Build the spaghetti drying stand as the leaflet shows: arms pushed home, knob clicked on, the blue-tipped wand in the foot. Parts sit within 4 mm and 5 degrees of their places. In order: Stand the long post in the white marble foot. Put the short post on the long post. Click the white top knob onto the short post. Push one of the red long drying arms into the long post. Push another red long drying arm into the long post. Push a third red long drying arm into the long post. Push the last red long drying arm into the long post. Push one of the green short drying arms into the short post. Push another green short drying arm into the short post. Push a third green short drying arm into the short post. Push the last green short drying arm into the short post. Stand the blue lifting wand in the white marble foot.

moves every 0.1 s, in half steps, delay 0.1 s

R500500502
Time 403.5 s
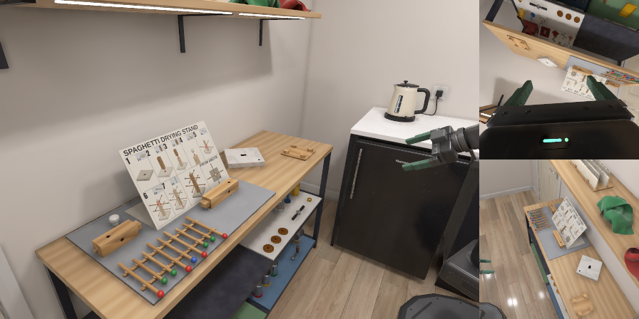C526 R634594453439555557457538418110e755549449

R500496502
R500484500e500484500
R500468500e500466500
R500458502e500458500
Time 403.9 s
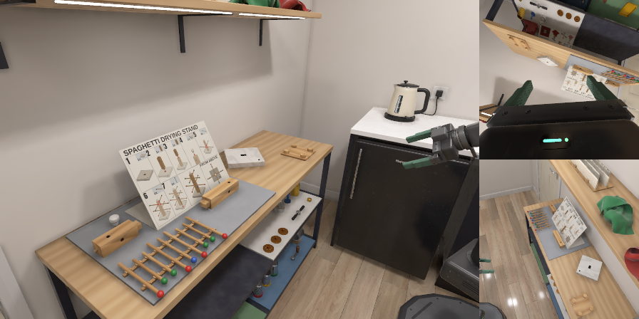C526 R634590453439555557457538418110e755545449

R500450502e502460500
R500452502e500460502
R500456500e500460500
R500460500e500460500
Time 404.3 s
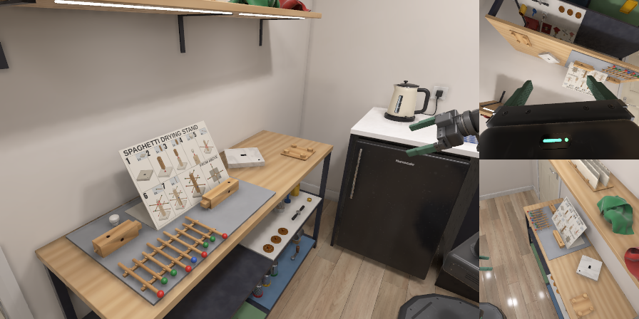C526 R634580453439555557457538418110e755536449

R500462502e500460500
R500460502e500460500
R500462502e500460500
R500462500e500460500
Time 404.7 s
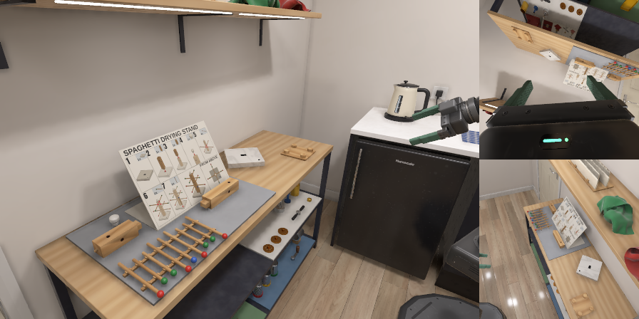C526 R634571453439555557457538418110e755528449

R500468500e500460500
R500480502e498468498
R500494502
hold
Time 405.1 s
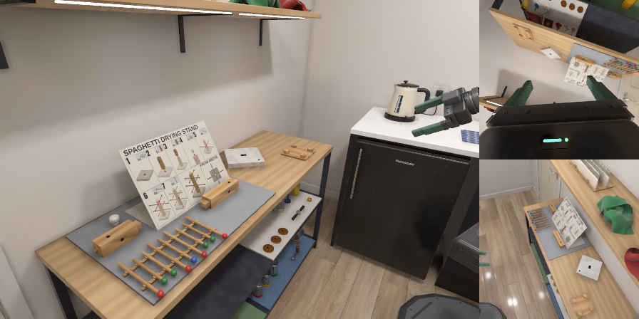C526 R634567453439555557457538418110e755521448

hold
hold
hold
B501501500
B503504502
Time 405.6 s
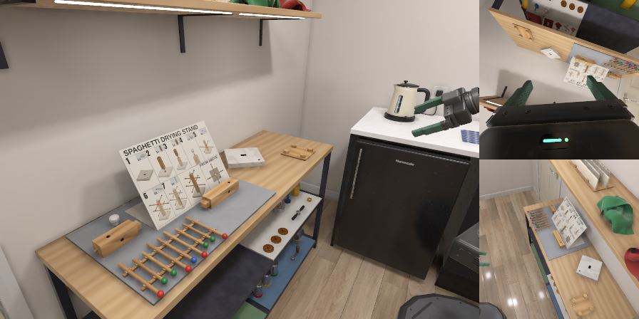C526 R634567453439555557457538418110e754521449

B506510504
B510516507
B514521509
B517526511
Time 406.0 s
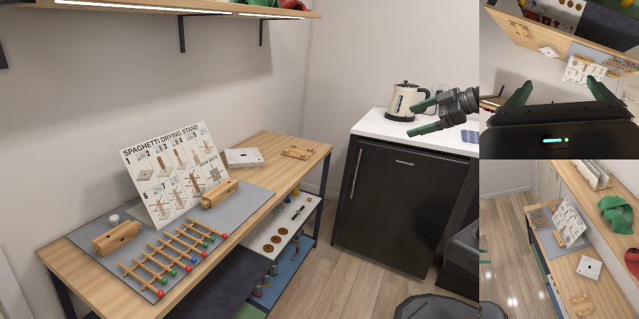C526 R626567451437555556459538417110e747521449

B520531512
B523536515
B525540517
B528544518
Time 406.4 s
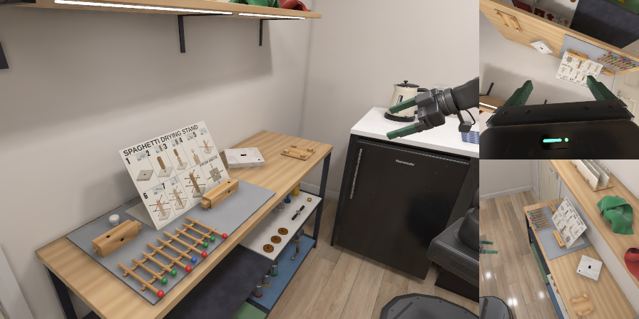C526 R607567446435555553463538415110e727521449

B530547519
B532551521
B534554523
B536556524
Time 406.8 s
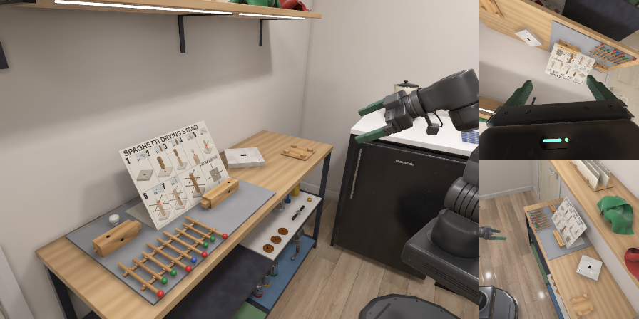C526 R579567437432555548468538413110e699521449

B537558524
B537559524
R500500500 B537560525
B538561525
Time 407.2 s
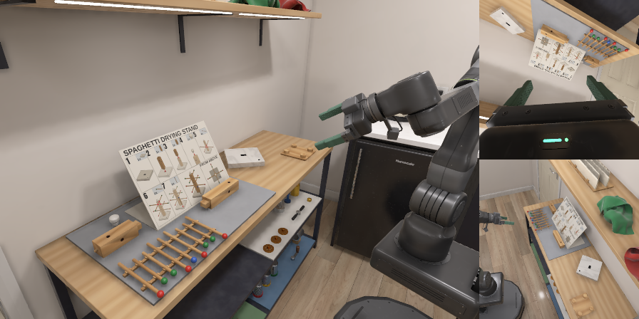C526 R548567425428555543475538411110e667521445

B538561525
B538560525
B537559525
B536557524
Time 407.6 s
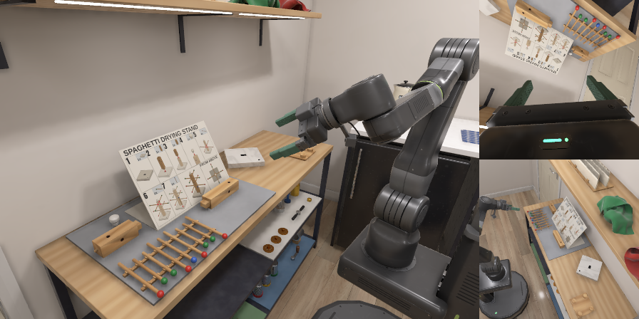C526 R517567410425555537482538409110e634521440

B535555522
B533553521
B531550521
B529546520
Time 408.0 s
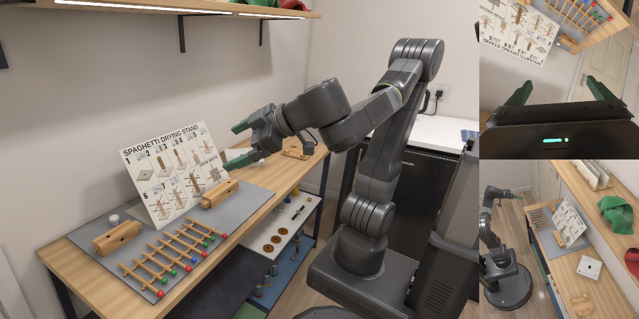C526 R491567395423555532488538408110e606521432

B527542518
B524537515
B521533513
B519529512
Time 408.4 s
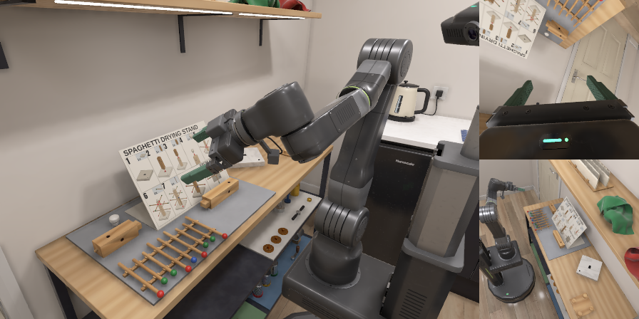C526 R473567383422555529493538408110e586521426

B516524510
B512518508
B508513506
B505507503
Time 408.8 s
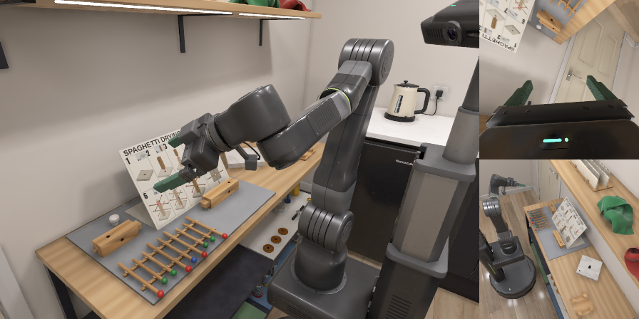C526 R463567376421555527495538408110e575521422

hold
hold
hold
hold
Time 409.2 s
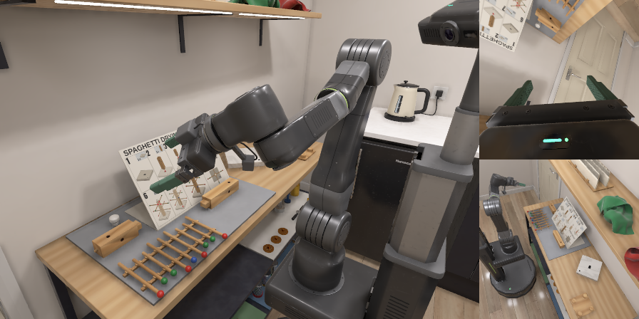C526 R463567376421555526495538407110e575521422

hold
R498504509498504498460
R496510519493508497460
R495518534489514494460
R494526548484518491500
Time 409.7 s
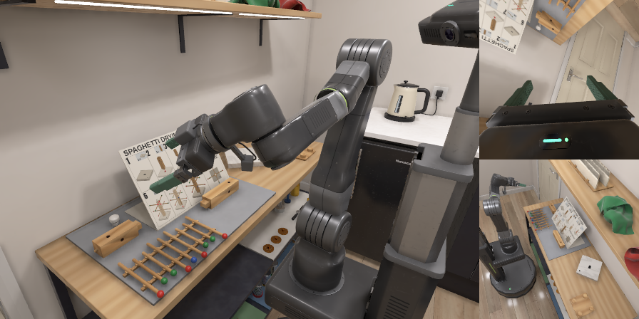C526 R462568379423557528492535407110e575521421

R492532559479524488460
R494534567477526489476
R498534568477528489500
R503534569477528489500
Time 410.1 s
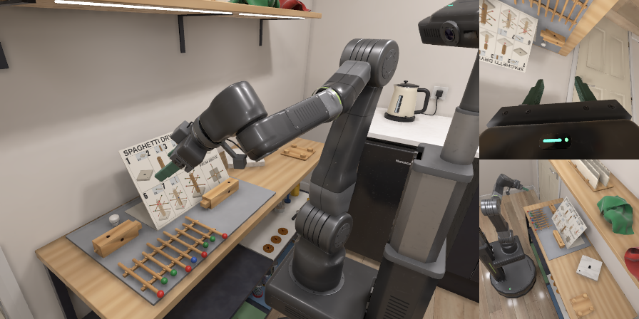C526 R461576392433568531477520405056e578521419

R503536569475528489500
R505534571476528491500
R509534572477528491500
R511534571477528491500
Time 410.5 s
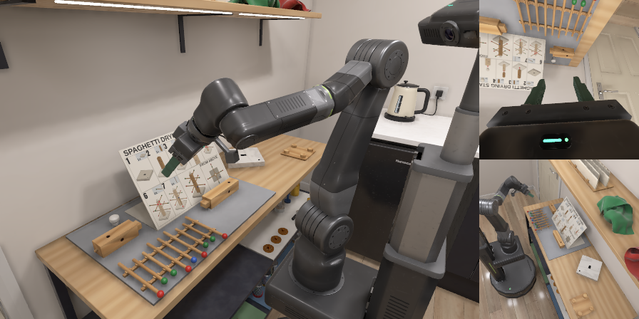C526 R462583407446578530458505409056e580521415

R511534571476528493500
R513534571476528493500
R517532570478528493500
R517532568478528493500
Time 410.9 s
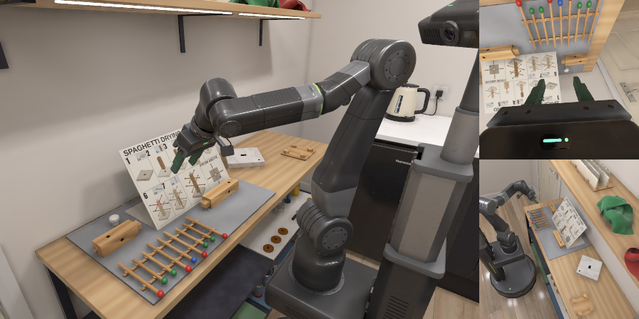C526 R465591423457587524440492421056e579521409

R519534568476528495500
R521534569476530495500
R523532569478530494500
R521534569478528494500
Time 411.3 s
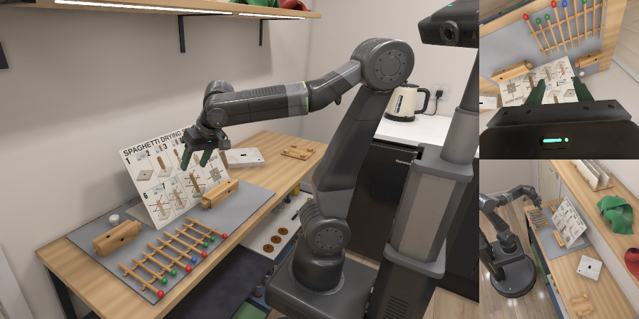C526 R469599438465592517423482438056e575520405

R523534569476528495500
R525534568476530495500
R525536568476530495500
R526538570476528495500
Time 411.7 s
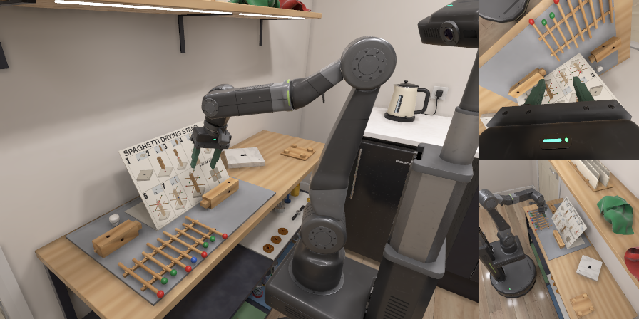C526 R474606453471595506411475461056e564519405

R528538570476528495500
R529538569476528493500
R527538568474526495500
R525536568474526495500
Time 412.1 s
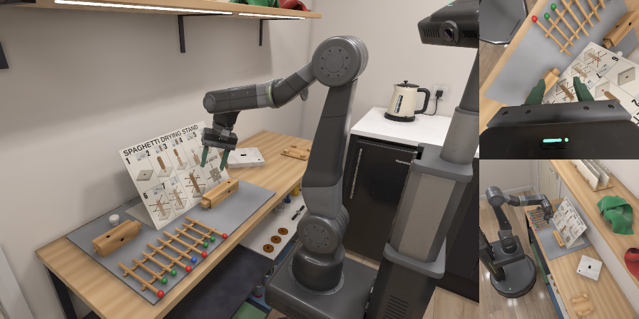C526 R480615469475596493405474486056e552520413

R527534566474526495500
R525534566474526495500
R523532567474526495500
R523530567472526496500
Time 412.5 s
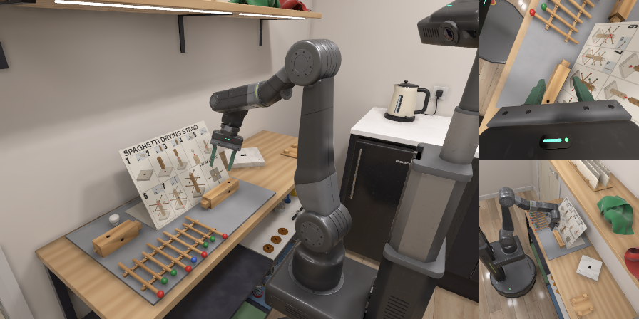C526 R486623484475594479403476510056e542523429

R524530564472526496500
R522530565473524498500
R523532567473524498500
R527534566472524496500
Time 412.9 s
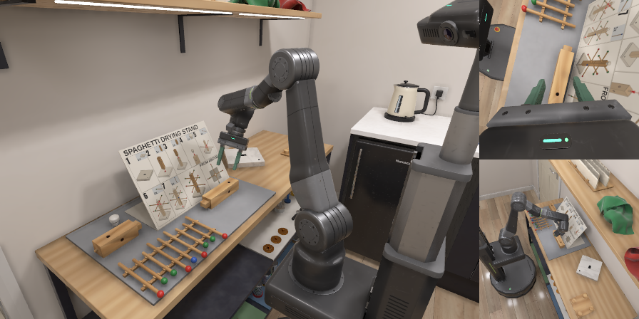C526 R490630499471589464407483533056e536531448

R528536563472524496500
R528538561473524498500
R525544548475522499500
R517550531479516498500
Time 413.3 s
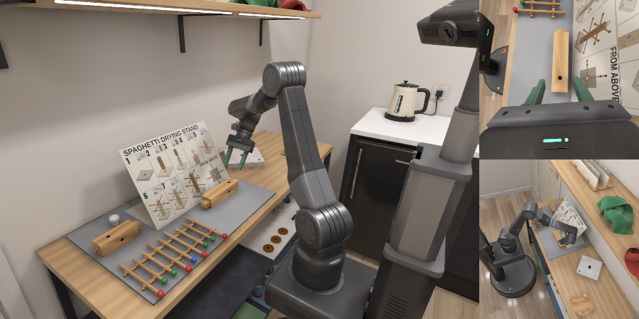C526 R496638513466580451415495552056e535542467

R504540507487510499500
R494526489
R495510487
hold
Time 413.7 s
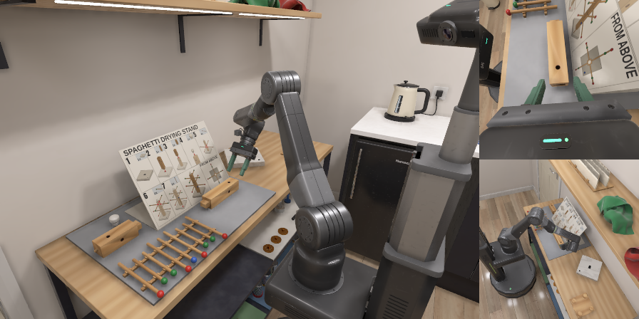C526 R497646515463576447418500557056e534546472

hold
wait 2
R499498496
R501496496
R501496496
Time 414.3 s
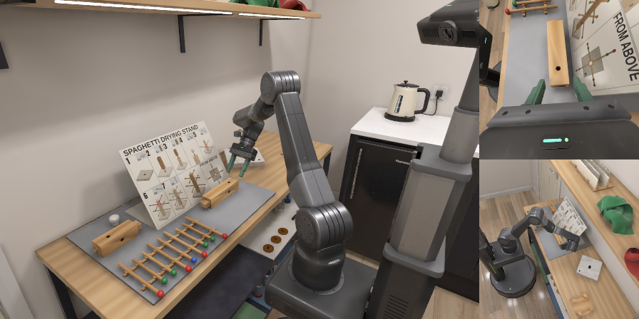C526 R497646514463576447418500557056e534545472

hold
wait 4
R496506493
R493514485
R487526476
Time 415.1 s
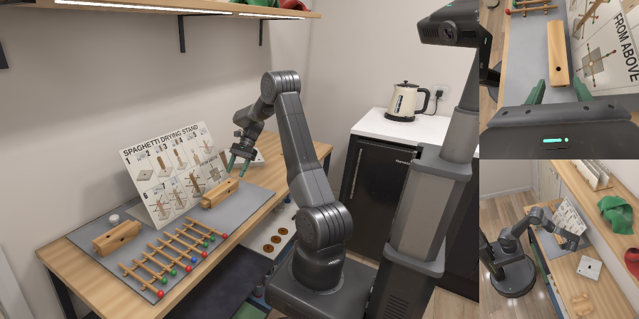C526 R496647514463576447418500557056e534546471

R481536471500498500500
R481536471
R484530475
R489522480
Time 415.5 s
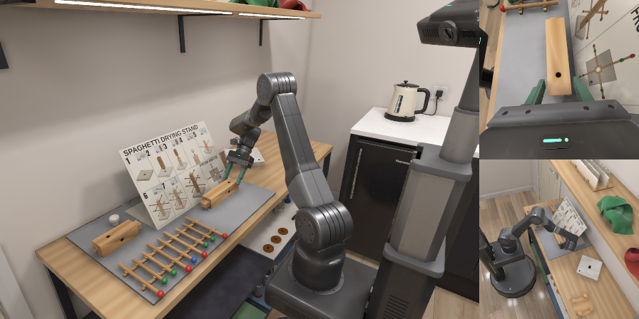C526 R492655508463576447418500557056e530547472

R493516487
R496506493
R499500496
hold
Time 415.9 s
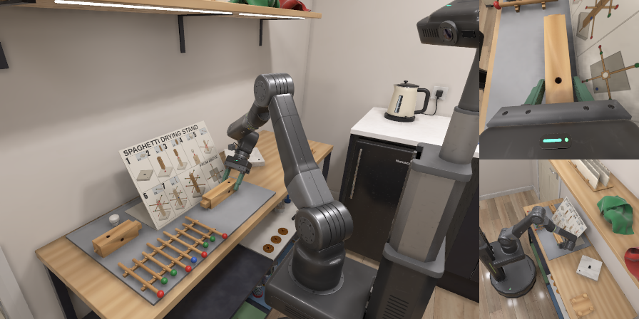C526 R491658506463576447418500557056e529548472

R502498498500500500460
R502498498500500500460
R500498498500500500460
hold
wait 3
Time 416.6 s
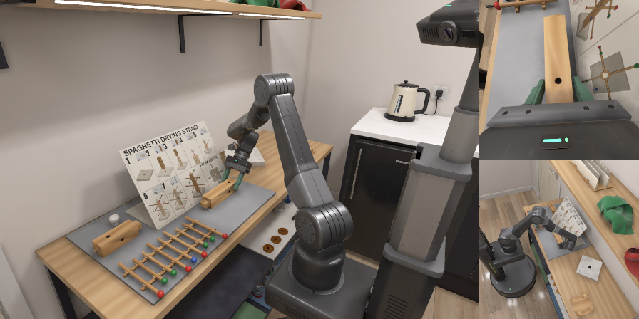C526 R491658506463576447418500557048e529548472

R502500498502500500490
R502500498502500500490
R502500498500500500490
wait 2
R501488496
R501472496
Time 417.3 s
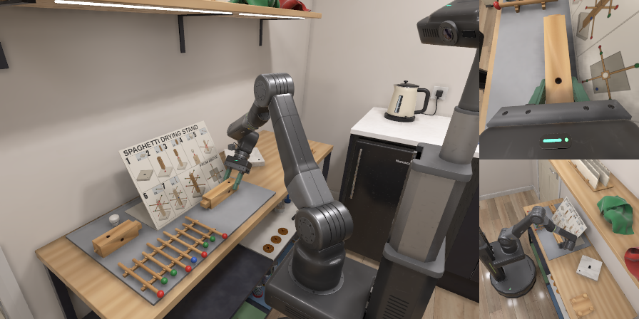C526 R491658506463576447418500557046e529547472

R503446495502500500500
R508428500504498499500
R518426517514494499500
R528434535526490496500
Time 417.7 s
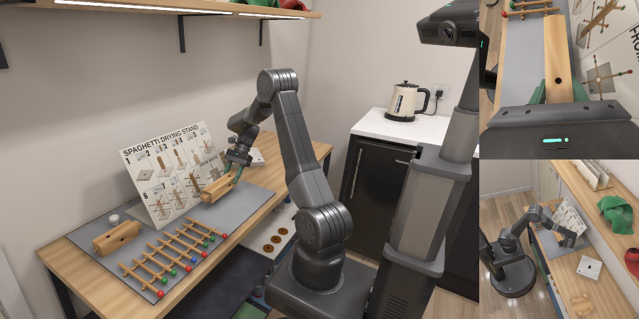C526 R492646507465579449417499556046e533540464

R530448545529488494500
R530462551531488493500
R530470553531488493500
R530470553531488491500
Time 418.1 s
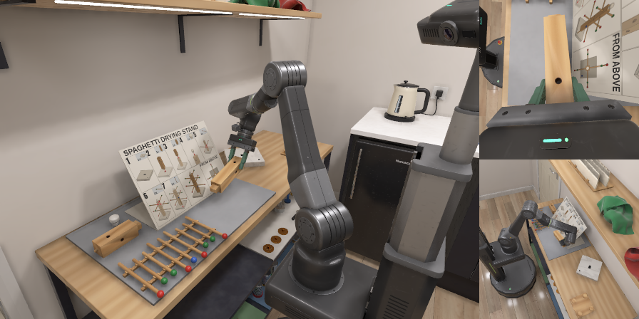C526 R499636517473590466412491547046e536536458

R528472553531488491500
R526472554531488493500
R526470554531486491500
R524468554531486491500
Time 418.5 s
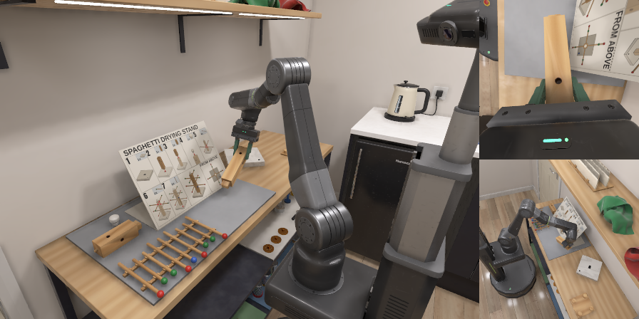C526 R505630530482597487407487535046e538534455

R522468555531486491500
R520466555531486491500
R516468556531486491500
R515470558531488493500
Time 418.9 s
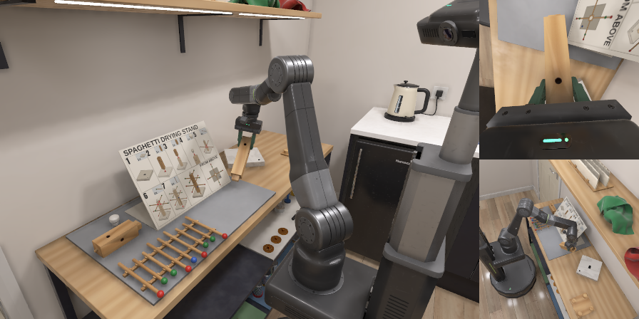C526 R510623543489599509403487522046e538533453

R511472561531488493500
R508472564531488493500
R505476560529488494500
R501478553525490494500
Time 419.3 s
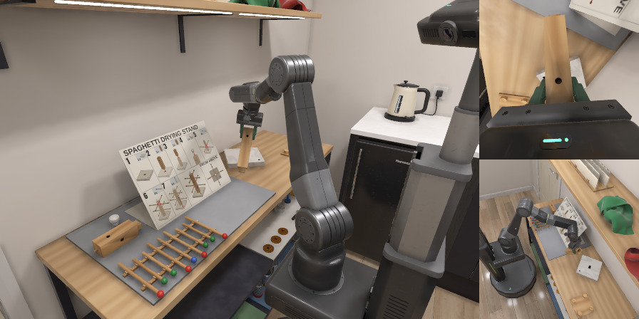C526 R512618557493595532401489509046e538533454

R500482537518494498500
R501488522512496499500
R502492510
hold
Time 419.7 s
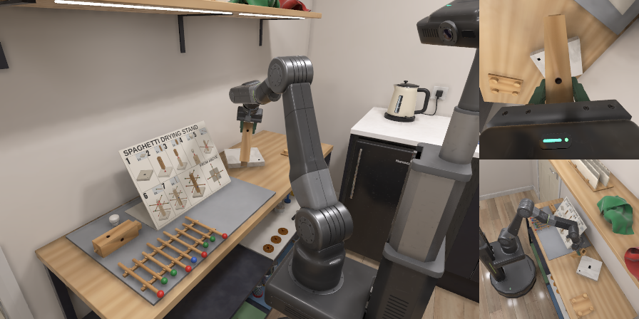C526 R512615565493590543400491503046e538533455

hold
hold
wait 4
R501494504504498499500
R500490516510498498500
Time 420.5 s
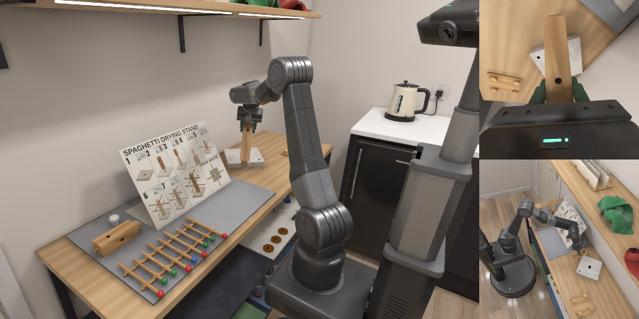C526 R512615565493590543400491503046e538534455

R497484533516496499500
R496480548522492497500
R496476558528488496500
R492472565532488495500
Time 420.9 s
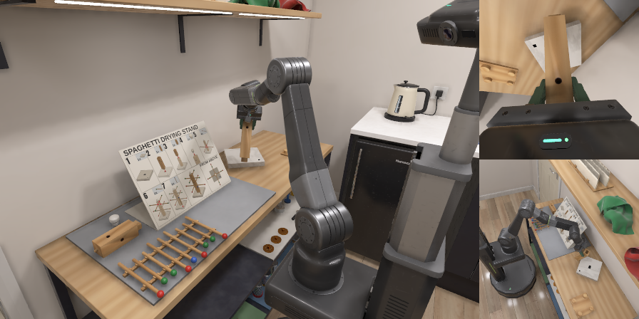C526 R511612575493583555400493498046e537535458

R488472568532488495500
R487480564532486495500
R488498550526488496500
R490518531518492498500
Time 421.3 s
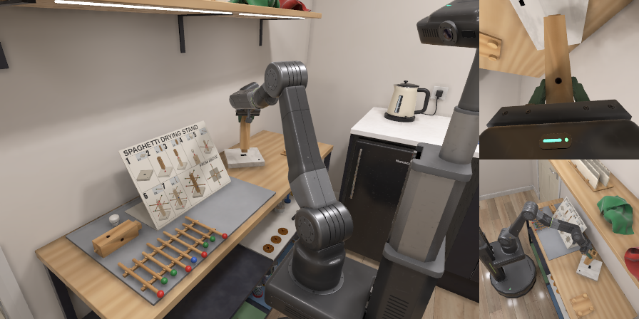C526 R509608589489569572401498487046e536539463

R495528513510496498500
R498532502504498499500
R499526496
R501520496
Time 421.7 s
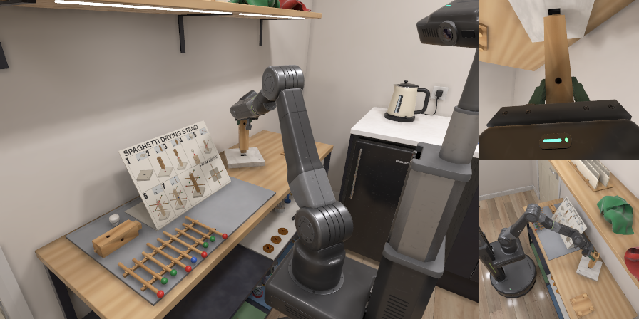C526 R507615593488565575401500484046e535541467

R501518496
R502514498
hold
hold
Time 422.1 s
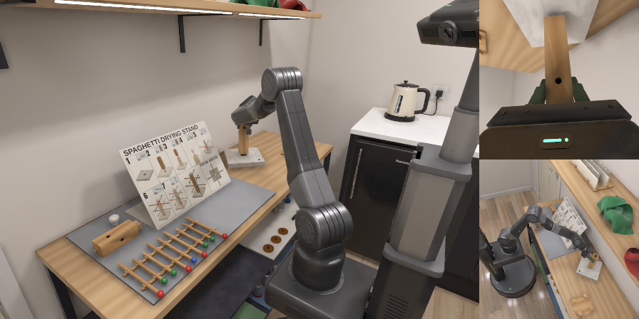C526 R508619593488565575401500484046e534542468

hold
R499496496
R499498496
R502504498
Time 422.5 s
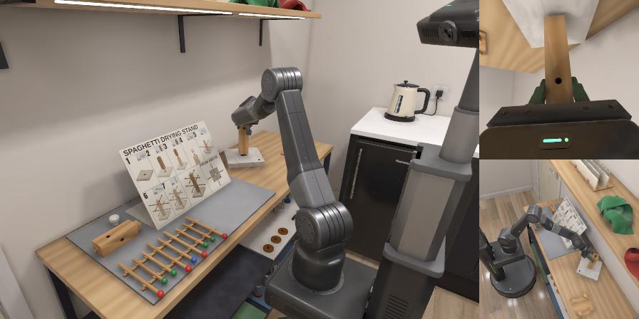C526 R507619593488565575401500484046e534542468

R502512498
R502514498
R499512496
R499506496
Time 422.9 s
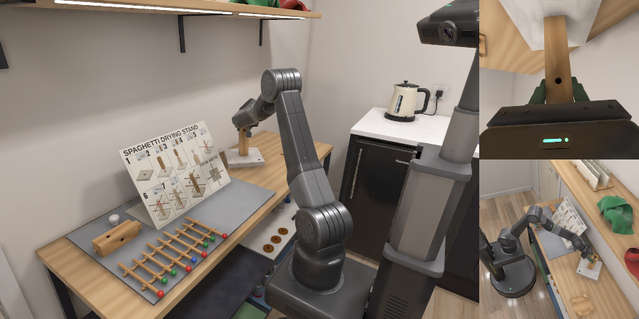C526 R508623593488565575401500484046e534543469

hold
hold
R500502498500500500528
hold
hold
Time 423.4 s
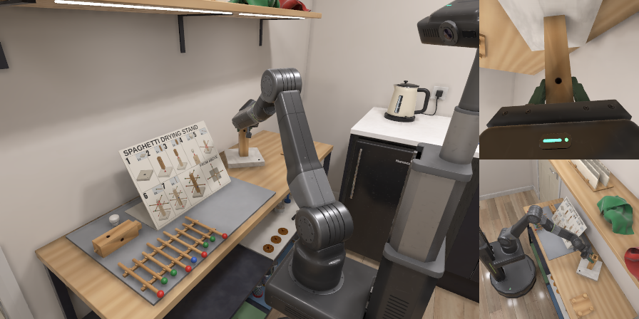C526 R508623593488564576401500484046e534543469

hold
R502498498
hold
hold
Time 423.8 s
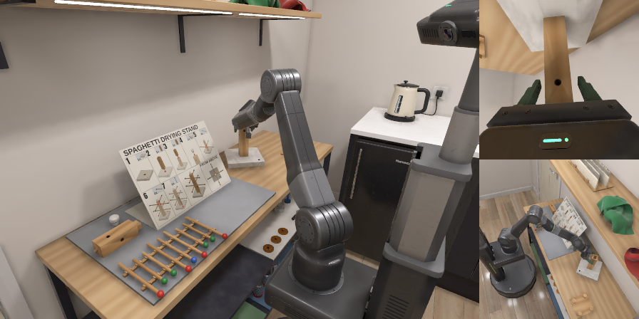C526 R507623593488564575401500484074e534544469

hold
R501490487
R505478474
R506460454500502502500
R504448434499504504500
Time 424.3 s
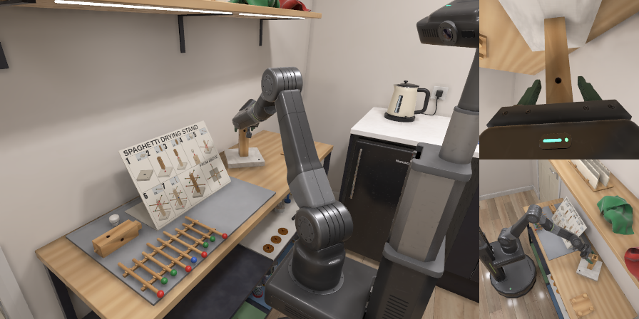C526 R508620589488564576401500484074e536540464

R492452416494512510500
R482462408491520516497
R475476411491524523500
R472488420489526525500
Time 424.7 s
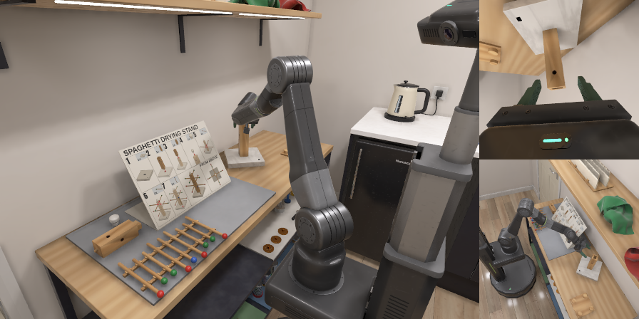C526 R506611571490566574401490495074e538531449

R472494428489528523500
R471498433491530523500
R471500435493530522500
R471500435493530522500
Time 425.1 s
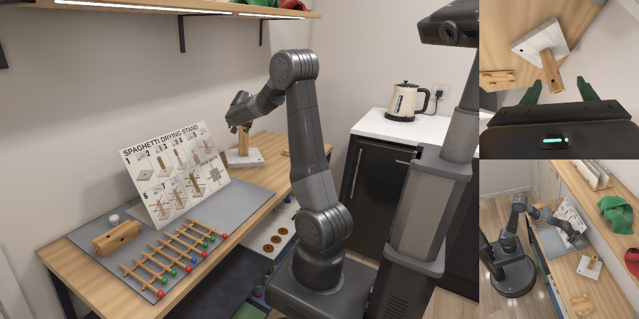C526 R499610556493570571406473518071e538527440

R470500437495530524500
R468500437495530524500
R468500437495530524500
R466500436497530523500
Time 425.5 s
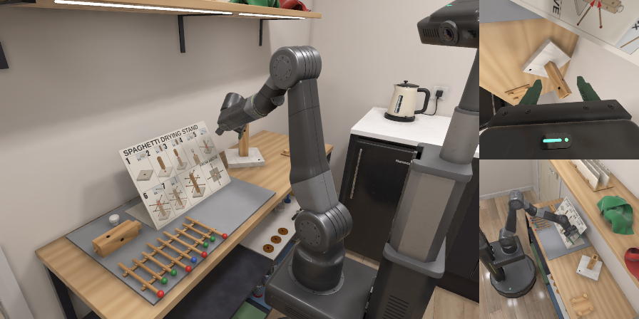C526 R492610542497572569418458540071e538525433

R466502436497530523500
R464502436495530524500
R463502434495530524500
R463502434497530523500
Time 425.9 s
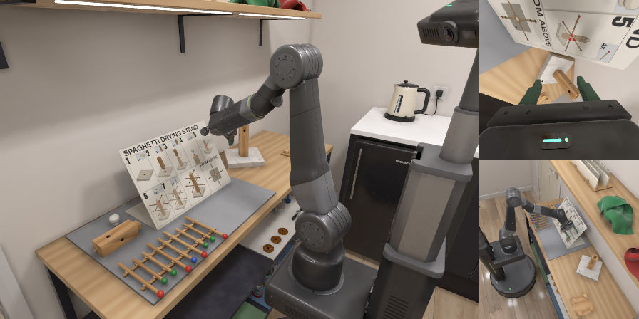C526 R484611528500574567439447558071e537524427

R461502435497530523500
R461504435497530523500
R461504435499530523500
R461504435499530523500
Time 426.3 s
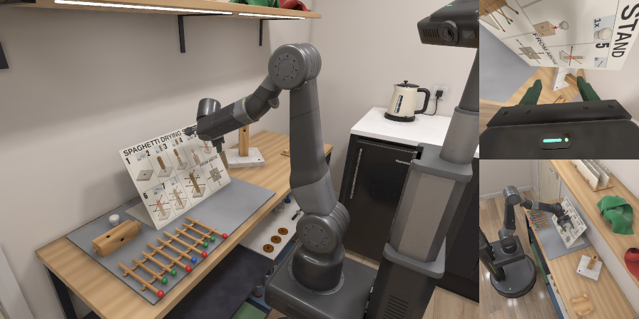C526 R476612514502575566464439571071e535524423

R459504435498530521500
R459504435498530521500
R461504435499532523500
R463504434499532523500
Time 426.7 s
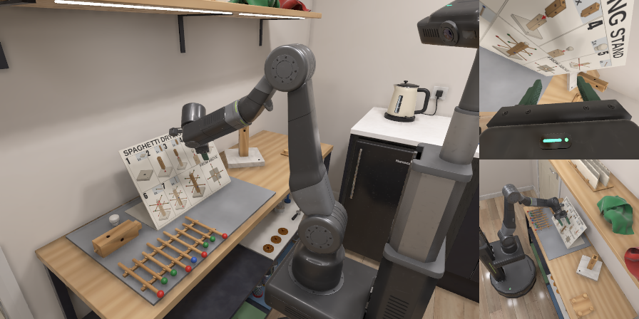C526 R467613499505576565492436576071e531524419

R463506434500532520500
R463506434500532520500
R461506435501530522500
R464506436501530522500
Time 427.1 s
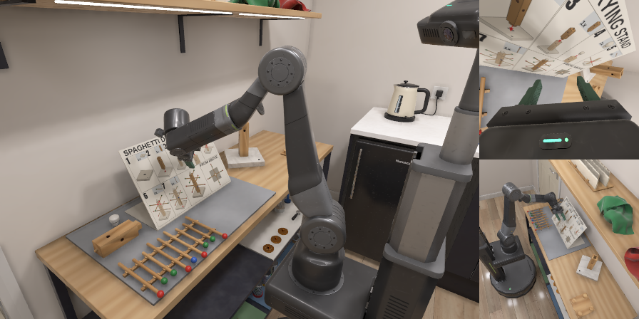C526 R458614485508577564521436574071e526526415

R466508436502532520500
R466506436502532520500
R466508436502532520500
R466510438502532520500
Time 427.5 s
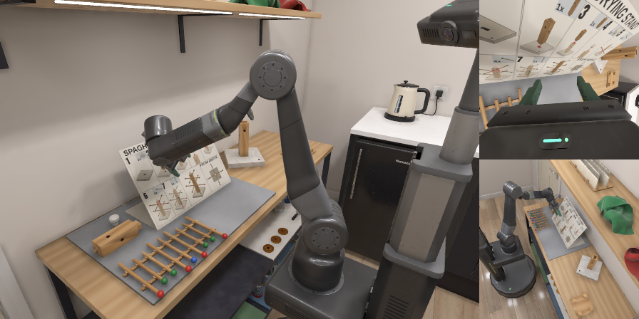C526 R450616470512577563548440565071e519528411

R464512440502532518500
R464514440504534518500
R465514442504534520500
R463514445504532520500
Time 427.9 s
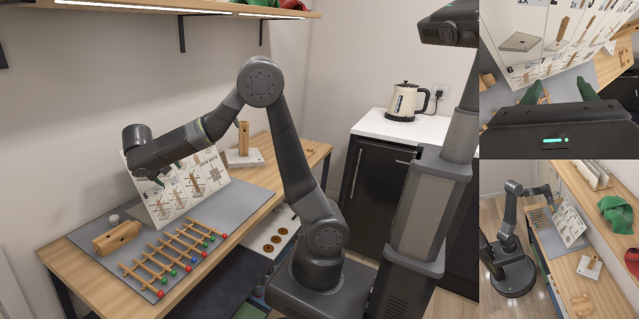C526 R441619456516577561570447547071e511532406

R462514447504532520500
R460518449504532518500
R459518454506532517500
R457518454506534517500
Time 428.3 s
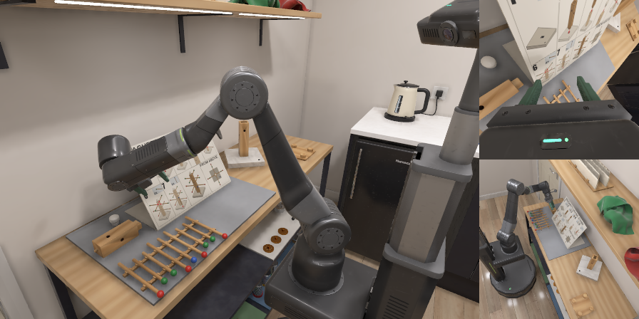C526 R432623445521578560586457526071e501538402

R456520458506534517500
R455520461506532517500
R455522463508532517500
R455522465508532517500
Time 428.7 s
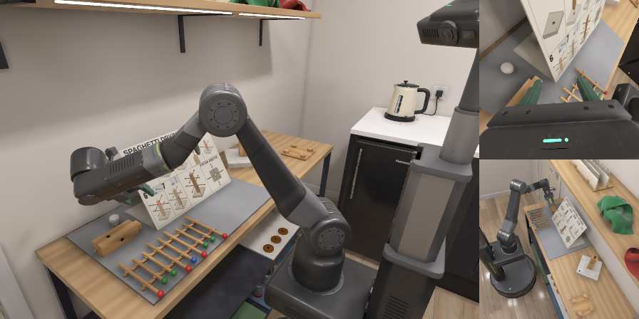C526 R422627435526578558595468500071e489547397

R454524469508532517500
R457524471510534516500
R459528472510534516500
R460530474510532516500
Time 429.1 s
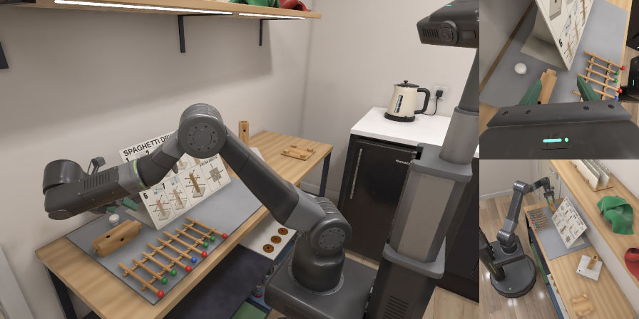C526 R411633428531577556595481474071e478559394

R462534478510532516500
R467538481510532516500
R476542491509528514500
R486546501509524512500
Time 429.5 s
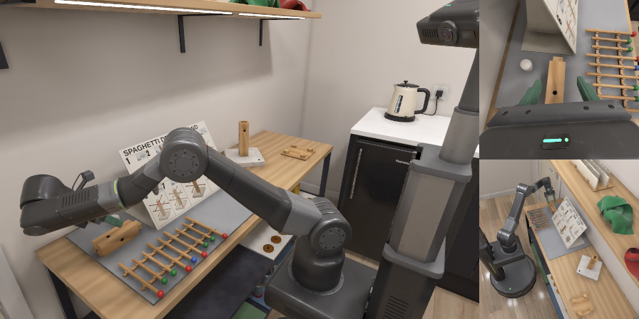C526 R403641423535577553587495450071e469572392

R500538510506514507500
R509524512
R510510508
R505502503
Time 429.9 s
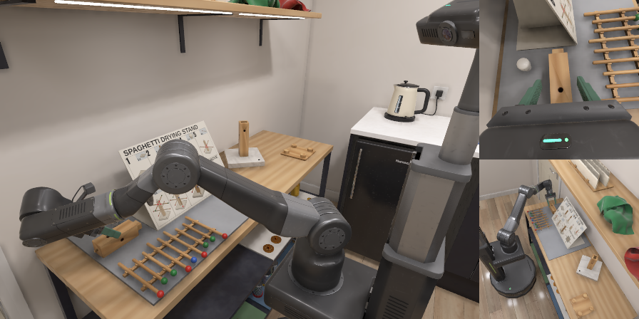C526 R402649425537576553582500443071e468574393

hold
hold
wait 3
R505498503
hold
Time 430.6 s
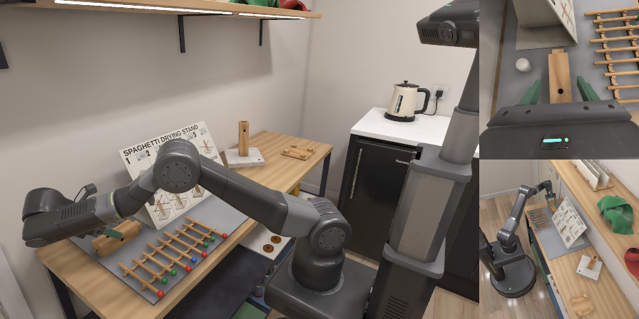C526 R403649425537576553582500443071e468574393

hold
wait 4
R507506505
R510514510
R516524519
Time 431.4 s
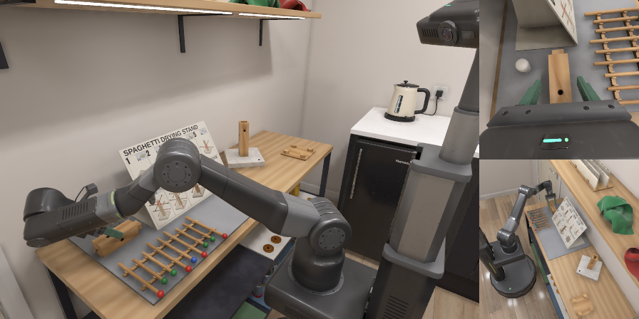C526 R403650426537576553582500443071e468574393

R520534524500502500500
R520534524
R519530520
R516522515
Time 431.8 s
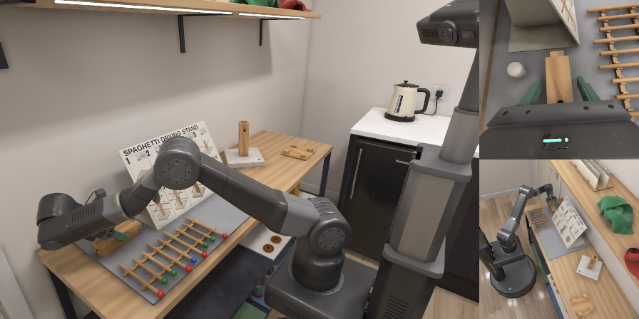C526 R407658431537576553582500442071e468573396

R511514512
R506506507
hold
hold
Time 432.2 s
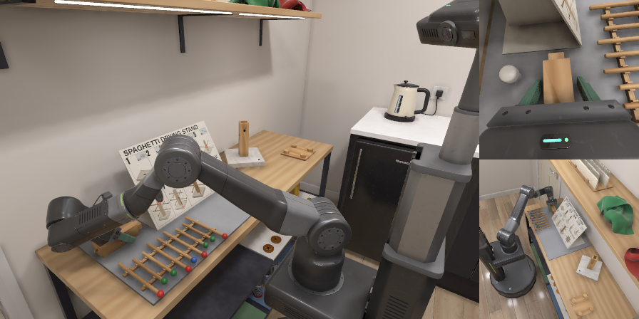C526 R408661433537576553582500442071e468573397

R502498500500500500460
R502498500500500500460
R502498500500500500460
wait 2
R502498502498500500460
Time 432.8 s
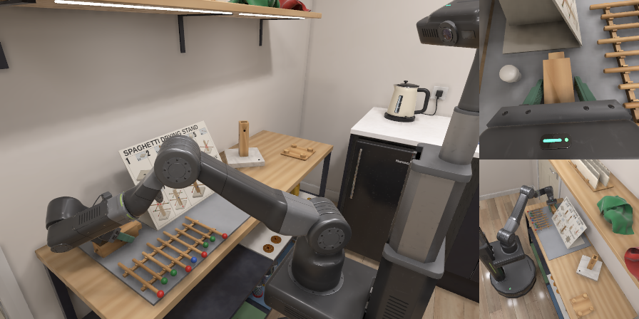C526 R408661433538576553582500442046e468574396

R502498502498500500490
R502498502500500502490
R502498500500500502490
hold
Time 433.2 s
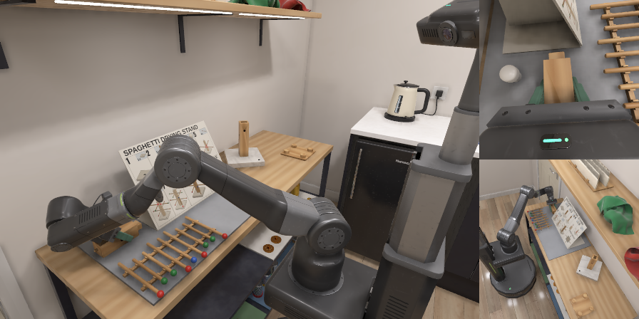C526 R408661433537576553582500442046e468573397

hold
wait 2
R502484502
R502468500
R503440497500498498500
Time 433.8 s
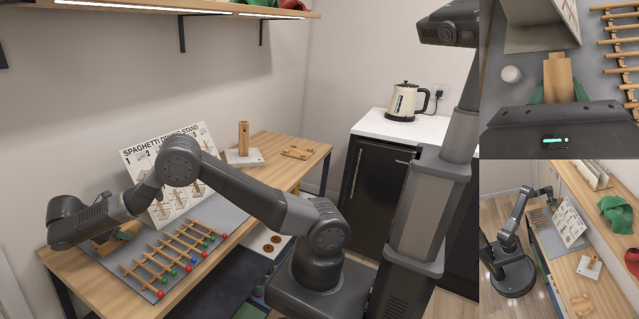C526 R408657433537577552582500442046e469572397

R503418493497492497500
R505406485494482493500
R511408477492474490500
R516420478491470486500
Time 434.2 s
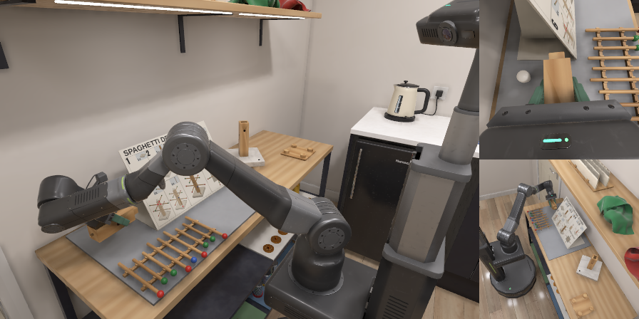C526 R409639430534577554588493453046e475562395

R517430484490468484500
R518440488490466484500
R521446493491468486500
R523450501493468485500
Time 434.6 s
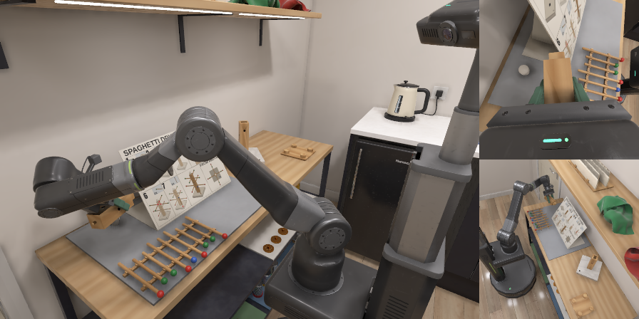C526 R413626427530577556595480478046e483553394

R523452509492468483500
R527454519492468483500
R531456530492468483500
R536456541492468481500
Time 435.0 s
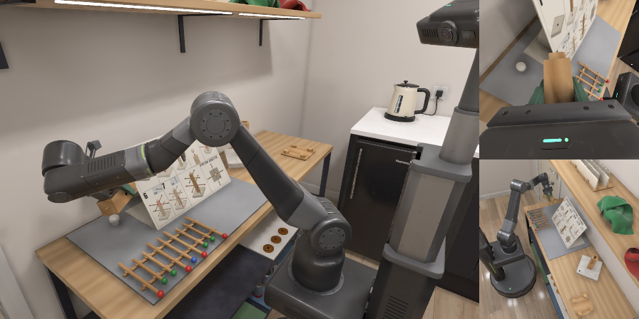C526 R418616431525577559594467504046e492545396

R535458550494468481500
R539462559494468483500
R546464568494468483500
R549466575494468481500
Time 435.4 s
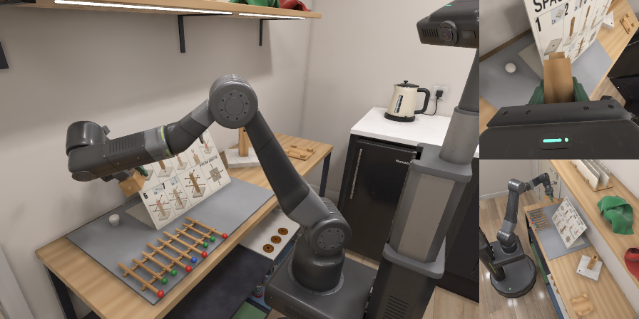C526 R427608444521577561585455528046e502537402

R550468579496468480500
R552470581496468480500
R555472582495468479500
R555472582495470479500
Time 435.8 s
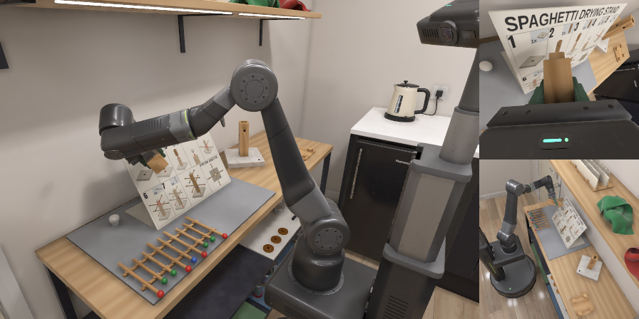C526 R438602462517576562567445549046e513531409

R554474580496470480500
R552474579496468480500
R549474575496468480500
R544474572496468480500
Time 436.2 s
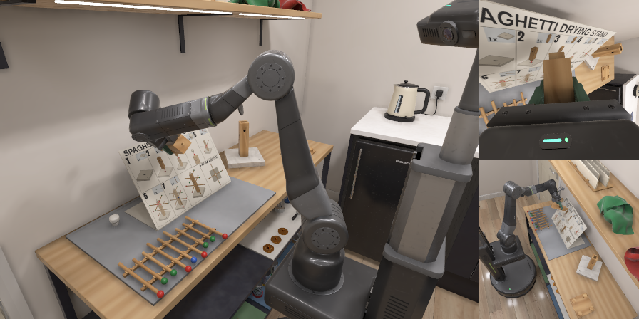C526 R449596480514576563544438565046e523526414

R542474571498468480500
R542476571498470480500
R540476569497470478500
R540474569499468478500
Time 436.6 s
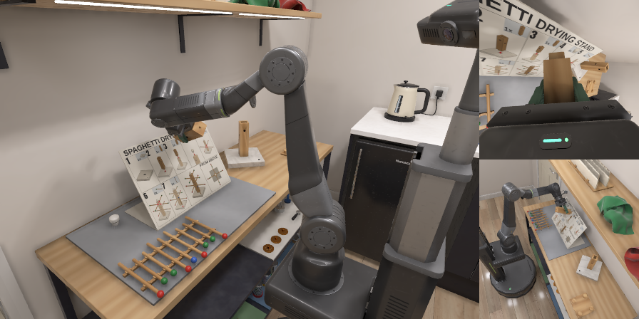C526 R457592496511576564517435574046e530525418

R537474568500468480500
R537476568500468480500
R537478568500468480500
R539480567502468479500
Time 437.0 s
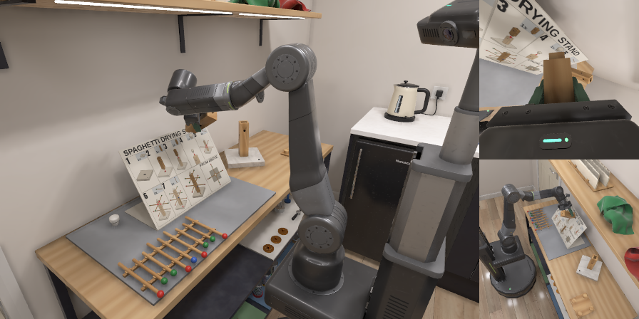C526 R465587511507575565488436576046e534524421

R539482567501470477500
R539484567501470477500
R537488568502470479500
R539490567504470479500
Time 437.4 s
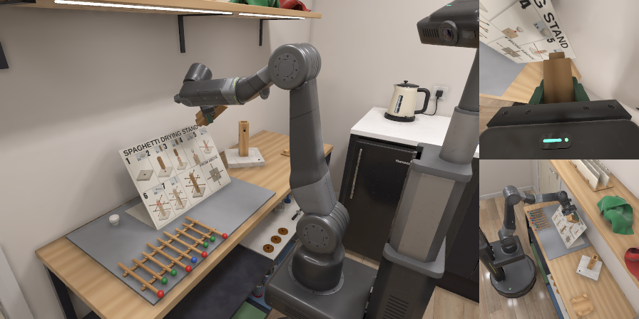C526 R473584527503574567460440569046e536524425

R539492567503470477500
R540494569503470477500
R540498569503470477500
R539500567503470477500
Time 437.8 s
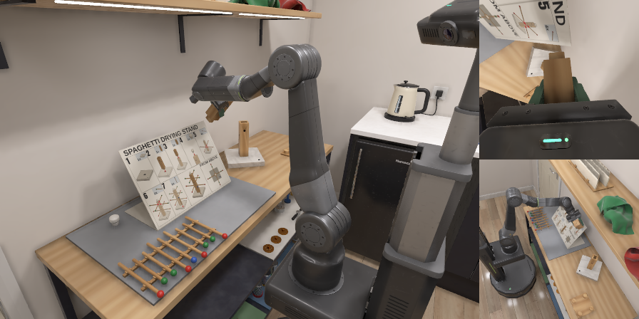C526 R482584542501573569436448556046e536525431

R539498567503470477500
R537498568503470477500
R536500570506470478500
R536500570506470478500
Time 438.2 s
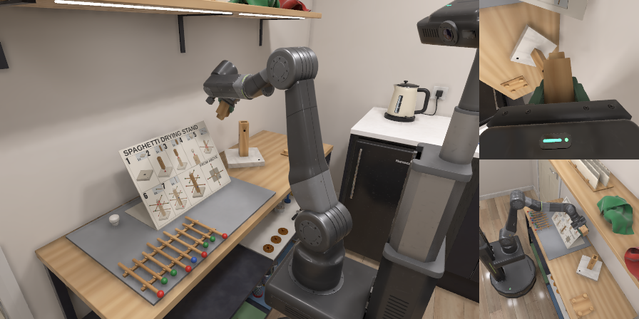C526 R490584558497571570417459537046e536527438

R535498566505470476500
R532496561506472478500
R526498554506476482500
R519498539505484487500
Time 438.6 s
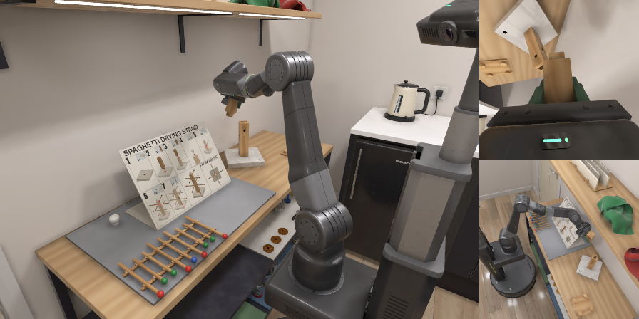C526 R497584573493570571405473517046e536530447

R511496522504490491500
R506496507
hold
hold
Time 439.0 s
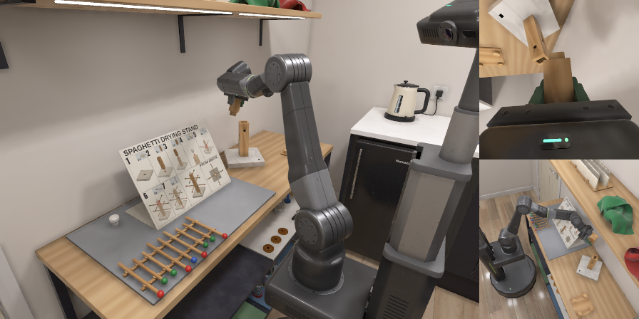C526 R498584576493569572404476513046e536531449

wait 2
R501498496500498500500
R499498494
R499496494
hold
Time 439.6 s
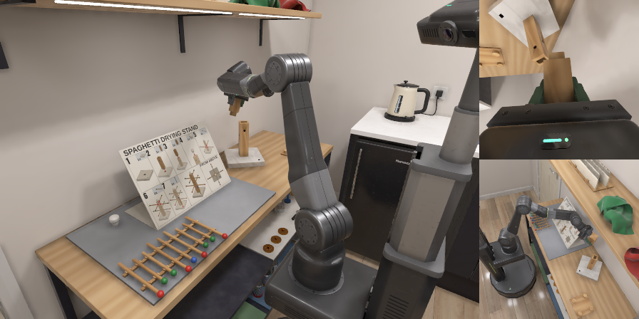C526 R498584576492569572404477512046e536531449

R501496496
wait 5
R505498505502498498500
R509498514503494493500
R515500532504486489500
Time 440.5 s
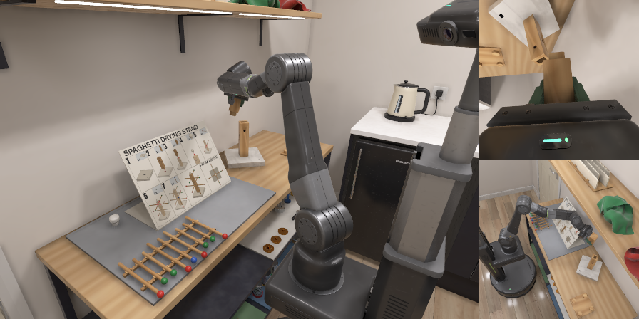C526 R498584577492569572403478511046e536532450

R522500544507480484500
R529506557508476480500
R532510561510474479500
R528522551508478482500
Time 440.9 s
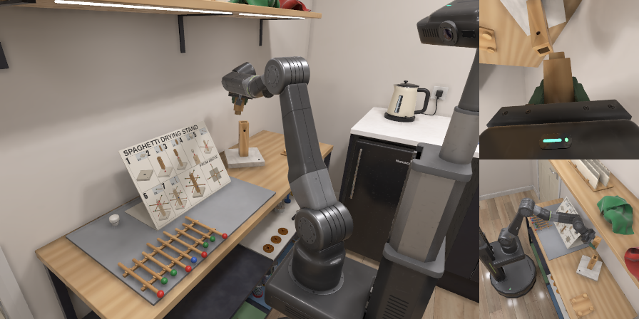C526 R503586588489567574401491494046e536536458

R520530537507484486500
R512534518506492490500
R505538503
R501530496
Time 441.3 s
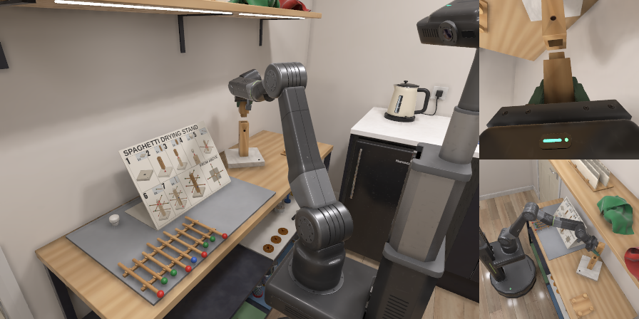C526 R507594596488564576401501484046e536539463

R501524496
R501518496
R502514498
R500506498
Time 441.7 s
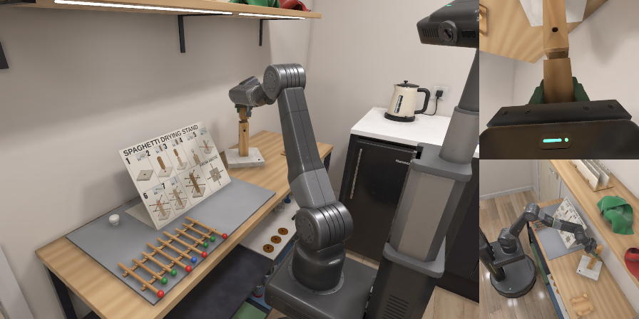C526 R507599595488564576401501484046e536540464

hold
R501498496
hold
hold
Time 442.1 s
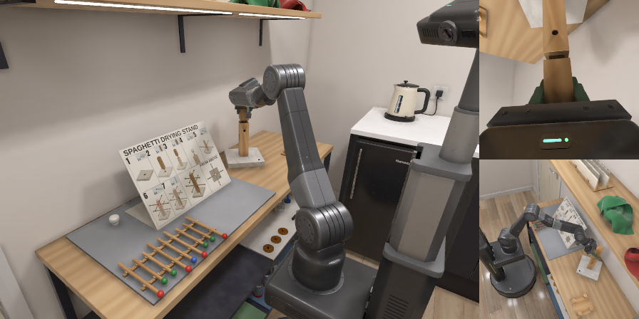C526 R507600595488564576401500484046e536540464

R501504496
R501512496
R500516498
R500512498
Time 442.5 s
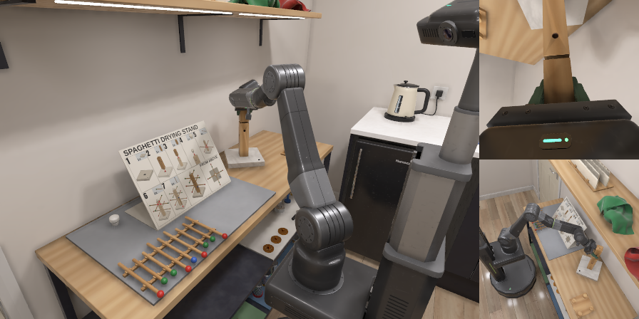C526 R507603595488564576401500484046e535540465

R501506496
hold
hold
hold
R500502498500498500528
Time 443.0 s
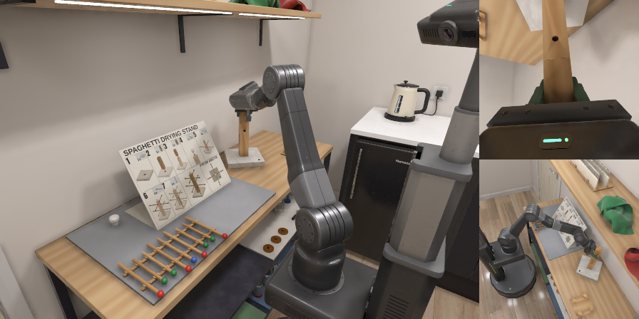C526 R507604595488564576401500484046e535540465

hold
R502502498
hold
hold
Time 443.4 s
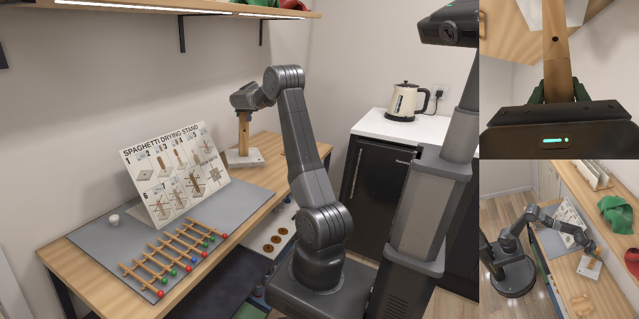C526 R507604595487564576401500483071e535540465

hold
hold
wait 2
R501490487
R503480477
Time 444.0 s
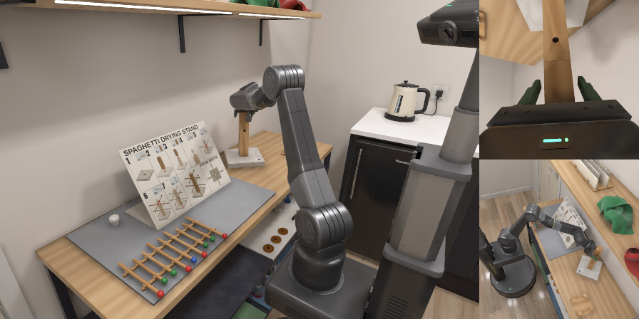C526 R507604595487564576401500483074e536540464

R505464456
R505452438498500500500
R496454417496500499500
R485468403493498497482
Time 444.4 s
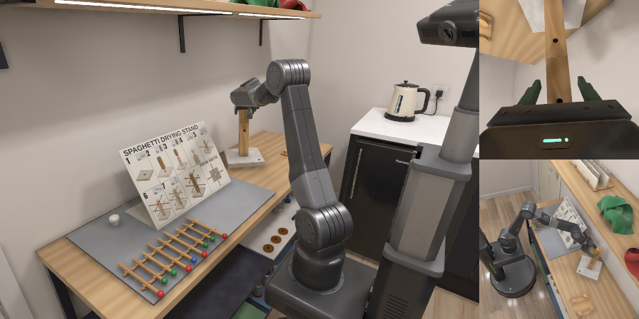C526 R508596585487565575401500484074e539532453

R473484397493496497500
R467498397492496500500
R463510397489496498500
R459514398489494498500
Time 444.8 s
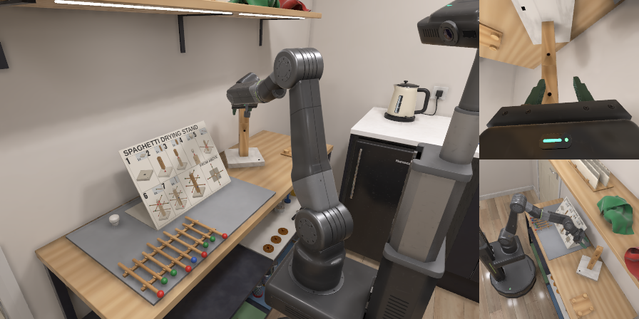C526 R502594562486569571402500481056e542526437

R454518402489492498500
R450518404489494498500
R445518408489494498500
R441518408490492500500
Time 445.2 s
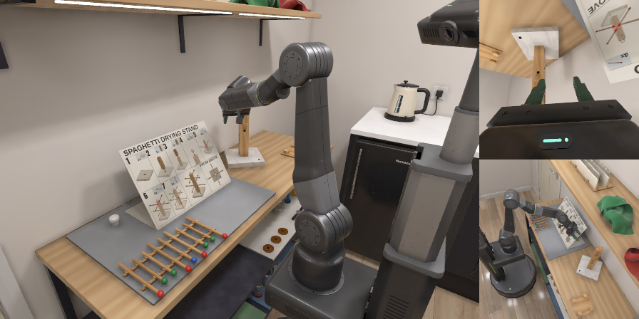C526 R491598541484574565403500477056e543523427

R438516411492492500500
R434514414492492500500
R433514416492492500500
R433514416492490502500
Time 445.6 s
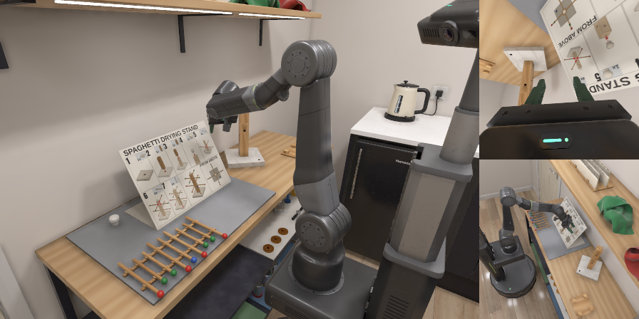C526 R477602522481578559404499471056e543522421

R436516414492490502500
R438516413492492500500
R440516411494492499500
R444518410494492499500
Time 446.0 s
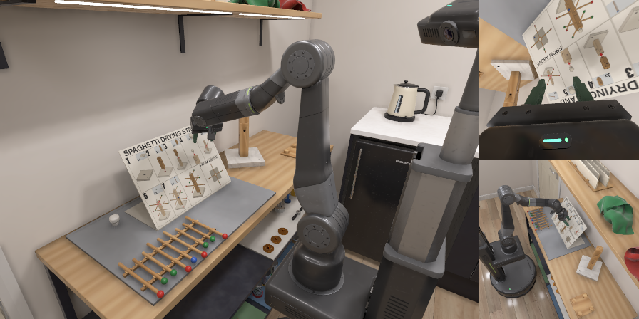C526 R463605503478581554406498465056e541522417

R445518410494492499500
R445520410494494499500
R444520410494494499500
R444518412494492499500
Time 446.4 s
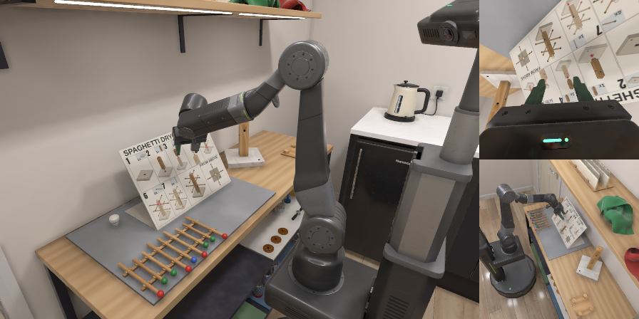C526 R450610483476584549408497460056e537522414

R442518412496492499500
R440518413496494499500
R438518415496496501500
R437520418496496501500
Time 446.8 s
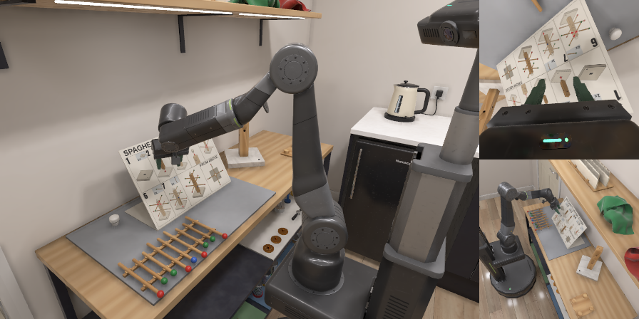C526 R437614463474585546410496456056e529524411

R435522420496494501500
R436524422496494499500
R433528427498494498500
R428536434
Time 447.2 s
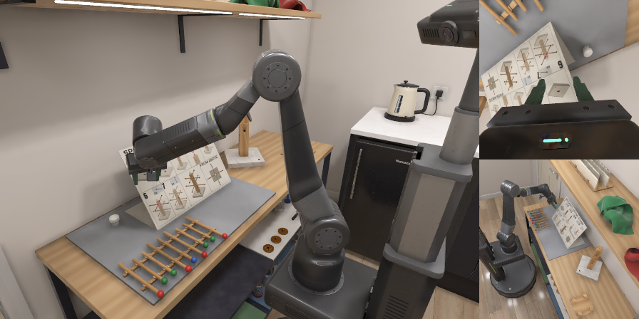C526 R422619445473586543412496453056e517529406

R426548453500496498500
R425556477500494498500
R428564506502494498500
R437570530502496498500
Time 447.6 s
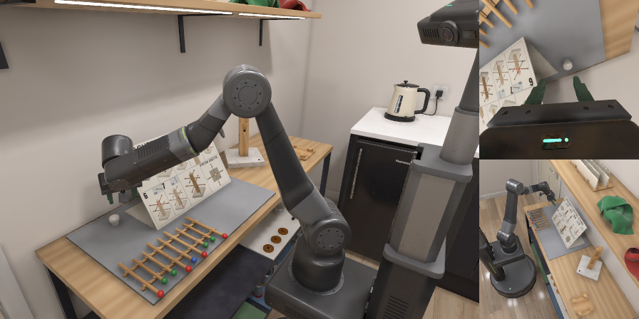C526 R405630437473587542413498450056e499539403

R454568541502498498500
R469560544502498500500
R483542532
R492526518
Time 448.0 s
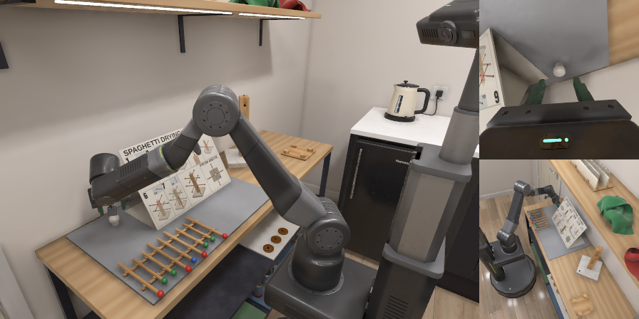C526 R395645445475587543414501449056e488548407

R499510506
hold
R502498500
hold
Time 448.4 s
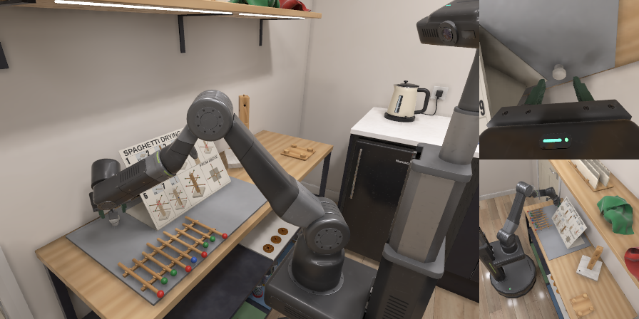C526 R395648447474587543414500448056e487549407

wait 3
R502498502
R505498503
R505498505
hold
hold
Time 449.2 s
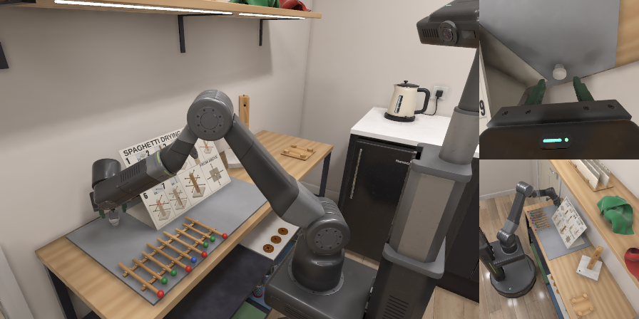C526 R395648447474587543414500448056e487549408

R502498500
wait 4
R501506504
R497516507
R493528514
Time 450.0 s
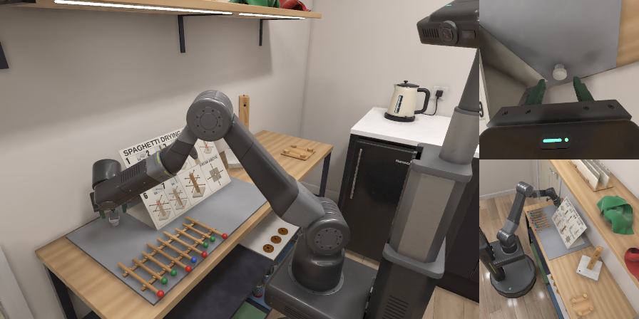C526 R394650448474587543414500448056e486550408

R490538519
R490540519
R492534518
R495526513500500500500
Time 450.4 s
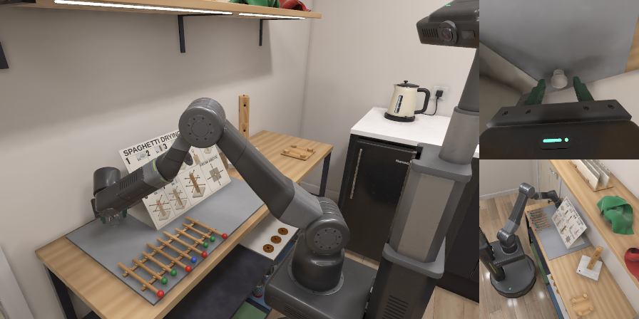C526 R392658452474587543414500449056e480556410

R498516509
R499506504
hold
hold
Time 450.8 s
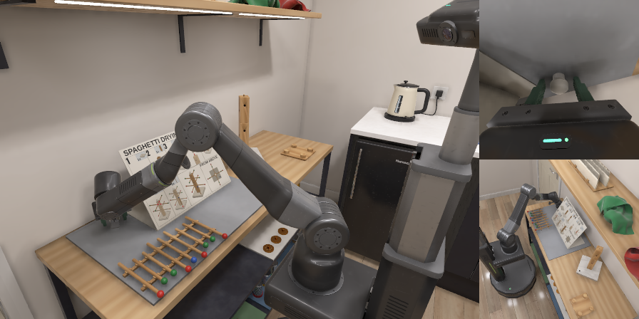C526 R391661453475587543414500449056e479557411

R504498501500500500460
R504498501500500500460
R502498500500500500460
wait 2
R502498502500500500463
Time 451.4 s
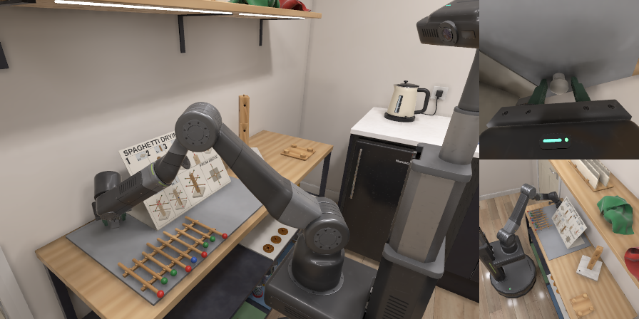C526 R391661453475587543414501449033e479557411

hold
hold
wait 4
R502486500
R502470500
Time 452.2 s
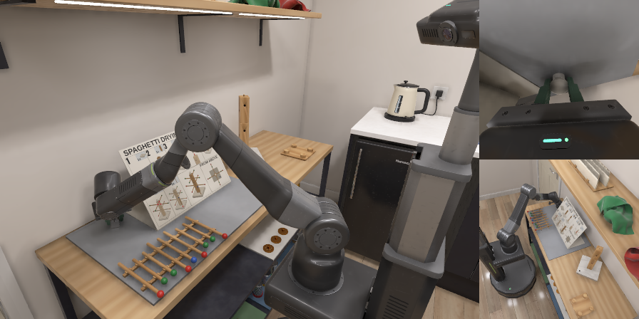C526 R391660453475587543414501449032e479557411

R501444496
R500426490
R497418468502500500500
R494418444504500499500
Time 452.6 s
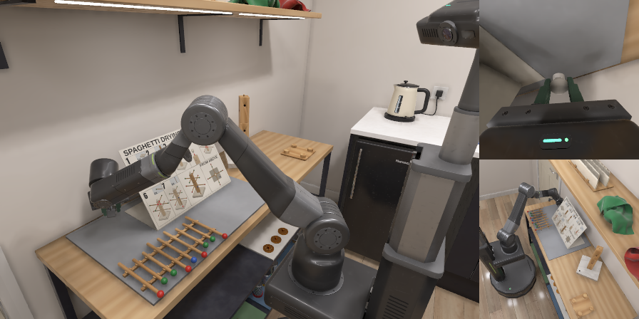C526 R390646450475587543414501448032e484551408

R498424427506502499500
R508432425505502497500
R529428447502502498500
R552424476
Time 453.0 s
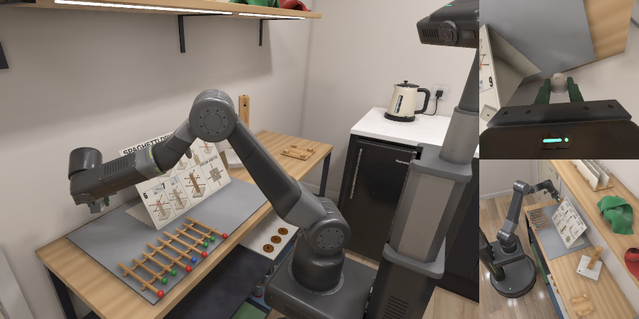C526 R392630435477585547414504450032e491545401

R568428512496502501500
R574438537494502501500
R575446551492502502500
R576450557494502501500
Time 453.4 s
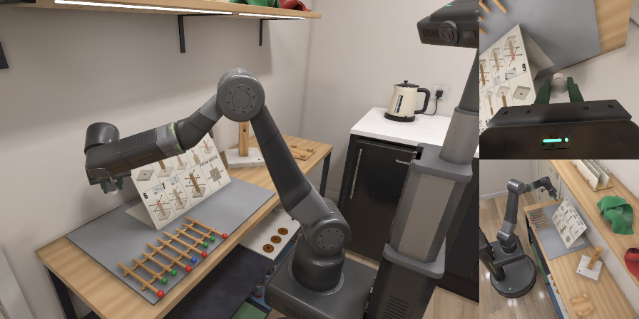C526 R407616441476587543413501450032e507534405

R574454560496502501500
R573454562496502501500
R572454566498504500500
R570452569500504500500
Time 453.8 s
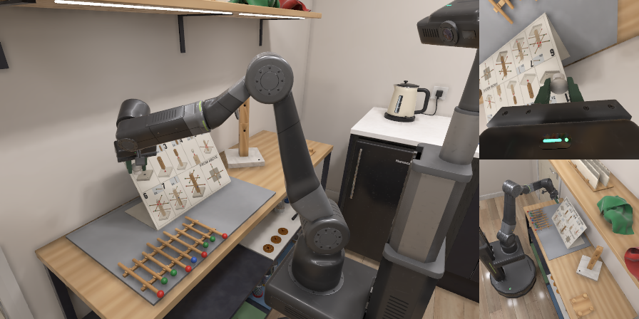C526 R423606455476588541412499452032e522527410

R567452571502504500500
R563452574504506501500
R563454574504506501500
R565456574502504500500
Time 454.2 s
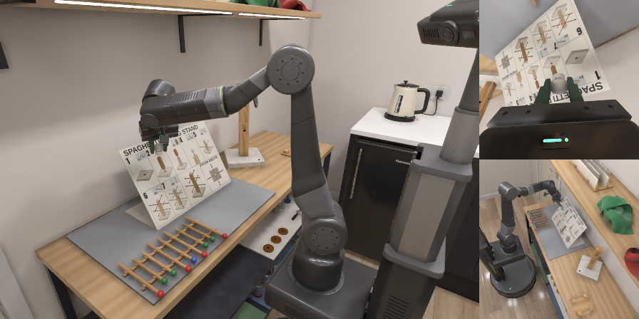C526 R437596471477587544411499455032e534523412

R569458573502504500500
R569460571504506501500
R563464564
R555468556502504500500
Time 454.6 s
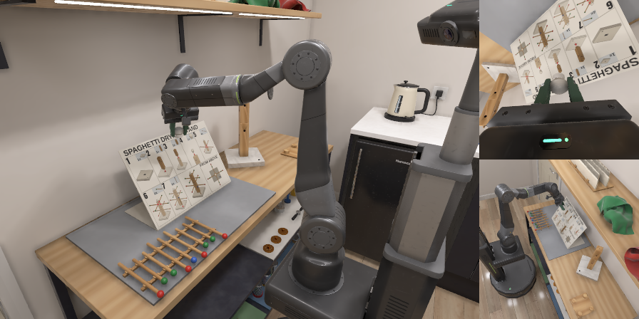C526 R452587487478586546409499458032e542521414

R540476540502504500500
R524486525
R510494510502502500500
hold
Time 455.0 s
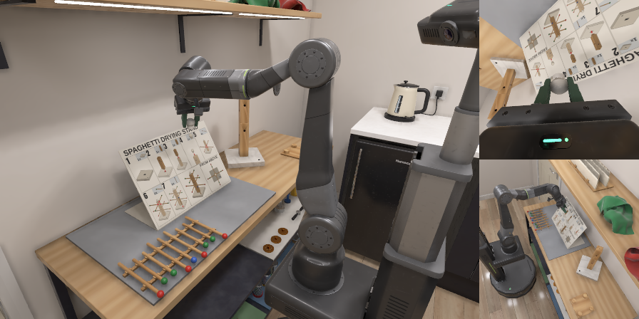C526 R458584493479586547408500460032e545521414

R502498500
hold
B500499500
B500494500
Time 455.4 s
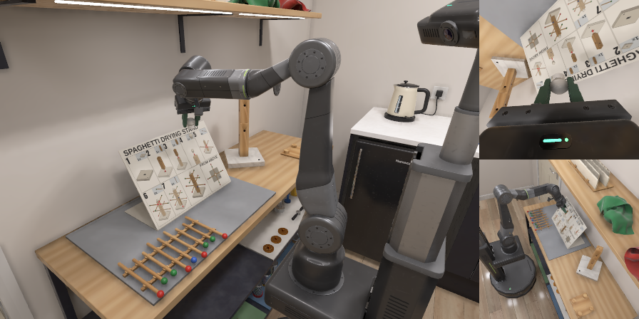C526 R458584493479586547408500460032e545521414

B500485500
R502500502 B500474499
B501464499
B501455498
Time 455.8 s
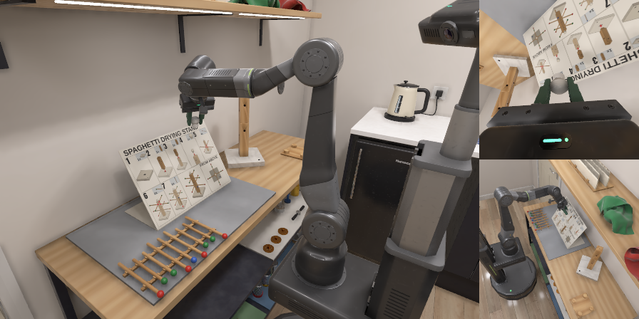C526 R463584502479586547408500460032e551521423

B501448498
B501442498
B501437498
B500434498
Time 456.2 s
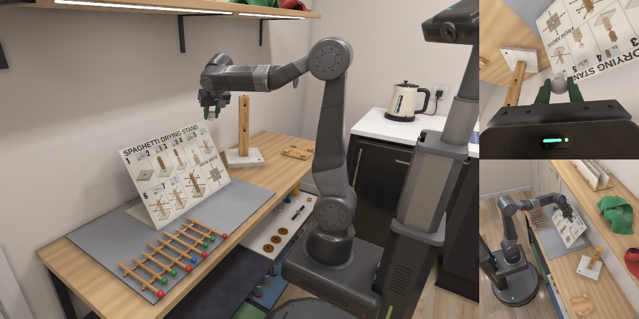C526 R478584523480586547408500461032e565521444

B501434498
B501435498
B501438498
B501443499
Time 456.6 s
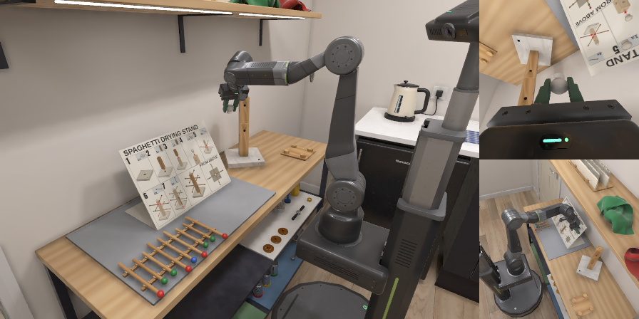C526 R495584548480586547408500461032e581521468

B501449499
B500456499
B500465499
B500474499
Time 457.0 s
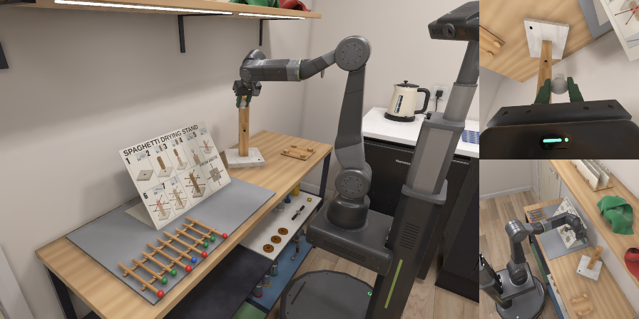C526 R507584565480586547408500461032e593521484

B501485499
hold
hold
hold
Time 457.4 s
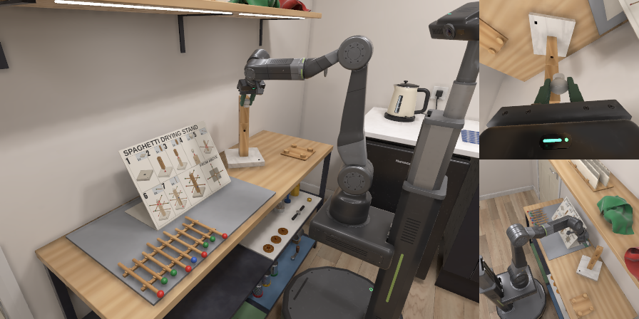C526 R509584568480586547408500462032e595521488

hold
hold
hold
hold
R501492506
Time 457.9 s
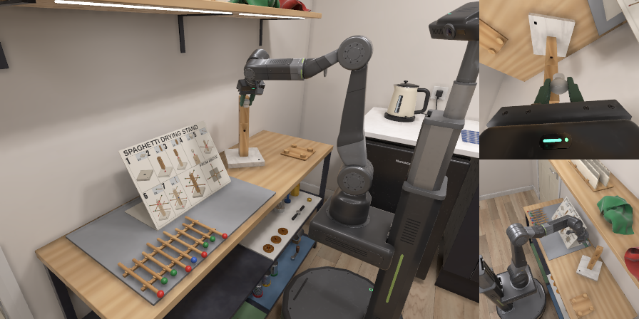C526 R509584568480586547408500462032e595521488

R501482516
R499468531505502503500
R496456546507504505500
R496450564509504504500
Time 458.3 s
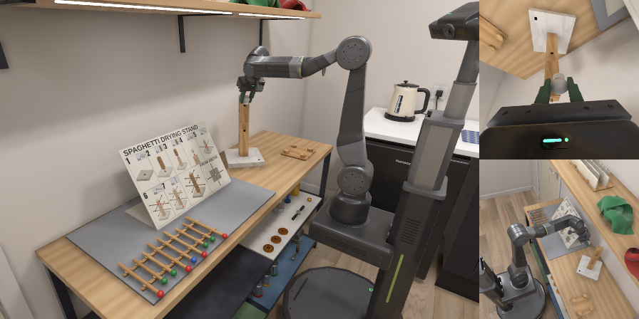C526 R509579573479584549407499462032e593521489

R494452577507504503500
R496468575500504498500
R498488564493506495500
R499500543491504496500
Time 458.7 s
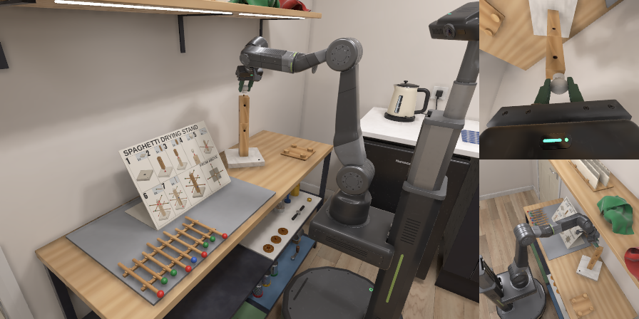C526 R507571589481584551406500465032e584524498

R501502522491502498500
R504498507
R504498501500500498500
R502498498
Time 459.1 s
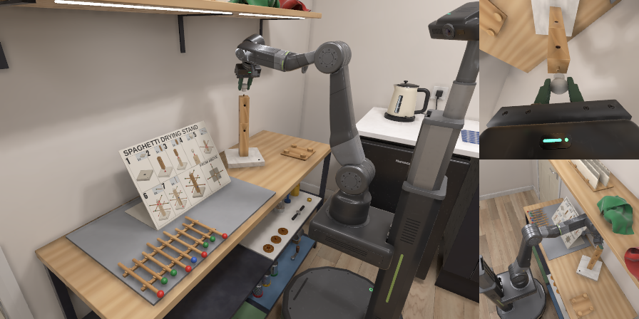C526 R507571594483587547406500467032e581526501

hold
hold
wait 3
R501500496
hold
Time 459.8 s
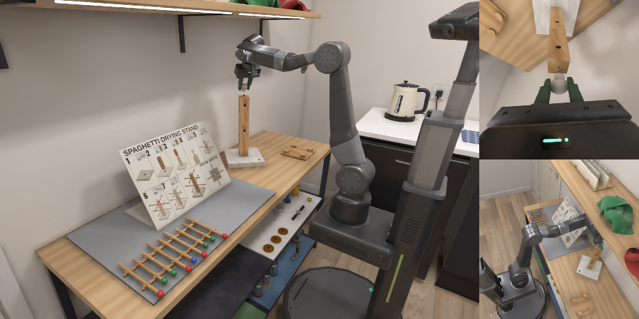C526 R507571594484587547406500467032e581526501

R502498498
hold
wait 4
R502508498
R502516498
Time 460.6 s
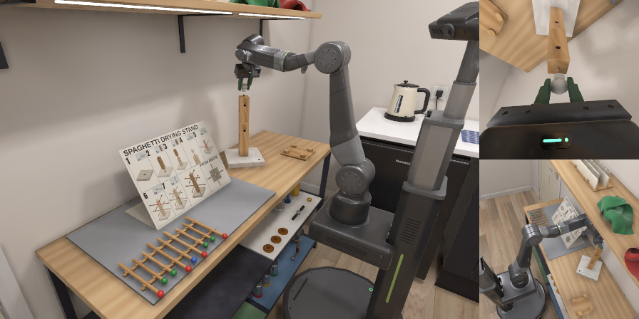C526 R507571594484587547406500467032e581526501

R503520497
R504518499
R502518500
R502518498
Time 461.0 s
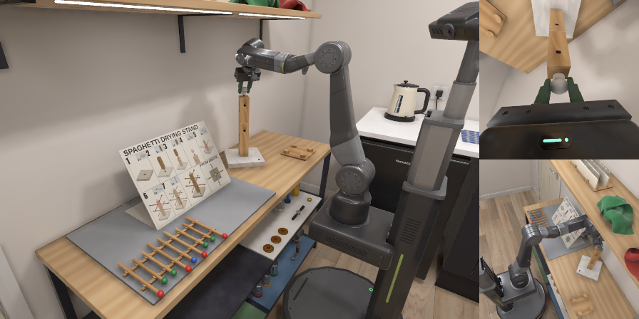C526 R507576594484587547406500467032e581526501

R502510498
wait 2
R500508500
R500512502
R500518502498500500500
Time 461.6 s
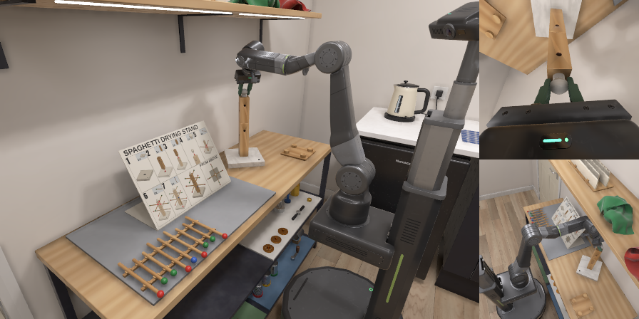C526 R507577594484586548406500467032e581526501

R500520502
R500514500
R500508498
R500500498
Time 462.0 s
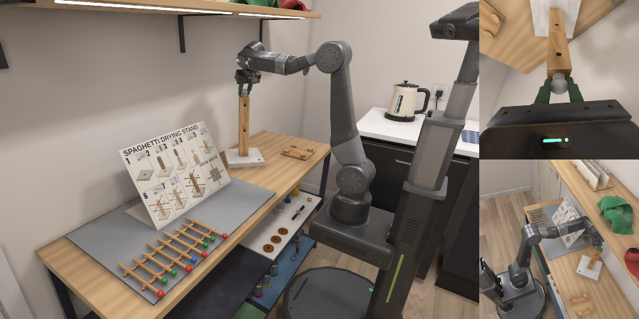C526 R507577594483586548406500467032e582526501

R502492498
hold
R503492497
hold
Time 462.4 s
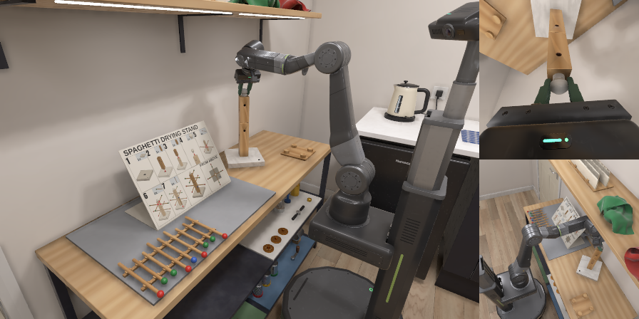C526 R507577594484587547406500467032e581526501

hold
hold
R502500498
R502502498
R502504498
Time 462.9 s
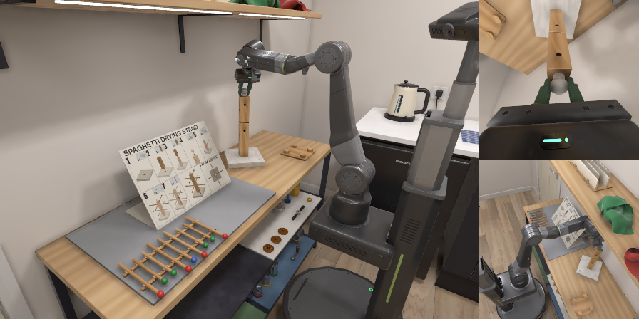C526 R507577594484587547406500467032e581526501

R502504498
R502502498
hold
hold
R502502498500500500526
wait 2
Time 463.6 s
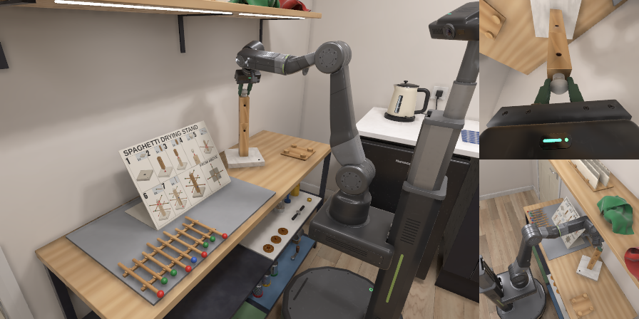C526 R507577594483587547406500467032e582526501

hold
hold
hold
hold
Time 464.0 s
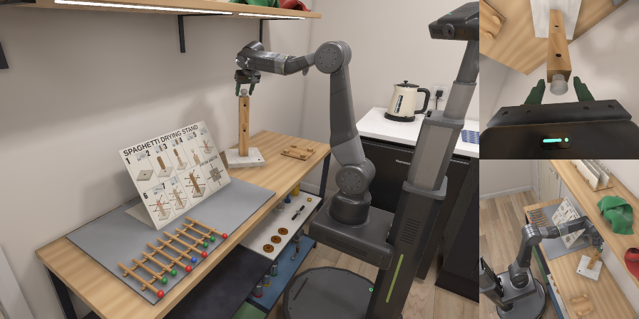C526 R507578594483587547406500467058e581526501

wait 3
R506492489
R509484476
R510476453498504502500
R508478433497510503500
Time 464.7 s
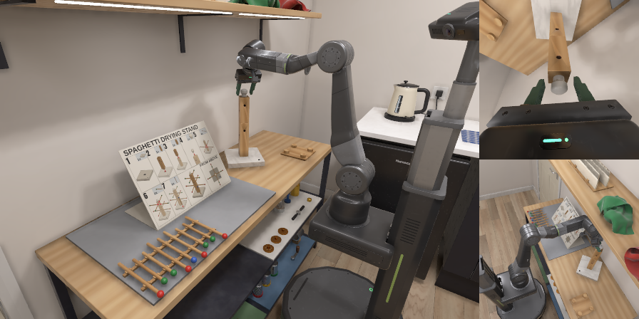C526 R508575588483587547405499468058e585524497

R494504417493518506500
R479534414490528510466
R471550416490534510500
R472554420490534510500
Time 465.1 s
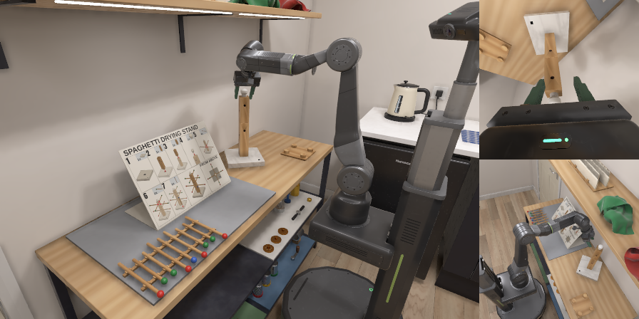C526 R505580570487589544401492487058e587523491

R473554422488534513500
R475550422488534513500
R475544422490534510500
R475538422488534511500
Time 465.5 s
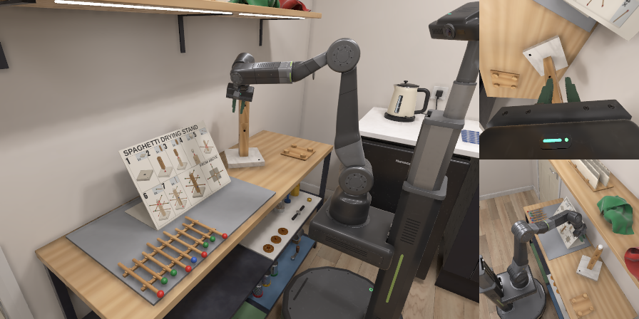C526 R498592553491591541402483514024e585523488

R476532419488532511500
R476528419488532511500
R474528420488534511500
R474526420488534509500
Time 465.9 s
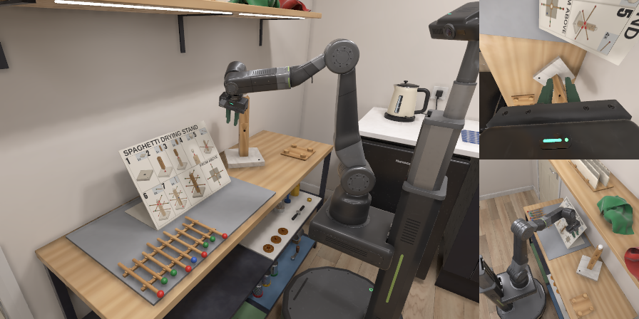C526 R493599535493593535411478540024e581524485

R474526418488534509500
R474526418488534509500
R472528420490534508500
R474530420490536508500
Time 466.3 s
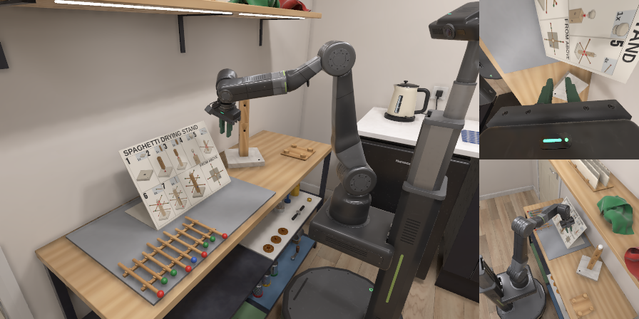C526 R486605517495596529426477563024e576525481

R476532419490536508500
R476534419490534508500
R477534421492534508500
R479534421491536506500
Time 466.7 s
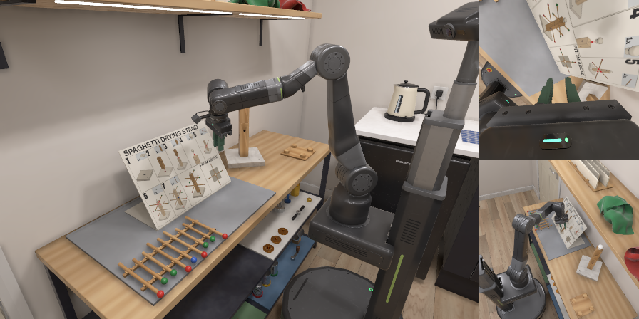C526 R480613499496597523447478582024e570527476

R478534419489536506500
R478534419491536506500
R480534416491536506500
R478534417491536506500
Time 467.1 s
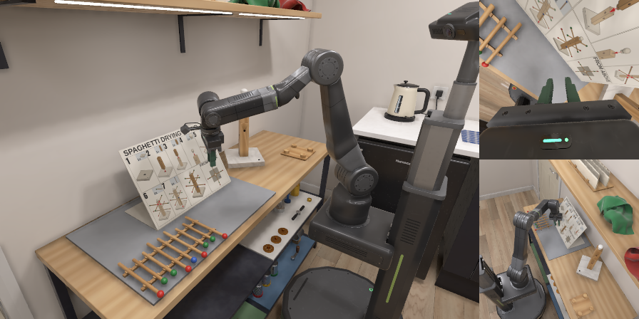C526 R475621480498598518473482595024e563531470

R478534417491536504500
R478532419491534504500
R478532419491534504500
R478530417491536504500
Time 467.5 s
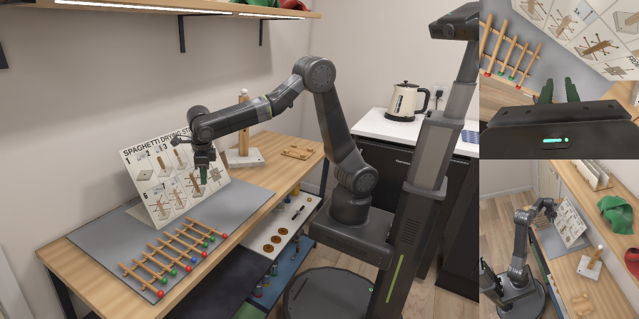C526 R470628462499599512500488599024e556536463

R478530417493536504500
R476528419493536504500
R478530419490536502500
R479530421492536502500
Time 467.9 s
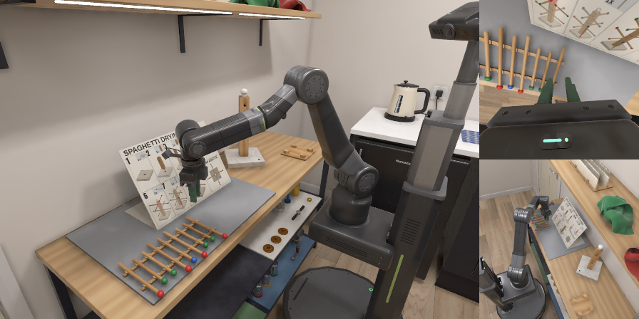C526 R464635443500600506528494596024e549542455

R481532420492536502500
R483536420492536502500
R485544432494530501500
R488550447494524501500
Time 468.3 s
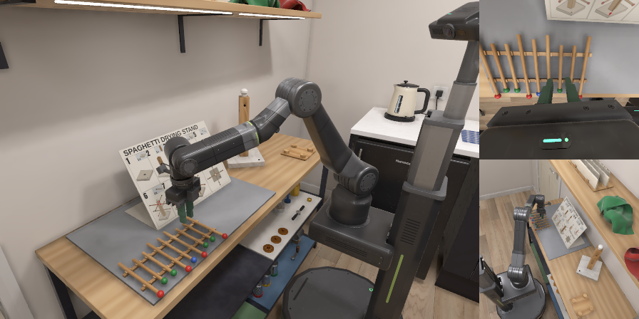C526 R460644426501600502552498585024e543550447

R496544470496514501500
R500530492
R502514502
hold
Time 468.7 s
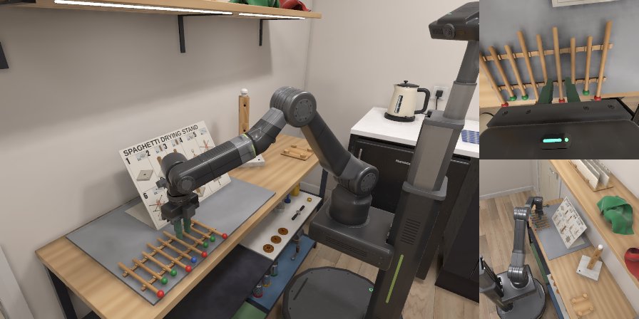C526 R459651422500600500557499582024e540554445

hold
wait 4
R503498503
hold
hold
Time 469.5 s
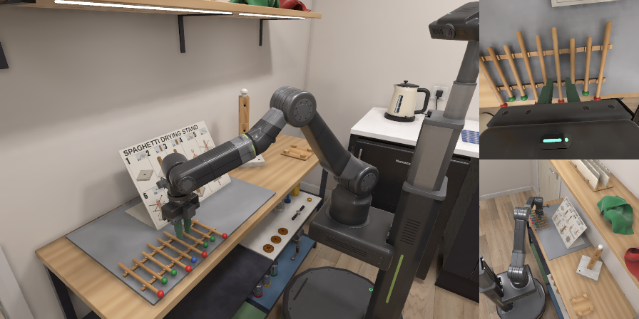C526 R459651423500600500557500582024e540553445

hold
R502510500
R502524500
R502538500
R502542502
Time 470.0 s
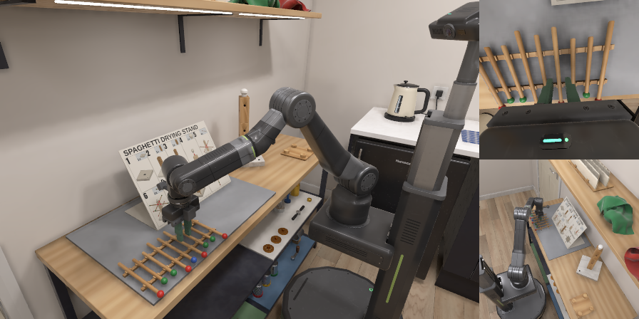C526 R459655423500600500557500582024e539555444

R500536502
R500524502
R502512500
hold
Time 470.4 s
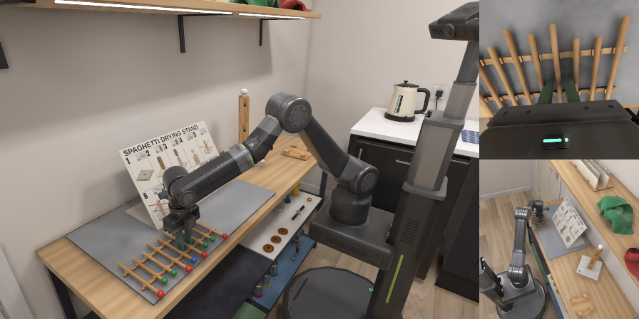C526 R459662423500600500557500582024e537558443

hold
R502498502500500502476
hold
hold
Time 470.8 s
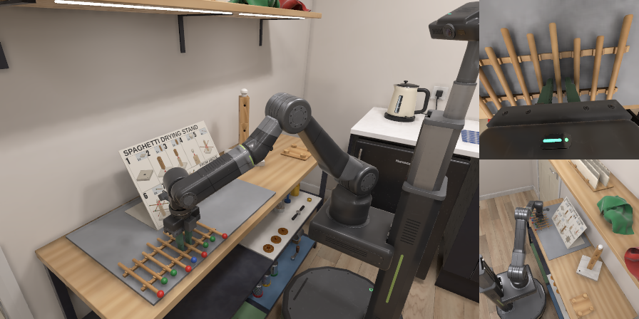C526 R459663423500600500557500582024e537557443

hold
hold
hold
hold
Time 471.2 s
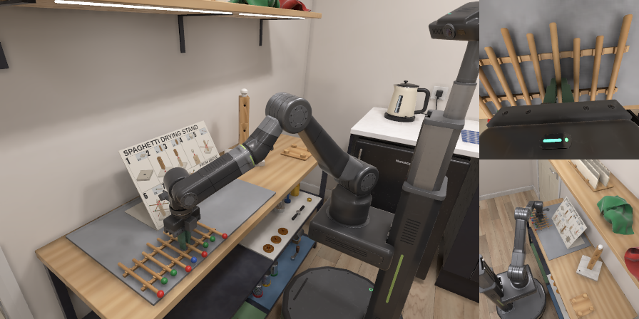C526 R459663423500600500557500582009e537557443

hold
R502484500
R502468502
R504446509500498500500
R507432525500494500500
R518436555500484502500
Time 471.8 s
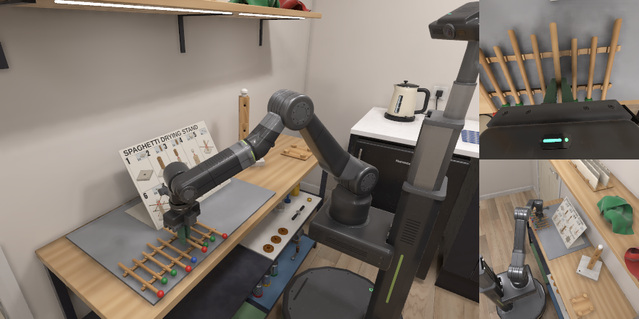C526 R459654424499600500556500583009e541552446

R527450584503476505500
R533464597505474505500
R536476601505472505500
R540484600505470505500
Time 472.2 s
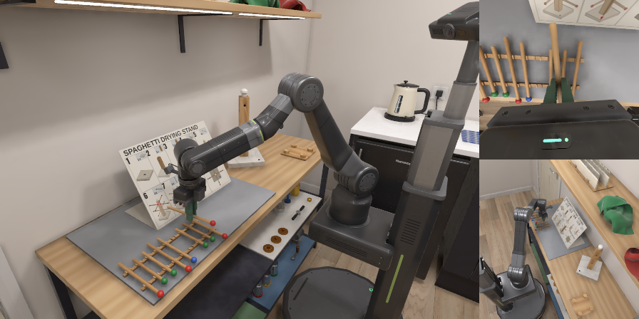C526 R465644442496600502541500591009e550541457

R542486599505470505500
R544488599505472505500
R546490598505472505500
R546490598507470505500
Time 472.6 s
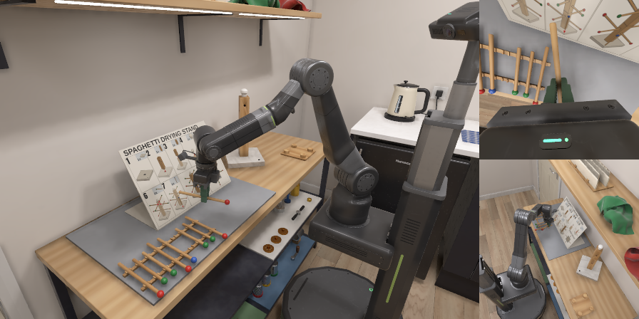C526 R474642464491600504519498598009e559533467

R546488598507470505500
R544486599507472505500
R542486599505472505500
R542484599507472505500
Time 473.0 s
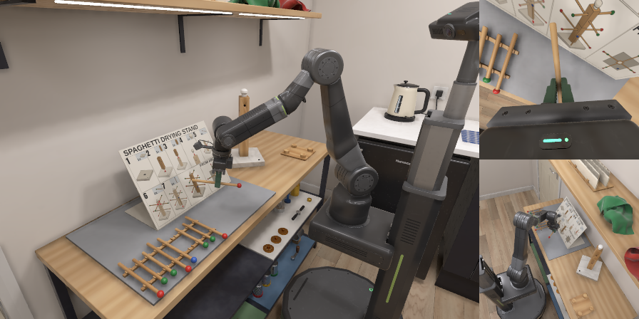C526 R484640486486599506497494600009e568528476

R542484599508472507500
R542482599508472507500
R542482599509474504500
R542484599509474504500
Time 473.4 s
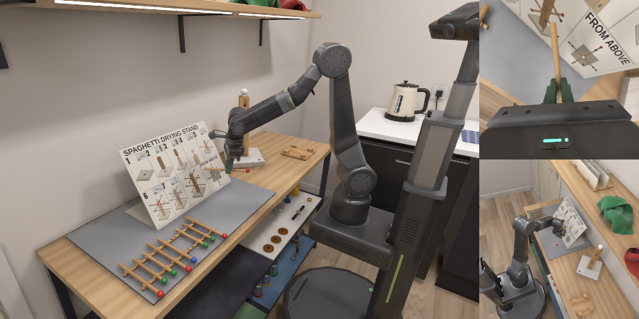C526 R493636508480598507476488596009e577525483

R544484599510474506500
R548486596509474504500
R550486596509474504500
R553490593509474504500
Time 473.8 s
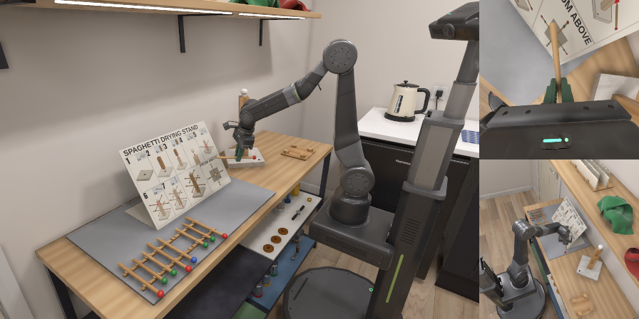C526 R502633530475596508458481589009e584523489

R557490592511474504500
R558490590511474504500
R556492590511472504500
R555492592513472503500
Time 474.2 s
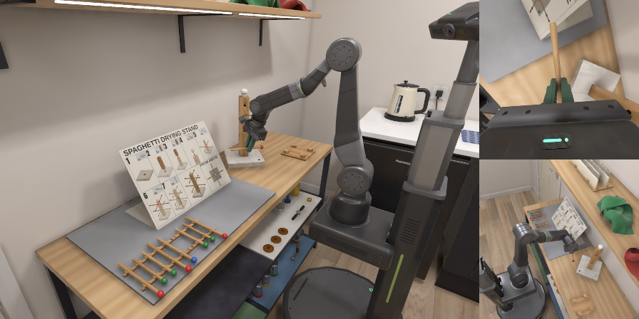C526 R515631550470595510442474577009e589523494

R555490592513472503500
R550488596513470503500
R542488599513470503500
R530488602513472505500
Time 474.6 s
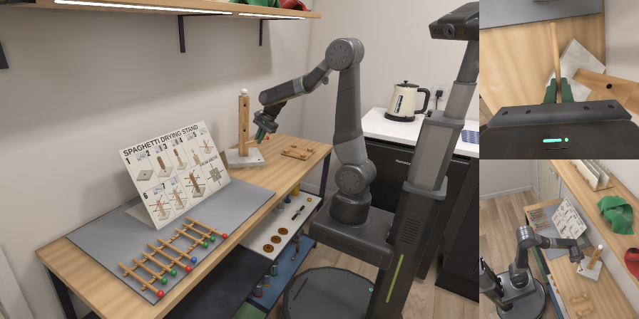C526 R526629572464593511427465559009e590524502

R522488602513472505500
R510488604513472503500
R500488604513472503500
R490488605511472504500
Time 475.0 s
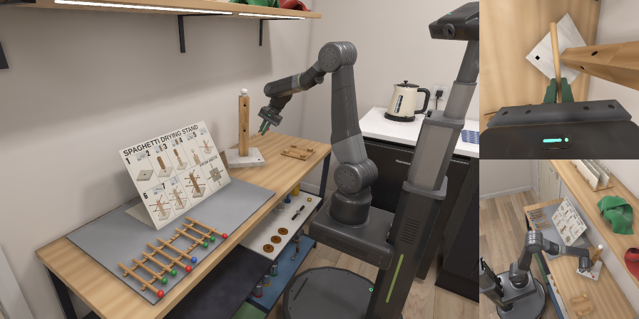C526 R530627595459591511418458539009e586529516

R484490604509472504500
R473494600509470504500
R461496594509468504500
R443496578507466505500
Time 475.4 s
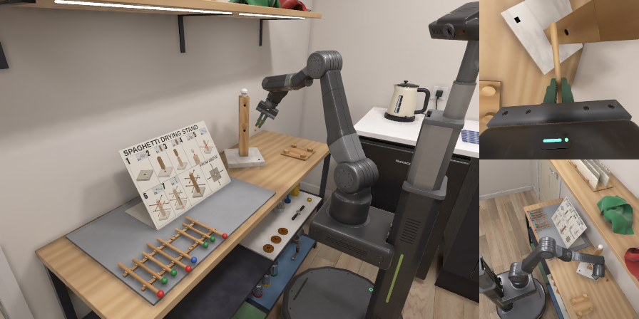C526 R525625618455589507413454516009e580540535

R432496556505466505500
R424496525503468505500
R424494500503472505500
R442492488501482504500
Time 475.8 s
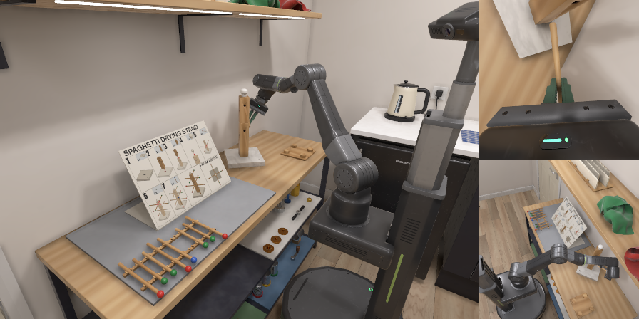C526 R509625628451587497413451492009e571552546

R464494485500490502500
R479496488500494500500
R486496491500496500500
hold
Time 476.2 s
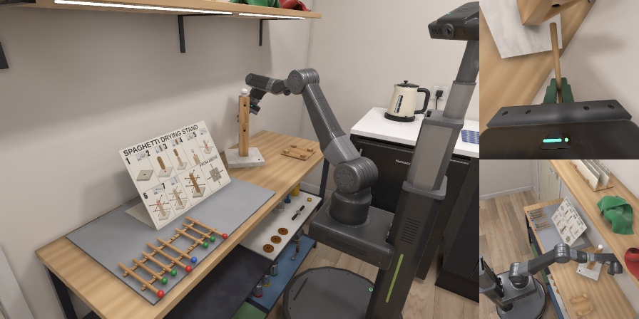C526 R502624626451587494414451485009e568554546

R499496496
hold
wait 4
R499498496
R499498494
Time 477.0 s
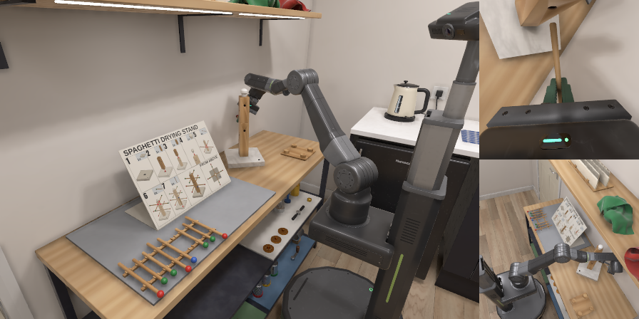C526 R501624626451587493415450485009e567554546

hold
hold
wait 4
R502498491500500500509
R503498485
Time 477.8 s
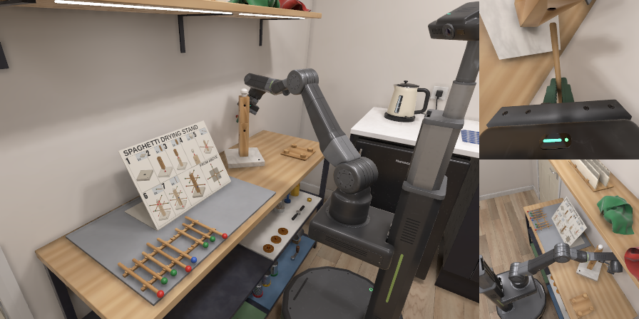C526 R501624625451587493415450485009e568553545

R504498481
R504498481500498500500
R502496481
R502498481500500500509
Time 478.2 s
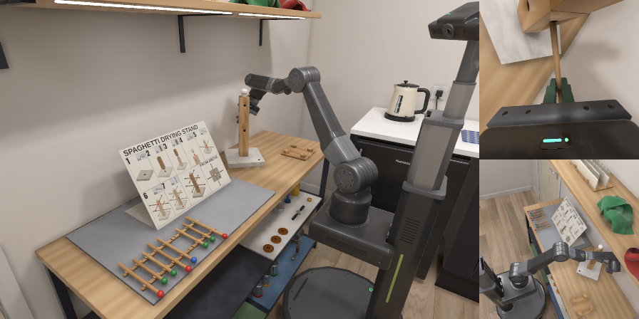C526 R502624622451587493415450485009e569550543

R504500479
R504498479
R504496481
R503498485
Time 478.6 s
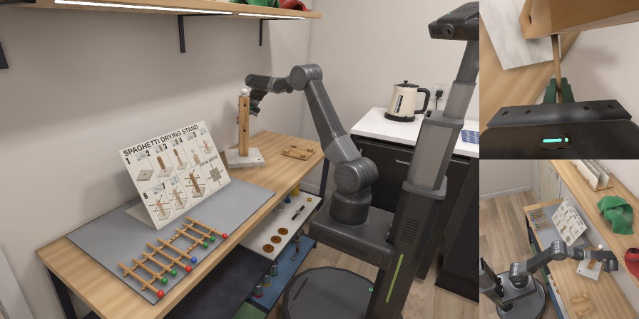C526 R502624618451587493415450485010e570548540

R502498489
hold
R501498496
R501498496
hold
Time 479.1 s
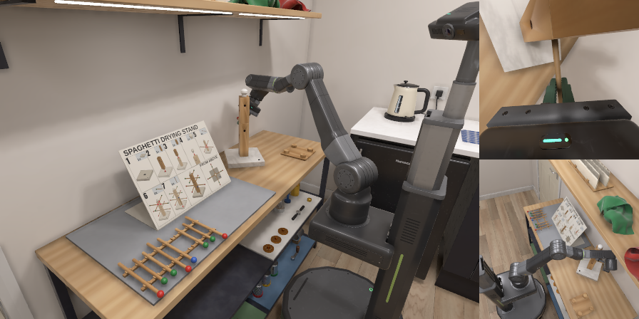C526 R502624617451587493415450485010e570547539

hold
hold
R502502498496500499500
R502504500492500500516
R500504500494500499500
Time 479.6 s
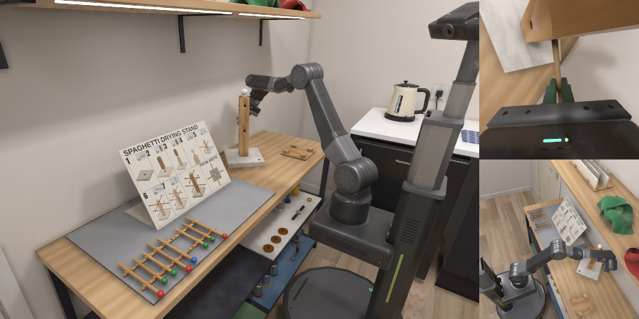C526 R502624616451587491414450486010e570548540

hold
hold
hold
hold
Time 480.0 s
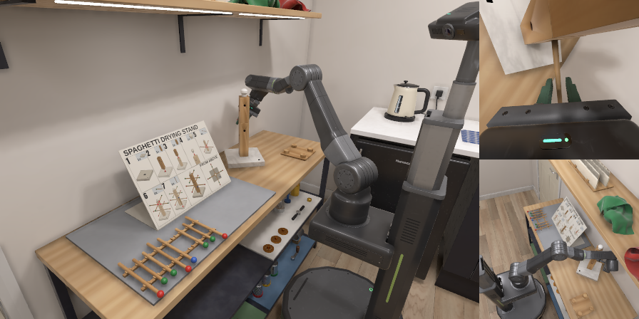C526 R502625617451587489414450487026e569549541

R508486498
R516472500
R538458498498506500500
R557452490494512501500
R574458472490522502500
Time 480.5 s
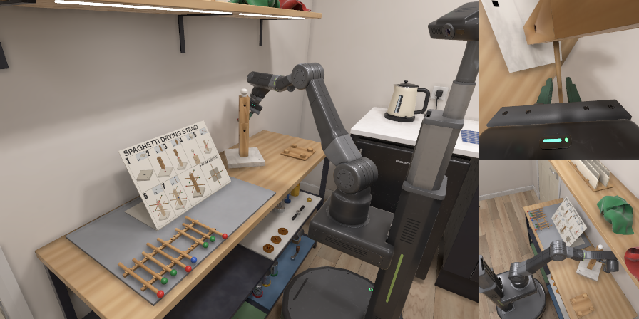C526 R508618617451586490414450490026e575544538

R576474453486530501500
R566486435485534499500
R551494423485534497500
R534498411485534497500
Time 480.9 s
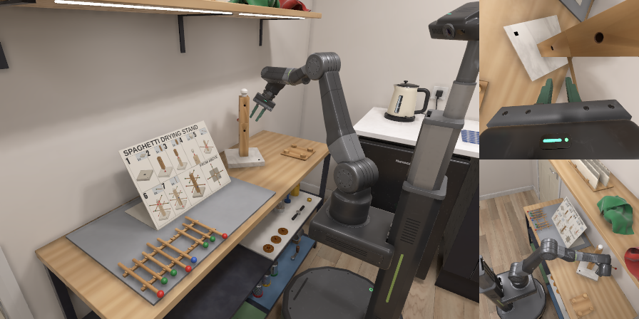C526 R523614605448585493415450515026e586532524

R519500402487534495500
R501500393488532492500
R488502390488528490500
R480502392490526492500
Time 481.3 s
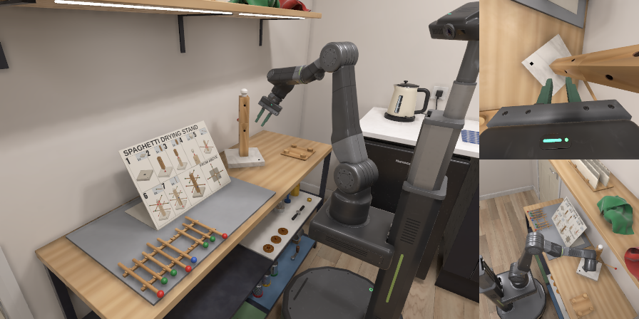C526 R526614584450587497420456541026e592524506

R475502395490524492500
R469502394490522492500
R465502395492522492500
R461502398492524493500
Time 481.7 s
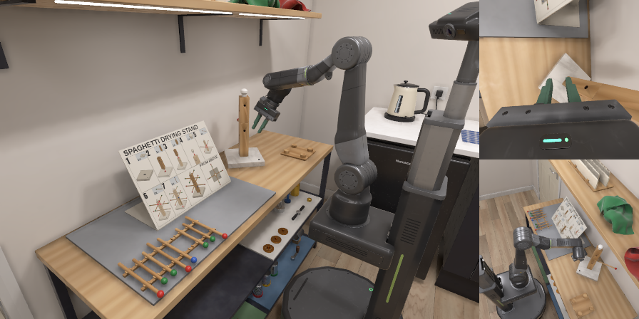C526 R520615560456590500427464558026e597521492

R460504400490524494500
R456508401490524494500
R452510402490524494500
R449512405490526494500
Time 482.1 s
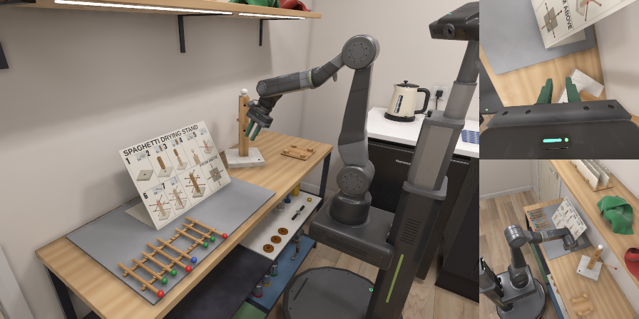C526 R510616538461592502438472573026e598520486

R447516407488528492500
R447518407488528492500
R447518407490528492500
R447518407492528493500
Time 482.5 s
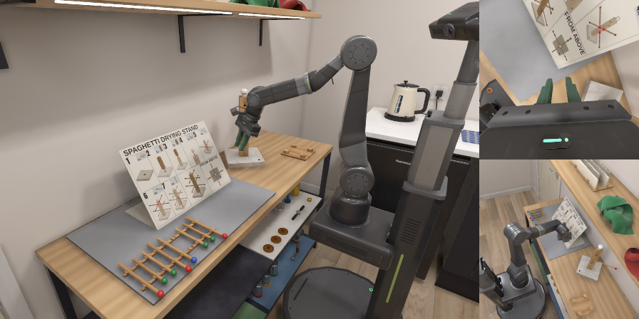C526 R498620517467594503453481586026e592521483

R447518407492528493500
R447518407492528493500
R451522408492528492500
R455522405492528492500
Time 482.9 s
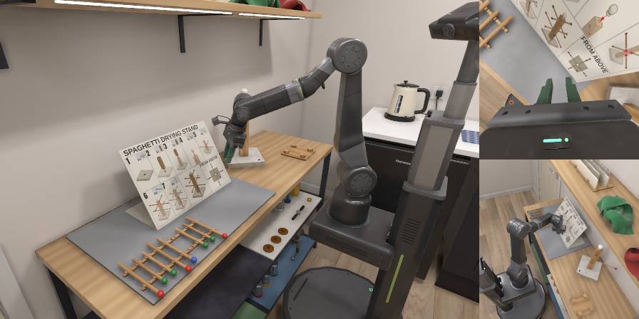C526 R486624497474596505471488595026e580524478

R454520404492528493500
R457520405492528493500
R459520405492528493500
R458518403492528493500
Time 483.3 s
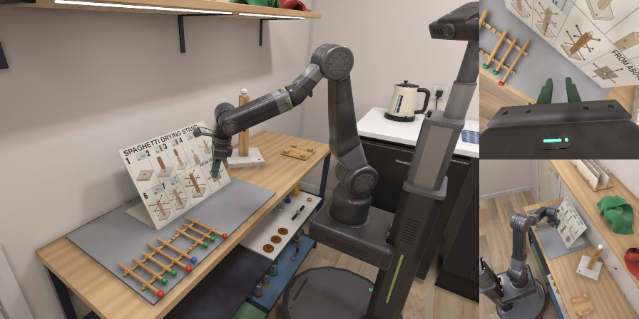C526 R476629475481598505492494599026e568529471

R458518403494528491500
R456518403494528491500
R456518403494528493500
R459518405494528493500
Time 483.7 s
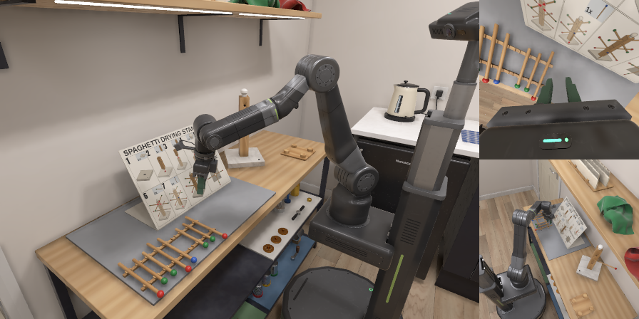C526 R466634453488599504514497599026e555537460

R459516405492530493500
R458516403495530495500
R460520400495530495500
R464524401494530493500
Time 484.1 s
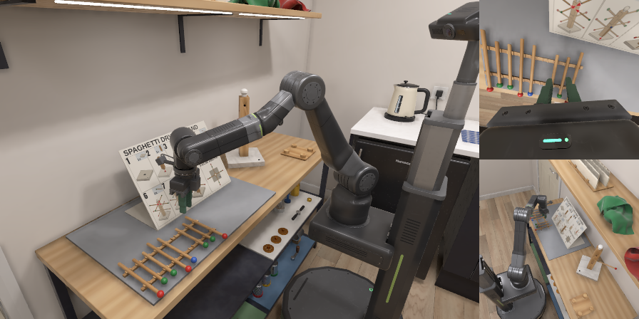C526 R457638431494600503536499593026e543549448

R469528404494528493500
R475538415497526495500
R484544434497520497500
R492540465498512498500
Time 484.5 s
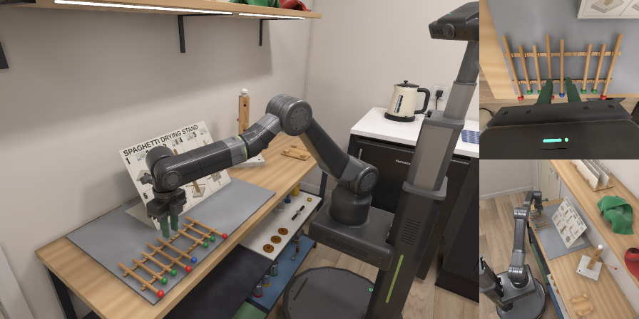C526 R450646411500600501555499584026e535563438

R500530490
R500514500
R500502502
R502498502
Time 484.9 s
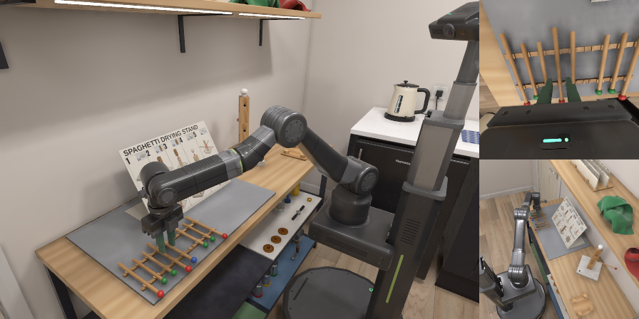C526 R449651408500600500557500582026e533566437

hold
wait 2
R502498502
R503498503
hold
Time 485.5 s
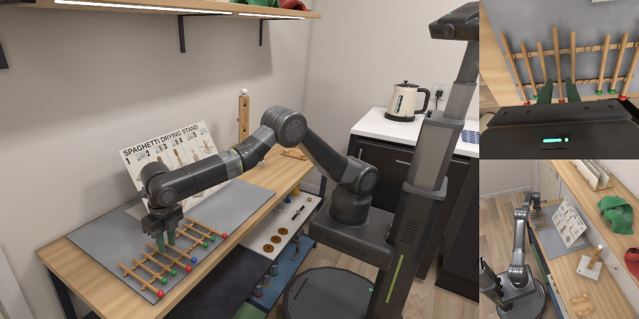C526 R449651409500600500557500582026e534565437

hold
R502498502
hold
R502500502
R502510500
R502522500
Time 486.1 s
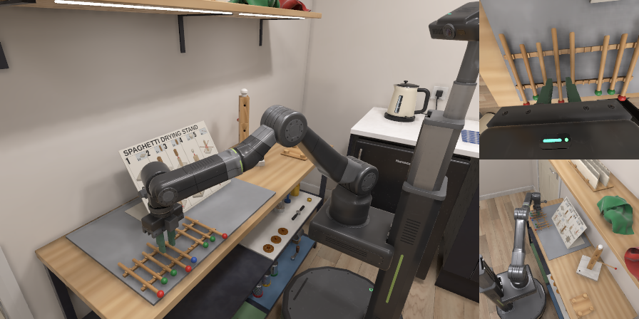C526 R449652409500600500557500582026e533566437

R502536500
R502542500
R502536500
R502524500
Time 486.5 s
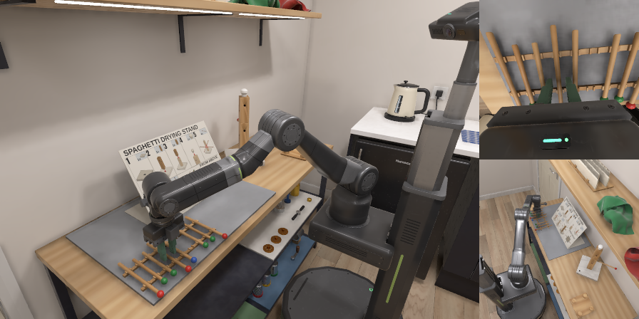C526 R449661409500600500557500582026e532569436

R502512500
hold
R502498502
R502498502500498500474
hold
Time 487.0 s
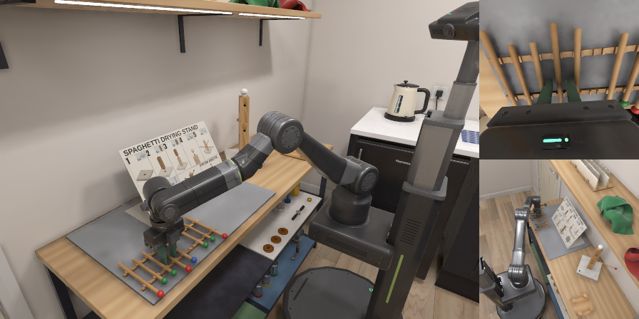C526 R449662409500600500557500582026e531569435

hold
hold
hold
hold
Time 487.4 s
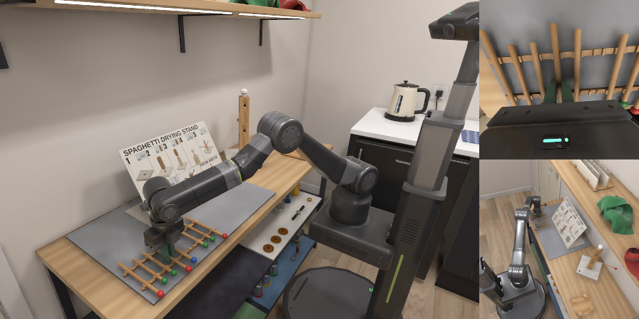C526 R449662409500600500557500582009e531569435

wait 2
R502486500
R502470502
R504444509500504502500
R505426521500508502500
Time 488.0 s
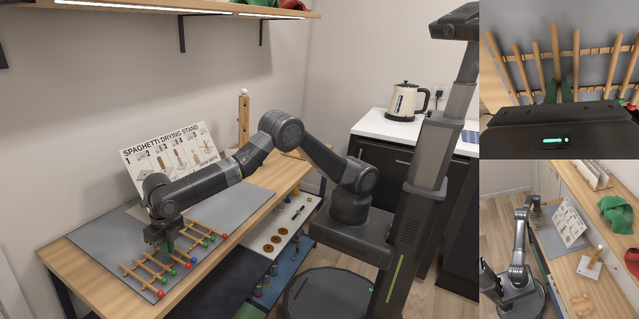C526 R449656409500600500558500582009e533566437

R509428551499518504500
R514442581499528506500
R519454598500534508500
R524464599500536508500
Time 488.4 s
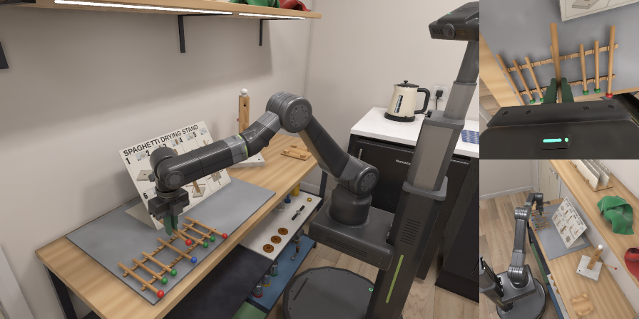C526 R452643425495600500572503569009e539553446

R530470600500536508500
R534474601500536508500
R538476600500534508500
R540476598500534508500
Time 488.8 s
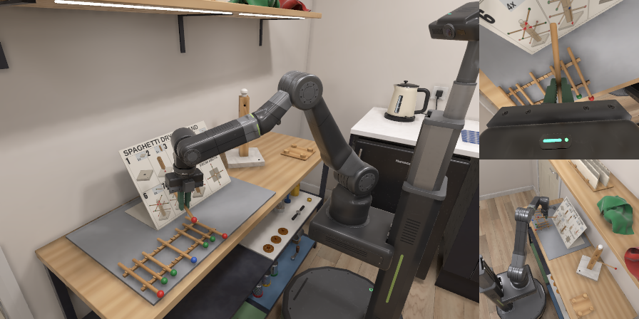C526 R459638447489599501588509547009e549541458

R542474597500534508500
R544472597500534508500
R544470597498534509500
R544470597498536509500
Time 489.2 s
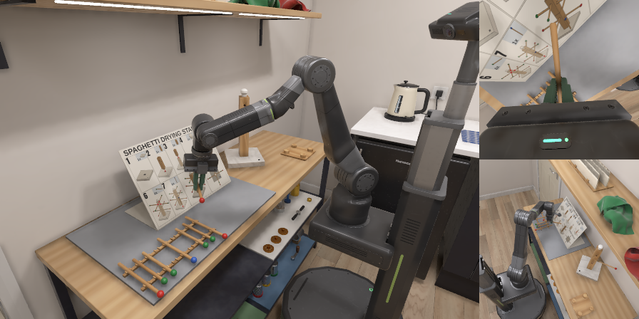C526 R468632468483598503596516523009e560533468

R544468597499536506500
R541468595499534506500
R538470598500534508500
R538470600500534508500
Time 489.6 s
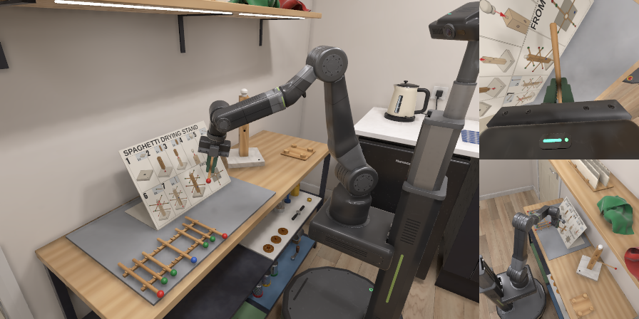C526 R476625490479597507598522496009e571527476

R538472600500534508500
R538474600501534506500
R539478602501534506500
R539480602501532506500
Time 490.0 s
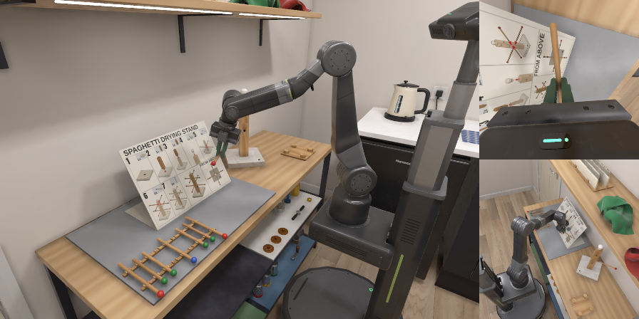C526 R485620512476596513592527471009e579524482

R541482602501532506500
R541480602503534505500
R541482602503536505500
R540484600501536506500
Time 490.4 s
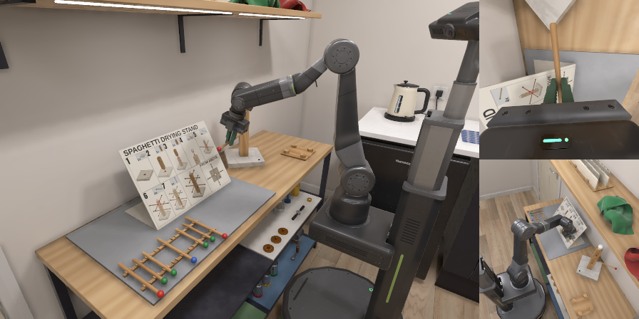C526 R493616535476595520580531449009e583523487

R535482597502536508500
R528482592502536508500
R518484584502536508500
R506484576502536508500
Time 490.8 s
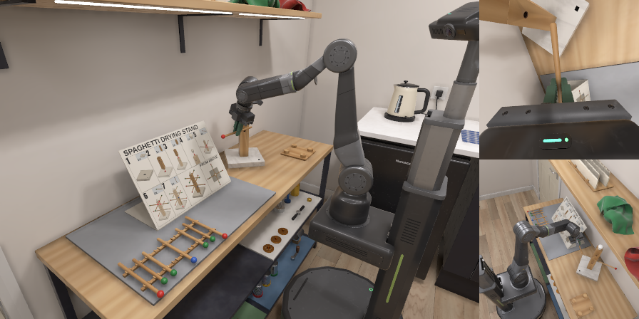C526 R499613556477594527561535429009e583524492

R485486563500536508500
R464488551498536511500
R439494540499534513500
R424504535499534513500
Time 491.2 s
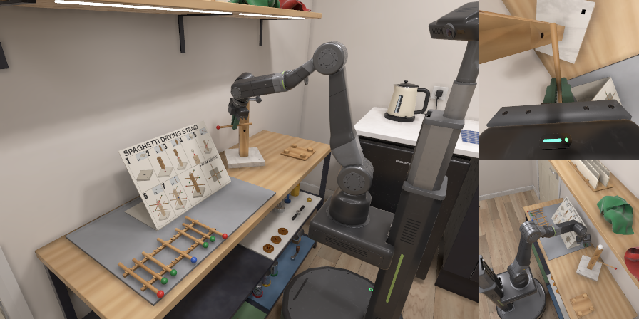C526 R492610568478592532536538415009e575527497

R418524536504532509500
R423544541507528505500
R445554547510522500500
R468556550514516497500
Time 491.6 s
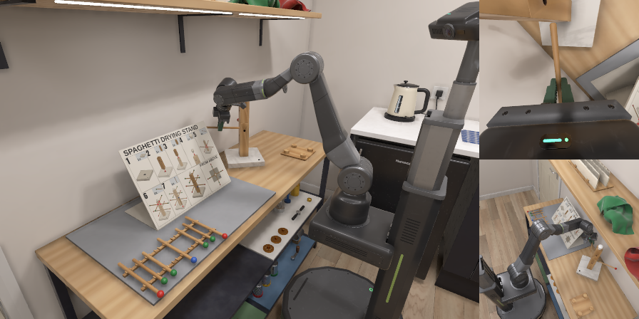C526 R475619577483590540516542411009e557537504

R489546541512508497500
R499534531509504496500
R503522522507504496500
R503518516505502497500
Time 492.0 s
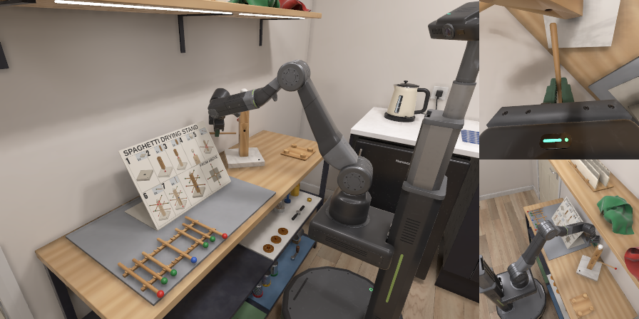C526 R473628585488587547513548413009e550542508

R505514511
R504510509502500498500
R502508510
R502508508502500500500
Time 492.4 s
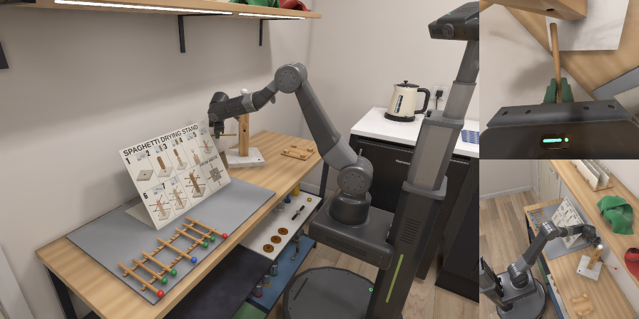C526 R474630587490587548513549414009e549544510

R503504505502500500500
hold
hold
hold
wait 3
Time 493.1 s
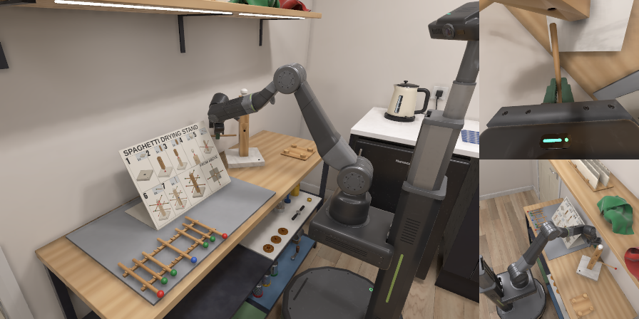C526 R474631588490587549514550414009e548545510

R508498500500502500509
R516498500
R519498502
R517498502
R517498502
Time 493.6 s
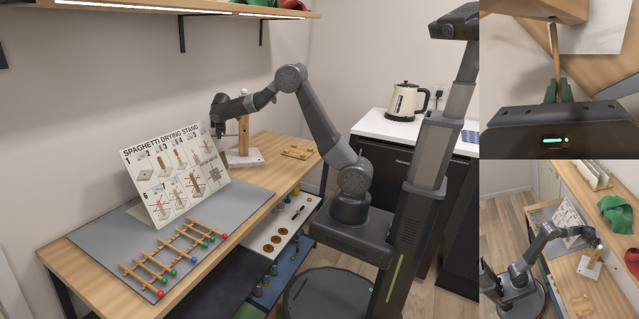C526 R477631588490587549513550414009e550543510

R519498502
R521498502500500500509
R521498502
R517498502
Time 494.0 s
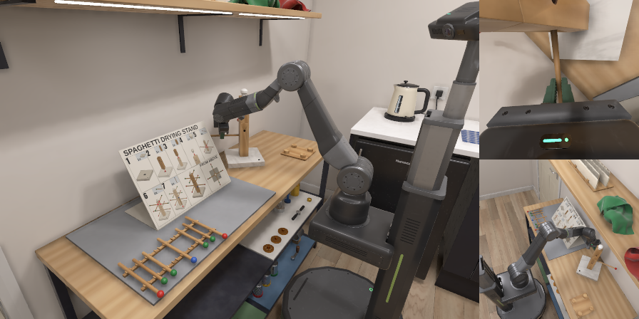C526 R481631589490587549513550414009e553541510

R515500501
R510498500
R506498501
hold
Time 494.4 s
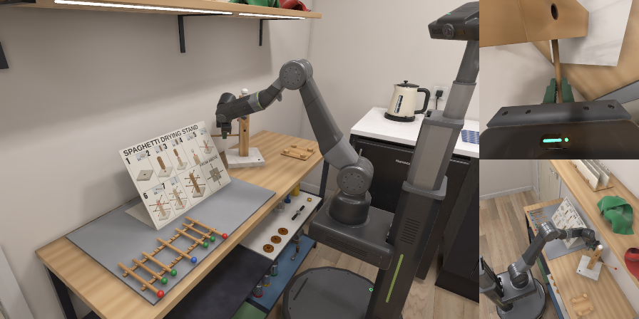C526 R483631589490587549513550414010e554541510

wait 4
R502498498
hold
hold
hold
R502502500501500496500
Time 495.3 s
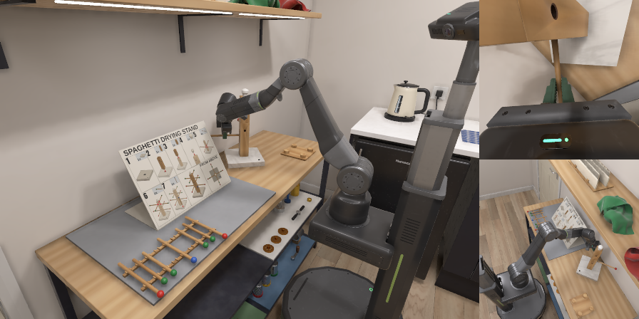C526 R483631589490587549513550414010e554541510

R502504498502500491516
hold
R502500500
hold
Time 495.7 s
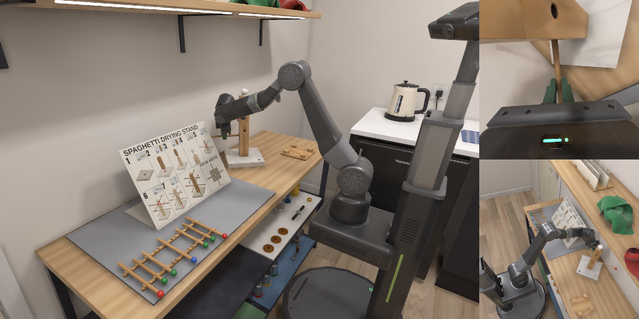C526 R483632589494587550515550415016e552542510

hold
hold
hold
hold
R502488491
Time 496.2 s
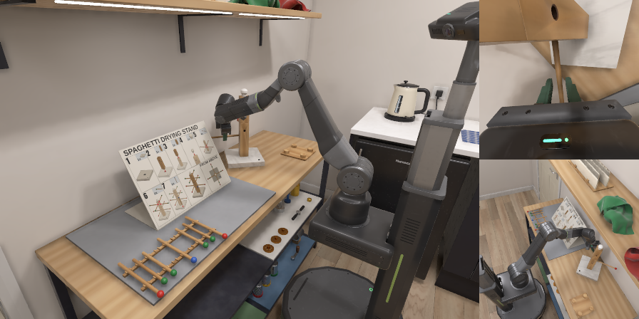C526 R483632589494587550515550415026e552542510

R502472483
R506448472500496500500
R508428463498488498500
R510422453496478499500
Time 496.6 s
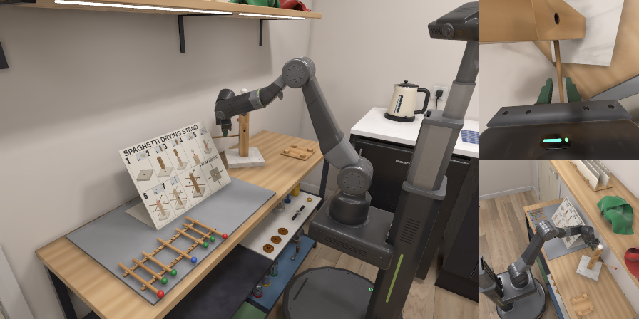C526 R484622584492587549519549415026e558537505

R511424448494468499500
R510438443493464497500
R509456439497462495500
R505474431499462494500
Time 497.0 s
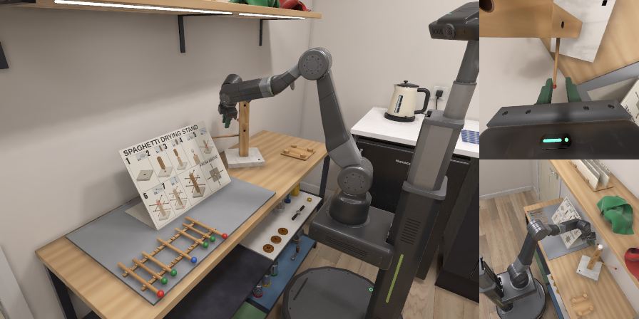C526 R486609571482589542542546422026e569529498

R505488421501464494500
R506502415504464491500
R507512410504464491500
R507522408504464491500
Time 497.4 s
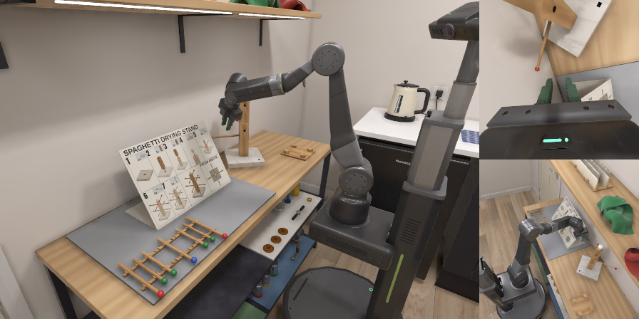C526 R487608553476589538564544438026e577525490

R507526408506464489500
R503528409506464489500
R501528412506464489500
R498526415506464490500
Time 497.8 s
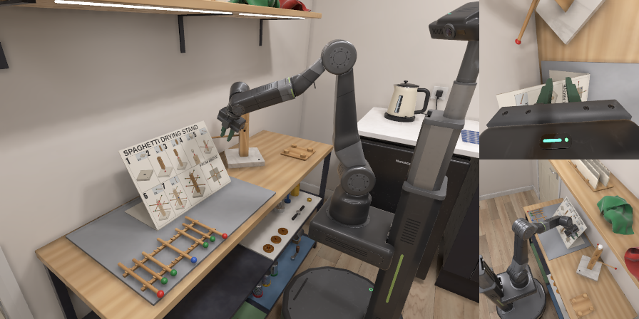C526 R487615533474589536583540461026e581524484

R494524415504464491500
R492522416504464491500
R490520418504464491500
R488522419504464491500
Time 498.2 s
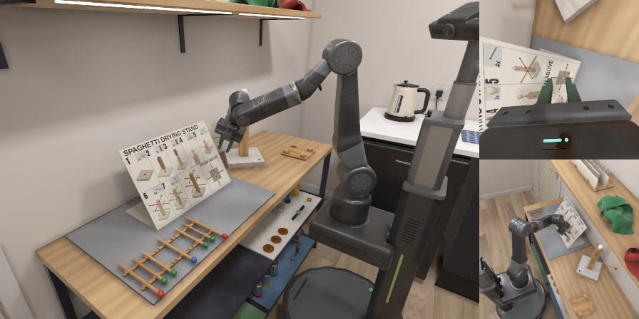C526 R485620514470590532593535487026e582523480

R488522419504464491500
R488522417504464491500
R490524416504464491500
R494528415504464491500
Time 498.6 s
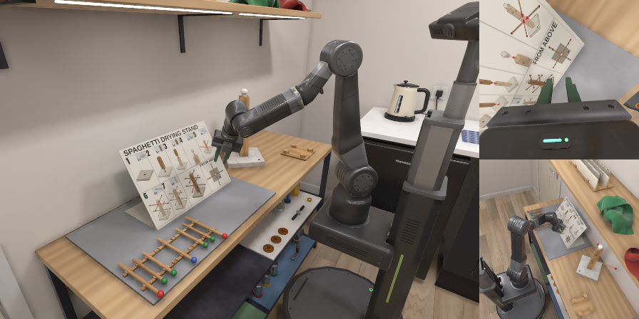C526 R482625496469591527595528514026e579524475

R496528417506464490500
R496528417506464490500
R494528415506464490500
R494528415508466490500
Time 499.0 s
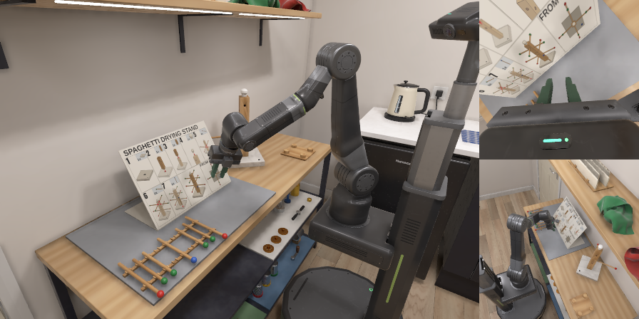C526 R481632477469592524589520541026e575526469

R496526417508466490500
R496526417506464490500
R496526415506464490500
R496528415508464490500
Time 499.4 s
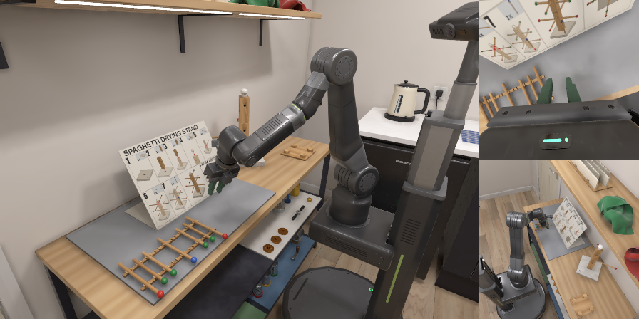C526 R479638458470593521576510565026e569529461

R494530417508466490500
R492538428506470490500
R492546444505474493500
R490542473503486495500
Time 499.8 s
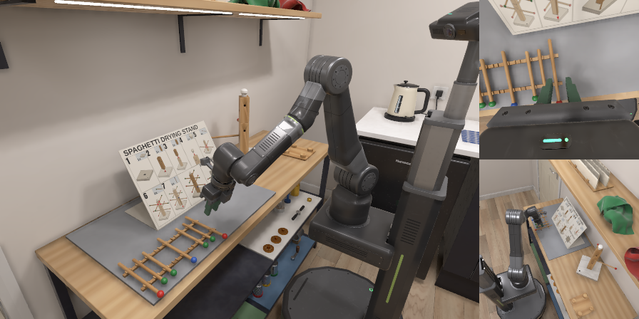C526 R478647442471594520559501581026e563535452

R493530497
R497514505
hold
hold
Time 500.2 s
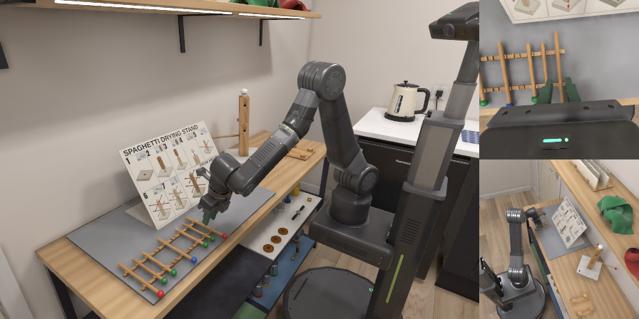C526 R476651441472594520558500582026e560537451

hold
hold
R501498504
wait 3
R497510505500498500500
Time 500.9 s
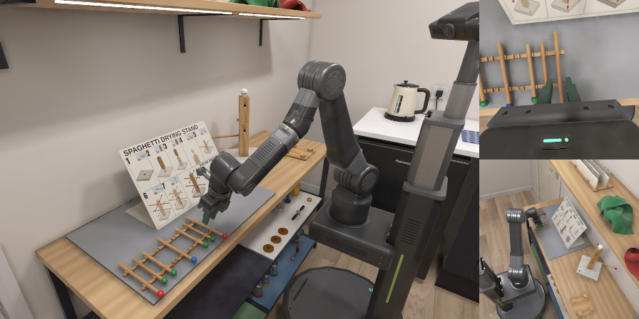C526 R476651441472594520558500582026e560537451

R493522508
R490534510
R488542511
R490536510
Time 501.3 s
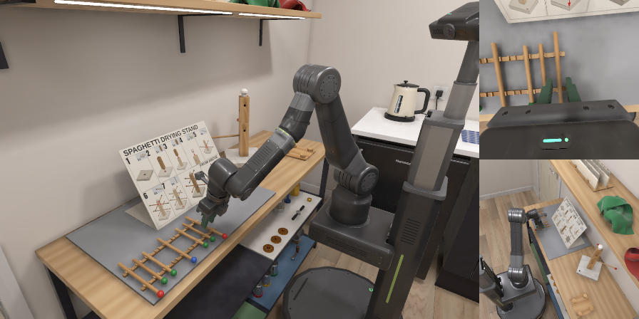C526 R474658443472594520557500582026e555540450

R493524508
R499510504
hold
hold
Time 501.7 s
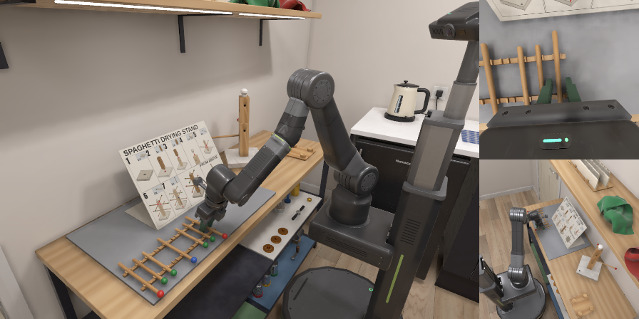C526 R473661444472594520557500582026e552542449

R500498500500500500474
hold
R502500502
hold
hold
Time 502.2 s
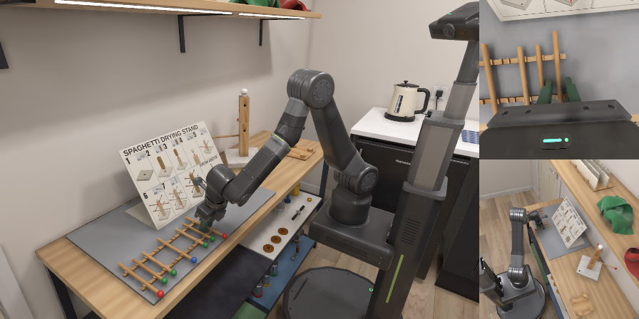C526 R473662444472594520557500582011e552542449

hold
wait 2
R500486500
R502470502
R503446505
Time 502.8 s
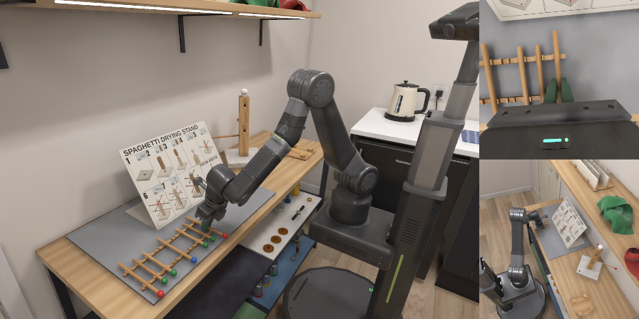C526 R473660444472594520557500582009e554541450

R506430517500498500500
R518434545500492500500
R532450573502486500500
R542466589503484497500
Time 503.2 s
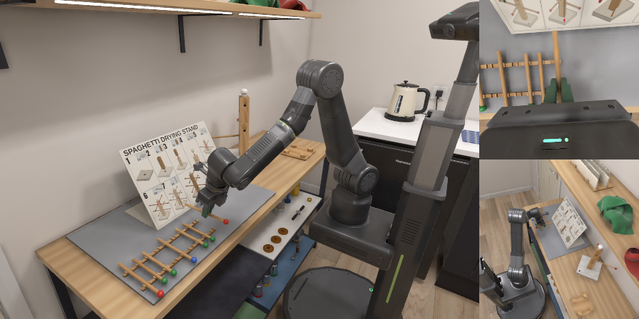C526 R476647451471594518553500585009e563533458

R545480593503484497500
R547486594503484497500
R549486594504484499500
R551486593506486499500
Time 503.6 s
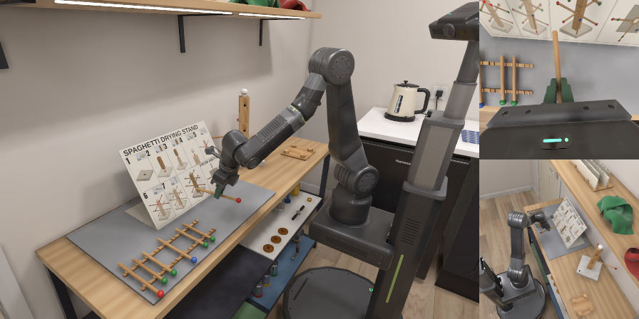C526 R485642472471594517542497591009e573527469

R551484593506486499500
R551482593506486499500
R551480593506486499500
R549482594508486498500
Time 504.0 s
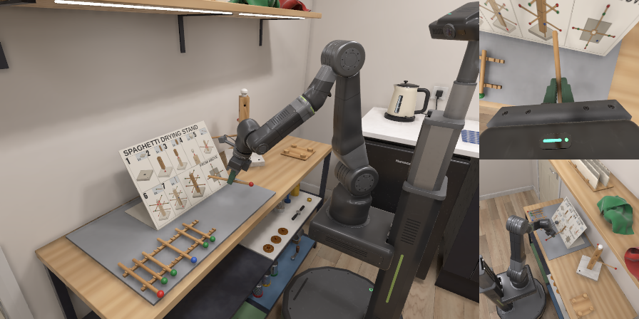C526 R496639492469594517531493595009e584523477

R549484594508486500500
R549484594508486500500
R549486594510486498500
R547490594510486498500
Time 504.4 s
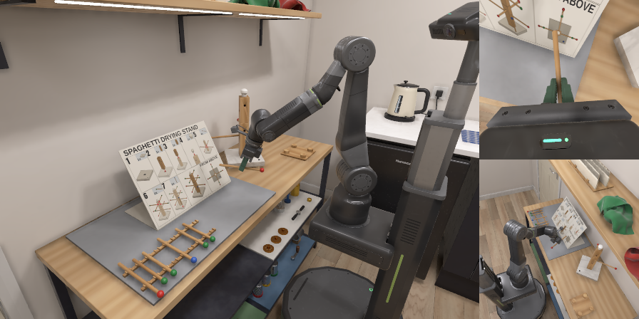C526 R507635513467593518520488597009e593521482

R550492596510488500500
R551492595512488499500
R550490596512488499500
R548492596512488499500
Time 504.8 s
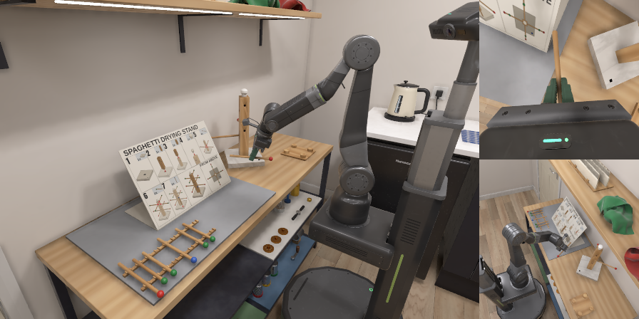C526 R518634534466591522510480598009e598520484

R548492596514488497500
R548492598516490497500
R548494598514490497500
R546496598514490499500
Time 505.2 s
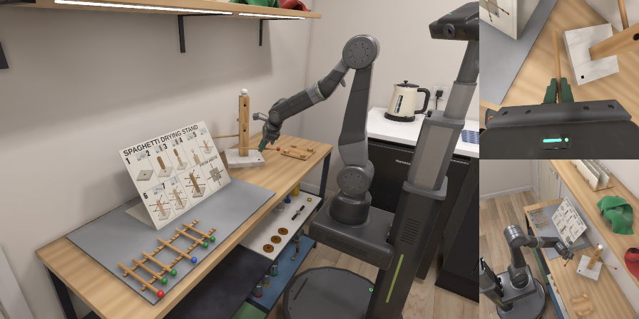C526 R529632555464589527501471596009e598520488

R544496599514490499500
R544496599514490497500
R544496599514490497500
R542496599516490499500
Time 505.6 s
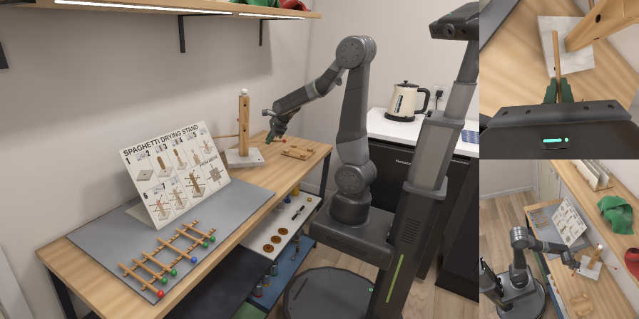C526 R539631577463587533493462592009e596522496

R537496596516490499500
R518496582514490499500
R498496564512492499500
R481498533508496500500
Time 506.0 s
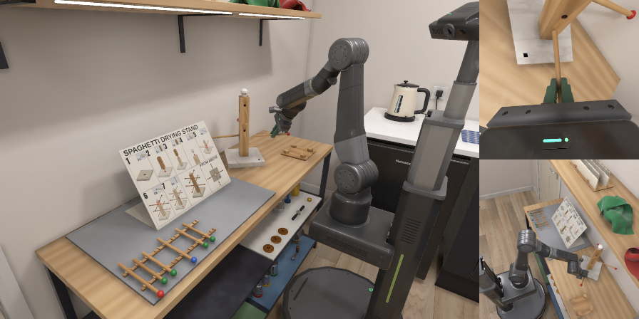C526 R544631596460583539486452587009e593524506

R475498506
hold
R495498495
hold
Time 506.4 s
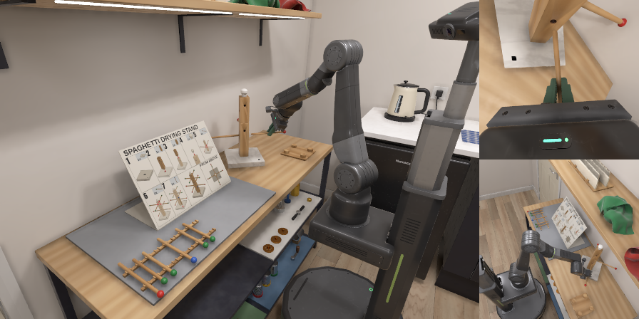C526 R541630599460582541485450585009e592525507

hold
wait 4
R501500496
hold
hold
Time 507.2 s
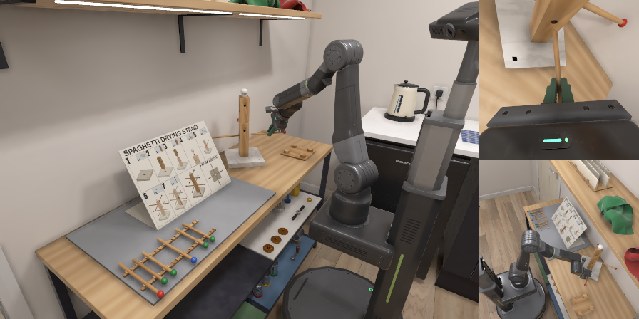C526 R541631598460582541485450585009e592525507

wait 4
R493498497500500500509
R487498497
R485498497
R485498497
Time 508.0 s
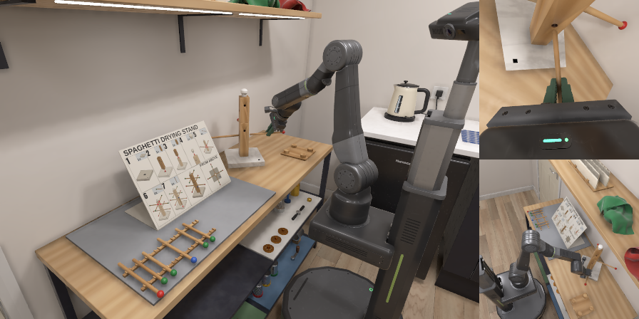C526 R538630598460582541485450585009e591525507

R485498495
R485498495500500500509
R483498496
R481500496
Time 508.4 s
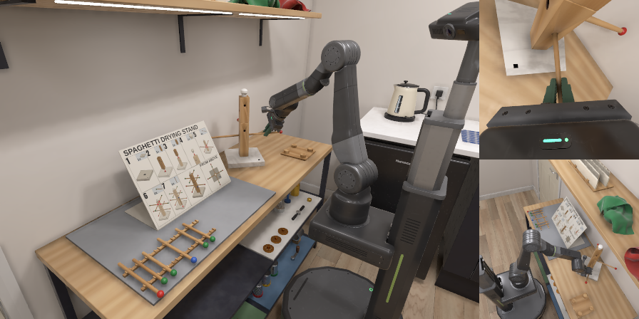C526 R535630597460582541485451586010e589525507

R483500496
R489498496
R493498497
R495498497
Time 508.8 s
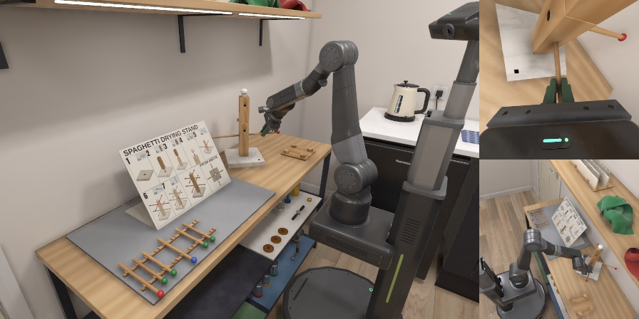C526 R532630597460582541485451586010e588526507

hold
hold
hold
R502502498501500504500
R502506500500500508516
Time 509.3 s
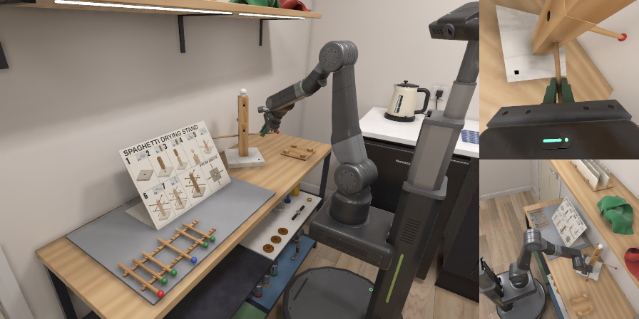C526 R531630597460582541485450586010e588526507

hold
hold
hold
hold
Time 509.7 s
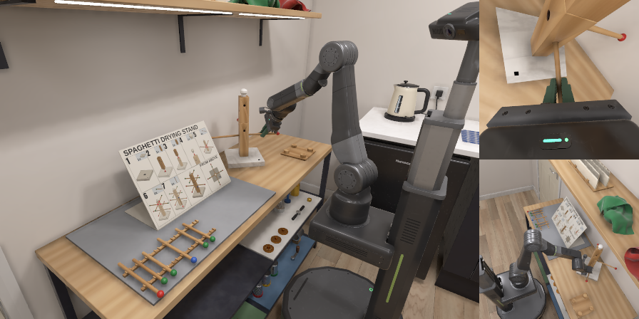C526 R531631597457581540487450586015e588526508

hold
hold
hold
hold
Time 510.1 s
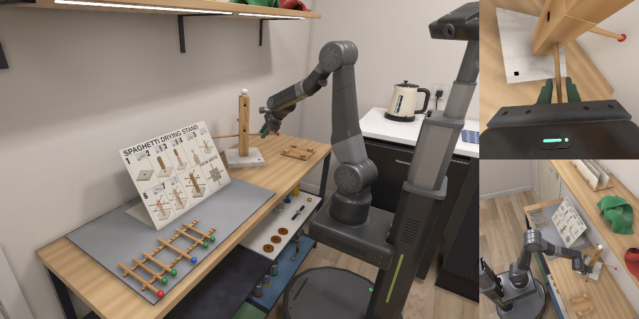C526 R531631597457581540487450586025e588526508

hold
R507488492
R513476483
R510464463496500501500
R499460441494502501500
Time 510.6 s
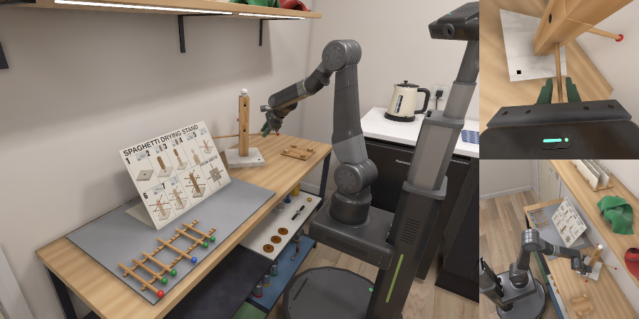C526 R533627593457581539487451586025e592524503

R478472419492504500500
R461490404487506499500
R452500402485506499500
R448506401488506501500
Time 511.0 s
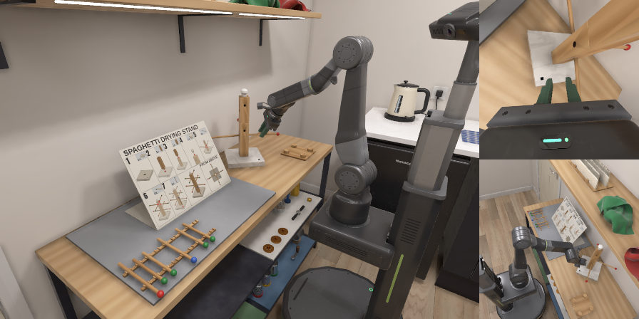C526 R526624574459585534490459590025e596521493

R448508401488506501500
R450508400488506501500
R450506402488508501500
R448508403488508501500
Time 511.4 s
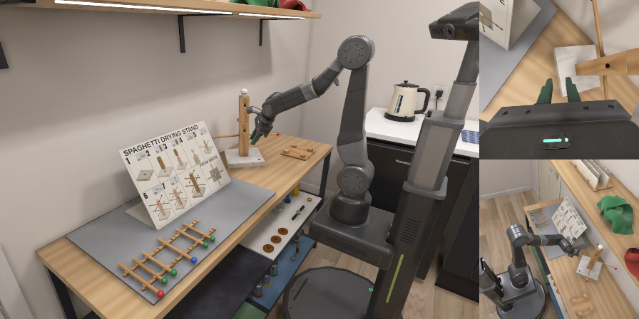C526 R514625552461587529495466594025e596521487

R448508403488506503500
R448508403490506502500
R448506403490508502500
R448508403488508503500
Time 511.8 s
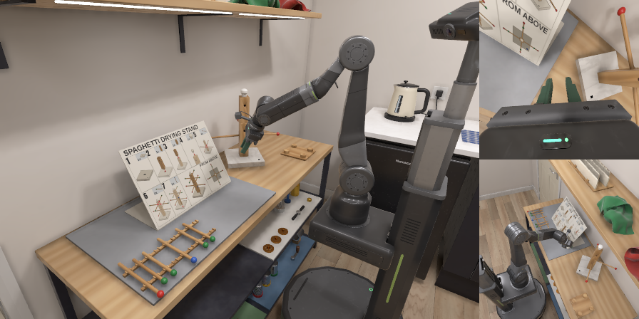C526 R503627530462589525501473596025e593521484

R448508403490508500500
R448508403490508500500
R448506403490510502500
R450508402492510502500
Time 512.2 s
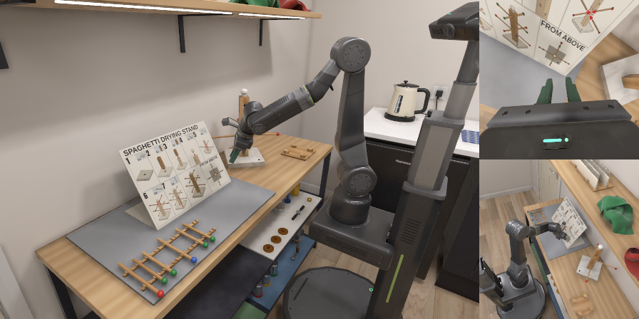C526 R491629509463590522508480598025e586522480

R452508402492508502500
R454508402493508504500
R454508404495510503500
R456510401494510501500
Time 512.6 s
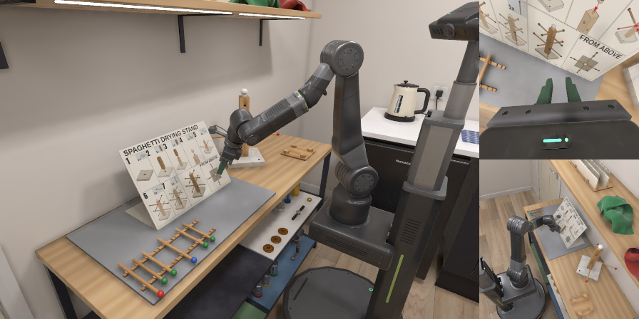C526 R481631487463591521516484597025e577525474

R458510401495510503500
R458510403495510503500
R460510402495512503500
R460512402495512503500
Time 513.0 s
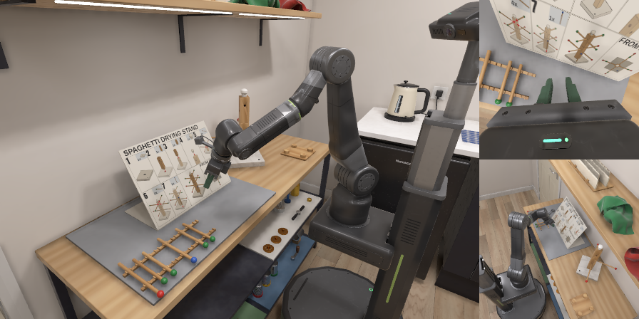C526 R471633465464591521525487596025e568529464

R462512402497510503500
R462512402497510503500
R462512402497512503500
R460512402497512503500
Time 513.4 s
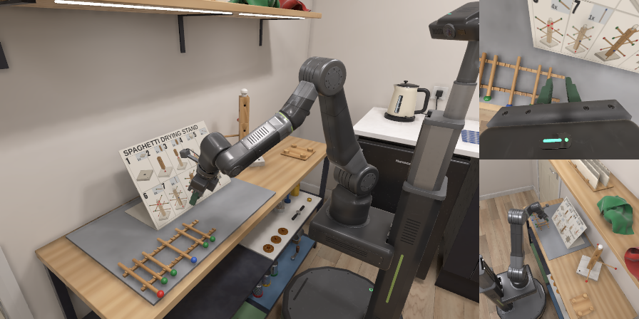C526 R462636443464591522533490594025e559537453

R460512402497512505500
R460510402497510505500
R460510402497510507500
R460510402497512507500
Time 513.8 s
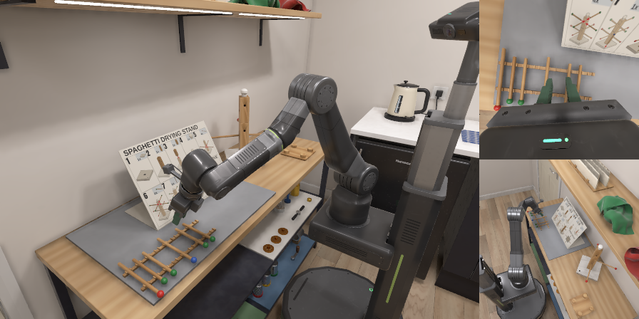C526 R453639420463590524542493591025e551547440

R462510402497512507500
R464512401497512507500
R468514401498512509500
R470520402498512509500
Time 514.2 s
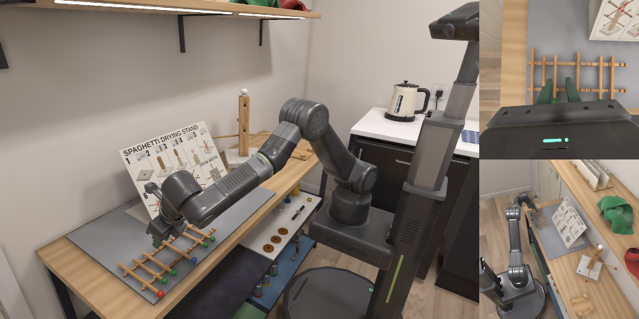C526 R445642398461588527551496586025e544562426

R474530418498512509500
R475538440497510507500
R479534472499506504500
R487526497
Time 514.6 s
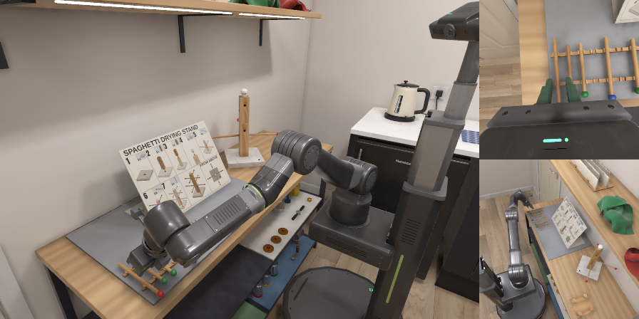C526 R439650384459587529558500582025e539579416

R495512505
R499502504
hold
hold
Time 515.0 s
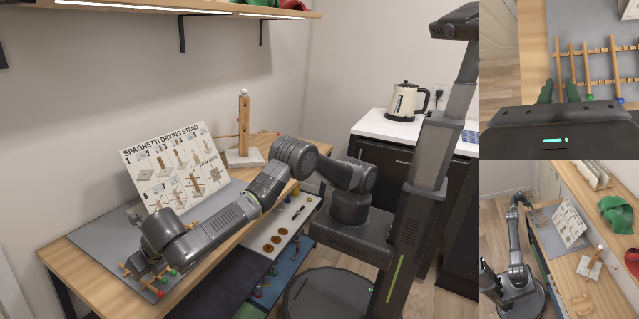C526 R438651385459587529557500582025e538580416

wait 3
R503498503
hold
hold
R502498502
hold
R500500502
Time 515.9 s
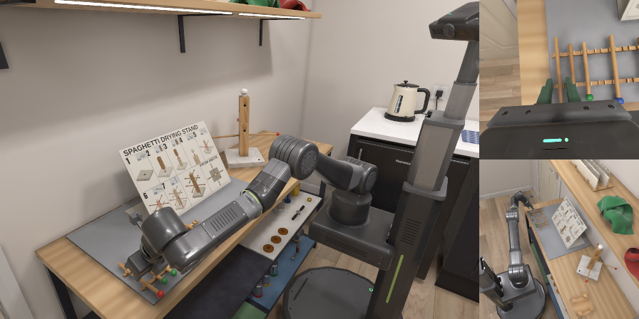C526 R438651385459587529557500582025e538579416

R497508505
R493520508
R488530511
R485536514
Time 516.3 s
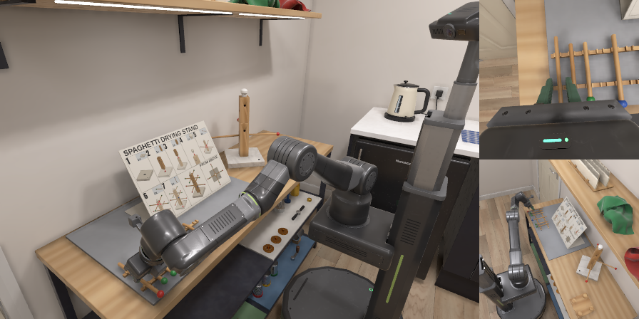C526 R437655386459587529557500582025e536582416

R486532511
R490522508
R497510505
hold
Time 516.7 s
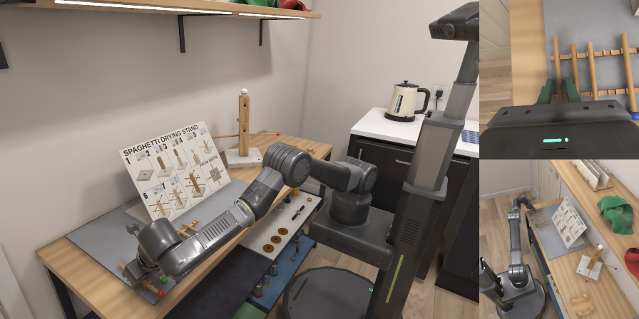C526 R434661388459587529557500582025e534585416

hold
R502498500500498500474
hold
hold
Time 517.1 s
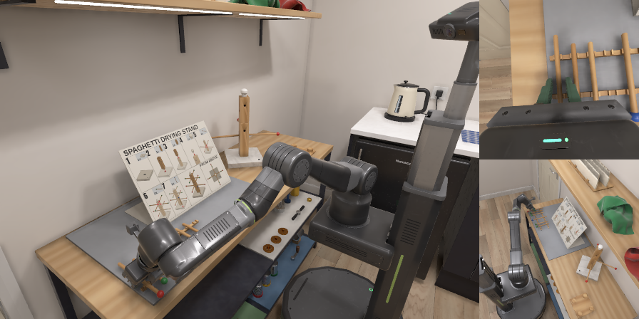C526 R434661388459587529557500582025e534585416

hold
hold
R500498502
hold
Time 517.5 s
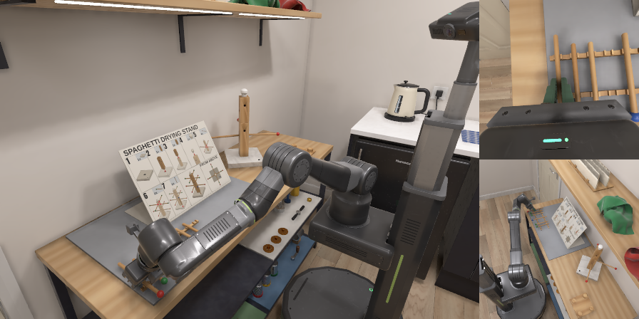C526 R434661388459587529557500582009e534585416

hold
R502498502
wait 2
R502486502
R502470502
R503444505
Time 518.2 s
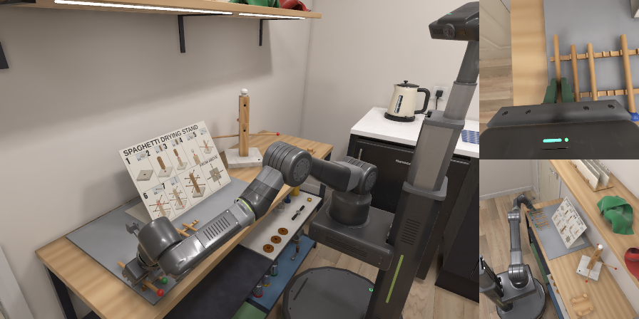C526 R434658388459587529557500582009e535583417

R505428515498504500500
R516428546496508501500
R527444576496510499500
R537460592496512499500
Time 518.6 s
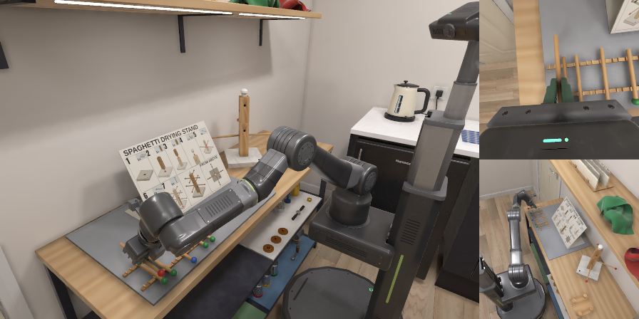C526 R437644397460587528561502580009e539570424

R543476595496514499500
R546484596494514501500
R548484596494514501500
R550482596496514501500
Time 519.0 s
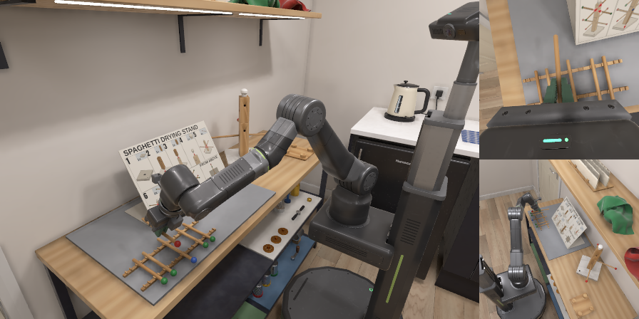C526 R447640419462588529568506573009e546553436

R551480593496512501500
R551478593494512501500
R549478594495512503500
R549478594497512503500
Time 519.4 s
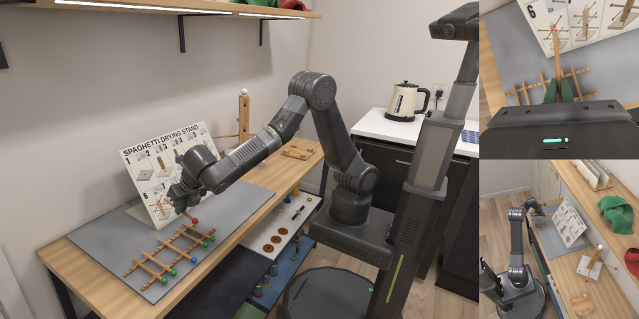C526 R457636439463589528575510566009e555540449

R549478594497512503500
R549480594497514503500
R551482595497514503500
R551482593497514503500
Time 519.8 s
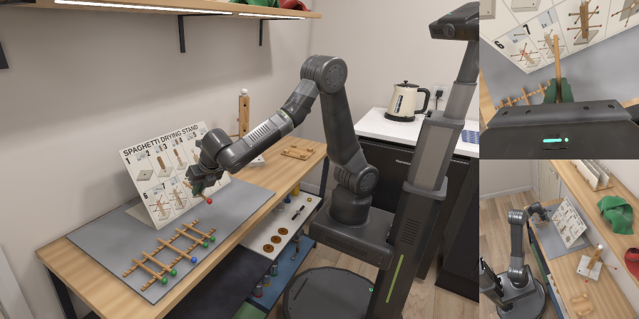C526 R468632460464589529580513558009e565531460

R553482593498514502500
R553484593498514502500
R555486592498514502500
R555486594498514502500
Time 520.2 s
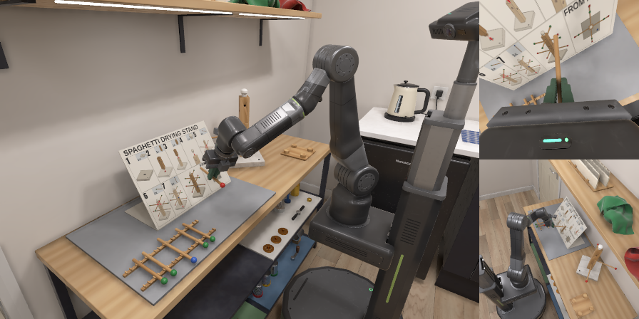C526 R480628481466589531586516549009e576526470

R553484593499514504500
R553486593501514504500
R553486595501514504500
R553486595501516504500
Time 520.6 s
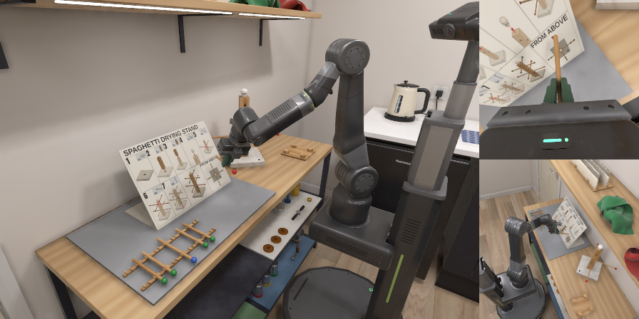C526 R491625501466588534590519540009e586522477

R551488595501516504500
R548490598501516504500
R546492598501516504500
R546494598503516503500
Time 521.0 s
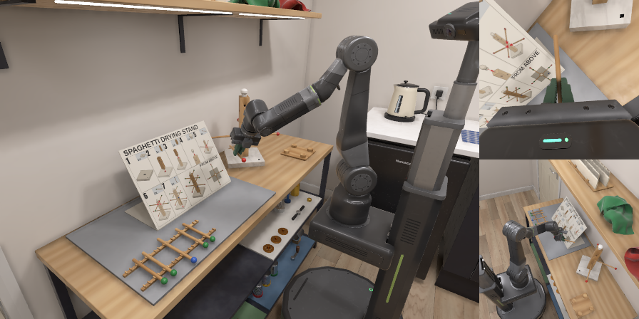C526 R502623523468587538593522528009e593521481

R544494599503514503500
R542496599503514505500
R538496600503514505500
R529496594503512503500
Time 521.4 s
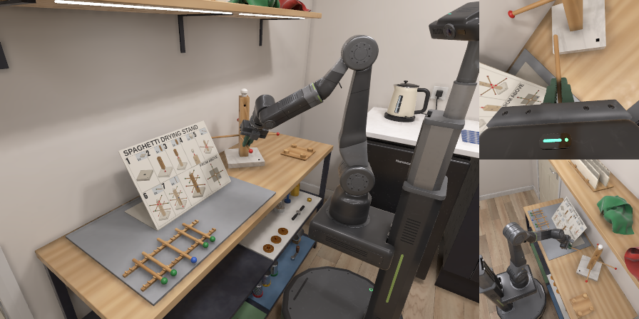C526 R511623545469585542595525519009e596521485

R516498582502508502500
R505500560
R500500537500502500500
R497498515
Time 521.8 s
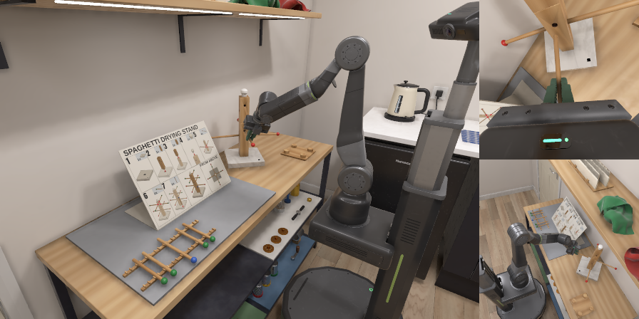C526 R513623559470585544595526515009e592521489

hold
R500498500
hold
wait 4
R499500496
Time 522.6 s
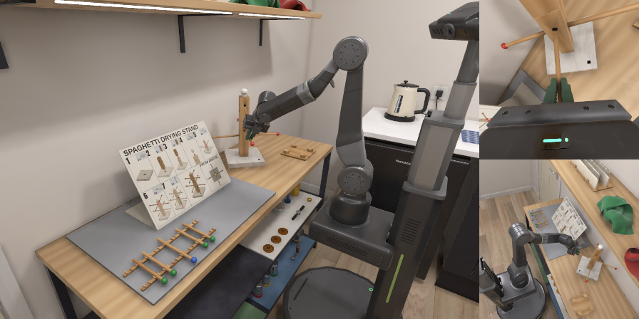C526 R513622559470585544595526515009e592521489

hold
hold
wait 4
R501498506500500500509
R501498512
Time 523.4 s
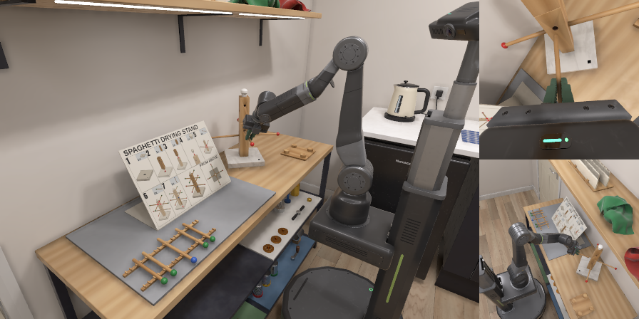C526 R513623559470585544595526515009e591522489

R499500515
R499500515
R500500516
R498500517
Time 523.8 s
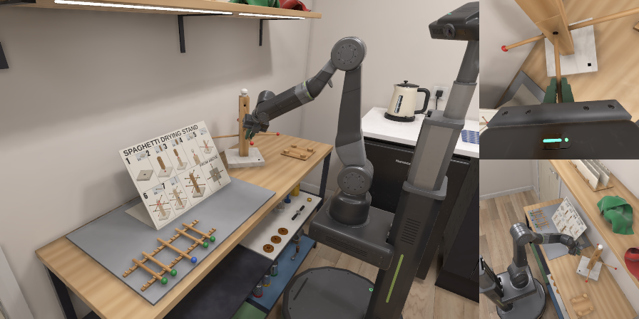C526 R512623562470585544595526515009e590522490

R498498517502500500509
R498498519
R500498516
R499500513
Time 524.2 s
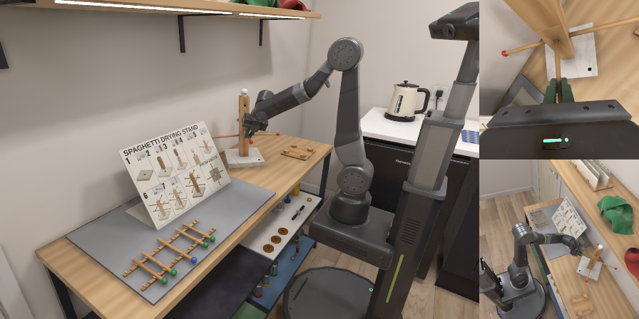C526 R512623566470585544595526515010e588523492

R499500506
R501498504
hold
hold
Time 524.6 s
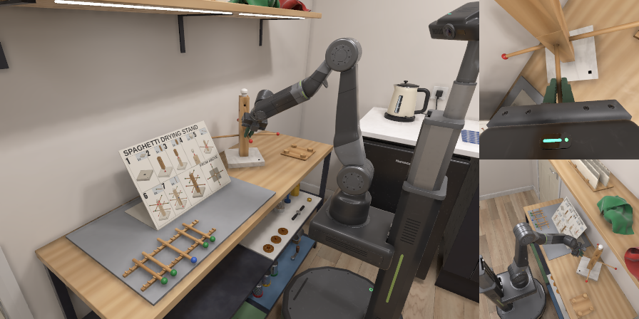C526 R511622568470585544595526515010e587523493

hold
R502504500504500501500
R502506498509500502516
hold
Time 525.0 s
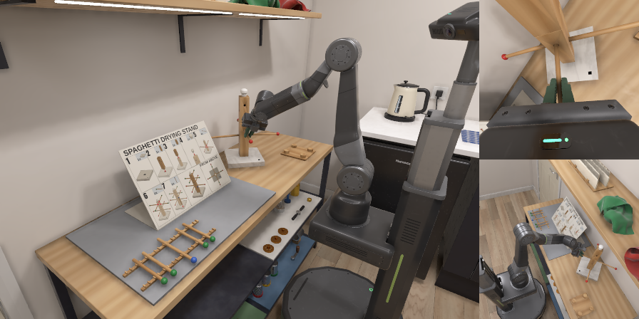C526 R511623568470583547595526516010e587523493

hold
hold
hold
hold
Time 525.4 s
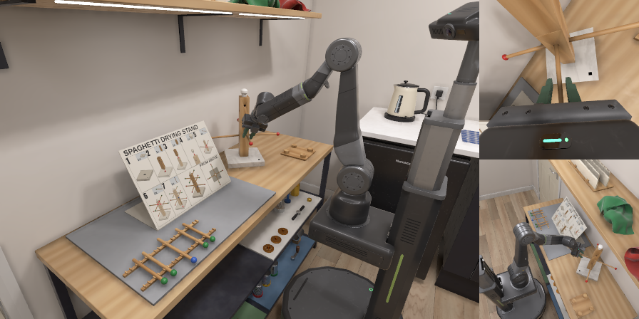C526 R511623568470582548595526516026e587523493

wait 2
R505490493
R507478484
R506464464500498500500
R498458443498494498500
R479472423495490495500
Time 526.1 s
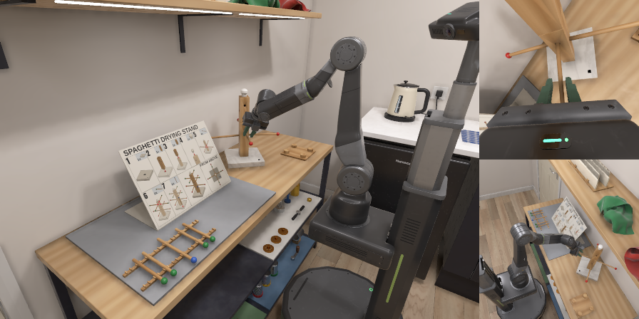C526 R512618562469583547595526517026e594521488

R460492410494486493500
R450506404494484491500
R452512402492484492500
R452514402492484492500
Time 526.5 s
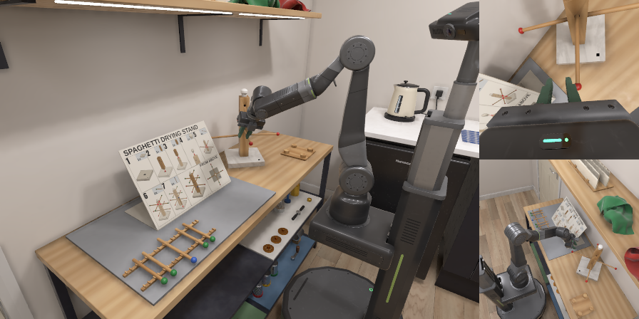C526 R503616542469586540594521526026e593521484

R452514404492482492500
R452518404492484492500
R452518404490484492500
R452516404490484492500
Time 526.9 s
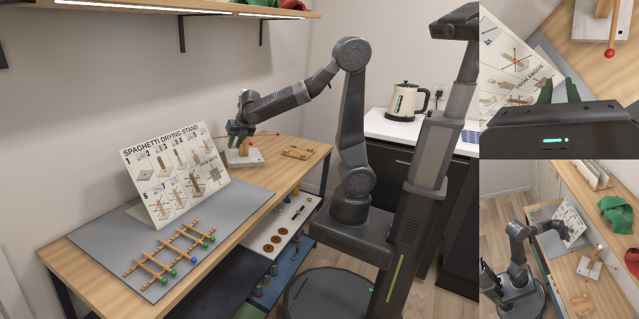C526 R493620521471590532592517536026e586522481

R452516404492484492500
R454516404492484492500
R454516404492486493500
R454516404492486493500
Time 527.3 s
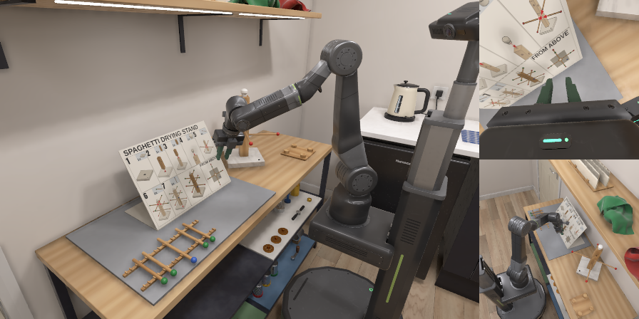C526 R482623499474594523588513546026e577525476

R456516403494484491500
R459516405494484491500
R459516405494486491500
R461518404494486491500
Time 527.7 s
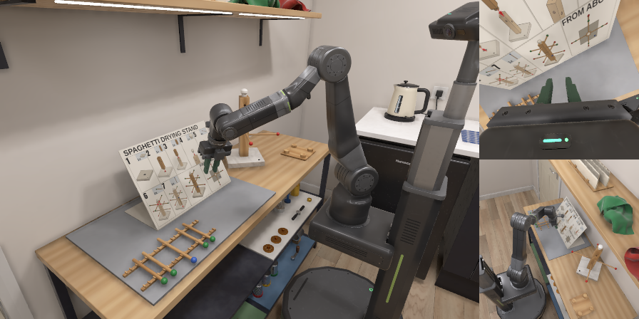C526 R472627478478596517583509555026e566530469

R463520404494486491500
R463518404494486493500
R463518404494486493500
R465520403494486491500
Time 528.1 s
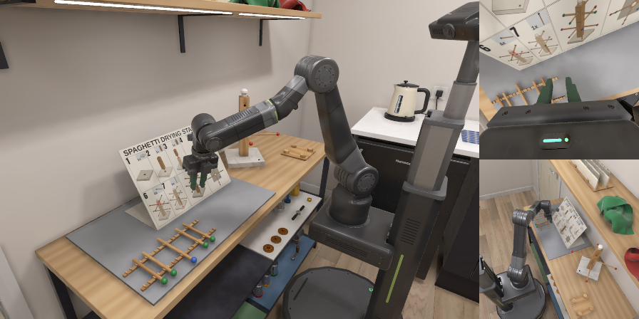C526 R463632456483598511577506564026e555537460

R463520404496486491500
R463518404496486491500
R463518404494486491500
R463518406494486491500
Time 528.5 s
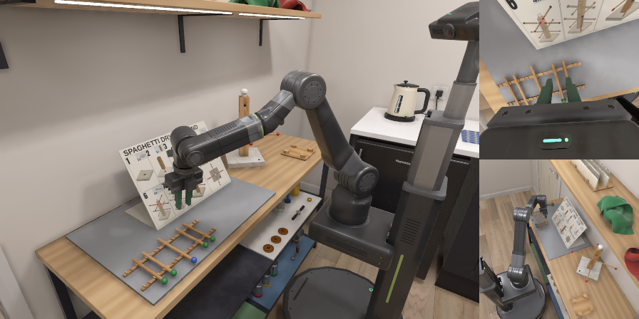C526 R455636434490599507570502571026e544548449

R465518405496486491500
R468520402494486491500
R473524404494486493500
R481536420494488493500
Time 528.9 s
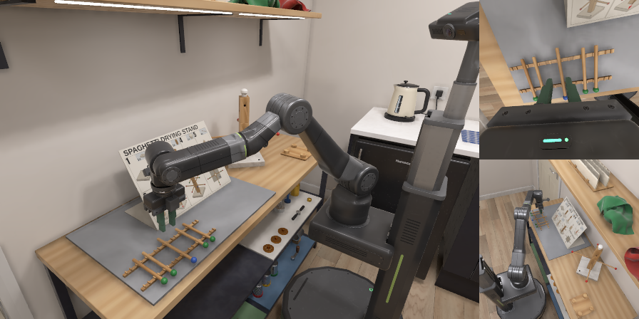C526 R447641413497600502562500578026e534564438

R489544441497490495500
R493540469498494498500
R500528490
R502514502
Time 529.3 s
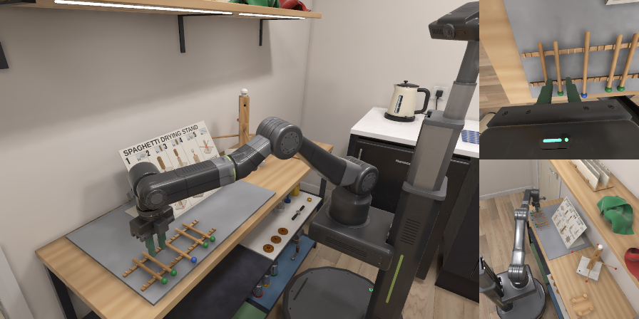C526 R444650402500600500557500582026e530573433

hold
hold
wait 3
R503496503
hold
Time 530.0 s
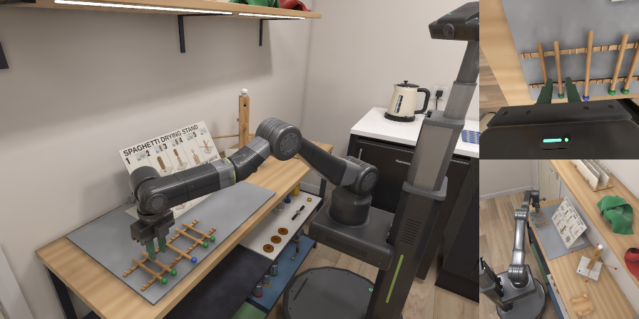C526 R444651402500600500557500582026e530573433

hold
hold
R502510500
R502524500
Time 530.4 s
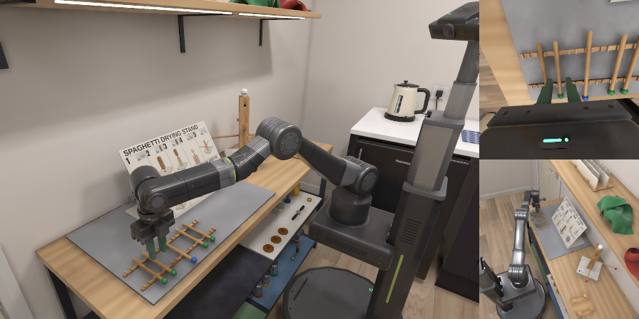C526 R444652402499600500557500582026e530573433

R502536502
R502542502
R502538502
R504526501
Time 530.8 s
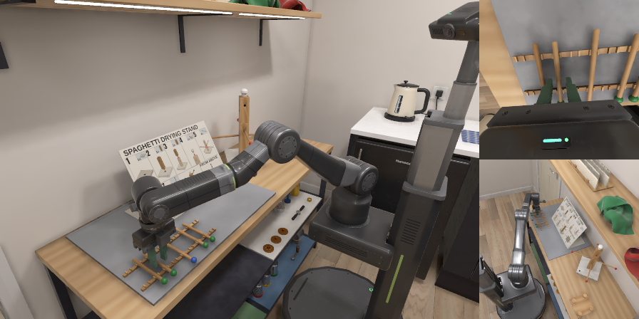C526 R444661402500600500557500582026e529576432

R502510502500500500500
hold
R502498500
R502498500500500500474
hold
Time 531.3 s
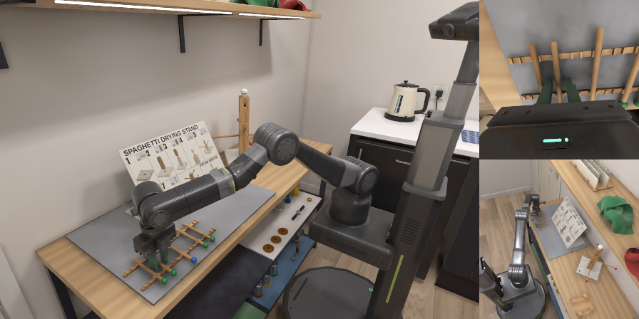C526 R444662402500600500557500582026e528577432

R502498502
hold
hold
hold
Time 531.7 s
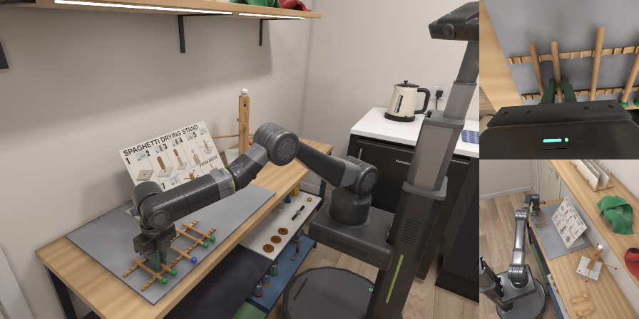C526 R444662402500600500557500582009e528577432

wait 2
R502486502
R502470502
R504444507500498500500
R504426520500494500500
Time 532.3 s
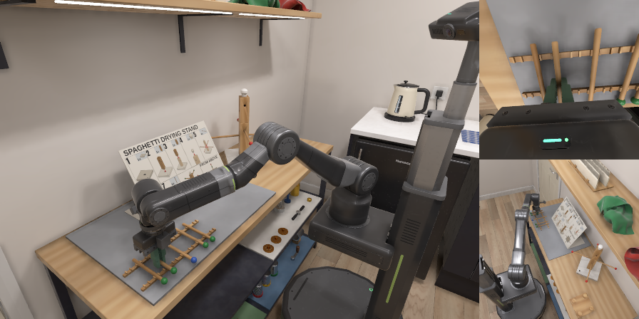C526 R444658402500600500557500582009e529574433

R511426549502486502500
R519436576503478503500
R524446591503474503500
R529456596505474503500
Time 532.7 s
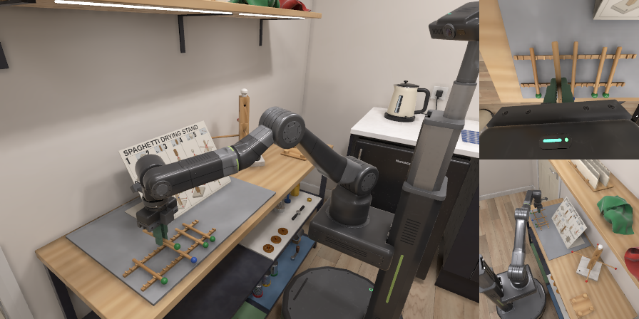C526 R447643415498600501546500589009e535560442

R533464597504472501500
R538468598504472501500
R540470598505472503500
R542472597505472503500
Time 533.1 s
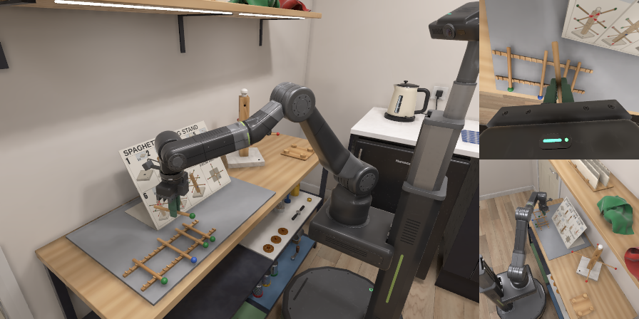C526 R454636436496600503526498596009e544546453

R544474597505474503500
R546474596505474503500
R545472595505472503500
R545470595505472503500
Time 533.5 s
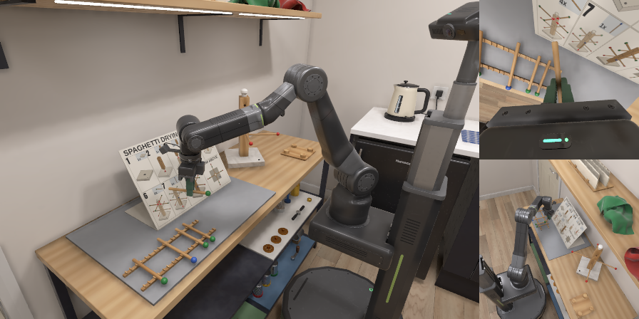C526 R463630458492600505505495600009e555536464

R545470595505474505500
R545470595505474505500
R543468593505474505500
R541468593507474505500
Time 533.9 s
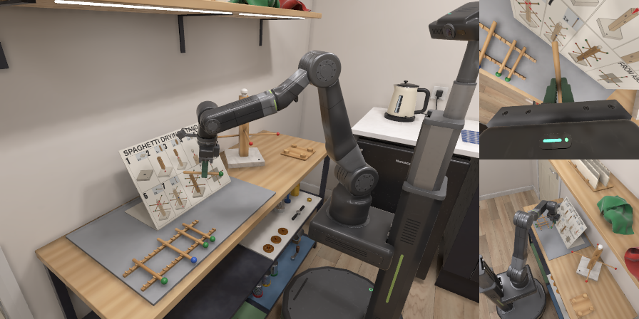C526 R473624479487599506485492599009e567529473

R541468595507474503500
R543468595507474503500
R545468595507476505500
R545468595507476505500
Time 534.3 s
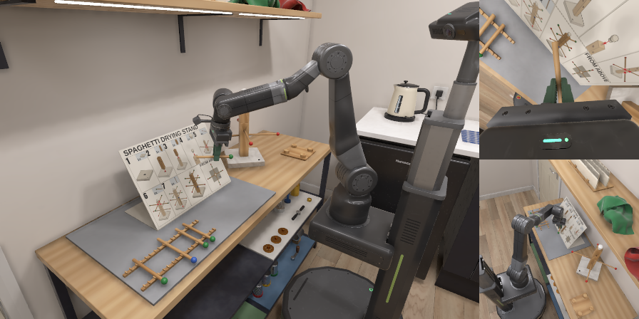C526 R482617500483598508466487593009e578525480

R547470594507476503500
R549472592507476503500
R550472589507476505500
R553472591507476505500
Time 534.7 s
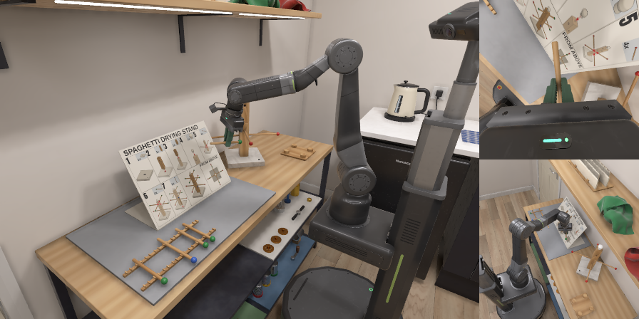C526 R492611520478597508450482584009e587522485

R555474590509476502500
R556476588509478502500
R556476588509476502500
R556476588509476502500
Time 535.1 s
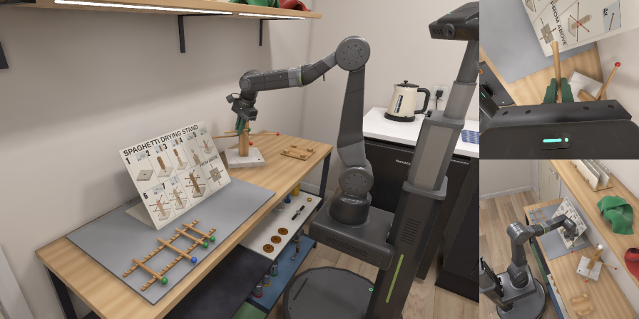C526 R504605540474596509436476573009e594521487

R555474590509476502500
R553474591511474502500
R549476592511474504500
R543474593511474504500
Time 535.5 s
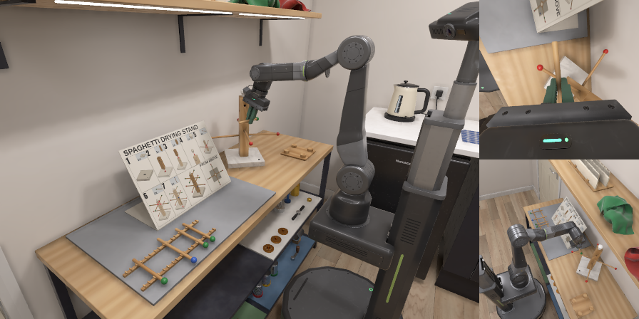C526 R515600560470595510424470557009e596521491

R537476596509474504500
R530478600509474504500
R522480602509474504500
R516482603509474504500
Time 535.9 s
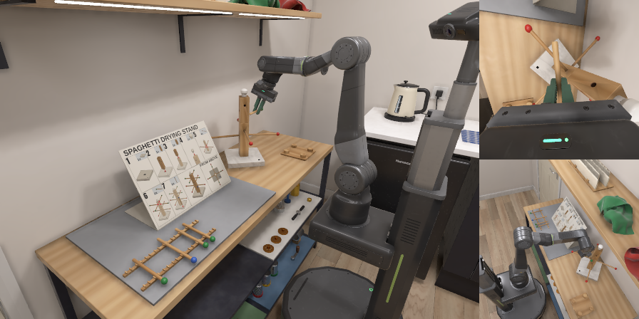C526 R523595582465593510415464539009e592523501

R510486604509474504500
R502490604510474506500
R492494602508472508500
R481496598508468508500
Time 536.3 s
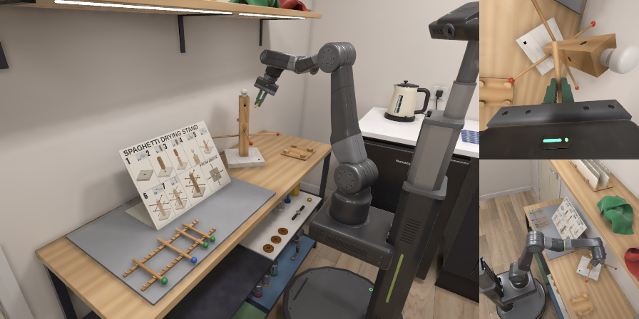C526 R524592606459591508411458518009e585530519

R459498583506466509500
R438498561504466509500
R424496527502470508500
R422494499500476508500
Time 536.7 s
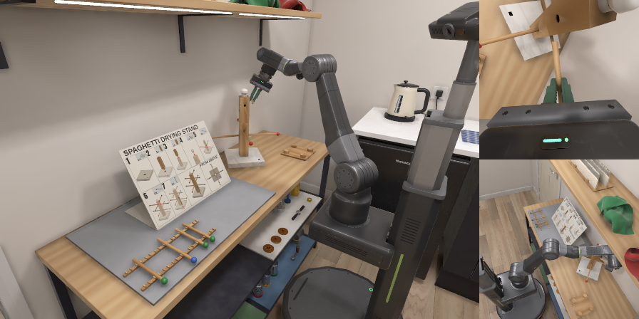C526 R514592623453588499412453494009e575543537

R442492486499484506500
R464494485500492502500
R486494491
R497496495
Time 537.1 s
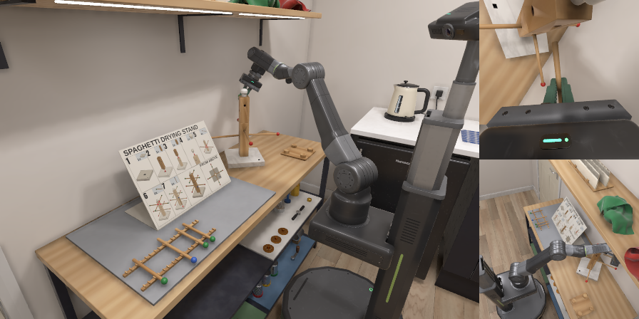C526 R502591621451587494414450485009e571547539

hold
hold
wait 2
R499500494
hold
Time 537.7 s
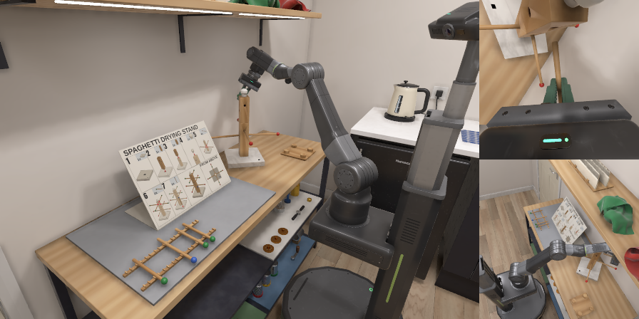C526 R502591620451587494414450485009e571547539

hold
hold
hold
R501498496
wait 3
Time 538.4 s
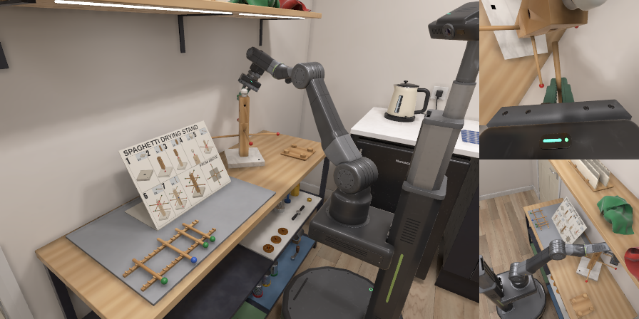C526 R502591620451587494414450485009e571546539

R502498491500498500509
R502496483
R504496481
R504498481
R502498483
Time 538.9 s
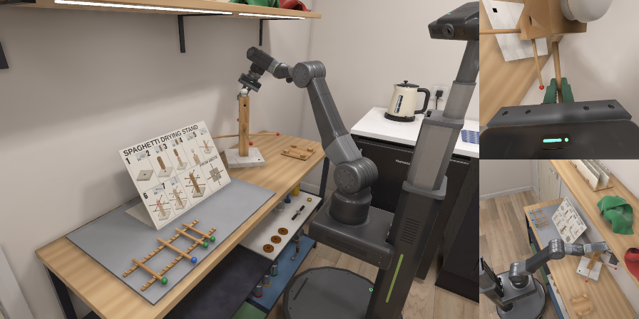C526 R502591617451587493415450484009e572544536

R502498481498500500509
R504498479
R506498478
R504496481
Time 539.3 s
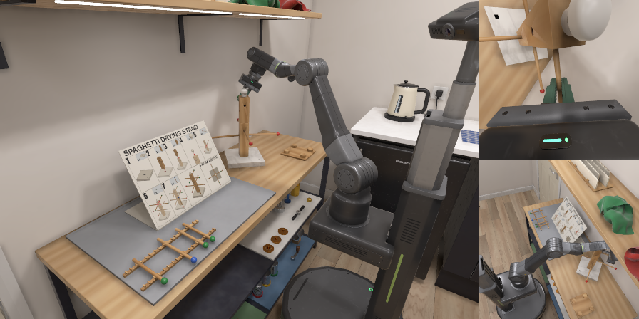C526 R503591613451587493415450485010e573541533

R503498485
R502498489
R503498493
R501498496
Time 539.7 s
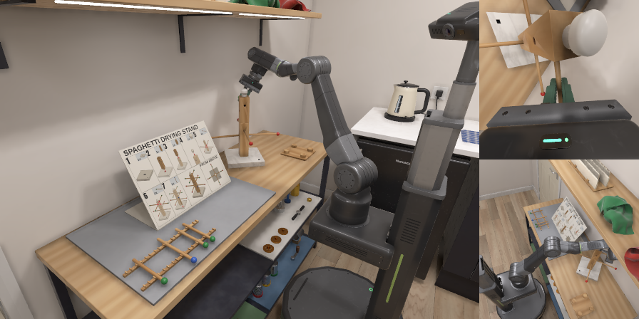C526 R503591611451587493415450485010e574540531

hold
hold
R502500498496500501500
R502504498494500499516
R502502498494500499500
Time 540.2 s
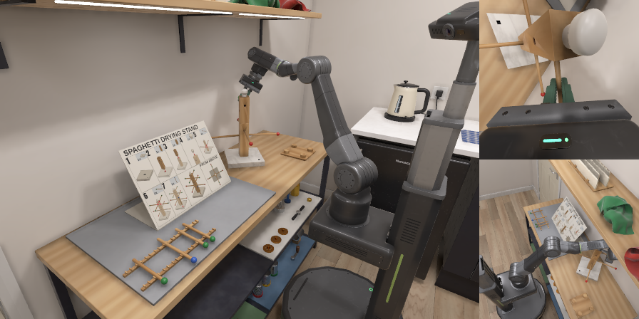C526 R503592611451586491415450486010e574541532

hold
R502498498
hold
hold
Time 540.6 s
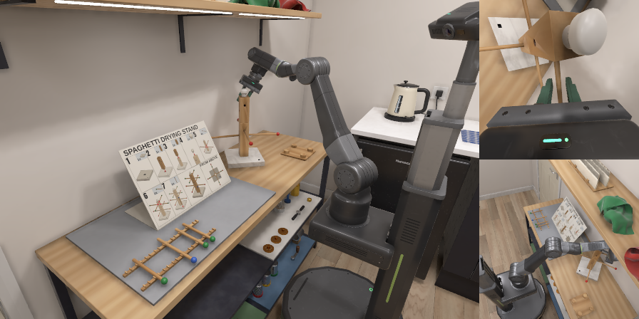C526 R503592611451586489415450487025e574541533

hold
R508486498
R512472499500502500500
R506452499502508498500
R492440493502516498500
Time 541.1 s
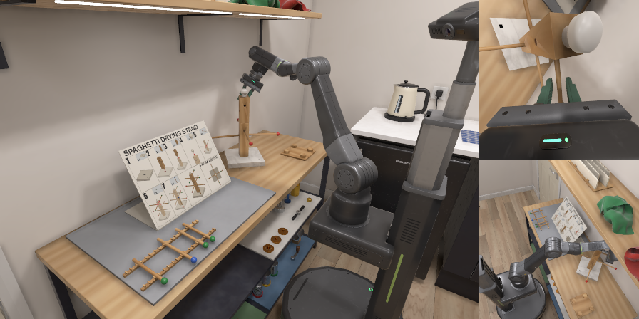C526 R505588611451586490414450488025e574540532

R463444479502526498500
R439456466501534496500
R426468453501538496500
R426476442500538498500
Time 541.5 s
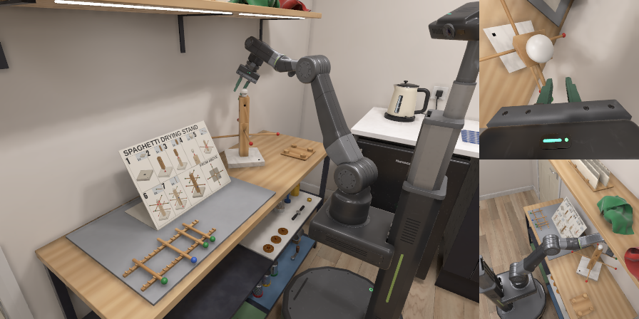C526 R495577606453588501412453506025e570538525

R431484429498536500500
R439494417496536499500
R449502407494534499500
R456510401491530498500
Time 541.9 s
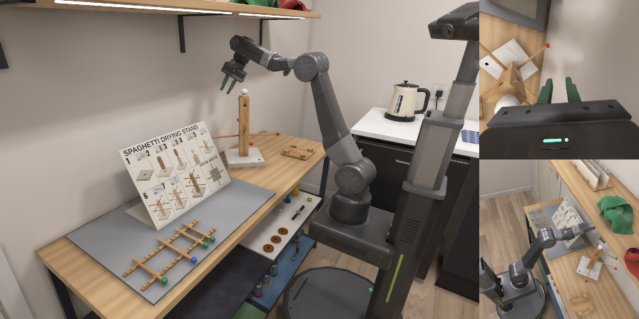C526 R481575590455589512417454532025e568534512

R468516399491528496500
R473522397491528496500
R481528396491526496500
R486530397491524496500
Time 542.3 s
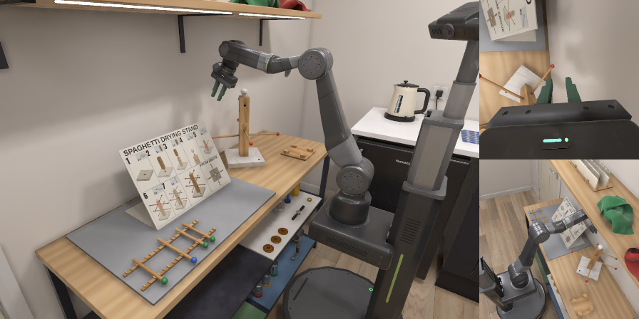C526 R473579568461591515425459552025e570530500

R486530397491524496500
R486532397491524496500
R484532397491524498500
R484530397489524498500
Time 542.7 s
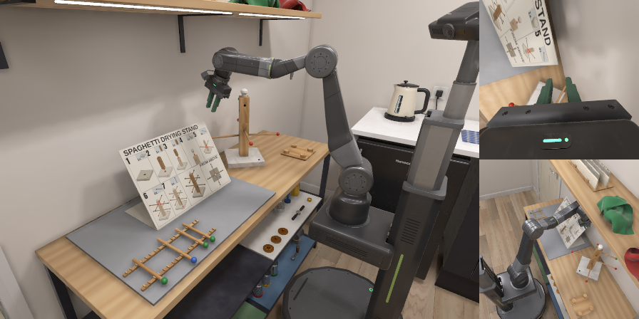C526 R469587545467593516435465568025e571528491

R481528396489524498500
R477528396490526500500
R475528397490526500500
R476530399490524500500
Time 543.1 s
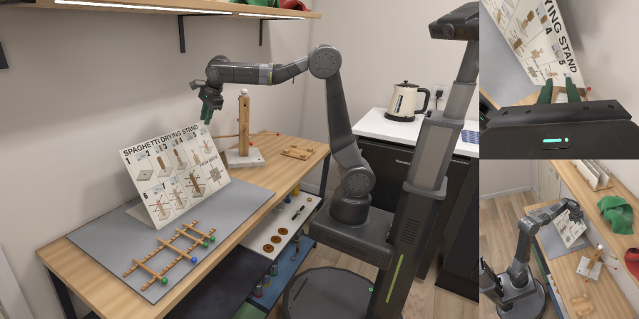C526 R464593522470594515450471581025e569528484

R476530399490524500500
R476528399492526500500
R476528399492526500500
R478532398490526500500
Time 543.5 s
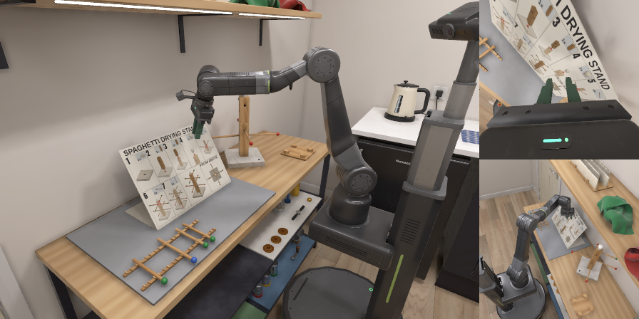C526 R458600499474595515466476591025e563530477

R480534400490526500500
R482536399492524500500
R483538401492524500500
R485538401492526500500
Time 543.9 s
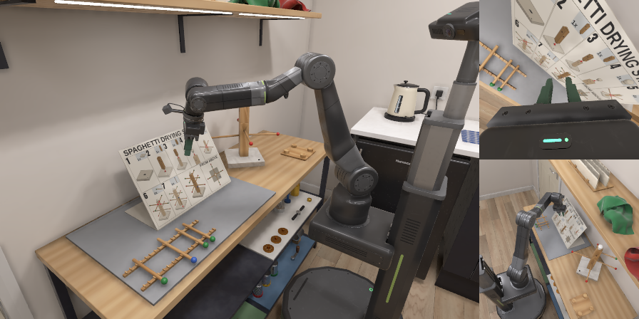C526 R454608477477596514485482597025e557535468

R485540401492526500500
R485540401494524499500
R485540401494524499500
R485538401492526500500
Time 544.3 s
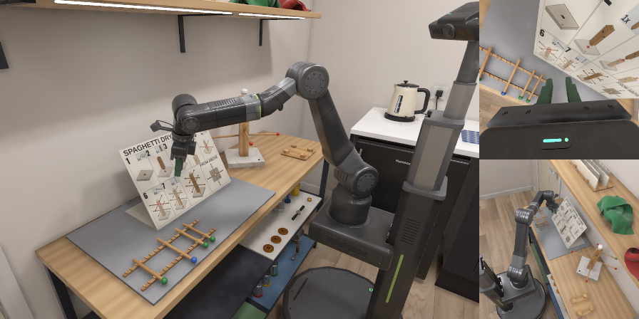C526 R449618454480597513504487599025e549541458

R485538401492526500500
R483538401494526501500
R483538401494526501500
R485538401494526501500
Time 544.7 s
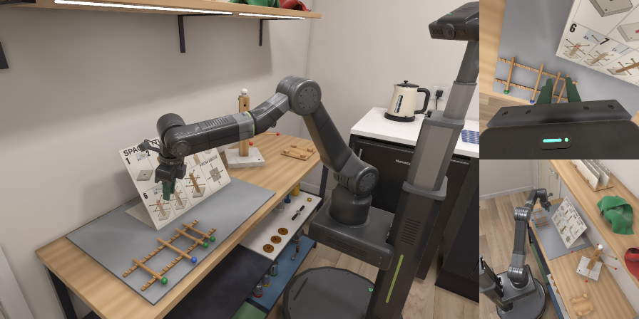C526 R445627432483598513524492597025e542551446

R486538401494526501500
R490540400492526502500
R493544401492526502500
R494546405494526501500
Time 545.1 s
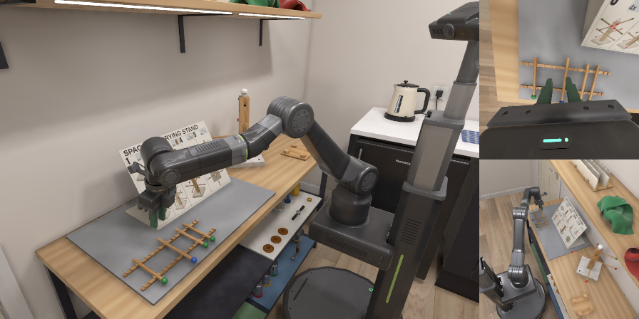C526 R442636410485598511543497590025e536564434

R495552419494522501500
R497556439494516501500
R498546472497510503500
R499532494
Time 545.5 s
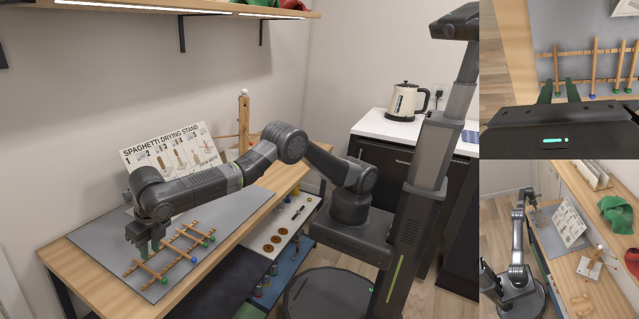C526 R441648394486599510557500582025e533576426

R500512502500500500500
R500502502
hold
hold
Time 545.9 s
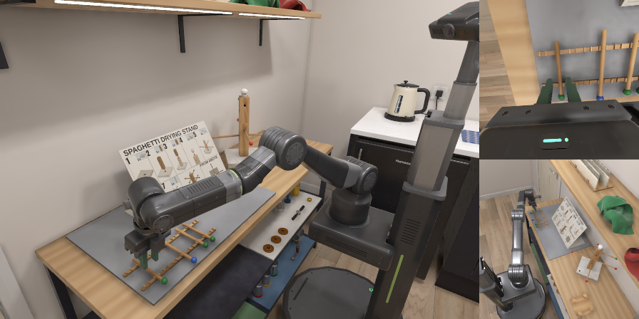C526 R440651394486598510557500582025e532577425

R502498502
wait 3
R503498503
hold
R503498503
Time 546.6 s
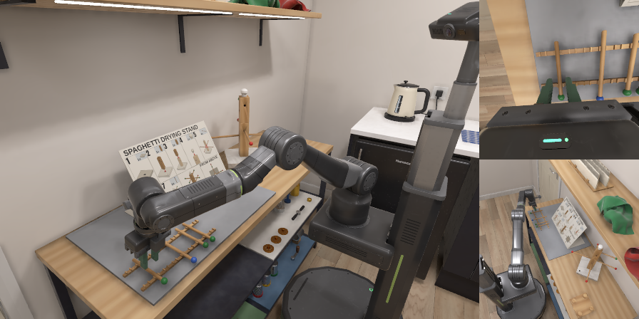C526 R441651394486598510557500582025e532577426

hold
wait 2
R500508502
R498522502
R497536505
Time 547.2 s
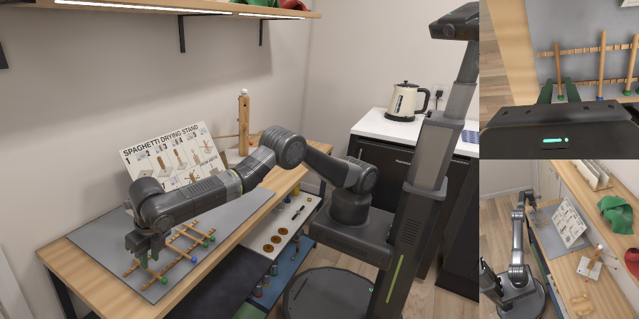C526 R440652394486598510557500582025e532578426

R497544505
R497538505
R497524503
R500510502
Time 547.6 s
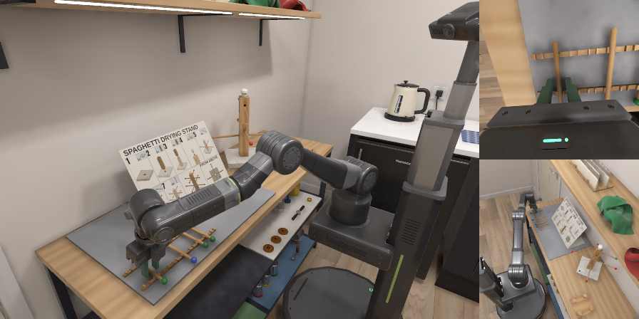C526 R439661395486598510557500582025e530581425

R502502502
hold
R502498502500500500474
hold
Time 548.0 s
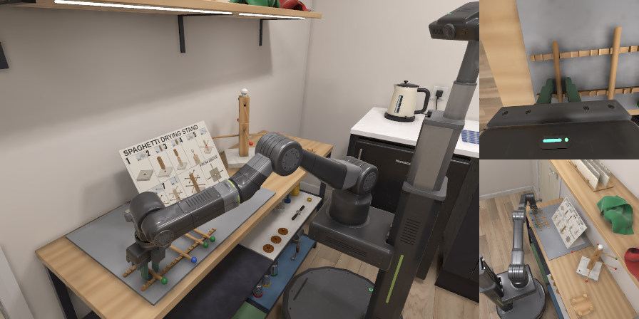C526 R439662395486598510557500582025e530581425

hold
hold
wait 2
R502486502
R502470502
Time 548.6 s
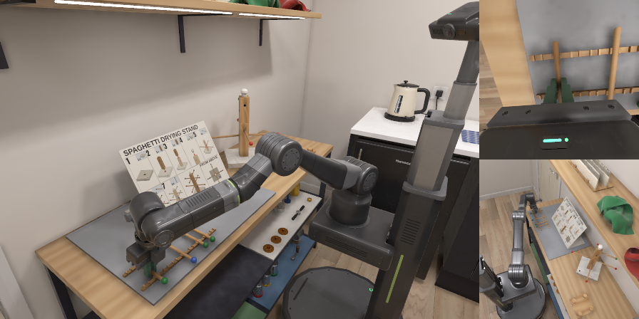C526 R439662395486598510557500582009e530581425

R501444506498502502500
R499426515498506502500
R499420543499514504500
R501428569499524506500
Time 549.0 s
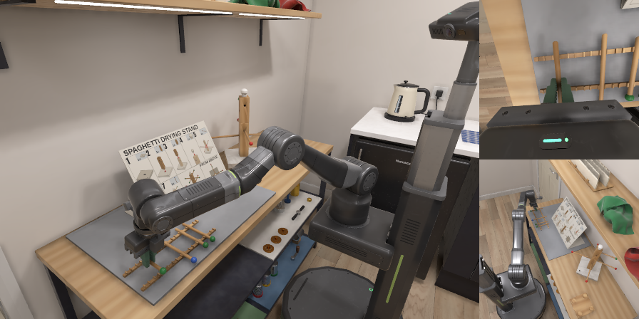C526 R439649398485598510560501580009e532573429

R503436587498530509500
R506446593498532509500
R511454596498534509500
R513458597498534509500
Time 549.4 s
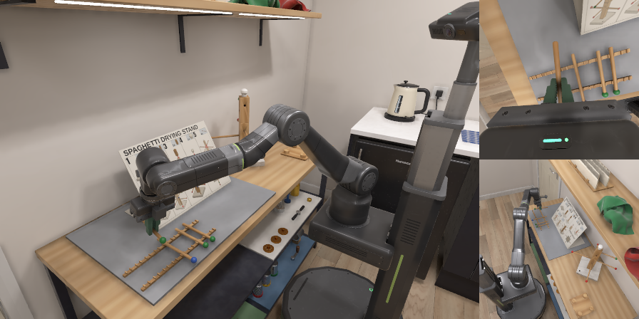C526 R439636417481597512576507564009e537559440

R515458599498532509500
R520458600498532509500
R522460600498532509500
R521460598498532509500
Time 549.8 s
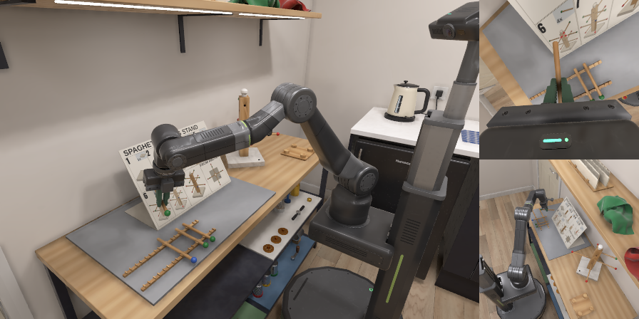C526 R443627439478596515589514543009e544547452

R521458598498532509500
R521456596498534509500
R521456596498534509500
R521456598500532508500
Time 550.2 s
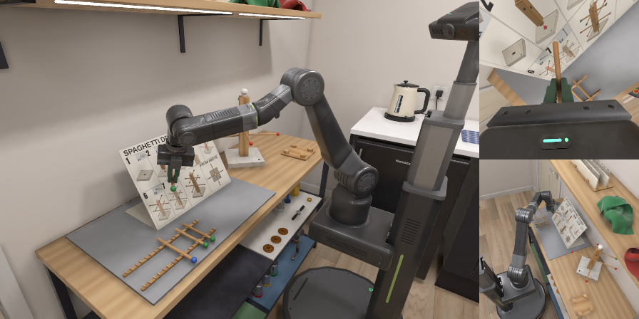C526 R447618460476595519596521519009e551540462

R521454598500532508500
R519452596500532510500
R521452596500532510500
R523452595500532510500
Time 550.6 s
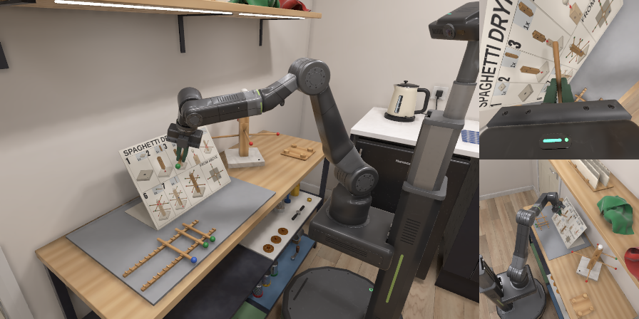C526 R451609482474594524596527495009e557534470

R523452595500532508500
R525454595500534508500
R525456597500534510500
R527456596500534510500
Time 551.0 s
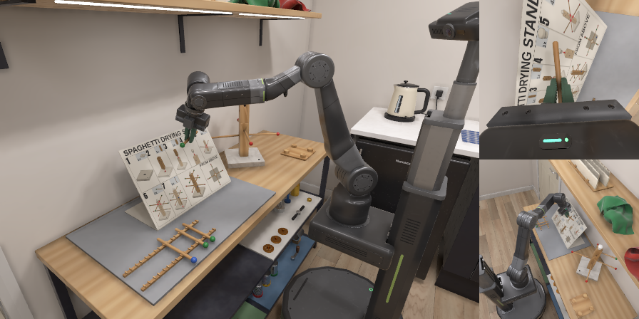C526 R456599503475592530589534471009e561531477

R530458598500534510500
R530460598502534510500
R532464598502534508500
R534470599502536508500
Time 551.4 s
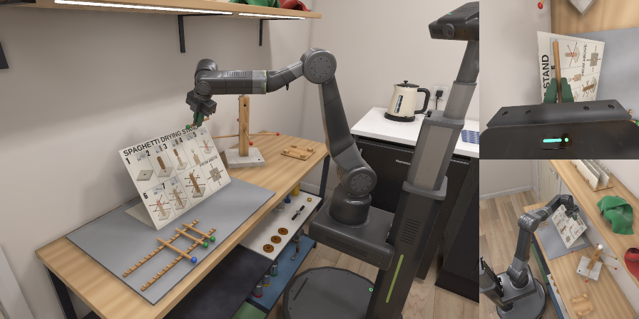C526 R461590525477590536576540449009e564530483

R534476599504536507500
R532482598503536505500
R532490598503536505500
R532498599503536503500
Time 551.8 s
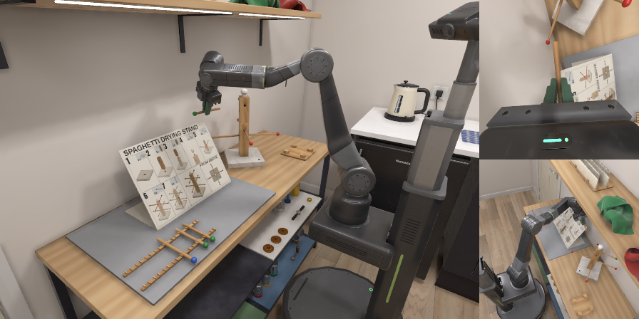C526 R468586547484589543557544431009e563531490

R532508599503536503500
R530516598505536503500
R529526596504536501500
R529532594504536501500
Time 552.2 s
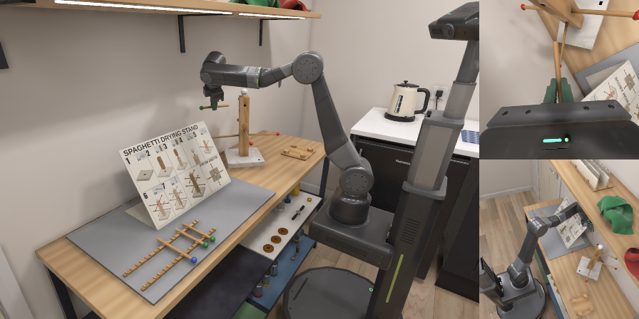C526 R474588569494587548535547419009e558535499

R525538587506532501500
R522536571506526499500
R515528548504518499500
R510516528502510500500
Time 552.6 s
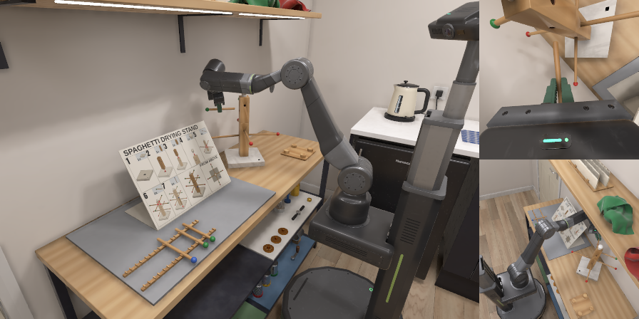C526 R479596586506586551516549415009e552541507

R507506513
R503502503500502500500
hold
R502498498
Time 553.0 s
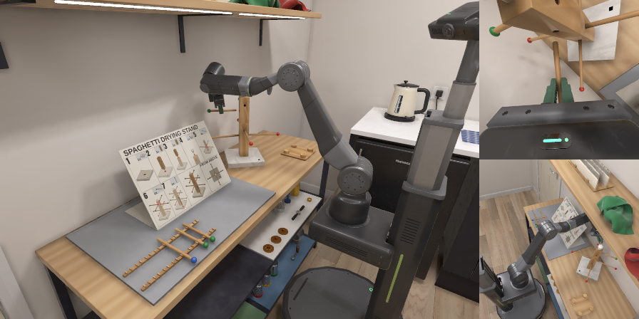C526 R480598589508586551513550414009e551542508

hold
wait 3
R502500498
hold
hold
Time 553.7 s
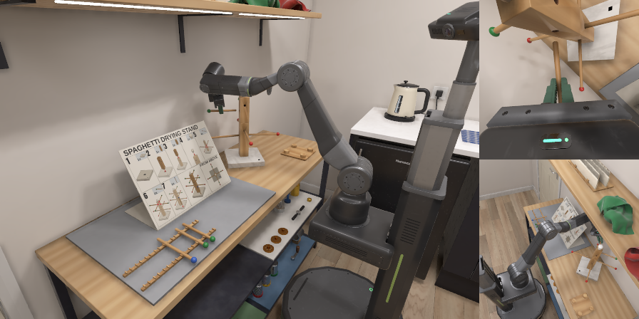C526 R480598589508586551513550414009e551542508

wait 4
R510498500500500502509
R516498500
R518498500
R516498500
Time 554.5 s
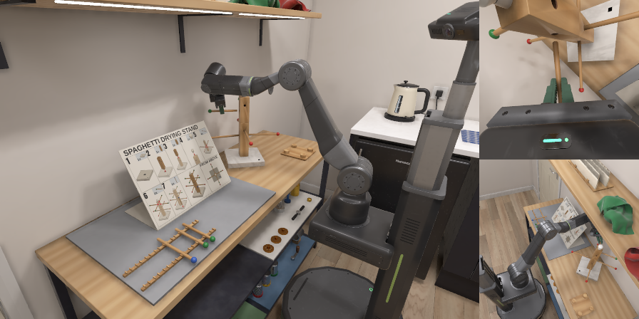C526 R482598589507586551513550414009e553540507

R517498502
R519498502
R521498502500500500509
R521498504
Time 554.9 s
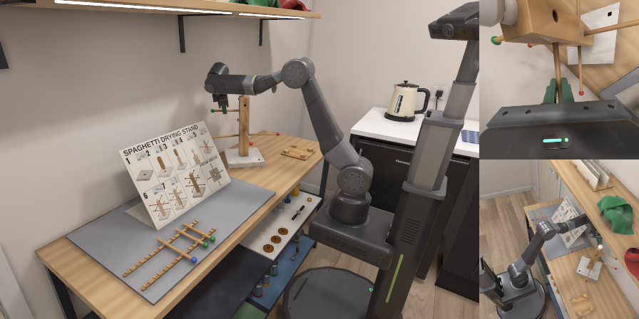C526 R485598589507586551513550414009e556538507

R519498504
R515498501
R510498500
hold
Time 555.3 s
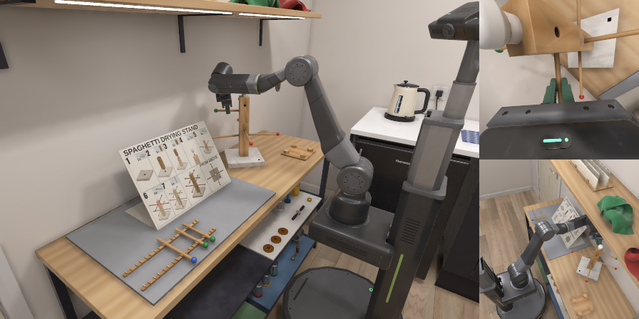C526 R488598590507586551513550414010e558537507

R504498499
hold
hold
R502500500501500494500
R502504500502500491516
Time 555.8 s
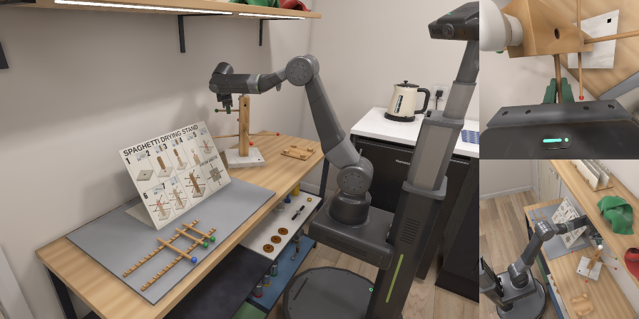C526 R489598590509585551514550414010e558537507

R500504498501500494500
hold
hold
hold
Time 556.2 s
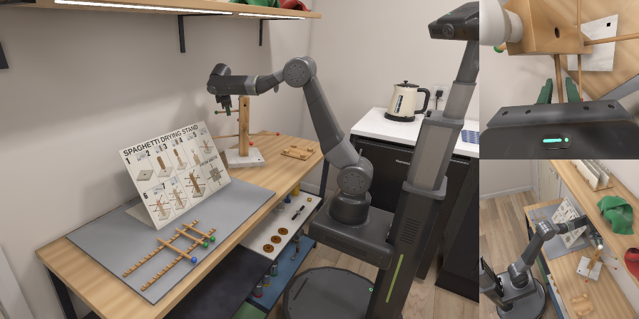C526 R489599590511585552515550415026e556538507

hold
R501486494
R499474484
R495464460500492498500
R491464441499484496500
R490480426499474496500
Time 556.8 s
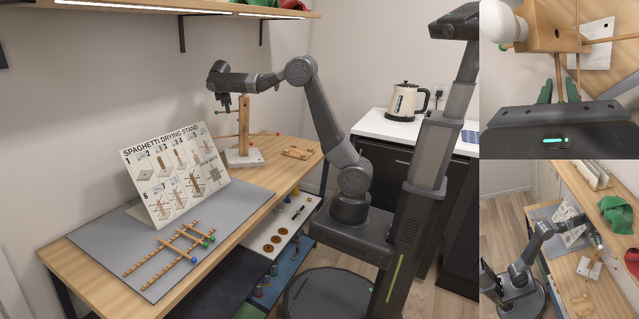C526 R487593584510585552519549415026e559535502

R491502420497468495500
R493516420496464493500
R493522420496462493500
R495526419496464493500
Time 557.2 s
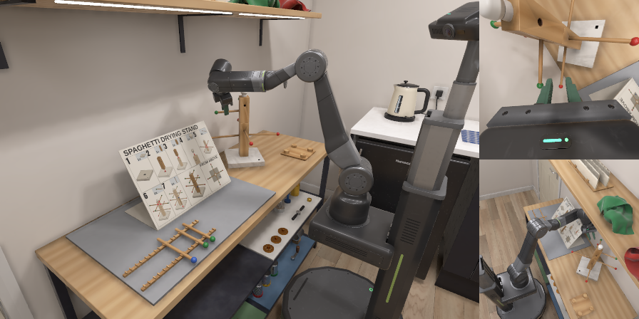C526 R485594567501586552542547422026e566530494

R497526419496464493500
R495526419496462493500
R495524419498462492500
R494524417498464492500
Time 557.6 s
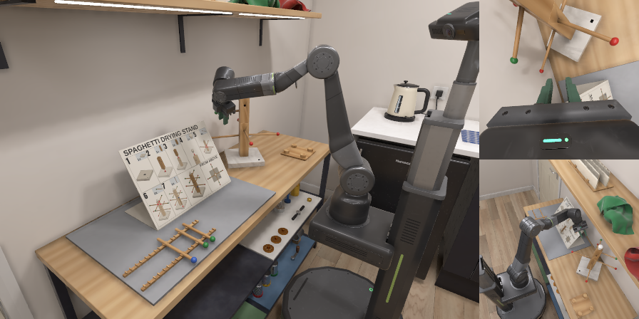C526 R483600549492587549565542437026e572527487

R492524416498464492500
R490526416498464492500
R490526418498464492500
R488526419500464492500
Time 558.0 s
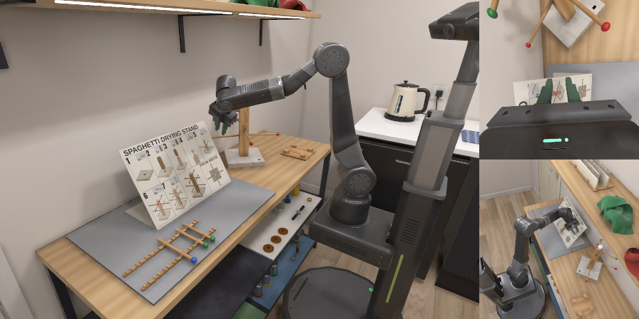C526 R481606530484588545583537458026e575525482

R490528416500462490500
R490530416500462490500
R490530418500464492500
R492532418500464492500
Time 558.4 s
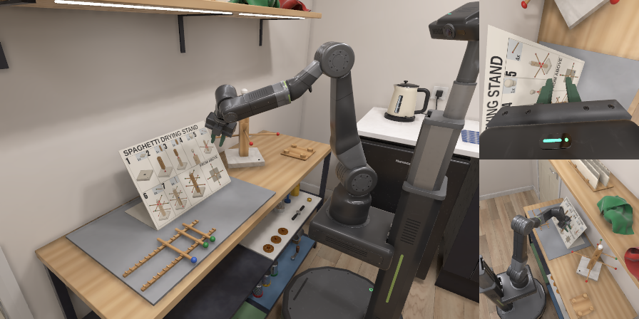C526 R478613512478589541594531484026e575526477

R494532415500464492500
R494532415500464490500
R494532415500464490500
R496534415500464492500
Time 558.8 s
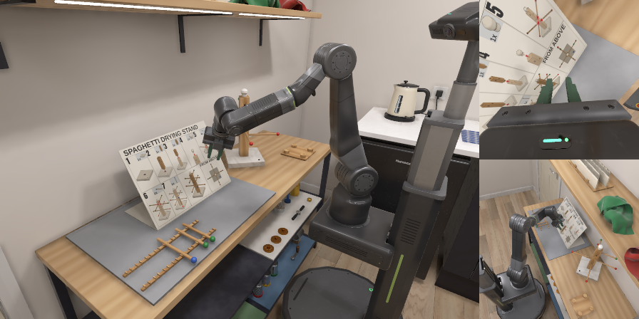C526 R476620493474590535597524510026e573526472

R498534415502464491500
R496534415502462491500
R495534413502462491500
R495532413502464491500
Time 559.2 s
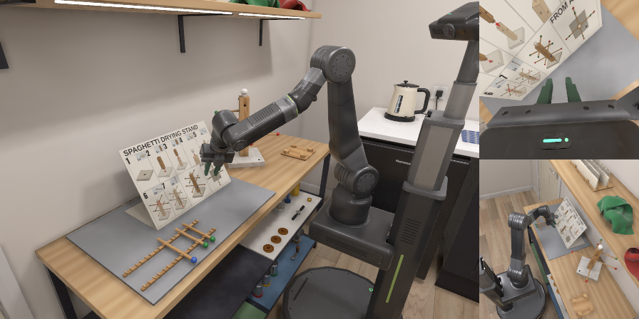C526 R475628474471591529591516538026e570528466

R495532413504464491500
R495532413504464491500
R497532413504464489500
R498532415504464491500
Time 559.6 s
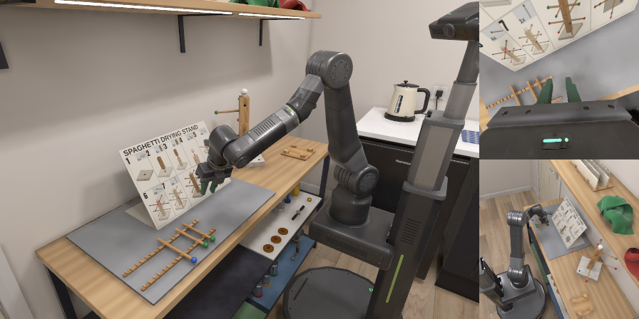C526 R474636454471593524578508562026e565532457

R498536416504464491500
R496546427504468491500
R492552444503476493500
R492544473502486498500
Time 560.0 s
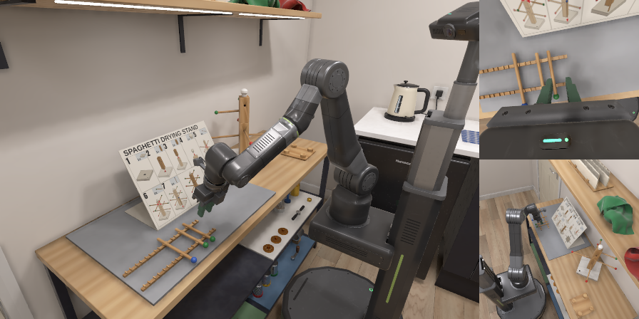C526 R473645437472594521560500580026e559538448

R493530497
R497514505498500500500
hold
hold
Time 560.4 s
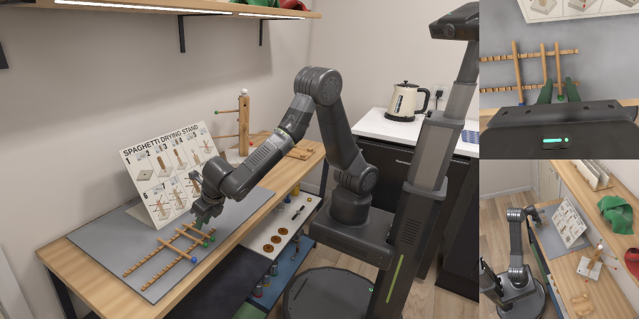C526 R471651435472594520557500582026e557540447

hold
hold
R500498502
R501498504
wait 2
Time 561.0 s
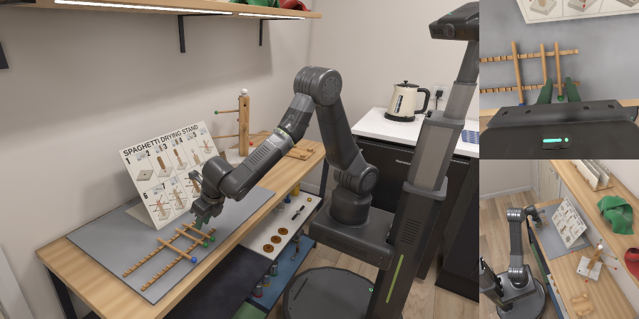C526 R471651435472594520557500582026e557540447

hold
R497510503
R493522506
R490534508
R490540510
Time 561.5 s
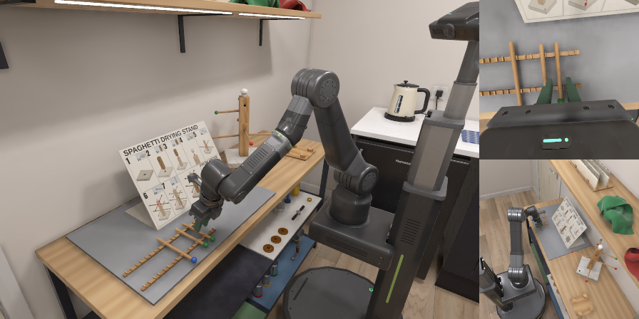C526 R470655436472594520557500582026e554542447

R490536510
R493524508
R499510504
hold
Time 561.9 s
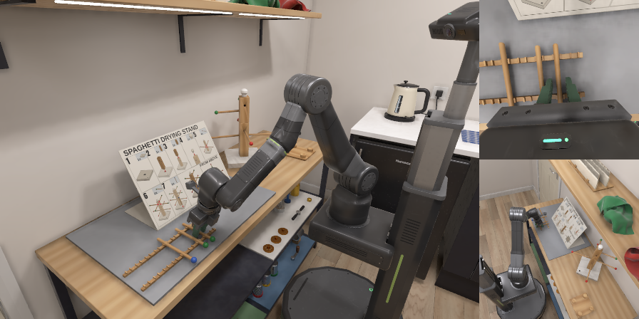C526 R468662437472594520557500582026e550545446

hold
R500498500500498500474
hold
R502500502
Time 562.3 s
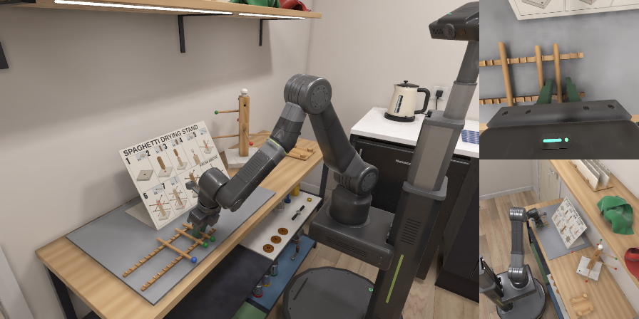C526 R468661437472594519557500582024e550545446

hold
hold
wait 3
R502486500
R502470502
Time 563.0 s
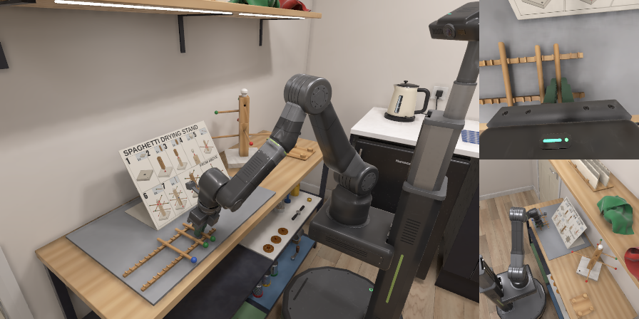C526 R468661437472594519557500582009e550544446

R501446506
R503430516500498500500
R515428542502494498500
R526436570502490498500
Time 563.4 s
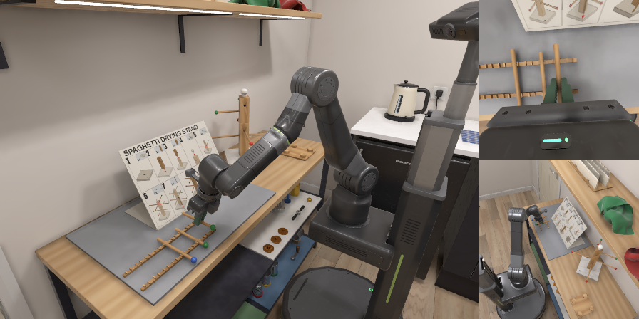C526 R469647442472594519555499584009e557538451

R533450587502486498500
R537464592503484495500
R539472594503484495500
R541474593503486497500
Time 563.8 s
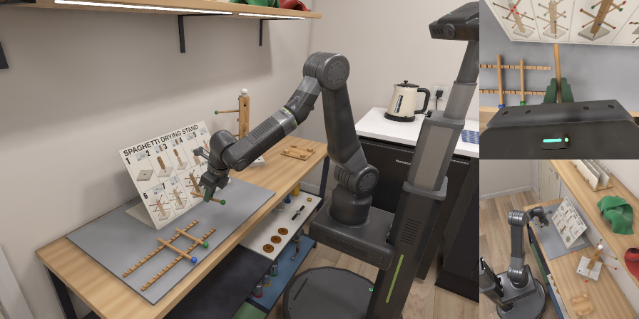C526 R477638462472595517544497590009e567530463

R545472593504486499500
R545470593506486499500
R543468593506486499500
R543468593506486499500
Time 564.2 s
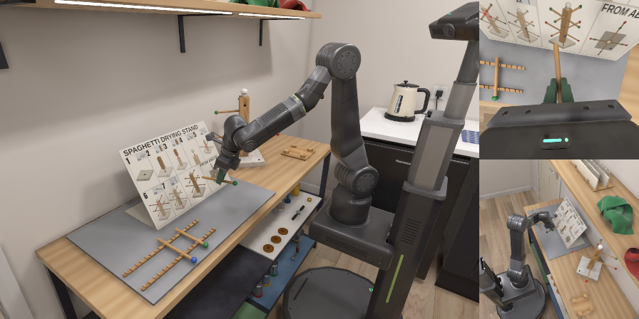C526 R486632482471594517534494594009e579525473

R543468593508488498500
R543466593508488498500
R543468593508486498500
R543470593508488498500
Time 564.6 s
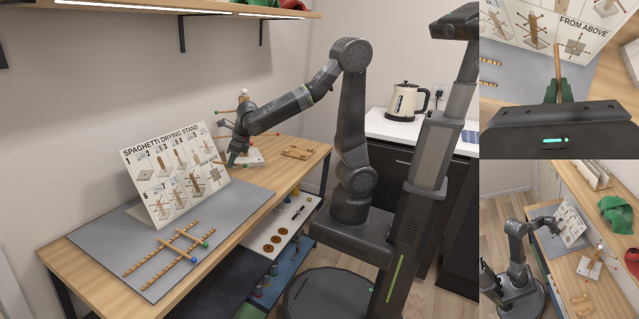C526 R495625503470594518524489597009e590521479

R545472595508488500500
R545472593510488500500
R545472593510488500500
R547472592510488498500
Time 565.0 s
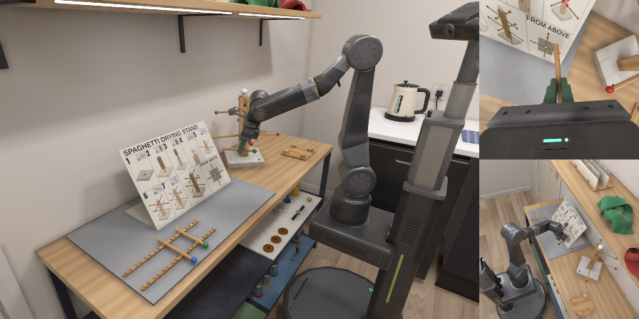C526 R505619523468592521514483597009e599520482

R549472592510488498500
R549472592512490499500
R551474591514490499500
R553472591514490499500
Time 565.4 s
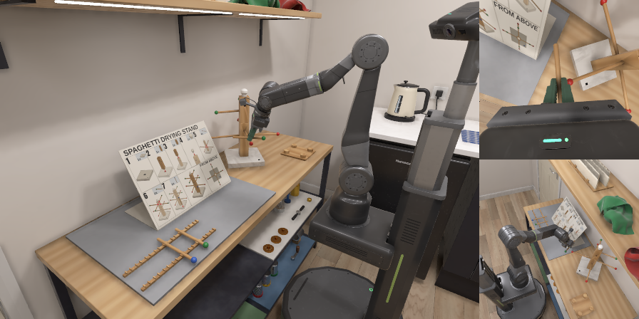C526 R516613543467591526506475597009e604520482

R551472591512490499500
R551472591512488497500
R549472592514490497500
R549474592514490499500
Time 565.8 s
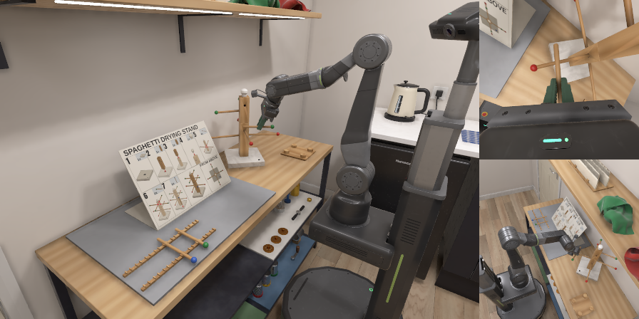C526 R527607564465589531497466594009e606520483

R545474593514490499500
R543474595514490499500
R543474595514490499500
R538474592514490499500
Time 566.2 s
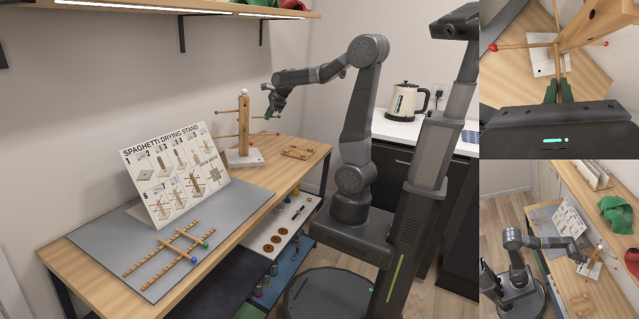C526 R537602585463585536489457590009e603520488

R517476580513492501500
R493482561513494501500
R478490531508496500500
R477496505
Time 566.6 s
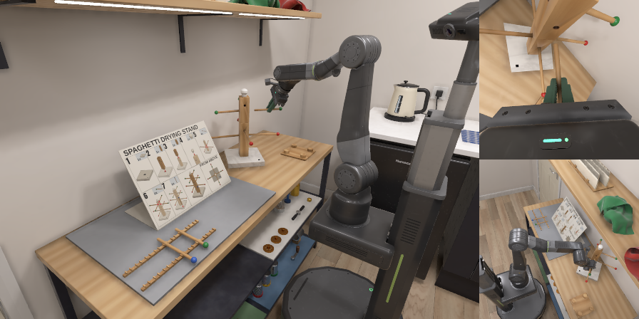C526 R537598598460582541485450585009e600521495

R485498495
hold
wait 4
R499498496
hold
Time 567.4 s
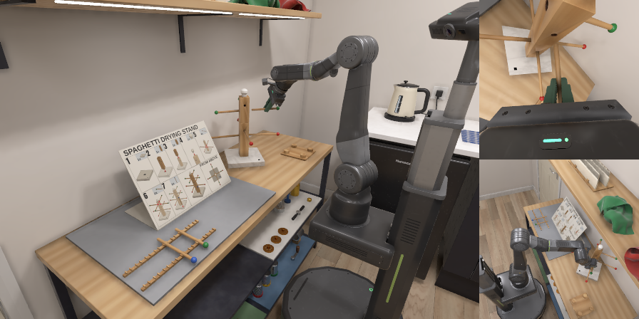C526 R535598598460582541485450585009e599521495

R502500498
hold
hold
hold
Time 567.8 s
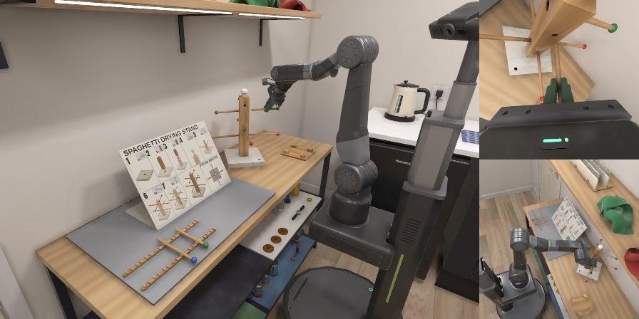C526 R535598597460582541485450585009e599521495

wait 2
R493498497500500500509
R487498495
R485498495
R485498497
R485500497
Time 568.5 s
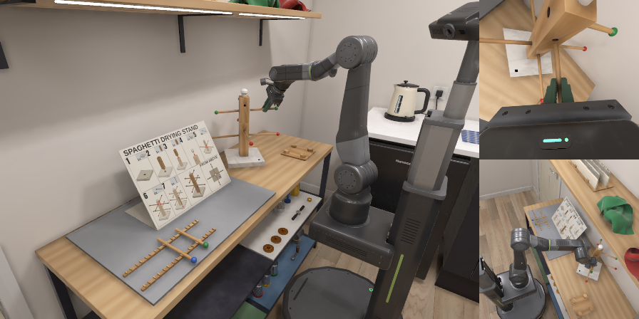C526 R532598597460582541485450585009e598521496

R485500495
R482498494500500500509
R483498496
R485498497
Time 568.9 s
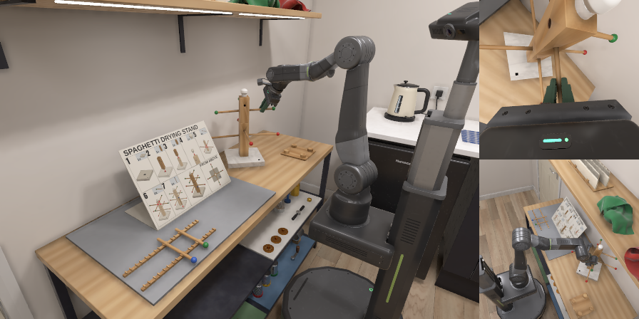C526 R528598596460582541485450585010e596522496

R487498497
R491500496
R495500497
hold
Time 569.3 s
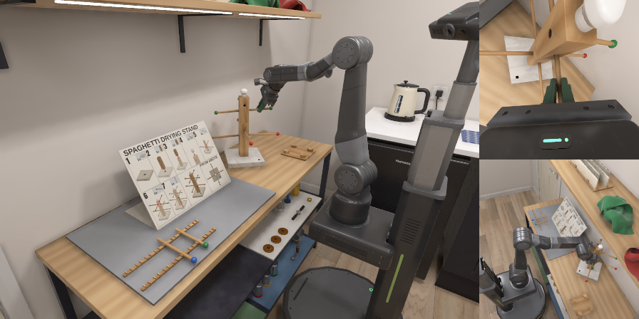C526 R526598596460582541485450585010e596522497

hold
R502502500499500504500
R504504499500500508516
R504502499499500506500
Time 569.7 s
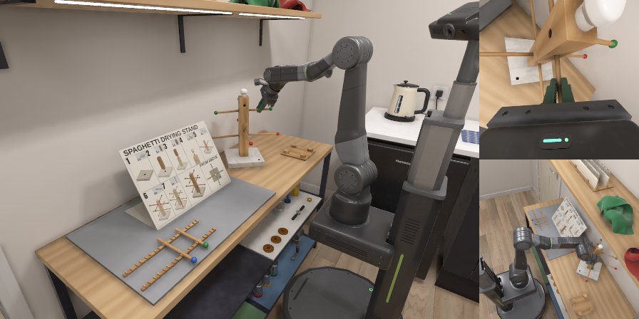C526 R526599596458581541487450586010e596522497

hold
hold
hold
hold
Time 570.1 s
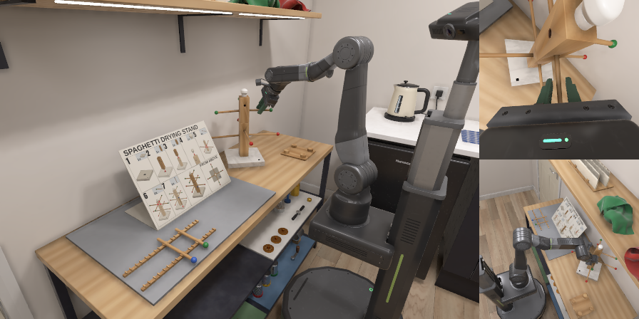C526 R526599596457581540487450586026e596522497

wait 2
R507488492
R511476483
R512468461498502500500
R505470438494504499500
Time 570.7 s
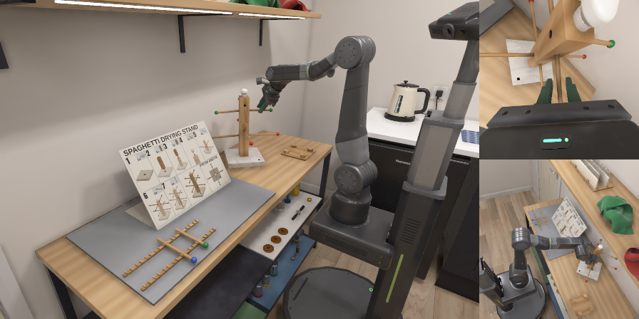C526 R528595593457581540487450586026e599521492

R486488417492508500500
R469512404490510500500
R460526400488512501500
R460532400488512501500
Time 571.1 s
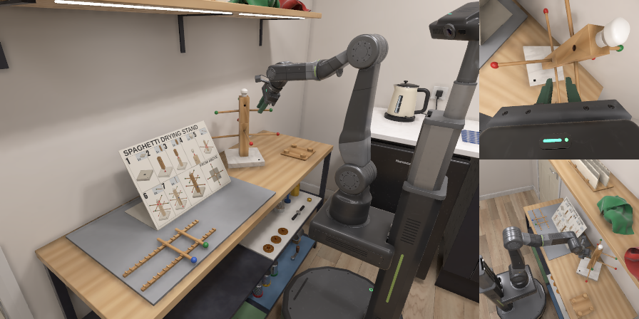C526 R523595575460583538493456590026e605520485

R460534400488510503500
R460532402486510503500
R460532402486512503500
R460532400488512503500
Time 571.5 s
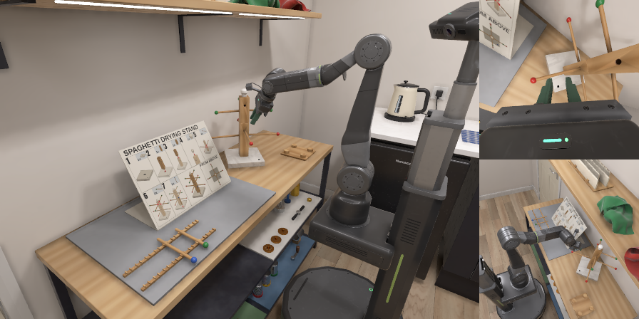C526 R514602553462586533502465594026e606520482

R460530400488510503500
R458530403488510503500
R458530403488512503500
R460532400488512503500
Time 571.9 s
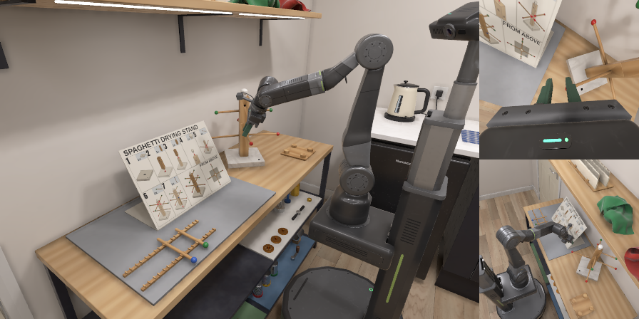C526 R505609531463588530511472595026e603520481

R460532400488512503500
R460530402488512503500
R462532402488512503500
R464532399490512502500
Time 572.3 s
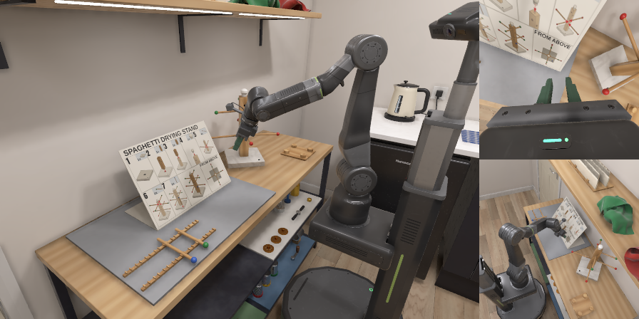C526 R496616509464590527520480596026e596520479

R466532399490512502500
R466532401491512504500
R467534403491512504500
R467536403492514502500
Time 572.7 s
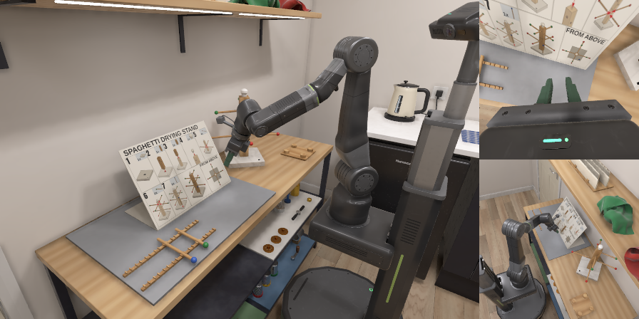C526 R489623487465590524530486594026e586522474

R466534401492514502500
R466534401493512504500
R468532402493512504500
R468532402493514504500
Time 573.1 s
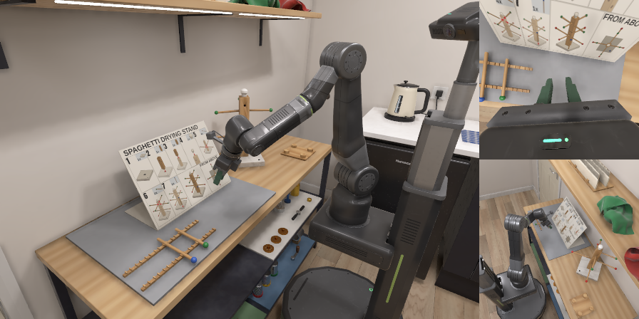C526 R481631465466591524540491591026e574527464

R468532402493514506500
R468532402495514505500
R470532402495514503500
R471536406495514503500
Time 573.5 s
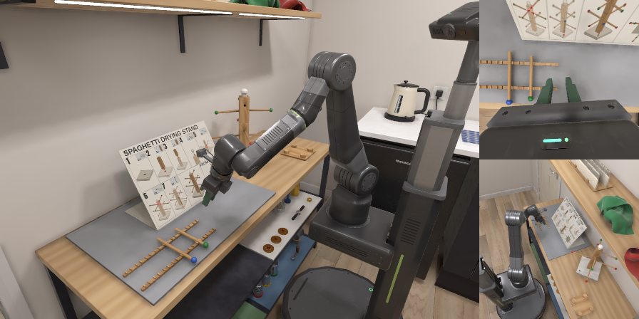C526 R474638443466591524550496587026e564534452

R473542422495512505500
R475548442497508505500
R482542473498504502500
R489530498
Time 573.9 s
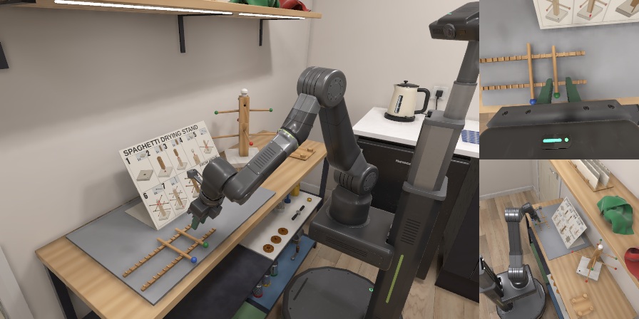C526 R468648427465591525557499582026e556542442

R495514507
hold
hold
hold
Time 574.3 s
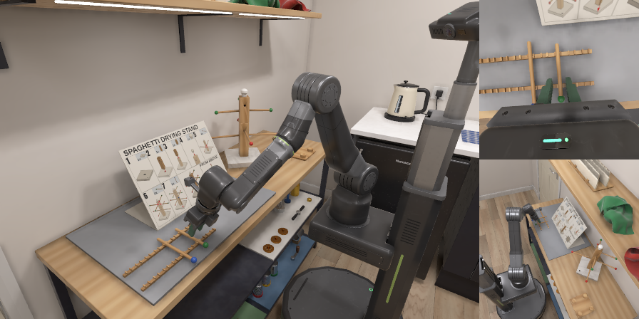C526 R467651427465591524557500582026e555543442

hold
R502498502
R503498503
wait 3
R499508504
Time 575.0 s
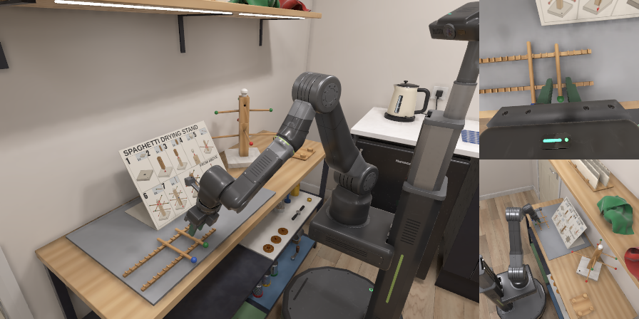C526 R467651428465591524557500582026e555543442

R493520508
R488534511
R484540512
R488534511
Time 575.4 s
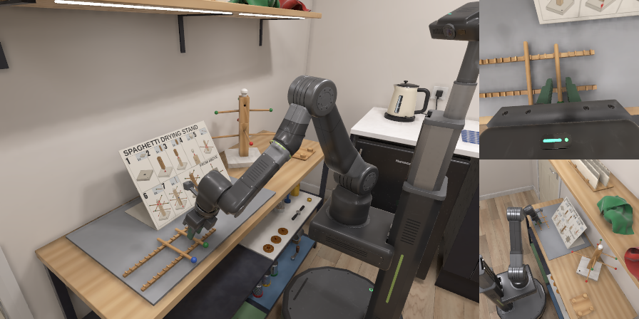C526 R464658430466591525557499582026e550547441

R493524508
R497510505
hold
hold
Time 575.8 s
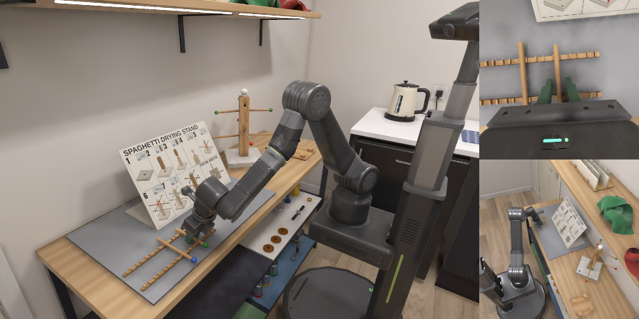C526 R463661431465591524557500582026e548548441

R502498502500500500474
hold
hold
hold
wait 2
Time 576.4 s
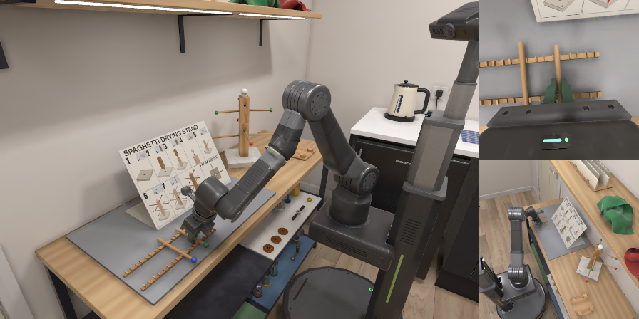C526 R463661431466591525557499582009e548548441

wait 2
R502488500
R502470502
R503446505
R503426514498502500500
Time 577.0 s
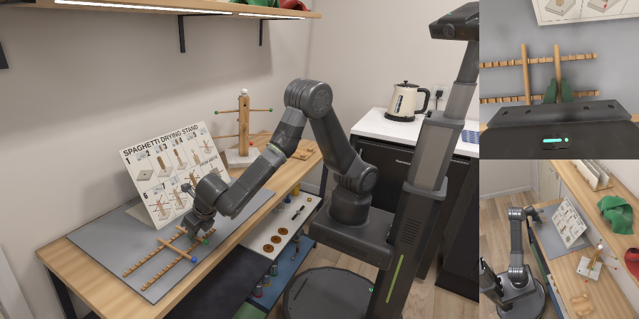C526 R463655431465591524557500582009e551545442

R510422539497506503500
R520430565495512503500
R529442584494514501500
R532454591494514501500
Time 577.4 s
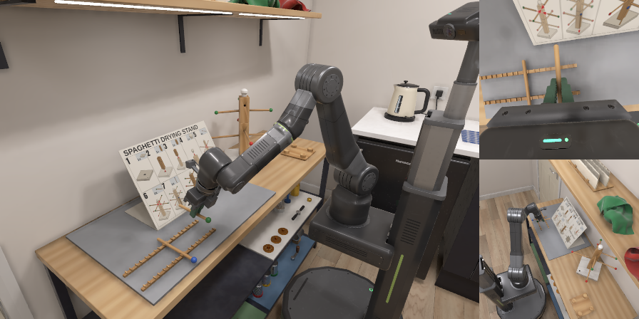C526 R467640444466591523563504578009e560536453

R535460595495516503500
R535460595495516503500
R535458593495516503500
R534456591495516505500
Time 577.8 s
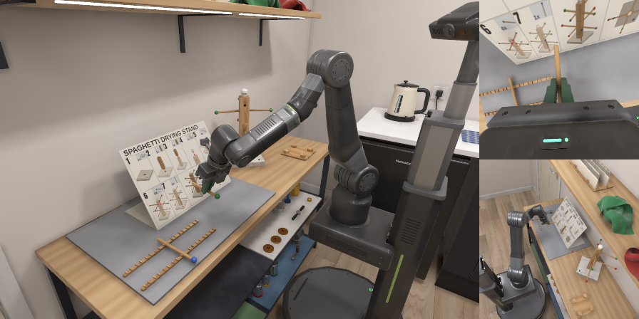C526 R474631464466591523571509569009e570528464

R536454590497516505500
R537454592497516503500
R537454592497518503500
R537456592499518504500
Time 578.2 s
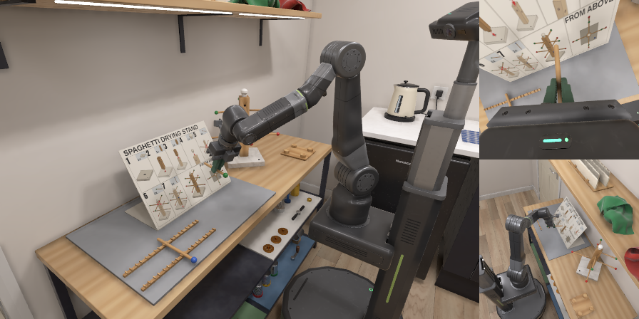C526 R482621484466591524579514560009e582524473

R537458592499518504500
R539460594497518505500
R541460593497518505500
R541460593499518504500
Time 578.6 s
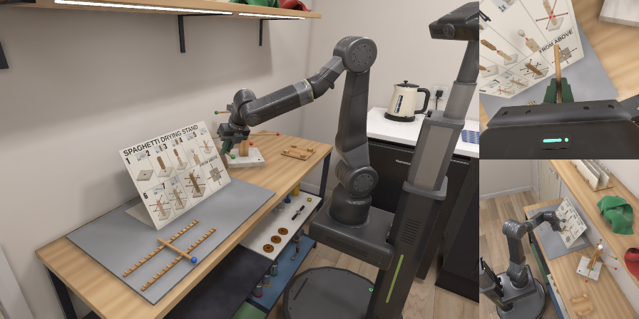C526 R490612505466590526586518548009e593521479

R540460591499518504500
R540460591499518504500
R540460591501518504500
R540460591500518502500
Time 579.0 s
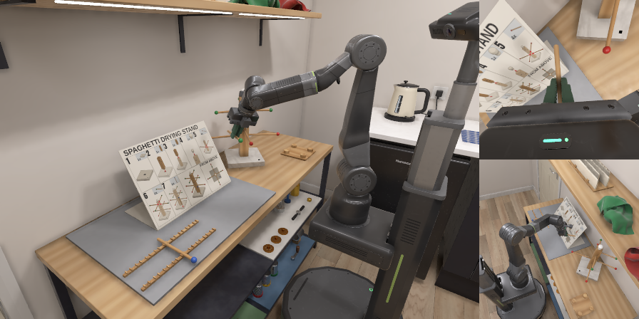C526 R499604525467590530591521536009e600520481

R542458591499518504500
R543458593499520504500
R543460593501520504500
R538464592503518503500
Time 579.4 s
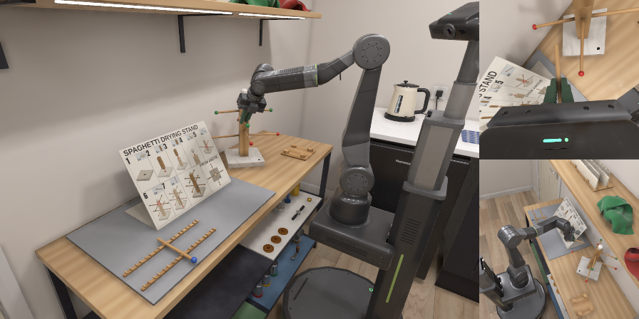C526 R508595546469589533594525522009e604520482

R527470586500514502500
R515480579500510502500
R505490560
R499498535
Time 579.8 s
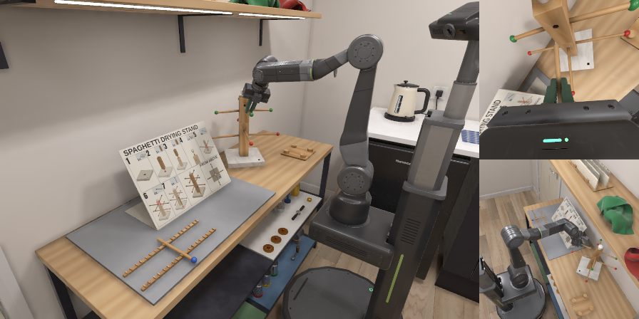C526 R512590563470588536595526515009e600520485

R499500515
hold
R500498500
hold
hold
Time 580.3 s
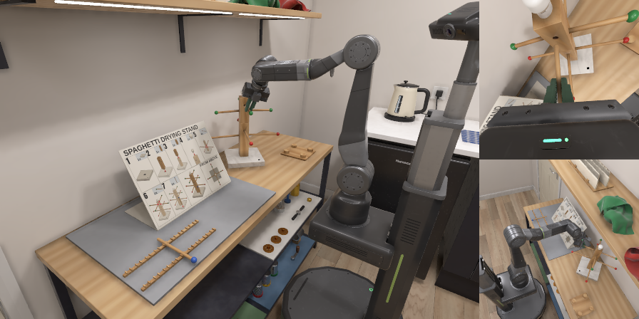C526 R512590565470588536595526515009e599520486

hold
hold
hold
R501500496
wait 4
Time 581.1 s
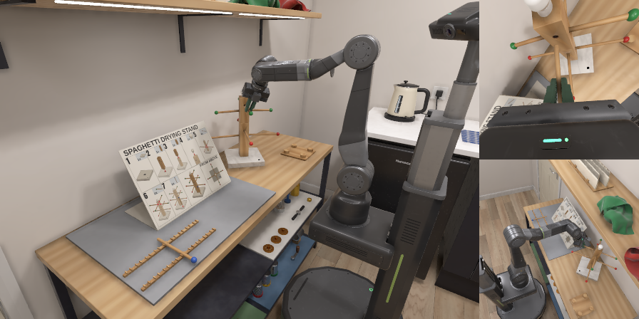C526 R512590564470588536595526515009e599520486

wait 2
R499498506500500500509
R499498515
R500500516
R499500515
R499498515
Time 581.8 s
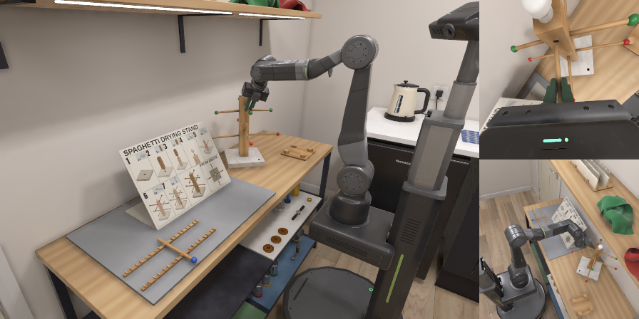C526 R511590567470588536595526515009e597521488

R499498515500500500509
R498500517
R498500519
R500498516
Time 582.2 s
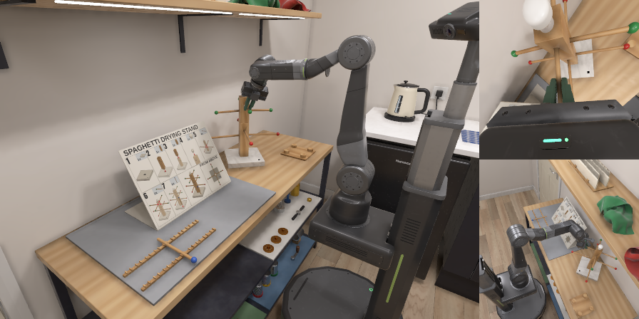C526 R511591571470588536595526515010e595521490

R499498513
R499500506
R500500502
hold
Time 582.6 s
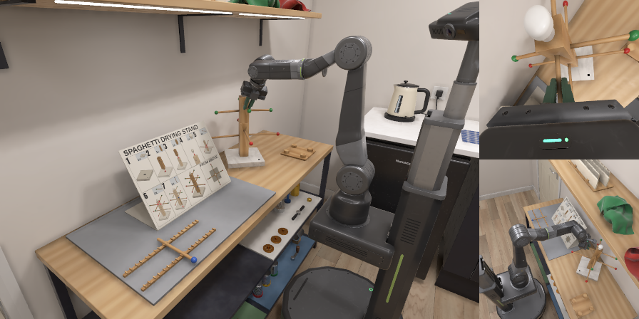C526 R510590574470588536595526515010e594521491

hold
R502500500504500501500
R502502498509500502516
R500502498
hold
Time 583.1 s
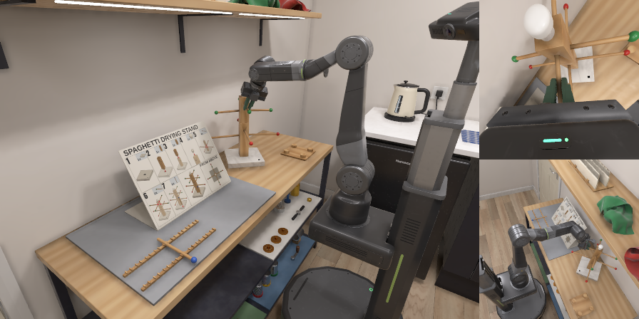C526 R510591573469587539595526516013e595521490

hold
hold
hold
R507488494502500500500
R509476486
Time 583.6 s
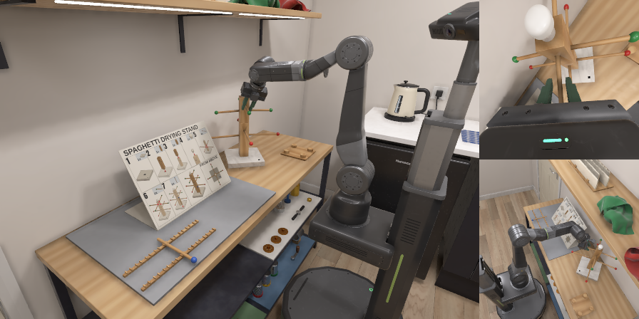C526 R510590573470587540595526516026e595521489

R509464465500498500500
R504458442500494498500
R488474419500490498500
R475498403502488498500
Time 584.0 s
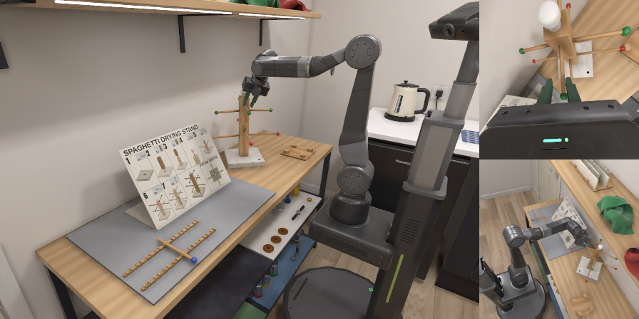C526 R510583561469587539595525520026e602520484

R468514399502486498500
R468522399502486498500
R468528401502486498500
R466532401501484496500
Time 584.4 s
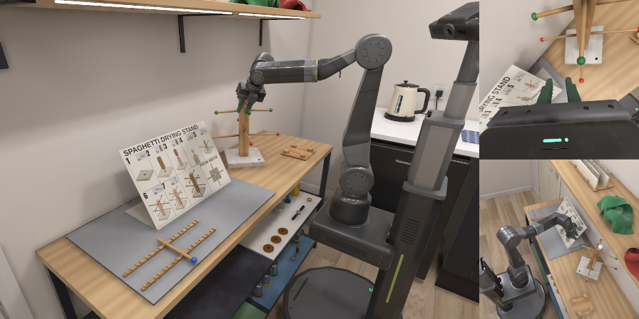C526 R503588539467587537593522530026e605520481

R465536403499484496500
R465540405500484498500
R465542407502484498500
R465542405502484498500
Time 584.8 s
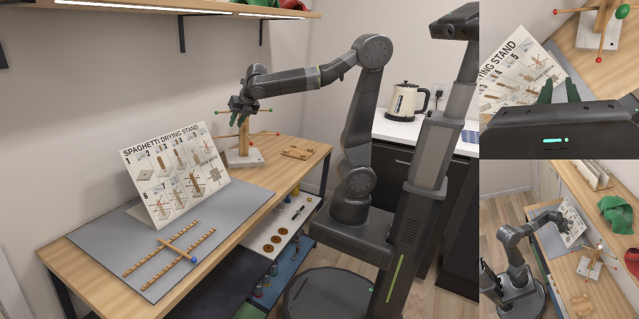C526 R495596518465587534589519542026e602520480

R465542407502486498500
R465542407502486498500
R467542407502484498500
R467542407503484497500
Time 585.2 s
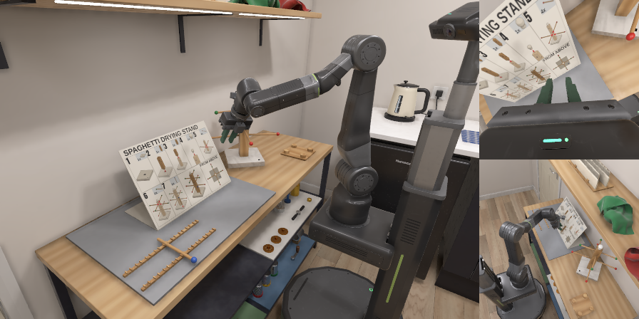C526 R488606497463587532584516552026e594521477

R469540404503486497500
R471540404504486499500
R473540406504486499500
R474542407503486497500
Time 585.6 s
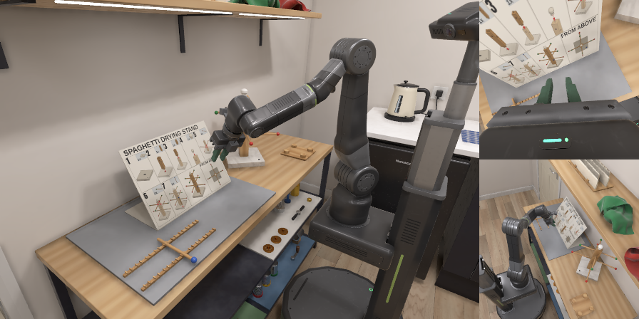C526 R481615475461587532578513561026e584523470

R474542407504486499500
R474544407504486499500
R474542407504488499500
R474544407504488499500
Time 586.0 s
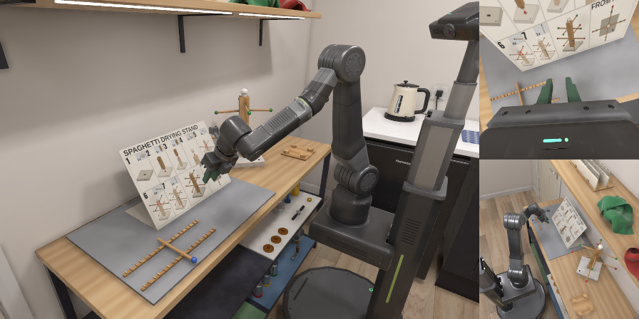C526 R475625455460586531572509569026e573528460

R474542407506488499500
R476542407506488499500
R475542405506486501500
R476542407506486501500
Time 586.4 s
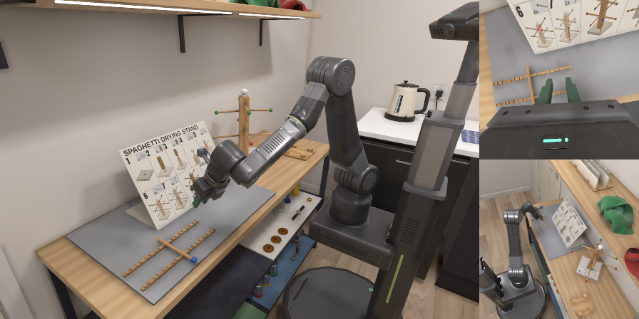C526 R468634433457585532565505576026e564536447

R476542407508488500500
R476544411509490502500
R476550429507490503500
R475552452504492501500
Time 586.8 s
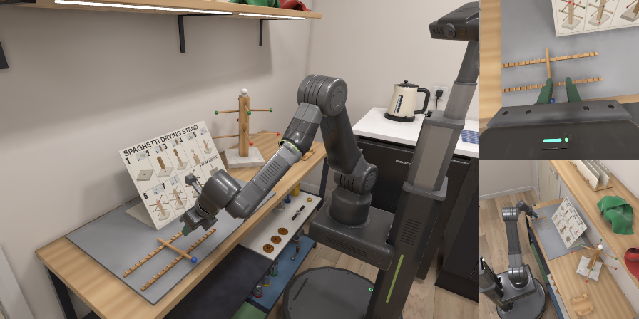C526 R463645414454582534559500581026e556547434

R479542480
R486528501
R493512508
hold
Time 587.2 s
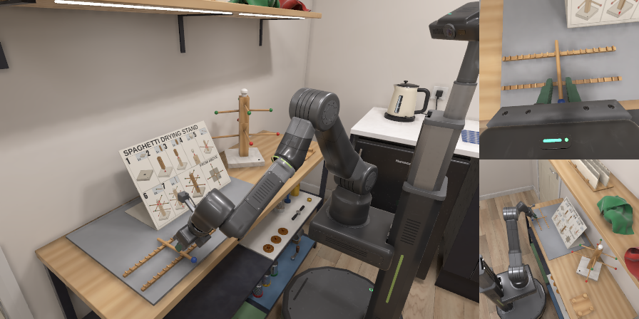C526 R459652412453582534558499582026e551552430

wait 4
R503498503
hold
hold
R500498502
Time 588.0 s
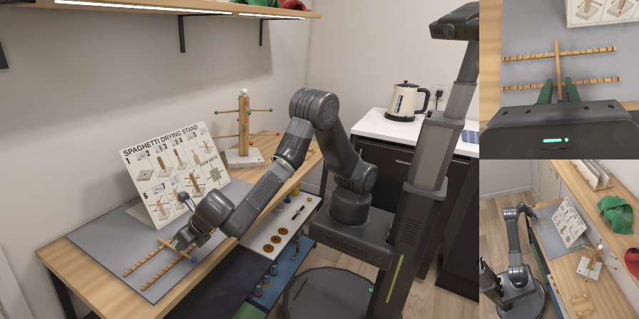C526 R459652412453582533558500582026e552551431

hold
R500500502
R497508505
R490518508500498502500
R485530514
R481536516
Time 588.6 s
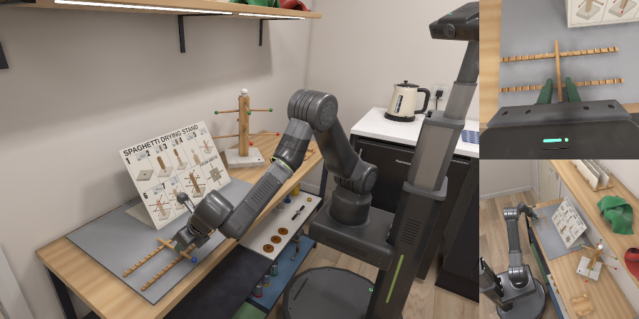C526 R458655413453582533557500582026e549554430

R483530514
R488520509
R495510505
hold
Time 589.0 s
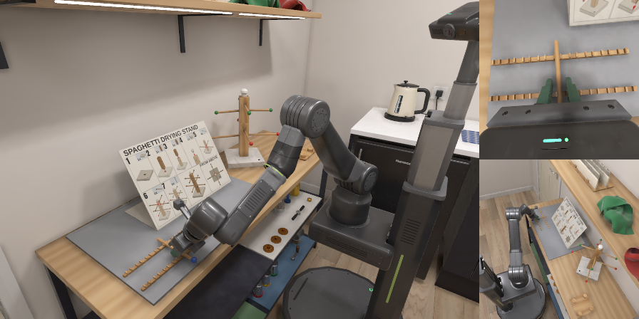C526 R454661416453582533557500582026e546557430

hold
R502498502500500500474
hold
hold
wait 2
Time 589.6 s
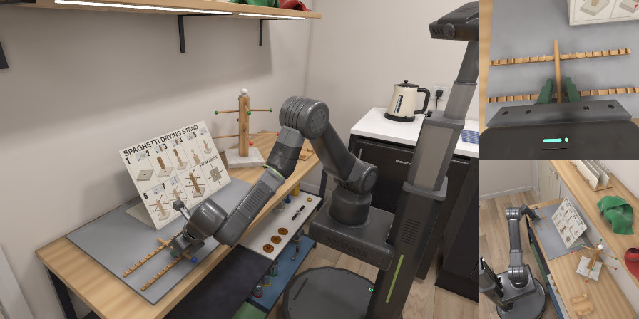C526 R454661416453582533557500582009e546557430

hold
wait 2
R500484502
R500468502
R504444507496502501500
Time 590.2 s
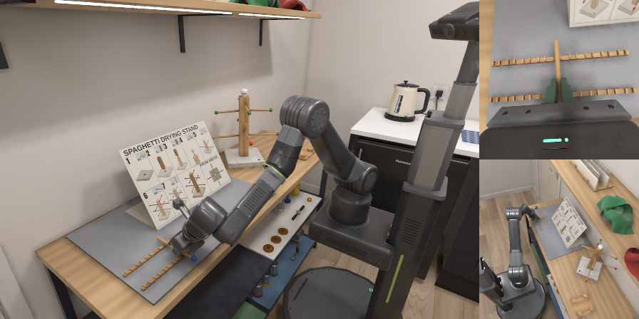C526 R454658416452582533557500582009e547555431

R508430517494506499500
R516434544485514499500
R525454566478522501500
R531470577474526502500
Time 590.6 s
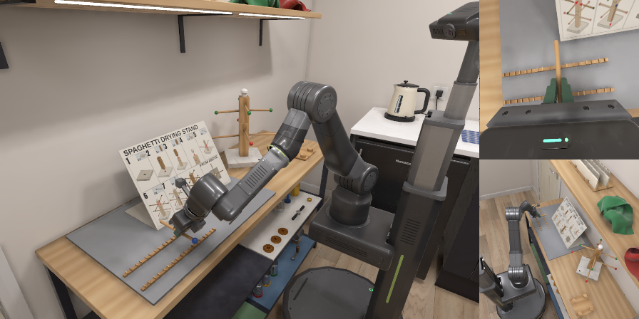C526 R457645425455585529565509576009e553545440

R535482578473526500500
R535490576473526500500
R537492576474526502500
R539490575474528504500
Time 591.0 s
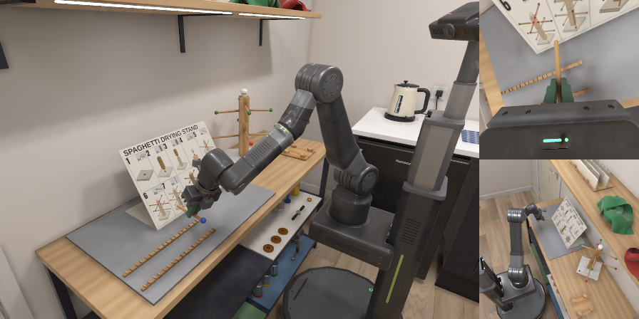C526 R465642442460589519578523558009e560536453

R539490577476528503500
R541490577476528503500
R541488577476528503500
R541486577477528505500
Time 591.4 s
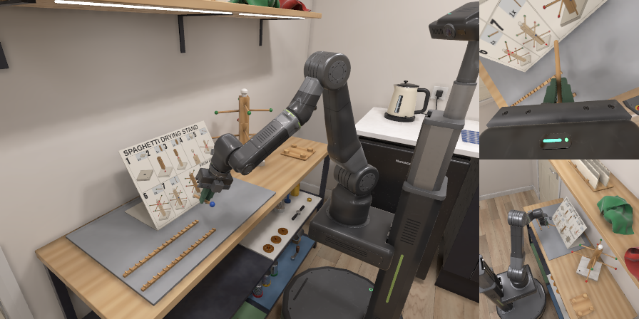C526 R473640459460591510587534534009e568530464

R541486577477528505500
R541484577477528505500
R543484577479528505500
R545484576479530505500
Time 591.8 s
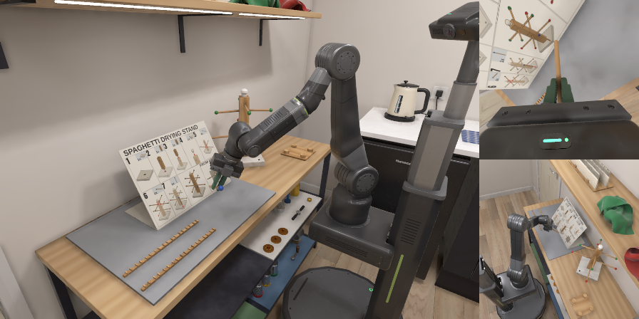C526 R482637475458591502590542508009e578525473

R545486574479530507500
R544486572479530507500
R546486568479530507500
R547486565479530507500
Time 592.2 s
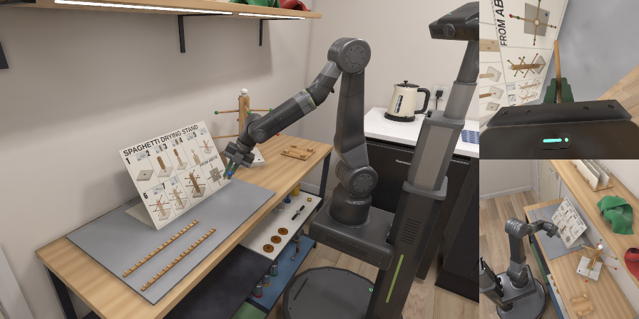C526 R492634491453588497587546480009e588522479

R547488565480530504500
R545488566481530506500
R547488565481530506500
R549488565481530506500
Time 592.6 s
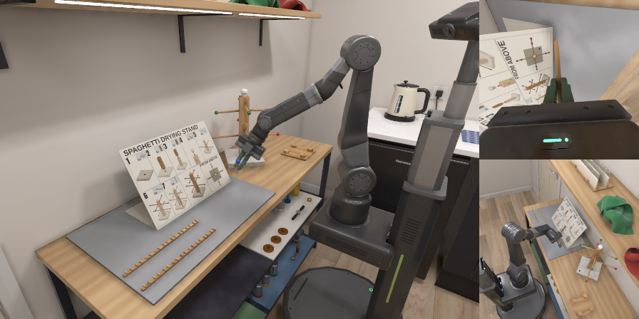C526 R502632506448585495577544453009e598520482

R549488565483532506500
R549490567483532506500
R551492567483532506500
R547492567481532508500
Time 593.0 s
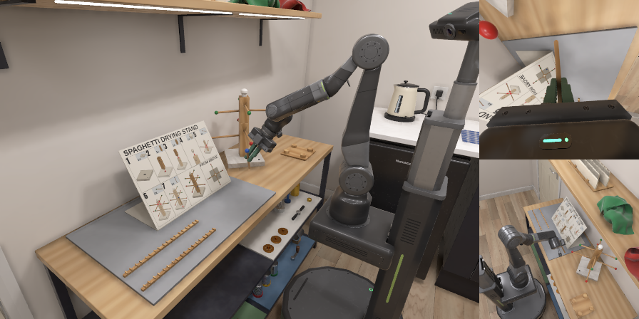C526 R513629520442582497560540431009e605520482

R546490568481532508500
R540490569483530508500
R535490568484530510500
R529490569482530510500
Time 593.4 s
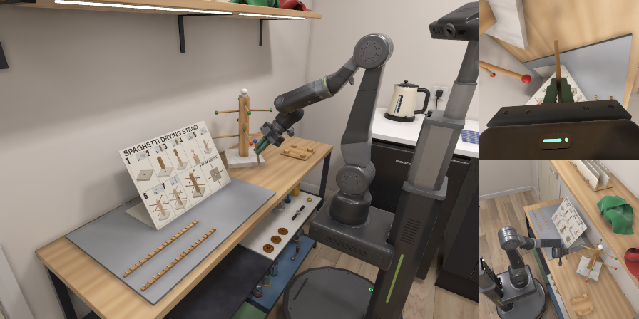C526 R522627535436577500539532414009e606520483

R522488571482530512500
R514488573480530513500
R510490574481528514500
R504492577481528514500
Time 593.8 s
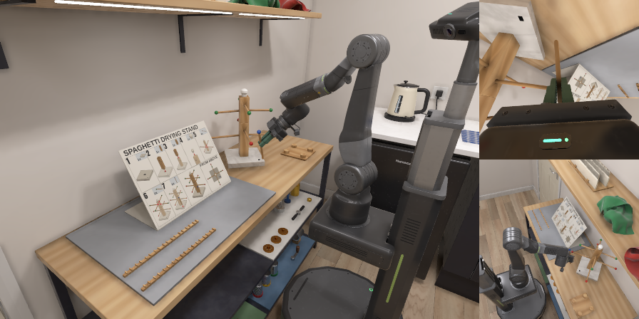C526 R526625552429571504516521403009e603520489

R503492579481528516500
R501496582481528516500
R502502584483526518500
R504518573485522516500
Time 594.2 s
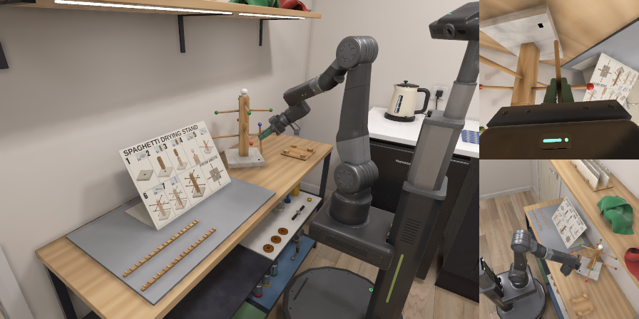C526 R526624570422562509494507400009e598522502

R503532559487518513500
R501534533493510508500
R502530508
R502516498
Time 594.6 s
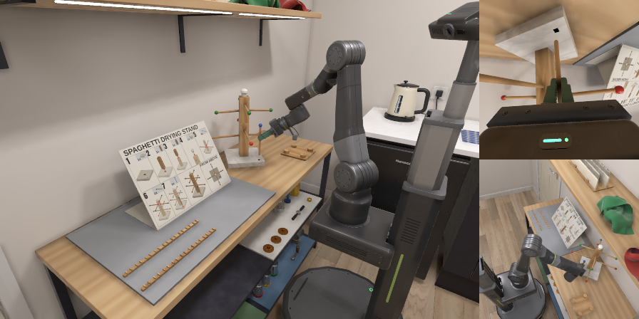C526 R527631578419558512485500401009e595526513

hold
hold
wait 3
R499498494
hold
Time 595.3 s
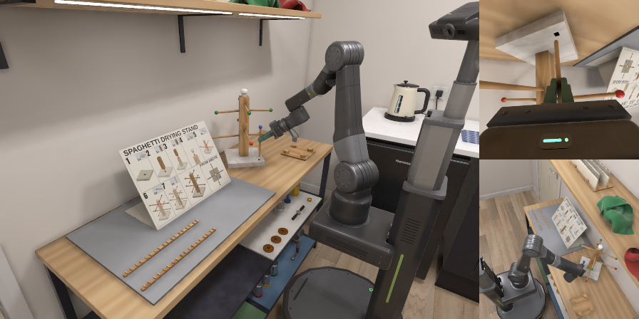C526 R527632578419558512485500401009e595526513

hold
hold
hold
R500500498
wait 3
R502506498500500500509
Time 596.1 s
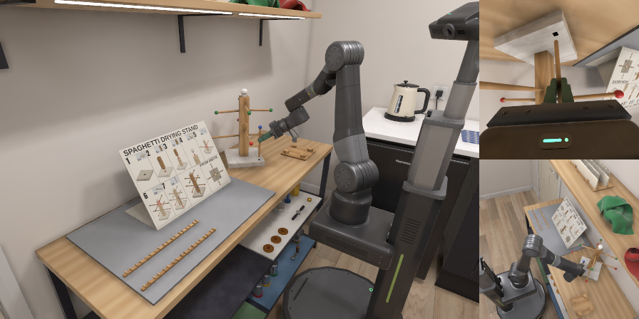C526 R526632578419558512485500401009e595526513

R502512500
R502514500
R502514498
R500514498500500500509
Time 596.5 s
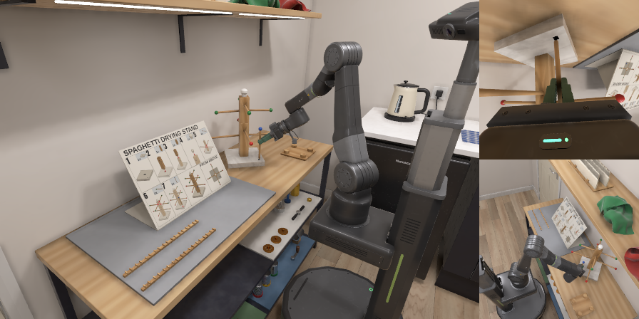C526 R527635578419558512485500401009e594527515

R500516498
R500520498
R502522498
R502518498
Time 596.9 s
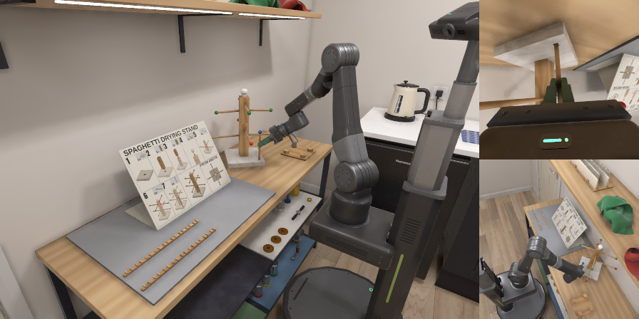C526 R526640578419558512485500401009e593528519

R500512498
R500506498
hold
R502500498
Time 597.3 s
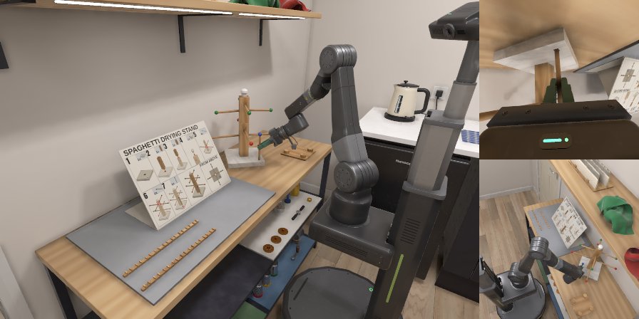C526 R526641578419558512485500401009e592529521

hold
hold
R500500500500500500516
hold
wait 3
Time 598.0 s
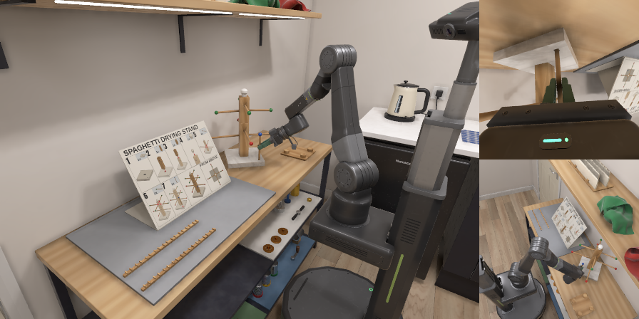C526 R526642578419558512485500401026e592529521

hold
hold
hold
R509494496
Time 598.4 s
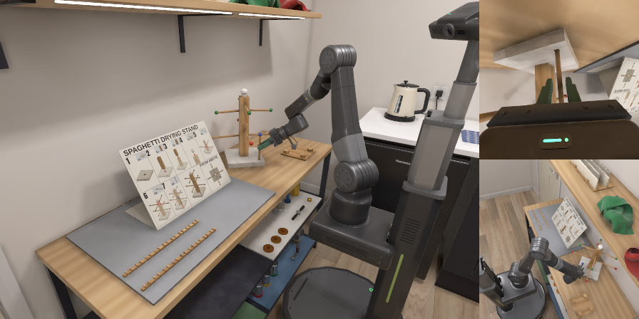C526 R526642578419558512485500401025e592529521

R519486494
R533474493
R547464492
R563454488
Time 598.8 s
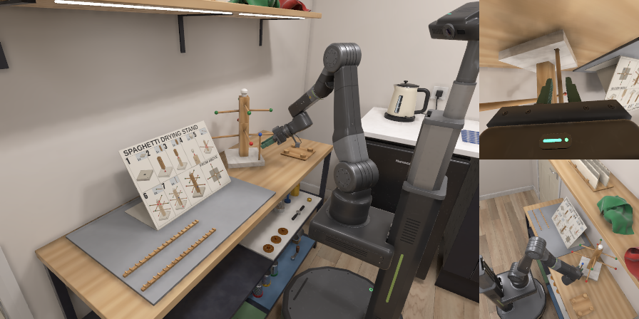C526 R533637577419558512485500401025e597526516

R573448486
R575446486
R573446488
R565452490
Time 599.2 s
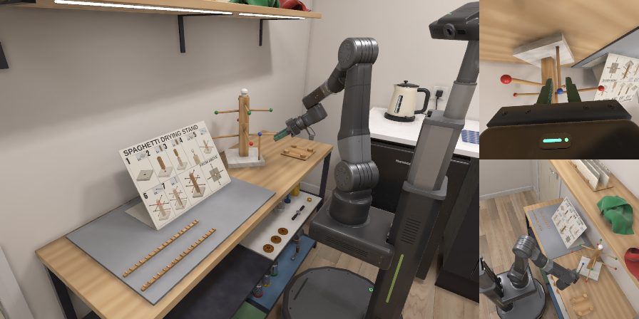C526 R550625574419558512485500401025e605522503

R553462490
R535474492
R521484495
R510492498
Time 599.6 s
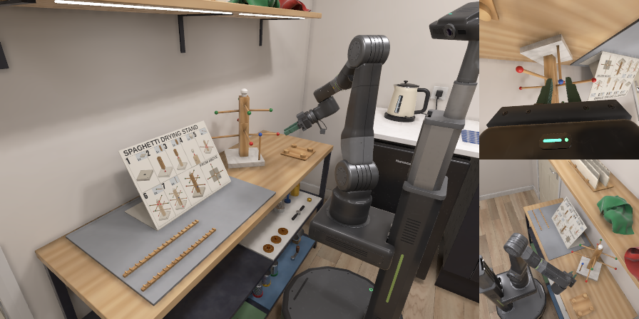C526 R559619573419558512485500401025e608521496

hold
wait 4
R498500500
hold
hold
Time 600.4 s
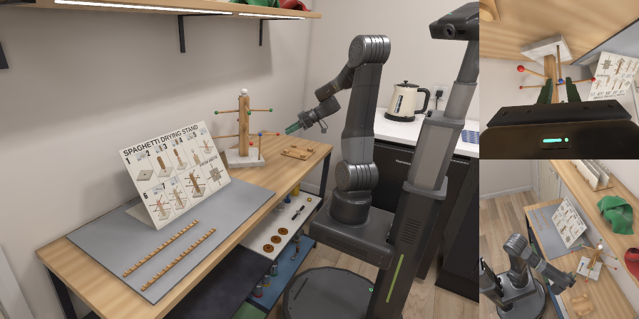C526 R559619573419558512485500401025e608521496

hold
hold
hold
hold
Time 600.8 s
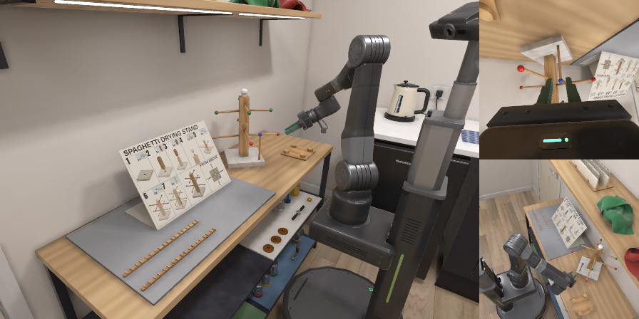C526 R559619573419558512485500401025e608521496

hold
hold
hold
hold
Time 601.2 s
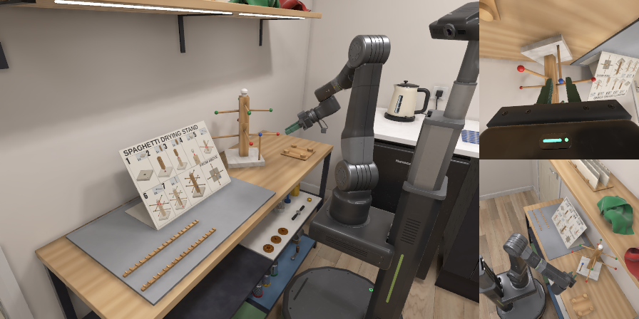C526 R559619573419558512485500401025e608521496

done
